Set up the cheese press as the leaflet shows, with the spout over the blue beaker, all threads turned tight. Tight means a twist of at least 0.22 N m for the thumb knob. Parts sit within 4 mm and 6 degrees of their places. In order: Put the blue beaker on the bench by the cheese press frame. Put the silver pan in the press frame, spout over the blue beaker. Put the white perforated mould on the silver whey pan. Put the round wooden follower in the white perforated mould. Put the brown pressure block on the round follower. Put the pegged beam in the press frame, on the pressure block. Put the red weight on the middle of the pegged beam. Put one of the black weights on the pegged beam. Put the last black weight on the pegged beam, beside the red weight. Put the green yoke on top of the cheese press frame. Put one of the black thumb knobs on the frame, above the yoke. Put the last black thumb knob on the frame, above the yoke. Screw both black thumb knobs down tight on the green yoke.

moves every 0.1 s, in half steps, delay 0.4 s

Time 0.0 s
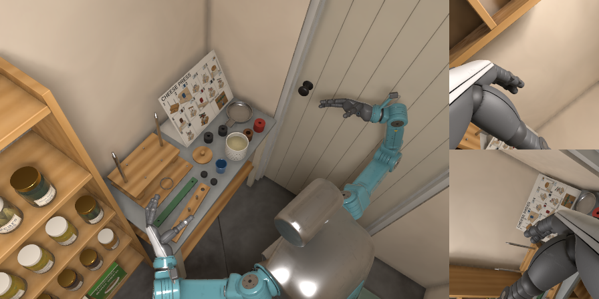C558 R614713427408484463460544581096t515488623i521606624m504606625e693778418 L481723336549483586587509452096t515512623i521394624m504394625e476806292

hold
R500498500 L500498500
R502490498e503490497 L502490498e503492484
R503480497e505480495 L503480497e506484473
R503470495e506470491 L503470495e508476471
R500464498e511462488 L500464498e511468476
R500456498502500500500e514452484 L500458500e513460476
R502450498e519442477 L502450498502500500500e512454474
R502444498e527430467 L502444498e508446473
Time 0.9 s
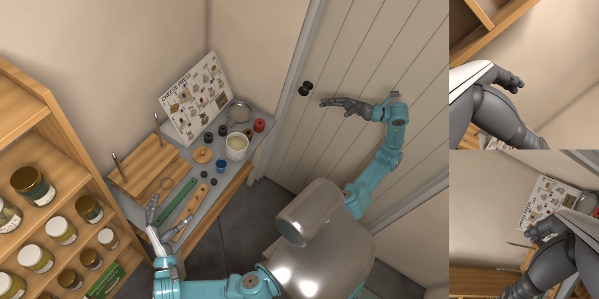C558 R615710427408484463460544581096t515488623i521606624m504606625e694776417 L482721335549483586587509452096t515512623i521394624m504394625e477805289

R500450500e525434471 L500448500e509450479
R500452500e520440474 L498452498e510452484
R500456502e517444479 L500456500e511456486
R500456500e517442477 L500456500e511456486
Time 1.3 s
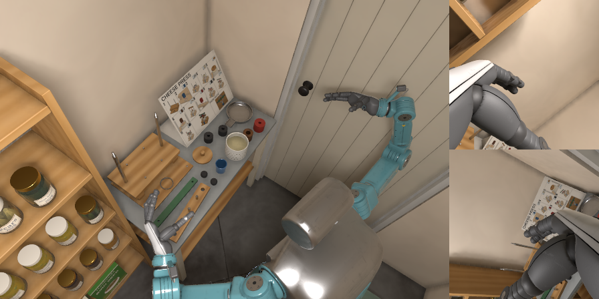C558 R615701426409484463460543581096t515488623i521606624m504606625e697765414 L482711335549482585587510452096t515512623i521394624m504394625e479796283

R500456500e517442477 L500456500e511456486
R500454500e518438475 L498456500e509454486
R500460500e512448482 L500460500e510460490
R500460500e514446481 L500460502e510458490
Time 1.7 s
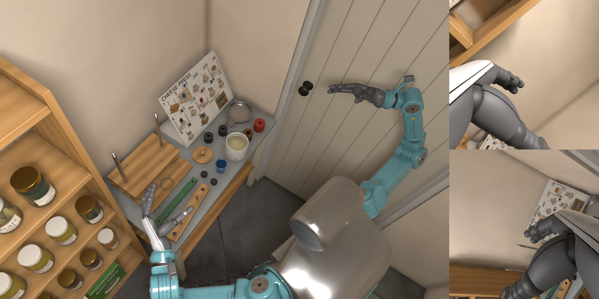C558 R615691426409484463460543581096t515488623i521606624m504606625e702752408 L482701334549482585587510452096t515512623i521394624m504394625e481786280

R500456502e515438477 L500456502e508454490
R500454500e513438478 L500456500e508454490
R500460500e510446484 L500460500e508458490
R500460502e509450486 L500462502e508460490
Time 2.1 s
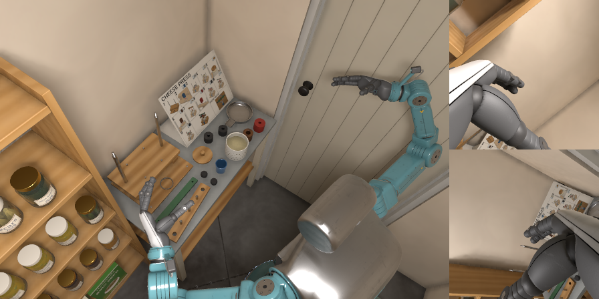C558 R615682426409484463460543581096t515488623i521606624m504606625e705739403 L482692334549482585587510452096t515512623i521394624m504394625e483776277

R500462502e509450486 L500462500e508460491
R500458500e510444484 L498458500e506456491
R500460500e507446485 L498460500e506456491
R498462502e506450489 L500462500e506460491
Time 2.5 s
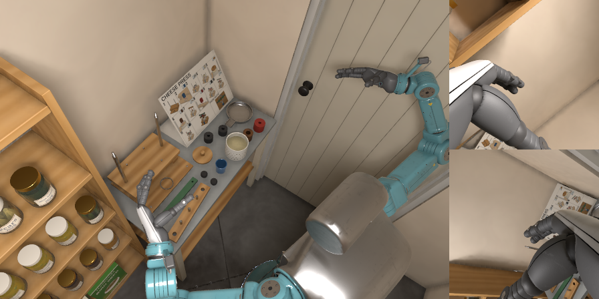C558 R615673426409484463460543581096t515488623i521606624m504606625e708727399 L482683335549482585587510452096t515512623i521394624m504394625e485767275

R498464502e506454493 L500464502e508462491
R500460502e506448491 L500460502e508456491
R500456502e506444489 L500456500e506452491
R500458502e504448491 L498458500e506454491
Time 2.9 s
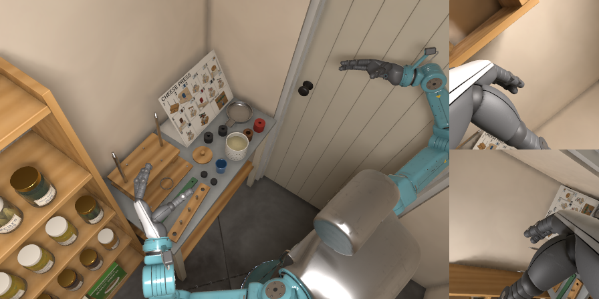C558 R615664426409484463460543581096t515488623i521606624m504606625e710716396 L482674335549482585587510452096t515512623i521394624m504394625e486758273

R498460502498500500500e504452493 L498462502498500500500e506458491
R500460502e504452493 L500462502e506456491
R500458502e504450493 L500460502e506456491
R500460500e503454495 L500460502e506458489
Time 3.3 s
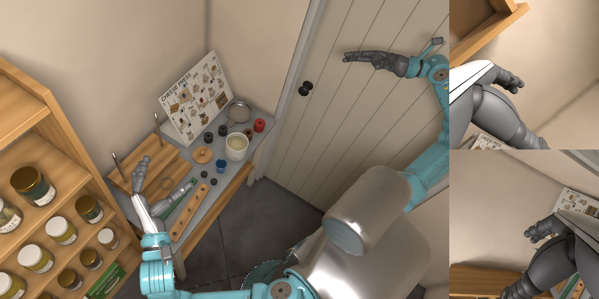C558 R615656426409484463460543581096t515488623i521606624m504606625e711705394 L482666335549482585587510452096t515512623i521394624m504394625e488750271

R498466502e503460497 L498464502e506462489
R498474502e504468499 L498474502e508468490
R498482502e502478500 L498482502e506478489
R500490502 L500490500e502488490
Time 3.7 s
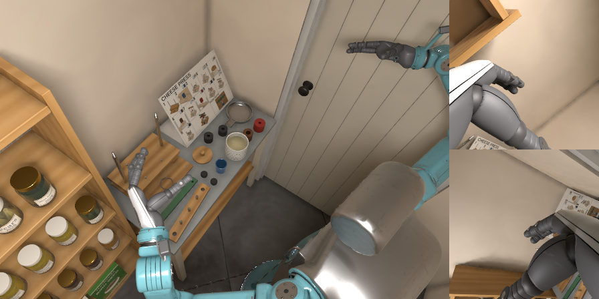C558 R615647427409484463460543581096t515488623i521606624m504606625e711695392 L482658335549483585587509452096t515512623i521394624m504394625e489740269

hold
hold
hold
hold
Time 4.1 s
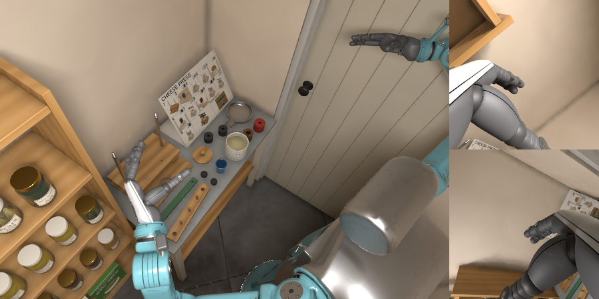C558 R614641427409484463460543581096t515488623i521606624m504606625e712688392 L481652335549483585587509452096t515512623i521394624m504394625e490734267

hold
hold
hold
Li501500500m501500500
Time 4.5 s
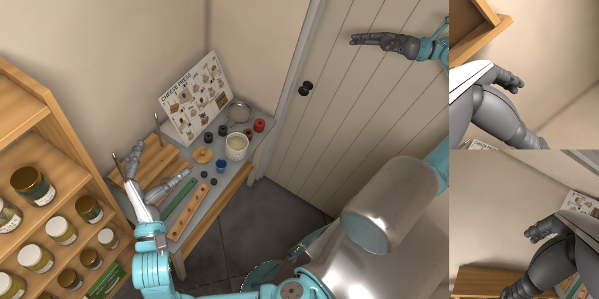C558 R614641427409484463460543581096t515488623i521606624m504606625e712687392 L481652336549483585587509452096t515512623i521394624m504394625e490733266

Li502500500m502500500
hold
hold
hold
Li501500500
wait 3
Ri501500500m501500500
Ri502500500m502500500
hold
hold
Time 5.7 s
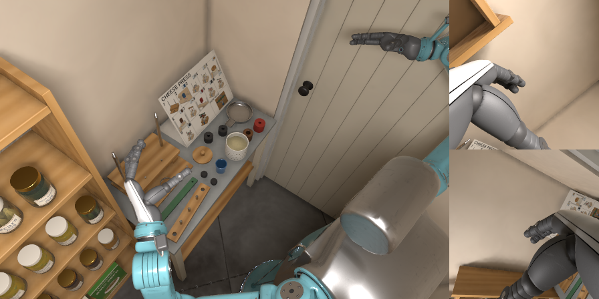C558 R614641427408484463460543581096t515488623i522605624m505606625e712687392 L481651335549483585587509452096t515512623i524395624m506394625e490733266

Ri501500500
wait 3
R498504502496500501500
R494512509489500504500
R488524520478500508500
R479538530465498511500
R474554537454496513500e491542525
R468570542441498516500
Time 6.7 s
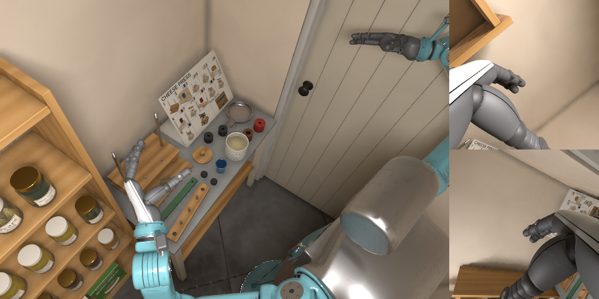C558 R614642427409483463460545580096t515488623i524605624m506606625e712687392 L481651335549483585587509452096t515512623i524395624m506394625e490733266

R466584546430498520500
R461600547420498522500
R457618546407498523500e486582517
R455634539398498527500e483592511
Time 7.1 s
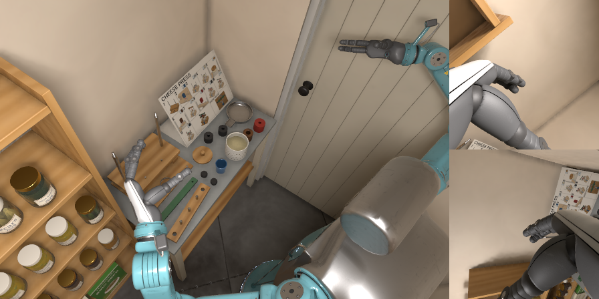C558 R610650434411466469454561564096t515488623i524605624m506606625e711693395 L481651335549483585587509452096t515512623i524395624m506394625e490733266

R456648532390498528500e483598503
R459658520381498530500e481602492
R463666509373500530500e484604478
R472668498370502534500e487602465
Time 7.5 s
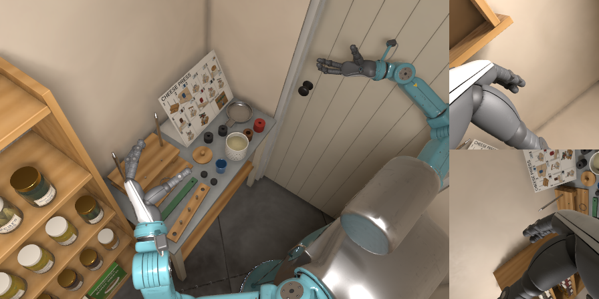C558 R602671445419441497442579519096t515488623i524605624m506606625e707708400 L481651336549483585587509452096t515512623i524395624m506394625e490733266

R482670488368506535500e490596453
R494666480365512537500e494586441
R505662475365516541500
R517660467366522543500
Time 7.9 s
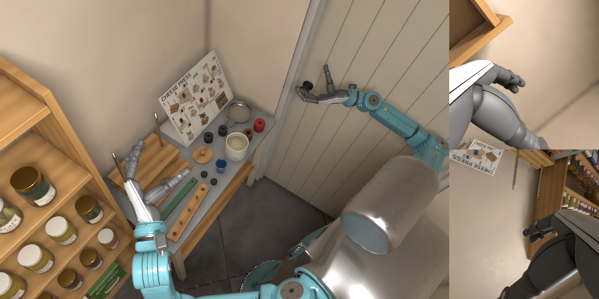C558 R594705450433445550426552457096t515488623i524605624m506606625e704730399 L481651336549483585587509452096t515512623i524395624m506394625e490733266

R527656461370528544500e505554417
R537648453376534545500e508544414
R545638444382540546500e509536410
R550630437388546548500e511526410
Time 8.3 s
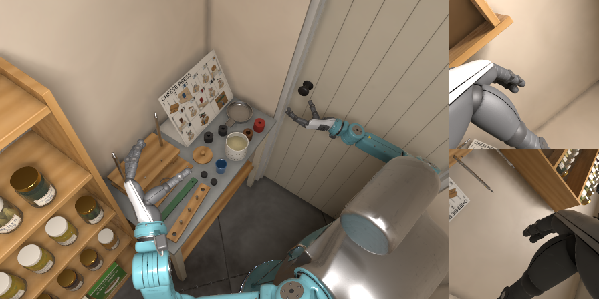C558 R594741447449499586417477450096t515488623i524605624m506606625e702749387 L481651336549483585587509452096t515512623i524395624m506394625e490733266

R553620432396550545500e509516410
R556610428407554544500e509510412
R559598427416556541500e508502414
R559584427425558537500e507498420
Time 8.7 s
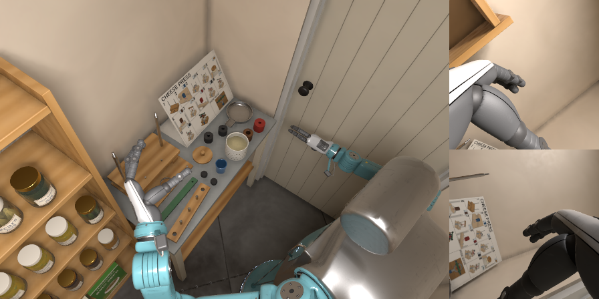C558 R603774436460558571429432516096t515488623i524605624m506606625e703759368 L481651336549483585587509452096t515512623i524395624m506394625e490733266

R556572428432556532500e504492425
R553562432441554528500e502490433
R548552439452550523500e502488441
R543542444461544518500e500488451
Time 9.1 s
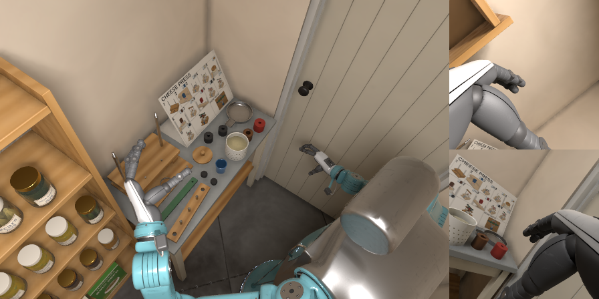C558 R615797420459583539469447579096t515488623i524605624m506606625e705762349 L481651335549483585587509452096t515512623i524395624m506394625e490733266

R537532453468538514500e501488459
R531524462475532511500e499490467
R522516474484522507500e499492477
R514510484491514504500e499496487
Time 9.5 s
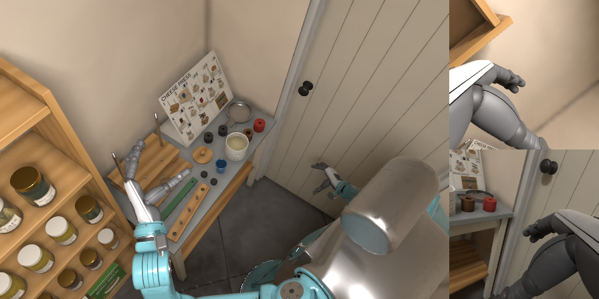C558 R625810406454586521511482598096t515488623i524605624m506606625e706760335 L481651335549483585587509452096t515512623i524395624m506394625e490733266

R506504493496506501500
R500502498
hold
hold
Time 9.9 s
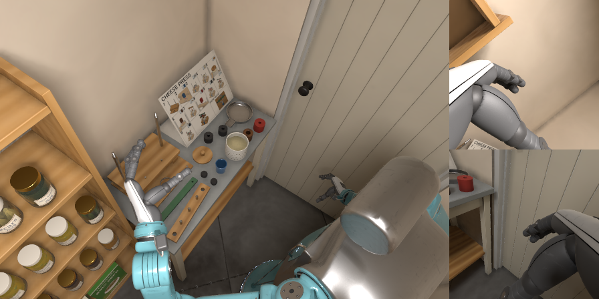C558 R631815398451586517531499595096t515488623i524605624m506606625e706757327 L481651335549483585587509452096t515512623i524395624m506394625e490733266

hold
L504516499496500501500
L507538495493502505500
L513568488486506509500
L517592485481508514500
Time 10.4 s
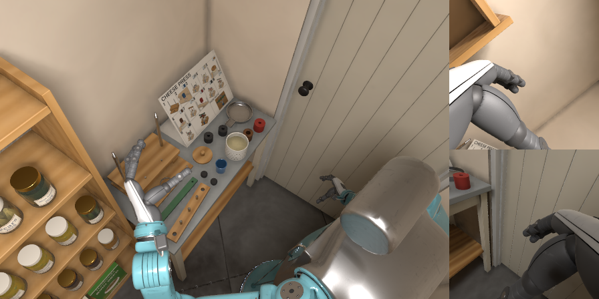C558 R631815398451586517533500594096t515488623i524605624m506606625e706757327 L481651335549483585587509452096t515512623i524395624m506394625e490733266

L522610482476510517500
L527620481474510517500
L528624482473512519500e546562475
L527626481473512519500e550558478
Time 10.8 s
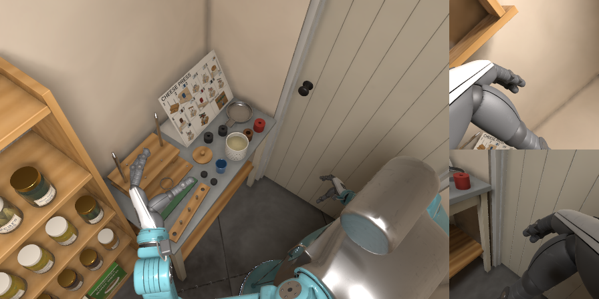C558 R631815398451586517533500594096t515488623i524605624m506606625e706757327 L483662334552491585586510449096t515512623i524395624m506394625e492738264

L527626481473512519500e553554474
L527626481472510518500e555548471
L526626483472510518500
L526626483472512518500
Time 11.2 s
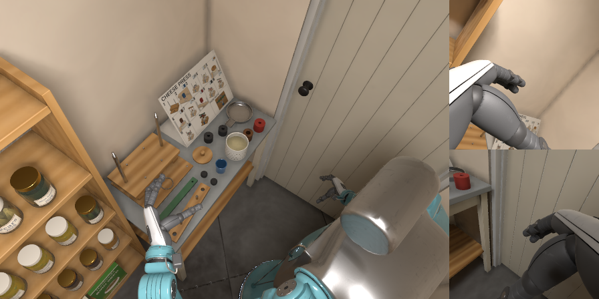C558 R631815398451586517533500594096t515488623i524605624m506606625e706757327 L489688330557513581580511441096t515512623i524395624m506394625e501750257

L528626483473512519500
L528624482473510519500
L528626482472510518500
L526624483472512518500e561524472
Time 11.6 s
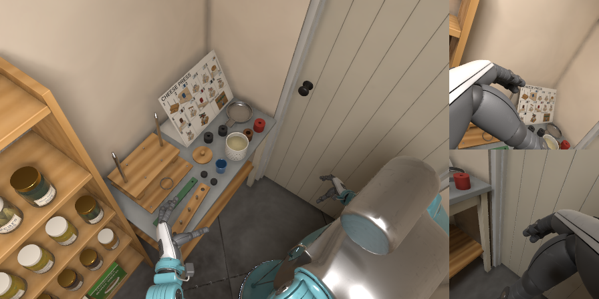C558 R631815398451586517533500594096t515488623i524605624m506606625e706757327 L495715326560535572575509434096t515512623i524395624m506394625e513761252

L526618485474510517500
L523604487478508516500
L519578490483508513500
L512552492488506510500
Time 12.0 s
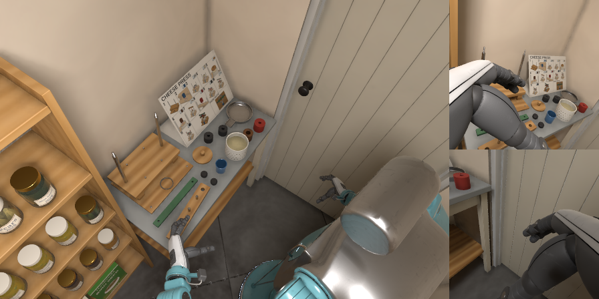C558 R631815398451586517533500594096t515488623i524605624m506606625e706757327 L501742321559556558568504427096t515512623i524395624m506394625e527768245

L505526497
hold
L500500500
hold
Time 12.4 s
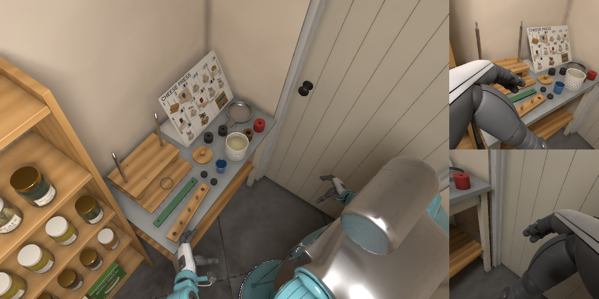C558 R631815398451586517533500594096t515488623i524605624m506606625e706757327 L505762318556569546563500423096t515512623i524395624m506394625e538771240

hold
B503501502
B511505508
B522511516
B533517524
B542522530
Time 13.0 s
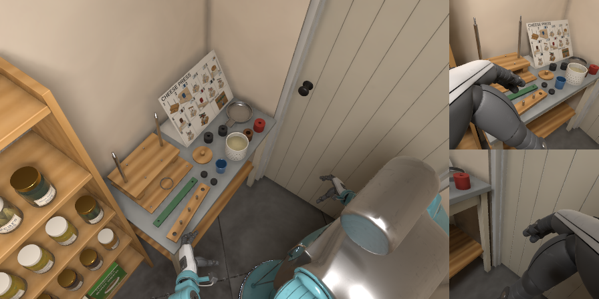C558 R631815398451586517533500594096t515488623i524605624m506606625e706757327 L505765318555571545563500422096t515512623i524395624m506394625e540771239

B549526535
B553529539
B555530541
B555529541
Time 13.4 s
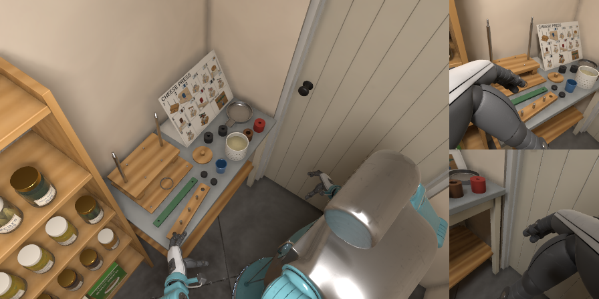C558 R615815403450586514528500596096t515488623i524605624m506606625e696757334 L494764317552571548567500426096t515512623i524395624m506394625e534771240

B553528539
B548525535
B540521530
B531516523
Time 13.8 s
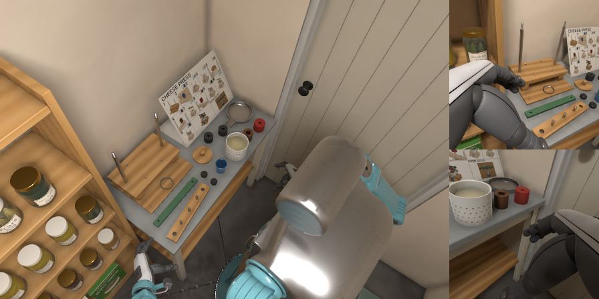C558 R578815412449586508516500599096t515488623i524605624m506606625e668757353 L468765312546571553576500435096t515512623i524395624m506394625e517771240

B521511515
B509505507
hold
hold
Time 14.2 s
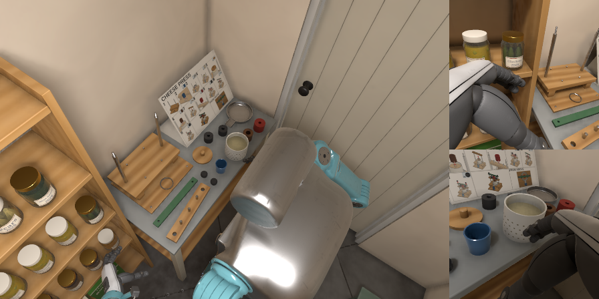C558 R546815417449586503506500600096t515488623i524605624m506606625e640757367 L446765305541571558582500442096t515512623i524395624m506394625e502771239

hold
hold
hold
hold
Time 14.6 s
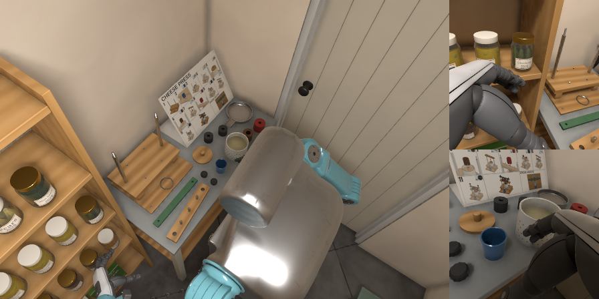C558 R540815417449586502504500600096t515488623i524605624m506606625e632757371 L443764304540571559583500444096t515512623i524395624m506394625e498771238

R490502508t500501501i500498501m500498500
R478504518t500503501i500495501
R470506526t500509502i500493502m500495500
R467508528t500504501i500495500
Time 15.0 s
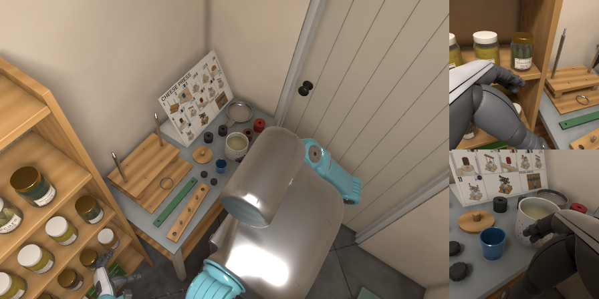C558 R540815417448586502504500600096t515488623i524605624m506606625e633757371 L443765304540571559583500444096t515512623i524395624m506394625e499771238

R465508529t500505500i500497500m500495500
R463508529t500503499i500497499m500495500e469526532
R465508529t500504500i500496500m500495500
R467508530t500505500i500496500m501495500
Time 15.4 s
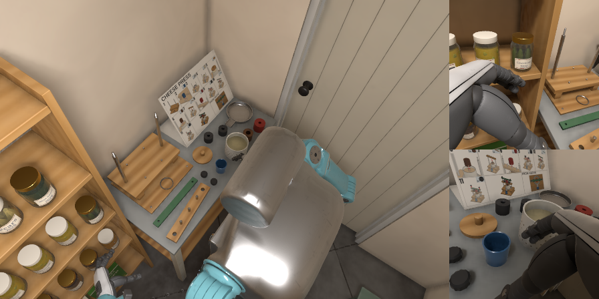C558 R536816421448586502504500600093t515493625i524600626m506603625e629760373 L443765304540571559583500444096t515512623i524395624m506394625e498771238

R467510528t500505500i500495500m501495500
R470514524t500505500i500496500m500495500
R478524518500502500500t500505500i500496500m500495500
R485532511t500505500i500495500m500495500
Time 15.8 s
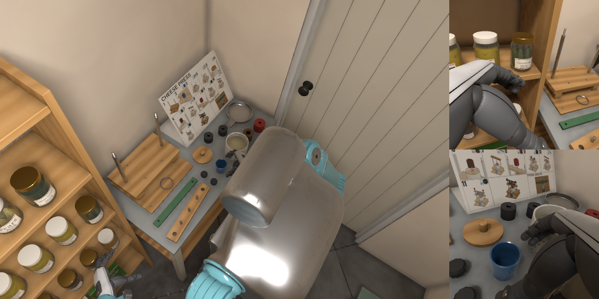C558 R528818427448586502504500600084t515498624i524595625m506597625e623766379 L443765304540571559583500444096t515512623i524395624m506394625e498771238

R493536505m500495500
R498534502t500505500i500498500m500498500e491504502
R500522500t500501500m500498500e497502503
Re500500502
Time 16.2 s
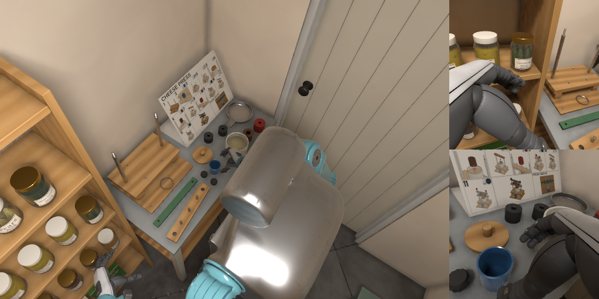C558 R523822431449586502505500600072t515504624i523590625m506591625e616770383 L443765304540571559583500444096t515512623i524395624m506394625e498771238

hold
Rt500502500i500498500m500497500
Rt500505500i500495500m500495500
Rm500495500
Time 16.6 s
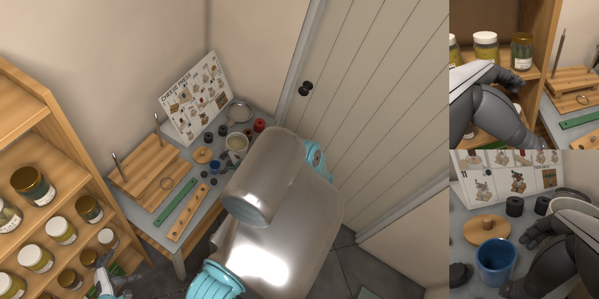C558 R522828432449586502505500600065t515508624i523587625m506588625e614772383 L443765304540571559583500444096t515512623i524395624m506394625e498771238

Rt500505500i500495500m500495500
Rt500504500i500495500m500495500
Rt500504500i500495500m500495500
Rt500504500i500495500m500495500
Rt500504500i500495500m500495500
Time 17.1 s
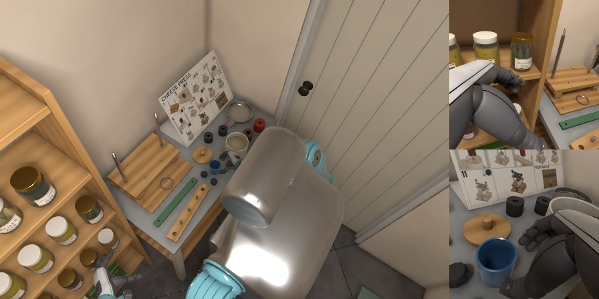C558 R522827432449586502505500600058t516511624i523583625m506583625e614772383 L443765304540571559583500444096t515512623i524395624m506394625e498771238

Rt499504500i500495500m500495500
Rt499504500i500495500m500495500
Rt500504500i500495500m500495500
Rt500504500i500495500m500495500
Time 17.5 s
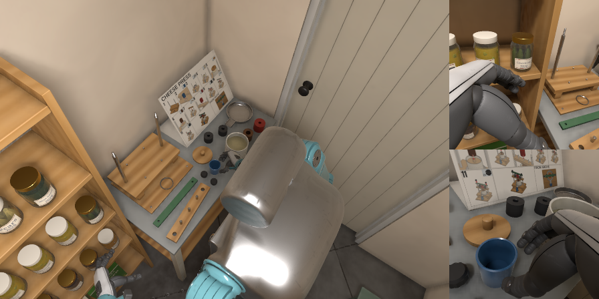C558 R522827432448586502505500600047t516515624i523578625m506577625e614772383 L443765304540571559583500444096t515512623i524395624m506394625e498771238

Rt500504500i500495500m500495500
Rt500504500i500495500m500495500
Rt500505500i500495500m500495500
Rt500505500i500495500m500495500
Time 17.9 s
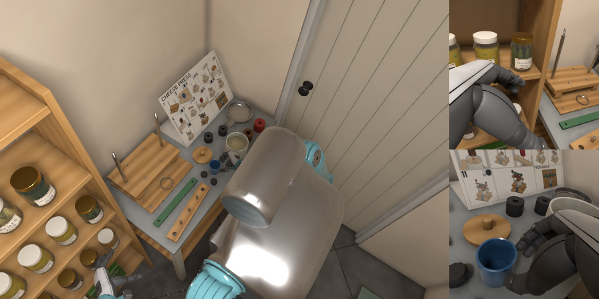C558 R522827432449586502505500600037t515520624i523572625m506571625e614772383 L443765304540571559583500444096t515512623i524395624m506394625e498771238

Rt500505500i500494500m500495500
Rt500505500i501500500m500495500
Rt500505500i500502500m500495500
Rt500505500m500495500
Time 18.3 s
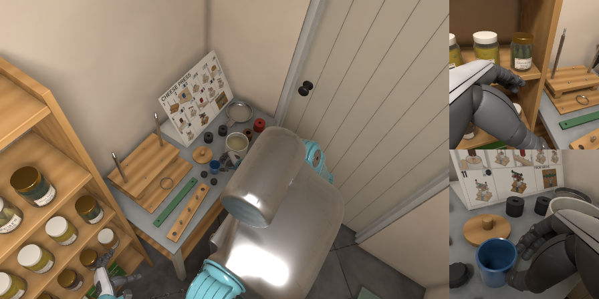C558 R522827432449586502505500600026t515524625i523566626m506565625e614772383 L443765304540571559583500444096t515512623i524395624m506394625e498771238

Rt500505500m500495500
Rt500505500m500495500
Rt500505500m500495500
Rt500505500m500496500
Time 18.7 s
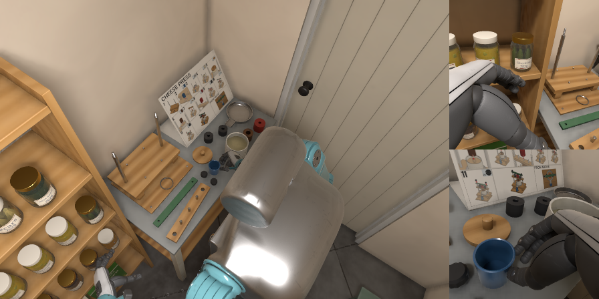C558 R522827432449586502505500600017t515530625i524563626m506559625e614772383 L443765304540571559583500444096t515512623i524395624m506394625e498771238

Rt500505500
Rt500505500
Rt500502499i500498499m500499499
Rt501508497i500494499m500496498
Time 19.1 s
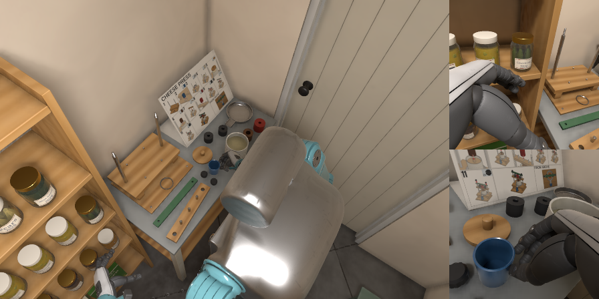C558 R522827432449586502505500600009t515535625i524565626m506553626e614772383 L443765304540571559583500444096t515512623i524395624m506394625e498771238

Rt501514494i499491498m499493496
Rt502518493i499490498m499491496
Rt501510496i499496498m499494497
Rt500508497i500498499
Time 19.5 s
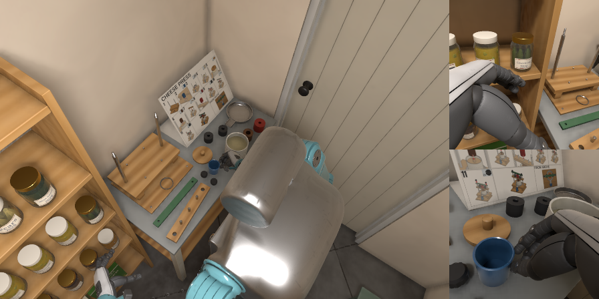C558 R522827432449586502505500600003t515540625i523564626m506551626e614772383 L443765304540571559583500444096t515512623i524395624m506394625e498771238

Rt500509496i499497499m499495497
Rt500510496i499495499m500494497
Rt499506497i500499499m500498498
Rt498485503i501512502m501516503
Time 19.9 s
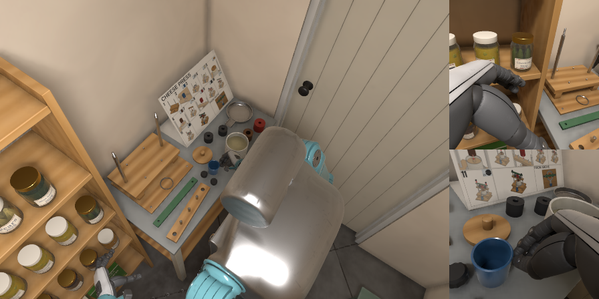C558 R522827432449586502505500600000t517547622i523557624m506548624e614772383 L443765304540571559583500444096t515512623i524395624m506394625e498771238

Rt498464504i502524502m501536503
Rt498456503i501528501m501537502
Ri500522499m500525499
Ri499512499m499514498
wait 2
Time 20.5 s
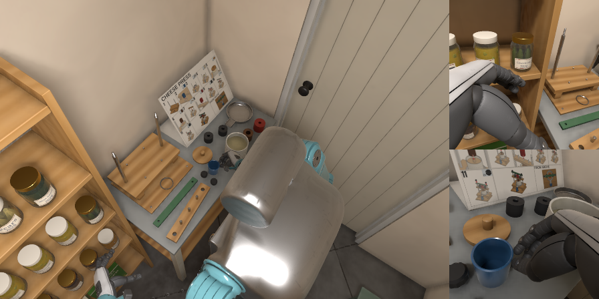C558 R522827432448586502505500600013t516537624i524568626m507561626e614772383 L443765304540571559583500444096t515512623i524395624m506394625e498771238

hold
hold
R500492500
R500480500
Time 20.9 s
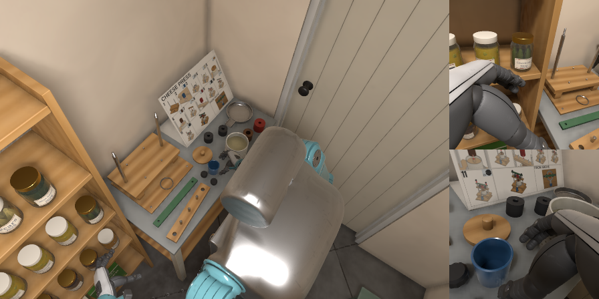C558 R522827432448586502505500600070t515505625i524590625m506589625e614772383 L443765304540571559583500444096t515512623i524395624m506394625e498771238

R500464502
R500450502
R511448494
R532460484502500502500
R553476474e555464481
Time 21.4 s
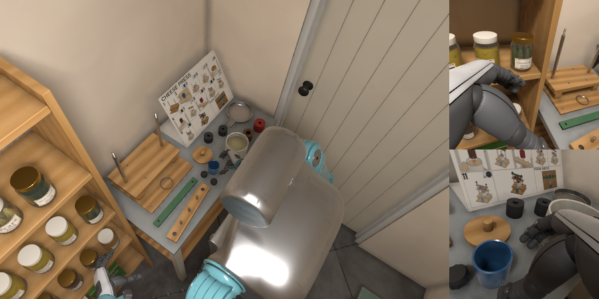C558 R522826432448586502505500600072t515504625i524590625m506590625e614771383 L443765304540571559583500444096t515512623i524395624m506394625e498771238

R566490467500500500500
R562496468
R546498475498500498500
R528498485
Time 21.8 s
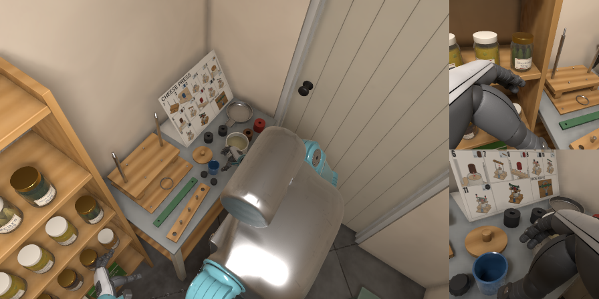C558 R525816430448585503505500600072t515504625i524590625m506590625e619768383 L443765304540571559583500444096t515512623i524395624m506394625e498771238

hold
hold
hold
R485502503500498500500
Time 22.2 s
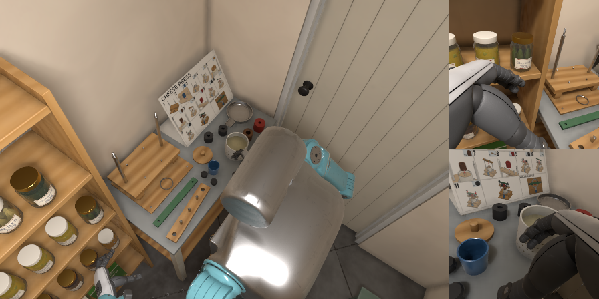C558 R537814424448586502505500600072t515504625i524590625m506590625e630760377 L443764304540571559583500444096t515512623i524395624m506394625e498771238

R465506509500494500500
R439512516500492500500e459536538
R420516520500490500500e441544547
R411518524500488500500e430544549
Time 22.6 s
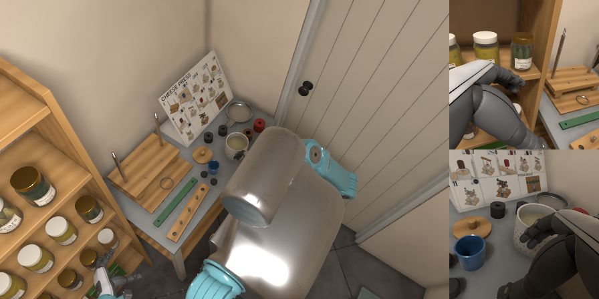C558 R539814424449586502505500600072t515504625i524590625m506590625e631759376 L443765304540571559583500444096t515512623i524395624m506394625e498771238

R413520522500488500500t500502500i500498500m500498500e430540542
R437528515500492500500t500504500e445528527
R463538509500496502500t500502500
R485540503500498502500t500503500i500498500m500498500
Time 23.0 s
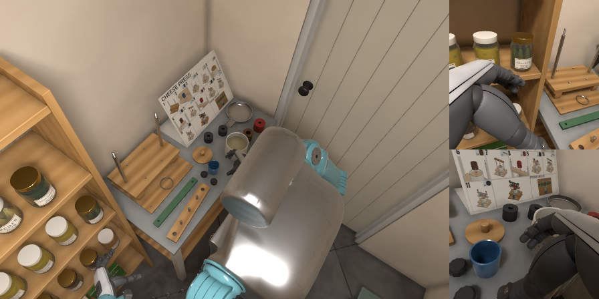C558 R527816426449586500499500600072t515504625i524590625m506590625e622766383 L443765304540571559583500444096t515512623i524395624m506394625e498771238

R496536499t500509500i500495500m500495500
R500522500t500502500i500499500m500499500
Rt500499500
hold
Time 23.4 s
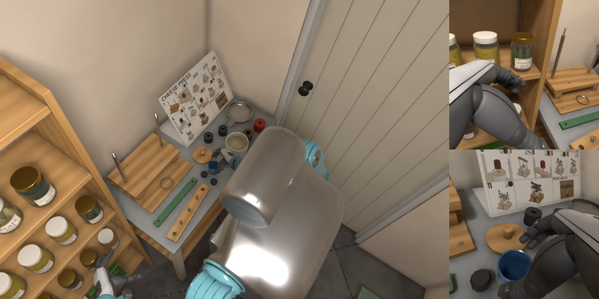C558 R514822430449586497493500600068t516506625i524589625m506589625e611772389 L443764304540571559583500444096t515512623i524395624m506394625e498771238

Rt500502500i500497500m500497500
Rt500504500i500495500m500495500
hold
Rt500504500i500495500m500495500
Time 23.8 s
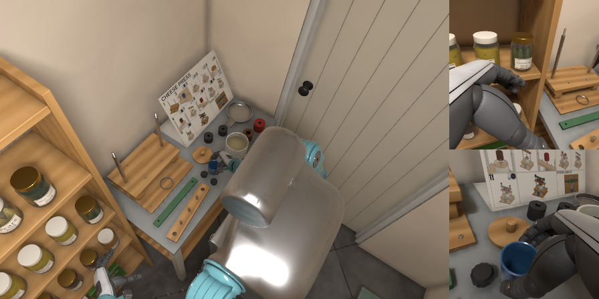C558 R513827430448585496493500600063t515509625i524587625m506587625e609773387 L443765304540571559583500444096t515512623i524395624m506394625e498771238

Rt500504500i500495500m500495500
Ri500495500m500495500
Rt499504500i500495500m500495500
Rt500503500i500499500m500499500
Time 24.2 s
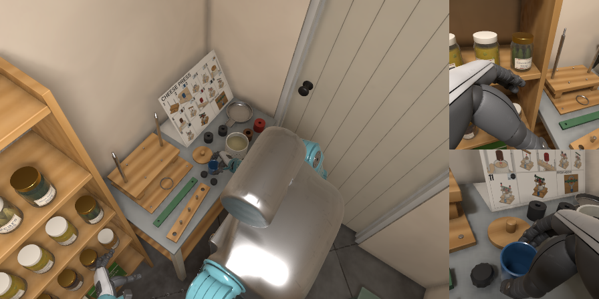C558 R513827430448585496493500600056t516512625i524582625m506582625e609773387 L443765304540571559583500444096t515512623i524395624m506394625e498771238

Rt500511498i500496499m500497499
Rt501518497i499493499m500494498
Rt501519497i499492499m500492498
Rt501519497i499490499m500489498
Ri499489499
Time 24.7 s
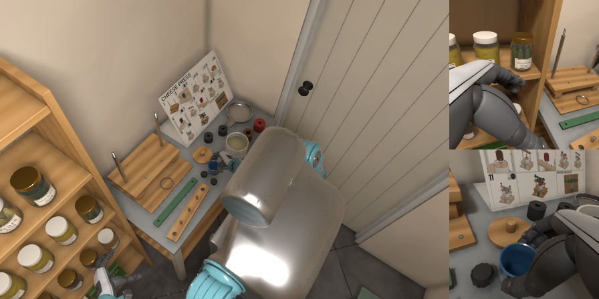C558 R513827430448585496493500600050t515513625i524578626m506579625e609773387 L443765304540571559583500444096t515512623i524395624m506394625e498771238

hold
Rm500490498
hold
R500492500
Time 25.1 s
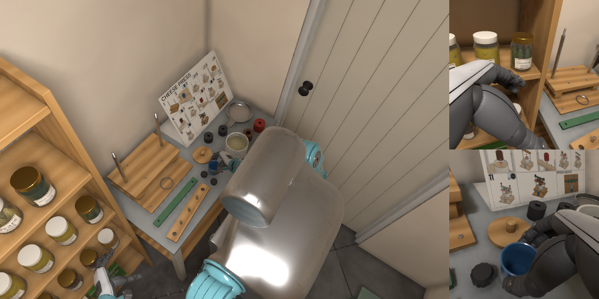C558 R513827430448585496493500600048t515516624i524578625m506578625e609773387 L443765304540571559583500444096t515512623i524395624m506394625e498771238

R500478500
R494460499500502500500
R480448498500504500500
R455448490500508500500e459520499
R425460476500512500500t503519497e423534486
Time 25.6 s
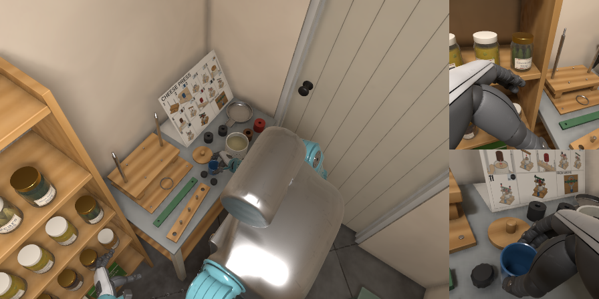C558 R513826430448585496493500600047t515515624i524577626m506578625e609773387 L443765304540571559583500444096t515512623i524395624m506394625e498771238

R407474468500514500500
R398484462500512500500e390528479
R397490457500512500500e392516508
R399494458500512500500e394504528
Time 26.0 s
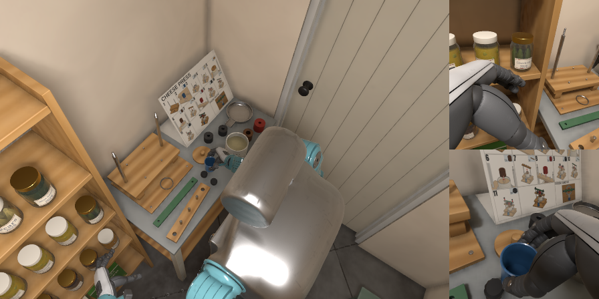C558 R507816428448585498497500600047t515516624i524577626m506578625e606775388 L443765304540571559583500444096t515512623i524395624m506394625e498771238

R401498458500512500500e393496532
R399500458500510500500e389486530
R406508460500510500500e397482515
R420518464500508500500e410484489
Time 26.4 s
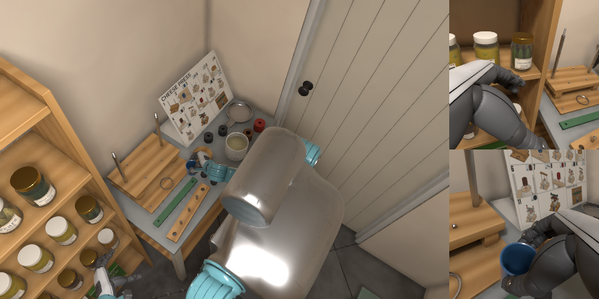C558 R485813420448585503507500600047t516515624i524577626m506578625e584781385 L443765304540571559583500444096t515512623i524395624m506394625e498771238

R443528471e439488479
R471532484
R493526494
R500514500
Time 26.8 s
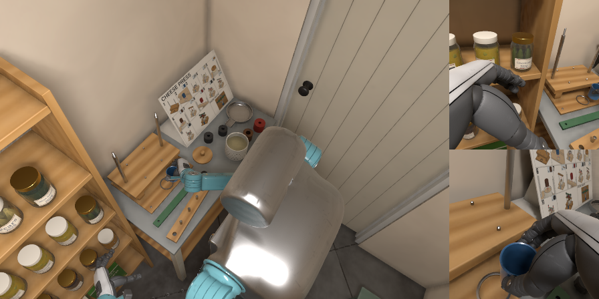C558 R465815412449586508515500599047t516515624i524577626m506578625e561778390 L443765304540571559583500444096t515512623i524395624m506394625e498771238

hold
hold
hold
hold
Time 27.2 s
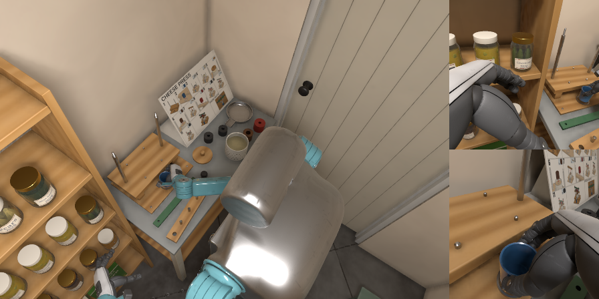C558 R460820409449586508516500599047t516515624i524577626m506578625e553777387 L443765304540571559583500444096t515512623i524395624m506394625e498771238

hold
R502500500
Rt500519497
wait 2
R500502500500502500500
R500506500500502498500
R498508502499500496500
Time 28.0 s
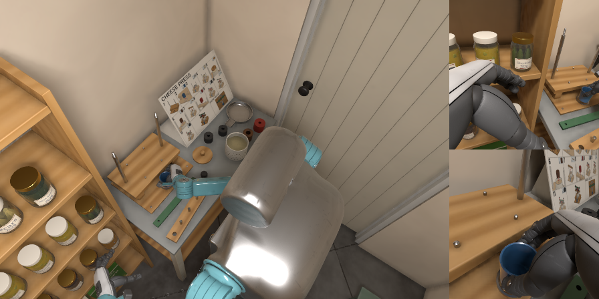C558 R460820409449586508515500599047t516515624i524577626m506578625e553777387 L443765304540571559583500444096t515512623i524395624m506394625e498771238

R498510502499500494500
R498512500
R498512500
R500512500
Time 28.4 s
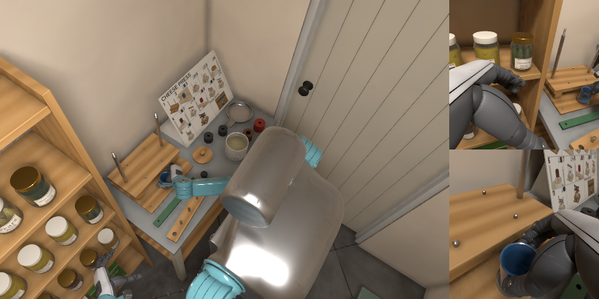C558 R460821409450586509516500599047t515515624i524577626m506578625e553777386 L443765304540571559583500444096t515512623i524395624m506394625e498771238

R500512500
R502510498
R502498498
hold
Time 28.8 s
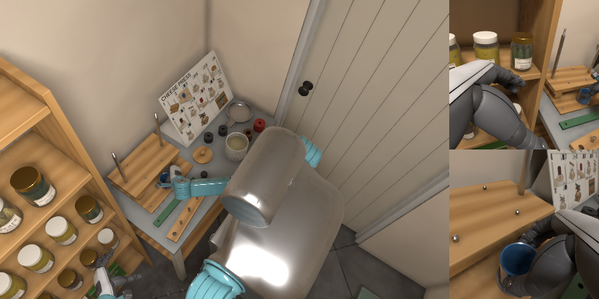C558 R459823409452587509516499599047t515515624i524577626m506578625e551776386 L443765304540571559583500444096t515512623i524395624m506394625e498771238

hold
hold
hold
hold
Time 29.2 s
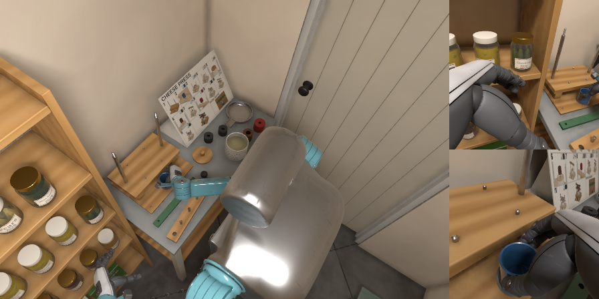C558 R459823409452587508516500599047t516515624i524577626m506578625e551776386 L443765304540571559583500444096t515512623i524395624m506394625e499771238

Rt500511499i499494499m500494499
R500502498t500502500i500499500m500499500
Rt500499500i500501500m500501500
Rt500499500i500502500m500502500
Rt500498500i500502500m500502500
Rt500497500i500502500m500502500
R500500500t500495500i500505500m500505500
Rt499496500i499505500m500504500
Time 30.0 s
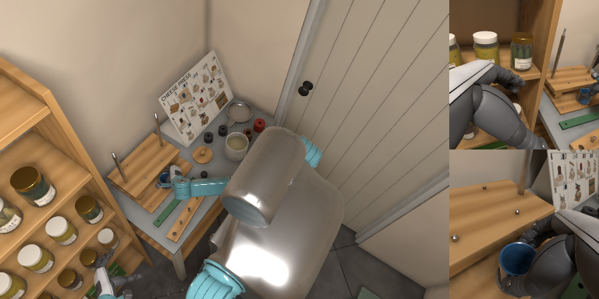C558 R459824409452587508516499599050t516514625i524579626m506579625e551776386 L443765304540571559583500444096t515512623i524395624m506394625e498771238

Ri499503500m500502500
hold
R500494500t499498500i500501500m500502500
R500478500
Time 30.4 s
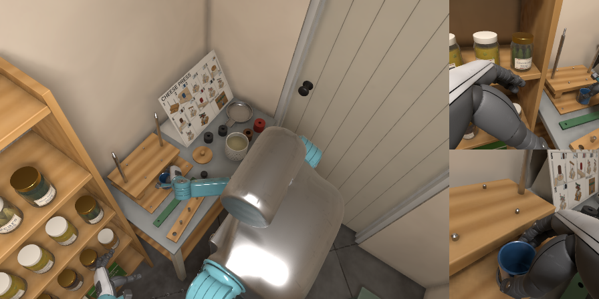C558 R460824409452587508516500599056t516511625i524582626m506582625e551776386 L443765304540571559583500444096t515512623i524395624m506394625e498771238

R502460502500500498500t500498500i500502500
R505448505501500494500
R516446514502500490500t500502500i500498500m500498500
R535454528503498486500t500504500i500499500
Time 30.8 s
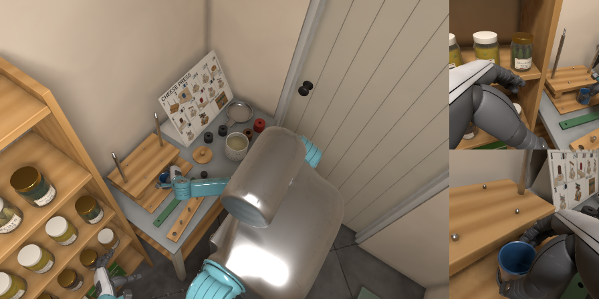C558 R460823409452587508516500599061t515509625i523585626m506585625e551776386 L443765304540571559583500444096t515512623i524395624m506394625e498771238

R557464547504498482500t500501500i500501500m500499500e533502538
R580472564506498481500t500504500i500497500m500496500e551502550
R593478573506498481500t500504500m500495500e564502553
R598482576504498482500m500495500e575500553
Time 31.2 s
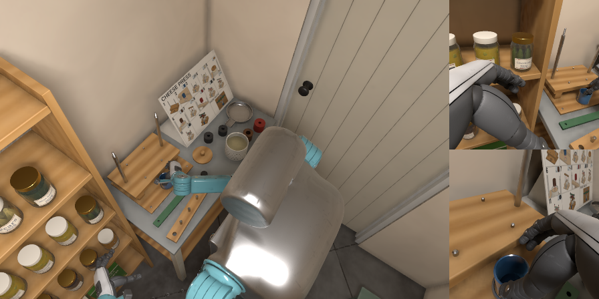C558 R461814410455589509516498599064t515507625i523587626m506586625e552776387 L443765304540571559583500444096t515512623i524395624m506394625e498771238

R598488576503498484500t500504500i500496500m500495500e579494552
R598492578503498486500t500504500i500496500e583486550
R600494579503498486500t500504500i500496500m500496500e586480547
R600496579503498486500t500504500i500495500m500497500e588474545
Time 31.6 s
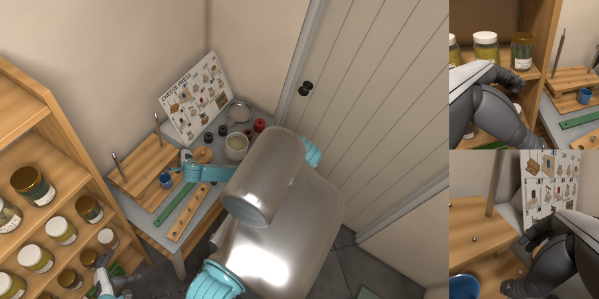C558 R477807423466593512514493599057t515511625i523584626m506582625e562777396 L443765304540571559583500444096t515512623i524395624m506394625e499771239

R600498579504498489500t500504500i500495500m500496500e589468542
R600500577504498489500t500501500i500499500m500499500e590462538
R600502577504498489500t500506499i500497499m500496499e589454535
R600504577504498489500t500503500i500496500m500497500e585446532
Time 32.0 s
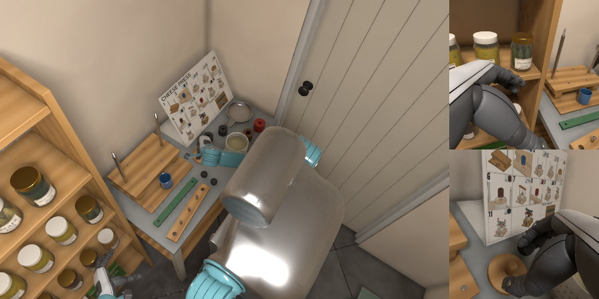C558 R498805439476596513511489599048t515516625i523579626m506577625e579774407 L443764304540571559583500444096t515512623i524395624m506394625e499771238

R602506577504498489500t500503499i500497499m500498499
R603508575504498489500t499500500i500499500m500500501
R603510573504496489500t499504500i500495500m500496500
R603514573504496489500t500503500i500496500e562432517
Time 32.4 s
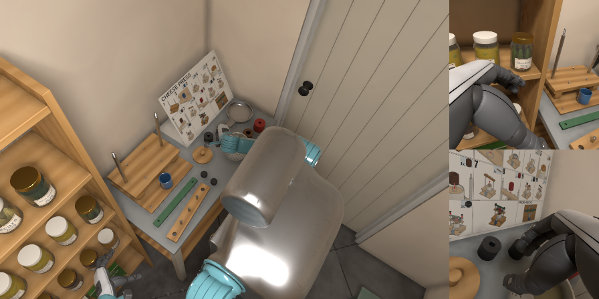C558 R519805455484597515508486599041t516519625i523576626m506574625e598766415 L443765304540571559583500444096t515512623i524395624m506394625e499771238

R600516570504496489500t500504500i500495500m500495500e552436515
R594518565506496489500t500504500i500496500m500496500e541446509
R581518554506496489500i500496500m500497500e530460504
R559514539t500503500
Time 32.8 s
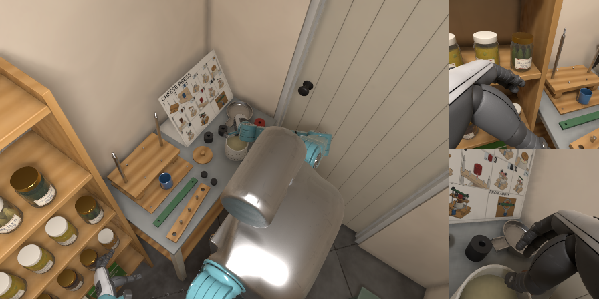C558 R541807471491598518505482598035t515522624i523572625m506571625e615754420 L443765304540571559583500444096t515512623i524395624m506394625e499771238

R538510524503498495500t500503499m500498499
Rt500500501m500499500
Rt500502500i500499500m500499500
R500500500t501508498i500496499m500496499
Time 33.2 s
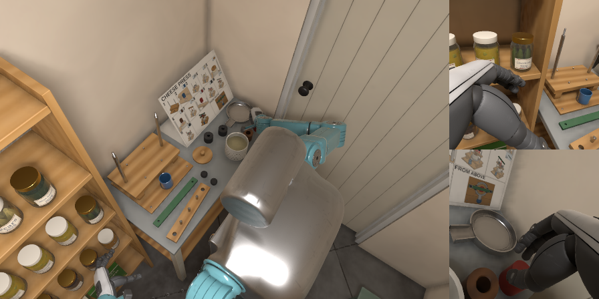C558 R560811485498598521500479598024t515527624i523566625m506566625e624742422 L443764304540571559583500444096t515512623i524395624m506394625e499771238

Rt500501500i501500500m500500501
Rm500501500
R493508505i500502501
R481516512m500501500
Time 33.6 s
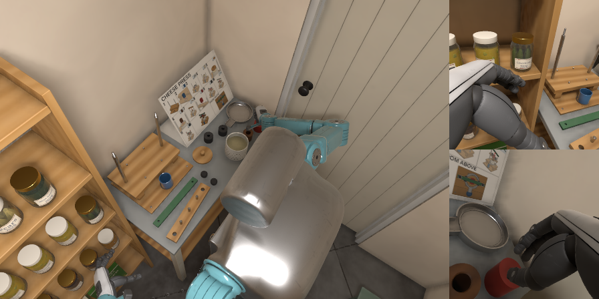C558 R565812488500597523498477597021t515529625i523565625m506564625e625740422 L443765304540571559583500444096t515512623i524395624m506394625e498771238

R466528523
R452540533
R443548539
R438550540500498502500
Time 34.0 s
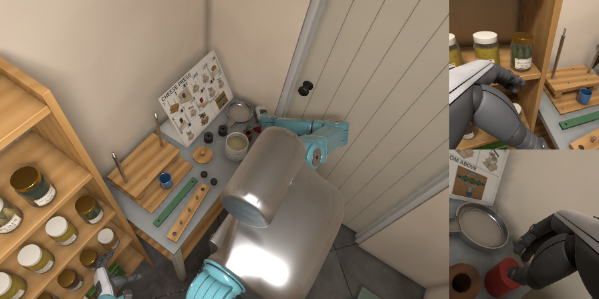C558 R565812489500597523499477597019t515530624i524564625m506564625e624741422 L443764304540571559583500444096t515512623i524395624m506394625e498771238

R445548535
R457546528500498500500
R474540515
R491536506t500502500i500497500m500498500
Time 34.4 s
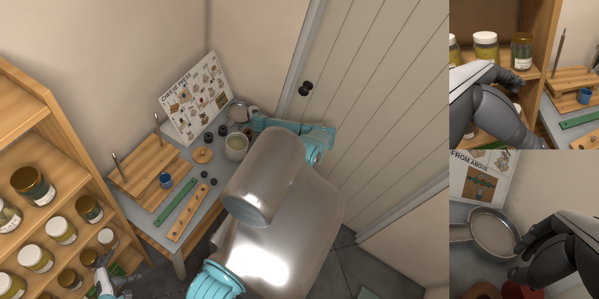C558 R556820495500597523499477597020t515530624i524565626m506564625e614751423 L443765304540571559583500444096t515512623i524395624m506394625e498771238

R500526500t500505500i500494500m500495500
R502514500
R500508500t500506499i500496499m500497499
Rt500501500m500499500
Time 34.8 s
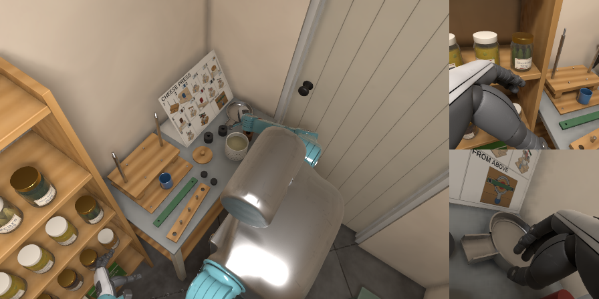C558 R547830501500598522497478597020t515530624i524565626m506564625e600759423 L443765304540571559583500444096t515512623i524395624m506394625e498771238

R500502500m500499500
R502504500
R502506500
R500506500t500501500m500499500
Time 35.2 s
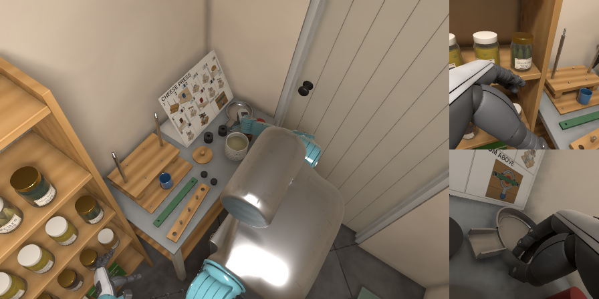C558 R546834501499597522497478597010t515535624i524559626m506560625e597761422 L443765304540571559583500444096t515512623i524395624m506394625e498771238

R500502502t500505500i500497500m500495500
R499502504
Rt500505500i500497501m500495500
R500504502t500505500i500497501m500495500
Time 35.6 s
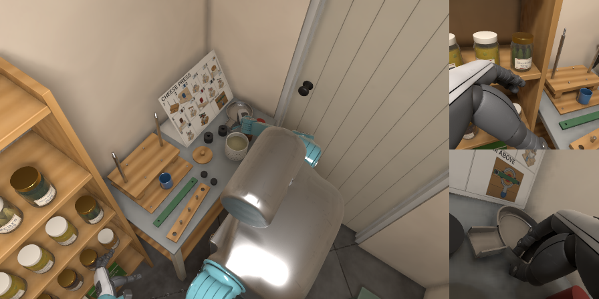C558 R547834501500597522497478597009t515535624i524558625m506559625e597761422 L443765304540571559583500444096t515512623i524395624m506394625e498771238

R500504500t500500499i500496501m500499500
Rt500505498i500498499m500498498
Rt501518493i498493496m499492495
Rt503530486i497488493m499486492
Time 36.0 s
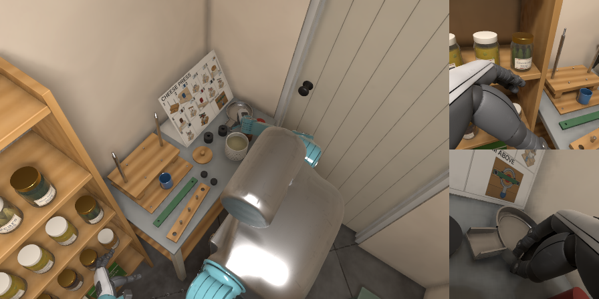C558 R547834502499597523498477597002t515539625i524555625m506555625e596761422 L443765304540571559583500444096t515512623i524395624m506394625e498771238

Rt504535482i496484492m498484491
R500500500502500500500t504532483
R500490498510500500500
R501476496520500500500m496484491e517502489
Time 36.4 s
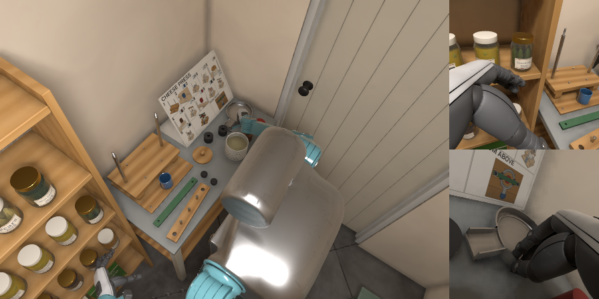C558 R546834502499597523497477597000t515540624i524554626m506553625e596761422 L443765304540571559583500444096t515512623i524395624m506394625e498771238

R501462496531500500500
R501456496535500501500
R499462496530500502500
R498472498522500501500t504529485i501480491m499483490
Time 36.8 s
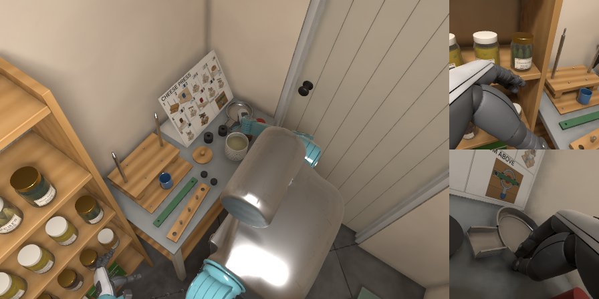C558 R547834502499597525497475597000t515542624i520553625m509553625e597762422 L443765304540571559583500444096t515512623i524395624m506394625e498771238

hold
R500496498
hold
R500498500502500500500i502479490
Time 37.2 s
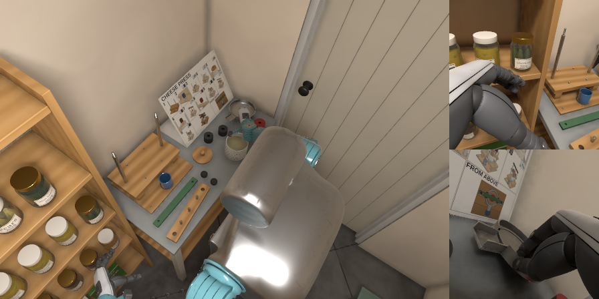C558 R547826502498589545498455589000t515544623i519556625m506554625e601763418 L443764304540571559583500444096t515512623i524395624m506394625e499771238

hold
hold
Rt501529485i496483492
Ri495486494m499482489
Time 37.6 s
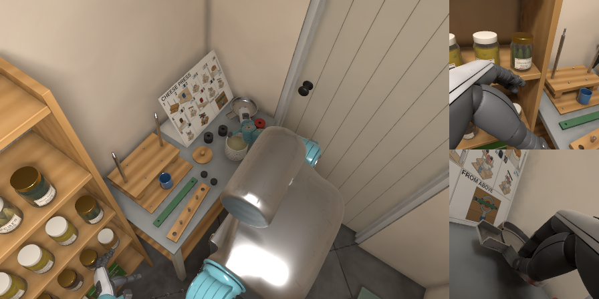C558 R547824502499587549498451587000t515543623i517556625m505553625e601764417 L443765304540571559583500444096t515512623i524395624m506394625e499771238

hold
R498500498i497484492
hold
hold
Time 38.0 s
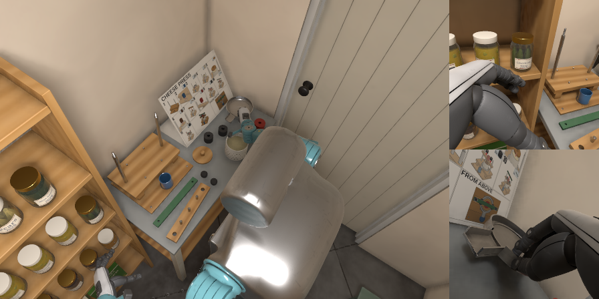C558 R547824502498587549498451587000t516543623i525554625m505554626e601764417 L443765304540571559583500444096t515512623i524395624m506394625e499771238

R500498500i494486493m497480487
hold
hold
R500490500
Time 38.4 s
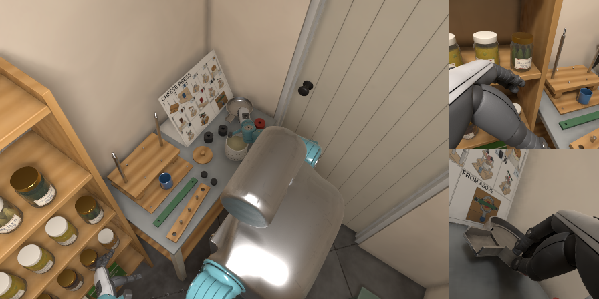C558 R546825502499587549498451587000t516543623i526554625m508555626e601764417 L443765304540571559583500444096t515512623i524395624m506394625e499771238

R498478498t503528486i496483493
R494464489502492500500
R487454477502482500500
R478444459502474500500
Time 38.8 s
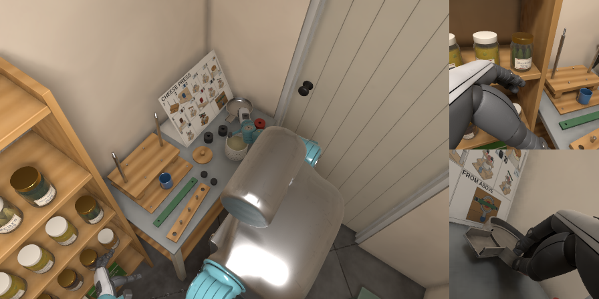C558 R546825502499587549498451587000t515543623i524555625m506555626e601764417 L443765304540571559583500444096t515512623i524395624m506394625e499771238

R471438443502468502500e559452513
R463442427500464502500
R457448415500464502500
R452458408502464502500
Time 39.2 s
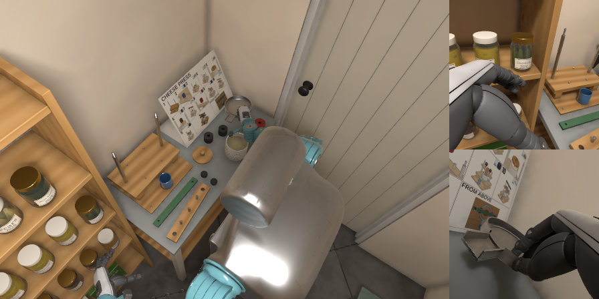C558 R545818499495587549493450587000t515543623i526554625m506555626e606761417 L443765304540571559583500444096t515512623i524395624m506394625e499771238

R448464407502466502500e522476503
R446474407500466502500e511484504
R444478408500468502500e504496501
R440484405502468502500t505529485i494484492e497508497
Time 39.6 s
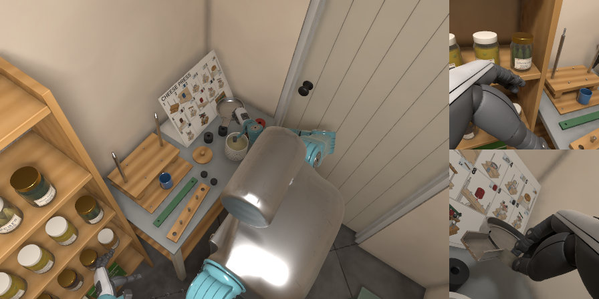C558 R537807485483587546472451582000t515543624i526554625m506555626e617752419 L443764304540571559583500444096t515512623i524395624m506394625e499771239

R436486409502468502500
R433492410499468504500
R431496414499470504500
R425498419500470502500t505528486i498481490m499481488
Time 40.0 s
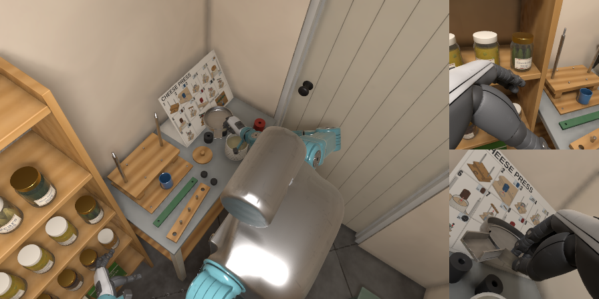C558 R526801465472587541454450574000t515543624i526554625m506555626e620749420 L443765304540571559583500444096t515512623i524395624m506394625e499771239

R421500422502468502500e455532501
R415504429502468502500e446530505
R409508436499468504500t503528486i495483492e438532505
R403510449499466504500
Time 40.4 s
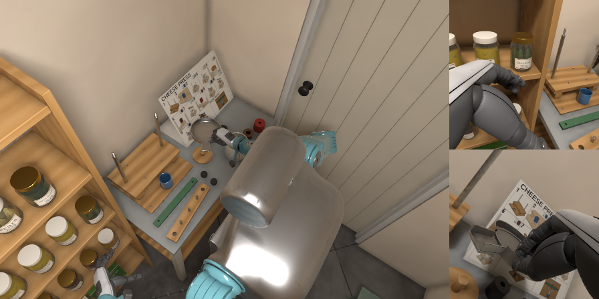C558 R512799446462586533440449562000t515543623i521556626m506554625e616754418 L443765304540571559583500444096t515512623i524395624m506394625e498771238

R398512460500466502500
R395512476500466502500
R392512489499468504500i498480491
R394512506499470504500
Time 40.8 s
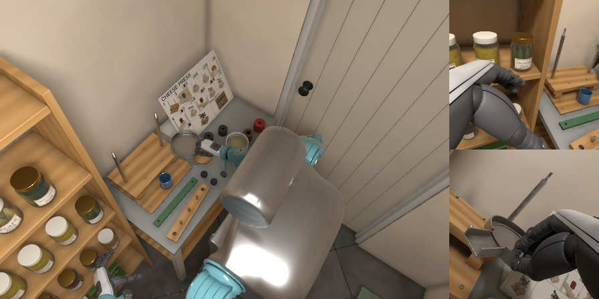C558 R494800430455586524428449546000t516542624i525554625m506554626e605761418 L443764304540571559583500444096t515512623i524395624m506394625e499771238

R402512520500472502500
R418512528498478502500i495482491
R439512528498484502500
R464516517500490502500t502529485i494484492
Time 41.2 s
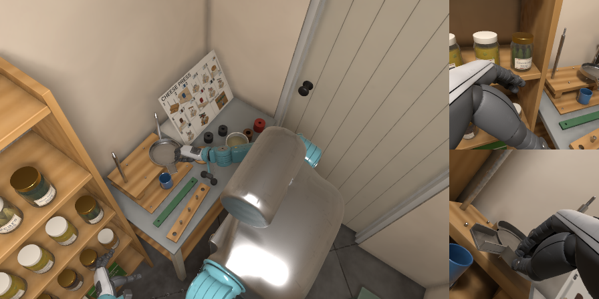C558 R472803423449585513419448528000t516543624i522555625m506553625e587764422 L443765304540571559583500444096t515512623i524395624m506394625e499771238

R486518509
R500516502
hold
R500500500
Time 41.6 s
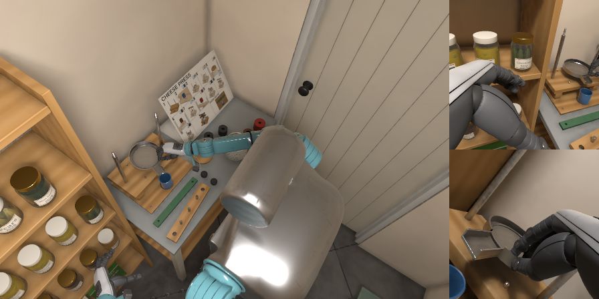C558 R454806427447585503416447514000t516541624i527552625m506554626e569760427 L443765304540571559583500444096t515512623i524395624m506394625e498771238

hold
hold
R500500500498498502500t505529486i496484492
R500504500496490499500
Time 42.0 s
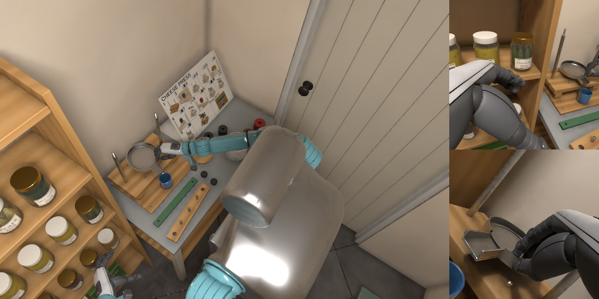C558 R452809428447585503416447513000t515542624i524553625m506554626e567760426 L443765304540571559583500444096t515512623i524395624m506394625e499771238

R500508500495484497500
R502508502495484497500
R502510502496488499500
R502510500
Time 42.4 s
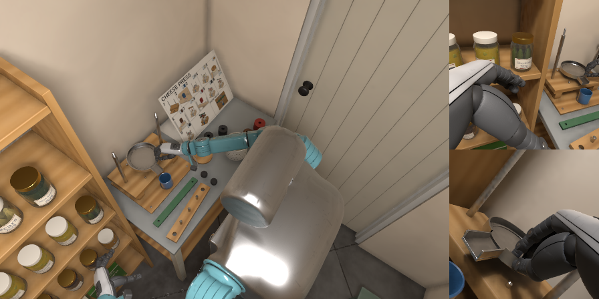C558 R452809428447585502416447513000t515542624i525553625m506554626e567760427 L443765304540571559583500444096t515512623i524395624m506394625e499771238

R502510500500498500500
R500510500500498500500
R500510500t505531485m498480487
R500510498
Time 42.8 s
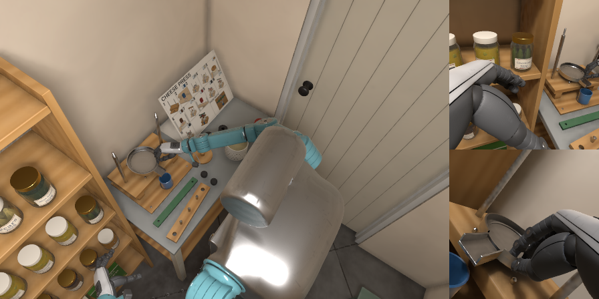C558 R452811428449586494414449506000t515541624i528552624m506554626e563755431 L443765304540571559583500444096t515512623i524395624m506394625e499771238

R500512498
R500508500
R500498500
Rt506531485i492485492
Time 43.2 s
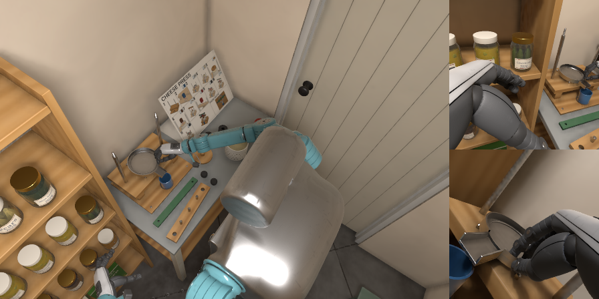C558 R452814428449586493414449504000t515541624i528552624m506554626e562755430 L443765304540571559583500444096t515512623i524395624m506394625e499771238

hold
hold
hold
hold
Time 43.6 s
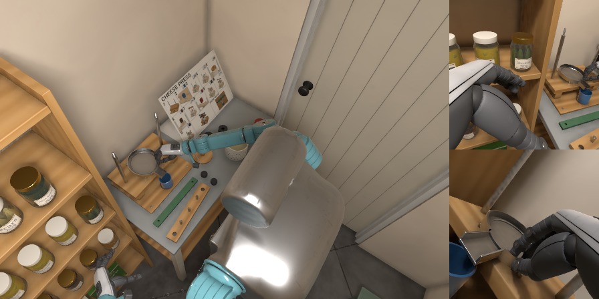C558 R452814428449586493414449504000t515541624i528551624m507554626e562756430 L443765304540571559583500444096t515512623i524395624m506394625e499771238

hold
R502500502500494502500
R503500505500490500500t505522490i497486494m498485491
Rt501508497i499495498m499495497
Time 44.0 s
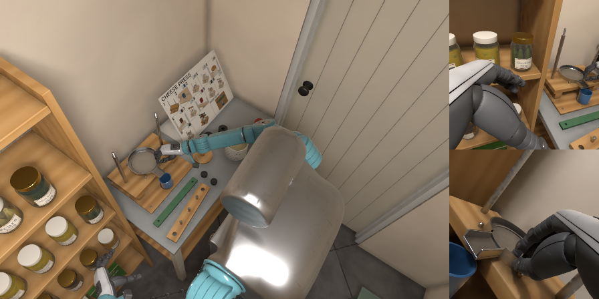C558 R452814428449586493414450504000t515542624i524554625m506554626e562756430 L443765304540571559583500444096t515512623i524395624m506394625e499771238

Rt500499500i499500500m499500500
Ri499501500m497501500
Rt499498500i499501500m499501500
R500502500t500498500i500502499m500502499
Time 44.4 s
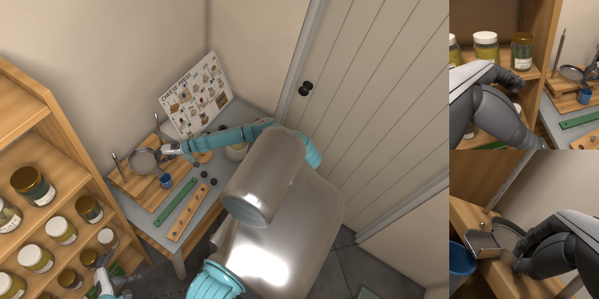C558 R452815428450586491414449501000t516542624i524554625m507554626e561754431 L443765304540571559583500444096t515512623i524395624m506394625e499771238

Rt500496500i500504499m500504499
Rt500496500
hold
Ri500499500
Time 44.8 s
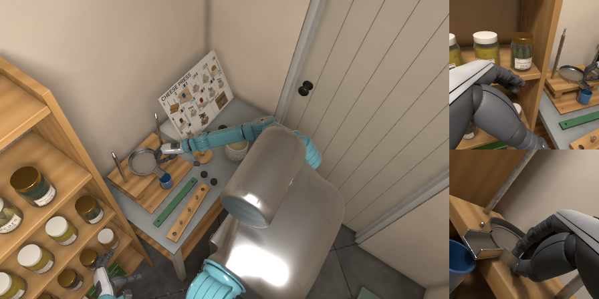C558 R452814428450586491414450500002t516539624i524556626m507557626e561753431 L443765304540571559583500444096t515512623i524395624m506394625e499771238

R500498500t500495500i500500501m500502500
R500484500t499494500i500501501
R500470500498502500500t499493500i500503500m500502500
R502460498494510501500t500496500i500503500m500502500
R505462495489522502500t500499500
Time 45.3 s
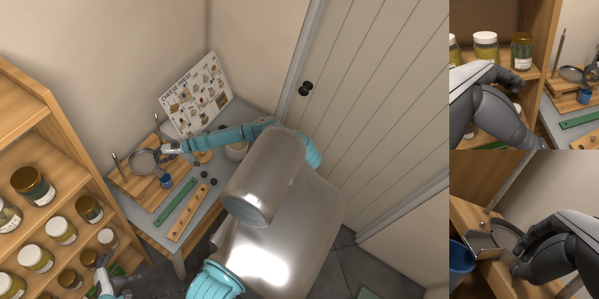C558 R452815428450586491414450501009t516536624i524559625m507560626e561754431 L443765304540571559583500444096t515512623i524395624m506394625e499771238

R508472490483534503500
R515486487479544504500
R522496482477548503500
R527502479477550503500
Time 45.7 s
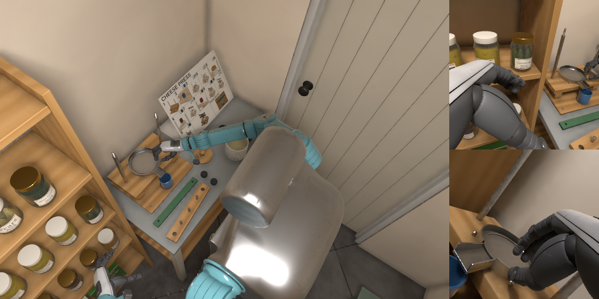C558 R453808428449586491414449506018t515530624i524562625m507563625e563751433 L443765304540571559583500444096t515512623i524395624m506394625e499771238

R532506476477550501500e532566409
R534510473477550501500e524558405
R535512469477550503500e518552395
R536516467477550503500e514544388
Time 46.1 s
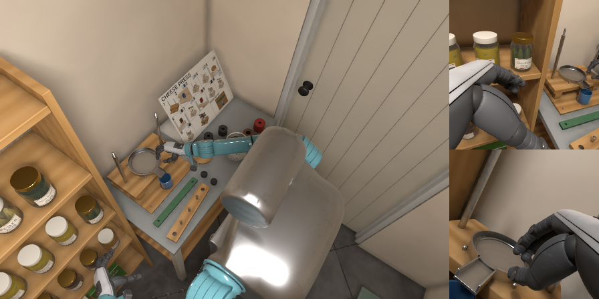C558 R456805425445584494422452540018t515530624i524563625m507563626e572763424 L443765304540571559583500444096t515512623i524395624m506394625e499771238

R536520467479550504500e506534387
R536524467479550502500e500524402
R532528466477550501500e493514427
R527528467477550503500e488508450
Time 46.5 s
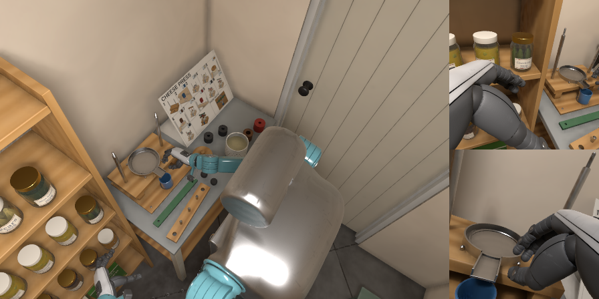C558 R463807419443582500443461572018t515530624i524563625m507563626e578776404 L443765304540571559583500444096t515512623i524395624m506394625e498771238

R523532470479550504500e479504465
R516534475479550504500e471502475
R507534479477548503500e459498483
R502538482477548503500e451496490
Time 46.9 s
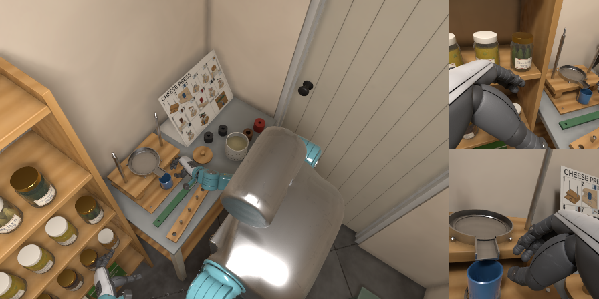C558 R471812413443582507474474593018t515530624i524563625m507563626e578781385 L443765304540571559583500444096t515512623i524395624m506394625e499771238

R495542487479544504500e446494497
R490544490481538502500e448494493
R487542495487522501500e458494495
R487534501e472494506
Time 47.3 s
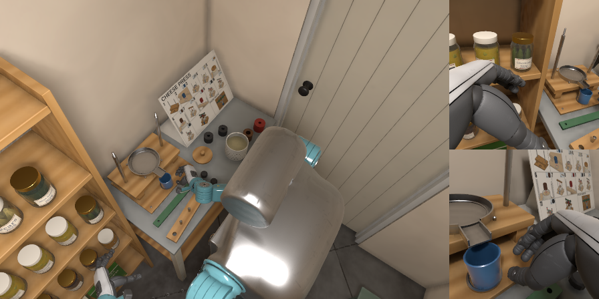C558 R474819409445582514509489599018t515530624i524563625m507563626e573781379 L443764304540571559583500444096t515512623i524395624m506394625e498771238

R493520503500502500500e486496509
hold
hold
R498500500
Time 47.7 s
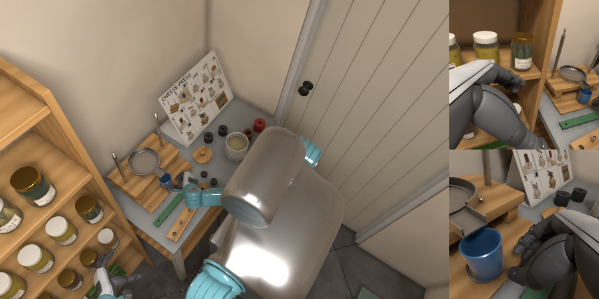C558 R472828407447583518531500595018t515530624i524563625m507563626e562780377 L443765304540571559583500444096t515512623i524395624m506394625e499771238

hold
R500500500
R496502501
R489504504e488496510
R483506504e482494517
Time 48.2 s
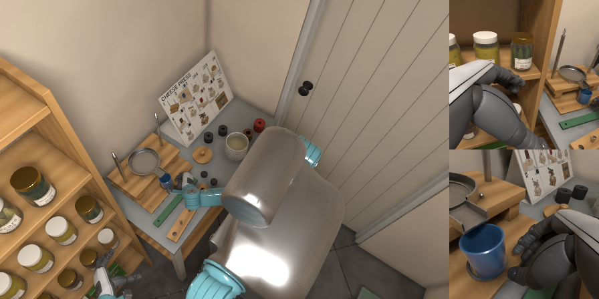C558 R471830407447583518532500595018t515530624i524563625m507563626e560780378 L443765304540571559583500444096t515512623i524395624m506394625e499771238

R485504505e484494517
R491502504e489496512
R493500503
R496500501
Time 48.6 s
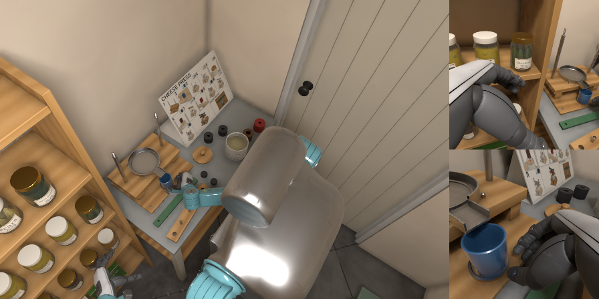C558 R470831407447583518532500595018t515530624i524563625m507563626e559779379 L443764304540571559583500444096t515512623i524395624m506394625e499771238

hold
R502498498
R509492498
R515488495
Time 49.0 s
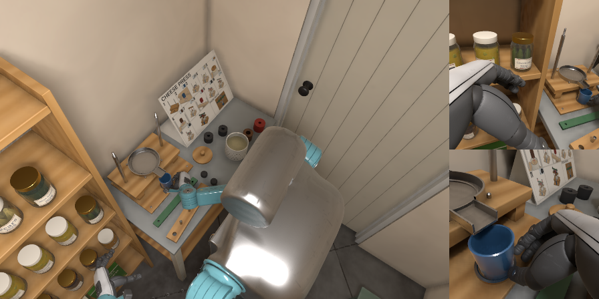C558 R468831408447583518532500595018t515530624i524563625m507563626e556778382 L443765304540571559583500444096t515512623i524395624m506394625e499771238

R522482494
R518484494
R509492498
hold
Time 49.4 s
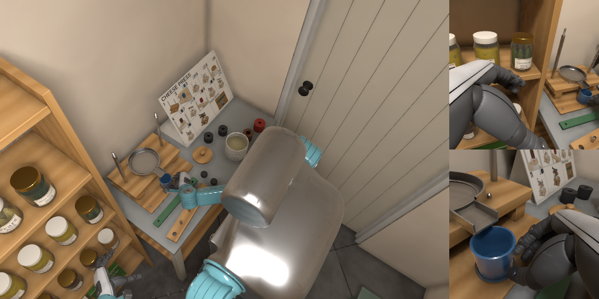C558 R468830408447583518532500595018t515530624i524563625m507563626e557779382 L443765304540571559583500444096t515512623i524395624m506394625e499771238

hold
R513494507498498500500
R528486514
R552478525500496498500
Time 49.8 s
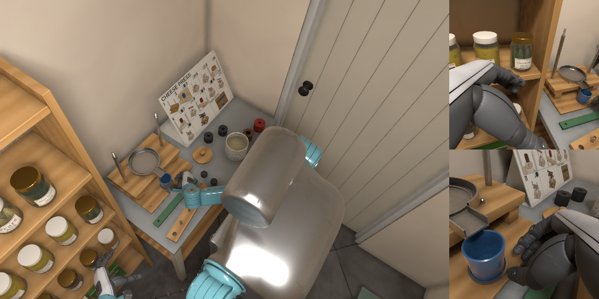C558 R471827407447583518532500595018t515530624i524563625m507563626e561779381 L443764304540571559583500444096t515512623i524395624m506394625e499771238

R571470533500494498500e574502544
R587464543499494496500e590494558
R596462549499494496500e596486557
R599462552e600480550
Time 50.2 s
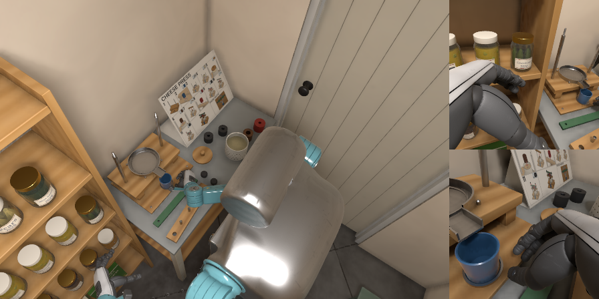C558 R474826408447583517531501595018t515530624i524563625m507563626e564780383 L443765304540571559583500444096t515512623i524395624m506394625e499771238

R599464552500498498500e600470548
R601468554499498496500e600460548
R600472556499496496500e600448550
R602476557e600436550
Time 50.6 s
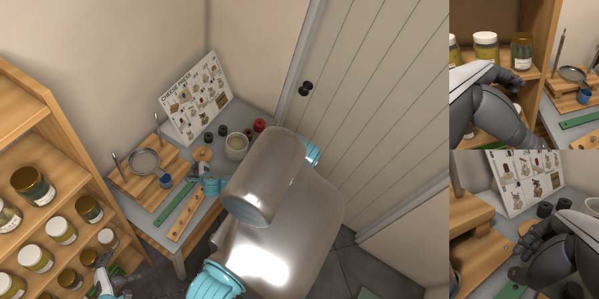C558 R491819417448584514527500596018t515530624i524563625m507563626e582779393 L443764304540571559583500444096t515512623i524395624m506394625e499771239

R602478557501498496500e598422550
R603482555501496496500e592406548
R605488555499496496500e586390549
R607492556499496496500e574378546
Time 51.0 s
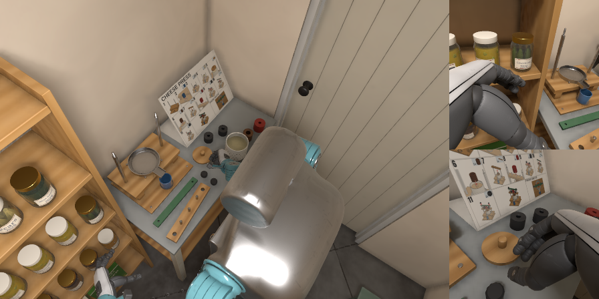C558 R512812428450585512525500597018t515530624i524563625m507563626e603771403 L443765304540571559583500444096t515512623i524395624m506394625e499771239

R602496557499494496500e558370545
R595500551499494496500e544382532
R583504542499494496500e542424495
R565504530501496496500e543468462
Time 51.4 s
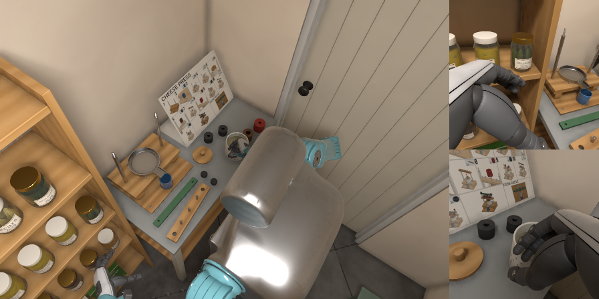C558 R534809440451587511522500598018t515530624i524563625m507563626e623751414 L443764304540571559583500444096t515512623i524395624m506394625e498771239

R546502522501498496500e533492458
R524500511
hold
hold
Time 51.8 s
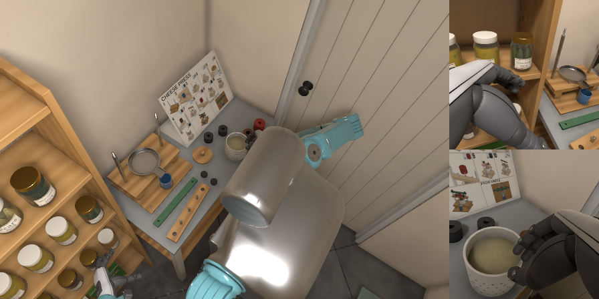C558 R553808450453588507517501599018t515530624i524563625m507563626e634728419 L443765304540571559583500444096t515512623i524395624m506394625e499771239

R500500500
hold
Rt500498501i500504501m500501500
Rt500483503i501522501m500512501
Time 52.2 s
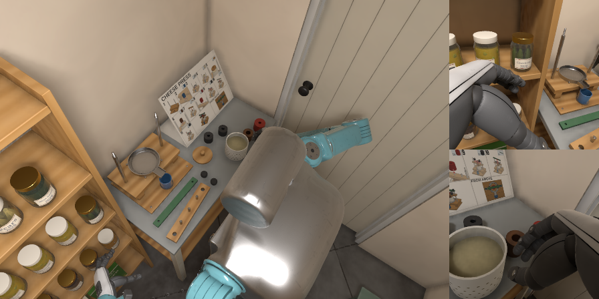C558 R560808453454589507516501599018t515530624i524563625m507563626e638727414 L443765304540571559583500444096t515512623i524395624m506394625e499771238

Rt500460499i500541496m500534499
Rt500444487i499554486m498554490
Rt498452483i497546482m497553483
Rt497470483i496528485
Rt500486489i498513491
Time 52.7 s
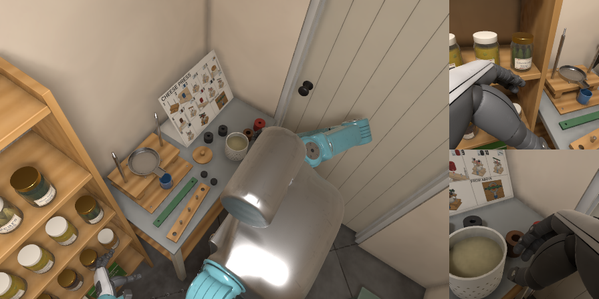C558 R560808453454589507516500599026t515526625i524569626m507566626e638727414 L443765304540571559583500444096t515512623i524395624m506394625e498771238

Rt502494494m500506495
hold
R493502503t501500500i500499501m500501500
R480502506m500499501e493524496
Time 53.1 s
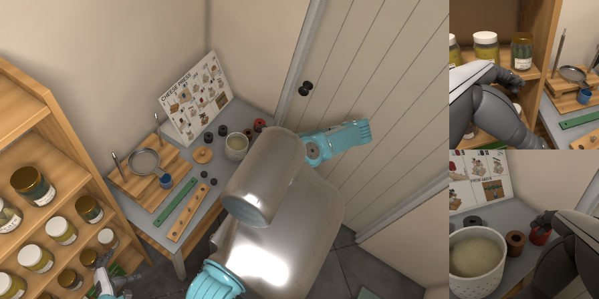C558 R560808453454589507516500599096t513470612i522625611m504624613e638727414 L443765304540571559583500444096t515512623i524395624m506394625e498771238

R459504512t500504504i500495504m500495504e483538504
R437506517500500502500t500505504m500497501e464544525
R426512521t500502502i500498502m500498502e452546535
R428516521502498500500t500503503i500495504m500496504e449552526
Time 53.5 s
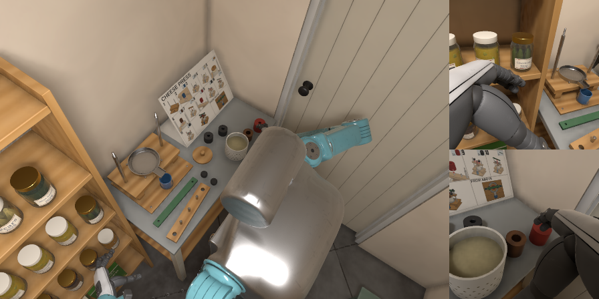C558 R559809453454589507516500599096t515464607i522630607m504630608e638728414 L443765304540571559583500444096t515512623i524395624m506394625e498771238

R446524515e459550510
R470534508t500503503m500496504
R489538504t500503502i500497501m500498500
R498538502t500510505i499492503m500495501
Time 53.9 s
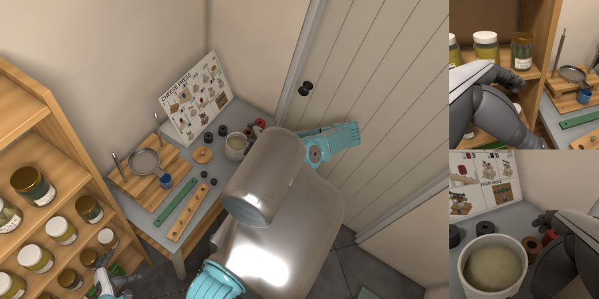C558 R548810456453588507516501599096t515468610i521625611m504626611e631737418 L443765304540571559583500444096t515512623i524395624m506394625e498771238

R500528500t500501500i500501500m500499500
Rt500502501i500498501m500498501
Rt500496498i500504498m500502500
Ri500502499
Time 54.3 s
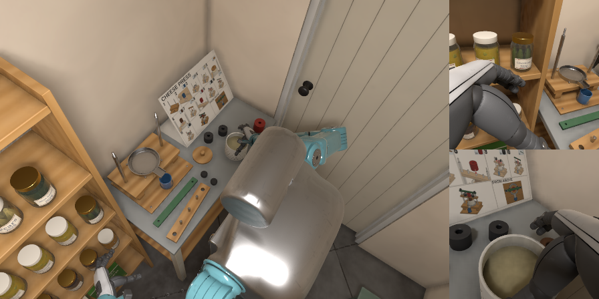C558 R540817459454588508516500599096t515471613i521621614m504622615e624746418 L443764304540571559583500444096t515512623i524395624m506394625e498771238

R500500500t500502502i500499502m500497503
Rt500504503
Ri500496504m500496504
Rt500504502i500494504m500496504
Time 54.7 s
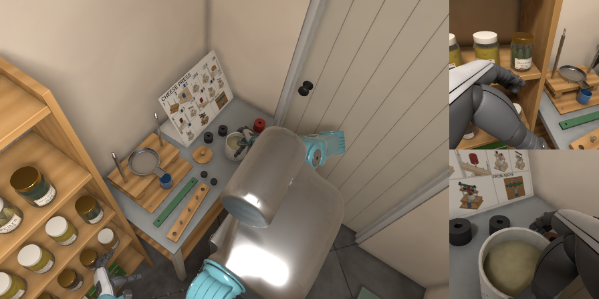C558 R540820459453588507515500599096t515474615i521618615m504620616e624748416 L443765304540571559583500444096t515512623i524395624m506394625e499771238

Ri500493504m500495503
Ri500492505m500494504
Rt500502501i500494504m500494503
Rt500502501i500499500m500494503
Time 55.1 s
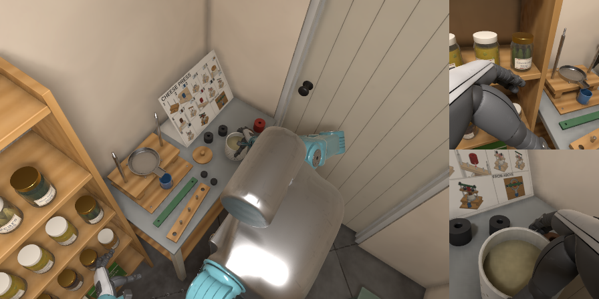C558 R540820459453588507515500599096t515476617i521618617m504618618e624749416 L443765304540571559583500444096t515512623i524395624m506394625e499771238

Rt500503501m500494502
Rt501500500i500500499m500495501
Rt500498499m500495501
hold
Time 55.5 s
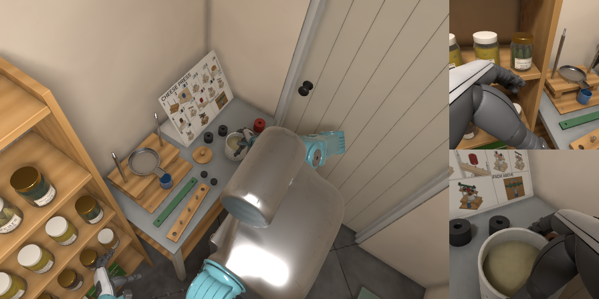C558 R540820459453588508516500599096t515479618i521613621m504612623e624748416 L443765304540571559583500444096t515512623i524395624m506394625e499771239

Rm500494500
Rm500495500
Rm500495500
Rt500507503i499492503m500498501
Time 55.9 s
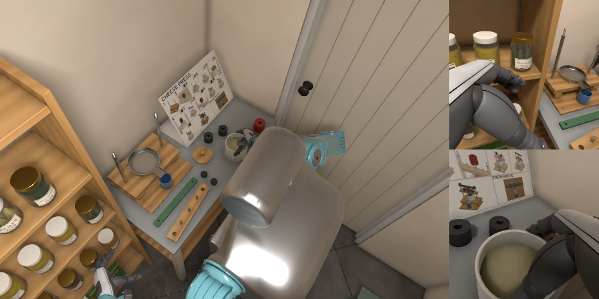C558 R540820459453588508516499599096t515480618i522611622m504605625e624748416 L443765304540571559583500444096t515512623i524395624m506394625e499771238

Rt500520506i499483505m500494501
Rt501533507i499476506m500489501
Rt500535506i499474505m500486500
Rt499532505m500484500
Ri499473505
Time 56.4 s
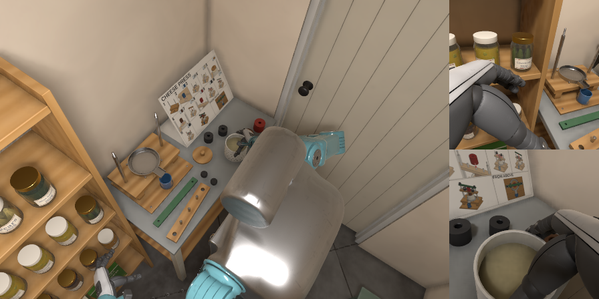C558 R540820459453588508515499599096t515478618i521609623m504600625e624749416 L443765304540571559583500444096t515512623i524395624m506394625e499771238

Ri499475505
hold
R500500502
R500486502
R496468501t498530504i499474505m500483500
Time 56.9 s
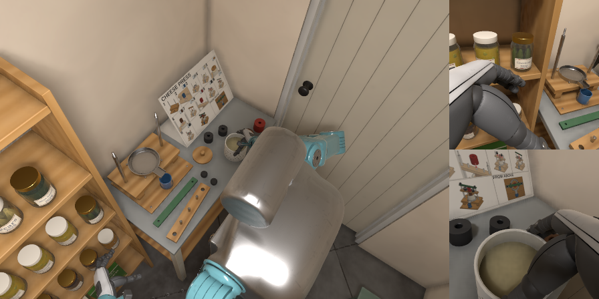C558 R540820458453588508515500599096t516483621i522606624m504602625e624748416 L443765304540571559583500444096t515512623i524395624m506394625e499771238

R478446499500494500500e500468529
R457434493500488500500t499528503m502481500e490468539
R430430483500484500500e472490535
R412438473500482500500e458516526
R399446464500480502500e443536518
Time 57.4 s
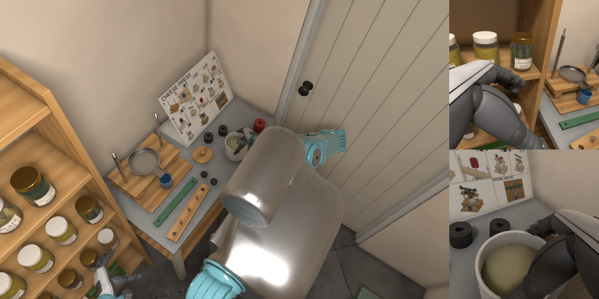C558 R539816458454588507515500599096t514485621i522607624m503603625e624747417 L443765304540571559583500444096t515512623i524395624m506394625e498771239

R398452460500482502500t500526503i498472506m501478500e434546512
R396456459500484502500e423550508
R396458459502484500500e413550504
R395462457502484500500t499525503i498469506m502478500e406546500
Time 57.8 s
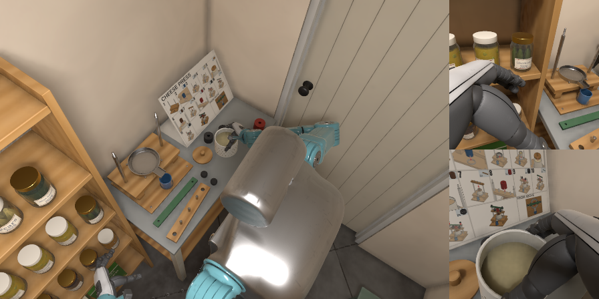C558 R524804454453588502504500600096t514486622i522608623m504605625e619745424 L443765304540571559583500444096t515512623i524395624m506394625e499771239

R395464457500484502500e402540498
R394466459500484502500e399532495
R394470461500486502500e395524492
R392474461500486500500e394514490
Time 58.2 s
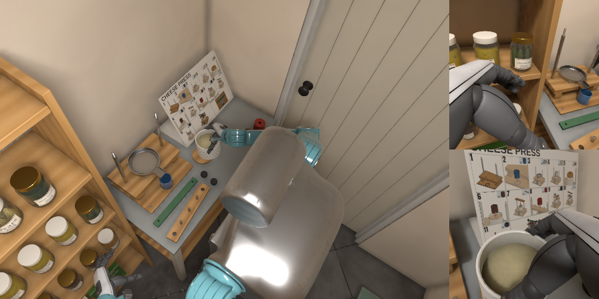C558 R502796445453588496492500600096t515486622i522609623m503605625e603756425 L443764304540571559583500444096t515512623i524395624m506394625e498771238

R391476463500484500500e394506488
R389478466500484502500e397500486
R388482470500484502500t499525503m502477500e399492485
R387488476500484502500e402484481
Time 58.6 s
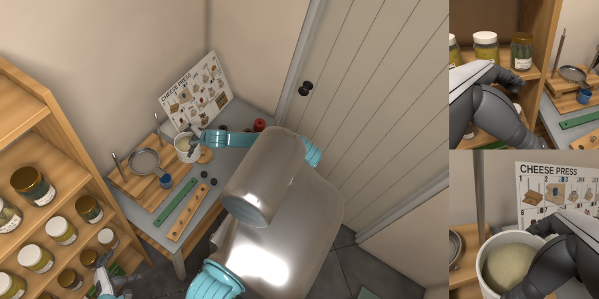C558 R480790436454588491481500598096t514485622i522608623m503605625e582763424 L443764304540571559583500444096t515512623i524395624m506394625e498771238

R387496482500484502500e404476480
R393506494500484502500e412472479
R403514502500486502500t499524503i497469506e422470481
R440522505500492502500e452480486
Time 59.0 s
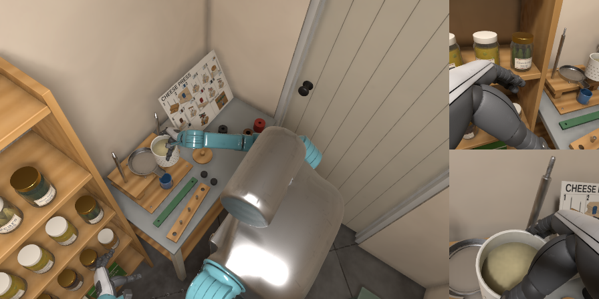C558 R457787429455588486470500595096t514485622i522608623m503605625e559764421 L443765304540571559583500444096t515512623i524395624m506394625e499771238

R474526505500496502500
R497518503
R502506502t498523503m503477500
hold
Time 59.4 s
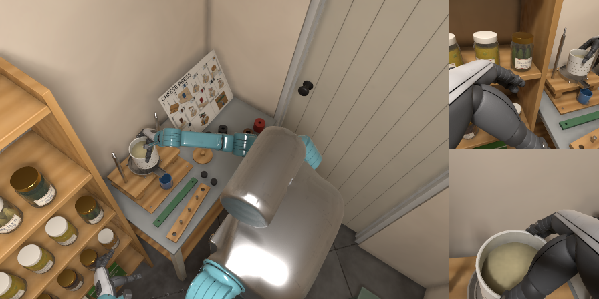C558 R435789427457588481460500592096t514485622i522609623m503605625e541758416 L443765304540571559583500444096t515512623i524395624m506394625e499771238

hold
hold
R504498499500500502500
R507502497499500506500t497522502i498468506
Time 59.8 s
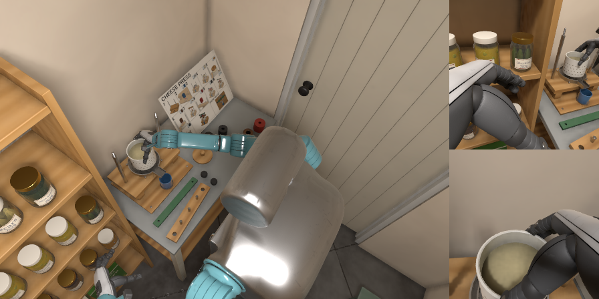C558 R433793428457588480459500591096t515485622i521609623m503605625e538757415 L443765304540571559583500444096t515512623i524395624m506394625e499771238

R509504496498500510500
R507506497498500508500
R502506498
R502510500
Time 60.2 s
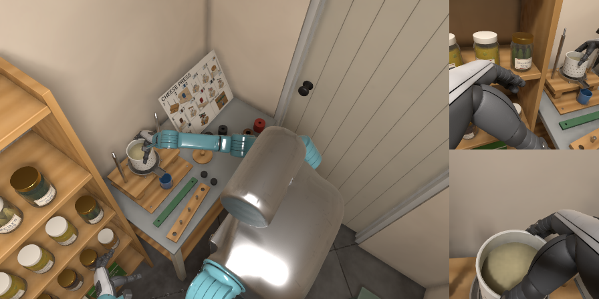C558 R434793428456587480459500591096t515485622i522609623m503605625e538757415 L443765304540571559583500444096t515512623i524395624m506394625e499771238

R502510500
R502508500t499520502i497468506m503476500
R500506500
R500508500
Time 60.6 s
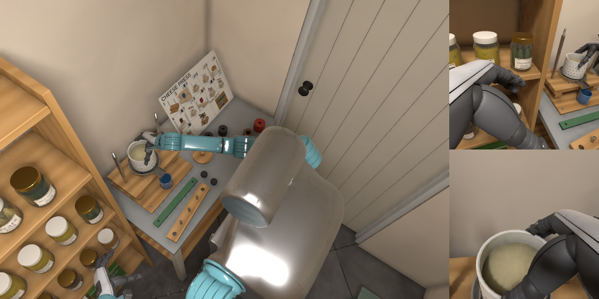C558 R434795427452585479459499591096t514485622i522609623m504605625e541760414 L443765304540571559583500444096t515512623i524395624m506394625e499771239

R500508498
R502504498
hold
hold
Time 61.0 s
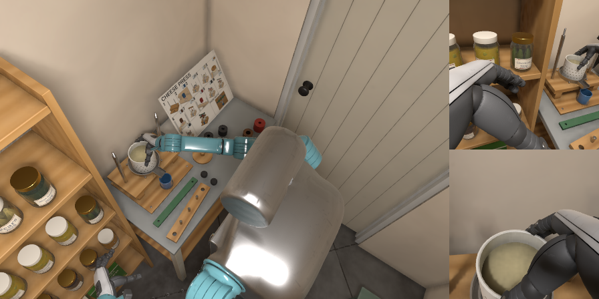C558 R434797427452585479459499591096t514486622i522609623m504605625e541760414 L443765304540571559583500444096t515512623i524395624m506394625e499771239

R500496500
hold
hold
hold
hold
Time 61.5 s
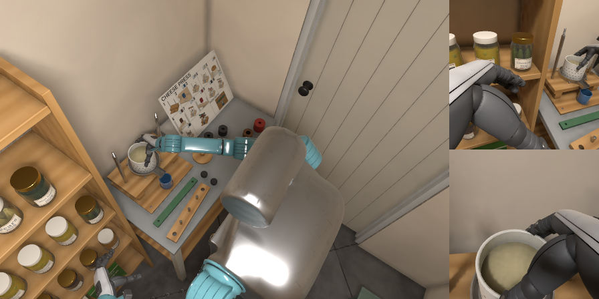C558 R435798427452585479459499591096t516486622i522609623m504605625e541760413 L443765304540571559583500444096t515512623i524395624m506394625e499771239

hold
R500500502
R498504502t497515502i498475506m502482501
Rt499505501i499492503m501494501
Rt500499500i500501500m500501500
R500504500500500500500t500499500m500501500
Rt500499500i500502499m500502499
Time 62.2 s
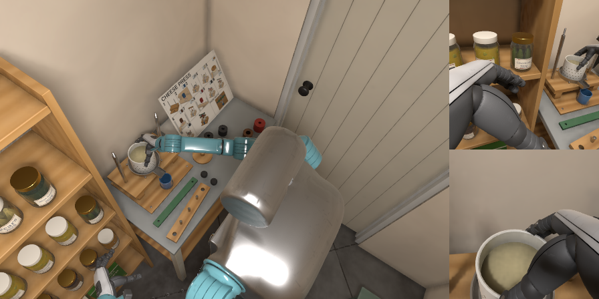C558 R434798427452585479459499591096t516486622i522609623m504605625e541760413 L443765304540571559583500444096t515512623i524395624m506394625e499771239

Ri500502498m500503498
Rt500499499i500508495m500506496
Rt499492495i499511492m500511493
Rt501490493i499513488m500511493
Rt497495495i499508491m500506496
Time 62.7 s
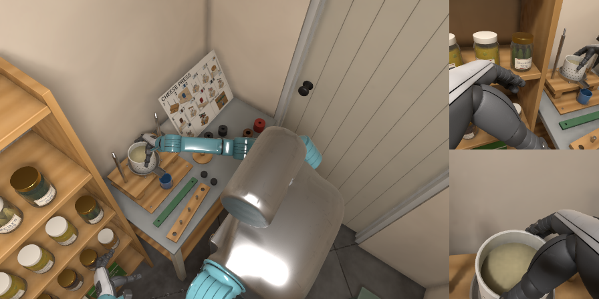C558 R434798427452585479459499591096t516480620i522611622m504607625e541760413 L443765304540571559583500444096t515512623i524395624m506394625e499771239

Rt500500498i500501498
Rt499503501i500496504
Rt501502501i500495505
Ri500496503
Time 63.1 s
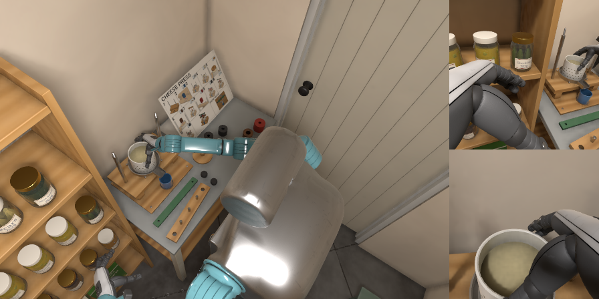C558 R434799427452585479459499591096t516475617i522620616m504617619e541761413 L443765304540571559583500444096t515512623i524395624m506394625e499771239

hold
hold
R500498500t500498499i500502499m500502499
R500484500i500502499
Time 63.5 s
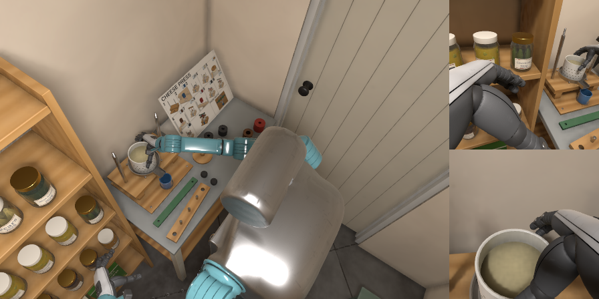C558 R434799427452585479459499591096t515475615i521620615m504619618e541760413 L443765304540571559583500444096t515512623i524395624m506394625e499771239

R500468500t500496497i500504497m500504497
R502454500t500496498
R506448499500502500500t500502502i500498502m500498502
R513456497498506498500t501504502i500497502m500498501
R522470494498508498500t500511505i500492504m500495502
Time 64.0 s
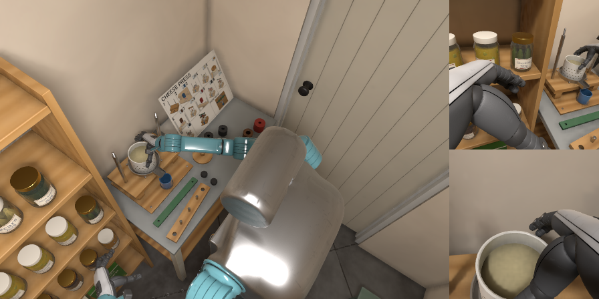C558 R434797427452585479459499591096t515474615i521620616m504620617e541760413 L443765304540571559583500444096t515512623i524395624m506394625e499771239

R531484496498508498500t500502501i500496502m500496502
R540494502499510496500t500505503i500493505m500493505
R549504508499510496500t500506504m500495504
R557514512499510496500t500505502i500496501m500499500e542512513
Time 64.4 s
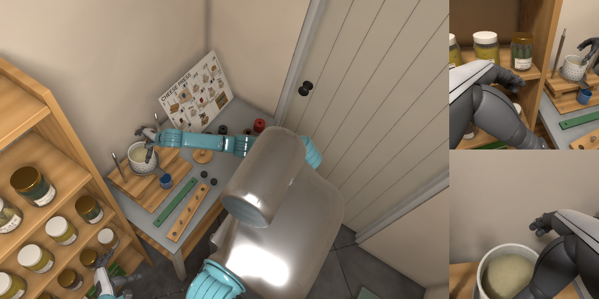C558 R436787427452585480461500592096t515475616i521619616m504620617e541759415 L443765304540571559583500444096t515512623i524395624m506394625e499771239

R564522516499510496500t500496498i500498501m500499501
R568526519497510495500t500499500i500494503m500494504
R576534526497512493500t500506504i500493505m500490505
R580540529499512496500i500490504m500489503
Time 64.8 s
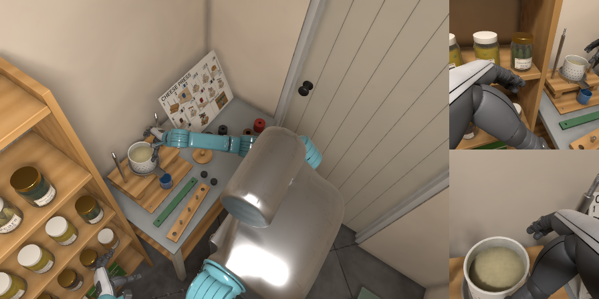C558 R445786428453586483468501595096t515482620i521612621m504613621e547761416 L443765304540571559583500444096t515512623i524395624m506394625e499771239

R586546531499512496500t500511504i500490502m500489501
R591548532499510496500t500512502i500492501m500489500e585504512
R595552533501510496500i500490500m500489500e590498511
R597556535500512498500m500493500e591496505
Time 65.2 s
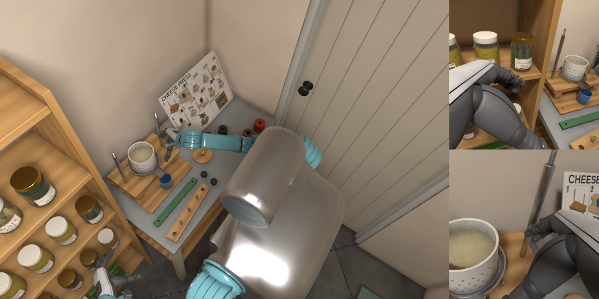C558 R460792432454588485475503597096t515484621i521606624m504606625e558765419 L443765304540571559583500444096t515512623i524395624m506394625e499771239

R599556535500512498500t500506500i500490500m500495500e590492501
R599556535502512498500t500510500i500494500m500493500e588488498
R601556536504512501500t500512500i500495500m500495500e585484494
R599558533503512503500t500512500i500495500m500493500e582480491
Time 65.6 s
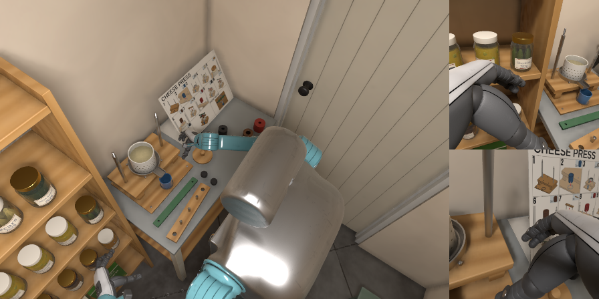C558 R479803439456589489483504598081t515497624i521593625m504593625e576766421 L443764304540571559583500444096t515512623i524395624m506394625e499771239

R593552532503512503500t500510500i500495500m500495500
R582546528503510503500t500504500i500495500m500495500
R563534522502508502500t500503500i500495500m500495500
R542522513502506500500t500503500i500495500m500495500
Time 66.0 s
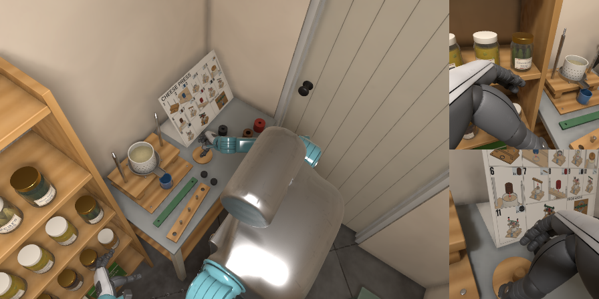C558 R500815447454589494492502600064t515508624i521586625m504586625e595764420 L443765304540571559583500444096t515512623i524395624m506394625e499771239

R519510506t500499500i500499500m500499500
R505504503t500509499i500494499m500497500
Rt500501500i500498500
Rt500506500i500496500
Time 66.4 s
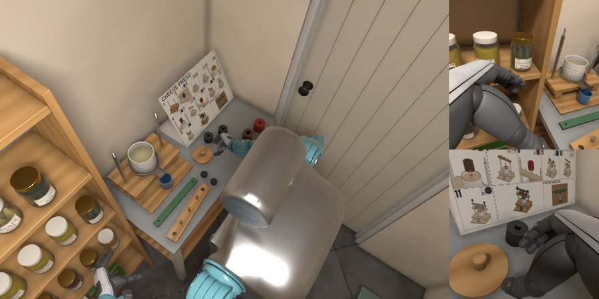C558 R516823453452588499498501600051t515514624i521579625m504580625e608760418 L443764304540571559583500444096t515512623i524395624m506394625e499771239

Rt500498500i500501500
R490504498i500501500
R475508495
R451516492
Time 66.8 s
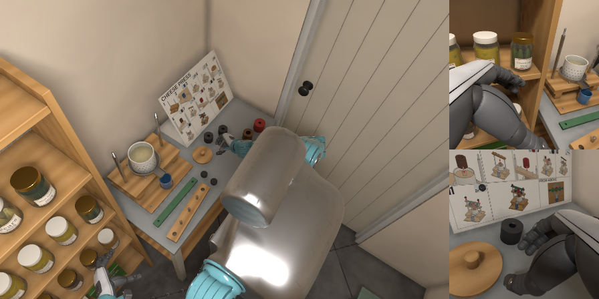C558 R517824453453588500499500600042t515519624i521575625m504576625e609760417 L443765304540571559583500444096t515512623i524395624m506394625e499771239

R428524491
R424526490
R440520491
R464512494t500505500i500495500m500496500
R486508497e484504501
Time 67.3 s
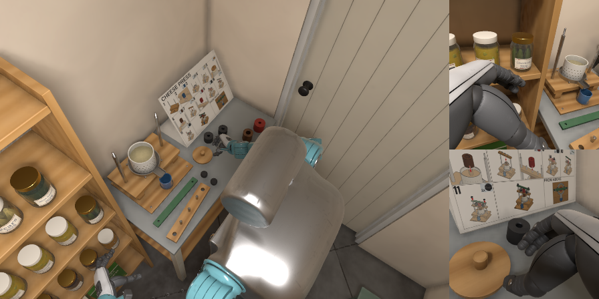C558 R512826452453588499499500600044t515517624i521576625m504576625e604763416 L443764304540571559583500444096t515512623i524395624m506394625e499771239

R498506500m500496500
Rt500501500i500499500m500499500
Rt500506499i500496499m500498499
Rt500499500i501500500m500500501
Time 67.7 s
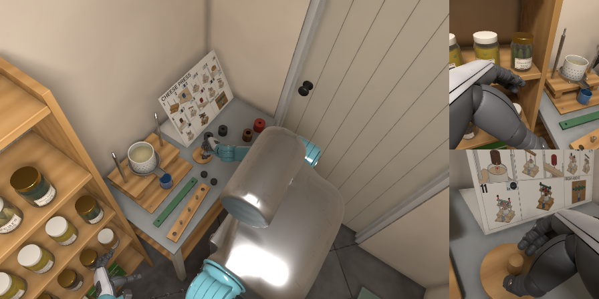C558 R500830450453588499499500600043t515518624i521575625m504575625e592769413 L443765304540571559583500444096t515512623i524395624m506394625e499771238

Rt500504500i500497500m500499500
R500500500t500499501i500500501m500499501
Rt500503500i500497500m500495500
Rt500504500i500496500
Ri500495500m500495500
Rt500504500i500496500m500495500
Rt500503500i500496500m500495500
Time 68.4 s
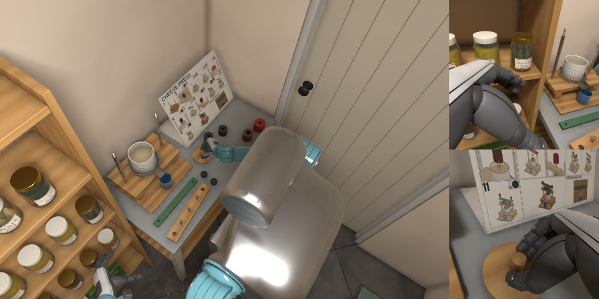C558 R499831450453588500499500600031t515524624i521569625m504571625e592769413 L443765304540571559583500444096t515512623i524395624m506394625e499771239

Rt500503500i500495500m500495500
Rt500504500i500495500m500495500
Rt500499500i500501500m500495500
R500500500t500501499i500498499m500499499
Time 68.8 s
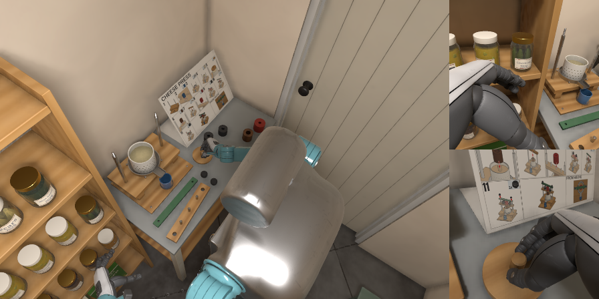C558 R499831450453588500499500600022t515528624i521565625m504565625e592769413 L443765304540571559583500444096t515512623i524395624m506394625e499771239

Rt500508498i499494498m500498499
Rt501515496i499490497m500497498
Rt501514497i499492498
Ri500492498
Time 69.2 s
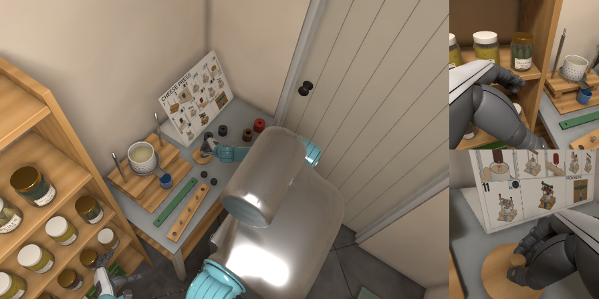C558 R499831450453588500499500600018t515529625i521562626m504560626e592769413 L443765304540571559583500444096t515512623i524395624m506394625e499771239

hold
Ri500491497
Rm500496498
Rt501513496
R500498500i499490497
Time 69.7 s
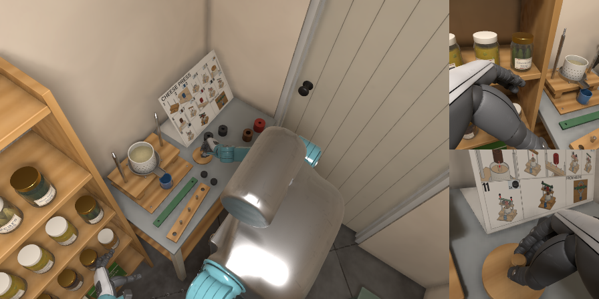C558 R499831450453588500499500600016t515530624i521561626m504560625e592769413 L443765304540571559583500444096t515512623i524395624m506394625e499771239

R500484500t501514496
R498466500
R490444498500496498500
R477430493500494498500t502515495i499489496
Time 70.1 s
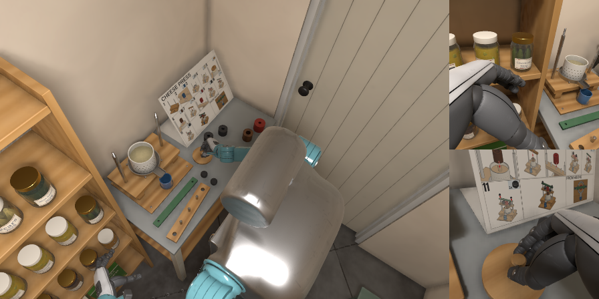C558 R499831450453588500499500600015t515530624i522561625m504560625e592769413 L443765304540571559583500444096t515512623i524395624m506394625e499771239

R459416489500490500500t502516495i499488496m501495499e485482532
R446408484500486500500
R437408478500484500500m500495498
R430414473500486500500
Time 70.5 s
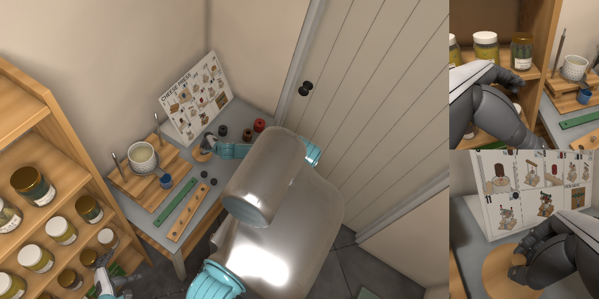C558 R498823450453588499498500600015t515531624i522561626m504560625e593768415 L443764304540571559583500444096t515512623i524395624m506394625e499771239

R423420469500488500500
R417424468500488502500
R415430468500488502500e414490508
R411436465498488500500e409484505
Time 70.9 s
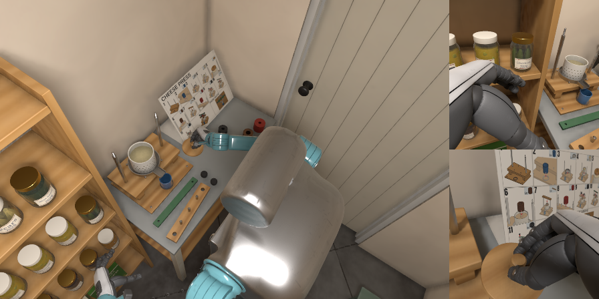C558 R487804446454588495488500599015t515531624i522561626m504560625e587765421 L443765304540571559583500444096t515512623i524395624m506394625e499771239

R407442464500488500500
R404450463500486500500
R400462462500484500500
R397474466500484502500
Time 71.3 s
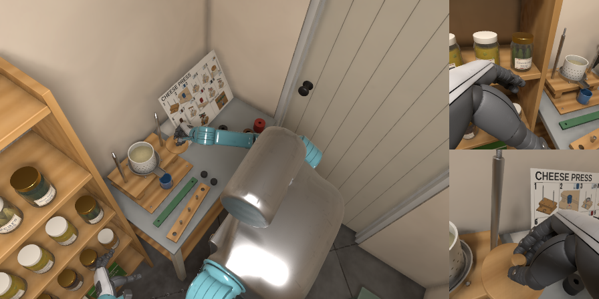C558 R469789439454588491480500598015t515531624i522561626m504560625e571764422 L443765304540571559583500444096t515512623i524395624m506394625e499771239

R401498473500482502500
R416518482500480502500
R449532491500484500500
R478534497
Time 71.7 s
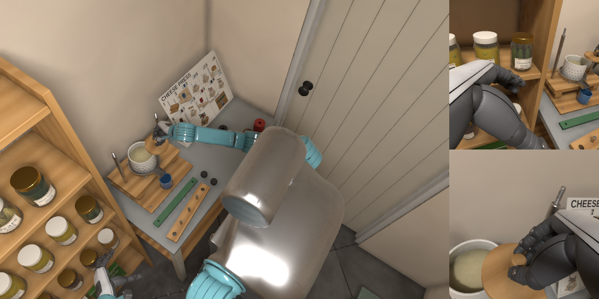C558 R449780431456589486470500595015t515531624i522561626m504559625e550760420 L443765304540571559583500444096t515512623i524395624m506394625e499771239

R496524501
R500510500500500502500
hold
hold
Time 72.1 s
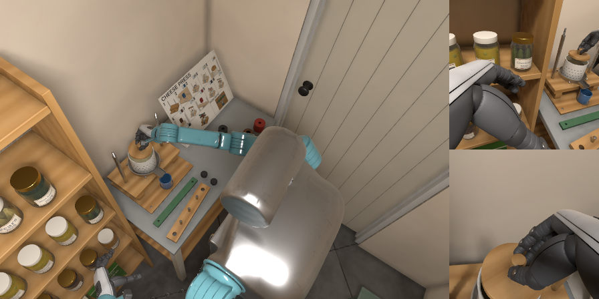C558 R434783427458589480459501591015t515531624i522561626m504559625e537756416 L443765304540571559583500444096t515512623i524395624m506394625e499771239

hold
R500502500
R500506500503500497500
R500510498505500495500
R500510498505500495500
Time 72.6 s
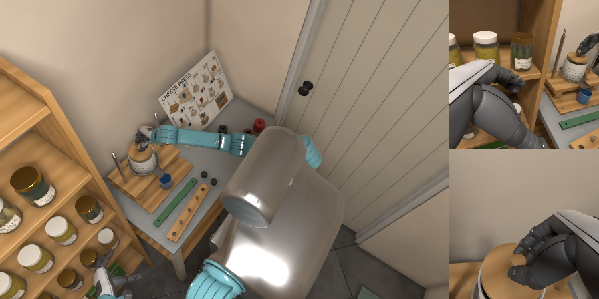C558 R434785427457588480459500591015t515531624i522561626m504559625e538756415 L443765304540571559583500444096t515512623i524395624m506394625e499771239

R500512500e499498504
R500512500
R502512502
R500512500
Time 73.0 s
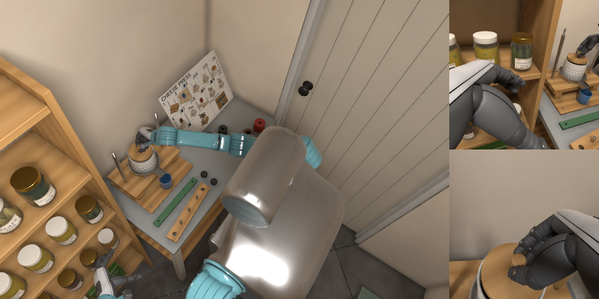C558 R434787427459590482458499591015t515531624i522561626m504559625e537756414 L443765304540571559583500444096t515512623i524395624m506394625e499771239

R500512500
R500512498
R500512500
R500512500t503516495i498487495m501496499
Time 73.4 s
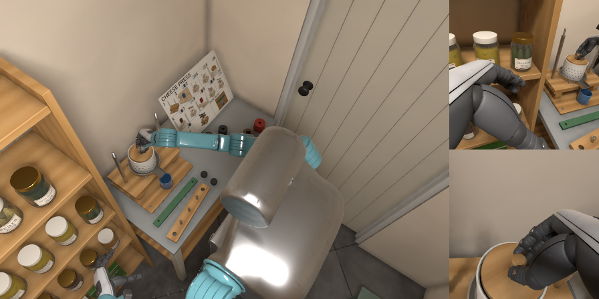C558 R434789427460590483459499591015t515531624i522561626m504559625e537756415 L443765304540571559583500444096t515512623i524395624m506394625e498771238

R500512500
R500512500
R500510500
R500510500
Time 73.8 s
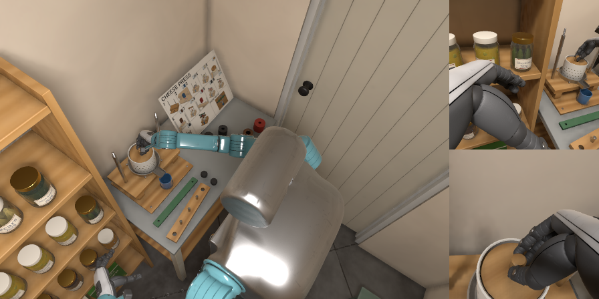C558 R434792427460590483459499591015t515531624i522561626m504559625e537757414 L443765304540571559583500444096t515512623i524395624m506394625e498771238

hold
hold
hold
hold
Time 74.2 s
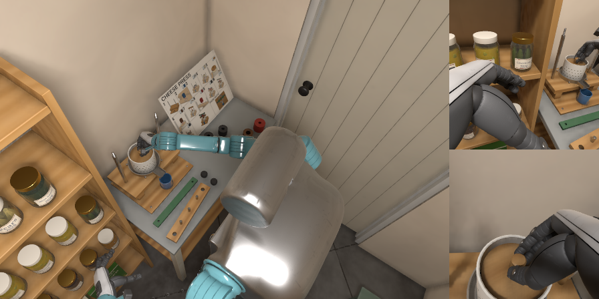C558 R434794427460590483458499591015t516530624i520561625m504559625e537758413 L443765304540571559583500444096t515512623i524395624m506394625e498771238

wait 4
R502504502
R503504503t501512497i500491497m500498499
Rt500504499i500497499m500499500
Rt500499500i500501500m500501500
Rt500499500m500502500
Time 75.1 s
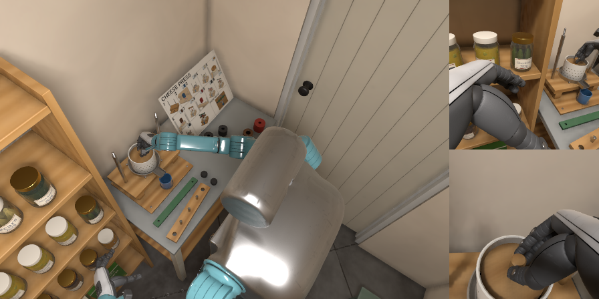C558 R434794427460590483458499591015t516530624i520561625m504559625e537758413 L443765304540571559583500444096t515512623i524395624m506394625e498771239

Rt500498500i500502500m500502500
Rt500498500i500502500m500503500
Rt500495500i500506500m500507500
Ri500505500m500507500
Rt499499500
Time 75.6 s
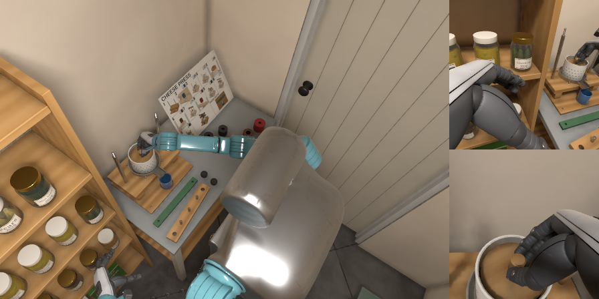C558 R434795427460590483458499591018t516528624i521562626m504560625e538758413 L443765304540571559583500444096t515512623i524395624m506394625e498771239

hold
R500498500t499500500i500502500m500503500
R500484500t500499500
R504466501
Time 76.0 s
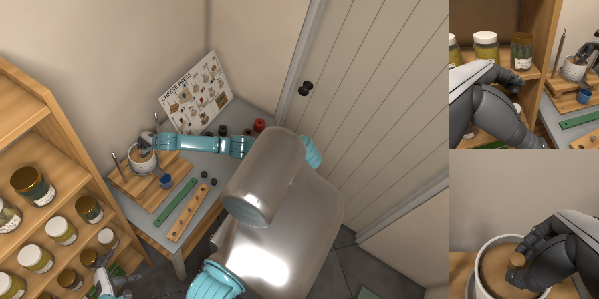C558 R435795427460590483459499591028t516524624i521567626m504566625e538758413 L443765304540571559583500444096t515512623i524395624m506394625e498771238

R522450503502506502500t500497500i501503500m500503500
R546446504502512502500m500502500
R582460509501522504500e559520523
R609478515501530504500
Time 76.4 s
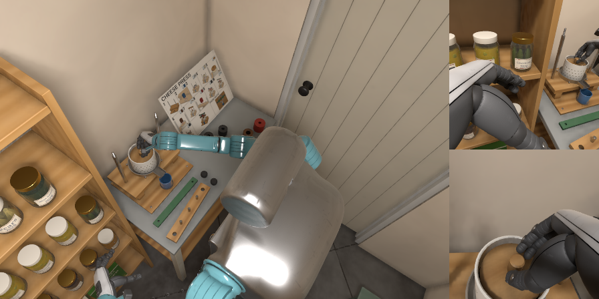C558 R435793427460590483459499591031t515524624i521570626m504570625e538758413 L443765304540571559583500444096t515512623i524395624m506394625e498771238

R624500520499534504500
R626512525499534504500
R623522528499534504500
R620530530500534502500e600516501
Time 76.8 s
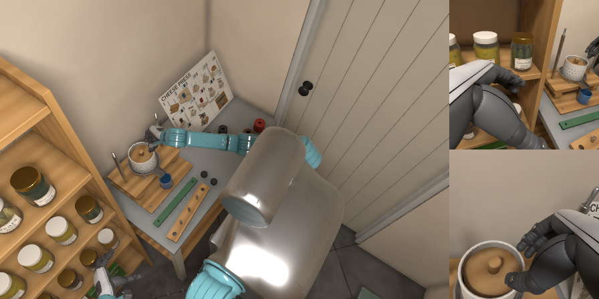C558 R447784429456589489469497595036t515522624i522572626m504572625e544760417 L443765304540571559583500444096t515512623i524395624m506394625e498771238

R620538532500534502500e598508499
R618542533500534502500e599504495
R616544533500532502500e596502492
R613544534500532500500e592494489
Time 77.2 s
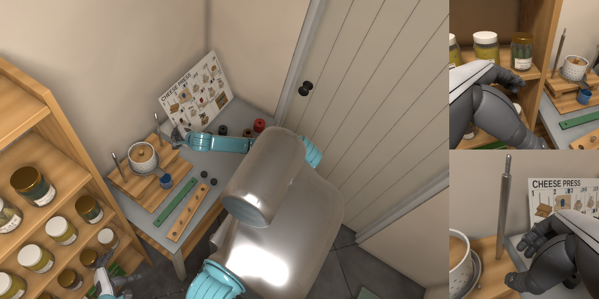C558 R472786435451587499493497600036t515522624i522572626m504572625e564766419 L443765304540571559583500444096t515512623i524395624m506394625e498771239

R613546536500532500500e589488486
R612544538500532502500e585482485
R613546536500532502500e581480487
R611544538502532502500e575476485
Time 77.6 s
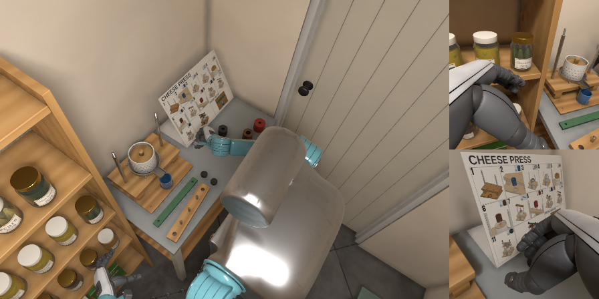C558 R497794442451586511517497599036t515522624i522572626m504572625e585767418 L443765304540571559583500444096t515512623i524395624m506394625e499771239

R612542538502532502500e569472484
R612538538500532502500e565470483
R614534539500532502500e559468482
R612532540502530502500e555466483
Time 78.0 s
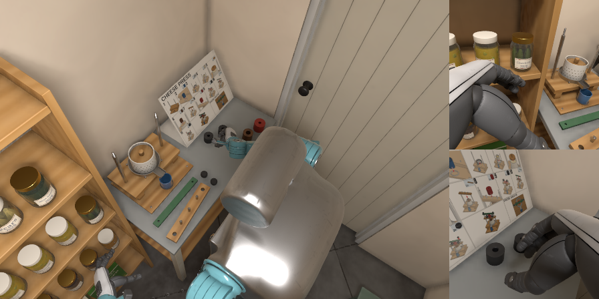C558 R520804451453586521539498592036t515522624i522572626m504572625e604764415 L443765304540571559583500444096t515512623i524395624m506394625e499771239

R607526537503528503500e548468484
R597520533502526502500e540472484
R574512526502520502500e529480488
R550506517502514502500e518486492
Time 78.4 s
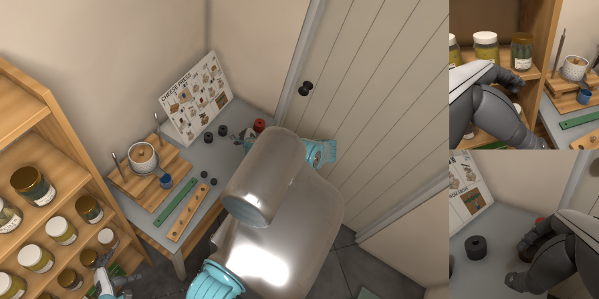C558 R544811459457585532559499581036t515522624i522572626m504572625e618757412 L443764304540571559583500444096t515512623i524395624m506394625e499771238

R523502509
R507500504
hold
hold
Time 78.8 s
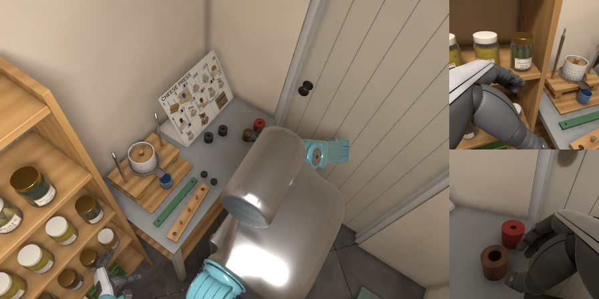C558 R562815466461583539571500571036t515522624i522572626m504572625e627751409 L443765304540571559583500444096t515512623i524395624m506394625e499771239

hold
Rt500496501i500505501m500502501
Rt500486502i501516502m500511502
Rt500475501i501523501m501523502
Rt501473498i502527497m502529499
Rt501479497m502524498
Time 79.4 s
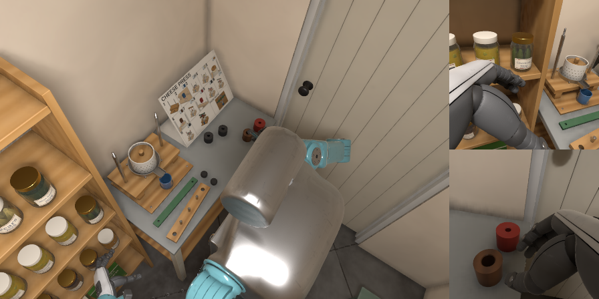C558 R564815467462583540572500569036t515521624i522572626m504572625e628750408 L443765304540571559583500444096t515512623i524395624m506394625e499771239

Rt500488497i501511497
hold
hold
hold
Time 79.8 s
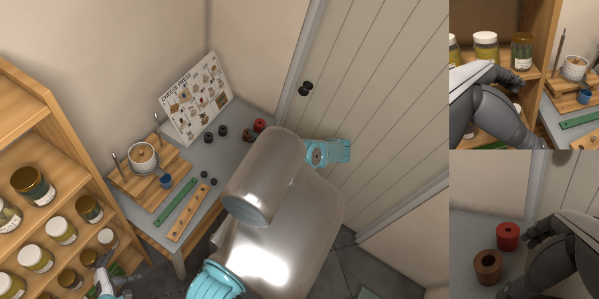C558 R564815467462583540572500569087t515496625i523599626m505597627e628750408 L443765304540571559583500444096t515512623i524395624m506394625e499771239

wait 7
R494504507t500503501i500497501m500497500
R488508516t500506502i500494502
R485512523m500495500
R485512523t500505501m501500500
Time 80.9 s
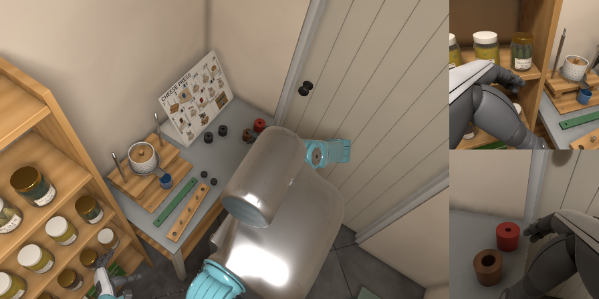C558 R564815467462583540572500569096t515488623i524606624m506606625e628750408 L443765304540571559583500444096t515512623i524395624m506394625e499771239

R485512523t500508502i500496501m500498501
R485512523t500503500i500496500m500496500
R482512525t500502500
R483512523t500502499i500498499m500495499
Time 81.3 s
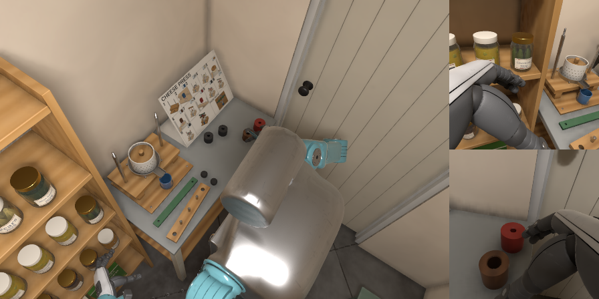C558 R562817470462583540572500569094t515493625i524601626m506602625e626752409 L443765304540571559583500444096t515512623i524395624m506394625e499771239

R486514519t500501499i500497499m500496500
R488518516t500504499i500496500m500493500
R491528512i500495500e481512504
R496536507t500504500i500494500m500495500e482514500
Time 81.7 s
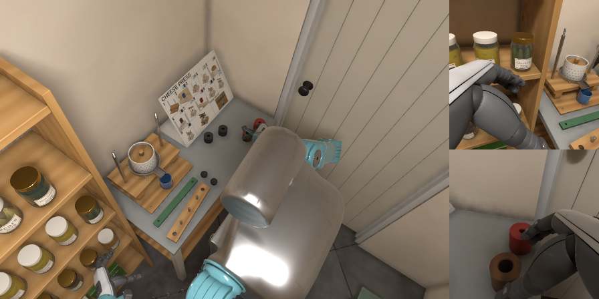C558 R558819475462583540572500569085t515497625i524596626m506599625e621755411 L443765304540571559583500444096t515512623i524395624m506394625e499771239

R497538503t500505500m500495500e482516496
R500534502t500506500i500495500m500495500
R500520500t500501500i500499500m500499500
Rt500506500i500496500m500497500
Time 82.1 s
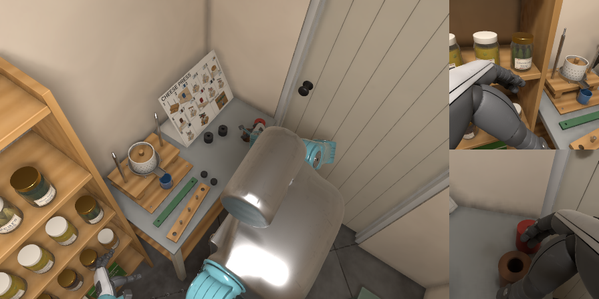C558 R556824479462583540572500569076t516501624i523591625m506592625e617758412 L443764304540571559583500444096t515512623i524395624m506394625e499771239

R500500500t500502500i500499500
Rt500504500i500498500
Ri500498500m500498500
Rt500505500i500495500m500495500
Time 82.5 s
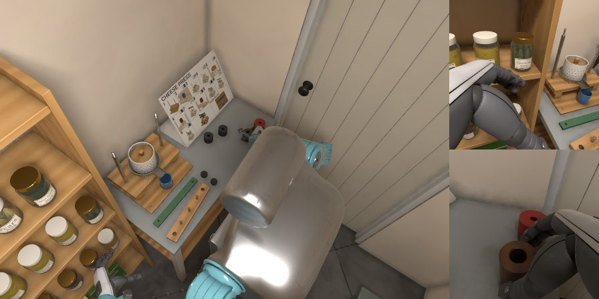C558 R556830479462583540572500569067t516506624i523587625m506588625e614761411 L443765304540571559583500444096t515512623i524395624m506394625e499771239

Ri500495500
Rt500504500i500495500m500495500
Rt500504500i500495500m500495500
Rt500504500i500495500m500495500
Rt500504500i500495500m500495500
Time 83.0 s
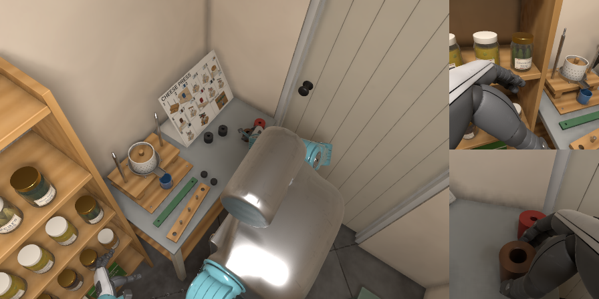C558 R556830479462583540572500569057t516511624i523582625m506583625e614761411 L443765304540571559583500444096t515512623i524395624m506394625e499771239

Rt500499500i500501500m500495500
Rt500502500i500499500m500499500
Rt500509499i500496499m500497499
Rt501516498i500493499m500495498
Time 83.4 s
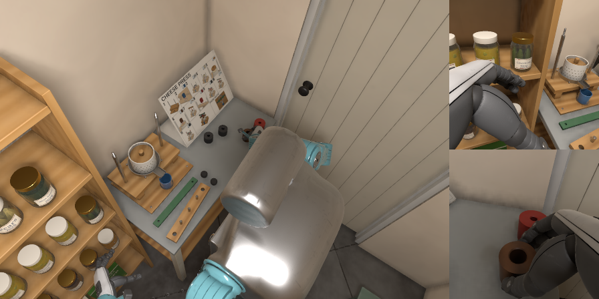C558 R556830479462583540572500569048t516514624i523577625m506578625e614761411 L443765304540571559583500444096t515512623i524395624m506394625e499771239

Rt501517497i499492499m500493498
Rt501517497i499491499m500492498
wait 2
R500484500
R496464499
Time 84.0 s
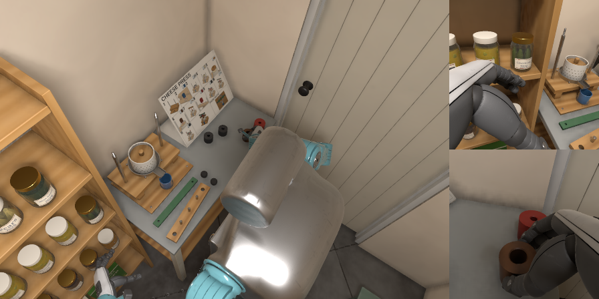C558 R556830479462583540572500569045t516516624i524576625m506576625e614761411 L443765304540571559583500444096t515512623i524395624m506394625e499771239

R479448491500494500500
R461440483500488500500e510480519
R436436474500480500500e499484522
R417436468500476500500e487492522
R410438462500474500500e475502519
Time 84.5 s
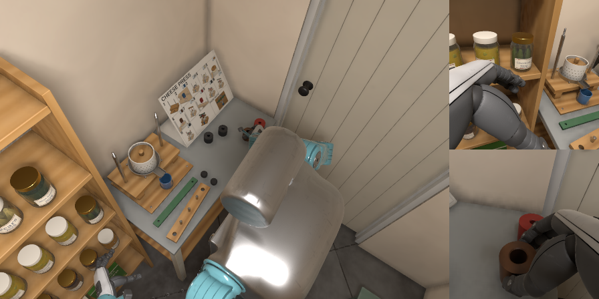C558 R556826479462583541572500569045t516516624i524576625m506576625e615760411 L443765304540571559583500444096t515512623i524395624m506394625e499771239

R408442460500474500500e470508518
R407446458500474502500e460514516
R405446457500476502500e452516516
R405448457500476500500e444518515
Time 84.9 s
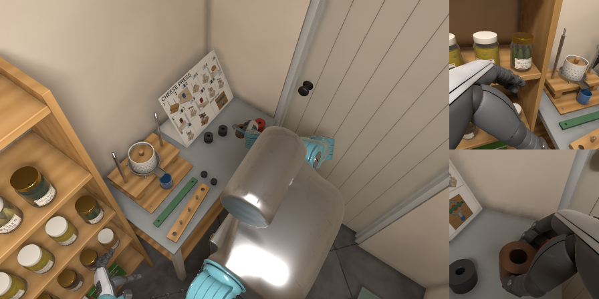C558 R543813474457583535563500578045t516516624i524576625m506576625e615757415 L443764304540571559583500444096t515512623i524395624m506394625e499771239

R403452457500476500500e436520513
R401454456500476500500e428522509
R401456456500478502500e423520506
R401458456500478502500e419516505
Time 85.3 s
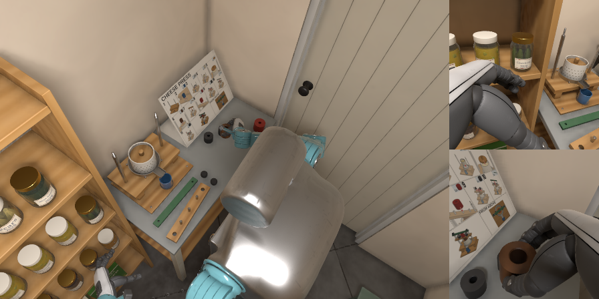C558 R524802465451583527548500588045t516516624i524576625m506576625e607759419 L443765304540571559583500444096t515512623i524395624m506394625e499771239

R401460456500478500500e417512505
R401462456500478500500
R399462456500476500500
R397466456500476502500
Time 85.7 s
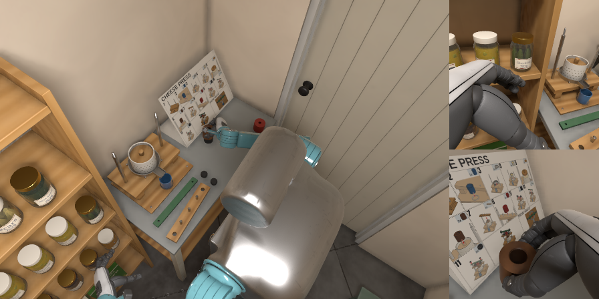C558 R503792455447583519533499594045t516516624i524576625m506576625e592764421 L443764304540571559583500444096t515512623i524395624m506394625e499771239

R397468457500476502500e413492496
R395472457500478500500e413486494
R394476459500476500500e414482490
R392482461500476502500e417478484
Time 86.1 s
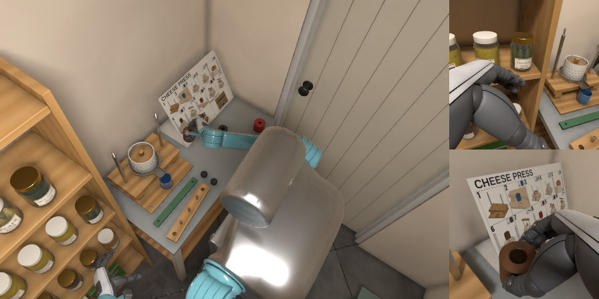C558 R482784445445583510517499599045t516516624i524576625m506576625e574766421 L443765304540571559583500444096t515512623i524395624m506394625e499771239

R393488463500476502500e422476483
R396496468500476500500e426472482
R405506474500476500500
R438518485500484502500
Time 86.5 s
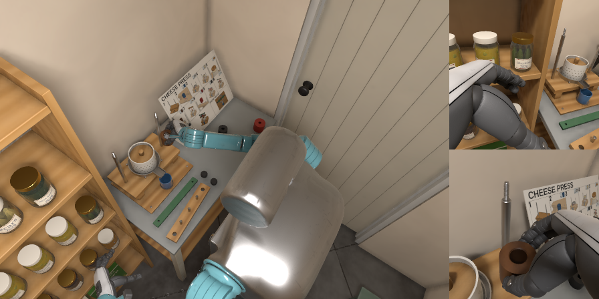C558 R460778436444583501500499600045t516516624i524576625m506576625e555763419 L443764304540571559583500444096t515512623i524395624m506394625e499771238

R473526494
R496522501500498502500
hold
hold
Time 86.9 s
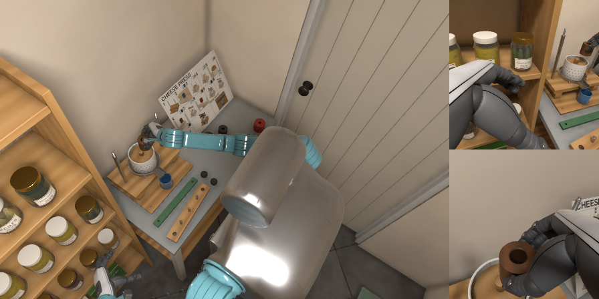C558 R438777428445583491483499599045t516516624i524576625m506576625e539758415 L443765304540571559583500444096t515512623i524395624m506394625e499771239

R500500500
hold
R500502500
R500506498498500498500
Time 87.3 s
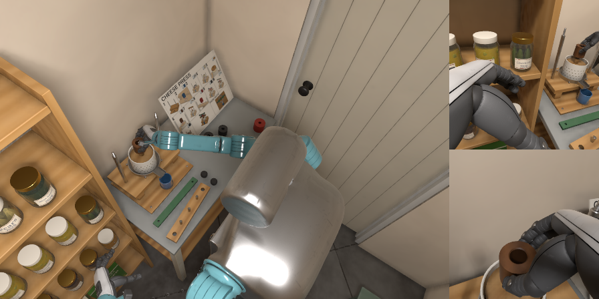C558 R435781428445583489480499598045t516516624i524576625m506576625e538758414 L443765304540571559583500444096t515512623i524395624m506394625e499771239

R499510496
R499510496498500498500
R500512498
R500512500
R500512500
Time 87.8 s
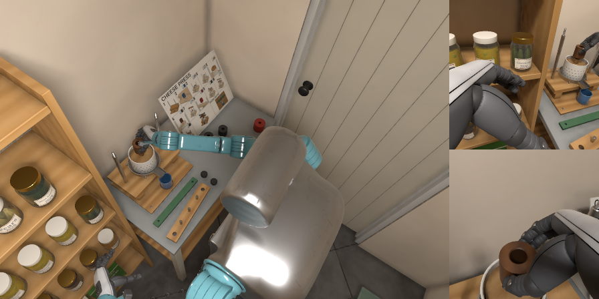C558 R435782427446583489480500598045t516516624i524576625m506576625e538758413 L443765304540571559583500444096t515512623i524395624m506394625e499771239

R500512498
R500512498
R500512500
R500510502
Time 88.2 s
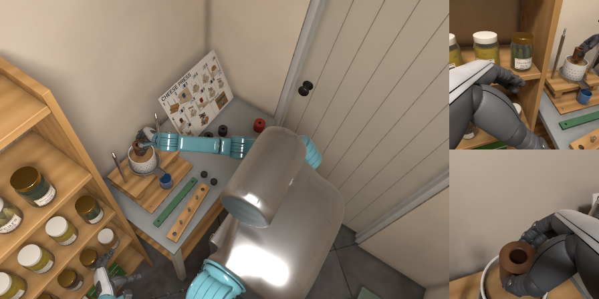C558 R435784427446583488480501598045t516516624i524576625m506576625e538758413 L443765304540571559583500444096t515512623i524395624m506394625e499771239

R500512500
R500512500
R500512500
R500510500
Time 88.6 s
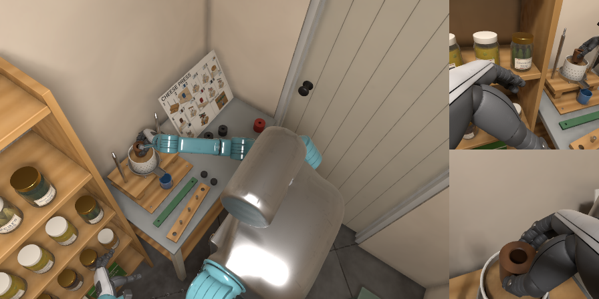C558 R435787427446583488480501598045t516516624i524576625m506576625e538759412 L443765304540571559583500444096t515512623i524395624m506394625e499771239

R500512498
R500512498
hold
R502504500500500498500
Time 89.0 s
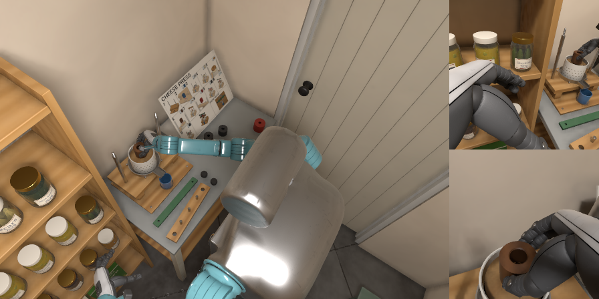C558 R435789427446583488480501598045t516516624i524576625m506576625e538759411 L443765304540571559583500444096t515512623i524395624m506394625e499771239

hold
hold
R502504502
R501504504t501512498i499493499m500494499
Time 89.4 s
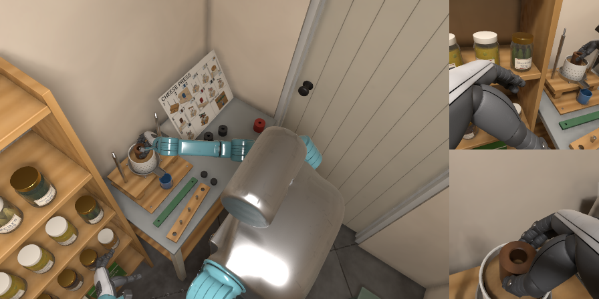C558 R435790427446583488480501598045t516516624i524576625m506576625e539760411 L443764304540571559583500444096t515512623i524395624m506394625e499771239

Rt500504500i500498500m500498500
Rt500499500i500501500m500501500
Ri500502500m500502500
Rt500499500i500502500m500502500
Rt500498500i500503500m500503500
Rt500495500i500505500m500505500
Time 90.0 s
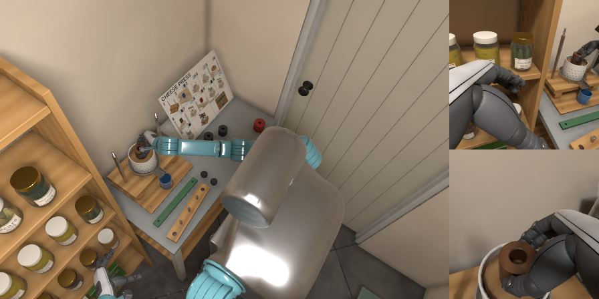C558 R435790427446584488479500598046t516515624i524576625m506576625e539760411 L443765304540571559583500444096t515512623i524395624m506394625e499771239

Rt499496500m500505500
Rt499498500
hold
R500496500t500498500i500503500m500502500
R500482500m500502500
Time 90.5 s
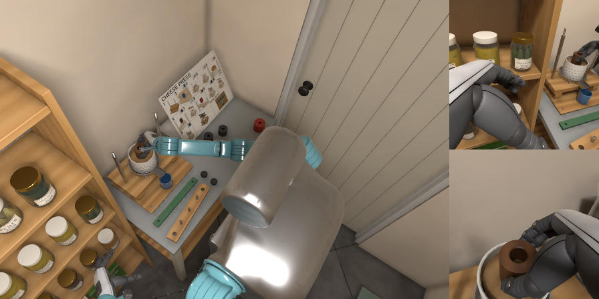C558 R435791427447584488480501598053t516512624i524580625m506580625e539760411 L443765304540571559583500444096t515512623i524395624m506394625e499771239

R500464500500498500500t500498500m500502500
R508446493502492498500t500497500i500503500m500503500e501486523
R520440484505484495500
R552466466508474490500
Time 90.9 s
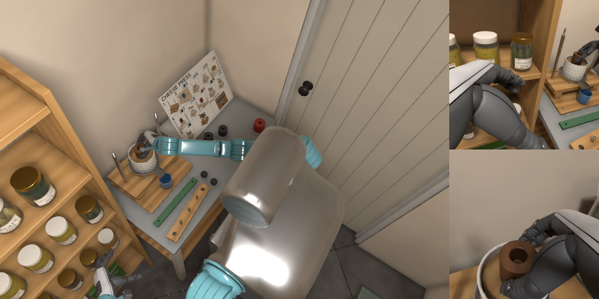C558 R435790427447584488480501598060t515509624i524584625m506584625e539760411 L443765304540571559583500444096t515512623i524395624m506394625e499771239

R582504450511464488500
R600534446511462488500e593524532
R603550446509464488500
R602560446507466487500
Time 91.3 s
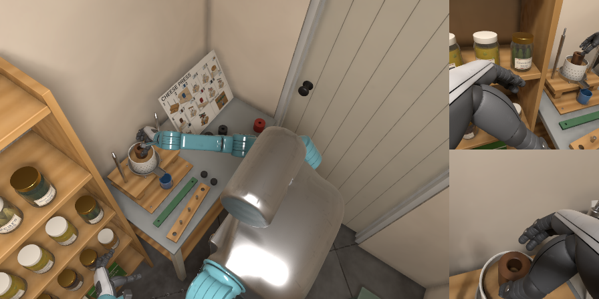C558 R438780425449585486472499596065t515507624i524587625m506587625e539758415 L443765304540571559583500444096t515512623i524395624m506394625e499771239

R600564446507466487500
R599564448506468489500e591502515
R599564448506468489500e587494514
R597564447507466487500e581490511
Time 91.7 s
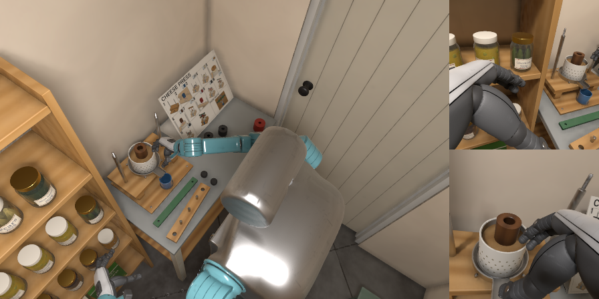C558 R459787414461590482448495585066t515506624i524587625m506587625e556762421 L443764304540571559583500444096t515512623i524395624m506394625e499771239

R596560445507466487500e574488508
R589554445507466487500e562486507
R581548448506468489500e550486507
R562534460504474491500
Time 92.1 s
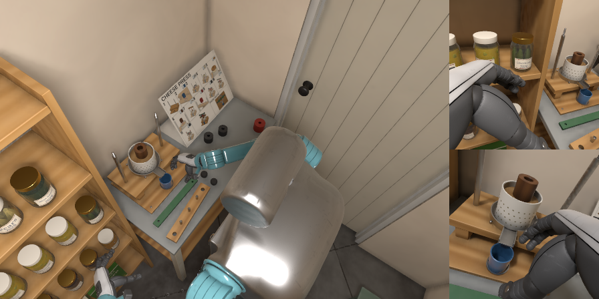C558 R480800403473594479429496571066t515506624i524587625m506587625e576763424 L443764304540571559583500444096t515512623i524395624m506394625e499771239

R541522472504482493500
R519510486
R505504495500496498500
R500500500
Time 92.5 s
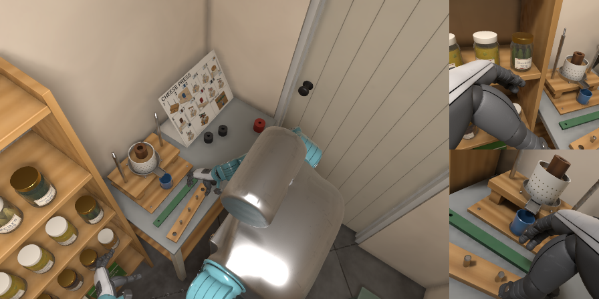C558 R498811392486597479415499552066t515506624i524587625m506587625e589761425 L443765304540571559583500444096t515512623i524395624m506394625e499771239

hold
hold
R491508492
R479520483
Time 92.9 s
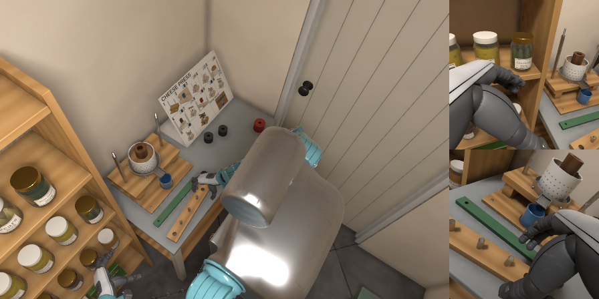C558 R502813389490597480411500546066t515506624i524587625m506587625e592760425 L443764304540571559583500444096t515512623i524395624m506394625e499771239

R465534472
R453544463500502500500
R446550458
R448552456t500501500
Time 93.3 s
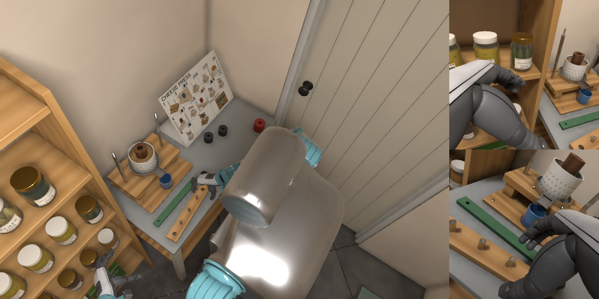C558 R501814388490597480411500546066t515506624i524587625m506587625e591760425 L443764304540571559583500444096t515512623i524395624m506394625e499771239

R462550467t500505500i500498500m500498500
R477546481t500502500e476514477
R491540492t500504500m500498500
R496532499t500499500i500499500
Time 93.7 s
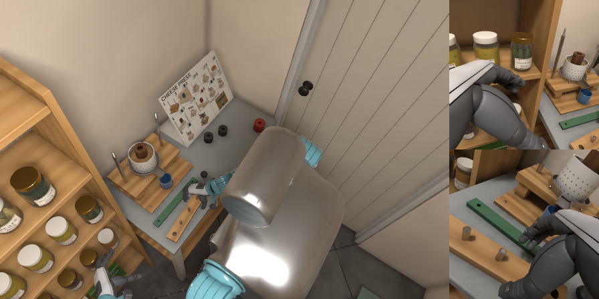C558 R491824380490597480412501547066t515506624i524587625m506587625e583768417 L443765304540571559583500444096t515512623i524395624m506394625e499771238

R500520500
Rt500499500
hold
Rt500503500i500497500m500497500
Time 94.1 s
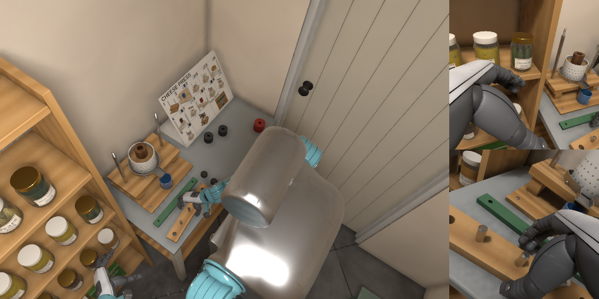C558 R487833377490597480412501547061t515510624i524586625m506585625e577772411 L443764304540571559583500444096t515512623i524395624m506394625e499771238

Rt500505500i500495500m500495500
Ri500495500m500495500
Rt500504500i500495500m500495500
Rt500504500i500495500m500495500
Rt500504500i500495500m500495500
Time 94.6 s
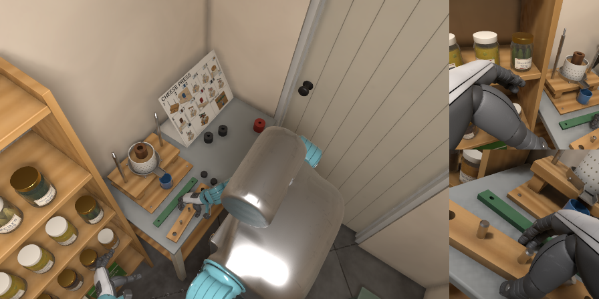C558 R487835377490597480412500547059t515510624i524584625m506584625e577773410 L443765304540571559583500444096t515512623i524395624m506394625e499771239

Rt500504500i500495500m500501500
Rt500504500i499498500m500498500
Rt501515498i499494499m500493498
Rt502525495i499488498m500487497
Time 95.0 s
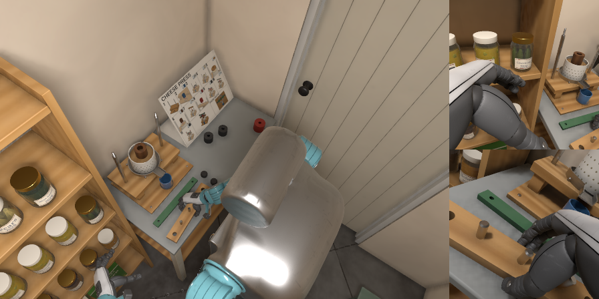C558 R487835377490597480412500547049t515515624i524578625m506578625e577773410 L443765304540571559583500444096t515512623i524395624m506394625e499771239

Rt502528493i499487497m500487496
Rt502529493i499485497m499486496
R500500500m499485496
Rt502528493
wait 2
R500484500
R500466502
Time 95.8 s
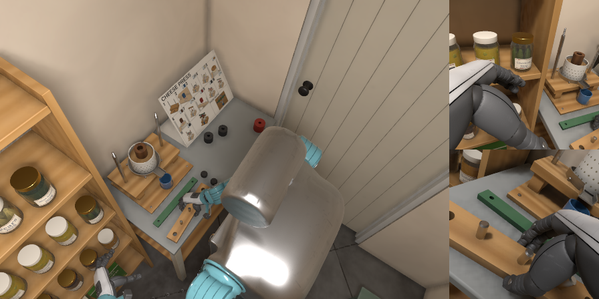C558 R487835377490597480412500547044t515517624i524576625m506576625e577773410 L443765304540571559583500444096t515512623i524395624m506394625e499771239

R490442508500502502500
R482426517500504500500
R469414528500506500500e473482531
R461408539500506500500
R453404547
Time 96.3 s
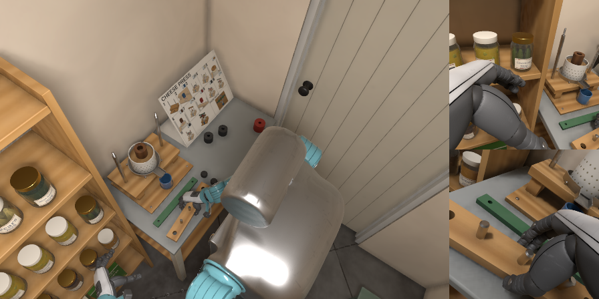C558 R487830377490597480412500547044t515517624i524576625m506576625e577772411 L443765304540571559583500444096t515512623i524395624m506394625e499771239

R453406547500504500500
R451406549500504500500
R449408548500504500500
R448408550500504500500e445460529
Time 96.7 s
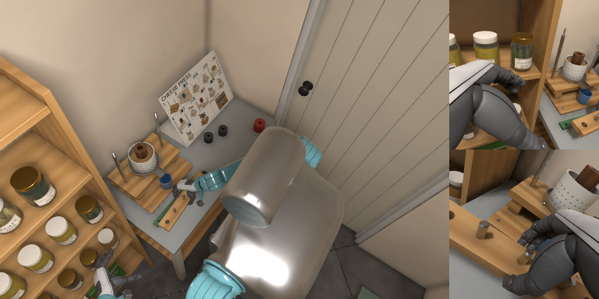C558 R480812384488597480414500551044t515517624i524576625m506576625e572769416 L443765304540571559583500444096t515512623i524395624m506394625e499771238

R448410550500504500500e443456527
R446410552e444456523
R446412552500502500500e445456519
R446412552500504500500e443452517
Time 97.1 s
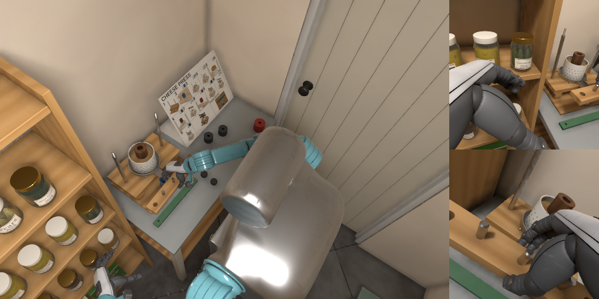C558 R470793394488597480415500553044t515517624i524576625m506576625e562763422 L443765304540571559583500444096t515512623i524395624m506394625e499771239

R446412554e444448515
R444414553e447444511
R443416555502502500500
R441418557
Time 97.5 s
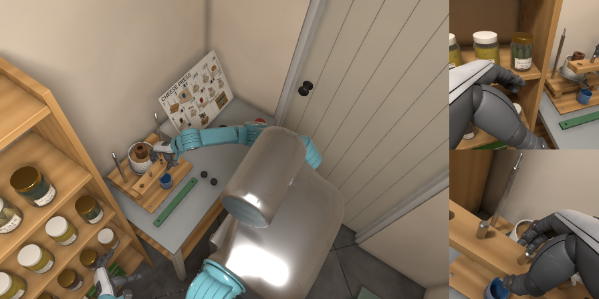C558 R459775404488597480416501555044t515517624i524576625m506576625e551754427 L443765304540571559583500444096t515512623i524395624m506394625e499771239

R441424557502502502500
R441440555500502502500
R447462548
R467494532
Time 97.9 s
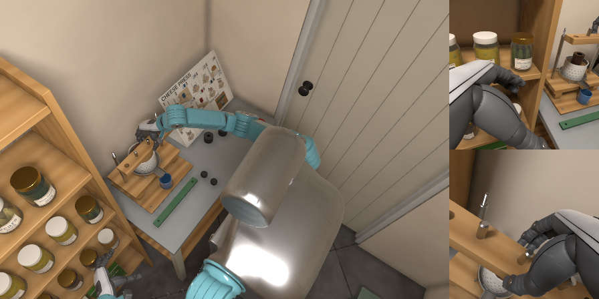C558 R447757416488597481417501556044t515517624i524576625m506576625e539743429 L443764304540571559583500444096t515512623i524395624m506394625e499771239

R487520514
R498522502
R500508500
hold
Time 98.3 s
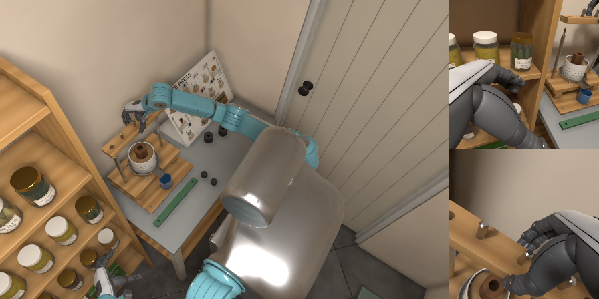C558 R435747426488597481418501557044t515517624i524576625m506576625e529731427 L443765304540571559583500444096t515512623i524395624m506394625e499771239

hold
R500502500
R500506500
R498510498500500498500
R498510498503500497500
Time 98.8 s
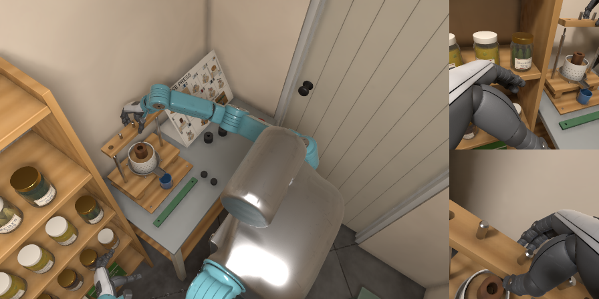C558 R434750427487597481418500557044t515517624i524576625m506576625e528731427 L443765304540571559583500444096t515512623i524395624m506394625e499771239

R498510498
R500510500
R502512500
R502510500
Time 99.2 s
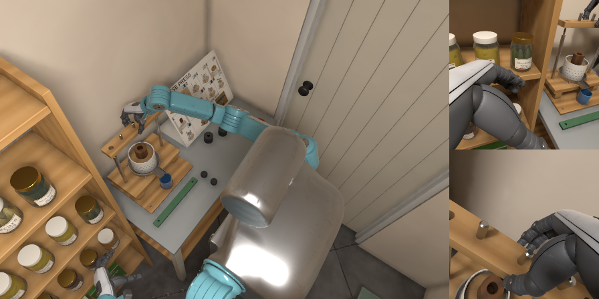C558 R434752427488597481418501557044t515517624i524576625m506576625e528732426 L443765304540571559583500444096t515512623i524395624m506394625e499771239

R500510500
R500510500
R500510500
R500510500
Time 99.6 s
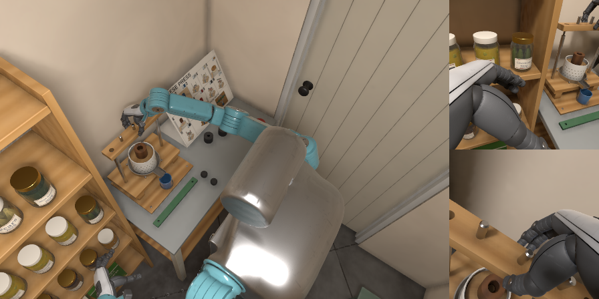C558 R434754427489598482418501557044t515517624i524576625m506576625e528733426 L443765304540571559583500444096t515512623i524395624m506394625e499771239

R500510500
R502512500
R502510500
R500510500
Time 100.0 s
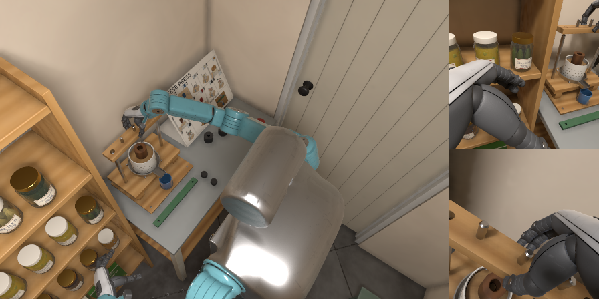C558 R434757427489598482418501557044t515517624i524576625m506576625e528734426 L443765304540571559583500444096t515512623i524395624m506394625e499771239

R500508500
R500510498
hold
hold
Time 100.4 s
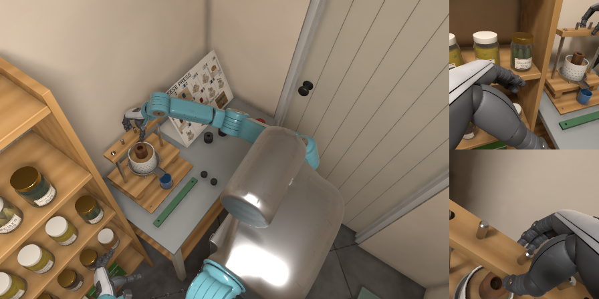C558 R434759427489598482418501557044t515517624i524576625m506576625e529736425 L443765304540571559583500444096t515512623i524395624m506394625e499771239

hold
R500498500
hold
R500506500
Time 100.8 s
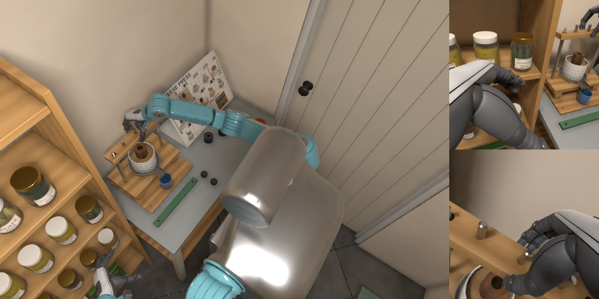C558 R434761427489598482418501557044t515517624i524576625m506576625e529736425 L443765304540571559583500444096t515512623i524395624m506394625e499771239

R500522500
R500538500498500500500
R500548500
R502554500
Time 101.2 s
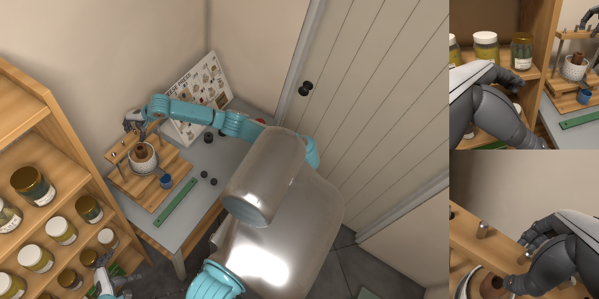C558 R434761427489598482418501557044t515517624i524576625m506576625e529736425 L443765304540571559583500444096t515512623i524395624m506394625e499771239

R500556500
R500550498e507516495
R500540498e507512497
R502530500e505510497
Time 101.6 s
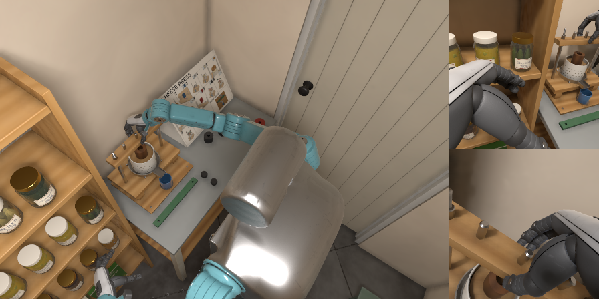C558 R434770427489598481418501557044t515517624i524576625m506576625e530740424 L443765304540571559583500444096t515512623i524395624m506394625e499771239

R502522500e503508497
R500514500
hold
hold
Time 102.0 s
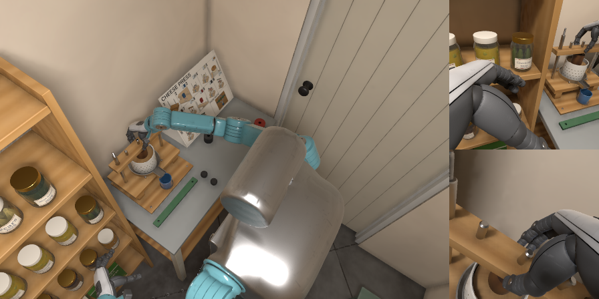C558 R434780427489598481418501557044t515517624i524576625m506576625e532743423 L443765304540571559583500444096t515512623i524395624m506394625e499771239

hold
Rt501515497i499492499m500493498
Rt500501500i500499500m500499500
Rt500499500i500501500m500501500
Rt500499500i500502500m500502500
Rt500499500i500502500m500502500
Rt500498500i500503500m500503500
Rt500494500i500505500m500505500
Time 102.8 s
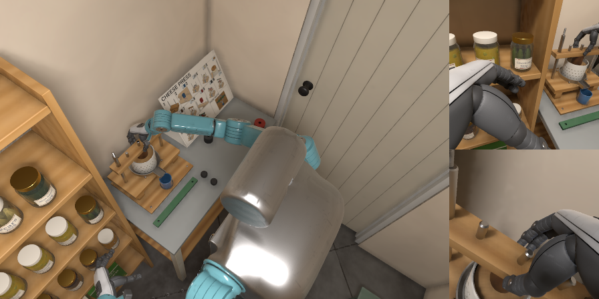C558 R434783427489598481418501557047t515515625i524577625m506577625e532745422 L443765304540571559583500444096t515512623i524395624m506394625e499771239

R500502500t500496500i500504500m500503500
Rt500498500i500502500
hold
R500490500i500501500m500501500
R500474500
R502452500t500497500i500503500m500503500
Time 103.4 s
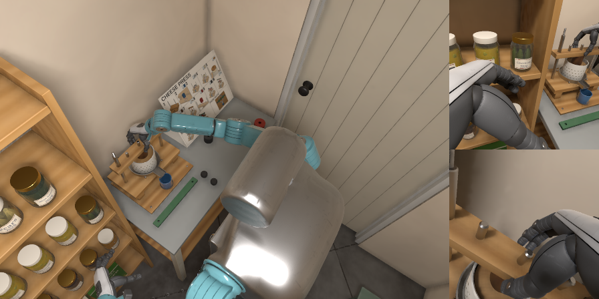C558 R434782427489598481418501557057t515511625i524582625m506582625e532744422 L443765304540571559583500444096t515512623i524395624m506394625e499771239

R502434500m500503500
R522434503500506502500t500496500i500503500m500504500
R560448505499516506500t500498500
R598472511500526508500t500498500i500502500m500502500
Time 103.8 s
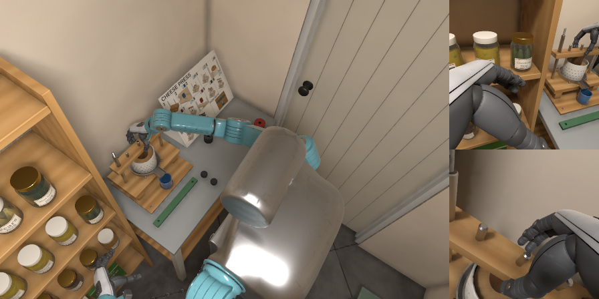C558 R434780427489598481418501557058t515511625i524583625m506583625e532744422 L443765304540571559583500444096t515512623i524395624m506394625e499771239

R619492519500532510500
R626508525499534512500t500498500i500502500m500501500e618536533
R627518529499536512500e625530527
R624526533497538512500m500502500e625524517
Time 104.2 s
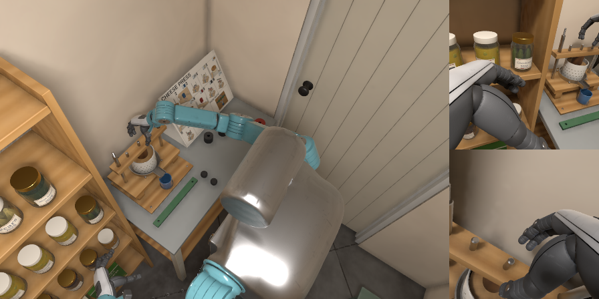C558 R439768427486597482421500561064t515507625i524586625m507587625e536742427 L443765304540571559583500444096t515512623i524395624m506394625e499771239

R621534536498538510500m500501500
R618540540498536510500t500499500i500501500m500502500
R618544542498536510500m500501500
R616548543498538510500t500498500i499502500m500501500
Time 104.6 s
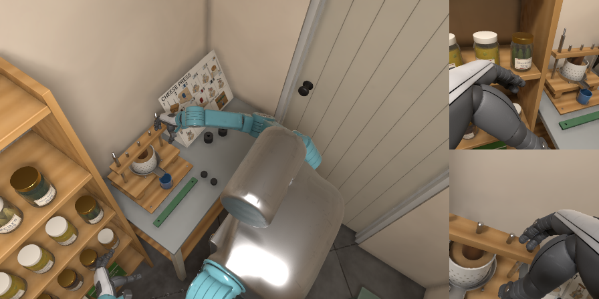C558 R464768433473596487438493578068t515506625i524588625m507588625e560750434 L443765304540571559583500444096t515512623i524395624m506394625e499771239

R613550545498538510500
R611552546498536510500m500501500e607458488
R609552546498536510500i500501500e596448490
R607552545498536510500t500499500m500502500e583448487
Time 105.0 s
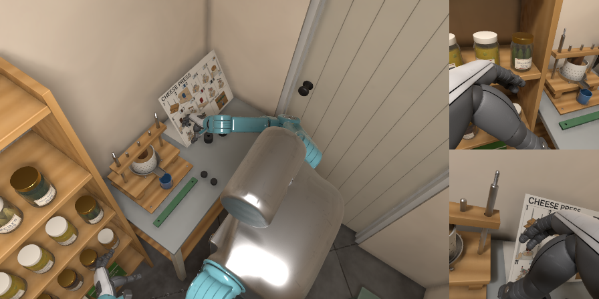C558 R488775441463593494461490592070t515505625i524589625m507589625e586752434 L443765304540571559583500444096t515512623i524395624m506394625e498771239

R607554545498538510500m500501500e569452484
R608554548498538508500t500498500i500501500m500501500
R608556548498536508500
R608556548498536508500i500501500m500501500
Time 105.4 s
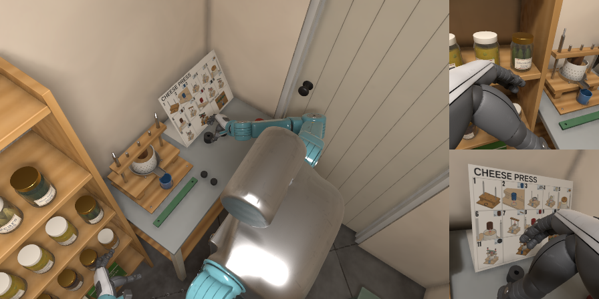C558 R511786451455589504488490599072t515503625i523590625m507590625e609744432 L443764304540571559583500444096t515512623i524395624m506394625e499771239

R609554546498538508500i500501500e542490468
R609552544498538508500t500499500i500501500m500502500e537500463
R607550545498536508500i500501500e539522443
R609548546496536507500t500499500i500502500e538538428
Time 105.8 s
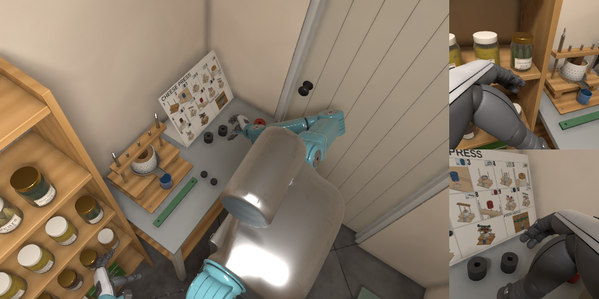C558 R533796461452586515514491599074t515502625i524591626m507591625e622734428 L443765304540571559583500444096t515512623i524395624m506394625e499771239

R611546544498536508500e530544425
R608540541499534506500t500499500m500501500e519544428
R602536538499532506500e511538439
R584528530499526506500
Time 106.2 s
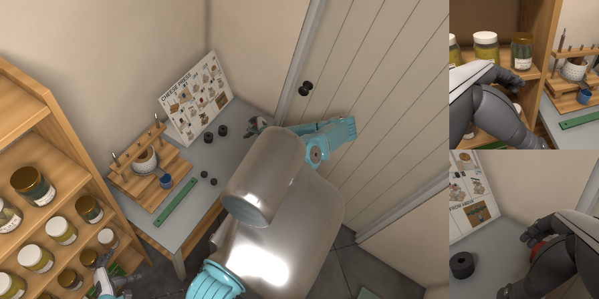C558 R555807472451583526540495592077t515501625i524592626m507593625e630734420 L443764304540571559583500444096t515512623i524395624m506394625e499771239

R559518521499520504500
R534510511500512500500
R515504505
hold
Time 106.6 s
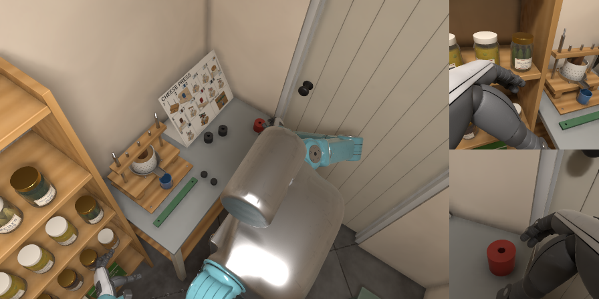C558 R578816481455582536561499579079t515500625i524594626m507594625e635743405 L443764304540571559583500444096t515512623i524395624m506394625e499771239

R498500500500500500500
hold
hold
hold
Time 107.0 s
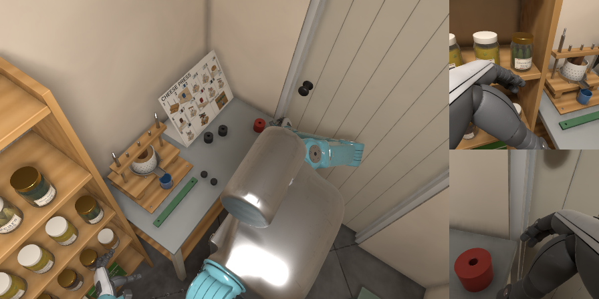C558 R587818484457581540568500573079t515500625i524594626m507594625e636744403 L443765304540571559583500444096t515512623i524395624m506394625e499771239

R490500508
R475502519
R456506534e470516536
R444510541e458522544
R444514543e453526539
R454520535t500501500i500498500m500497500e455528527
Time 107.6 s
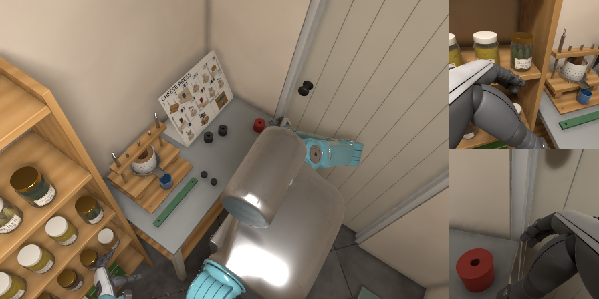C558 R586818485457581540568500573079t515500625i524594626m507594625e635745403 L443764304540571559583500444096t515512623i524395624m506394625e499771239

R471528522t500502500i500499500m500498500e464526515
R486534509t501512501i500495501m500494500
R495536503t500503500i500496500m500497500
R498532500i500499500m500499500
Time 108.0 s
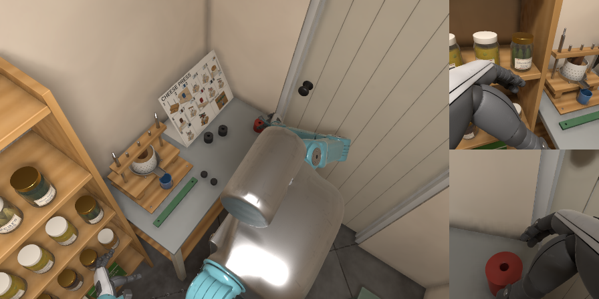C558 R575821493457581540568500573079t515500625i524594626m507594625e627749411 L443764304540571559583500444096t515512623i524395624m506394625e499771239

R500520500t500510500i500495500m500494500
R500508498t500499500i500500499m499500500
Rt500505500i500497500m500496500
Rt500512499i500493500m500492499
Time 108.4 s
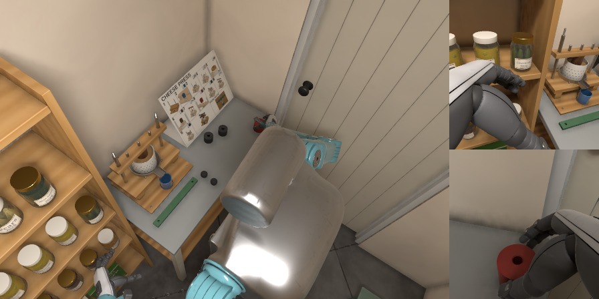C558 R572828495457581540568500573068t515506625i524589626m507589625e621755412 L443765304540571559583500444096t515512623i524395624m506394625e499771239

Rt500500499i500496500m500495500
Rt500501499i500496500m500495500
Rt500496499i500496499m500501500
Ri500495500
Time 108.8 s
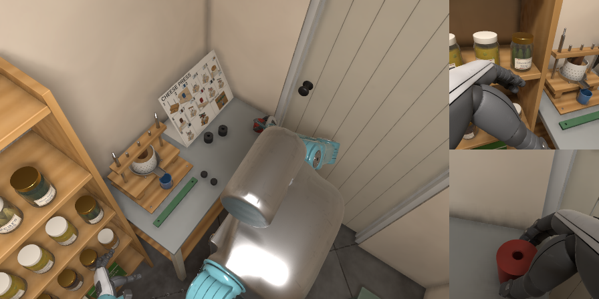C558 R572830495457581540568500573063t515509625i524587625m506586625e619757412 L443764304540571559583500444096t515512623i524395624m506394625e499771239

Ri500495500m500501500
Rt501513499i500495500m500493499
Rt502527496i499489498m500487497
Rt503537492i499483497m499482496
Rt502534492
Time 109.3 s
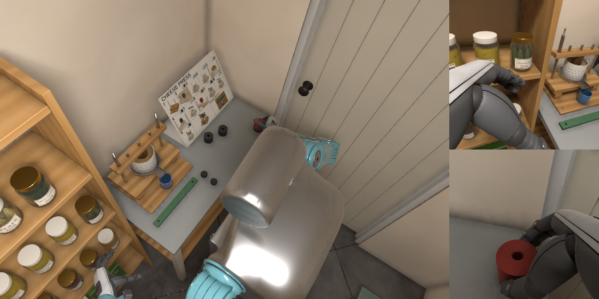C558 R572830495457581540568500573057t515510624i524581625m506583625e619757412 L443765304540571559583500444096t515512623i524395624m506394625e499771239

Rt502535491i498480497m499482496
hold
hold
Rt503535490
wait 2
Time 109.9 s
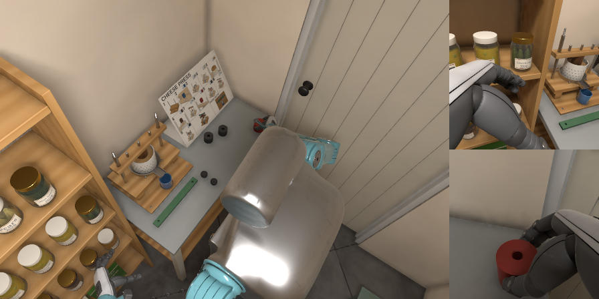C558 R572829495457581540568500573050t515515624i524580625m505579625e619757412 L443764304540571559583500444096t515512623i524395624m506394625e499771239

R498484500
R496464499500498500500
R479442493502494500500
R459430483502490500500e521466515
R437422468502486500500e516468520
R422420461500484500500e508474520
R413426455500482502500e496486520
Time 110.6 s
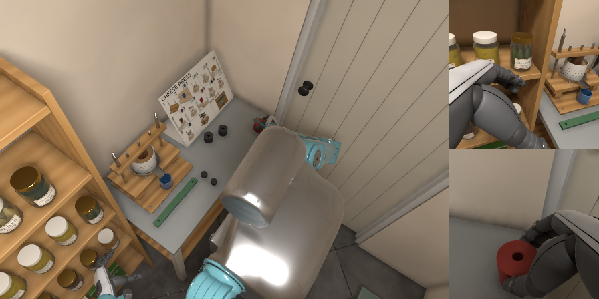C558 R572827495457581539568500573049t513515624i523580626m505580625e621755412 L443765304540571559583500444096t515512623i524395624m506394625e499771239

R412430455500482502500e487492522
R410434452500482500500e480496524
R410434454502482500500e472502525
R410438452502482500500t507535490m501482495e466508523
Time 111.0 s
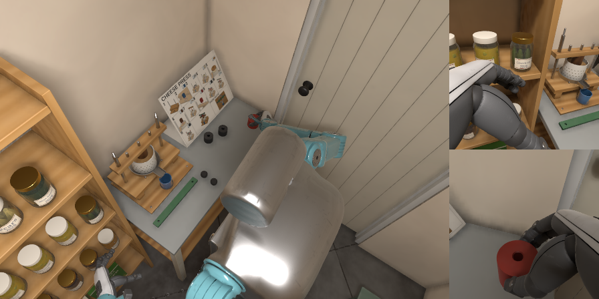C558 R560813489454581536561500579049t513515624i523579626m505580625e624749415 L443765304540571559583500444096t515512623i524395624m506394625e499771239

R410438450500482502500e459514522
R408440450500482502500e450518522
R408442450500482502500e439524520
R407444447500482500500e431528518
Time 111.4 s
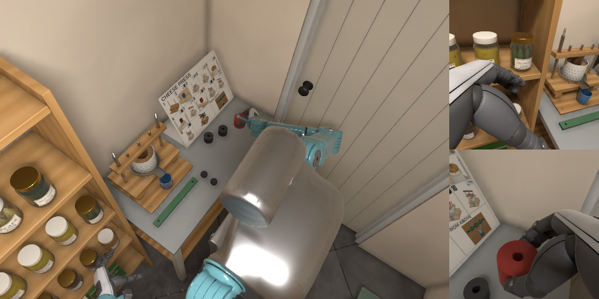C558 R541800479450581530551500586049t513515624i523579626m505580625e620749419 L443764304540571559583500444096t515512623i524395624m506394625e498771238

R407442447500482500500e423528516
R407444447500482502500e416526513
R407446449500484502500e410522509
R405450449500482502500e405518506
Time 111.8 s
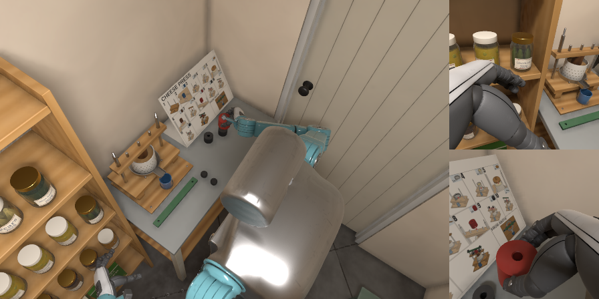C558 R522788469446581523540500592050t514515624i524579626m506580625e610753424 L443765304540571559583500444096t515512623i524395624m506394625e499771239

R403450449500482502500e401514503
R403452449500482502500e400508499
R403452449502482502500e400500497
R403456449502480500500e403494494
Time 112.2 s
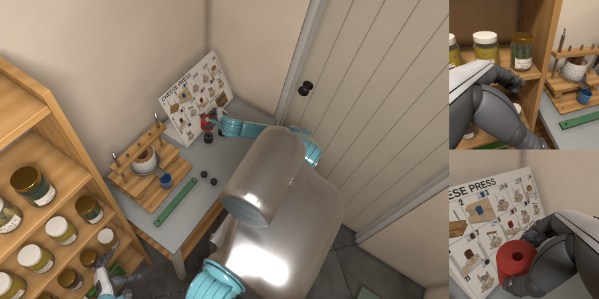C558 R502778457444581516529500596050t514515624i524579626m506580625e592759426 L443764304540571559583500444096t515512623i524395624m506394625e499771238

R400458450500480500500e404490490
R398462452500478502500e406484488
R398466452500478502500e413480486
R397470454500476502500e418476482
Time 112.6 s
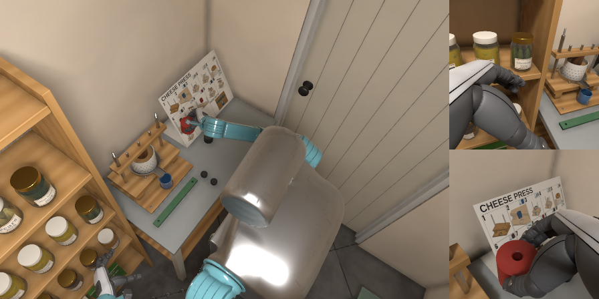C558 R481769447442581509516500599049t514515624i524579626m506580625e571761426 L443764304540571559583500444096t515512623i524395624m506394625e499771239

R395474457500474502500e422472481
R398484462500474502500e430470481
R406494470500476502500e443472482
R439508481500482502500
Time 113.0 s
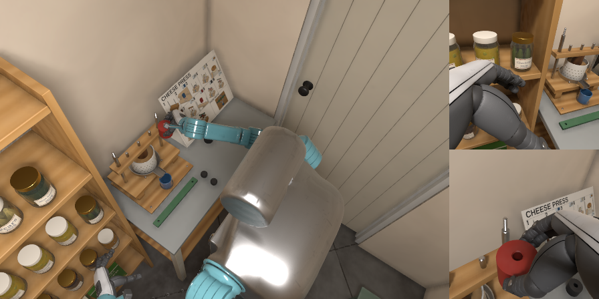C558 R460763436442581500501500600049t514515624i524579626m506580625e551758423 L443765304540571559583500444096t515512623i524395624m506394625e499771239

R473518492
R498514500
Rt506535490i498480496
R502496498
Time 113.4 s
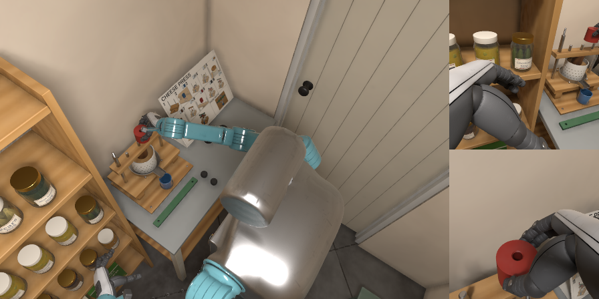C558 R439760427443581490483500599049t514515624i524579626m506580625e536752419 L443765304540571559583500444096t515512623i524395624m506394625e499771238

hold
hold
hold
hold
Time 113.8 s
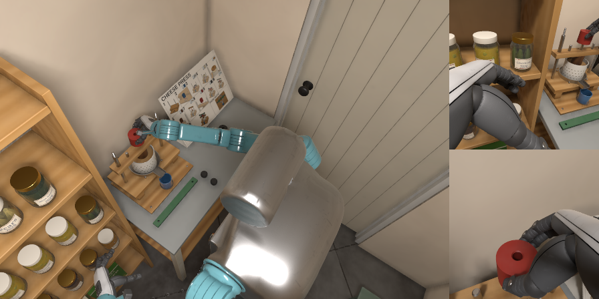C558 R435763426443581488479500598050t515515624i524579626m506580625e535753417 L443765304540571559583500444096t515512623i524395624m506394625e499771239

R504492501
hold
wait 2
R502496500
R502502500500498498500
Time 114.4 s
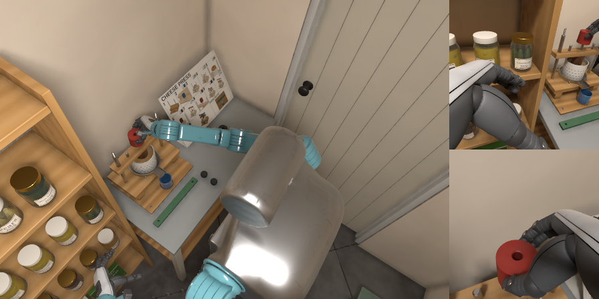C558 R435763426443581488479500598050t515515624i524579626m506579625e535753417 L443765304540571559583500444096t515512623i524395624m506394625e499771239

R502506502
R502506502500500498500
R502504502
R502506500
R502506500
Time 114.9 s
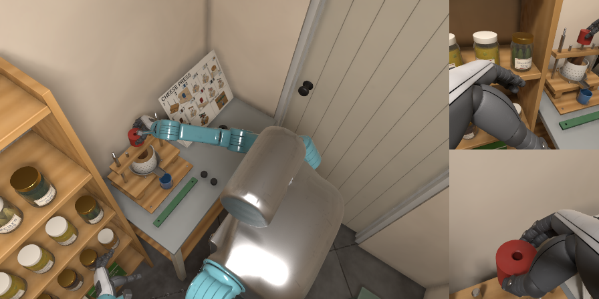C558 R435764427443581487479500598050t515515624i524579626m506579625e535753417 L443765304540571559583500444096t515512623i524395624m506394625e499771239

R502506500
R502506500
R502508498
R502506498
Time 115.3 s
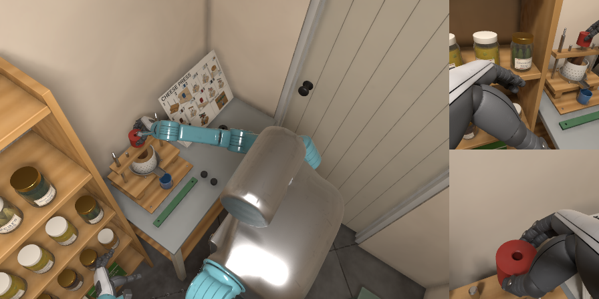C558 R435766427444582487479501598050t515515624i524579626m506579625e536753417 L443765304540571559583500444096t515512623i524395624m506394625e499771239

R502506498
R502506498
R502506498
R502506500
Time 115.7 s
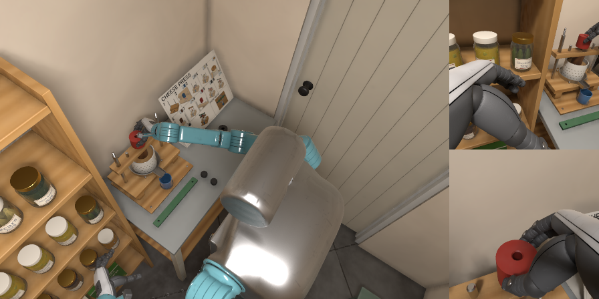C558 R435769427444582488479501598050t515515624i524579626m506579625e536754417 L443765304540571559583500444096t515512623i524395624m506394625e499771239

R502506500
R502504500
R502502500
hold
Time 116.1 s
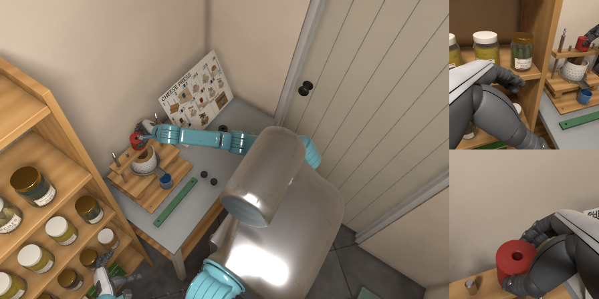C558 R435771427444582487479501598050t515515624i524579626m506579625e537755416 L443765304540571559583500444096t515512623i524395624m506394625e499771239

hold
R502496500
hold
hold
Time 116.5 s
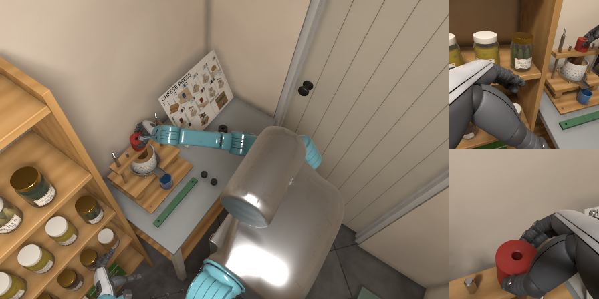C558 R435773427444582488479500598050t516515625i524579626m506579625e537756416 L443765304540571559583500444096t515512623i524395624m506394625e499771239

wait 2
Rt503536490
hold
R500500498
R500506498t501519497i499490499m500491498
Rt501500500i500499500m500499500
Rt500499500i500501500m500501500
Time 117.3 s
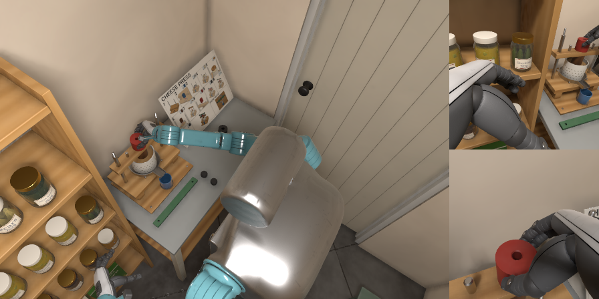C558 R435773427444582488479500598050t516515625i524579626m506579625e537756416 L443765304540571559583500444096t515512623i524395624m506394625e499771239

R500504500t500499500i500502500m500502500
Rt500499500i500502500m500502500
Rt500498500i500503500m500503500
Rt500491499i500507500m500508500
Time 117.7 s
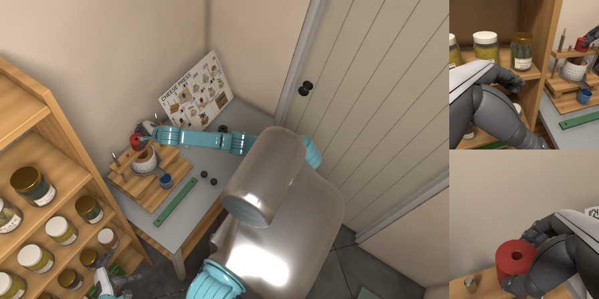C558 R435773427444582488479500598051t516514625i524580626m506580625e537756416 L443764304540571559583500444096t515512623i524395624m506394625e499771239

Rt499493500i500506500m500507500
Rt499496500i500502500m500503500
Rt499500500m500499500
R500490500t499500500i500500499m500499500
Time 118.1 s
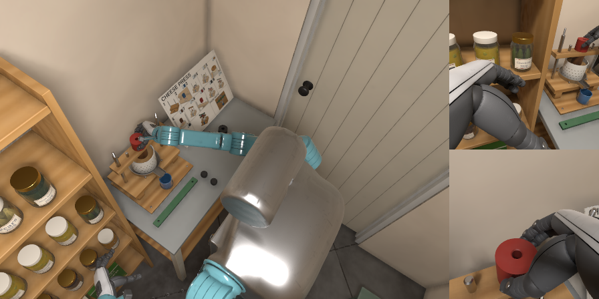C558 R435773427444582488479500598057t516511625i524583626m506583625e537756416 L443765304540571559583500444096t515512623i524395624m506394625e499771239

R500474500i500501500m500501500
R508456500t500497500i500503500m500503500
R518444500500500498500
R548454506503502495500
R583478516504506491500
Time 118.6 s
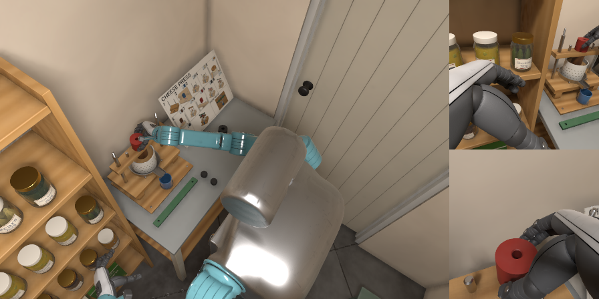C558 R435773427444582487479501598066t515506624i524587626m506587625e537756416 L443765304540571559583500444096t515512623i524395624m506394625e499771239

R604510528503510488500e571516533
R605536543501510486500e583518534
R597556553499508485500e586518529
R587570560499508485500e585516522
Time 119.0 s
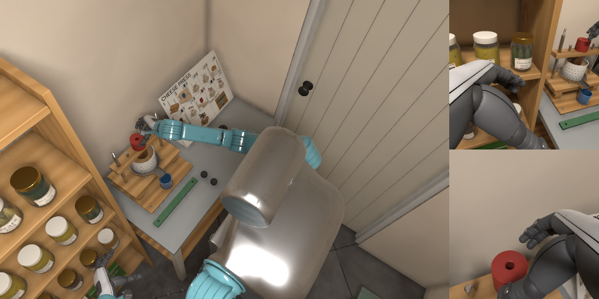C558 R440763427445583489479500598071t515504624i524590626m506590625e538754418 L443765304540571559583500444096t515512623i524395624m506394625e499771239

R583576563499508485500e584510518
R580578564499508485500e579504515
R576580563501506486500t500501500e575500512
R574580565501506486500
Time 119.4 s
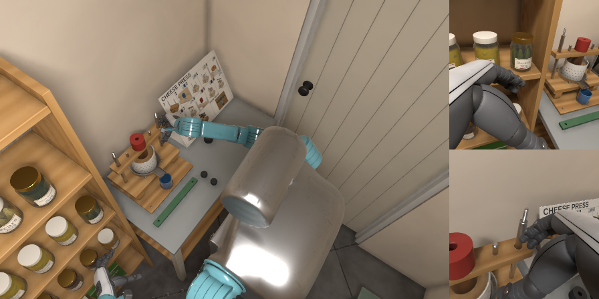C558 R461769436452587493486500599072t515503624i524590626m506590625e554758425 L443765304540571559583500444096t515512623i524395624m506394625e499771239

R574580565501506488500
R574580565500504490500
R576578565500504490500
R578574566502504490500
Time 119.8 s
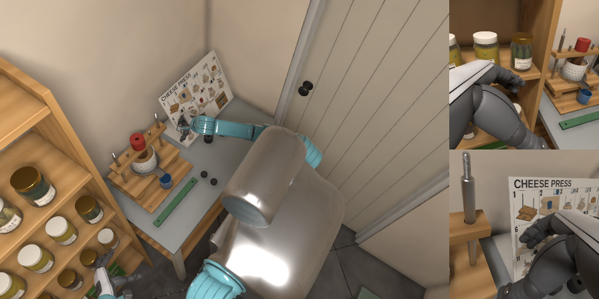C558 R478785449461592495491502600072t515503624i524590626m506590625e571759428 L443764304540571559583500444096t515512623i524395624m506394625e499771239

R576570563502502490500m500499500e547484508
R575564559504500493500e543482507
R565550549503500495500
R548534533
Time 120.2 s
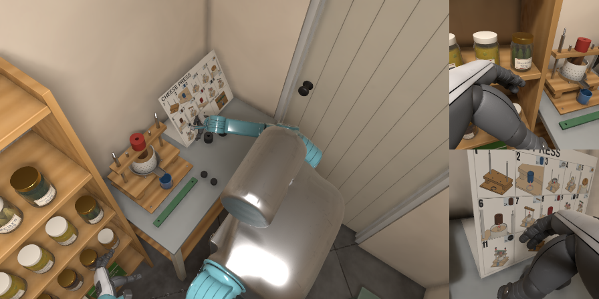C558 R494802463468595496494502600071t515504624i524590626m506590625e584758429 L443765304540571559583500444096t515512623i524395624m506394625e499771239

R527520518
R510508508500500498500
hold
hold
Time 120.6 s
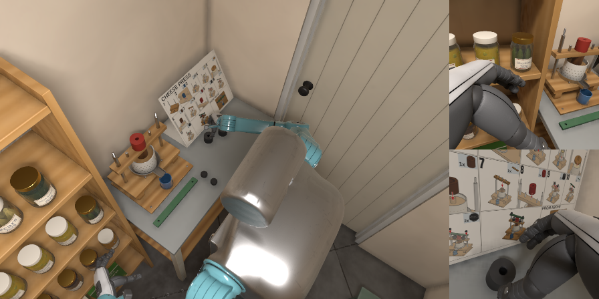C558 R509815475473596498495501600071t515504624i524590626m506589625e593755430 L443764304540571559583500444096t515512623i524395624m506394625e499771239

hold
hold
hold
R498500500
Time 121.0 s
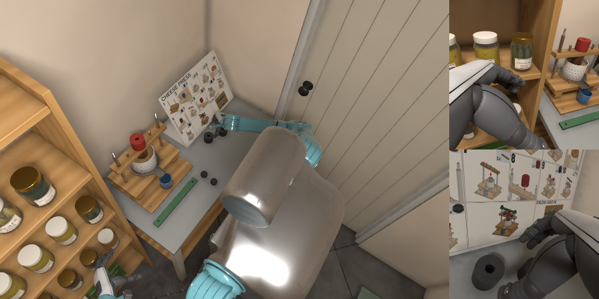C558 R513818478474597498495500600071t515504624i524590626m506589625e594754430 L443765304540571559583500444096t515512623i524395624m506394625e499771239

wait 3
R489508496
R477518491i500501500
R468528487502502500500i500499500
R466534489t500503500i500498500m500497500
R475540491i499500500m500499500
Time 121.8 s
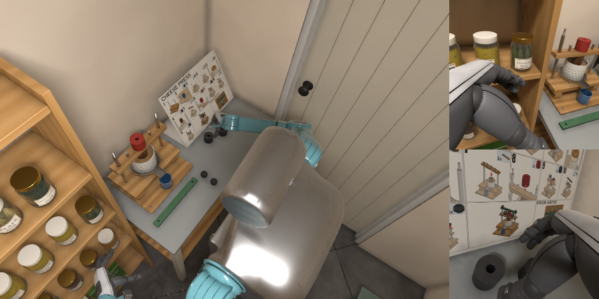C558 R513818478474597498495500600071t515504624i524590626m506589625e594754430 L443765304540571559583500444096t515512623i524395624m506394625e499771239

R489538496t500511500i499496500m500495499
R497536497t500504500i500496500m500496500
R500530500
R500520500t500502500i501500500
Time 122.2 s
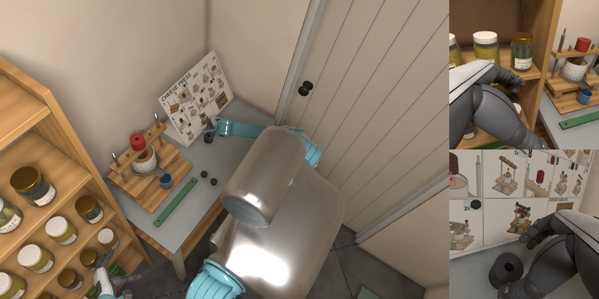C558 R506824475474597499496500600068t515505624i524589626m506588625e588759427 L443765304540571559583500444096t515512623i524395624m506394625e499771239

Rt500499500i500499500
hold
Rt500502500i500498500m500497500
Rt500504500i500496500m500495500
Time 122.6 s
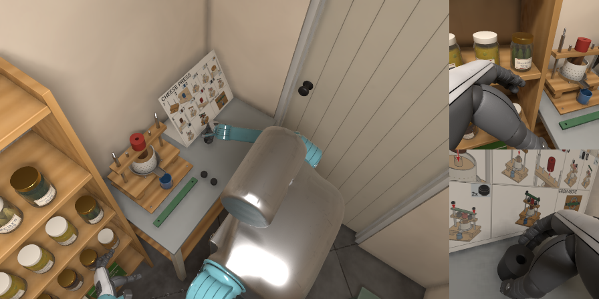C558 R506831475474597499496500600059t515511624i524585626m506584625e584762425 L443765304540571559583500444096t515512623i524395624m506394625e499771239

Ri500496500m500495500
Rt500504500i500495500m500495500
Rt500504500i500495500m500495500
Rt500504500i500495500m500495500
Rt500504500i500495500m500498500
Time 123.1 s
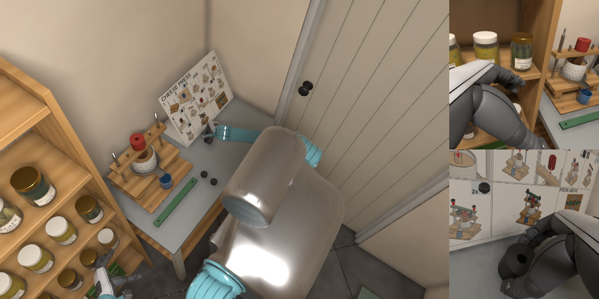C558 R506832475474597499496500600055t515512624i524583626m506581625e584762424 L443765304540571559583500444096t515512623i524395624m506394625e499771239

Rt500504500i500494500m500501500
Rt499499500i500497500m500501500
Rt500510498i499495499m500494498
Rt501521496i499490498m500488497
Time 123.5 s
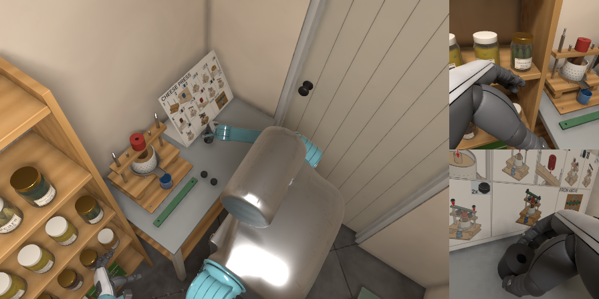C558 R506832475474597499496500600045t516517625i524577626m506576626e584762424 L443765304540571559583500444096t515512623i524395624m506394625e499771239

Rt502529492i498486497m500485496
hold
Rt503529492i498484497m499485496
Rt502522495i499488498m499488497
Rt502520495
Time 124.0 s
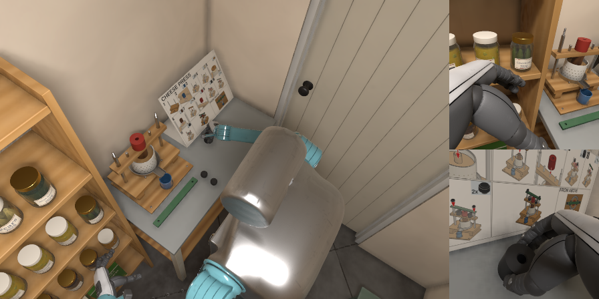C558 R506832475474597499496500600041t515519624i524574626m506575625e584762424 L443765304540571559583500444096t515512623i524395624m506394625e499771239

Ri499489497m500489497
hold
hold
R500482500
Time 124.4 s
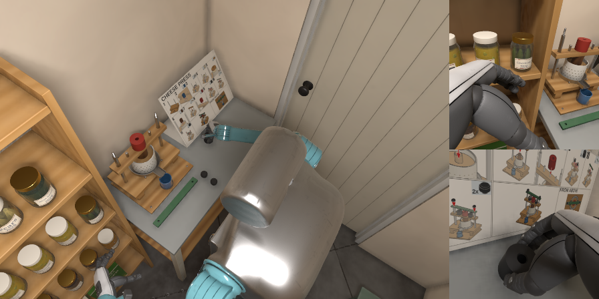C558 R506832475474597499496500600040t515520624i524574626m506574625e584762424 L443765304540571559583500444096t515512623i524395624m506394625e499771239

R498462498500498500500
R486438491500492502500t502523495e516478522
R472422480500484502500t502526494i498488498m500488497e513474525
R457410464500478500500t502528492i498486497m500486496e505474526
R446406454500472500500t502530492e495476523
R444404447500470500500i499485497e487478522
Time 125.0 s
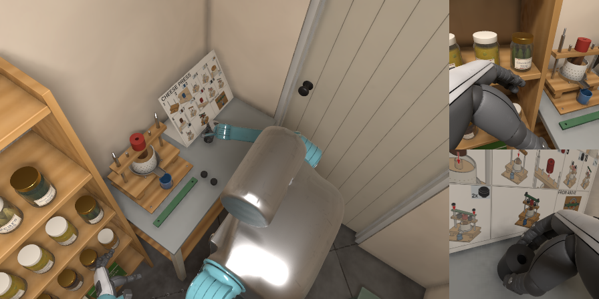C558 R505829474474597499496500600040t516519624i524573625m506574625e585762425 L443765304540571559583500444096t515512623i524395624m506394625e499771239

R444404445500472500500t503529492e479480520
R447406444500474500500e473482521
R445408443500474500500e466482517
R445408441500472500500e458484516
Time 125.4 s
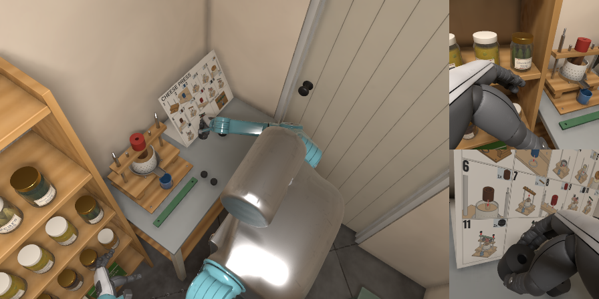C558 R497812468474597495481500598040t515520624i524574625m507575625e586757430 L443765304540571559583500444096t515512623i524395624m506394625e499771239

R443408441500472502500e450484514
R443410441500474500500e443484510
R439410442500474500500e433480508
R432414445500472500500e423476504
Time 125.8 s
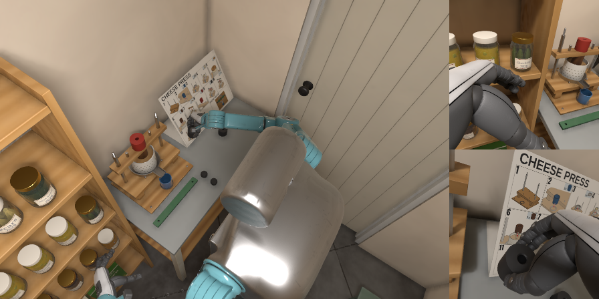C558 R486793456476597491462500593040t515519624i525573626m507575625e581753434 L443765304540571559583500444096t515512623i524395624m506394625e499771239

R425420451500468500500e418472501
R411430465500466500500e413466498
R401446483500464502500
R401478512500466502500t505529491m499485495
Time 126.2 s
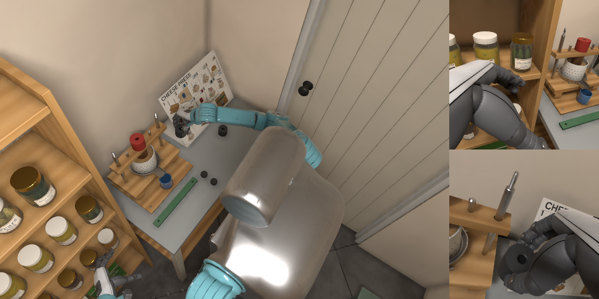C558 R474774443478597486445499583040t515519624i525573626m507575625e568749436 L443764304540571559583500444096t515512623i524395624m506394625e499771239

R413508535500470502500
R446528533500482500500
R477532520500492502500
R496520507
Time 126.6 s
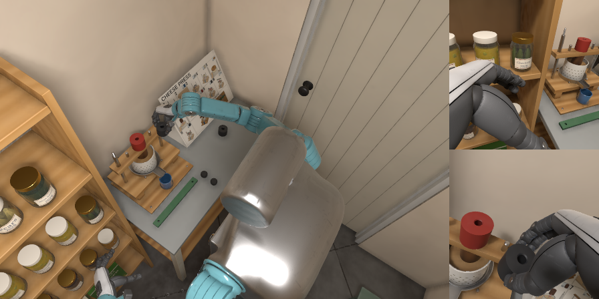C558 R456760435482597482426500568040t515519624i525573626m507575625e550743435 L443765304540571559583500444096t515512623i524395624m506394625e499771239

R502508502
hold
hold
hold
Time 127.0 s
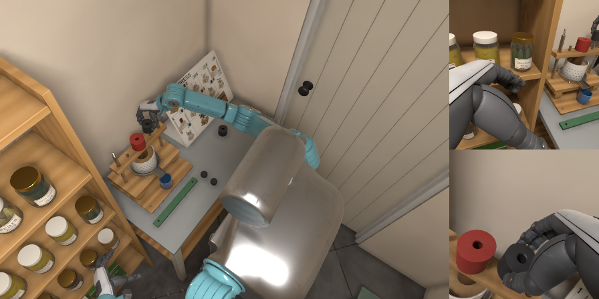C558 R444764440486597479417500556039t517520624i525574626m506574625e541739432 L443765304540571559583500444096t515512623i524395624m506394625e499771239

Rt502529492i497484496
hold
R502496500
hold
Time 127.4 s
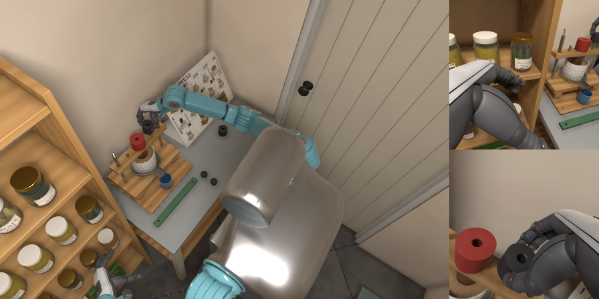C558 R444765441485596479417499556039t517520624i525574626m506574625e541740432 L443765304540571559583500444096t515512623i524395624m506394625e499771239

hold
hold
R500500500
R500504500502500498500
R498508498504500499500
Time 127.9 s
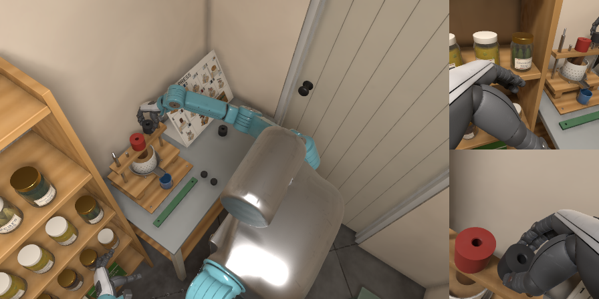C558 R444765441485596479417499556040t517519624i523574626m506574625e542740432 L443765304540571559583500444096t515512623i524395624m506394625e499771239

R498508498504502499500t501529492
R498508498
R500508500
R500510500
R500508500
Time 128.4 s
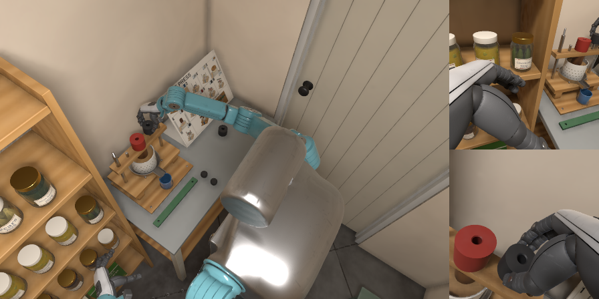C558 R444767441485597480417499556040t517519624i523574626m506574625e541740432 L443765304540571559583500444096t515512623i524395624m506394625e499771239

R500508500
R500508500
R500510500
R502508500
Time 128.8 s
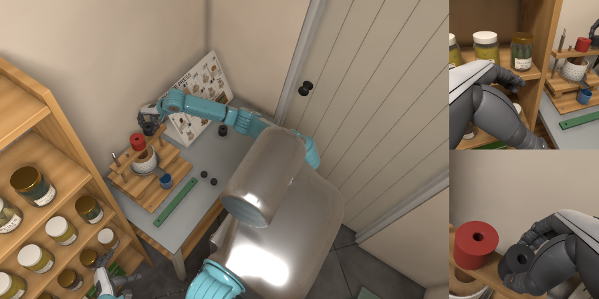C558 R444769441486597481418499557040t515519624i523573625m506574625e541741431 L443765304540571559583500444096t515512623i524395624m506394625e499771239

R502508498
R500508500
R500510500
R500510500
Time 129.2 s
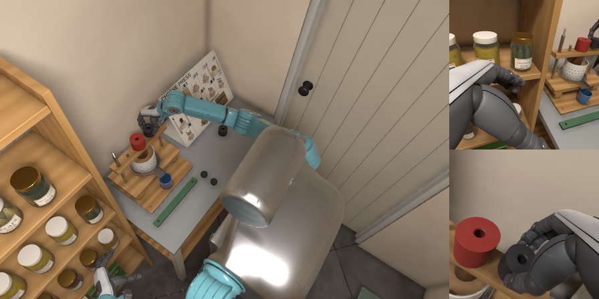C558 R443772441485597481418499557040t515519624i523573625m506574625e542742431 L443765304540571559583500444096t515512623i524395624m506394625e499771239

R502508500
R502504500
hold
hold
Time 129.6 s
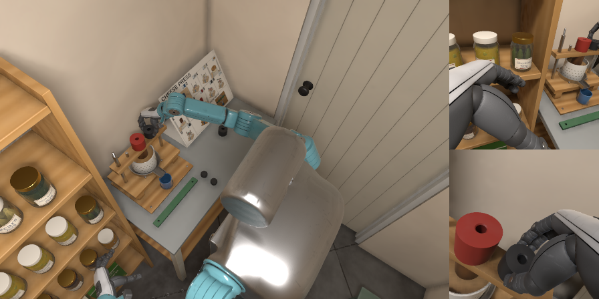C558 R443774441485597481417499556040t515519624i523573625m506574625e542743431 L443765304540571559583500444096t515512623i524395624m506394625e499771239

R500504500
R500508500t501522495i499489498m500489497
Rt500508499i500496499m500496499
Rt500499500i500501500m500501500
R500506498t500499500i500501500m500501500
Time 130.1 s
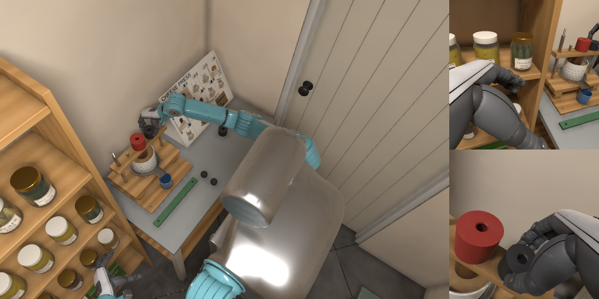C558 R444775441485597481418499557040t515519624i523573625m506574625e542744430 L443765304540571559583500444096t515512623i524395624m506394625e499771239

Rt500498500i500502500m500502500
Rt500498500i500502500m500502500
Rt500494500i500506500m500506500
Ri500506500m500506500
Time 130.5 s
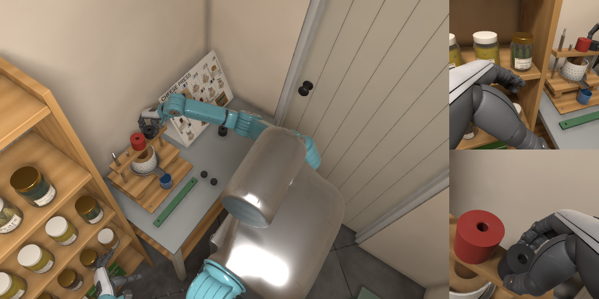C558 R444775441485597481418499557043t515518624i524575625m506576625e542744430 L443765304540571559583500444096t515512623i524395624m506394625e499771239

Rt500496500i500504500m500503500
Rt500499500
R500498500t500499500i500502500m500501500
R500484500
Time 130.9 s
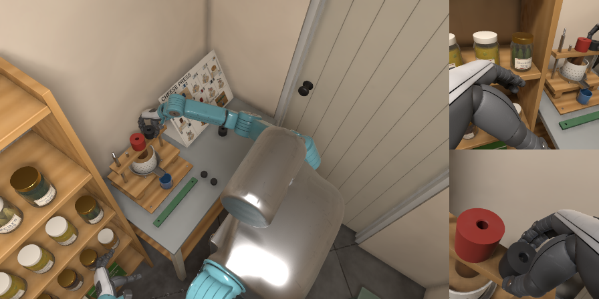C558 R444776441485597481418499557050t515514625i524579626m506580625e542744430 L443765304540571559583500444096t515512623i524395624m506394625e499771239

R500466500t500498500i500502500m500502500
R501444504t500497500i500503500m500503500
R506436511500506500500
R531460537498522502500t500497500i500503500m500503500
R558496562495538503500
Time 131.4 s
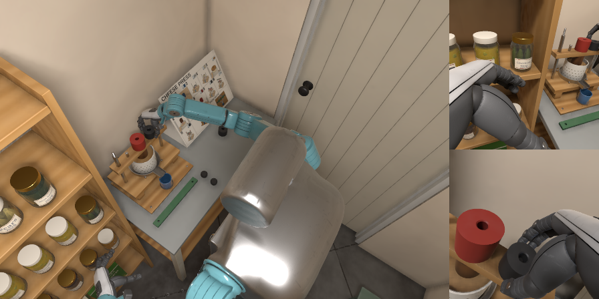C558 R444775441485597481418499557056t515511624i524583626m506582625e542744430 L443765304540571559583500444096t515512623i524395624m506394625e499771239

R583530569493546503500e577524523
R594550559495546503500t500499500i500501500m500501500e590530517
R598562550497546503500t500499500
R599564544497544503500t500499500i500501500m500501500
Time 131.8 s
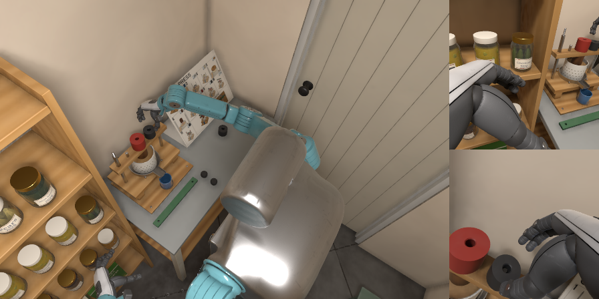C558 R446764444484597482421498562062t515509625i524585626m506585625e543740433 L443765304540571559583500444096t515512623i524395624m506394625e499771239

R598566539497542503500t500499500
R598568537499542504500t500499500i500501500m500501500
R599570535499540504500
R599570533499538504500t500499500m500501500
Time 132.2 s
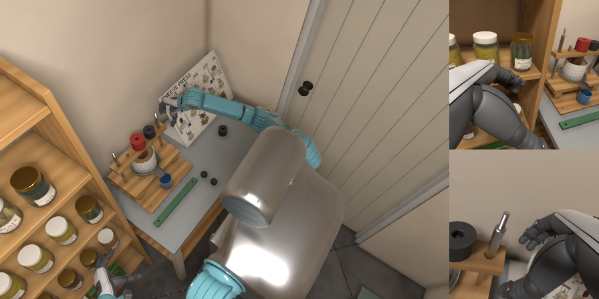C558 R464773457475596485446499584065t515507625i524587626m506587625e560746436 L443764304540571559583500444096t515512623i524395624m506394625e499771239

R598570531499538506500
R598570529501538506500t500499500i500501500m500501500e573506483
R600570528501538504500
R600570528499536504500t500499500m500501500
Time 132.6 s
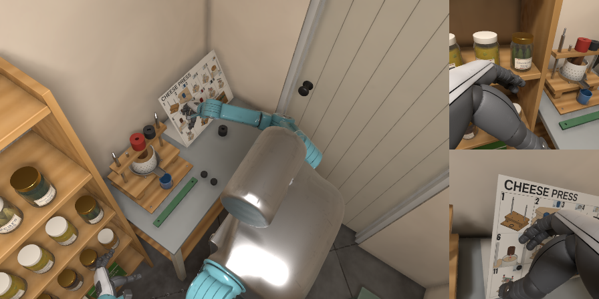C558 R485787465469595493474499596066t515506625i524588626m506587625e579752435 L443765304540571559583500444096t515512623i524395624m506394625e499771239

R601568526499534506500
R601566524501534506500t500499500i500501500
R596562520503530507500
R586556516501526506500
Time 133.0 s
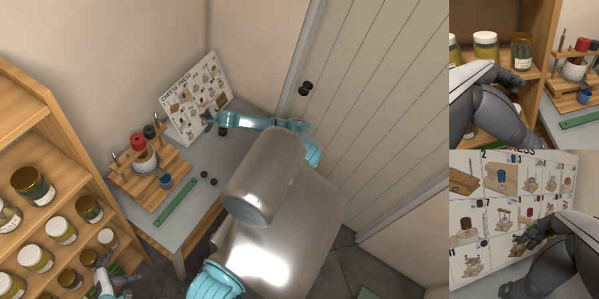C558 R505801472464593502501498600068t515506625i524588626m506588625e594754431 L443765304540571559583500444096t515512623i524395624m506394625e499771239

R565542512501518506500
R543526507501512504500
R522512503e509496496
Re502496502
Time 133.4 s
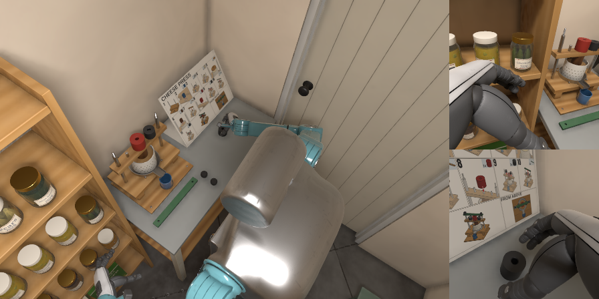C558 R526815478461591511524499597069t515505625i524589626m506589625e606755425 L443764304540571559583500444096t515512623i524395624m506394625e498771239

hold
hold
hold
hold
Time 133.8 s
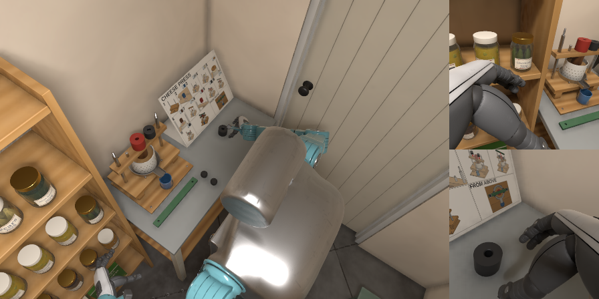C558 R536821479459590515534500594069t515505625i524589626m506589625e611755421 L443764304540571559583500444096t515512623i524395624m506394625e499771239

R484504509500502500500
R468508518
R451512526
R444516531t500502500i500498500m500498500
R456524525t500503500i500499500
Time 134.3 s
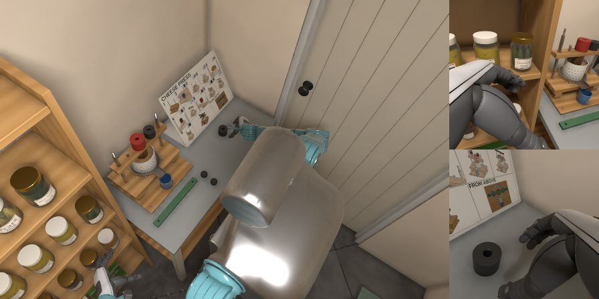C558 R536821479459590515534499594069t515505625i524589626m506589625e611754422 L443765304540571559583500444096t515512623i524395624m506394625e499771239

R477532513t500510500i499495500m500495499
R493536505t500503500i500496500m500496500
R498534500t500506500m500496500
R500522498t501515498i500492499m500491499
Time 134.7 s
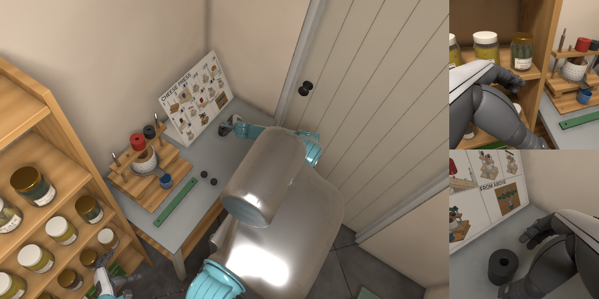C558 R527824484459590515534500594069t515505625i524589626m506589625e601760422 L443765304540571559583500444096t515512623i524395624m506394625e499771239

Rt500499500i500499500m501500500e499496504
Rm500502500
Rt499497500i500498500m500498501
Rt500499500i500495500
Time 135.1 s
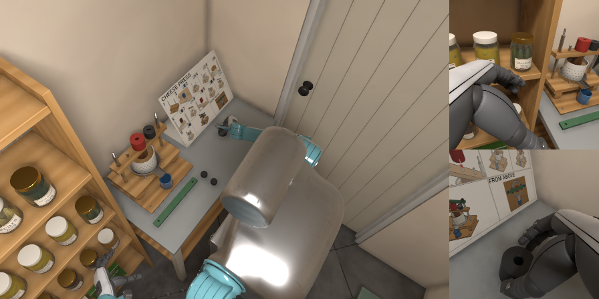C558 R524831486459590515534500594058t515511625i524584626m506584625e595763421 L443764304540571559583500444096t515512623i524395624m506394625e499771239

Rt500500499
Rt500499500i500495500m500495500
Rt500499500i500495500m500495500
Ri500495500m500495500
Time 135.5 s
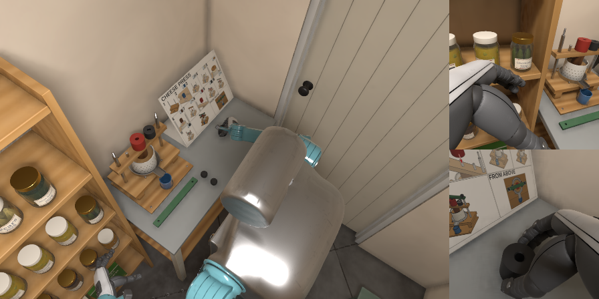C558 R524832486459590515534499594055t515512625i524582625m506582625e594763421 L443764304540571559583500444096t515512623i524395624m506394625e499771239

Rt500504500i500499500m500499499
Rt501514499i499496499m500496498
Rt502524496i499492498m500492497
Rt502528493i499488497m500488496
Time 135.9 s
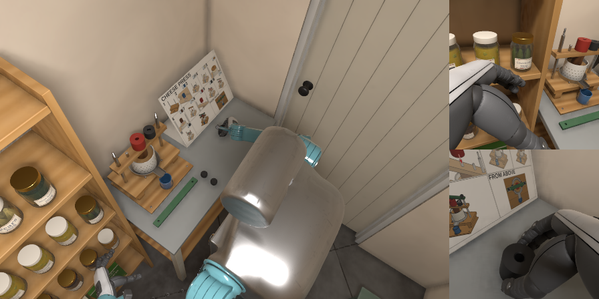C558 R524832486459590516534499594049t515512624i524576625m506576626e594763421 L443765304540571559583500444096t515512623i524395624m506394625e499771239

Rt502526494i499488497
Rt502528493i499484497m499485496
Rt502527493
hold
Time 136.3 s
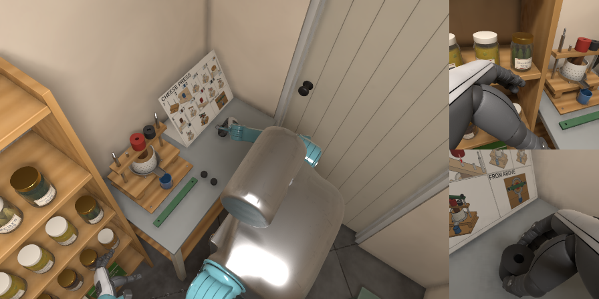C558 R524832486459590515534500594042t515517624i523574625m506574625e594763421 L443765304540571559583500444096t515512623i524395624m506394625e499771239

Rt502528493
Rt501521495i498489497m500490497
R500490500t501520496i498490498
R500476500
R493454496500496500500t502522495
R480438488500490500500t502525494i499488497m500489496
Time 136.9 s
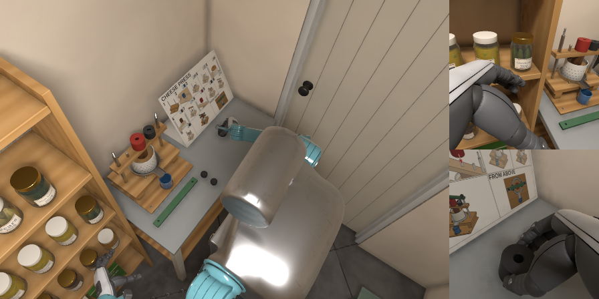C558 R524832486459590515534499594040t515518624i524573625m506572625e594763421 L443765304540571559583500444096t515512623i524395624m506394625e499771239

R464424476500484500500t502528493i499486497m500487496
R448418464500478502500t503529493m500486496
R438418456500474502500
R435420451500474500500e489482524
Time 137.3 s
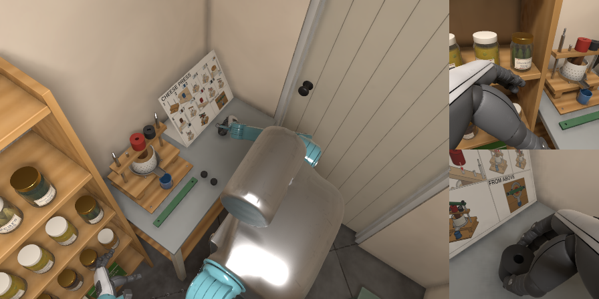C558 R524827486459590515534500594041t515517624i523573625m506572625e596761422 L443765304540571559583500444096t515512623i524395624m506394625e499771239

R433422449500476500500e481484523
R432424447500478500500e472492518
R430426446500480500500e462498514
R430428444498480500500e452500512
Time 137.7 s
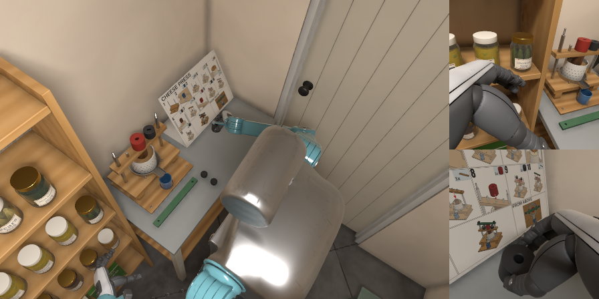C558 R514812479457590509519500598040t514517624i524573625m506572625e598757426 L443764304540571559583500444096t515512623i524395624m506394625e499771239

R428428444498482502500e447502509
R428430444500482502500e439502507
R426432443500482500500e433502506
R426434443500482500500e425498505
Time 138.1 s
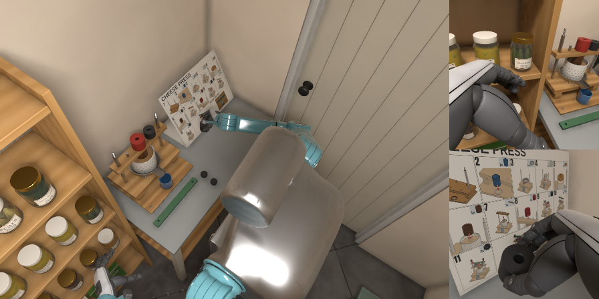C558 R500796467457590502504499600040t515517624i524573625m506572625e592756430 L443765304540571559583500444096t515512623i524395624m506394625e499771239

R425436441500482502500e422496500
R425438441500482502500e419494497
R423440441500482500500e415490494
R421442440500482500500e414484492
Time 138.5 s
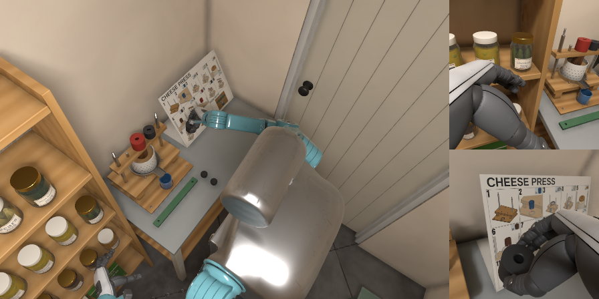C558 R485782456457590496491500600040t515517624i524573625m506572625e580756431 L443765304540571559583500444096t515512623i524395624m506394625e499771239

R419444440500480502500e415480488
R419448440500478502500e415476484
R415454439500478500500e417472478
R413460438500476500500e420468475
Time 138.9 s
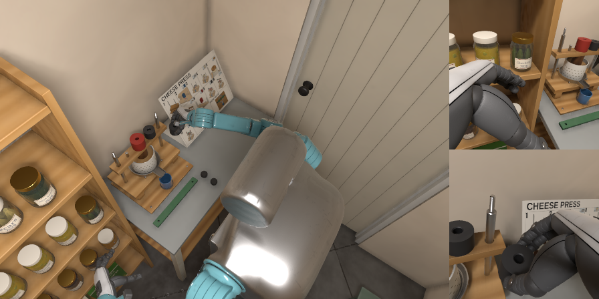C558 R469770443458590490478500597040t515517624i524573625m506572625e562755431 L443765304540571559583500444096t515512623i524395624m506394625e499771239

R409470440500472502500e426468472
R406484441500468502500e433470469
R410504450500466502500e443474469
R422528465500464502500
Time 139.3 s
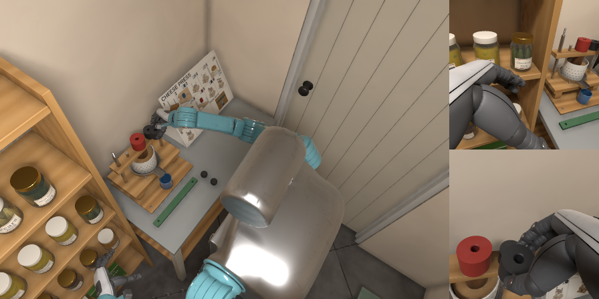C558 R451759430460590484463500593040t515517624i524573625m506572625e544750427 L443764304540571559583500444096t515512623i524395624m506394625e498771239

R443542480500470502500
R471544492500482502500
R492530498
R502514502
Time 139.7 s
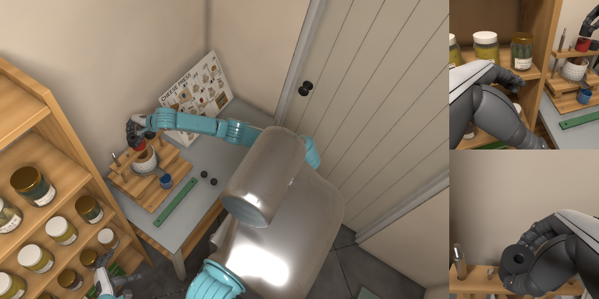C558 R432756417464590475444500583040t515517624i524573625m506572625e530743421 L443765304540571559583500444096t515512623i524395624m506394625e499771239

hold
hold
hold
R502498500
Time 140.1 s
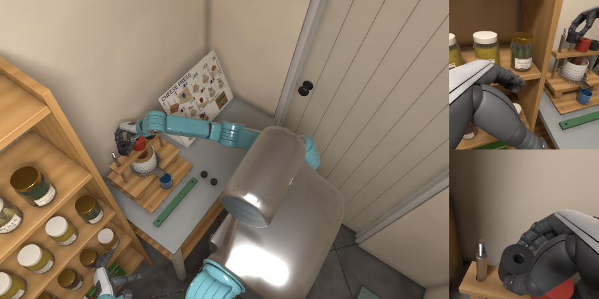C558 R424765414468590470432500573040t515517624i524573625m506572625e527743417 L443765304540571559583500444096t515512623i524395624m506394625e499771239

R502502498
R502506498502500498500
R502508498503498497500
R502508498503498497500
R502508498502500498500
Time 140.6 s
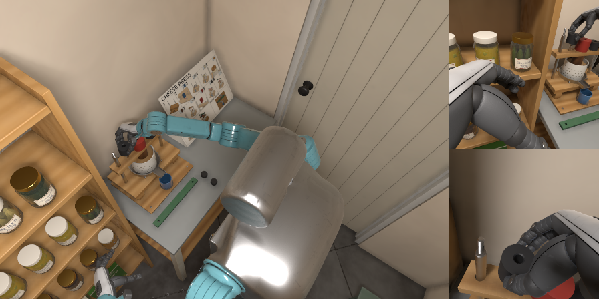C558 R425765414467590470432500574040t515517624i524573625m506572625e527744417 L443765304540571559583500444096t515512623i524395624m506394625e499771239

R500510498
R500510500
R500510500
R502510500
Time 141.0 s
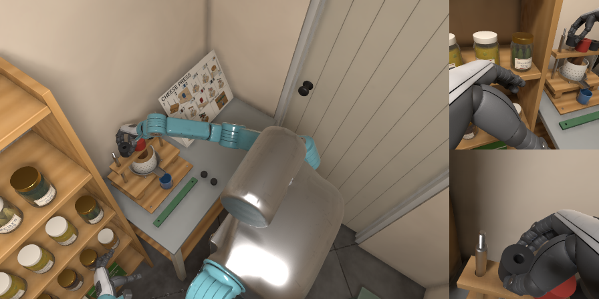C558 R425767414469591472432500573040t515517624i524573625m506572625e527744417 L443765304540571559583500444096t515512623i524395624m506394625e499771239

R502510500
R502508500
R500508500
R500508500
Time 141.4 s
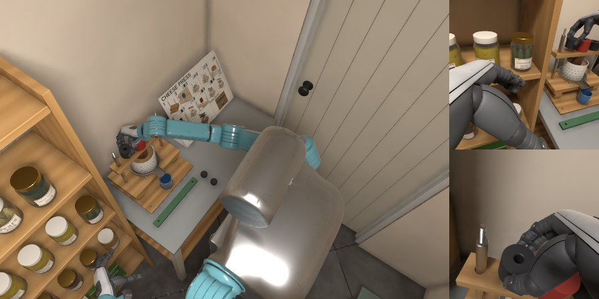C558 R425770414469591472432499573040t515517624i524573625m506572625e528745416 L443765304540571559583500444096t515512623i524395624m506394625e499771239

R500508500
R500508500t504529492
R500510500
R502508498
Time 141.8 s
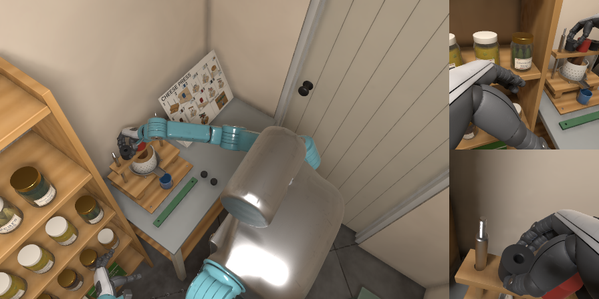C558 R425773414469591472432500573040t515517624i524573625m506572625e528746416 L443765304540571559583500444096t515512623i524395624m506394625e499771239

hold
R502504500
hold
R500498500500500500500
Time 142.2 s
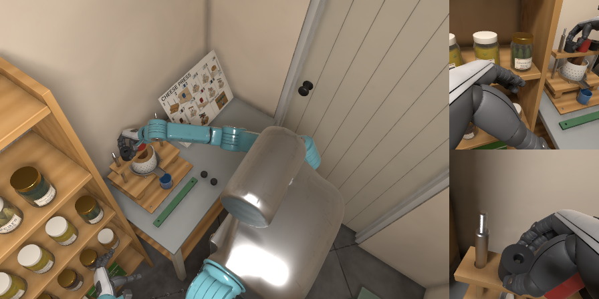C558 R425775414469591472432499573040t516518624i524573625m506572625e528747416 L443765304540571559583500444096t515512623i524395624m506394625e499771239

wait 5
R500500502
R500504502t501522495i499489497m500490496
Rt500507499i500496499m500496499
Rt500499500i500501500m500501500
Rt500499500i500502500m500502500
R500502500t500499500i500502500m500502500
Rt500499500i500503500m500503500
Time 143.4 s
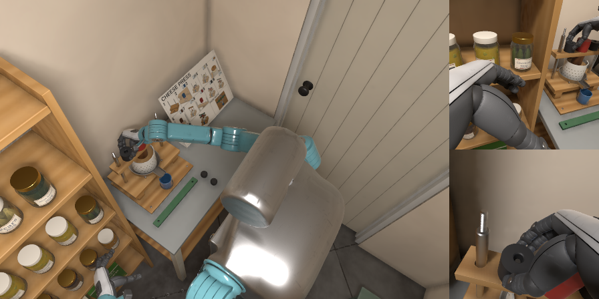C558 R425775414469591472432499573040t516517624i524573625m506572625e529747416 L443765304540571559583500444096t515512623i524395624m506394625e499771239

Rt500496500i500505500m500506500
Rt499495500i500506500m500507500
Rt499497500
Rt499500500
R500498500t499500500i499502500m500502500
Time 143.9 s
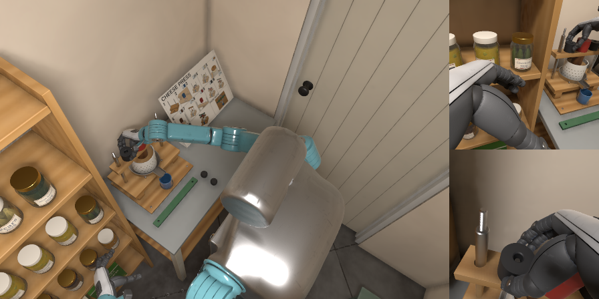C558 R425775414469591472432499573047t517514624i524576625m507575625e529747415 L443765304540571559583500444096t515512623i524395624m506394625e499771239

R500484500
R500468500t500498500i500503500m500503500
R502448498t500497500i500503500m500503500
R509438496502498498500t500499500i500501500m500501500
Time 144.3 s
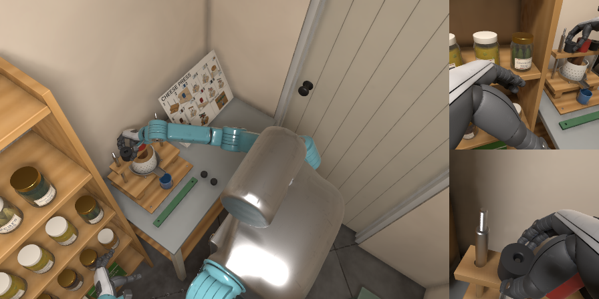C558 R425775414469591472432499573055t516511624i524581625m507581625e529747415 L443765304540571559583500444096t515512623i524395624m506394625e499771239

R537448481508494493500
R568472468511492488500t500501500
R590508460513490486500i500499500m500499500
R597538457513492488500e557536520
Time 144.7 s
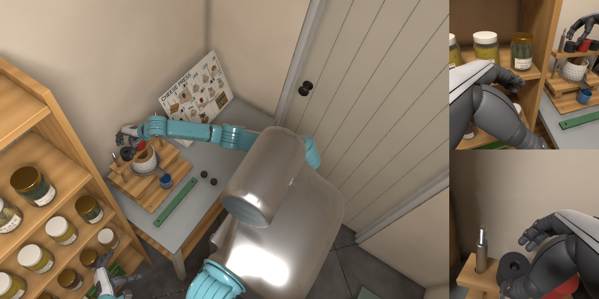C558 R425767414469591472432499573060t515509624i524584625m507584625e528746416 L443765304540571559583500444096t515512623i524395624m506394625e499771239

R597558459511492488500t500505500i500498500m500498500
R594564461510494490500t500502500
R592570460510494490500t500504500i500498500m500498500
R590572462508494490500t499500500
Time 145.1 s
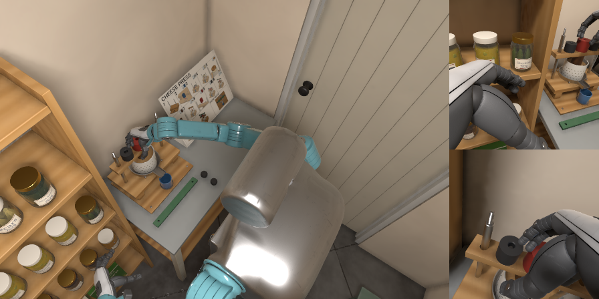C558 R440764408477595478428498569059t515510624i524583625m507584625e533747420 L443765304540571559583500444096t515512623i524395624m506394625e499771239

R590572464508494490500
R589572466508494490500t499500500e563526501
R589574466511494488500i500499500m500499500e561522501
R587572467511492488500t501500500i501500500m499500500e560520496
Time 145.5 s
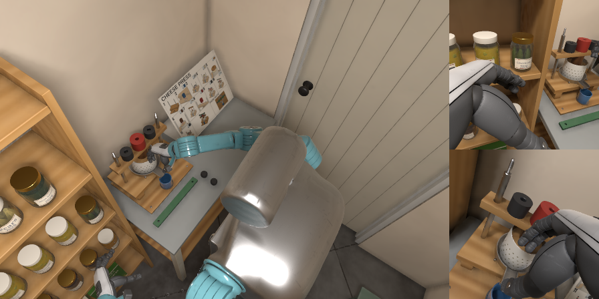C558 R460777400484598485425497566054t515513624i524582625m507582625e546756422 L443765304540571559583500444096t515512623i524395624m506394625e499771239

R580566470511492488500t501504500i500498500m500498500e554516495
R572556477511492488500t500501500
R555542483508492490500t500504500i500498500m500498500
R537528489506494491500t500499500
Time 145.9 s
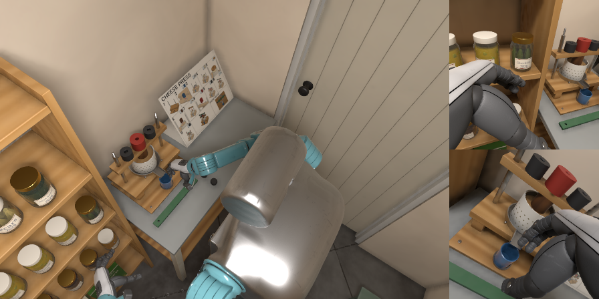C558 R479793393491599492422498562053t515513625i524581625m507581625e560762422 L443765304540571559583500444096t515512623i524395624m506394625e499771239

R518514494
R505504497502500498500t500499500
hold
hold
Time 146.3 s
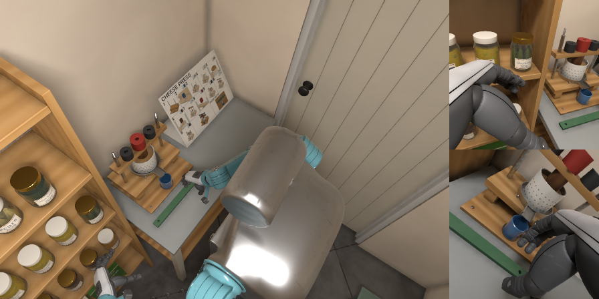C558 R493803389499600498418500558049t515515625i524579625m506579625e570765421 L443764304540571559583500444096t515512623i524395624m506394625e499771239

hold
hold
hold
hold
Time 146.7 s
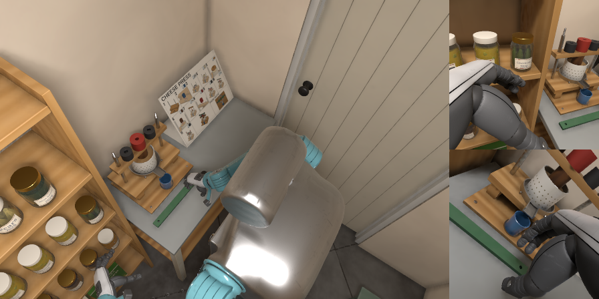C558 R494804388500600500418500557050t515514625i524579625m506579625e571765421 L443765304540571559583500444096t515512623i524395624m506394625e499771239

hold
R489510502
R477524501
R459542499
R447556501
R438564501
R436566501e456508474
R440564502
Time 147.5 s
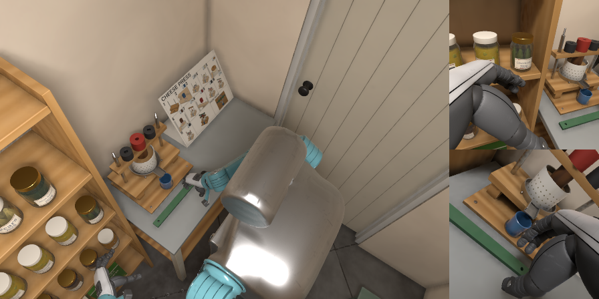C558 R492806389500600500418500557050t515514625i524579625m506579625e569766420 L443764304540571559583500444096t515512623i524395624m506394625e499771239

R446562503t500502500i500498500m500498500
R463556500t500505500
R482548500t500502500
R494542499t500502500i500498500m500499500
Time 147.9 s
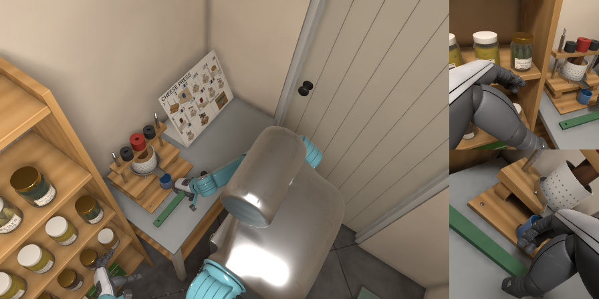C558 R480819388501600500418501557050t515514625i524579625m506579625e562768415 L443765304540571559583500444096t515512623i524395624m506394625e499771239

R498534500t500508498i499495499m500495499
R500520500500498500500t500502500i500499500m500499500
Rt500508499i500496500m500496500
Rt500497501i500501501m500500501
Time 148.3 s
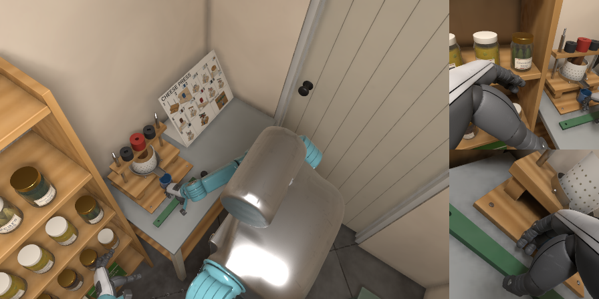C558 R472831389501600500418501557045t515517625i524577625m506577625e556770409 L443765304540571559583500444096t515512623i524395624m506394625e499771239

Rt500500501i500498500m500498500
R500500500t500502500i500495500m500495500
Rt500505500
Rt500505500i500495500m500495500
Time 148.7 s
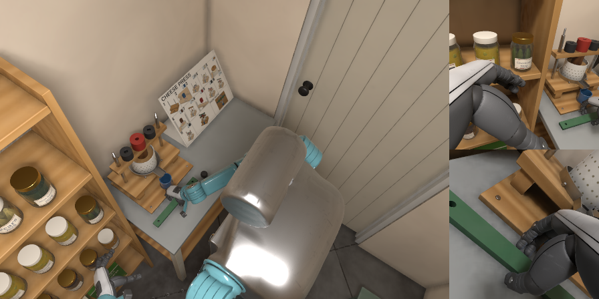C558 R471836389500600500418500557038t515522624i524574625m506575625e556770408 L443765304540571559583500444096t515512623i524395624m506394625e499771239

Rt500504500i500495500m500495500
Rt500504500i500495500m500495500
Rt500503499i500499499m500499499
Rt501511497i499496498m500497498
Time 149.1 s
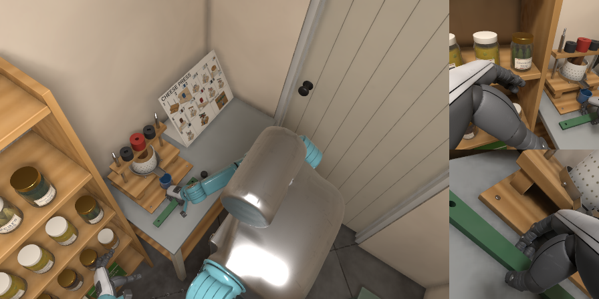C558 R471836389500600500418500557030t515524624i524569625m506569625e556770408 L443765304540571559583500444096t515512623i524395624m506394625e499771239

Rt501518495i499494498m500494497
Rt501519495i499492498m500492497
Rt501517495i499491498
Rm500491497
hold
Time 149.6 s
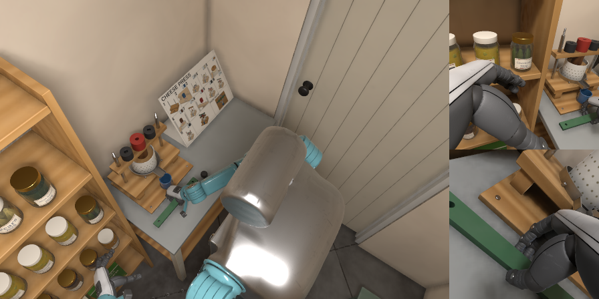C558 R472836389501600500418500557026t515526624i524567625m506568625e556770408 L443765304540571559583500444096t515512623i524395624m506394625e499771239

hold
R500484500
R500464502
R496444507e499486524
R495428513500502500500e494482529
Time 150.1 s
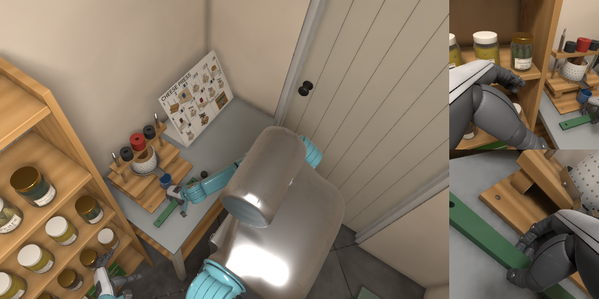C558 R472836389500600500418500557025t515527624i524567625m507567625e556770408 L443765304540571559583500444096t515512623i524395624m506394625e499771239

R487412524e489476534
R481400533e482472535
R471396539e474466533
R467398540500502500500e469464530
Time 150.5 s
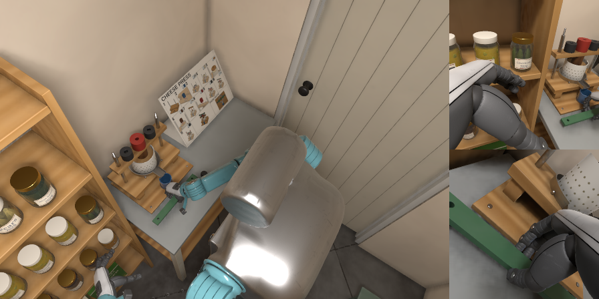C558 R471827390500600500418500557025t515527624i524567625m507567625e556769410 L443765304540571559583500444096t515512623i524395624m506394625e499771239

R463398541e462460527
R461400541
R458402542
R456404544
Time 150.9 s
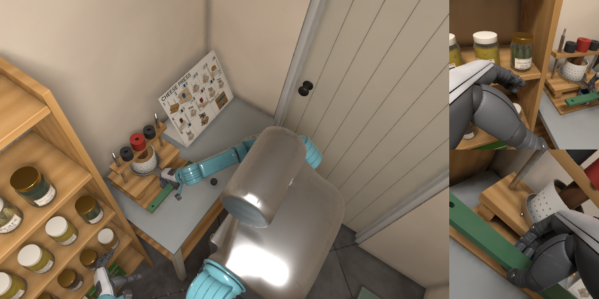C558 R467807397500600500418500557025t515527624i524567625m507567625e552763417 L443764304540571559583500444096t515512623i524395624m506394625e499771239

R456404544500502500500
R454404545
R452406545
R449406546e453434508
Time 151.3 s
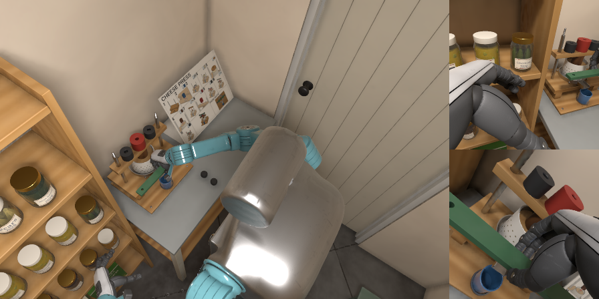C558 R458786405500600500419500558025t515527624i524567625m507567625e544755422 L443765304540571559583500444096t515512623i524395624m506394625e499771239

R447408546e452430504
R447412548e455430501
R447430546502496500500
R450450543t502517495
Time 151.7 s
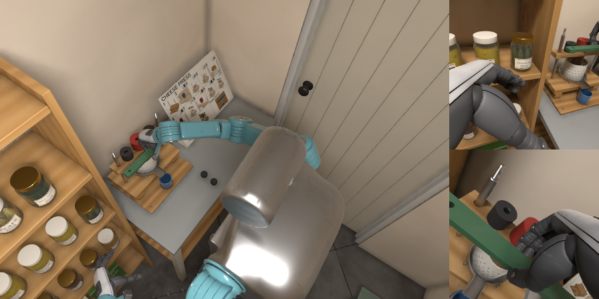C558 R448766415500600500419500559025t515527624i524567625m507567625e534744424 L443765304540571559583500444096t515512623i524395624m506394625e499771239

R467486528500496502500
R485516511500498502500
R497522503
hold
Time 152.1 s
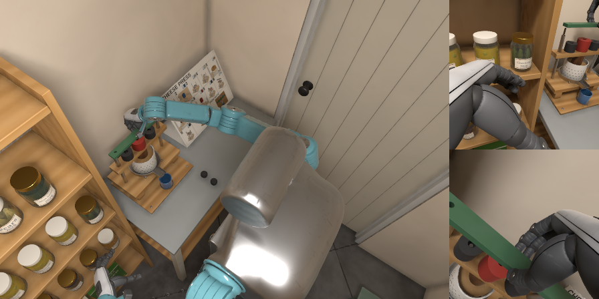C558 R437750424501600500418500557025t515527624i524567625m507567625e525730424 L443765304540571559583500444096t515512623i524395624m506394625e499771239

hold
hold
R502504500
R502508500
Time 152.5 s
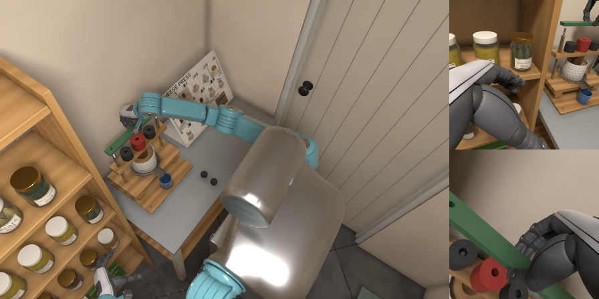C558 R434751427500600500417500556025t515527624i524567625m507567625e522728423 L443765304540571559583500444096t515512623i524395624m506394625e499771239

R500510500
R498512500
R498512498
R500512498
R500510500
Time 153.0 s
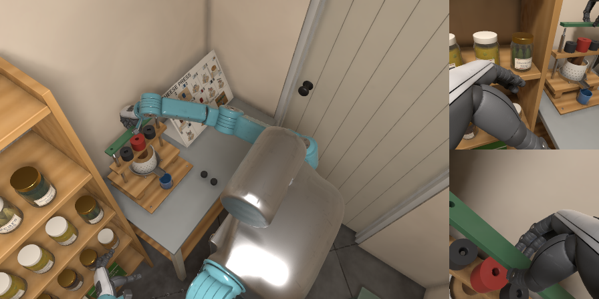C558 R434752427500600500418500557025t515527624i524567625m507567625e523728423 L443765304540571559583500444096t515512623i524395624m506394625e499771239

R502512500
R500512500
R500512500
R500512500
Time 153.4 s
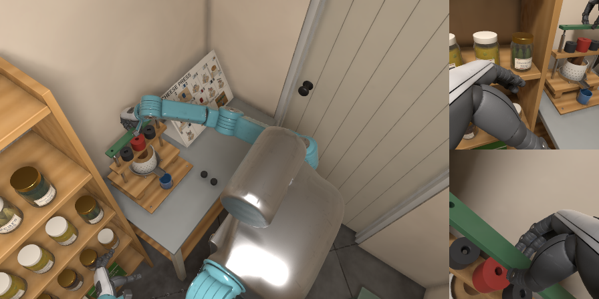C558 R434755427500600500418500557025t516527624i524567625m507567625e523730422 L443765304540571559583500444096t515512623i524395624m506394625e499771239

R500512500
R500512500
R500512500
R502512500
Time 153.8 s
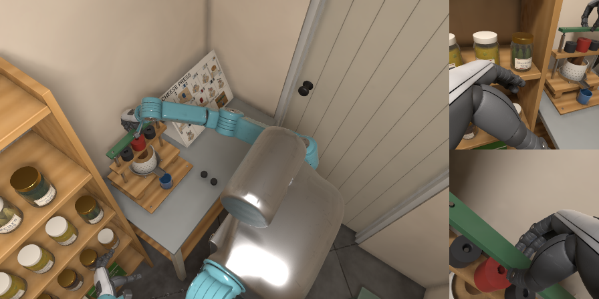C558 R434757427500600500417500557025t516528624i524567625m507567625e523731422 L443765304540571559583500444096t515512623i524395624m506394625e499771239

R502512500
R500510500
hold
hold
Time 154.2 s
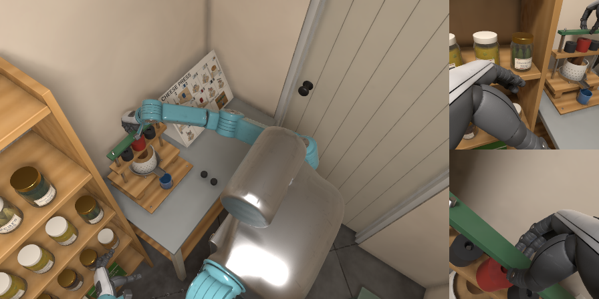C558 R434760427500600500417500556025t516528624i524567625m507567625e524732422 L443765304540571559583500444096t515512623i524395624m506394625e499771239

hold
R500500500
hold
hold
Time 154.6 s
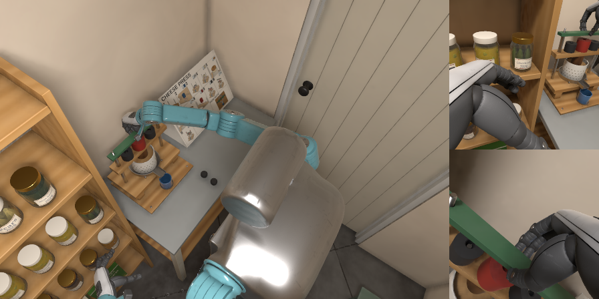C558 R434761427500600500418500557025t516528624i524567625m507567625e524733422 L443765304540571559583500444096t515512623i524395624m506394625e499771239

hold
Rt502512497i499494499m499494498 L495498513
R500500500t501503500i500498500m500498500 L488498528
R500488500t500499500i500501500m500501500 L478498544
R500474498m501500500 L474498554
R508458493502496500500m500500499 L477496548
R519452486504492501500 L486498536
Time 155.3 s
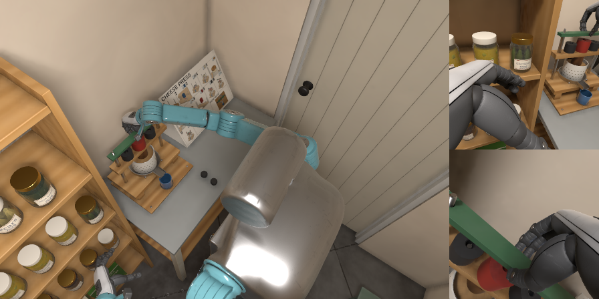C558 R434761427500600500418500557025t516527624i524568625m506568625e524733422 L442764306540571559583500444096t515512623i524395624m506394625e498771239

R546462465507484504500t500496500i500502500m500503500 L494498519
R567484445509474504500m500503500
R578522433510468502500t500491500i500508500m500508500
R576554430510468500500t500497500i500502500m500502500 L500500500
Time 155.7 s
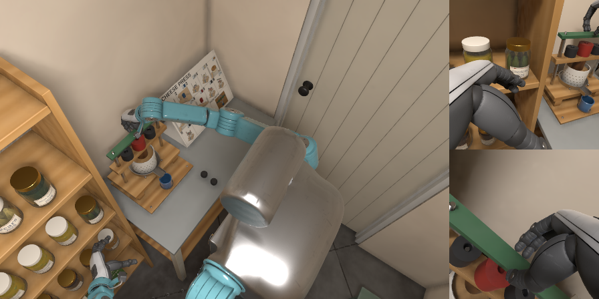C558 R435755426500600501416499555028t516526624i524569625m507569625e524731423 L437764315540571558583500444096t515512623i524395624m506394625e490772243

R572576431509470498500t500494500i500506500m500506500e563552513
R565588434507472497500t500498500i500502500m500502500e560548509
R558594439507474497500t500496500i500504500m500504500
R553598442505474497500
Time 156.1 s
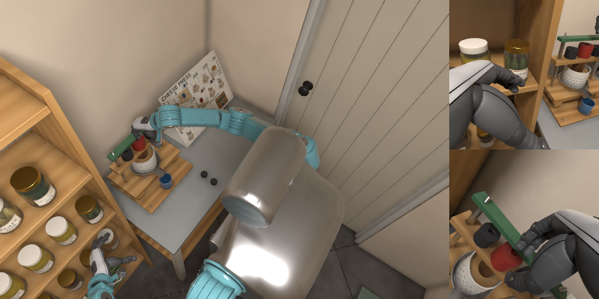C558 R448754415496600508408493538038t516520624i524574625m507574625e532736428 L437764317540571559583500444096t515512623i524395624m506394625e488772244

R551598443505474497500
R551600443505474495500t500498500i500501500m499501500
R551600445503476495500
R549600445503476497500i500501500m500501500
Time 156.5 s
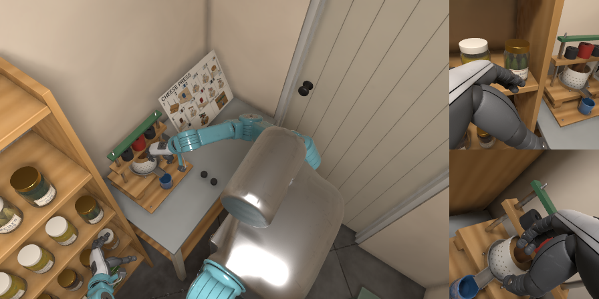C558 R462772402495599513402493519046t515517624i524577625m507577625e545747430 L437764317540571559583500444096t515512623i524395624m506394625e488772244

R549600445503474497500
R551598445503472495500t500499500i500501500e535522487
R548588449503474495500
R542574456503476497500
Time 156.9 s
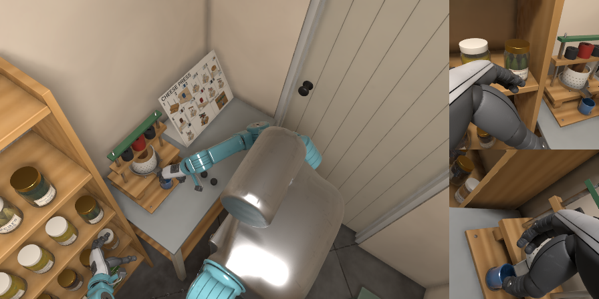C558 R472793390495599515400495501049t515515624i524578625m506579625e556756427 L437764317540571559583500444096t515512623i524395624m506394625e488772244

R534554466501482496500
R523536478500488498500
R510518490500494498500
hold
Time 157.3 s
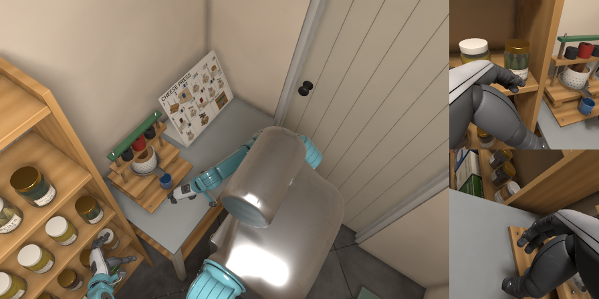C558 R482813379495598517402499482050t515514624i524579625m507579625e563762424 L437764317540571559583500444096t515512623i524395624m506394625e488772244

hold
hold
B500496500
B500486499
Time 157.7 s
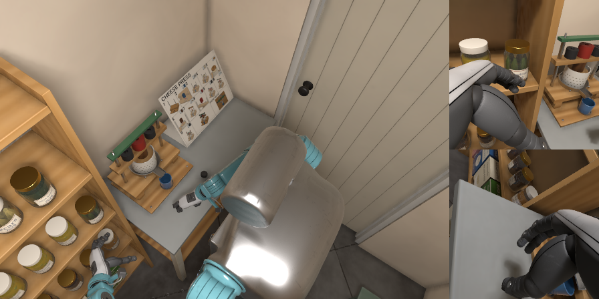C558 R486819376496598517403500474050t515514624i524579625m507579625e566764422 L437764317540571559583500444096t515512623i524395624m506394625e488772244

B501471499
B501458499
B501448498
B502443498
B502442498
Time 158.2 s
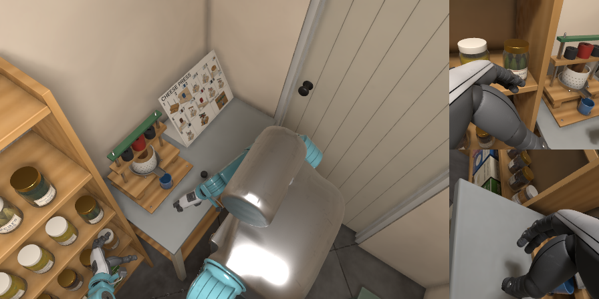C558 R487819377496598517403501474050t515514624i524579625m507579625e568764424 L438764318540570559583500444096t515512623i524395624m506394625e490772246

B501447498
B501456498
B501468499
B500483500
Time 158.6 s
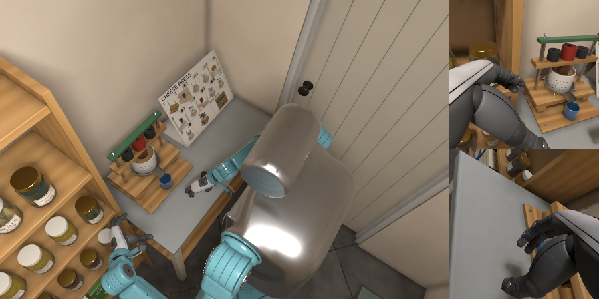C558 R499819396496598517403500475050t515514624i524579625m507579625e579764442 L450764337540571558583500444096t515512623i524395624m506394625e501772264

hold
hold
hold
hold
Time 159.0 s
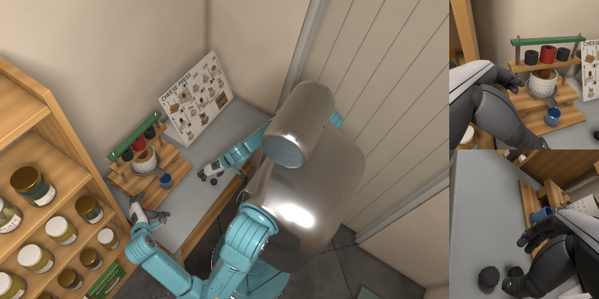C558 R511819413496598517403500475050t515514624i524579625m507579625e591764458 L461764355540571558582500443096t515512623i524395624m506394625e511772282

hold
hold
R500500498
hold
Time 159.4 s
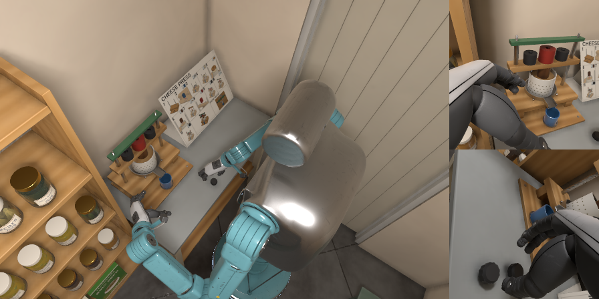C558 R511819413496598517403500475050t515514624i524579625m507579625e591764459 L461764355540571558582500443096t515512623i524395624m506394625e512772282

hold
hold
R506518499
R511536498t500501500i500499500
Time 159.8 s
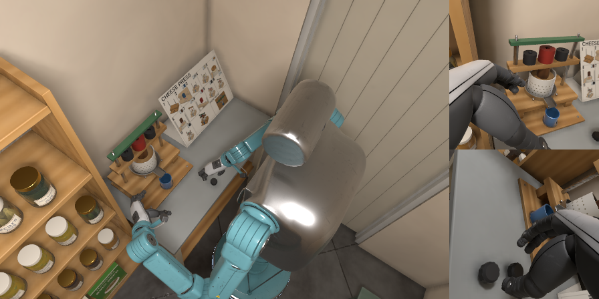C558 R511819413496598517403500475050t515514624i524579625m507579625e591764459 L461764355540571558582500443096t515512623i524395624m506394625e512772282

R513550499500502500500m500499500
R510554500t500503500i500497500m500498500
R508552500t500503500i500498500m500499500
R502542498t500508500i499496500m500497500
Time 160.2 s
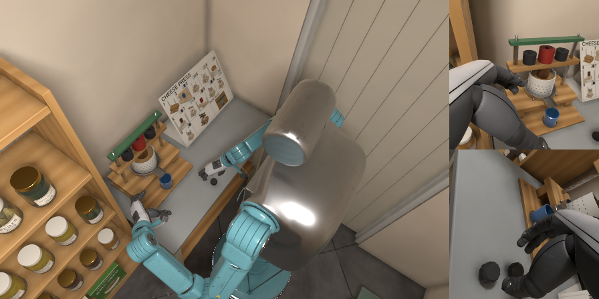C558 R511820413496598517403500475050t515514624i524579625m507579625e592764459 L461764355540571558582500443096t515512623i524395624m506394625e512772282

R500524498t500501500i500499500m499500500
R500508500t500505500i500497500m500497500
Rt500497500i500501500m500500501
Rt500501500i500497500m500498500
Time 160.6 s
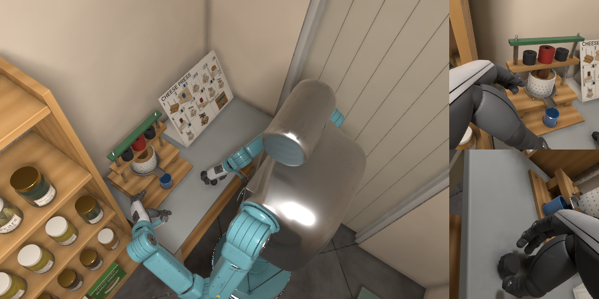C558 R514831413496598517403500476047t515516624i524577625m507578625e595767456 L461764355540571558582500443096t515512623i524395624m506394625e512772282

Rt500504500i500495500m500495500
Rt500504500
Rt500504500i500495500m500495500
Rt500504500i500495500m500495500
Ri500495500m500495500
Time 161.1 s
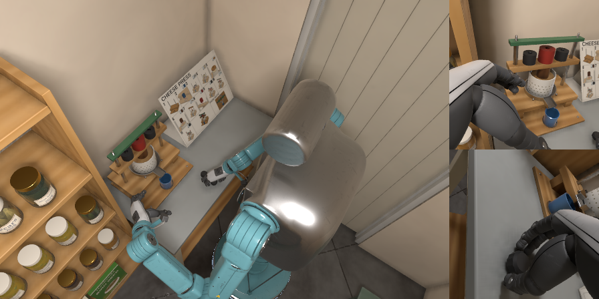C558 R514834413496598517403500476042t515519624i524575625m506576625e595768454 L461764355540571558582500443096t515512623i524395624m506394625e512772282

Rt500504500i500495500m500495500
Rt500502500i500499500m500499500
Rt500508498i499498499m500498499
Rt501513497i499496498m500496498
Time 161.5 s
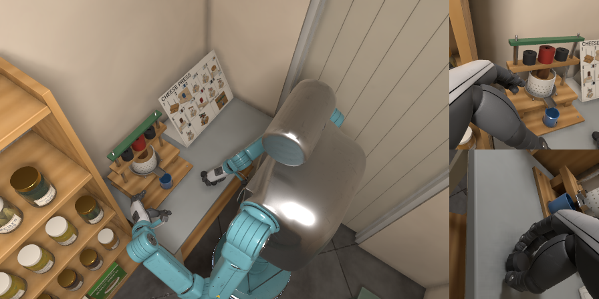C558 R514834413496598517403500476031t515524624i524568625m506570625e595768455 L461764355540571558582500443096t515512623i524395624m506394625e512772282

Rt501513497i499494498m500495498
Rt501513497i499492498m500493498
hold
Ri499493499
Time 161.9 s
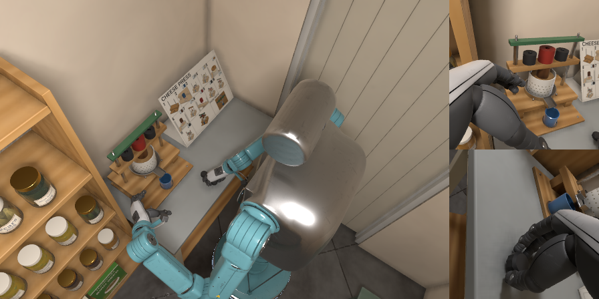C558 R514834413496598517403500476029t515524625i524566626m506568626e595768455 L461764355540571558582500443096t515512623i524395624m506394625e512772282

hold
hold
R500484500 L508510512497502503500t500499500i500501500m500501500
R502466502 L517524528494506507500t500498501i500504501m500503500
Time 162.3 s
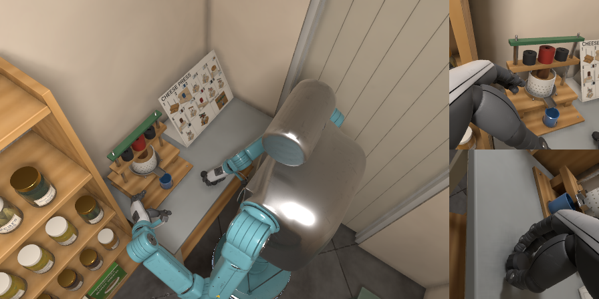C558 R514834413496598517403500476027t515525624i524566625m507568625e595768455 L461764355540571558582500443096t515512623i524395624m506394625e512772282

R505448515 L528540549489512514500t500495501i500505501m500504500
R510434529e510468541 L535554565484514517500t500494501i500505501m500502500
R515422546e517454555 L541562576483516521500i500504500m500505500
R516414559500498500500e522446560 L544564579483516523500t500494501i500503500m500503500
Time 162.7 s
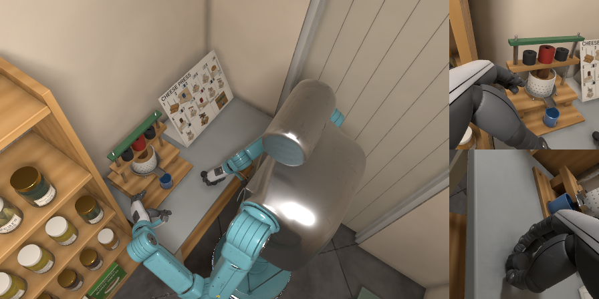C558 R514833413496598517403500476027t515525624i524566626m507568625e595768455 L461765356540571558582500443096t515512623i524395624m506394625e512772282

R507408563e516442559 L546566579481518523500t500483502i500508501m500509500
R495404560 L546566579481518523500t500496500i500504500m500503500
R480404557 L546566579481518523500t500499499i500504500m500505500
R468404553 L546568579483516523500t500503498i500502499m500505500
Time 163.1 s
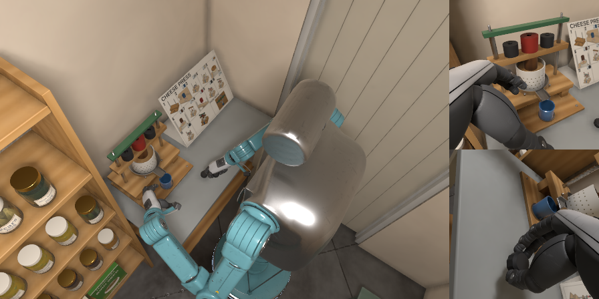C558 R516820419496598517403500476027t515525624i524566626m507568625e597762463 L468775368536581546576503435091t515506624i524401626m506398625e514774287

R457406548500498500500 L546568579483516523500t500499499i500504500
R448410544 L546568581481518521500t500495500i500504500m501505500
R437412538 L546568579481518521500t500494500i500505500m501505500e494504558
R431414534 L546566579483516523500t500494500i500504500m500505500e479496553
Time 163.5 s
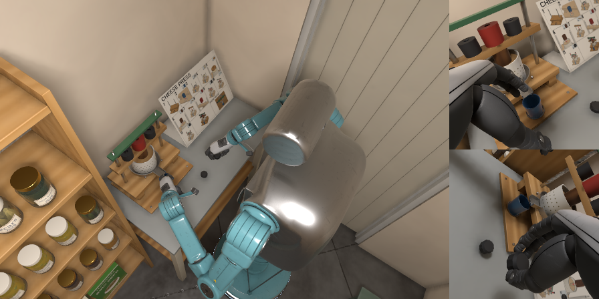C558 R515800431496598517403500475027t515525624i524566626m507568625e599750473 L477790385527591530566505425077t515498625i524407626m506404625e515778296

R426418531500498500500 L545566577483516521500t500495500i500505500m500505500e462490551
R422422528 L542562570484516519500t500495500i500505500m500505500e459486557
R417426523500498500500 L531550554488512516500t500495500i500505500m500505500e475490550
R412428520 L521532537492508510500t500496500i500504500m500505500
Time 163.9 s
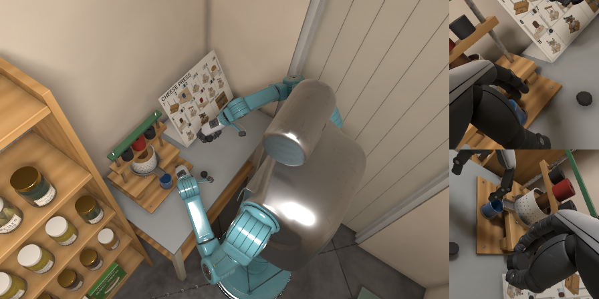C558 R504781441495598517403500474027t515525624i524566626m507568625e590740478 L487804401515598514555503417069t515495624i524412625m507410625e516780309

R410432518500498500500 L511516517t500493500i500504500
R406436517500498502500 L505504505t500499500i500502500
R403442514500496502500 Lt500494500i500504500m500504500
R401450512 Lt500502500i500499500m500501500
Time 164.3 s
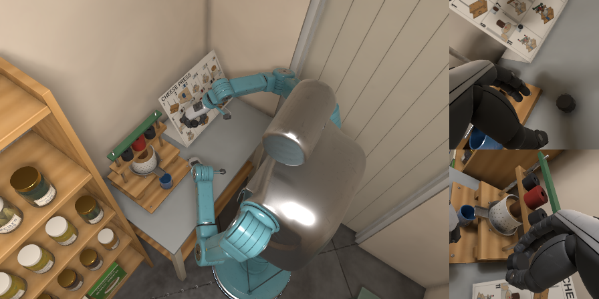C558 R488764447495598517404500473027t515525624i524566626m507568625e576732478 L495817415502600502546501411057t515489624i524417625m507417625e510777320

R404466508502494500500 Li500499500
R413484506502494502500
R442508504502496502500 Lm500499500
R475526503502498502500
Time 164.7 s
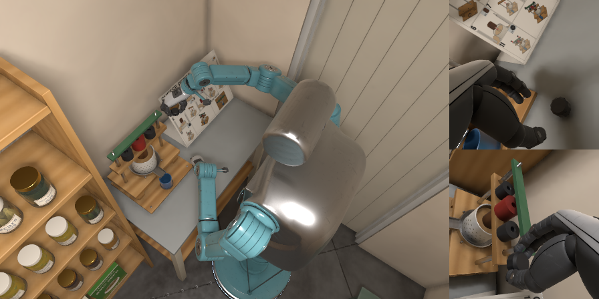C558 R469751450495599516404500471027t515525624i524566626m507568625e559724472 L496819417500600500544500410049t516485624i524421625m506420625e510777323

R495524503
hold
hold
hold
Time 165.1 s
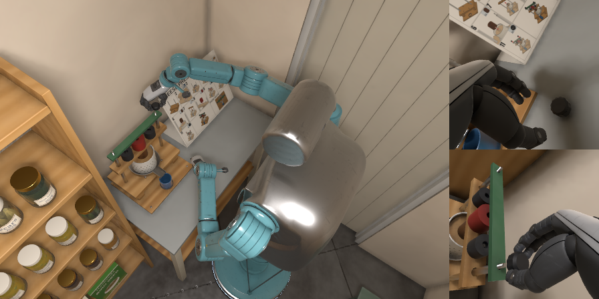C558 R451747451495599516405500467027t515525624i524566626m507568625e545717461 L496819417500600500544500410051t515486624i524420625m506421625e510777323

L505510507
L514520513
L524534521
L528542524t500499500
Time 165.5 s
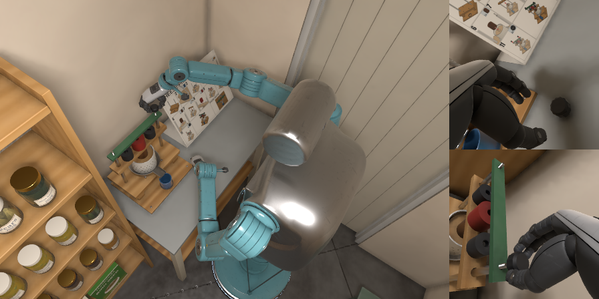C558 R451750451494598516406499467027t515525624i524566626m507568625e545718460 L496819417500600500544500410051t515486624i524420625m506420625e510777323

L520546521500502502500t500495500i500502500m500502500
L512544511t500498500
L505538505502500500500t500497500
L502530500t500493499i500504499m500504499
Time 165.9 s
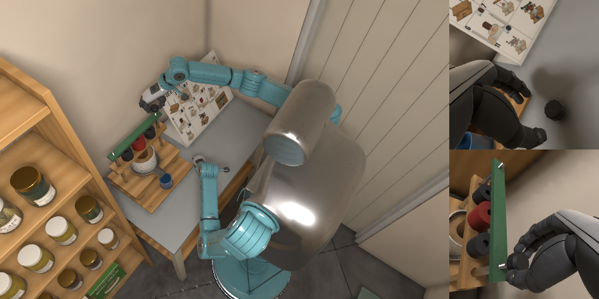C558 R451750451494598516406499467027t515525624i524566626m507568625e545718460 L499823420500600500544500410051t515486624i524420625m506420625e512778325

L500518500t500499500i500501500m500501500
Lt500494500i500503500m500503500
Lt500503500i500500501m500500501
Lt500499500i500502500m500502500
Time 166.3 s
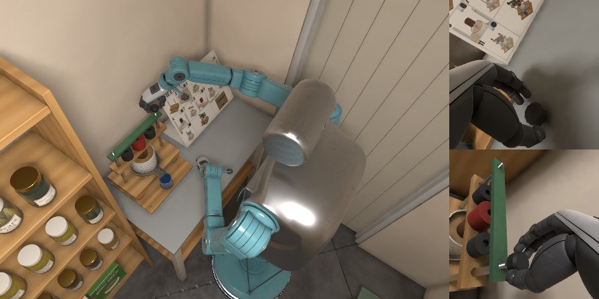C558 R451750451494598516406499467027t515525624i524566626m507568625e545718460 L502832423499600500544500410046t515484624i524422625m506422625e515778328

Lt500497500i500505500m500505500
Lt500496501i500506500
Lt500496500i500505500m500505500
Lt499496500i500505500m500505500
Lt499496500i500506500m500505500
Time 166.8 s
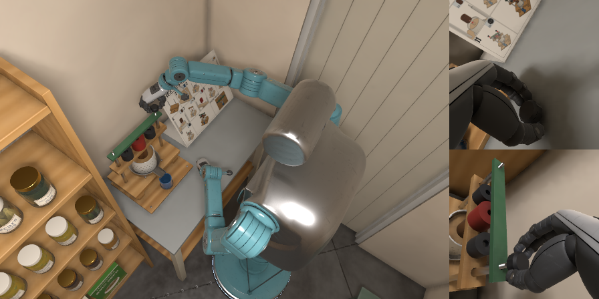C558 R451750451494598516406499467027t515525624i524566626m507568625e545718460 L502834423500600500544500410041t515480624i524424626m506425626e516778328

Lt500501500i500503500m500505500
Lt501497499m500501499
Lt501491498i499503499m500502499
Lt501485496i499505498m500504498
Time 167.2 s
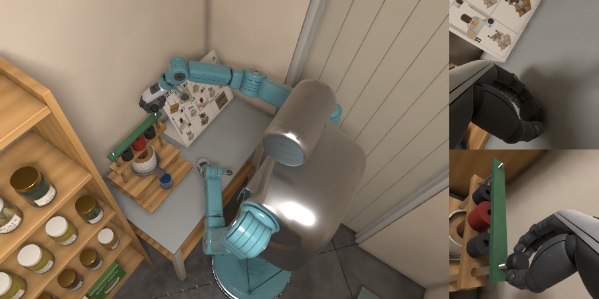C558 R451750451494598516406499467027t515525624i524566626m507568625e545718460 L502834423500600500544500410031t515476624i524431626m506431625e516778328

Lt501486497
Li499507498m500506498
hold
hold
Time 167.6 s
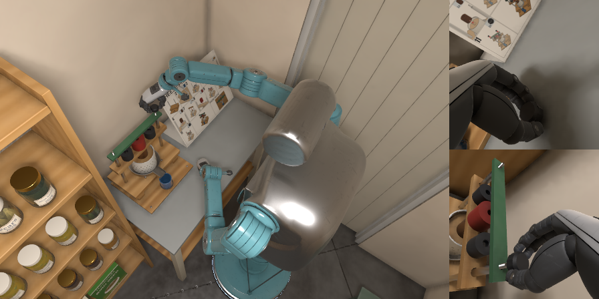C558 R451750451494598516406499467027t515525624i524566626m507568625e545718460 L502834423500600500544500410029t515476624i524432626m506432625e516778328

L500484500t500492499i500506499m500504499
L498466500
L488446497500494500500
L475432493500486500500t501490498i499505499
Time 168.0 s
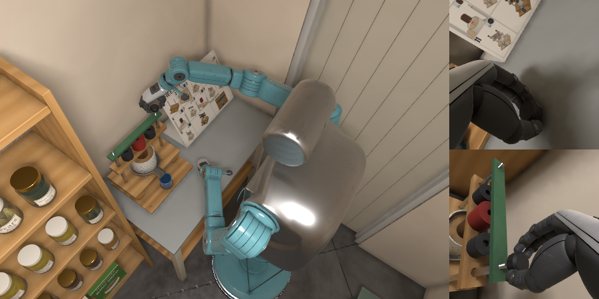C558 R451750451494598516406499467027t515525624i524566626m507568625e545718460 L502834423500600500544500410027t515474624i524432625m507433625e516778328

L458420487500478500500
L445412482500472500500e475492503
L436410482498470500500t501489497m499505498e452482506
L432412481498472500500t501488497i499506498e435474509
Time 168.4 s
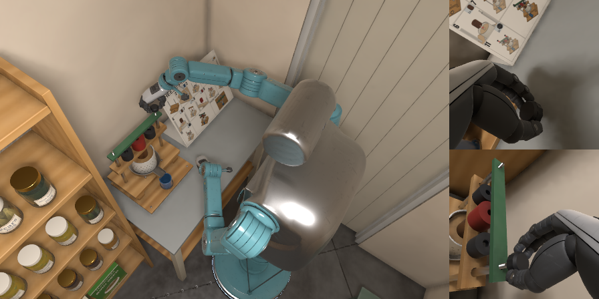C558 R451750451494598516406499467027t515525624i524566626m507568625e545718460 L500826422500600500546501411028t515475625i524433625m507433625e515778327

L428414481500472500500t502486497i499507498m499506498e432472510
L428414481500472500500m500506498e434468512
L427414480500472500500t501491498i499505499m500504499e432460514
L424416482498474500500e428450513
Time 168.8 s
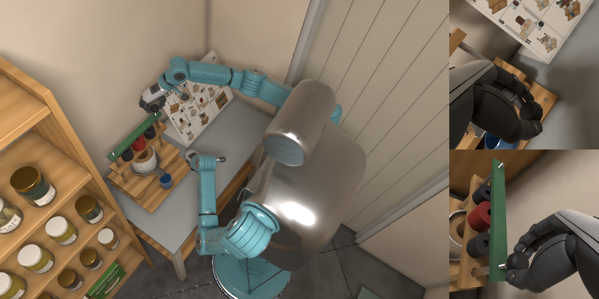C558 R451750451494598516406499467027t515525624i524566626m507568625e545718460 L488808419500600500563500422027t515475624i524432626m506433625e510776328

L424418482498474500500e434450514
L422420481500472500500e436444513
L422422481500470500500e446446513
L420422481500470502500
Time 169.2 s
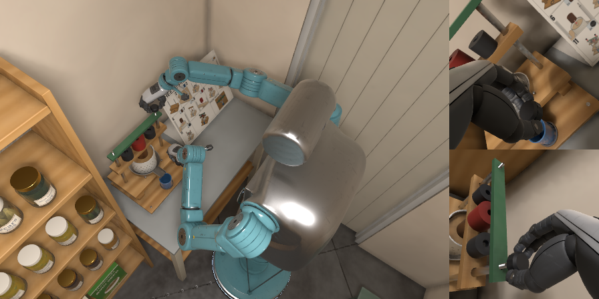C558 R451750451494598516406499467027t515525624i524566626m507568625e545718460 L473790414500600500577500436027t516475624i524432625m506433625e496769330

L418422481500470502500
L416424480500468500500
L416426482500464500500
L416430482500460500500
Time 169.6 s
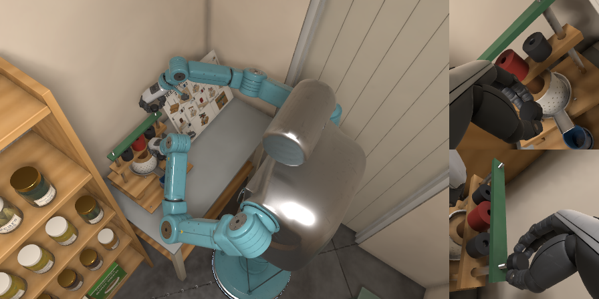C558 R451750451494598516406499467027t515525624i524566626m507568625e545718460 L457773410500600500588500453027t516475624i523432625m506433625e482758332

L415434484500456502500e462424525
L415440484498452502500e464418523
L423454486500448502500e476422528
L439470491500446500500t500489497i500506498m500505498e492436535
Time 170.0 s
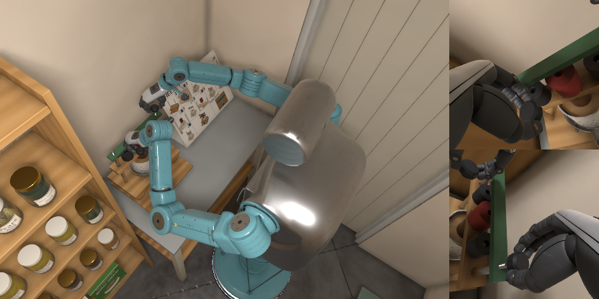C558 R451750451494598516406499467027t515525624i524566626m507568625e545718460 L439758406500600500597500476027t516475624i523432625m506433625e476748338

L456488495500446502500t500487497i500507498e504450540
L469504500500450502500m500506498
L482520500500466502500i499507499
L492528500500482502500
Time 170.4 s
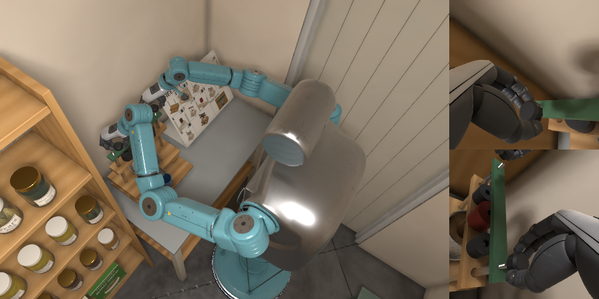C558 R451750451494598516406499467027t515525624i524566626m507568625e545718460 L423747403500600499599500512027t516475624i523432625m506433625e469732343

L498522500t501489498i499506499m500505499
Lt501491498i499505499m500504499
L500502500500500500500
L500500500
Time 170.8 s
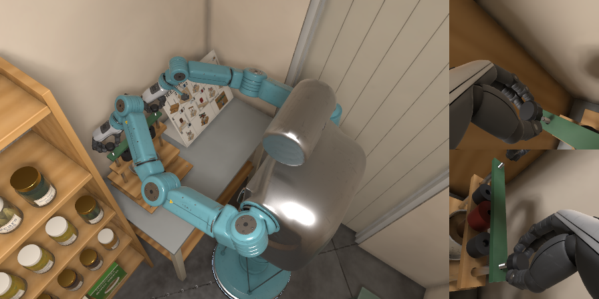C558 R451750451494598516406499467027t515525624i524566626m507568625e545718460 L417748403500600499591500541027t515475624i524433625m506433625e471724351

hold
R500502500500500498500 L500502500
R500508498t502513497m499493497 L502506498502500500500
R498510498 L503510497
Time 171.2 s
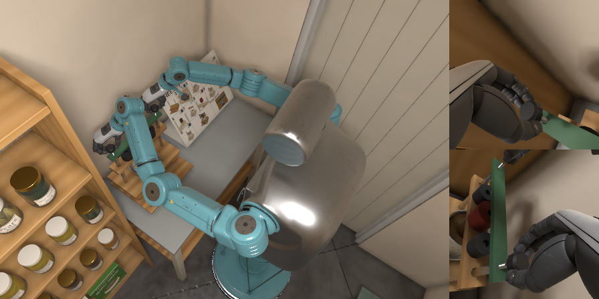C558 R451750451494598516406499467027t515525624i524566626m507568625e545718460 L417750403500600499590501543027t515475624i524433626m506433625e471725352

R498512498 L503512497
R500512500500498500500 L500510498500498500500
R500512500 L500512500
R500512500 L500512500
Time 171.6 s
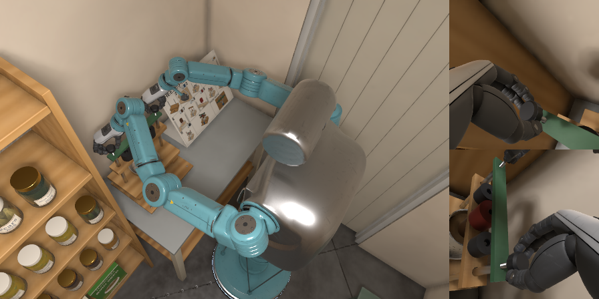C558 R451751451495598517406500467027t516525624i524566626m506567625e545718460 L417751403499600500590501543027t515475624i524433626m506433625e472726352

R500512500 L500512500
R500512500 L500512500
R500512500 L500512500
hold
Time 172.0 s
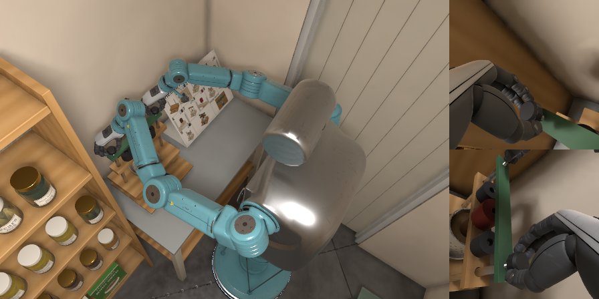C558 R451753451494598516406500466026t516525624i524566626m506567625e545720460 L417753402499600500590501543027t515475624i524433626m506433625e472727351

L500504498t501489498
Lt501488497i499506498m500505498
Rt500513497i500494498m500495499 Lt501487497i499507498
L500504498500500498500
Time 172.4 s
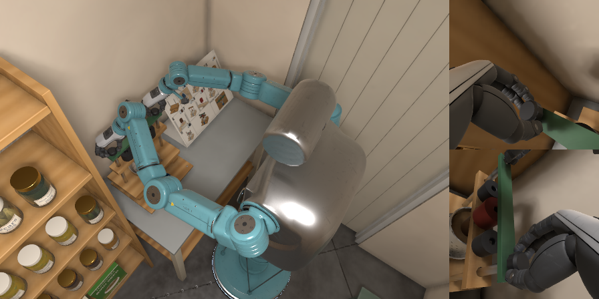C558 R451755451494598516406500466026t516525624i524566626m506567625e545721460 L417755402499600500590501543027t516475624i524432626m506433625e472729351

R500500500
Lt500487497
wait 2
Rt500509498i499496499m500496499
Rt500503500i500499500m500499500
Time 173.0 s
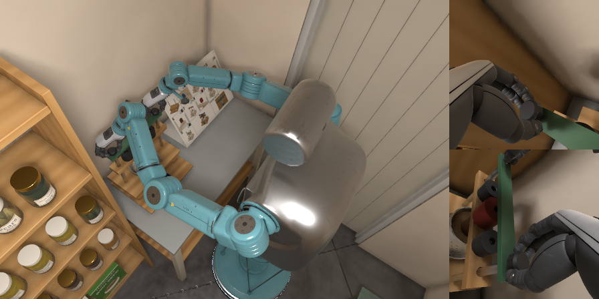C558 R451755451494598517406500466026t516525624i524566625m506567625e545721460 L418755402500600500590500543027t516475624i524432625m507433625e472729350

Rt500499500i500501500m500501500
Rt500499500i500501500m500501500
Rt500498500i500502500m500502500
Rt500498500i500503500m500503500
Rt500496500i500504500m500504500
Rt500498500i500504500
hold
Rt499500500
R500500502496500499500i499501500
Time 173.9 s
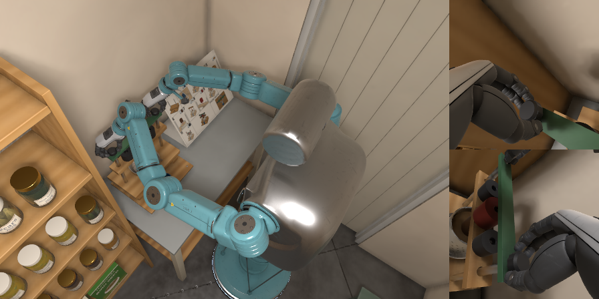C558 R451755451495598516406500466033t516522625i525569625m506571625e545721460 L418755402500600500590500543027t516475624i524432625m507433625e472729350

R499502504481502492500
R501504506468502487500
R501502506475500491500
R500502502490500498500
hold
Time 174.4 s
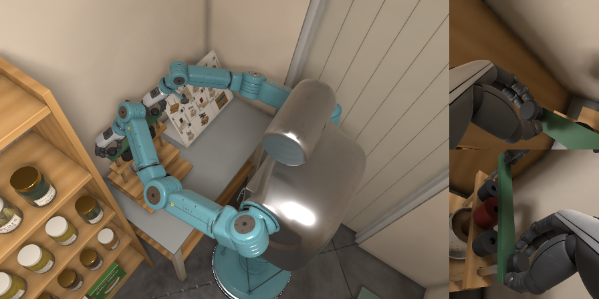C558 R451755451495599516406500466037t515521625i524572625m506573626e545721460 L418755402500600500590500543027t516475624i524432625m507433625e472729350

hold
Rt500501500i500499500m500499500 Lt500488497
R500496500 L500502500t500494499i499503500m500502500
R500494500500506500500t501510498i500495499m500495498 L498500500498506500500t500501500i500499500m500500501
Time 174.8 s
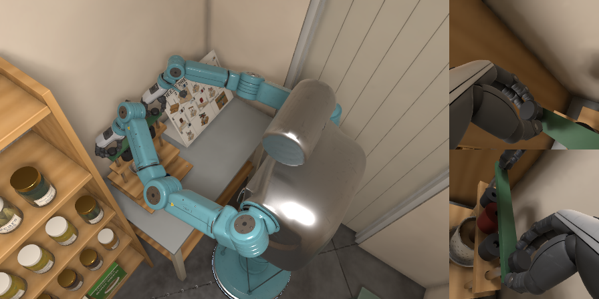C558 R451756451501600500406501467038t515521625i524573625m506573626e542719457 L418755402500600500590500543027t516474624i524432625m507433625e472729350

R500494500500538500500t500503500i500498500m500498500 L498500500498540500500t500499500i500501500m500501500
R500500500500574500500t500507499i500497499m500497499 L498500500500576498500t500499500i500501500m500501500
R500500498500598500500t501514497i499493499m500493498 L500500498500598498500m500501499
R500500498500608500500t502522493i499489497m500489496 L500500498500608500500
R498500500500612502500t502518494m500490497 L500500500500612500500
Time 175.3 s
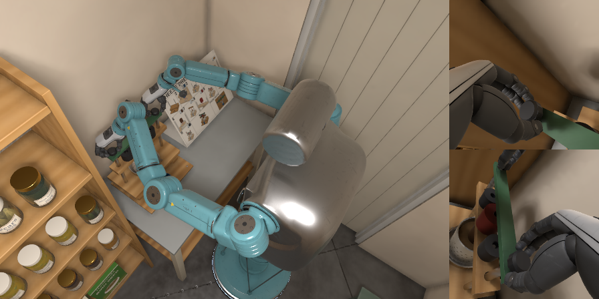C558 R451755451500600500405500468034t515523624i524571625m506571625e543719457 L417755402500600500591500542028t516475624i524432626m507432625e472729350

R498498500502614502500t502516496i499490498 L502500500500612498500i500501499m500500499e482498433
R500498500502586500500t501507498i499496499m500496499 L502500500502584498500t499502499i500498499m500497499
R500498500500544500500t500500501i500501500m500501500 L500500500502542498500m500497499
R502498502500482500500t500499500i500502500m500502500 L502500502500482500500t499503499m500497500
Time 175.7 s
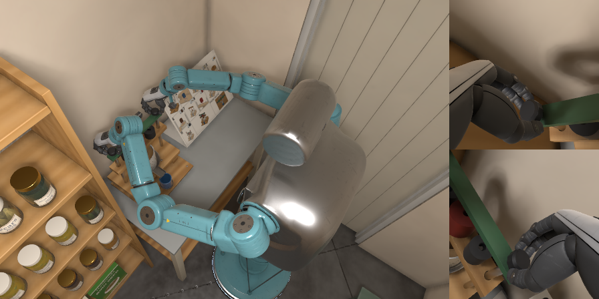C558 R451755451501600500405501530027t515528624i524569625m506570625e544721458 L417755402500600499598500479029t516476625i524431626m507433625e467735335

R502500502500428500500i500502500m500502500 L502498502500428500500t500501500
R502500502500396500500 L502500502500396500500
R500502500498386500500 L500500502500388500500
R500500500498388500500 L500498500500390502500
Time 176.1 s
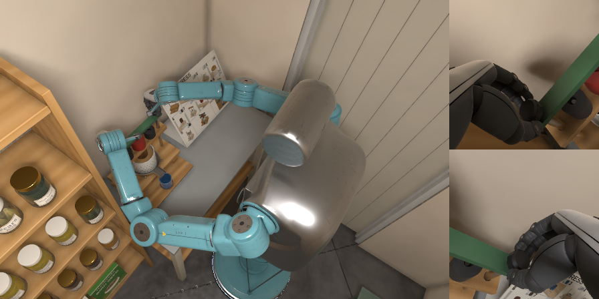C558 R451755451500600500438500578028t515527624i524569625m506570625e537719449 L417756402500600500570500429032t516477624i524429625m507430624e465735326

R500500500498394500500m500499500e504476511 L500498500500394502500
R500498500500416502500t500498500i500497500m500496500e493464503 L500498500500414502500t500497501i500503501m500503501
R498496502499452504500t500506499i499497500m500497499 L500500500498450502500t500493500i499503500m500502500
R498498500500498502500t501515497i499493499m500494498 L500500498498496500500t500500501i500501500m500500501
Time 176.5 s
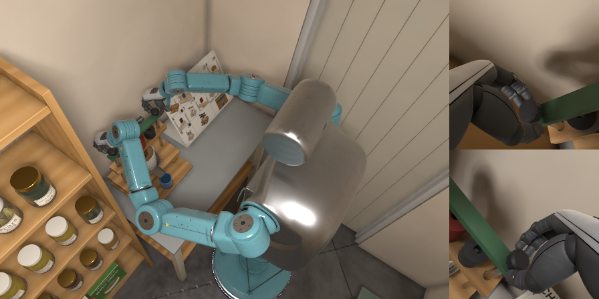C558 R451755451501600501404501527031t515526624i524571625m506572625e544722458 L417756402501600500599499483034t515478624i524429625m507429625e468735336

R500500498500546500500t502519495i499493498m500493497 L500500498500546500500t500496499i500503499m500502499
R500500498500580500500t501513497i499496499m500495499 L498500498500582500500t500492498i500505499m500504499e473534425
R498500498500598500500t502513497i499494499m500494499 L498500498500598500500t500490497i499506499m500505498
R498500500500606500500m500493498 L498500498500606500500t500490498
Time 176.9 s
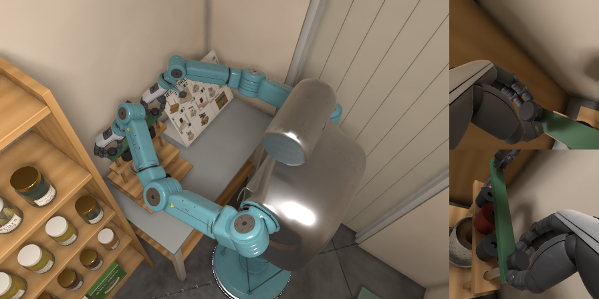C558 R451755451500600501405500469030t515525624i524569625m506570625e543717459 L417755403500600500591500541030t515476624i524431626m507430625e472729350

R498500500500610502500t502511497i499494499m500493498 L500500498500610498500i499506499m500504499
R498500500500608502500t501509498i499496499m500495499 L500500498500608498500t500493498i500505499m500503499
R500500502500578502500t500503500i500499500m500498500 L500500500502576500500t500498500i500502500m500501500
Rt499500500i500501500m500501500 L500500500t500501500i500500499m500500499
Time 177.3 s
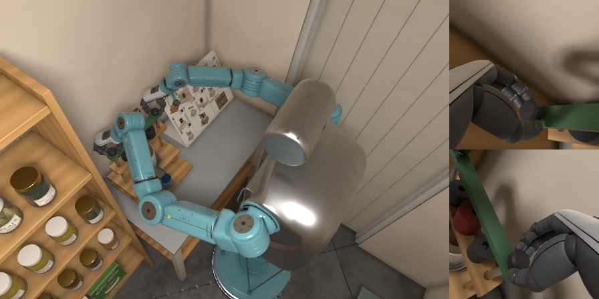C558 R451755451501600501401501516027t515528624i524569625m506570625e545718461 L417755402500600499600500494028t516475624i524431625m507432625e468734338

R502500502500472500500t500499500i500502500m500502500 L500500500500472500500t499502500i500499500m500499500
R502502500500418498500i500502500m500502500 L502500500498420498500i500499500m500499500
R502502502500392498500t500499500i500502500 L502500502500394500500t500501500m500499500e513494556
R500500500498386500500m500501500 L500498502500388502500
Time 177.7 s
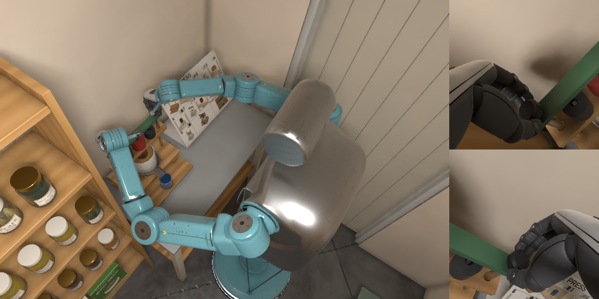C558 R451755451500600500435500576028t514527624i524569625m506570625e538716451 L417755402500600500573500431028t517474624i524431625m507432625e465736326

R498498498498394502500m500499500e521492527 L498498500500394502500
R500500500498402502500t500499500i500499500e504474511 L500500500500404500500
R500498502500422502500t501500500 L502500500500422500500t499500500i500501500m500499501
R498496500500454502500t501507499i499497500m500497499 L502498500500454502500t500494499i499503499m500501500
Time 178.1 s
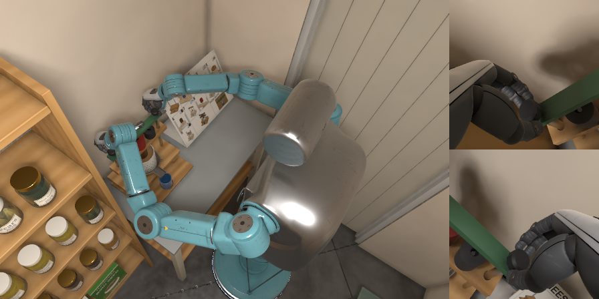C558 R451755451501600501409501542031t515525624i524571625m506572625e543718458 L418756402501600500595499468032t516476624i524429626m507430625e467736332

R498498498500496502500t501514497i499494499m500494498 L500498500498498502500t500487497i499507498m499505499
R500500498500544500500t502518495i499492498m500492497 L498500500498546500500t501479494i499510497m499509497
R500500498500578500500t501515496i500494499m500494498 L498500500500578500500t501482495i499509498
R498500500500596500500t502513497m500493498 L498500498502596500500t501483496e473530415
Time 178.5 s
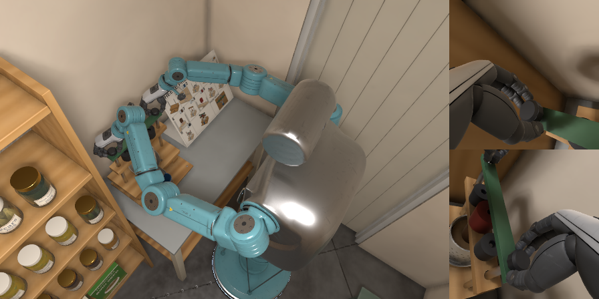C558 R451755451501600501403501475032t515525624i524571625m506571625e544715461 L417756402501600500594499535032t516477624i524429625m507430625e471730348

R498500500500604500500t502510498i499496499m500494499 L498500500500606500500t501485496m500504499
R498500500500610502500t502509498m500495499 L498500500500612500500i499507499
R498500500500610502500t501507498i499497499m500496499 L500500500500610498500t501489497i499506499m500503499
R500500502500580502500t500503499i500499500m500498499 L500500500502580498500t500495499i500503499m500502499
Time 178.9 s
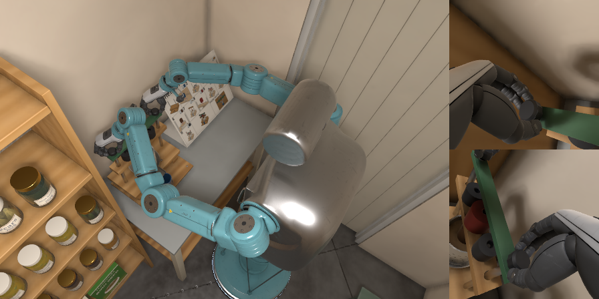C558 R451755451501600501400501497027t515528624i524569625m507570625e546715462 L418756402500600499599500514026t515474624i524432625m506433624e470733343

R500500502500538500500t499500500i501500500m500500499 L500500500502540500500t500501500i500500499m500501500
R502500502500478500500t500499500i500501500m500501500e512496519 L502500500500478500500t500501500i500499500m500499500
R502500500500424500500t500499500i500502500m500502500 L502500502500424500500t499502500i500499500m500499500
R502500500500396500500t500499500i500502500m500502500 L502500502500396500500t500501500
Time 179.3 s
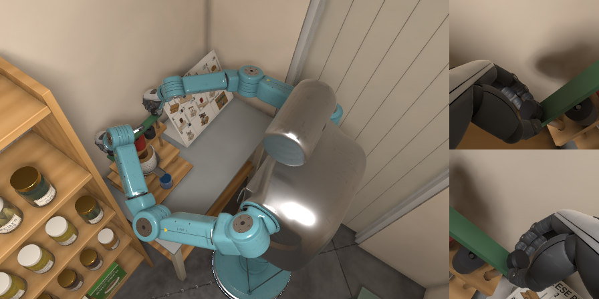C558 R451755451500600500425500567027t515528624i524569625m507570625e540713455 L417755402500600499581499442027t516473624i524431625m506432624e465735328

R502500500498390500500 L502498502500392500500
R500500500498394500500i500501500m500499500e521502525 L498498500500396502500
R498498500500402502500t500498500 L498498500500402502500i500501500
R498498500500418502500t501500500i499496500m500497500e490492490 L500498500500416502500t500501501i500502501m501501501
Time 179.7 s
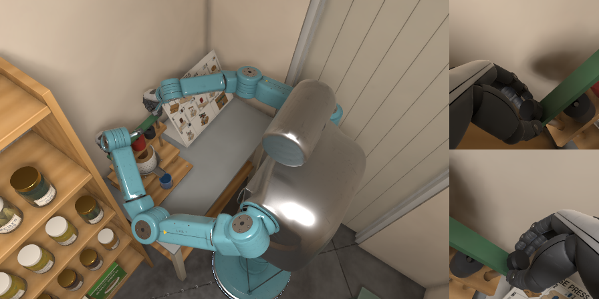C558 R451755451500600501421500561031t515525624i524570625m507572625e541713456 L417756402501600500586499448030t516475624i524429625m506431624e466736329

R498500500500448502500t501503500i499499500m499500500 L502498500500448502500t500496499i500501500
R498498500500486502500t501511498i499495499m499497499 L500500500498488500500t501487497i499504499m500504499
R500500500500534500500t501519495i499493498m499493498 L498502498498536500500t501483496i499507498m500507498e485514464
R500500500500572498500t501519495 L498500500500572500500
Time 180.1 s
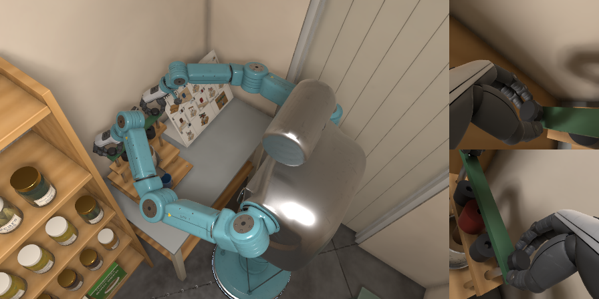C558 R451755451501600501400501491032t514525624i524572625m507572625e546714462 L417756402501600500598499520032t515477624i524429625m506431624e470733344

R498500500500592500500t502516496m500493498 L498500498500592500500
R498500500500600500500t502513496 L498500498500600500500
R498500500500606500500t502512497i500495499m500494499 L498500500500606500500t500488497i500505499m500505498
R498500500500610500500t501511497m500495499 L500500500500612498500t500490498
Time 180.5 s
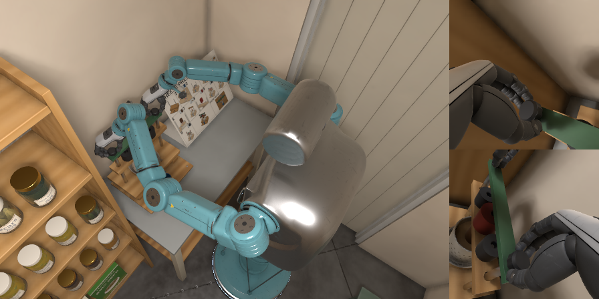C558 R451755451500600500402500478028t515527624i523569625m506570625e545713462 L418756403500600499595500532028t516474624i523431625m506432625e471730348

R500500502502590502500t500505499i500498500m500498500 L500500500500592498500t500495499i500502500m500502499
R500500502502552502500t500501500i499500500m500500499 L500500500502552500500t500501500i499500500m500501500
R502500502500496500500t500499500i499501500m500501500 L502500500502496500500i499499500m500499500
R502500502498438500500t500499500i500502500m500502500 L502500500500440500500t500502500i500499500m500499500
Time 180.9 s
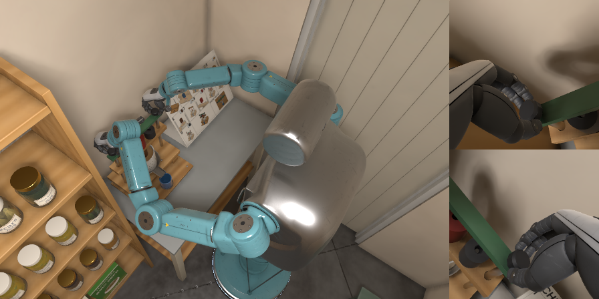C558 R451755451501600500411501546027t515528624i524569625m506570625e543711460 L417756402500600499593500464027t516474624i524431625m507432625e466736332

R502500502498402500500 L502500502500404500500i500499500m500499500e511496545
R502500502500390500500i500501500m500501500 L502498502500392500500t500501500
R500500498500392500500m500499500e528506531 L500498502500394502500
R498500498500400502500m500498500 L498500500500402502500i500501500
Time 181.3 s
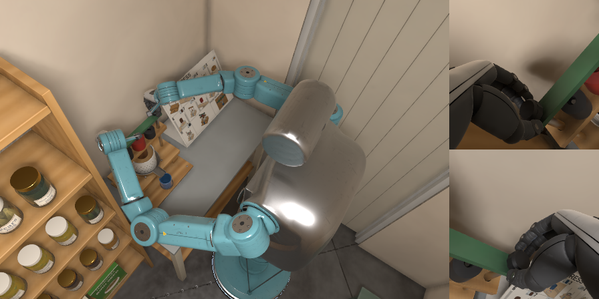C558 R451755451500600501434500575029t515526624i524570625m506571625e538710453 L417755402500600500574500432030t516475624i524430625m507431625e465736326

R498498500498410502500i500501500e493500492 L500500500500410502500t499499500i500502500m500502500
R500500500498438502500t500502499i500499500m500499500 L502500500500438500500t500496500
R498498500500472502500t501511498i500496500m500496499 Lt501487497i499505499m499506498
R498500500500522500500t501518495i499492499m500493498 L498500500498524500500t502479495i499509498m499509497
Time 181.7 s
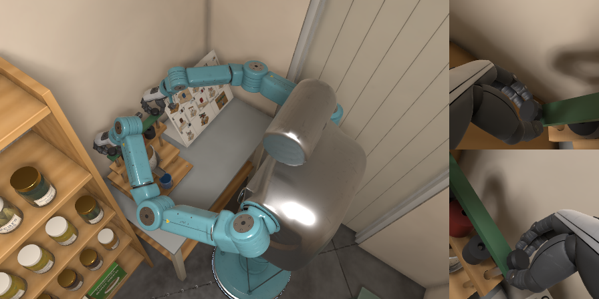C558 R451755451501600501401501513032t515525624i524572625m506572625e546712462 L417756402501600500600499498032t516476624i524429625m507430625e468734339

R500500498500562500500t501516496m500494498e513498517 L498500500500564500500t502482495
R498500498500588500500e509506508 L498500500500588500500t501484496
R498500500500598500500t502515496i500494499m500493498 L498500500500598500500t500487497i499506499m500505499
R498500502500604500500t502513497i500495499 L498500500500604500500t500490498i500504499m500504499
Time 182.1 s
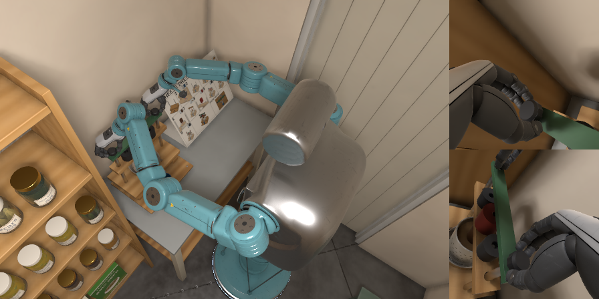C558 R451755451500600500405500469030t516526624i524571625m506570625e544712461 L418756402500600500591500541029t515475624i524430625m507432625e472729350

R498500502502608500500t502512497m500494498 L498500500500610500500t500493498m501503499
R500500502502600500500t501508498i499497499m500496499 L500500500500602500500t500495499i500502499m500502499e483494443
R500498502502564500500t500502500i500499500m500499500 L500500500502566498500t500499500i500501500m500501500
R500498502500528500500t499500500i500501500m500501500 L500498500502530498500t500501500i499500500m499500500
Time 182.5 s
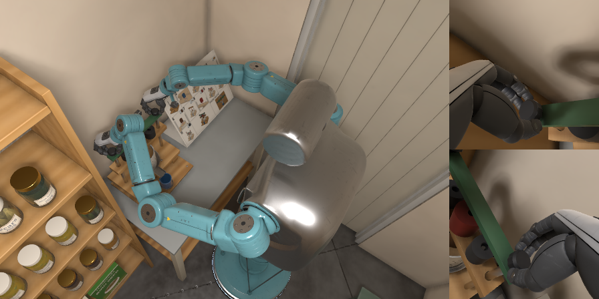C558 R451755451501600500403501523027t515528624i523569625m506570625e545713462 L417756402500600499599500488026t516473624i524431625m506433625e468735337

R502500502t500499500i500502500m500502500 Li499499500m500499500
R502500500500502500500 Lt499502500i500498500m500498500
hold
R500500500m500499500 Li500499500
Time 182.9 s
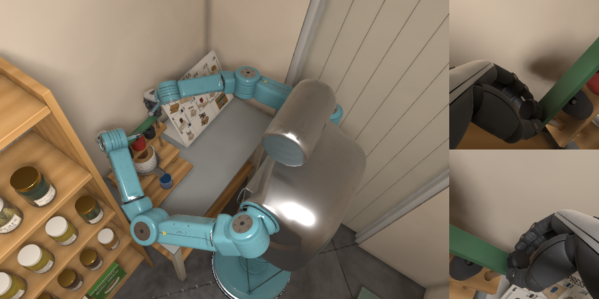C558 R451755451500600500436500577028t516527624i524569625m507570625e538711452 L417756402500600499572499430028t516474624i524430625m506432625e465735326

R500500500500498500500t499500499 L502500500500498500500i500501500
R500500500500466500500i500499500 L502500502500468500500
R500502500498424502500 L502500502500424500500
R502502502498398502500m500499500e548512563 L503498505500398502500
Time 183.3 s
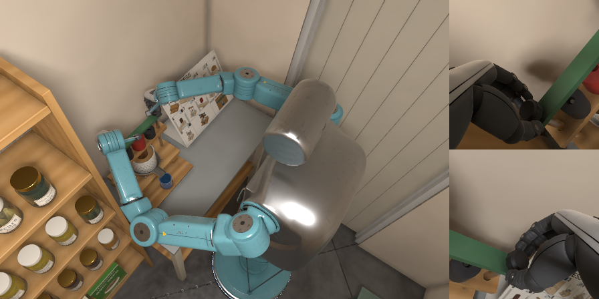C558 R451755451500600500439500580032t516525624i524571625m507572625e537711451 L417755402500600500569500427032t516476624i524428625m506430625e465735325

R502500502500390502500 L501496504500392502500
R498498500500394500500e523502525 L500498500500396502500
R498500500500402500500 L498500498500402500500
R498498500500416502500t500500501i500501500e490498490 L500498500500414502500t500498500i500503500m501502500
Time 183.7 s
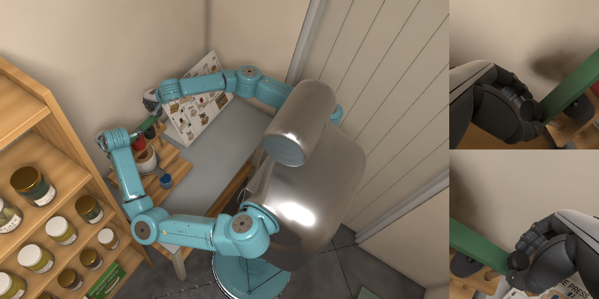C558 R451755451500600500421500562031t515525624i524571625m507571625e541712456 L417756402501600500585499447032t516476624i524429625m506430625e466735328

R500500500500444502500t501504500i500498500m499497500 L502498500500444502500t500496500i500502500
R500498500500482502500t501515497i499492499m499493498 L502500500498482502500t500489498i500505499m500505499
R500502498500530500500t502525492i498487497m499489496 L498502498498532500500t501484496i499508498m500508497
R500502498500570498500t501518495i499492498m500492497e514506513 L498500500500570500500t501486496i499507498
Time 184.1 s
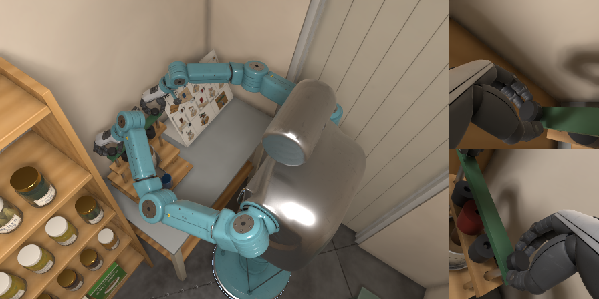C558 R451755451501600500400501492031t515525623i524571625m507571625e546713462 L417755402500600500598499518032t515477624i524429625m506430625e470732344

R498500498500590498500t502516496i499492498m500492498 L500500498500592500500t501490498i499505499m500505499
R498500500500598500500t502514496m500493498 L498500500500600500500t500491498e475522415
R498500500500604500500t502512497i499494499m500494499 L500500500500606500500t500492498i499504499m500504499
R500500500500610500500t502510498i499495499m500495499 L500502500500610498500t499493499i500503500m500503499
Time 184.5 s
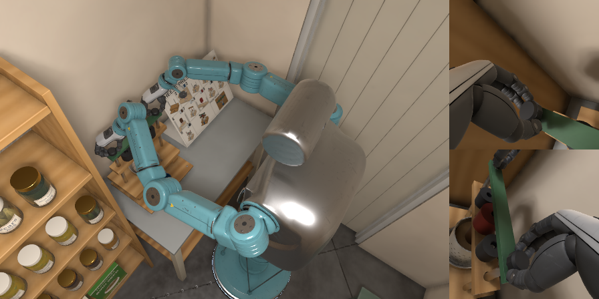C558 R451755451500600500403500477027t515527624i524568625m506569625e545713462 L418755403500600500594500533027t516473624i524431625m506432625e471730348

R500500500500594500500t501506499i500497499m500497499 L500500500500594498500t500496499i500502500m500502499
R500500500502556500500t500501500i500499500m500499500 L500500500500556500500t500499500i500501500m500501500
R502500500500504500500t500499500i500501500m500501500 L500500502500502500500t500501500i500499500m500499500
R502500500500444500500t500499500i500502500m500501500 L502500502500442500500t500502500m500498500
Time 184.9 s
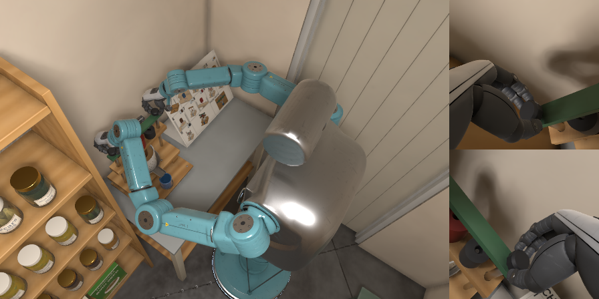C558 R451755451500600500410500544027t515527624i524568625m506569625e543712460 L418755403499600499594500465027t516473624i524431625m506432625e466735332

R502502500500404500500t500499500m500501500 L502502500500404500500t500502500i500498500m500498500
R502500502500392500500 L502500500500392500500
R500500500500394500500e528506531 L500498500502392502500
R498500500500400500500m500501499 L498498500500398502500i500501500
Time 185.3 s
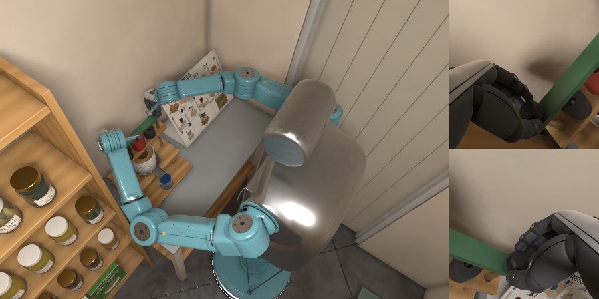C558 R451755451500600500435500576030t515525624i524569625m506570625e538711453 L417755402500600500572500431029t516475624i524431625m506431625e465735326

R498498500500408502500t500501500i500499500m501500500e493496492 L498498500500406502500t499498500i500502500m500502500
R500500500500436502500t501503500m500498500 L500498500500434502500t499497500i500501500
R500498500502468502500t501511498i499496499m500495499 L502500500500468502500t500492499i499503500m500504499
R500500500500516500500t502518495i499493498m499491497 L500500498498516500500t501487497i499506499m500506498
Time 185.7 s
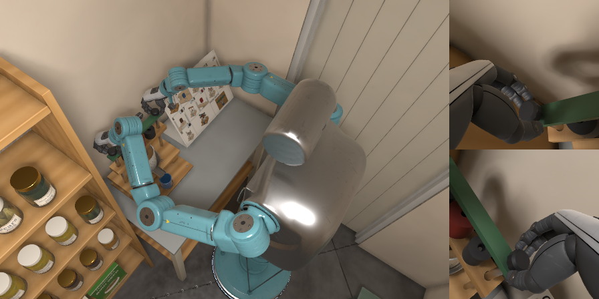C558 R451755451500600500401501514032t515525624i524571625m506571625e546714462 L418755403501600500600499495032t516476624i524429625m506429625e468734338

R500500498500560498500t501518495i499493499 L498500498498560500500t501489497e478524442
R500500498500586498500t501516496m500493498e509506508 L498500498500586500500t501491498
R498500498500596500500t501513497 L500500500500598500500t500493499i500504499m500503499
R498500500500604502500t501511497i499495499m500494498 L500500500500604500500t499494499i500503499
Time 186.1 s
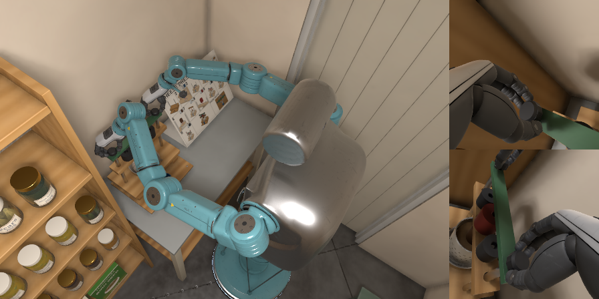C558 R451755451499600500405499468029t516525624i524570625m506570625e544713461 L418755403500600500591500541029t515474624i524430626m506430625e472729350

R498500500500608500500t501509498i499497499m500495499 L500500500500608500500t499495499m500502500
R500500502500602500500t501506499i499498500m500497500 L500500500500602500500t499497500i500502500m500501500
R500500502500570500500t500502500i500499500m500499500 L500500500502568500500t500499500i500501500m500501500
R502500502500522500500t500500499i500501500m500501500 L500500500502520500500t500501500i500499500m500500499
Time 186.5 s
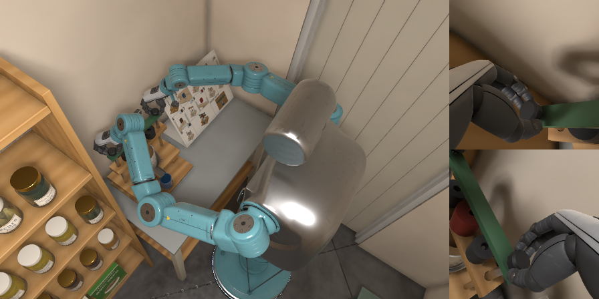C558 R451755451500600500402500521027t515527624i524568625m506569625e546714462 L418755403500600499599500489027t516474624i524431625m506432625e468734337

R502500502500460500500t500499500 L502500502500460500500t500501500m500499500
R502502500500412500500t500499500i500502500m500502500e541508558 L502500502498414500500t500502500i500498500m500498500
R502500500500392500500t500499500i500502500 L502500502500392500500i500498500m500498500
R502500500500392500500 L500500500502390500500i500499500
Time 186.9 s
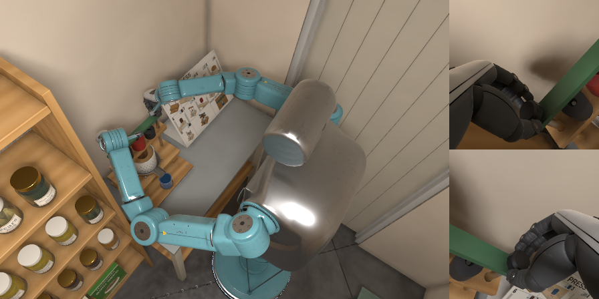C558 R450755451499600500436500577028t515526624i524569625m506570625e538712452 L417755402499600500572500430028t516474625i524430626m506431625e465735326

R500500500500398500500m500500499e517500518 L498498500500396500500
R498500500500404500500t500499500i500499500m500499500 L498498498500404502500t500502500
R498498502500426502500t501500500i500501500m500499500 L500498500500424502500t499498500
R500500500500458502500t501507499i500497500m500497500e488496489 L502500500498456502500t500493499i499503500m500502500
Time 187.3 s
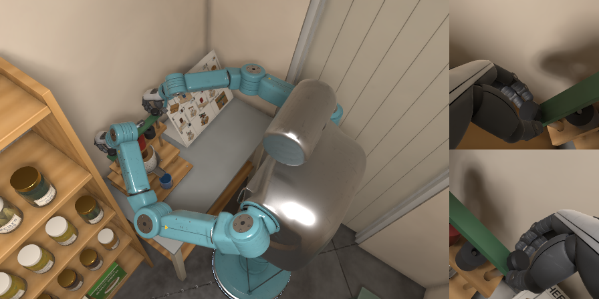C558 R451755451500600500408500538032t515524624i524571625m506571625e544714460 L418755403500600500596500471032t516476625i524429625m506429625e467735333

R500500500500502500500t501515497i499493499m500493498 L500498500498502502500t500498500i500502500
R500500498500548500500t502523493i499489497m500490496 L500500498500550500500t500496499i500502500e480522451
R500500498500580500500t501518495i499493498m500492497e512512513 L498500498500580500500t500492498i500504499m500503499
R498500498500594500500t502516496 L498500498500594500500i499503499
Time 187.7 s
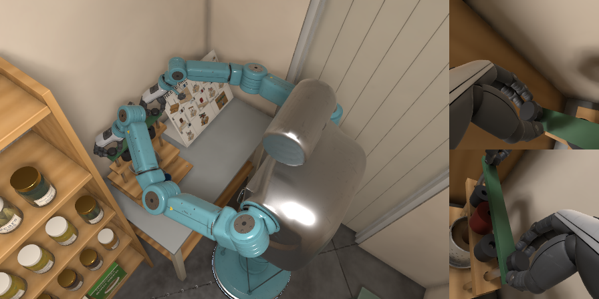C558 R451755451500600500403500474033t515524624i524571625m506571625e544714461 L418755403500600501593500536033t516477625i524428625m506429625e472730349

R498498500500600500500t502513497i499494499m500493498 L498500498500600500500t500492498i499504499m500503499
R498498500500606500500t502511497i499495499 L498500498500608500500
R498498500500610500500t502509498i499496499m500495499 L498500500500610500500i500503500
R500498500502582502500t501504499i500498499m500498499 L498498500500580500500t500497500i500501500m500501500
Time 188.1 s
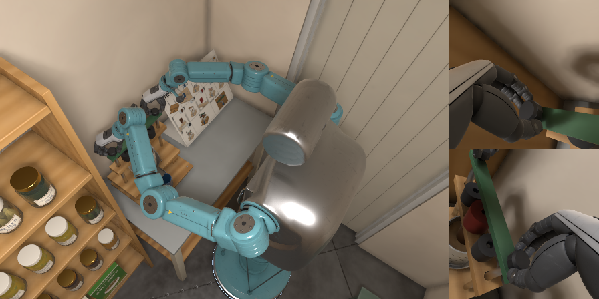C558 R451755451500600500400500498026t515528624i524568625m506569624e546714463 L418755403500600500599500512028t516474624i524430625m506430625e469733342

R500498500502538500500t499500500i500501500m500501500 L500498500502538500500t500501500i500499500m500499500
R500500502500476500500t500499500 L500500502500478500500t499501500
R500500502498424500500t500499500i500502500m500501500 L500500502500424498500t499502500i500498500m500498500
R502500502500396500500m500501500e546508561 L502500502500396500500
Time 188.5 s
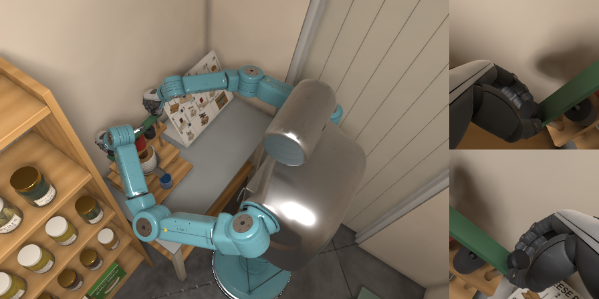C558 R451755451500600499425501567027t515527624i524569625m507569625e540713455 L418755403500600499581500441027t516473624i524431625m506431625e465735328

R502500502500390500500i500501500 L502500502502392500500m500499500e516488569
R500500500500396500500i500499500 L500498500502396502500i500501500m500501500
R500500500500402502500m500499500e505496507 L498498500500402502500t500501500i500501500m500501500
R500500500500416502500t500499500i500498500m500497500 L500500500498416500500t499499500i500503500m500503500
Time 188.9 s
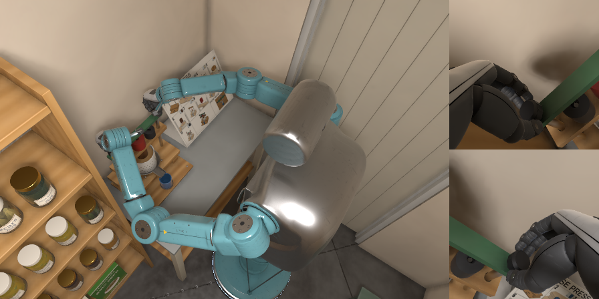C558 R451755451500600500420500560030t515525624i524570625m507571625e541714456 L417755402500600499586499448031t516475624i524429625m506429625e466736329

R498498502498448502500t501503500i500500501m500499500 L502500502498448500500t500495499i500501500m500501500
R498500498498488500500t501512498i499496500m499495499 L500500500500488502500t500489498i500504499m500503499
R500500498500536500500t502520494i499493498m499492497 L500500498500536502500t501483496i499507498m500506498
R500500498500572500500i499493498 L498500498500574500500t501486496
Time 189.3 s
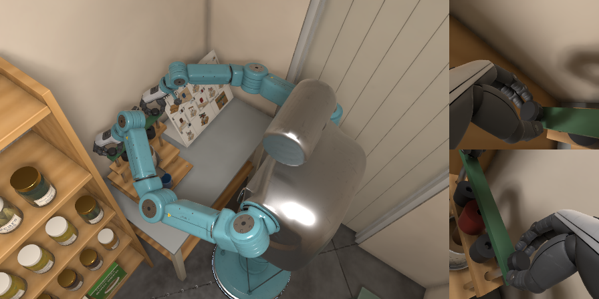C558 R451755451500600501400500490031t515525624i524570625m507572625e546714462 L417755402500600501598500520032t516476625i524429625m506429625e470732344

R498500500500592500500t502516496m500492498 L498500498500594500500t501488497i499506499e471528416
R498500500500600500500t502512497i499494499m500493498 L498500498500600500500t500490498m500505499
R498500500500604500500t501511497 L498500500498606500500i499505499m500504499
R498500500500610500500t501510498i499495499m500495499 L500500500498612500500t499491498i499504499m500503499
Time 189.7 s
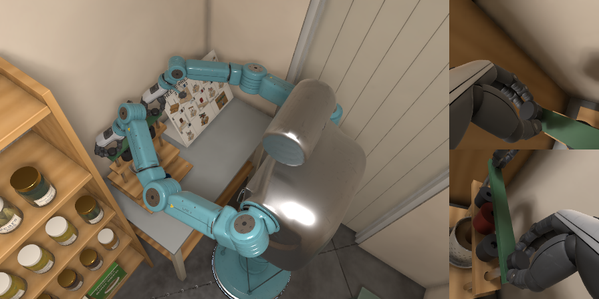C558 R451755451500600500402500479027t515527624i524568625m506570625e545714462 L418755403499600500595501532027t515473624i524431625m506431625e471731348

R500500502500592502500t501505499i500498499m500497499 L500500500500592500500t500495499i500502500m500501500
R500500500500552502500t500501500i500500499m500500501 L500500500502552500500t501500500i501500500m500500499
R500500502500496500500t501500500i500501500m500501500 L500500500502496498500t500501500i500499500m500499500
R500500502500438498500t500499500i500502500m500502500 L500502502500440498500t500502500i500498500m500498500
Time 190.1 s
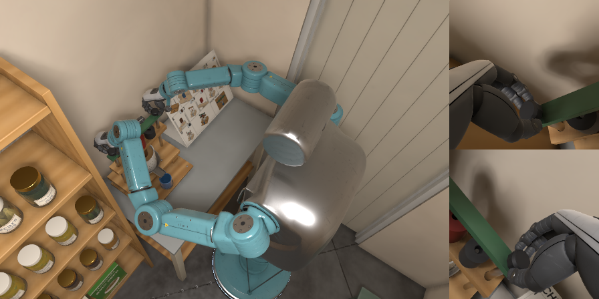C558 R451755451500600500411500545027t515528624i524569625m506570625e543711460 L418755403500600499593500464027t516473624i524431625m506432625e466735332

R502500500500402500500 L502502502500404500500
R502500502500390500500 L502498502500392502500
R502500502500392502500m500499499e527500534 L500498502500394502500i500501500
R500500500498400502500m500499500 L500498500500400502500t499502500i500501500
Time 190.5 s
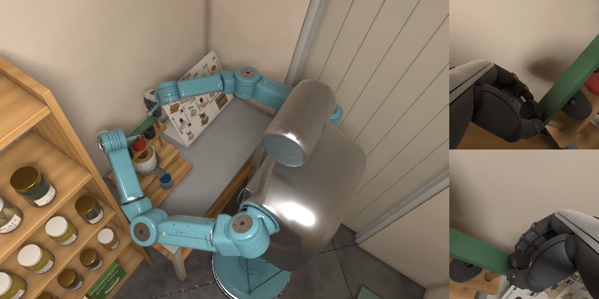C558 R451755451500600500434500575029t515526624i524569625m506571626e538711453 L417755402500600500574500432029t517474624i524430625m506431625e465735326

R498498500498410502500t500499500i500500501m500498500 L500498500500410502500t499500500i500502500m501501500
R498500500500438502500t501502500m500500501e485500485 L500498500500438502500t499497499i500501500m501500500
R498500500t501511498i499496500m500496499 L500500500t500491498i499503499m500503499
R500498500500522500500t502519495i499492498m500493497 L500500498500522500500t501484496i499506498m500506498
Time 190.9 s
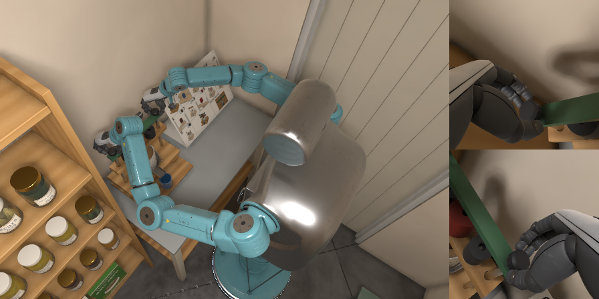C558 R451756451501600501401500513031t515525624i524571625m506572625e546713463 L418756403500600500600500497032t516476624i524429625m506429625e468734339

R500500498500562500500i499493498e515502515 L500500500500564500500t501482495i499508498m499507498e476524440
R498500498500588500500m500493498e509508508 L498500498500588500500i499509498m500507498
R498500500500598500500t501513497 L498500500500598500500
R498498500500604500500t501512497i499496499 L498500500500604500500t500485496i499508498m500505498
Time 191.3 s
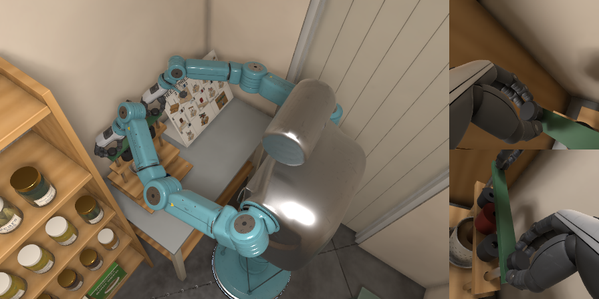C558 R451755451500600500405500469030t516526624i524571626m506570625e544713461 L418755403500600500591500541030t515475624i524430625m507430625e472729350

R498498500500608500500t501511498m500494499 L500500500500610500500t500486497i499507499m500505499
R498500502500600502500t501507498i500497499m500496499 L500500500500600500500t500491498i500504499m500503499
R500498502500564502500t500502500i500499500m500499500 L500500500500566500500t500498500i500501500m500501500
R500498502500528500500t500500499i500501500m500501500 L500500502500530500500t500501500i500499500m500499500
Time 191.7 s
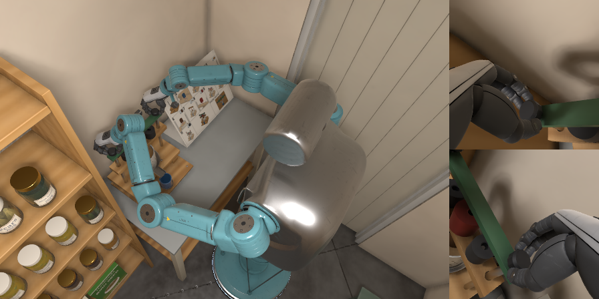C558 R451756451500600500403500523027t515528624i524569625m506570625e545713462 L418755403500600500599500488026t516473624i524431625m506432624e467734336

R502500502500508500500t500499500i500502500m500502500 Lt500502500m500499500
Ri500502500
L500500500
Rm500499500
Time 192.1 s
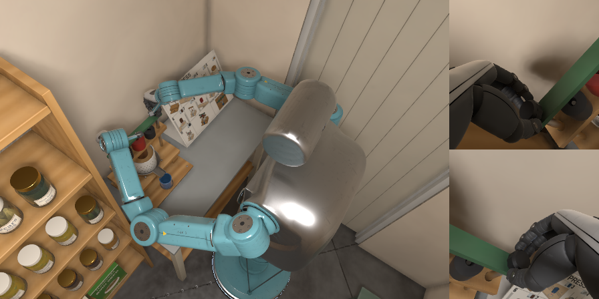C558 R451755451499600500436500577028t515527624i524569625m506570625e538712452 L417755402499600500572500430027t516473624i524430625m506431624e465735326

R500500500i500499500 Lt500499500
R498500500500468498500 L500500500500468498500
R498500500500424498500e536502551 L498500500502424498500t500498500
R502500500500396498500 L500500502502398500500
R503500503498390500500t500501499 L502498502500392500500t500499499
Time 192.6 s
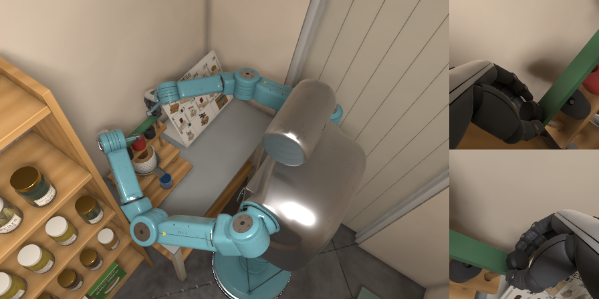C558 R451755451499600500439500579031t515525624i524571625m506572625e537712452 L418755403499600500569500428030t516475624i524430625m506430624e465735326

R500500500498396502500e523506527 L500498502500394500500
R498500500498404502500i500499500 L498500500500402500500t500499499
R498498500500414502500t500498500i500501500m500497500e488498487 L500498500500414502500t500501501i500502501m500502501
R498500500500444502500t500504500i500499500m500497499 L500498500498444502500t500496500i500502500m500501500
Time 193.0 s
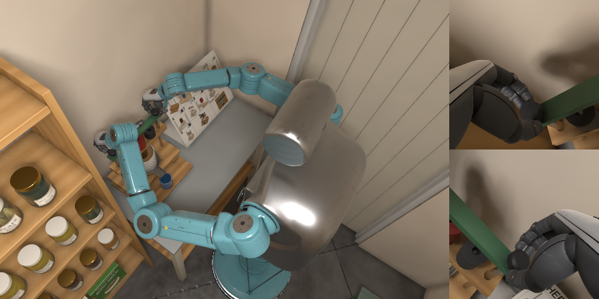C558 R451755451501600501407501536031t515525624i524571625m506571625e543712459 L418755403501600501596500473030t516475624i524429625m506430624e466735331

R498498500500482500500t501514497i499494499m500493498 L500500500498482500500t501485497i499507498m500506498
R500502500500530498500t501521494i499490498m500491497 L500502500500532500500t502475492i499512496m500511496
R500502498502568498500t501521494e515504517 L498500498500570500500t502483496i499508498m500507498e476530431
R500500498502590500500i499492498m499490497 L498500500500592500500t502485496m500507498
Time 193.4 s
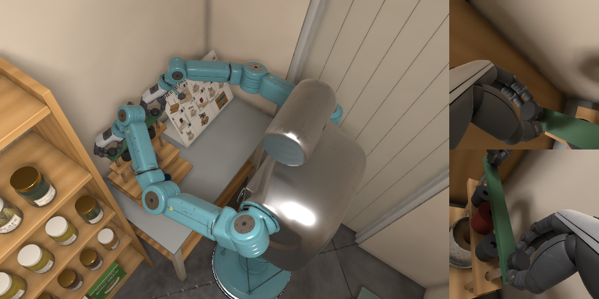C558 R451755451500600500404500473031t516525624i524571625m506570625e545713461 L418755403500600501593499537031t515476624i524430626m506431625e471731347

R498500500500600500500t501517496i499493499m499491497e490502488 L498500500500600500500m500506498
R498500500500604500500t501513497i499495499m499493498 L498500500500606500500t500489497i499505499m500504499
R498500502500610500500t501511497i499496499m500494498 L500500500502610500500t500491498m500503499
R500500502502594500500t501506498i499497499m500497499 L500500500502594500500t500495499i500503500m500502500
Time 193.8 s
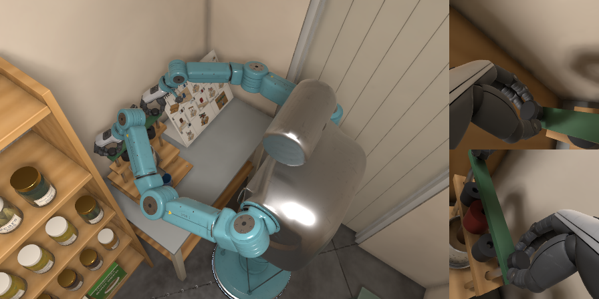C558 R451755451501600500400501500026t515528624i524568625m507569625e545713462 L418755402500600500599499511026t515473624i524431625m506432624e470732344

R502500502502556500500t500501500i500499500m500499500 L500500500502556500500t500499500i500501500m500501500
R502500502500502500500t500499500i500501500m500501500 L500500502500502500500t500501500i500499500m500499500
R502500502500444500500t500499500i500501500m500501500e530502543 L502500502500444500500t500501500
R502502500498404500500t500499500i500502500m500502500 L502500502500406500500t500501500i500499500m500498500
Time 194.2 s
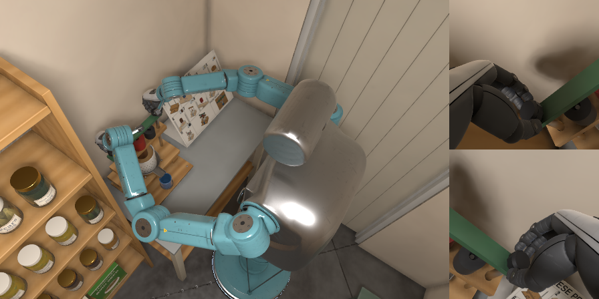C558 R451755451501600499426501568027t515527624i524568625m506569625e540712456 L417755402501600500580500440027t516473624i523431625m506432625e466735328

R502500500498390500500 L502500502500392500500i500499500
R500500500498392502500e529506535 L500498502500392500500e519480576
R498500500498400502500 L500500500500398500500
R498498500500408502500i500499500m500498500e495498493 L498498500500408502500t499499500i500501500m500501500
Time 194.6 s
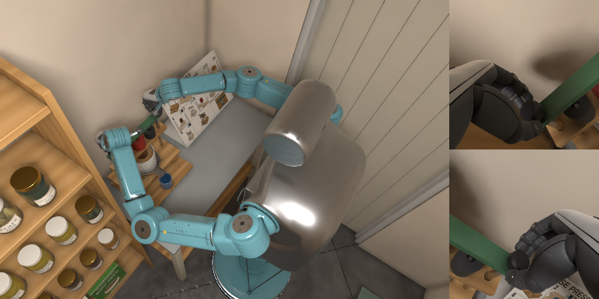C558 R451755451501600501420501559031t516525624i524570625m506571625e539712455 L417756402501600500586499449030t515475624i524429625m506430625e465735327

R498498498499434504500t500501500m500499500 L500500500500434502500t500497500
R498496502499468504500t500508499i499497500m500496499 L500498500500468502500t500489498i500505499m500504499
R500500502500516500500t500516496i499494499m500494498 L500500498498518500500t502482495i499508498m500507497
R500500500500560498500t501520494i499492498m500492497 L498500500498562500500t502485496i499506499m500506498
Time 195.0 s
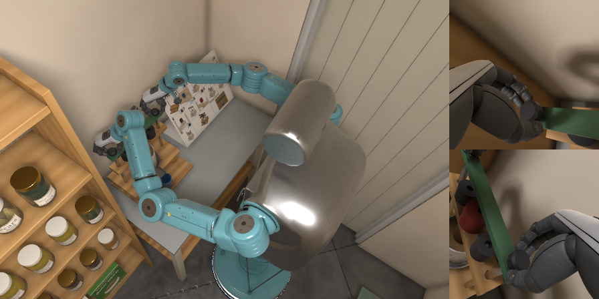C558 R451756451502600500401502489032t516525624i524571625m506572625e545714462 L417756403501600501598499521032t516476624i524429625m506430625e469732342

R498500500500586500500t500512497i500495499m500495499e510506510 L498500500500586500500i499507499m500506499
R498500500500598500500t501510498 L498500500502598500500t501487497m500506499
R498500500500602500500 L498500500502604500500t500488497i500506499m500505499
R498500500502608500500t501509498 L500500500500610500500t500489498i500505499m500504499e479504426
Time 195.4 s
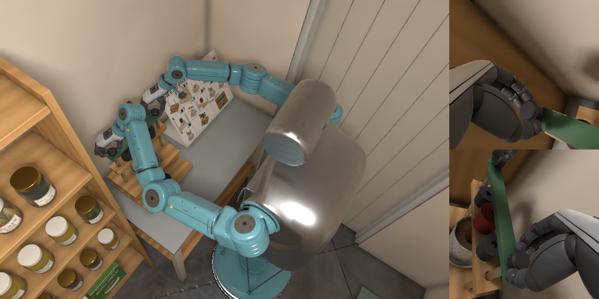C558 R451756451501600500402501479028t516527624i523569625m506570625e544714461 L418755403501600500595499530027t515473624i524431625m506432624e471730348

R500500502502602500500t501506499i499497500m500496499 L500500500500604502500t500493498i500503499m500502499
R500500502502568500500t500502500i500499500m500499500 L500500502502568500500t500498500i500501500m500501500
R502500502500522500500t500499500i500501500m500501500 L500500502502520500500t500501500i499500500m500499500
R502500502498460500500i500502500m500502500 L502500502500460500500t500501500i499499500
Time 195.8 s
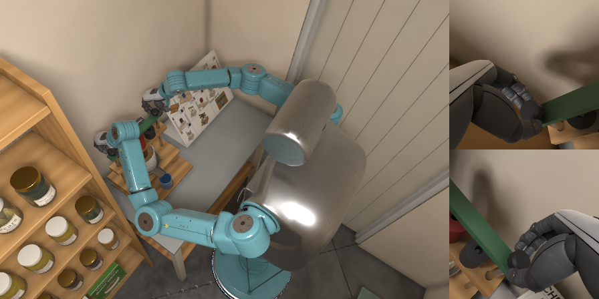C558 R451756451501600500412501547027t516527624i524569625m507570625e544714460 L417755402501600500592500462027t516474624i524431625m506432625e467735333

R502502502498412500500t500499500i500502500m500502500 L502500502500414498500t500501500i500498500m500498500
R502500500500392500500e549508559 L502500502500394498500i500498500
R500500500500390502500m500499500 L500500502500392500500t500501500
R498498500498396502500i500499500e517502518 L498500500500398502500i500501500
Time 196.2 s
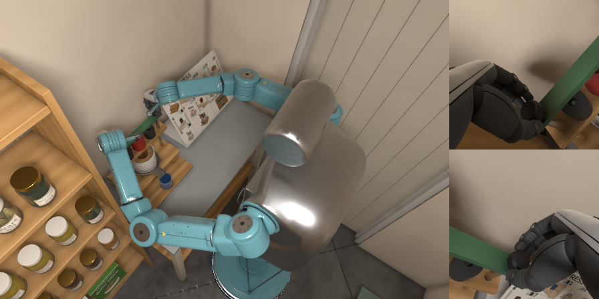C558 R451755451501600500434500575030t516526624i524570625m507571625e537712451 L417755402500600500574500432030t516475624i524430625m506431625e465735325

R498500500498404502500t500499500m500499500 L500498500500404502500i500501500
R498496500498426502500t500501500e487494485 L502498498498424500500t500499500
R498500498500458502500t500507498i499497499m499497499 L500500498498456500500t500491498i500503499m500503499
R498498500502502502500t500513497i499495499m499495498 L498500500500502502500t501484496i500507498m500507498
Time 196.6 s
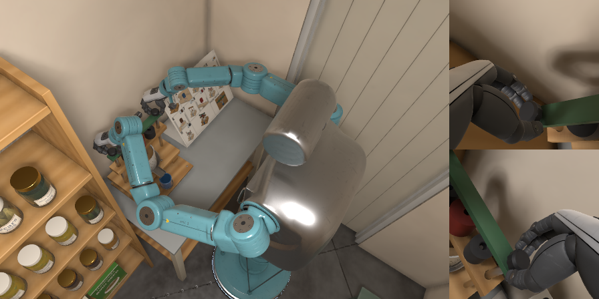C558 R451756451501600501401501511032t516525624i524572625m507572625e545714461 L417756403501600501600499499032t516476624i523428625m506430625e467734337

R500500498500548500500t501515496i499494499m499493498 L498500500500550502500t501480494i499509498m500509497
R498498500500580500500 L498500498500580500500t501482495e473528425
R498500500500594500500i499494499 L498500498500596500500
R498500500500600500500t501512498i499495499m500495499 L498500500500602500500t501485496i499506499m499507498
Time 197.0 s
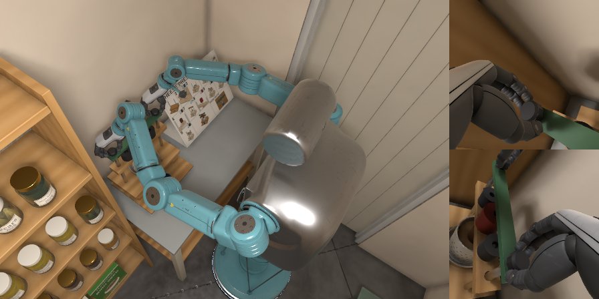C558 R451756451501600500405501469030t516525624i524569625m506570625e544714460 L418756403501600501591499541029t515475624i523430625m506431625e472729350

R498500500500606500500t501511498m500496499 L498500500500608500500t501486497i500505499m499506498
R498500500502610500500t501509498i499496499 L498500500500610500500t500489497i500504499m500505498
R500500502502582500500t500504499i500498500m500498500 L498500500502580500500t500495499i500502500m501502500
R500500502502538500500t500500499i500501500m500500499 L500498500502538500500t499500500i499500500m501500500
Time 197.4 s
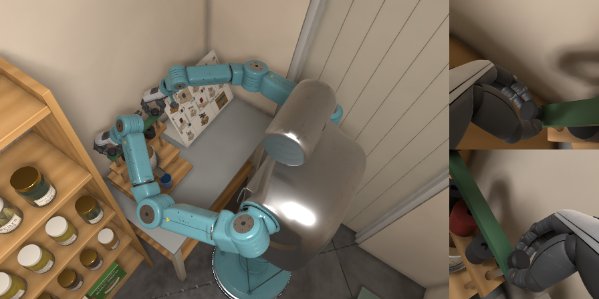C558 R451756451501600500403501524027t515527624i524569625m506570625e546712462 L418756403500600500599500486027t516473624i523432625m507432624e468734338

R502500502500476500500t500499500i500501500m500501500 L500500500500478500500t500501500i500499500m500499500
R502500502498424500500t500499500i500502500m500502500 L502500502500426500500i500499500m500499500
R502500500498396500500 L502500502500398500500
R500500500498390500500m500501500 L500498502500392500500m500499500
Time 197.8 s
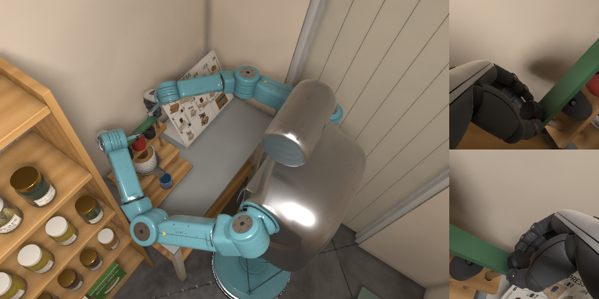C558 R451756451501600500437500577028t515526624i524569625m506570625e538710452 L417756402501600500572500430028t516474624i524431625m507431625e465735326

R500500500498394502500m500499500e523500527 L500500500500396500500
R498500500498402502500t500499500i500499500 L500500500500404500500i500501500
R498498500499416504500t500501500i500497500m501497500 L500498500498418502500t499500500i500499500
R498498498500448502500t500505499m500499499 L500498500498448502500t500492498i500503499m500503499
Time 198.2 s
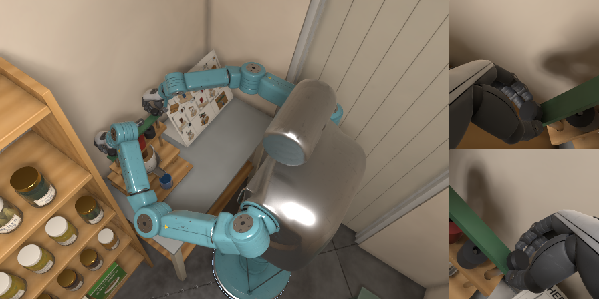C558 R451756451502600500407501535032t515525624i524571625m506572625e543712459 L417756403501600500597499475031t516476624i524430625m507430625e466735331

R500500500500486500500t501513498i499495499m500496499 L500500500500488500500t501484496i499507498m499507498
R500500500500536500500t501517496i499493498m500494498 L498502500500536500500t502478494i499510498m499510497e486514462
R498500498500572500500t501512497i499495499m500495499e517498518 L498500498500572500500
R498500500500592500500m500495499 L498500498500592500500t502481495m500507498
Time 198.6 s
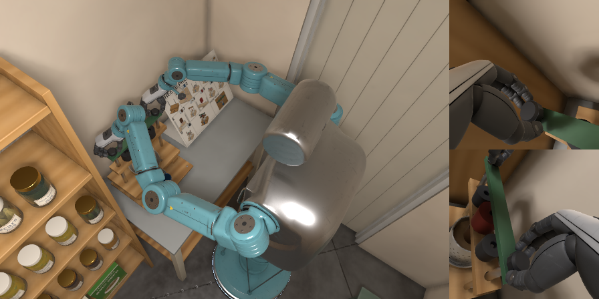C558 R451756451500600500404500472031t515524624i524570625m506570625e544713461 L417755403500600500593500538031t515476624i524430625m507430625e471730348

R498500500500600500500t501509498m500496499 L498502500500600500500t501483495i499508498
R498500500500604500500t501507498i500496499 L498502500500606500500t500486497i499506499m500505499
R498500500500610500500t500506499i500497499m500497499 L498502500500612500500t500488497i499505499m500504499
R498500500502592500500t500503500i500499500m500498500 L498500500502592500500t500494499i500503500m500502500
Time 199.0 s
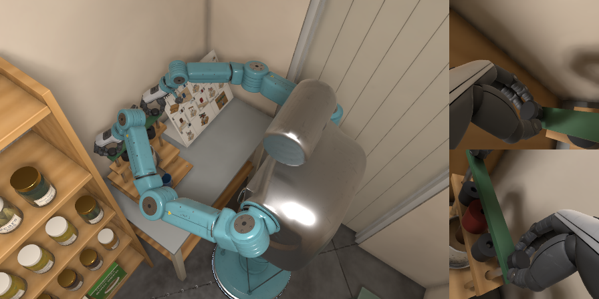C558 R451756451501600500400501502027t515528624i524569625m506570625e546713462 L418755403500600500600500509026t516473624i524432625m506432624e469732343

R500500500502552500500t500501500i499500500m499500500 L500500500502554500500t500499500i500501500m500501500
R502500502500496500500t501500500i499501500m500501500 L500502500500498500500t500501500i500499500m500499500
R502500502498438500500t501499500i500502500m500501500 L502502502500440500500t500501500i500499500m500499500
R502500502498402500500t500498500i500502500m500502500 L502502502500404500500
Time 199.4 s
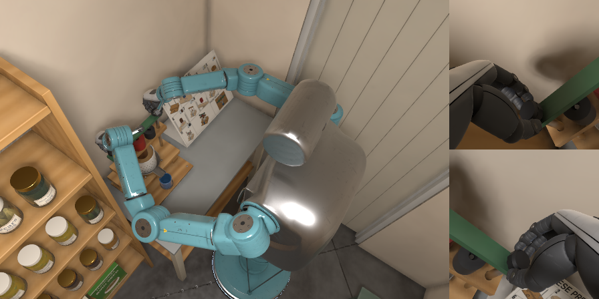C558 R451756451501600500428501569028t515527624i524569625m506570625e540711456 L417755402500600500579499439027t516473624i524431625m506432625e465735328

R500500500500390502500 L500500502500392500500m500499500e515488565
R500500500500392502500m500501500e528506533 L500498502500394500500m500499499
R500500500498400502500t500498500m500499500 L500498500500400500500t500500499
R498498502498410502500t500501500i500498500m500498500e492500490 L500498500500410500500t499500500i500502500m501501501
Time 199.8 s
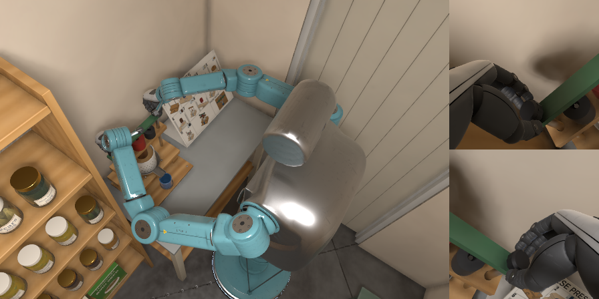C558 R451756451501600500418501558031t516526625i524571625m506572625e540711455 L417756402501600500587500451030t516475624i524430625m506431625e465735328

R498500500498438502500t500502500i500499500m500499500 L500498500500438502500t500495499m501501500
R498498500500472502500t501509498i500496499m500497499 Lt501486497i499506498m500505499
R500500498500520500500t500501500i500498500m500497500 L500502498498524500500t502479494i499510497m500508497
R500500498502562500500t500506499i500497500m500497500e514500519 L498500500498564500500t502481495
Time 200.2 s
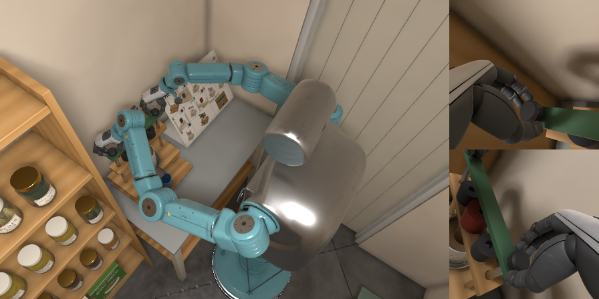C558 R451756451501600500401501488033t515524624i524572625m506572625e546713462 L417756402501600501597499523031t516476624i524430625m506430624e469732342

R498500498502588500500t501511497i499495499m500495498e508506510 L498500500500588500500t501483496i499509498
R498500500500598500500t502512497m500495498 L498500500502598500500t501485496i499508498m500505498
R498500500500604500500t502509498 L498500500500604500500t501487497i499506499m500504499
R498500500500608500500t502507498m500496499 L498500500500610500500t500489497i499505499m500503499
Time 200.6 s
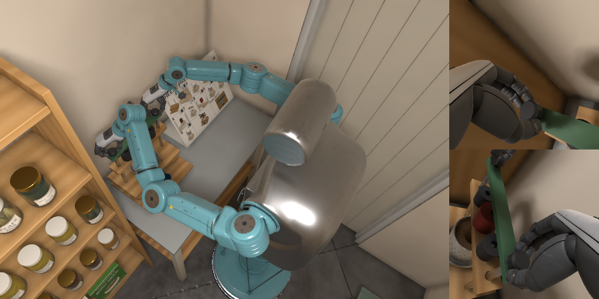C558 R451756451501600500402501481029t515526624i524569625m506570625e544713461 L418756403500600500596500529026t515473623i524432625m506432624e471730348

R498500502500600502500t501505499i500497499m500497499 L500500500502602500500t500493499i499504500m500502500
R500498502502566502500t500501500i500499500m500499500 L500500500502566500500t500498500i500501500m500501500e489492465
R500498502502528500500t500499500i500501500m500501500 L500500502502530500500t500501500i500500499m500500499
R502500502500508500500t500499500i500502500m500502500 Lt500501500i500499500m500499500
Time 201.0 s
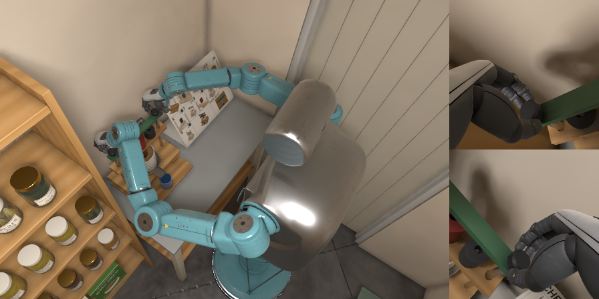C558 R451756451501600500413501549027t515527624i524569625m506570625e543713460 L417756402500600500592500461026t516473624i524432625m507432624e466735332

R502500500t500499500i500502500m500502500 Lt500501500i500499500
Rm500501500 L500500500i500499500m500499500
Rm500499500 Li500501500
R500500500500498498500
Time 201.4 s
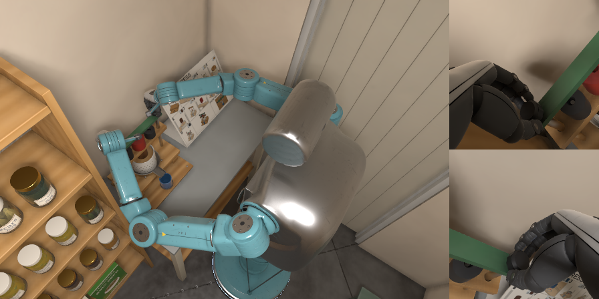C558 R451756451500600500439500579030t515525624i524569625m506570625e537712451 L417755402500600500569500428029t516475624i524431625m506431624e464734325

R500502500500466498500 L500500500498468500500t500500499
R500502500498424500500e539504555 L500500500498424500500
R502502502498398502500 L502500502498396500500m500501500
R502498502498390502500 L502500502500392502500i500500499
R500500500500394500500e523506525 L500500500500396502500t500499500
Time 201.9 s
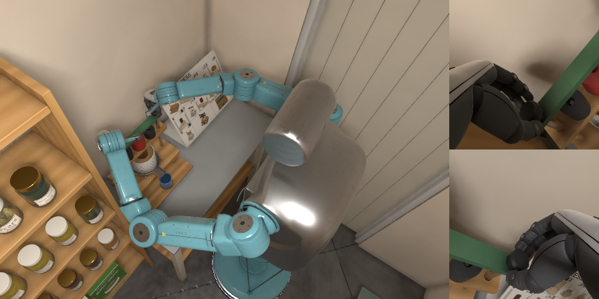C558 R451755451501600500439500579031t515525624i524571625m506571625e537712451 L417756403500600501569500427030t516476624i524430625m506430624e464734325

R498500500500402502500 L498500498500402502500
R498498500500416502500t500501500i500497500m500501500e488494489 L500498500500414502500t500503501i499502501m500501501
R500500500500444502500t501505499i499498500m500498500 L502500500498444502500t500495499i499501500m500501500
R498498500500482500500t501512497i499495499m500495498 L500500500498482500500t501482496i499507499m500507498
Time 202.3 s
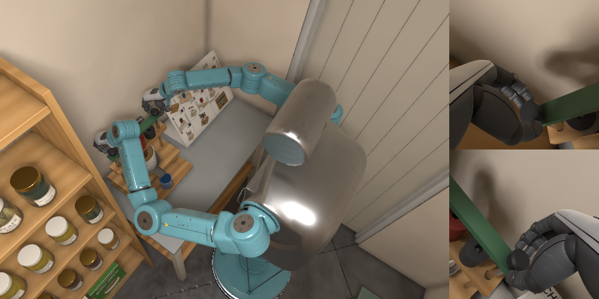C558 R451756451501600500404501527032t515525624i524571625m506571625e545713461 L418756403501600500598499483030t516476623i524430625m506430624e467734335

R500502498500532498500t502519495i499493498m500491497 L498500498500532500500t503471490i498513496m499513495
R500500498500570498500t501517495e515506515 L498500498500570500500t502475492m499511496
R498500498500590500500t502516496e509510506 L498500498500592500500t502478493i499512497
R498500498500598500500t502513497m500493499 L498500500500600500500t501481495i499510498m500508498
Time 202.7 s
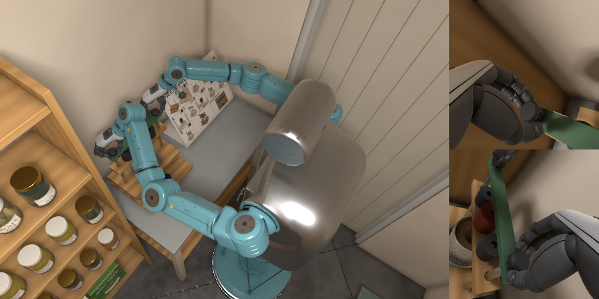C558 R451756451500600500405500470031t515525624i524569625m506571625e544713461 L417756403500600500592500540031t515477624i524431625m506431625e471729349

R498500500502604500500t502512497i499495499m500494499 L498500500500606500500t500485496i499507498m501506498
R498500500502610500500t502511498 L500500500500610500500t500488497i499506499m501504499e481500428
R500500500502594500500t501506499i499498500m500497499 L500500500500594500500t500493498i500503499m500503499
R500500500502556500500t500501500i500499500m500500499 L500500500502558500500t500499500i500501500m499501500
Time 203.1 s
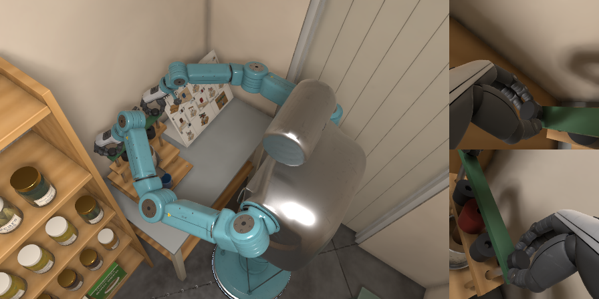C558 R451756451501600500400501509026t515528624i524568625m506569624e546714462 L418756403500600500600500502025t516473623i524432625m505433624e468734340

R500500500500502500500t500500499i500501500m500501500 L500500500502504498500t500501500i500500499m499500500
R502500502500444500500t500499500i500502500m500502500 L502500500500444498500t500501500i500499500m500499500
R502500502498406500500 L502500500498406500500t500501500i500499500m500498500
R502500502498392500500 L502500502500392502500
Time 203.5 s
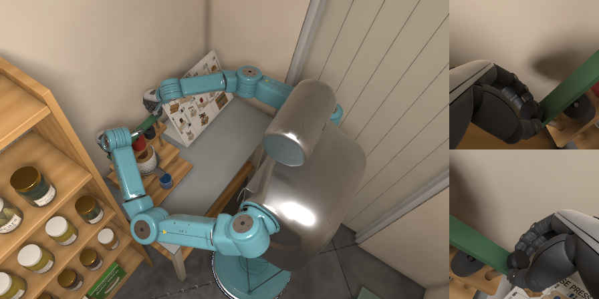C558 R451756451500600500431500572027t515527624i524569625m506569625e539712453 L417756402500600499576500435027t516473624i524431625m506433625e465734326

R500500500500392500500m500499500e530502533 L500498502500392502500m500500499
R500500500500400502500 L498500500500400500500
R500500502500408502500t501500500i500499500e493494494 L498498500500408502500t499501501m501500501
R498500502498434502500t501502500i500500501 L500498500500434502500t499498500i499500500m501499501
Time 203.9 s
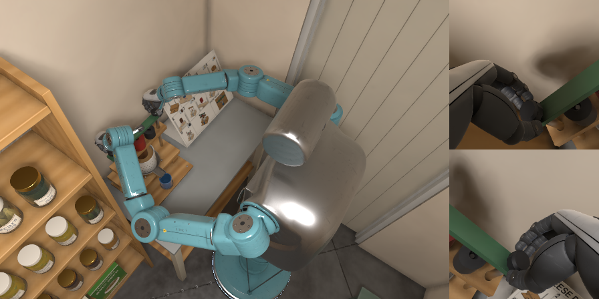C558 R451756451501600500414501551031t515525624i524571625m506572625e542713458 L417756402501600500591499458030t516475624i524429625m506431625e466735330

R498498500500468500500t501509498i499497499m500497499 L502498500500468502500t500487497i499505499m500504499
R500500498500518500500t501516496i499493499m500494498 L500500498500518500500t502477494i499511498m500510497
R498500498500560500500t501517495i499493498m500493498e517504518 L498500500500562500500t502477493i499511498m500510497
R498500500500586500500t501515496e510510510 L498500500500586500500t502480494
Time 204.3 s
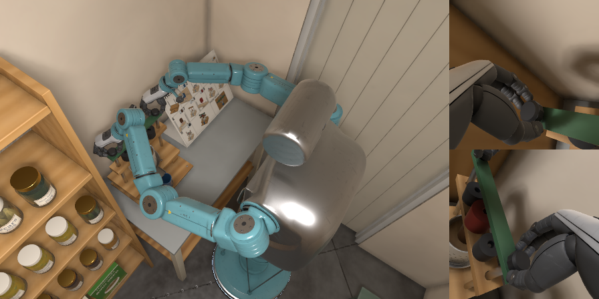C558 R451756451501600500402501481031t515525624i524571625m506571625e545714462 L417756402501600500596499529032t516477624i524429625m506431624e470731346

R498500500502596500500t501513497 L498500500500598500500t501483495i499508498m500507498e475522417
R498500500502602500500t502512497i500496499 L498500500500604500500t501486497i499506499m500505499
R498500500500608500500t502511498m500494499 L500500500500610500500t501489498i499505499m500504499
R500500502500604500500t501507498i500498499m500496499 L500500500500604500500t500493498i500503499m500502499
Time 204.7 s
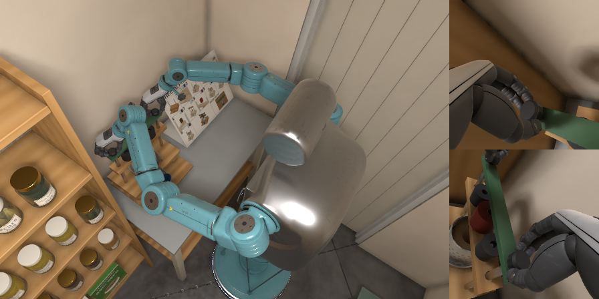C558 R451756451501600500401501487027t515528624i523569625m506570625e545714462 L418756403500600500597500523026t515473624i524431625m506433624e470731345

R500498502500570500500t500502500i499499500m500499500 L500500502502570500500t500498500i500501500m500501500
R500500502500522500500t500499500i499501500m500501500 L500500502502520500500t500501500i500500499m500500499
R502500502500460500500t500499500i500501500m500502500 L502500502500460500500t500501500i500499500m500499500
R502500502500412500500t500499500i500502500 L502502502500414498500t500501500i500498500m500498500
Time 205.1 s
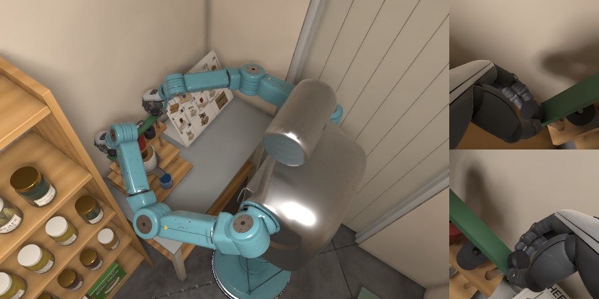C558 R451756451501600500417501555027t515528624i524569625m507570625e542713457 L417756402500600499588500453027t515473624i524431625m506432625e466735329

R502500500500392500500i500501500 L502500502500392500500
R502500500498390500500m500499500e534506540 L500498500500390500500
R500500500498396502500 L498498500500398502500i500501500
R498500502498404502500e498494500 L500500500500404502500t500500499e522464580
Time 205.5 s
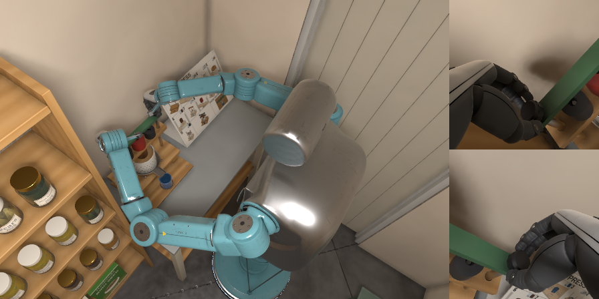C558 R451756451501600500429501570030t515525624i523570625m507571625e539713454 L417756402500600500578500438030t515475624i524430625m507431625e465735326

R498500500498426502500i500501500 L502498500500424502500t500499500i500501500
R498498500500458502500t501508498i500498500m500497499 L500498498500456502500t500492499i500502500m500503500
R500500498500502500500t501516496i500494499m499494498 L498500498498502500500t501484497i499506499m500507498
R500500498500548500500t501521494i499491498m499491497 L498500500498550500500t502477494i499509498m499510497
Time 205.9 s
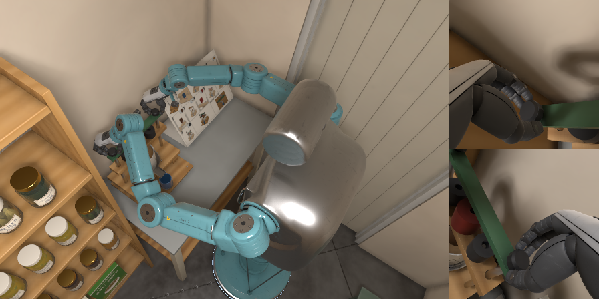C558 R451756451501600500400501502032t515525624i523571625m507571625e546715462 L417756402501600500600499507032t515476624i524429625m507430625e469733341

R498498498502580500500t501518495 L498500500500580500500t501481494i499508498m499508497
R498498500502596500500 L498500498500596500500t501483496i499507499
R498500500500602500500t502514496i500495499m500492498 L498500500500602500500t500488497i499504499m500505498
R498500502500606500500t502513496m500493498 L498500500500608500500t500490498m501504499
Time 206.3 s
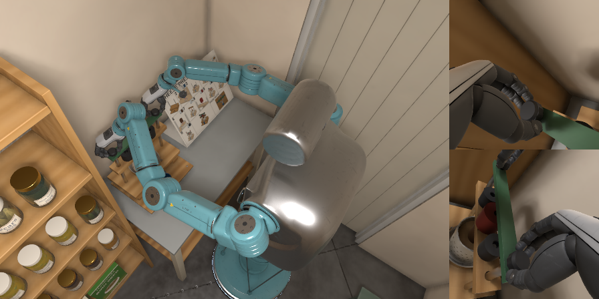C558 R451756451501600500404501471028t516527624i523570625m506570625e544714460 L418756403500600500592500539028t515474624i524431625m507431625e471729349

R498498502500608500500t502511497i500496499m500494498 L498500500502610500500t500492498i500503499m501503499
R500498502502580502500t500505499i499498500m500498499 L498500500502582500500t500497500i500501500m500502500e487494456
R500498502502538502500t499500500i499500500m500501500 L500500500502538500500t500500499i500500501m499500500
R502500502500478500500t500499500i499501500m500501500 L502500502500478500500t500501500i500499500m499499500
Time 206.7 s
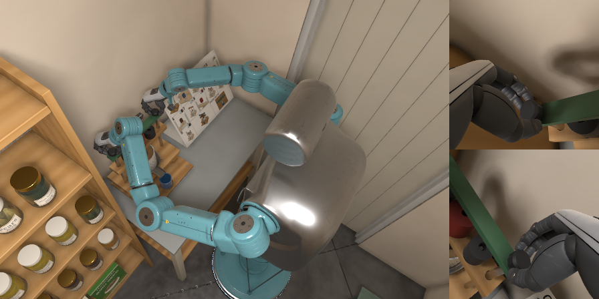C558 R451756451501600500406501533027t515528624i523569625m506570625e544712461 L418756402500600499597499477027t516473624i523431625m506432625e467735334

R502500502498424498500i500502500m500501500 L502502502500426500500t499501500i500498500m500498500
R502500502498396500500i500501500 L502500502500398500500t500501500m500498500
R502500500498390502500e539508547 L500498502500392500500t500501500m500499500
R500500500498394502500t499501500m500499500 L500498500500396502500
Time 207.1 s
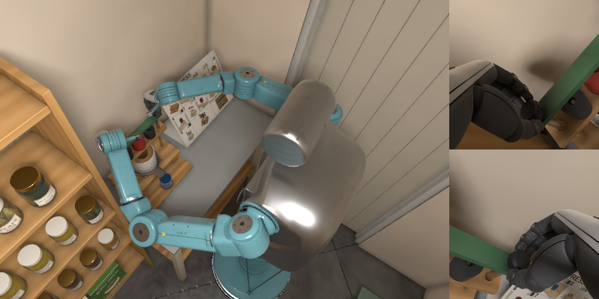C558 R451756451500600500437500578029t515527624i523569625m506571625e537711452 L417756402500600500571500429029t516475625i524430625m506431625e464734325

R498500500500400502500e503498505 L498500500500402502500i500501500
R498500500500416502500t499499500i501501500m500497500 L500500500500416502500t499498500i500504500m501503500
R498498500500448502500t500505499i500498500m500498500 L502498500500448502500t500495500i500502500m501501500
R498500498500486500500t501514496i500494499m500495498 L500498500500488502500t501488498i500505499m500504499
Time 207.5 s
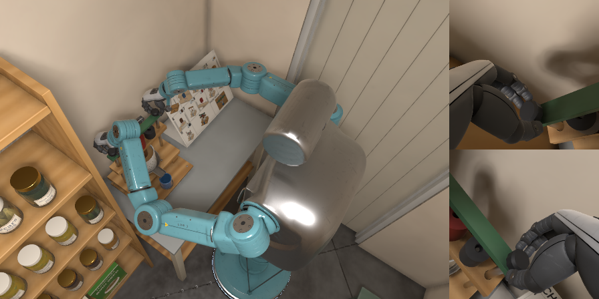C558 R451756451501600500403501526031t516526624i523571625m506572625e545713461 L417756403501600500599499484032t516476624i524428625m506429625e467734335

R500500498500536500500t502522493i499490498m500492497 L498500498498536500500t501487497i499505499m500505498
R500500498500572500500t501520494i499492498e515504517 L498502498498572500500i499506499m500506498e475526433
R498500500500592500500t502518496 L498500498500592500500t500491498i500505499m500505499
R498500500500600500500t502516496 L498500498500600500500t500492498i500504499m500504499
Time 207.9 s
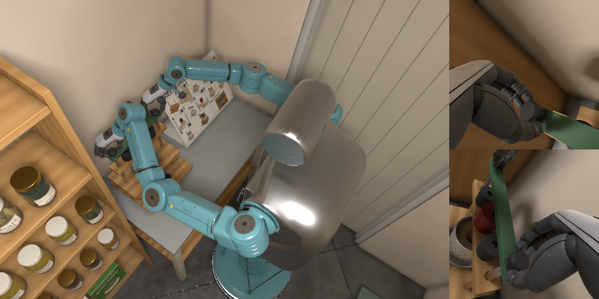C558 R451756451500600500405500470031t515525624i524571625m506570625e544713460 L418756403500600500592500540030t515476624i524430625m506430625e471729349

R498500500502604500500t502515496i499494499 L498500500500606498500t499493498i500503499m500503499
R498500502502610500500t502513497i499495499m500494499 L500500500500612498500t499494499i499502500m500502500
R500500502500592502500t501507499i500497500m500497500 L500500500500592500500t500497500i500501500m500501500
R500500502500552502500t499500500i500499500m499500500 L500500500502554500500t501500500i500501500m500501500
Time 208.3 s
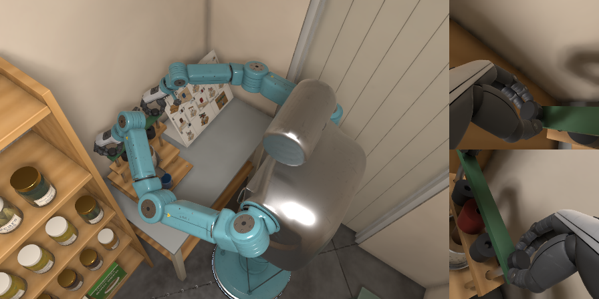C558 R451756451501600500401501510027t515528624i524569625m507570624e546713462 L418756403500600500600500501027t516474624i523431625m506432625e468733339

R502500502500494500500t500499500i500501500m500501500 L500500500500498500500t500501500i501500500m500499500
R502500502500438500500t500499499i500502499m500502499 L502502500500440500500t499502500i500499500
R502502500500402500500i500502500 L502502502500402500500i500498500m500498500
R502500500498390500500i500501500 L502500502500392500500
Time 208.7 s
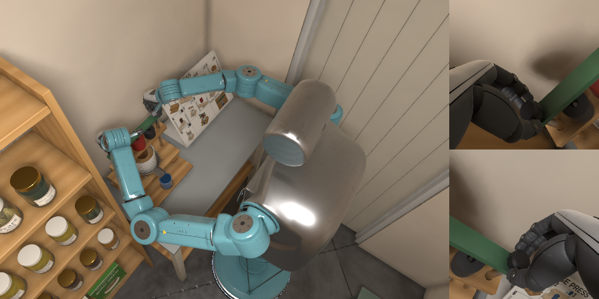C558 R451756451501600500432500574028t515527624i524569625m507570625e538711453 L417756402500600499576499434028t516474624i524430626m506431625e465735326

R500498500498392500500m500499500e526502530 L500498502500394502500t500501500e517478575
R498498500498400502500i500499500m500498500 L498498500500402502500t500501500
R498498500500410502500t500499501i500501500m500500501e492498490 L498498500500410502500t499498500i500503500m500502500
R498500498500438502500t500497501m500500501 L502498500500438500500t500495499i499502499
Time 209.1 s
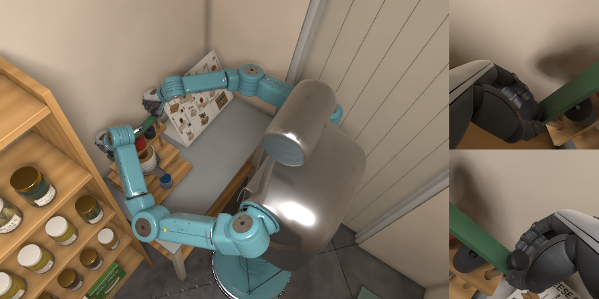C558 R451756451501600500413501549031t515525624i524571625m507572624e543713459 L418756402501600500592499460031t516476625i524429626m506430625e466735330

R498498500500472502500t501509498i499496499m500497499 Lt500489498i499505499m500504499
R500502500500522500500t502522494i499489498m499490497 L498500498500524500500t501488497i499505499m500505498
R500500498500564500500t503530490i498485497m499487495 L498500498500564500500
R498500498500586500500t503526491i499488497m499489496e510506510 L498500498500588500500
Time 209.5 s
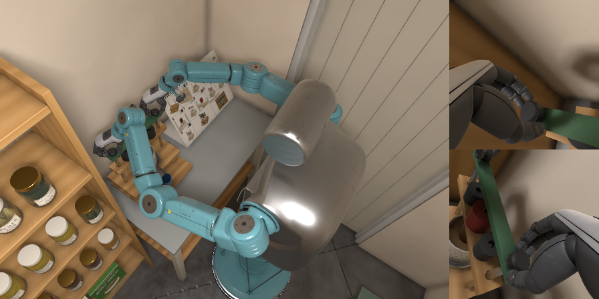C558 R451756451501600500402501480032t515525624i524571625m507571624e545713461 L417756402500600500595500530033t515477625i524429626m506429625e470730346

R498500498500596500500t503523493m500489497 L498500500500598500500t500491498m500503499
R498500500500604500500t502519495i499490498m500491498 L498500500500604500500t500492498
R498500500502610500500t502516495i499492498m500493498 L498500500500610500500i500504499
R498500500502600500500t501510497i499495499m500496498 L500500500502602500500t500495499i500502500m500502500
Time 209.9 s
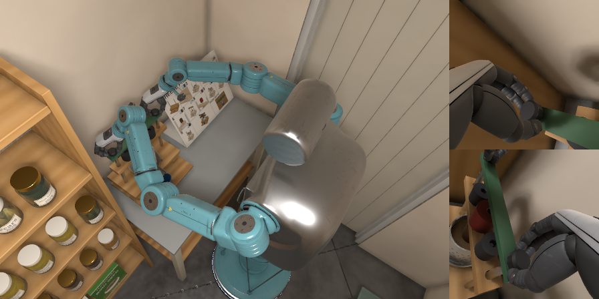C558 R451756451501600500401501489026t515528623i524569625m506569624e546713462 L418756403500600500598500522027t516473624i524431625m506431625e469731344

R498500500502564500500t500503499i500499499m500499499 L500500500502566500500t500499500i500501500m500501500
R500500502500528500500t501500500i500501500m500501500 L500500500502530500500t500501500i500499500m500499500
R502498502500510500500t501499500i500502500m500501500 Lt500502500i500499500m500499500
Rm500501500 Li500498500m500498500
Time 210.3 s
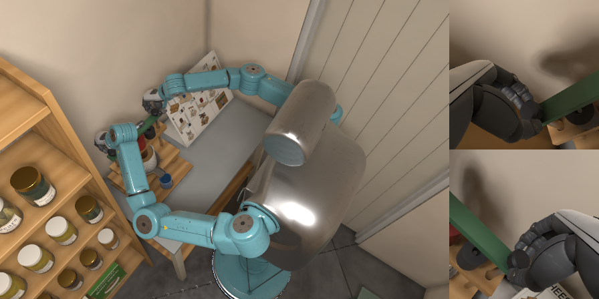C558 R451756451501600499418501557026t515528624i524569625m506569625e541713457 L417756402500600499588499452027t516474624i524431625m506432625e465735329

R500500500i500501500m500501500
hold
R500500500500498500500i500499500m500499500 Li500501500
R500500500500466500500i500498500 L500500502498468500500t500501500i500501500
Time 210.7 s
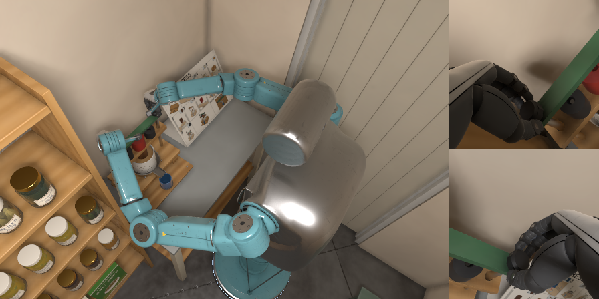C558 R451756451500600500439500579030t515526624i524570625m506570625e537712451 L417756402500600500569500428030t516475624i524430625m506430625e464735325

R500502500500424498500 L500500502498424500500t499502500e505496532
R502502502500398500500m500499500 L501498504500398500500
R502500502498392500500e539508545 L500498502500392502500
R500500500498396500500m500499500e525502526 L500500500500396500500i500499500
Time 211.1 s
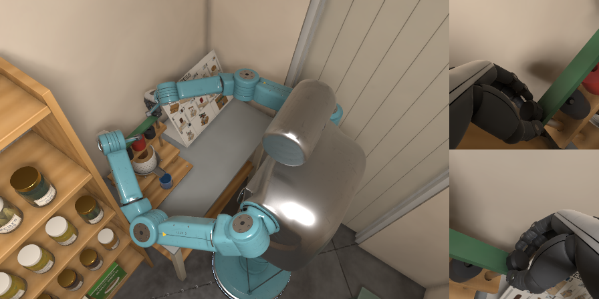C558 R451756451500600500439500579031t515525624i524571625m506571624e537712451 L417756402500600500569500428032t516476624i524428625m506429625e464735325

R500500500500402502500 L500500500500402502500
R500500500500414502500t500498500i499498500m501501500e490496490 L500500500500414502500t500497500i500503500m500503500
R500500500500444502500t500504499m501499500 L502500500500446502500t500496500m500502500
R498498500500482500500t500513497i499495499m500495499 L500500498498484500500t501487498i499507499m500505499
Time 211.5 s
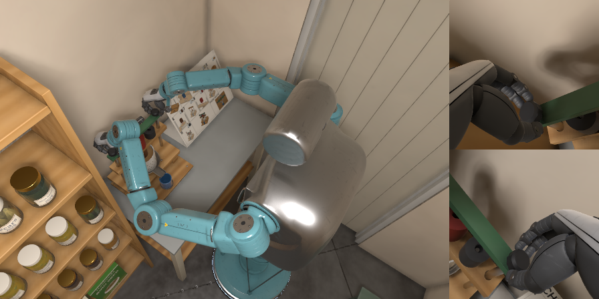C558 R451756451501600500404501527030t515525624i524570625m506570625e545714461 L417756403501600500598499483033t515477624i524429625m506429625e467734335

R500500498500532498500t501521494i499491498m500490497 L498502498498532500500t500498500i500501500m500501500
R500500498500570498500t501517496i499492498m500493498e515506515 L498500500500570500500t500493499i499504499m500503499
R500500498502590500500m500493498 L498500498500592500500t500489497i499506498m500505498
R498500500500598500500i499492498 L500502498500600498500t500491498i499505499m500504499
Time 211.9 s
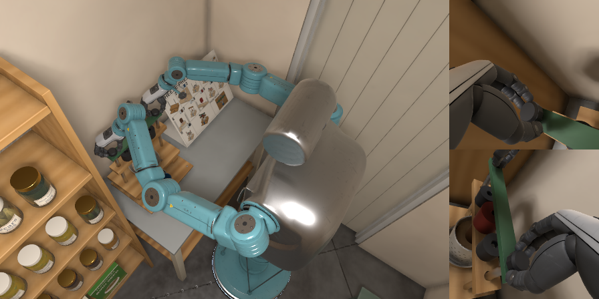C558 R451756451500600500405500470031t516525624i524569625m506571625e544713460 L417756403500600500592500540030t515476624i524431626m506431625e471728349

R498500500500604500500t502513497i499493499 L500502498500604498500t500493498
R500500500500610500500t502511498i499494499m499494499 L500500498500610500500t499494499i500504500m500503500e481502428
R500500500502594502500t501506499i499497499m500497499 L500500500500596500500t499497500i500502500m500502500
R500500500502556502500t500501500i500499500m500499500 L498500500502558500500t500499500i500501500m500501500
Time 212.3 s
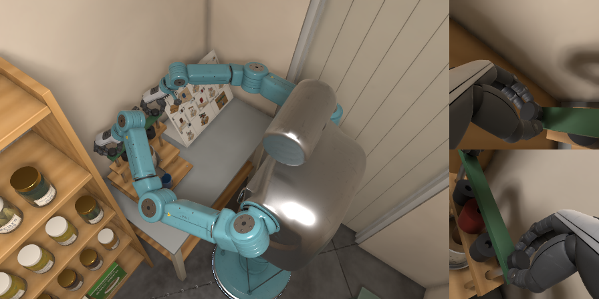C558 R451756451501600500400501509026t515528624i524568625m507569625e546714462 L417756403500600500600500502027t516474624i524432625m506432625e468733339

R502500502500502500500t500499500i500501500m500501500 L500500500502504500500t500501500i500499500m500499500
R502500502500442498500t500499500i500501500m500501500 L502502500500446500500i500498499m500498499
R502502500500404500500t500499500i500501500m500501500 L502502500500406500500t499501499m500498499
R500500500498392500500 L500500502500392500500t500501500
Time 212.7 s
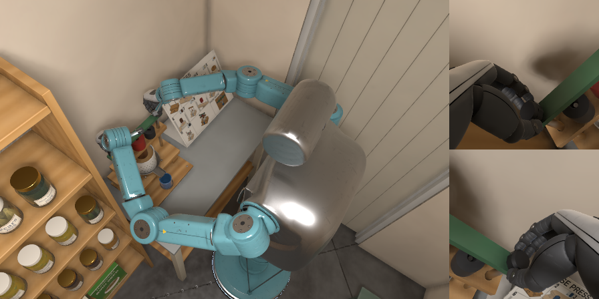C558 R451756451500600500431500573027t515527624i524569625m506569625e539712453 L417756403500600499576499435027t516474624i524432626m506432625e464734326

R500500500498392500500t499500499e528506531 L500498502500394500500m500499500
R498500500498400502500i500500499 L500498500500400502500t500501500
R500500500500408502500t500500501i500498500e493496494 L500498500500408502500t499498500i500500501m500500501
R500500500500434502500t500504500i499498500m500498500 L500500500500436502500i500499501m500499501
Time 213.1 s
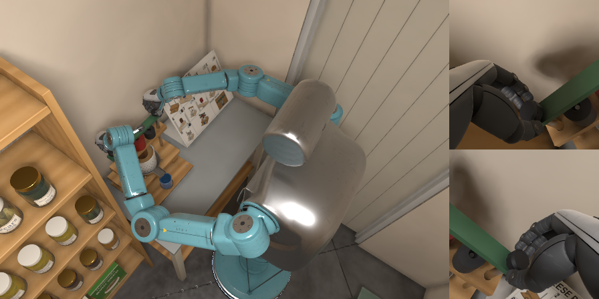C558 R451756451501600501414500551031t515525624i524571625m506571625e542713458 L417756402500600499591499458031t516476624i524430625m506430625e466735330

R498498500500468502500t501513497i499494499m500494498 L500500500500470500500t500490498i499503499m500503499
R500500498500518500500t502522493i498490497m500489496 L500500498500518500500t501482495i499508498m500508497
R500500498500560498500t501518495i499491498m500492497 L500500500500560500500t502479494i499509498m500509497e478524442
R498498498500586500500t501514496i499493499 L498500500500586500500t501485496i499507499m500506499
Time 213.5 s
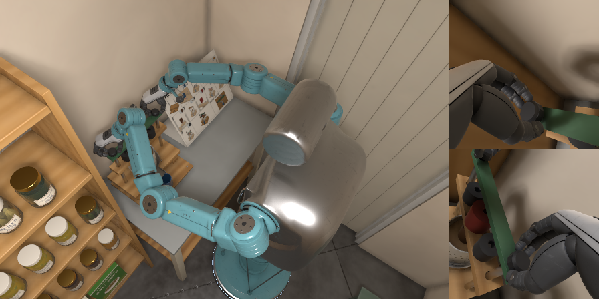C558 R451756451501600500402501481031t515525624i524571625m506571625e545714461 L417756403500600500596500529032t516477624i524430625m506429625e470730346

R498498500502596500500t502512497m499493498 L498500498500598500500
R500500500500602500500t502511498i499495499m500494499 L498500500500604500500t501487497i499506499m500504499
R500500500500608500500t502509498i499496499m500495499 L498500500500610500500t500488497i500505499
R500500502500604502500t501506499i500497499m500497499 L498500500500604500500t500492498i500503499m500502499
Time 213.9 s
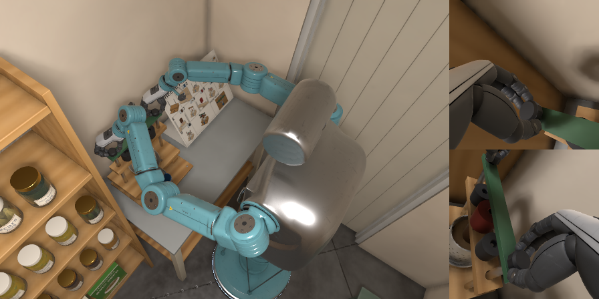C558 R451756451501600500401501487026t515528624i524568625m507570625e546713462 L418756403500600500597500523026t515473624i524431625m506432624e470731345

R500500502502570500500t500502500i500499500m500499500 L498500500502570500500t500497500i500501500m500501500
R500500502500522500500t500499500i500501500m500500499 L500500500502522500500t500501500i500499500m500499500
R502500502500460500500m500501500 L500500502500462500500t499501500i500499500m500498500
R502500502500412500500t500499500i500502500m500502500 L502502502498414498500t499501500i499498500
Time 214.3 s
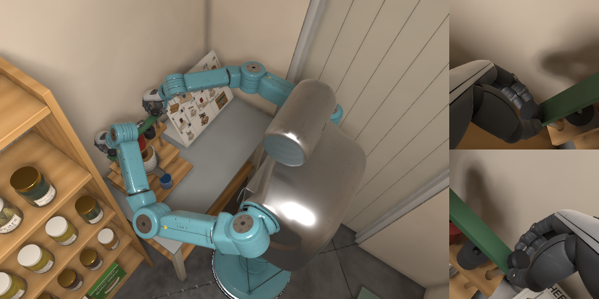C558 R451756451501600500417501555027t515528624i524569625m506570625e542711458 L417756403500600499588499453027t516473624i523431625m506432624e465735329

R502500500498390500500 L502500502500392500500
R500500500498388500500t499500499i500501500m500501500e534504540 L500498502500390502500e519484574
R498500500500394500500m500499500 L500500500500396502500i500501500
R498498500500402502500t501500500i500499500m500499500e497502495 L500498500500404502500i501500500m500499501
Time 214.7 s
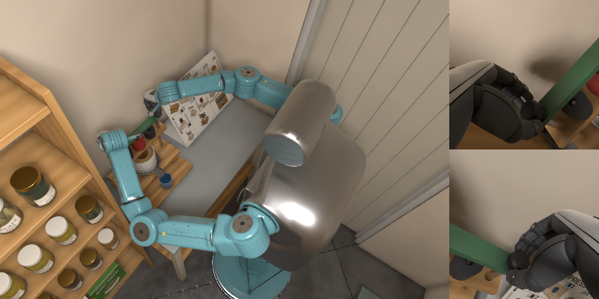C558 R451756451500600500429500570030t515525624i524570625m506571625e539711454 L417756402500600500578500438030t516475624i524430625m506431625e465735326

R498500498498428502500t501499500 L500500502500428502500t500498500
R498500500498460502500t501508499i499496499m500497499 L500500502500462500500t501493499i500502500m500502500
R500500500500506500500t501517496i499492498m500492498 L500500498500508500500t501486497i499506499m500506498
R500500498502552500500t502522494i499489498m500490497 L500500498500552500500t502480495i499509498m500509497
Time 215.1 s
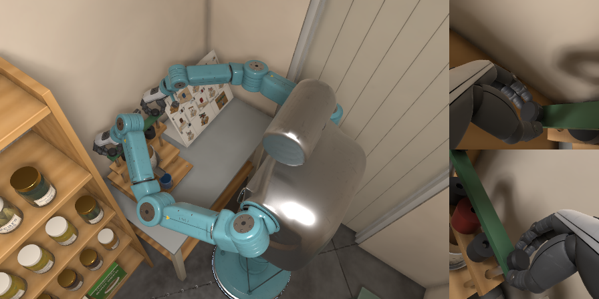C558 R451756451501600501400501501032t515525624i524571625m506572625e546712462 L417756402501600500600499509032t515476624i523429625m506430624e468732341

R500500498502580500500t501516496i499493499m500493498e515500517 L498500500500580500500t501486497i500505499m500505499
R498500500500592500500t502516496i499492499m499492498 L498500500500594500500t500490497m500503499
R498500500500600500500t502512497i499494499m499493498 L498500500500600500500t500492498i500503499e475516417
R498500502500606502500t502509498i499495499m499495499 L498500500500608500500t499493499m500502500
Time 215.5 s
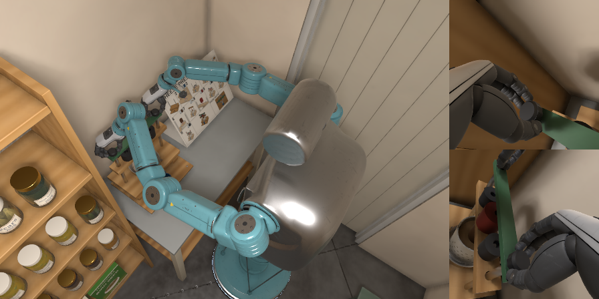C558 R451756451501600500404501471028t515527624i524569625m506570625e544713461 L418756403500600500593500538028t515474624i523430625m506431625e471729349

R500500502500608502500t503507499i499497499m500496499 L498500500500610500500t499494499i500502500m500501500
R500500502500582500500t502503500i499499500m500498500 L498500500502582500500t500497499i500501500
R500500502502540500500t501500500i499500500m500501500 L498500500502540500500t500500499i500500501m500500499
R500500502500478500500t500499500i500501500m500502500 L500500502500478500500t500501500i500499500m500499500
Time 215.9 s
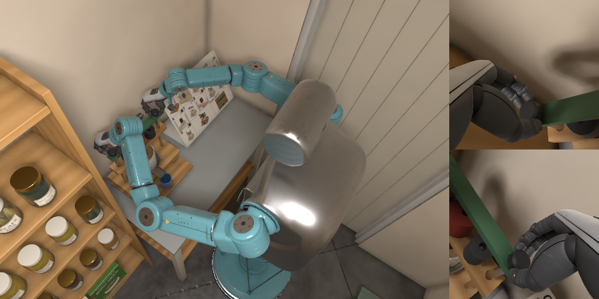C558 R451756451501600500406501533026t514528624i524568625m506570625e544712461 L418756403500600500597500477027t516473624i524431625m506432625e466734334

R502500502500424500500t501499500i500501500m500503500 L502500502500426500500t499501500i500498500m500498500
R502500500498396500500t501499500i500502500 L502500502500398500500m500498500
R502500500498390500500 L502500502500392500500i500499500
R498500500498394500500m500499500e522500523 L500500502500396502500i500501500
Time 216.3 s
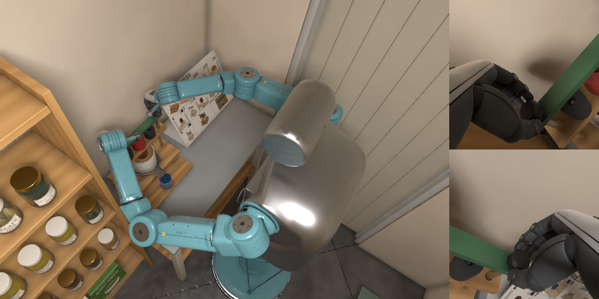C558 R451756451500600500437500578028t513527624i524569626m506570625e537711452 L417756402500600500571500429029t516475624i524430625m506432625e464734325

R498500500500402502500m500498500 L500498500500402502500
R498498500499418504500t501500500i500497500m500496500 L500498500500418502500i500503500m501502501
R498500500500448502500t501504499m500498499 L500500500498448502500t500496499i499501499m501500500
R498500500500486500500t501511498i499494499m500496499e495492495 L500500500498488500500t501488498i499504499m500504499
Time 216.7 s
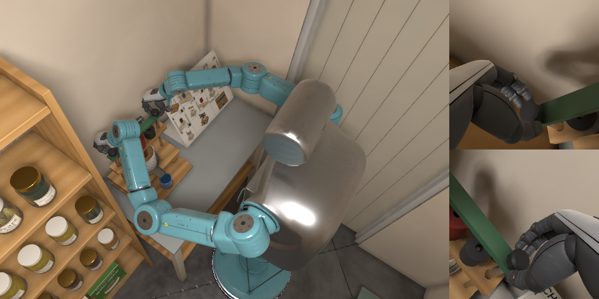C558 R451756451501600500403501526032t514525624i524572626m506573625e545713461 L417756403501600500599499484032t515476624i524429625m506430625e467734335

R500500498500534500500t501515496i499493498m500495498 L500500498500536500500t501483496i499506499m499506498
R500500498500572500500t501513497i499495499e515504515 L498500498500572500500t502482496i499508499m499507498e474528429
R500500500500592500500t502511498 L498500498500592500500t501485496m500505498
R498500500500600500500t503509498 L498502500500602500500t500487497i499507499m500504499
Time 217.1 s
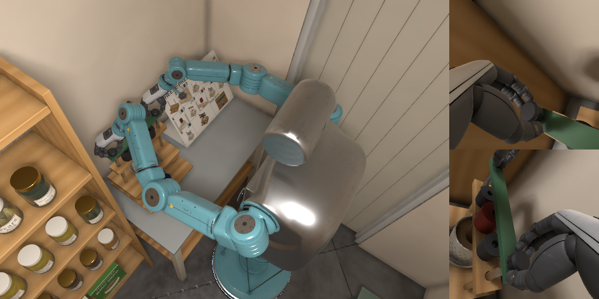C558 R451756451500600500405500470030t515525624i524570626m506570625e544714460 L417756403500600500592500540030t515476624i524431625m507430625e471729350

R498500502500606500500t504507499i499496499m500496499 L498502500500608498500t499490497i500504499m501502499
R498500502500610500500t505505499i499497499m500498499 L498502500500612498500t498492498i500503499m501501500
R499498504502592500500t503503500i499499500m500498500 L498500500500592500500t499496499i500502499
R500498500502552502500t501501500i500499500m500501500 L498500500502552500500t499500500i499500500m500501500
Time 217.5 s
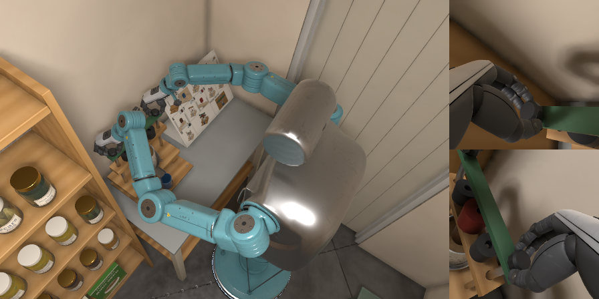C558 R451756451501600500400501510027t513528624i524568625m506570625e546713462 L418756403500600499600500501026t516473624i524431625m506432624e468733339

R500500500500496500500t499500500i500501500 L500500500502498500500t498501500i500499500m499500500
R500502500500438500500t500499500i500501500m500502500 L502500502500440500500t498501500i500498500m499499500
R502502500500402500500t500498500i500502500m500503500 L502500502500404500500t498501500i500498500m500498500
R502500502500392500500 L500500502500392500500e515490565
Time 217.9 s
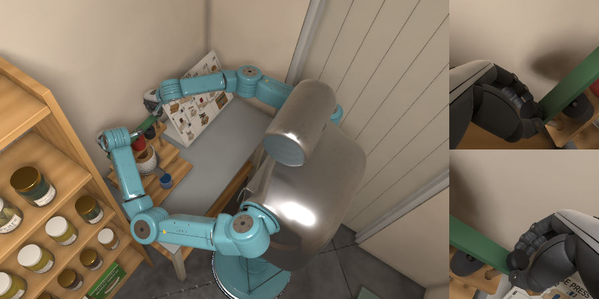C558 R451756451501600500432500573028t513527624i524569625m506570625e538712453 L417756402500600499575499434027t518473624i524431625m506431625e465734326

R500500500498394500500m500501500e526502530 L500500500500394502500t500501500
R498500500498402500500m500498500 L500498500500402502500m500501500
R498498500498410502500t503501500i499497499m500498500e492496490 L500500500500410502500t498500500i500501500
R500500500500438502500m500496500 L500500500500438502500t499497499m501500500
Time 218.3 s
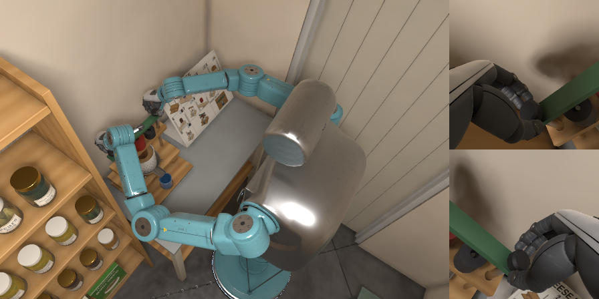C558 R451756451501600501413500549032t512525624i524571626m506572625e543713459 L417756403501600500592499460031t517476624i524429625m506430625e466735330

R498498500500472502500t503502500m500501500 Lt499490498i500504499m500502499
R500500500500522500500t501508499i500497500m500498500 L500500500500524500500t501482495i500507498m500506498
R500500498500564498500t501514497i499494499m500496499e515506515 L500498500500564500500t502478494i499510498m499509497
R500500498502588500500t501515496i499493499m500494498 L498498498500588500500i499508498
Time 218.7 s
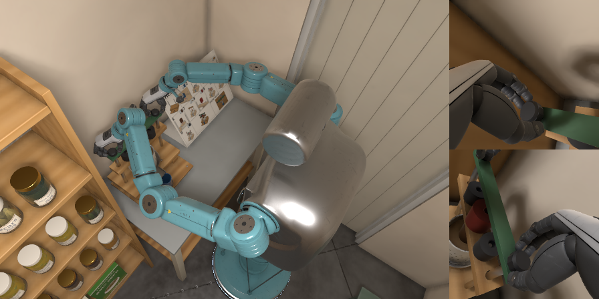C558 R451756451501600500402501480032t513525624i524571626m506572625e545714461 L417756402500600500595499530032t516477624i523429625m506430625e470730346

R498500500502596500500t503511497m500496498 L498500500500598500500t499481495m500508498
R498500502500604500500t507508498i499496499m500497499 L498500500500606500500t496484495m501506498
R498500500500610502500t509505499i499497499 L498500500500612500500t493485496i500507499m501504499e479502426
R500500502502602502500t505503500i499498500m500498500 L498500500500604500500t495491497i500504499m501502499
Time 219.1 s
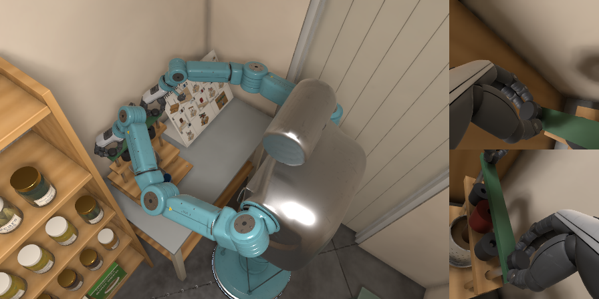C558 R451756451501600500401501489028t514527624i524569625m506571625e546714462 L418756403500600500598500522026t517473624i524431624m506432624e470731344

R499500504502566500500t499501500i500499500m500499500 L500498502502568500500t499498500i500501500m500501500
R501500504500528500500t495500499i500501500m500500499 L501498504502532500500t499501500i500500499m500499500
R502500502500508500500t496499500i500502500m500501500 Lt499501500i500499500m500498500
Rt497499500i500502500m500502500 Lt499501500
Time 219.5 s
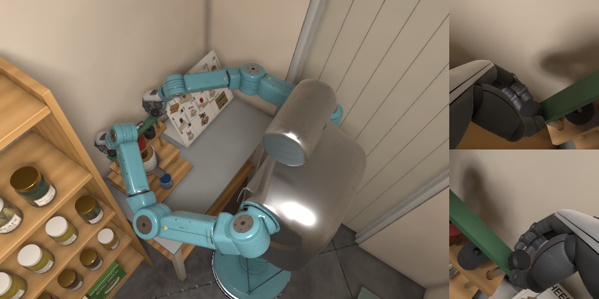C558 R451756451501600500418501557028t513528624i524569625m507572625e541712457 L417756402500600499588499452025t521472624i523431625m505433624e465735328

Rm500501500 L500500500m500499500
Ri500501500m500499500 Lt499500500i500501500
R500500500500498500500m500497500 Li500502500
R500500500498468500500t501498500m500498500 L500502500498468500500t498499500
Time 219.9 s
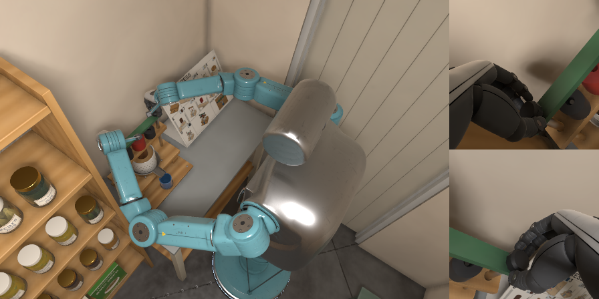C558 R451756451500600500439500579030t511526624i524570625m507571624e537711451 L417756403500600500569500427028t522474624i523430624m505432624e464734325

R498500500498424500500t503497500 L500502500498424498500
R500500500498396500500t504497500m500501500 L502500500500396500500
R502500500498390502500 L500500502500392502500
R500500498498396502500e525506528 L498500500500396502500t500499499
R498500500500404502500 L498500500500402502500i499502499
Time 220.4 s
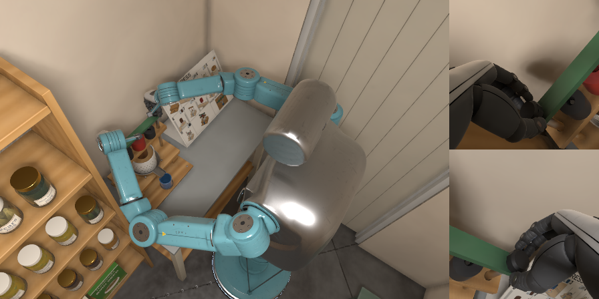C558 R451756451500600500433500574031t510525624i524572626m507571625e538712453 L417756402500600500574500433029t522475624i524430625m505431624e464734325

R498498500500416502500t502503500i499496500m500501500e488496487 L500500500500414502500t495500500i500501500m501501501
R500500500500444502500t502505500i499497500m500499500 L502498500500444500500t496495499m501500500
R500500500500474500500t502514497i499493498m499494498 L500498500500474500500t499485497i500505500m501505499
R500502498500492500500t500501500i500499500m500498500 L500500498t502476493i499510498m500509497
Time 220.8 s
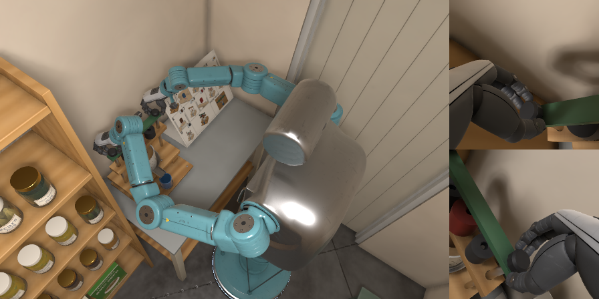C558 R451756451501600499400501509035t514522624i524572626m507572625e546714462 L417756403501600500600499501030t520475624i524431625m505431624e468733339

Rt500506498i500496499m500498499 Lt503477493i499510497
Rt501512497i499493499m500496499 Lt503480494
Rt501516496i499492498m500494498 Lt503483496i499508498m500507498
Lt503487497i499506499m500505499
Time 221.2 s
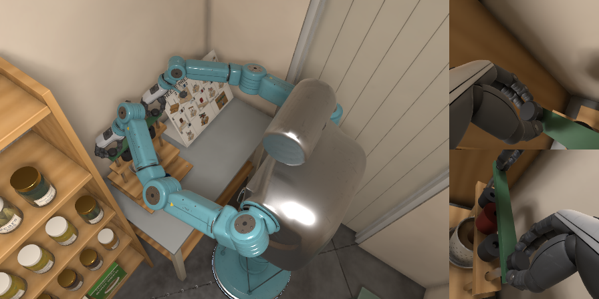C558 R451756451500600499405500467029t515526624i524569625m507571625e544714460 L418756403501600500590499543029t516475624i524431625m506431625e472728350

R498498500502500498500t502525492i499488497m499490497 L497500497t504477493i498512497m499510497
Rt503531488i498485495m499487495 Lt504468487i498516495m499514494
R498498498502510500500t503532487i498484495 L497500497498512500500t504467487i498516495m499514494
R498498500502530500500t504533487i498483495m500486495 L497500497498530502500t504466486i498517495m500514494
R498498500502546500500 L497500497500544502500
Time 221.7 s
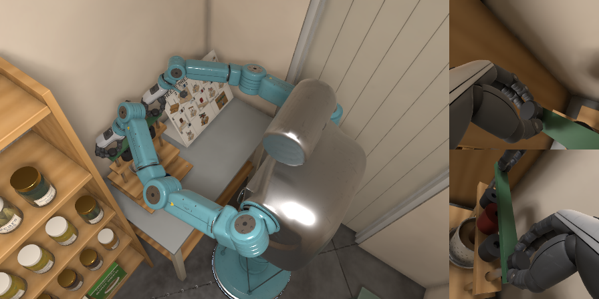C558 R451756451500600499406499467027t515527624i524567625m506569624e544714460 L418756403500600500590500543027t517474624i524432625m507432625e472728350

R498498500500554500500i497484495 L497500497500554500500m500513495e479518446
R498498502500558502500 L496500499500558498500
R497498503500558502500t510531488i496487496e498482502 L498500502500560500500
R499498504500556500500t513530489m499486495 L497500503502558500500t495467487m500509496
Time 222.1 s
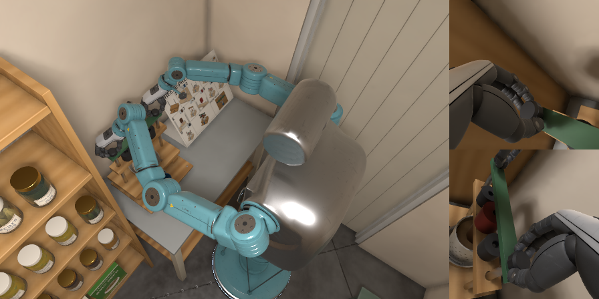C558 R451756451500600501403500475025t514528624i525566625m506569624e545714461 L417756403500600499594500534025t520473624i524433625m506434624e471729348

R499498506500554500500t515529489i497488496 L499498504502554500500t492469488m500508497
R499498506500546500500t515528490 L499498506500544500500t489470489m500506497
R501498506500534500500t516528490i497489496m499486495 L501498506500534500500t487472490m501505498
R501498506500522498500t517527490 L501498506500524498500t486473490i498517495m501504498
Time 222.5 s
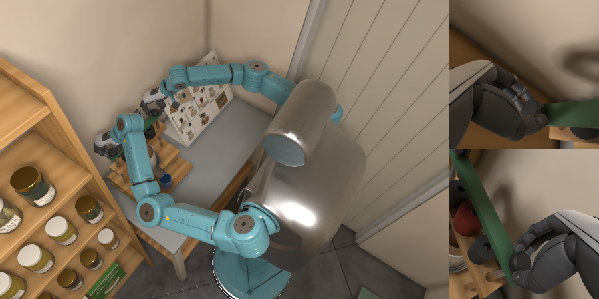C558 R451756450500600501401500514024t507528623i525564625m507569625e546712463 L417756402500600499600500496023t527472623i524432625m506437624e467733337

R501498506500512498500 Lt485475491i498516495
Rt518527490m498487495 L501498506502506500500t484476491m501503498
Lt483476492m502503499
Rt518527490m498486495 Lt482477492i499515496m502502499
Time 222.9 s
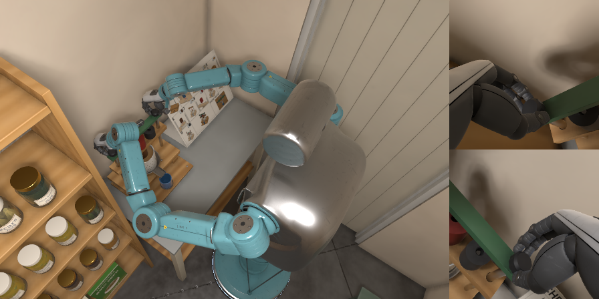C558 R450756450499600500410499543024t507528623i525564625m507570625e544710460 L417756401500600499594500467021t530471623i524432625m505438623e466734331

R500500502500500500500t509526490i498489496m499485494 L500500502500500500500t482477492
Rt499518494i498489496m500484494
Rt491513495i499489496m500486495 Lt483475491
Rt491511496i499490497m500486496
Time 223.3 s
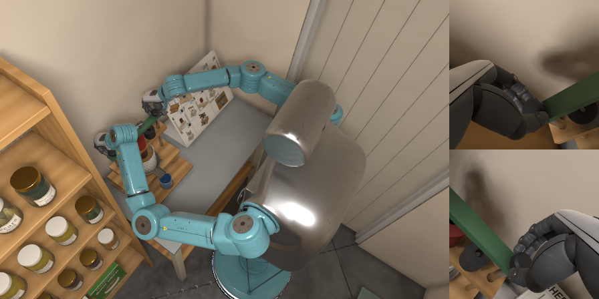C558 R450756450500600500411500546023t516529623i524564625m506570625e543710459 L417756401500600499593500463021t529471623i523432625m505438623e465735330

Rt493511496 Lt489479493i499512497m501502499
R508500510500498498500t492505499i499496499m500490497 L501500504500500500500t495492498i500505499m500501500
R509500514500494498500t492490503i500506501m501498499 L501500506500496500500t501500500i500499500m500499500
R509500514500490498500t490478504i501513501m501504500 L501500506502492500500t500501500
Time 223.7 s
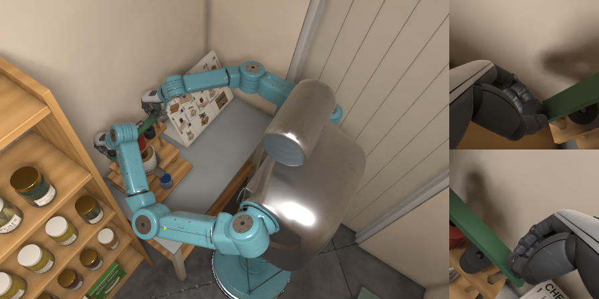C558 R450756449499600500411499545006t527543619i523561624m506569624e542710459 L417756401500600499593500464023t525473624i524432625m505437624e465735330

R509500514500488498500t490476504i501514501m501505500 L503500507502490500500t500501500i500498500m500498500
R508504512500486498500t488474504m501505500 L503500505500488500500t499501500i500497500m500497500
R503502505500484500500t488483500i500504500m500503500 L503500505500488498500t499505500i500495500m500494500
R500502500t495496500m500501500 L501500504500492498500t494506500m501491501
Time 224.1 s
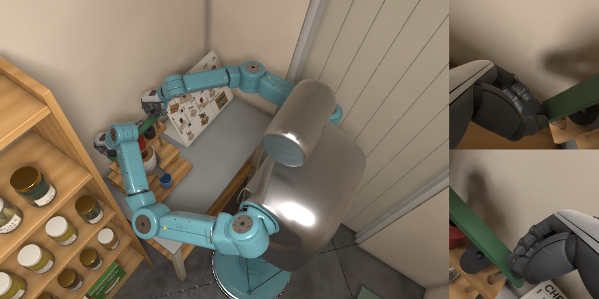C558 R450756449499600501410499544008t527542621i523561624m505569625e543710459 L417756401500600499594500466025t526474624i524431626m505437624e466734331

Rt499503500 L500498502500496500500t492504500i500498500m501491501
Rt502506500 L500498500t492501500m501495501
Lt495500500m500499501
Lt497500500
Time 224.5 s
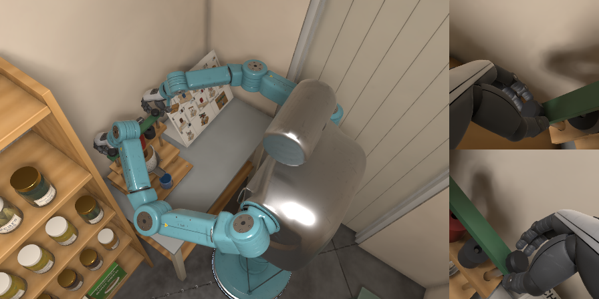C558 R451756451500600501406499535044t515516625i524574625m507574625e545711461 L417756402500600499597500475031t526477624i524428626m505433624e466734333

Lm500501500
hold
Re498512498
Re497530493
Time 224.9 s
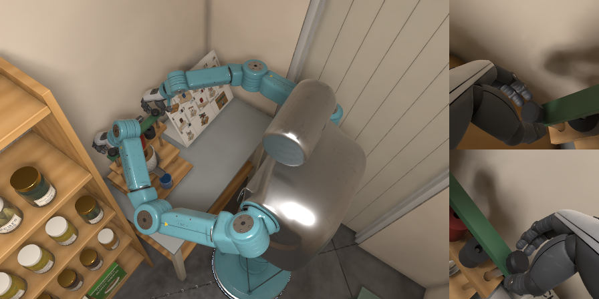C558 R451756451500600501406499534041t514519624i524574625m506574625e545711462 L417756402500600499597500477040t517480624i524426626m506425625e466734333

Re500540492
Re498540489
Re495540485
Re495534485
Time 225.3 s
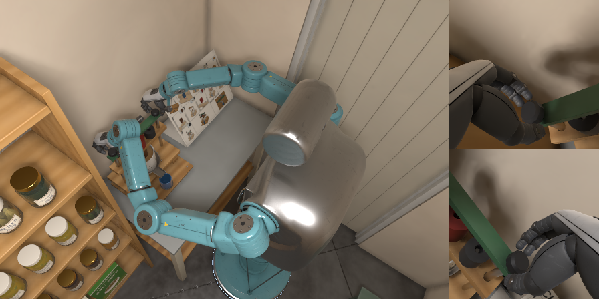C558 R451756451500600501406499533040t515519624i524574625m506574625e545712461 L417756402500600499597500477039t516481624i524426626m506426625e466734333

hold
hold
hold
hold
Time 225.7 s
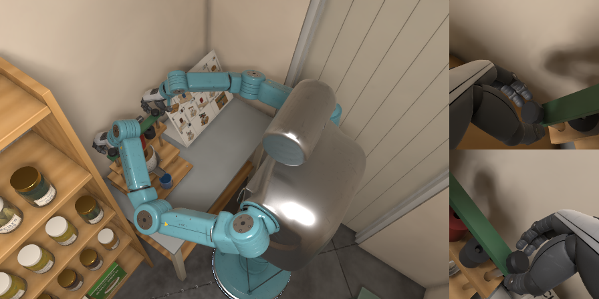C558 R451756451500600501406499533040t515519624i524574625m506574625e544720459 L417756402500600499597500476039t516481624i524426626m506426625e466734333

R500484500 L500484500
R500466500t500499500i500501500m500501500 L502466498t499501500i500499500m500498500
R504454499498500502500 L507456495506504499500
R511456498493500505500t500496500i500503500m500503500 L515458489515506499500t499502500i500498500m500497500
R522464501488504508500i500504500m500503500 L527474477523508499500t500504500i500496500m500497500
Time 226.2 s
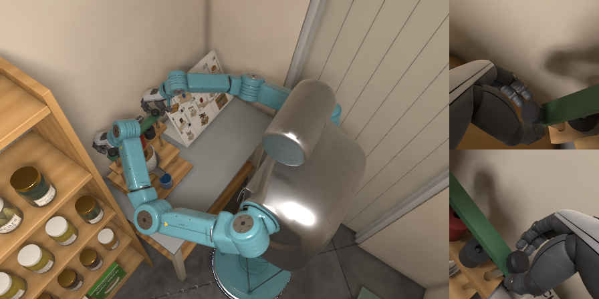C558 R451756451500600501406499534040t515519624i524574625m506574625e544722458 L417756402500600499597500477039t516481624i524426626m506426625e466734333

R536478502484506509500 L540494466528510496500t500502500i500498500m500498500
R552498497479508510500t501495500i500505500m500505500 L558510451530514492500t500505500i500495500m500495500
R566514496476508509500t501497500i500502500m500502500 L570520439531516490500t500502500i500498500m500498500
R581526495474510509500t500494500i500506500m500506500 L576530432531516488500t500507500i500494500m500494500e535560383
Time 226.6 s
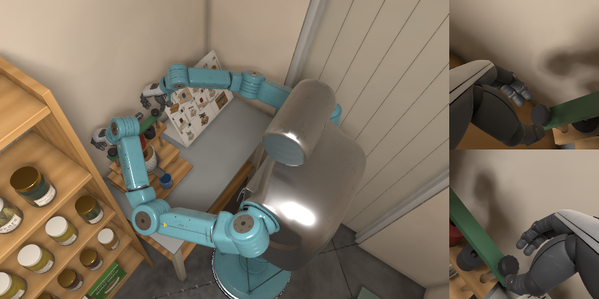C558 R451748451498600499406499534042t514518624i524575625m506576625e544719459 L419748402500600504597501474042t515481624i524425626m506424625e465733332

R591534493474512509500t500498500i500502500m500502500 L577536428527514487500t500502500i500498500m500499500
R596542492474512509500t500493500i500507500m500507500 L577538426526514485500t500507500i500494500m500494500
R598544490474512509500t500498500i500501500m500502500 L575540426526516485500t500502500i500498500m500498500
R598544490474512509500t500493500i500506500m500507500 L572540423526516483500t500507500i500493500m500493500
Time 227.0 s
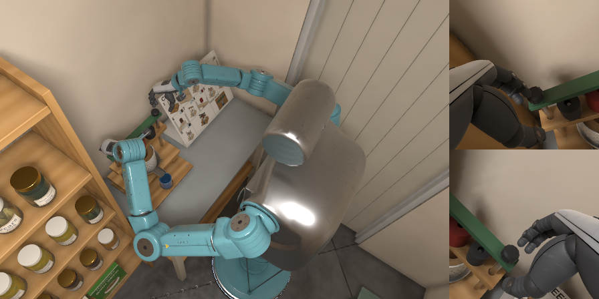C558 R461746450491598485408497539052t515514624i524580625m507580625e554726468 L430749393506597525594503466050t515486624i524420626m506420625e468744314

R599544488476512509500t500498500i500501500m500501500 L567540418527516481500t500502500i500498500m500498500
R599540488477510511500t500493500i500507500m500506500 L556536418525516481500t500507500i500493500m500493500e598506394
R592534489479510510500t500498500i500502500m500501500 L545530422522516482500t500503500i500498500m500497500e595504418
R572524491484508509500t500494500i500506500m500506500 L528522434520514484500t500507500i500494500m500493500
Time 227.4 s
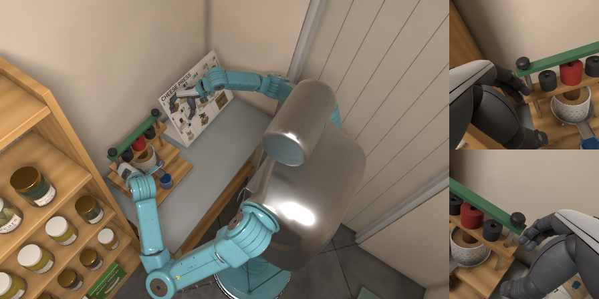C558 R481754448482593469412498547062t515508624i524586625m507585625e575738475 L446756379517589542590503457060t515491625i524415626m506416625e480754289

R546516494489504506500 L513514450515510487500m500496500
R523508497 L503508474
R508504500498500500500 L500504492
hold
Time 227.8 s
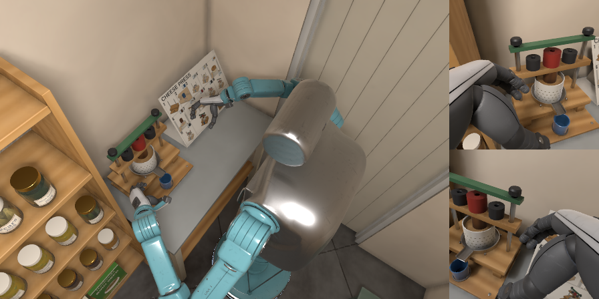C558 R501762445471585456416500555072t515503624i524590625m507590625e601744477 L459762362533577555585501447071t515496625i524410626m506410625e500756266

L500500500
hold
hold
hold
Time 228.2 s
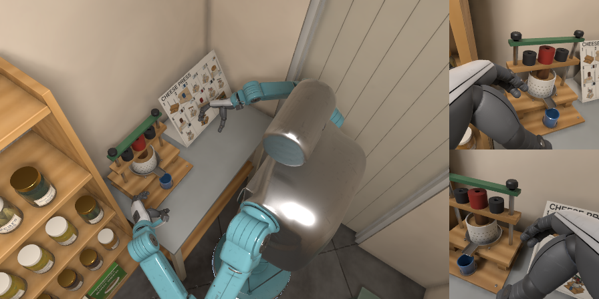C558 R507764444468582452417500556079t515500624i524594625m507594625e610744477 L461764356540571559583500444080t515501625i524406626m506406625e507756262

hold
hold
hold
hold
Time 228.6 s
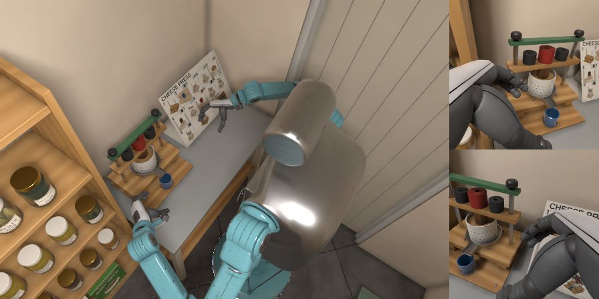C558 R507764444468582452417500556079t515500624i524594625m507594625e610744477 L461764356540571558583500444080t515501625i524406626m506406625e507756262

hold
hold
hold
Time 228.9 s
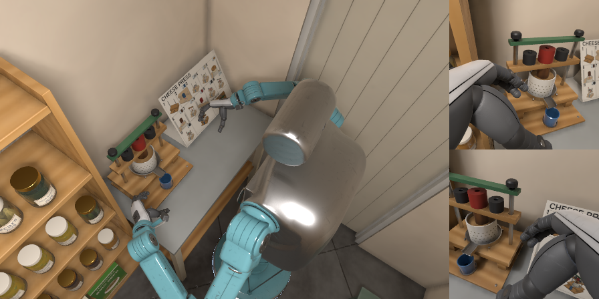C558 R507764444468582452417500556079t515500624i524594625m507594625e610744477 L461764356540571558583500444080t515501625i524406626m506406625e506756262

hold
hold
hold
hold
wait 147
done
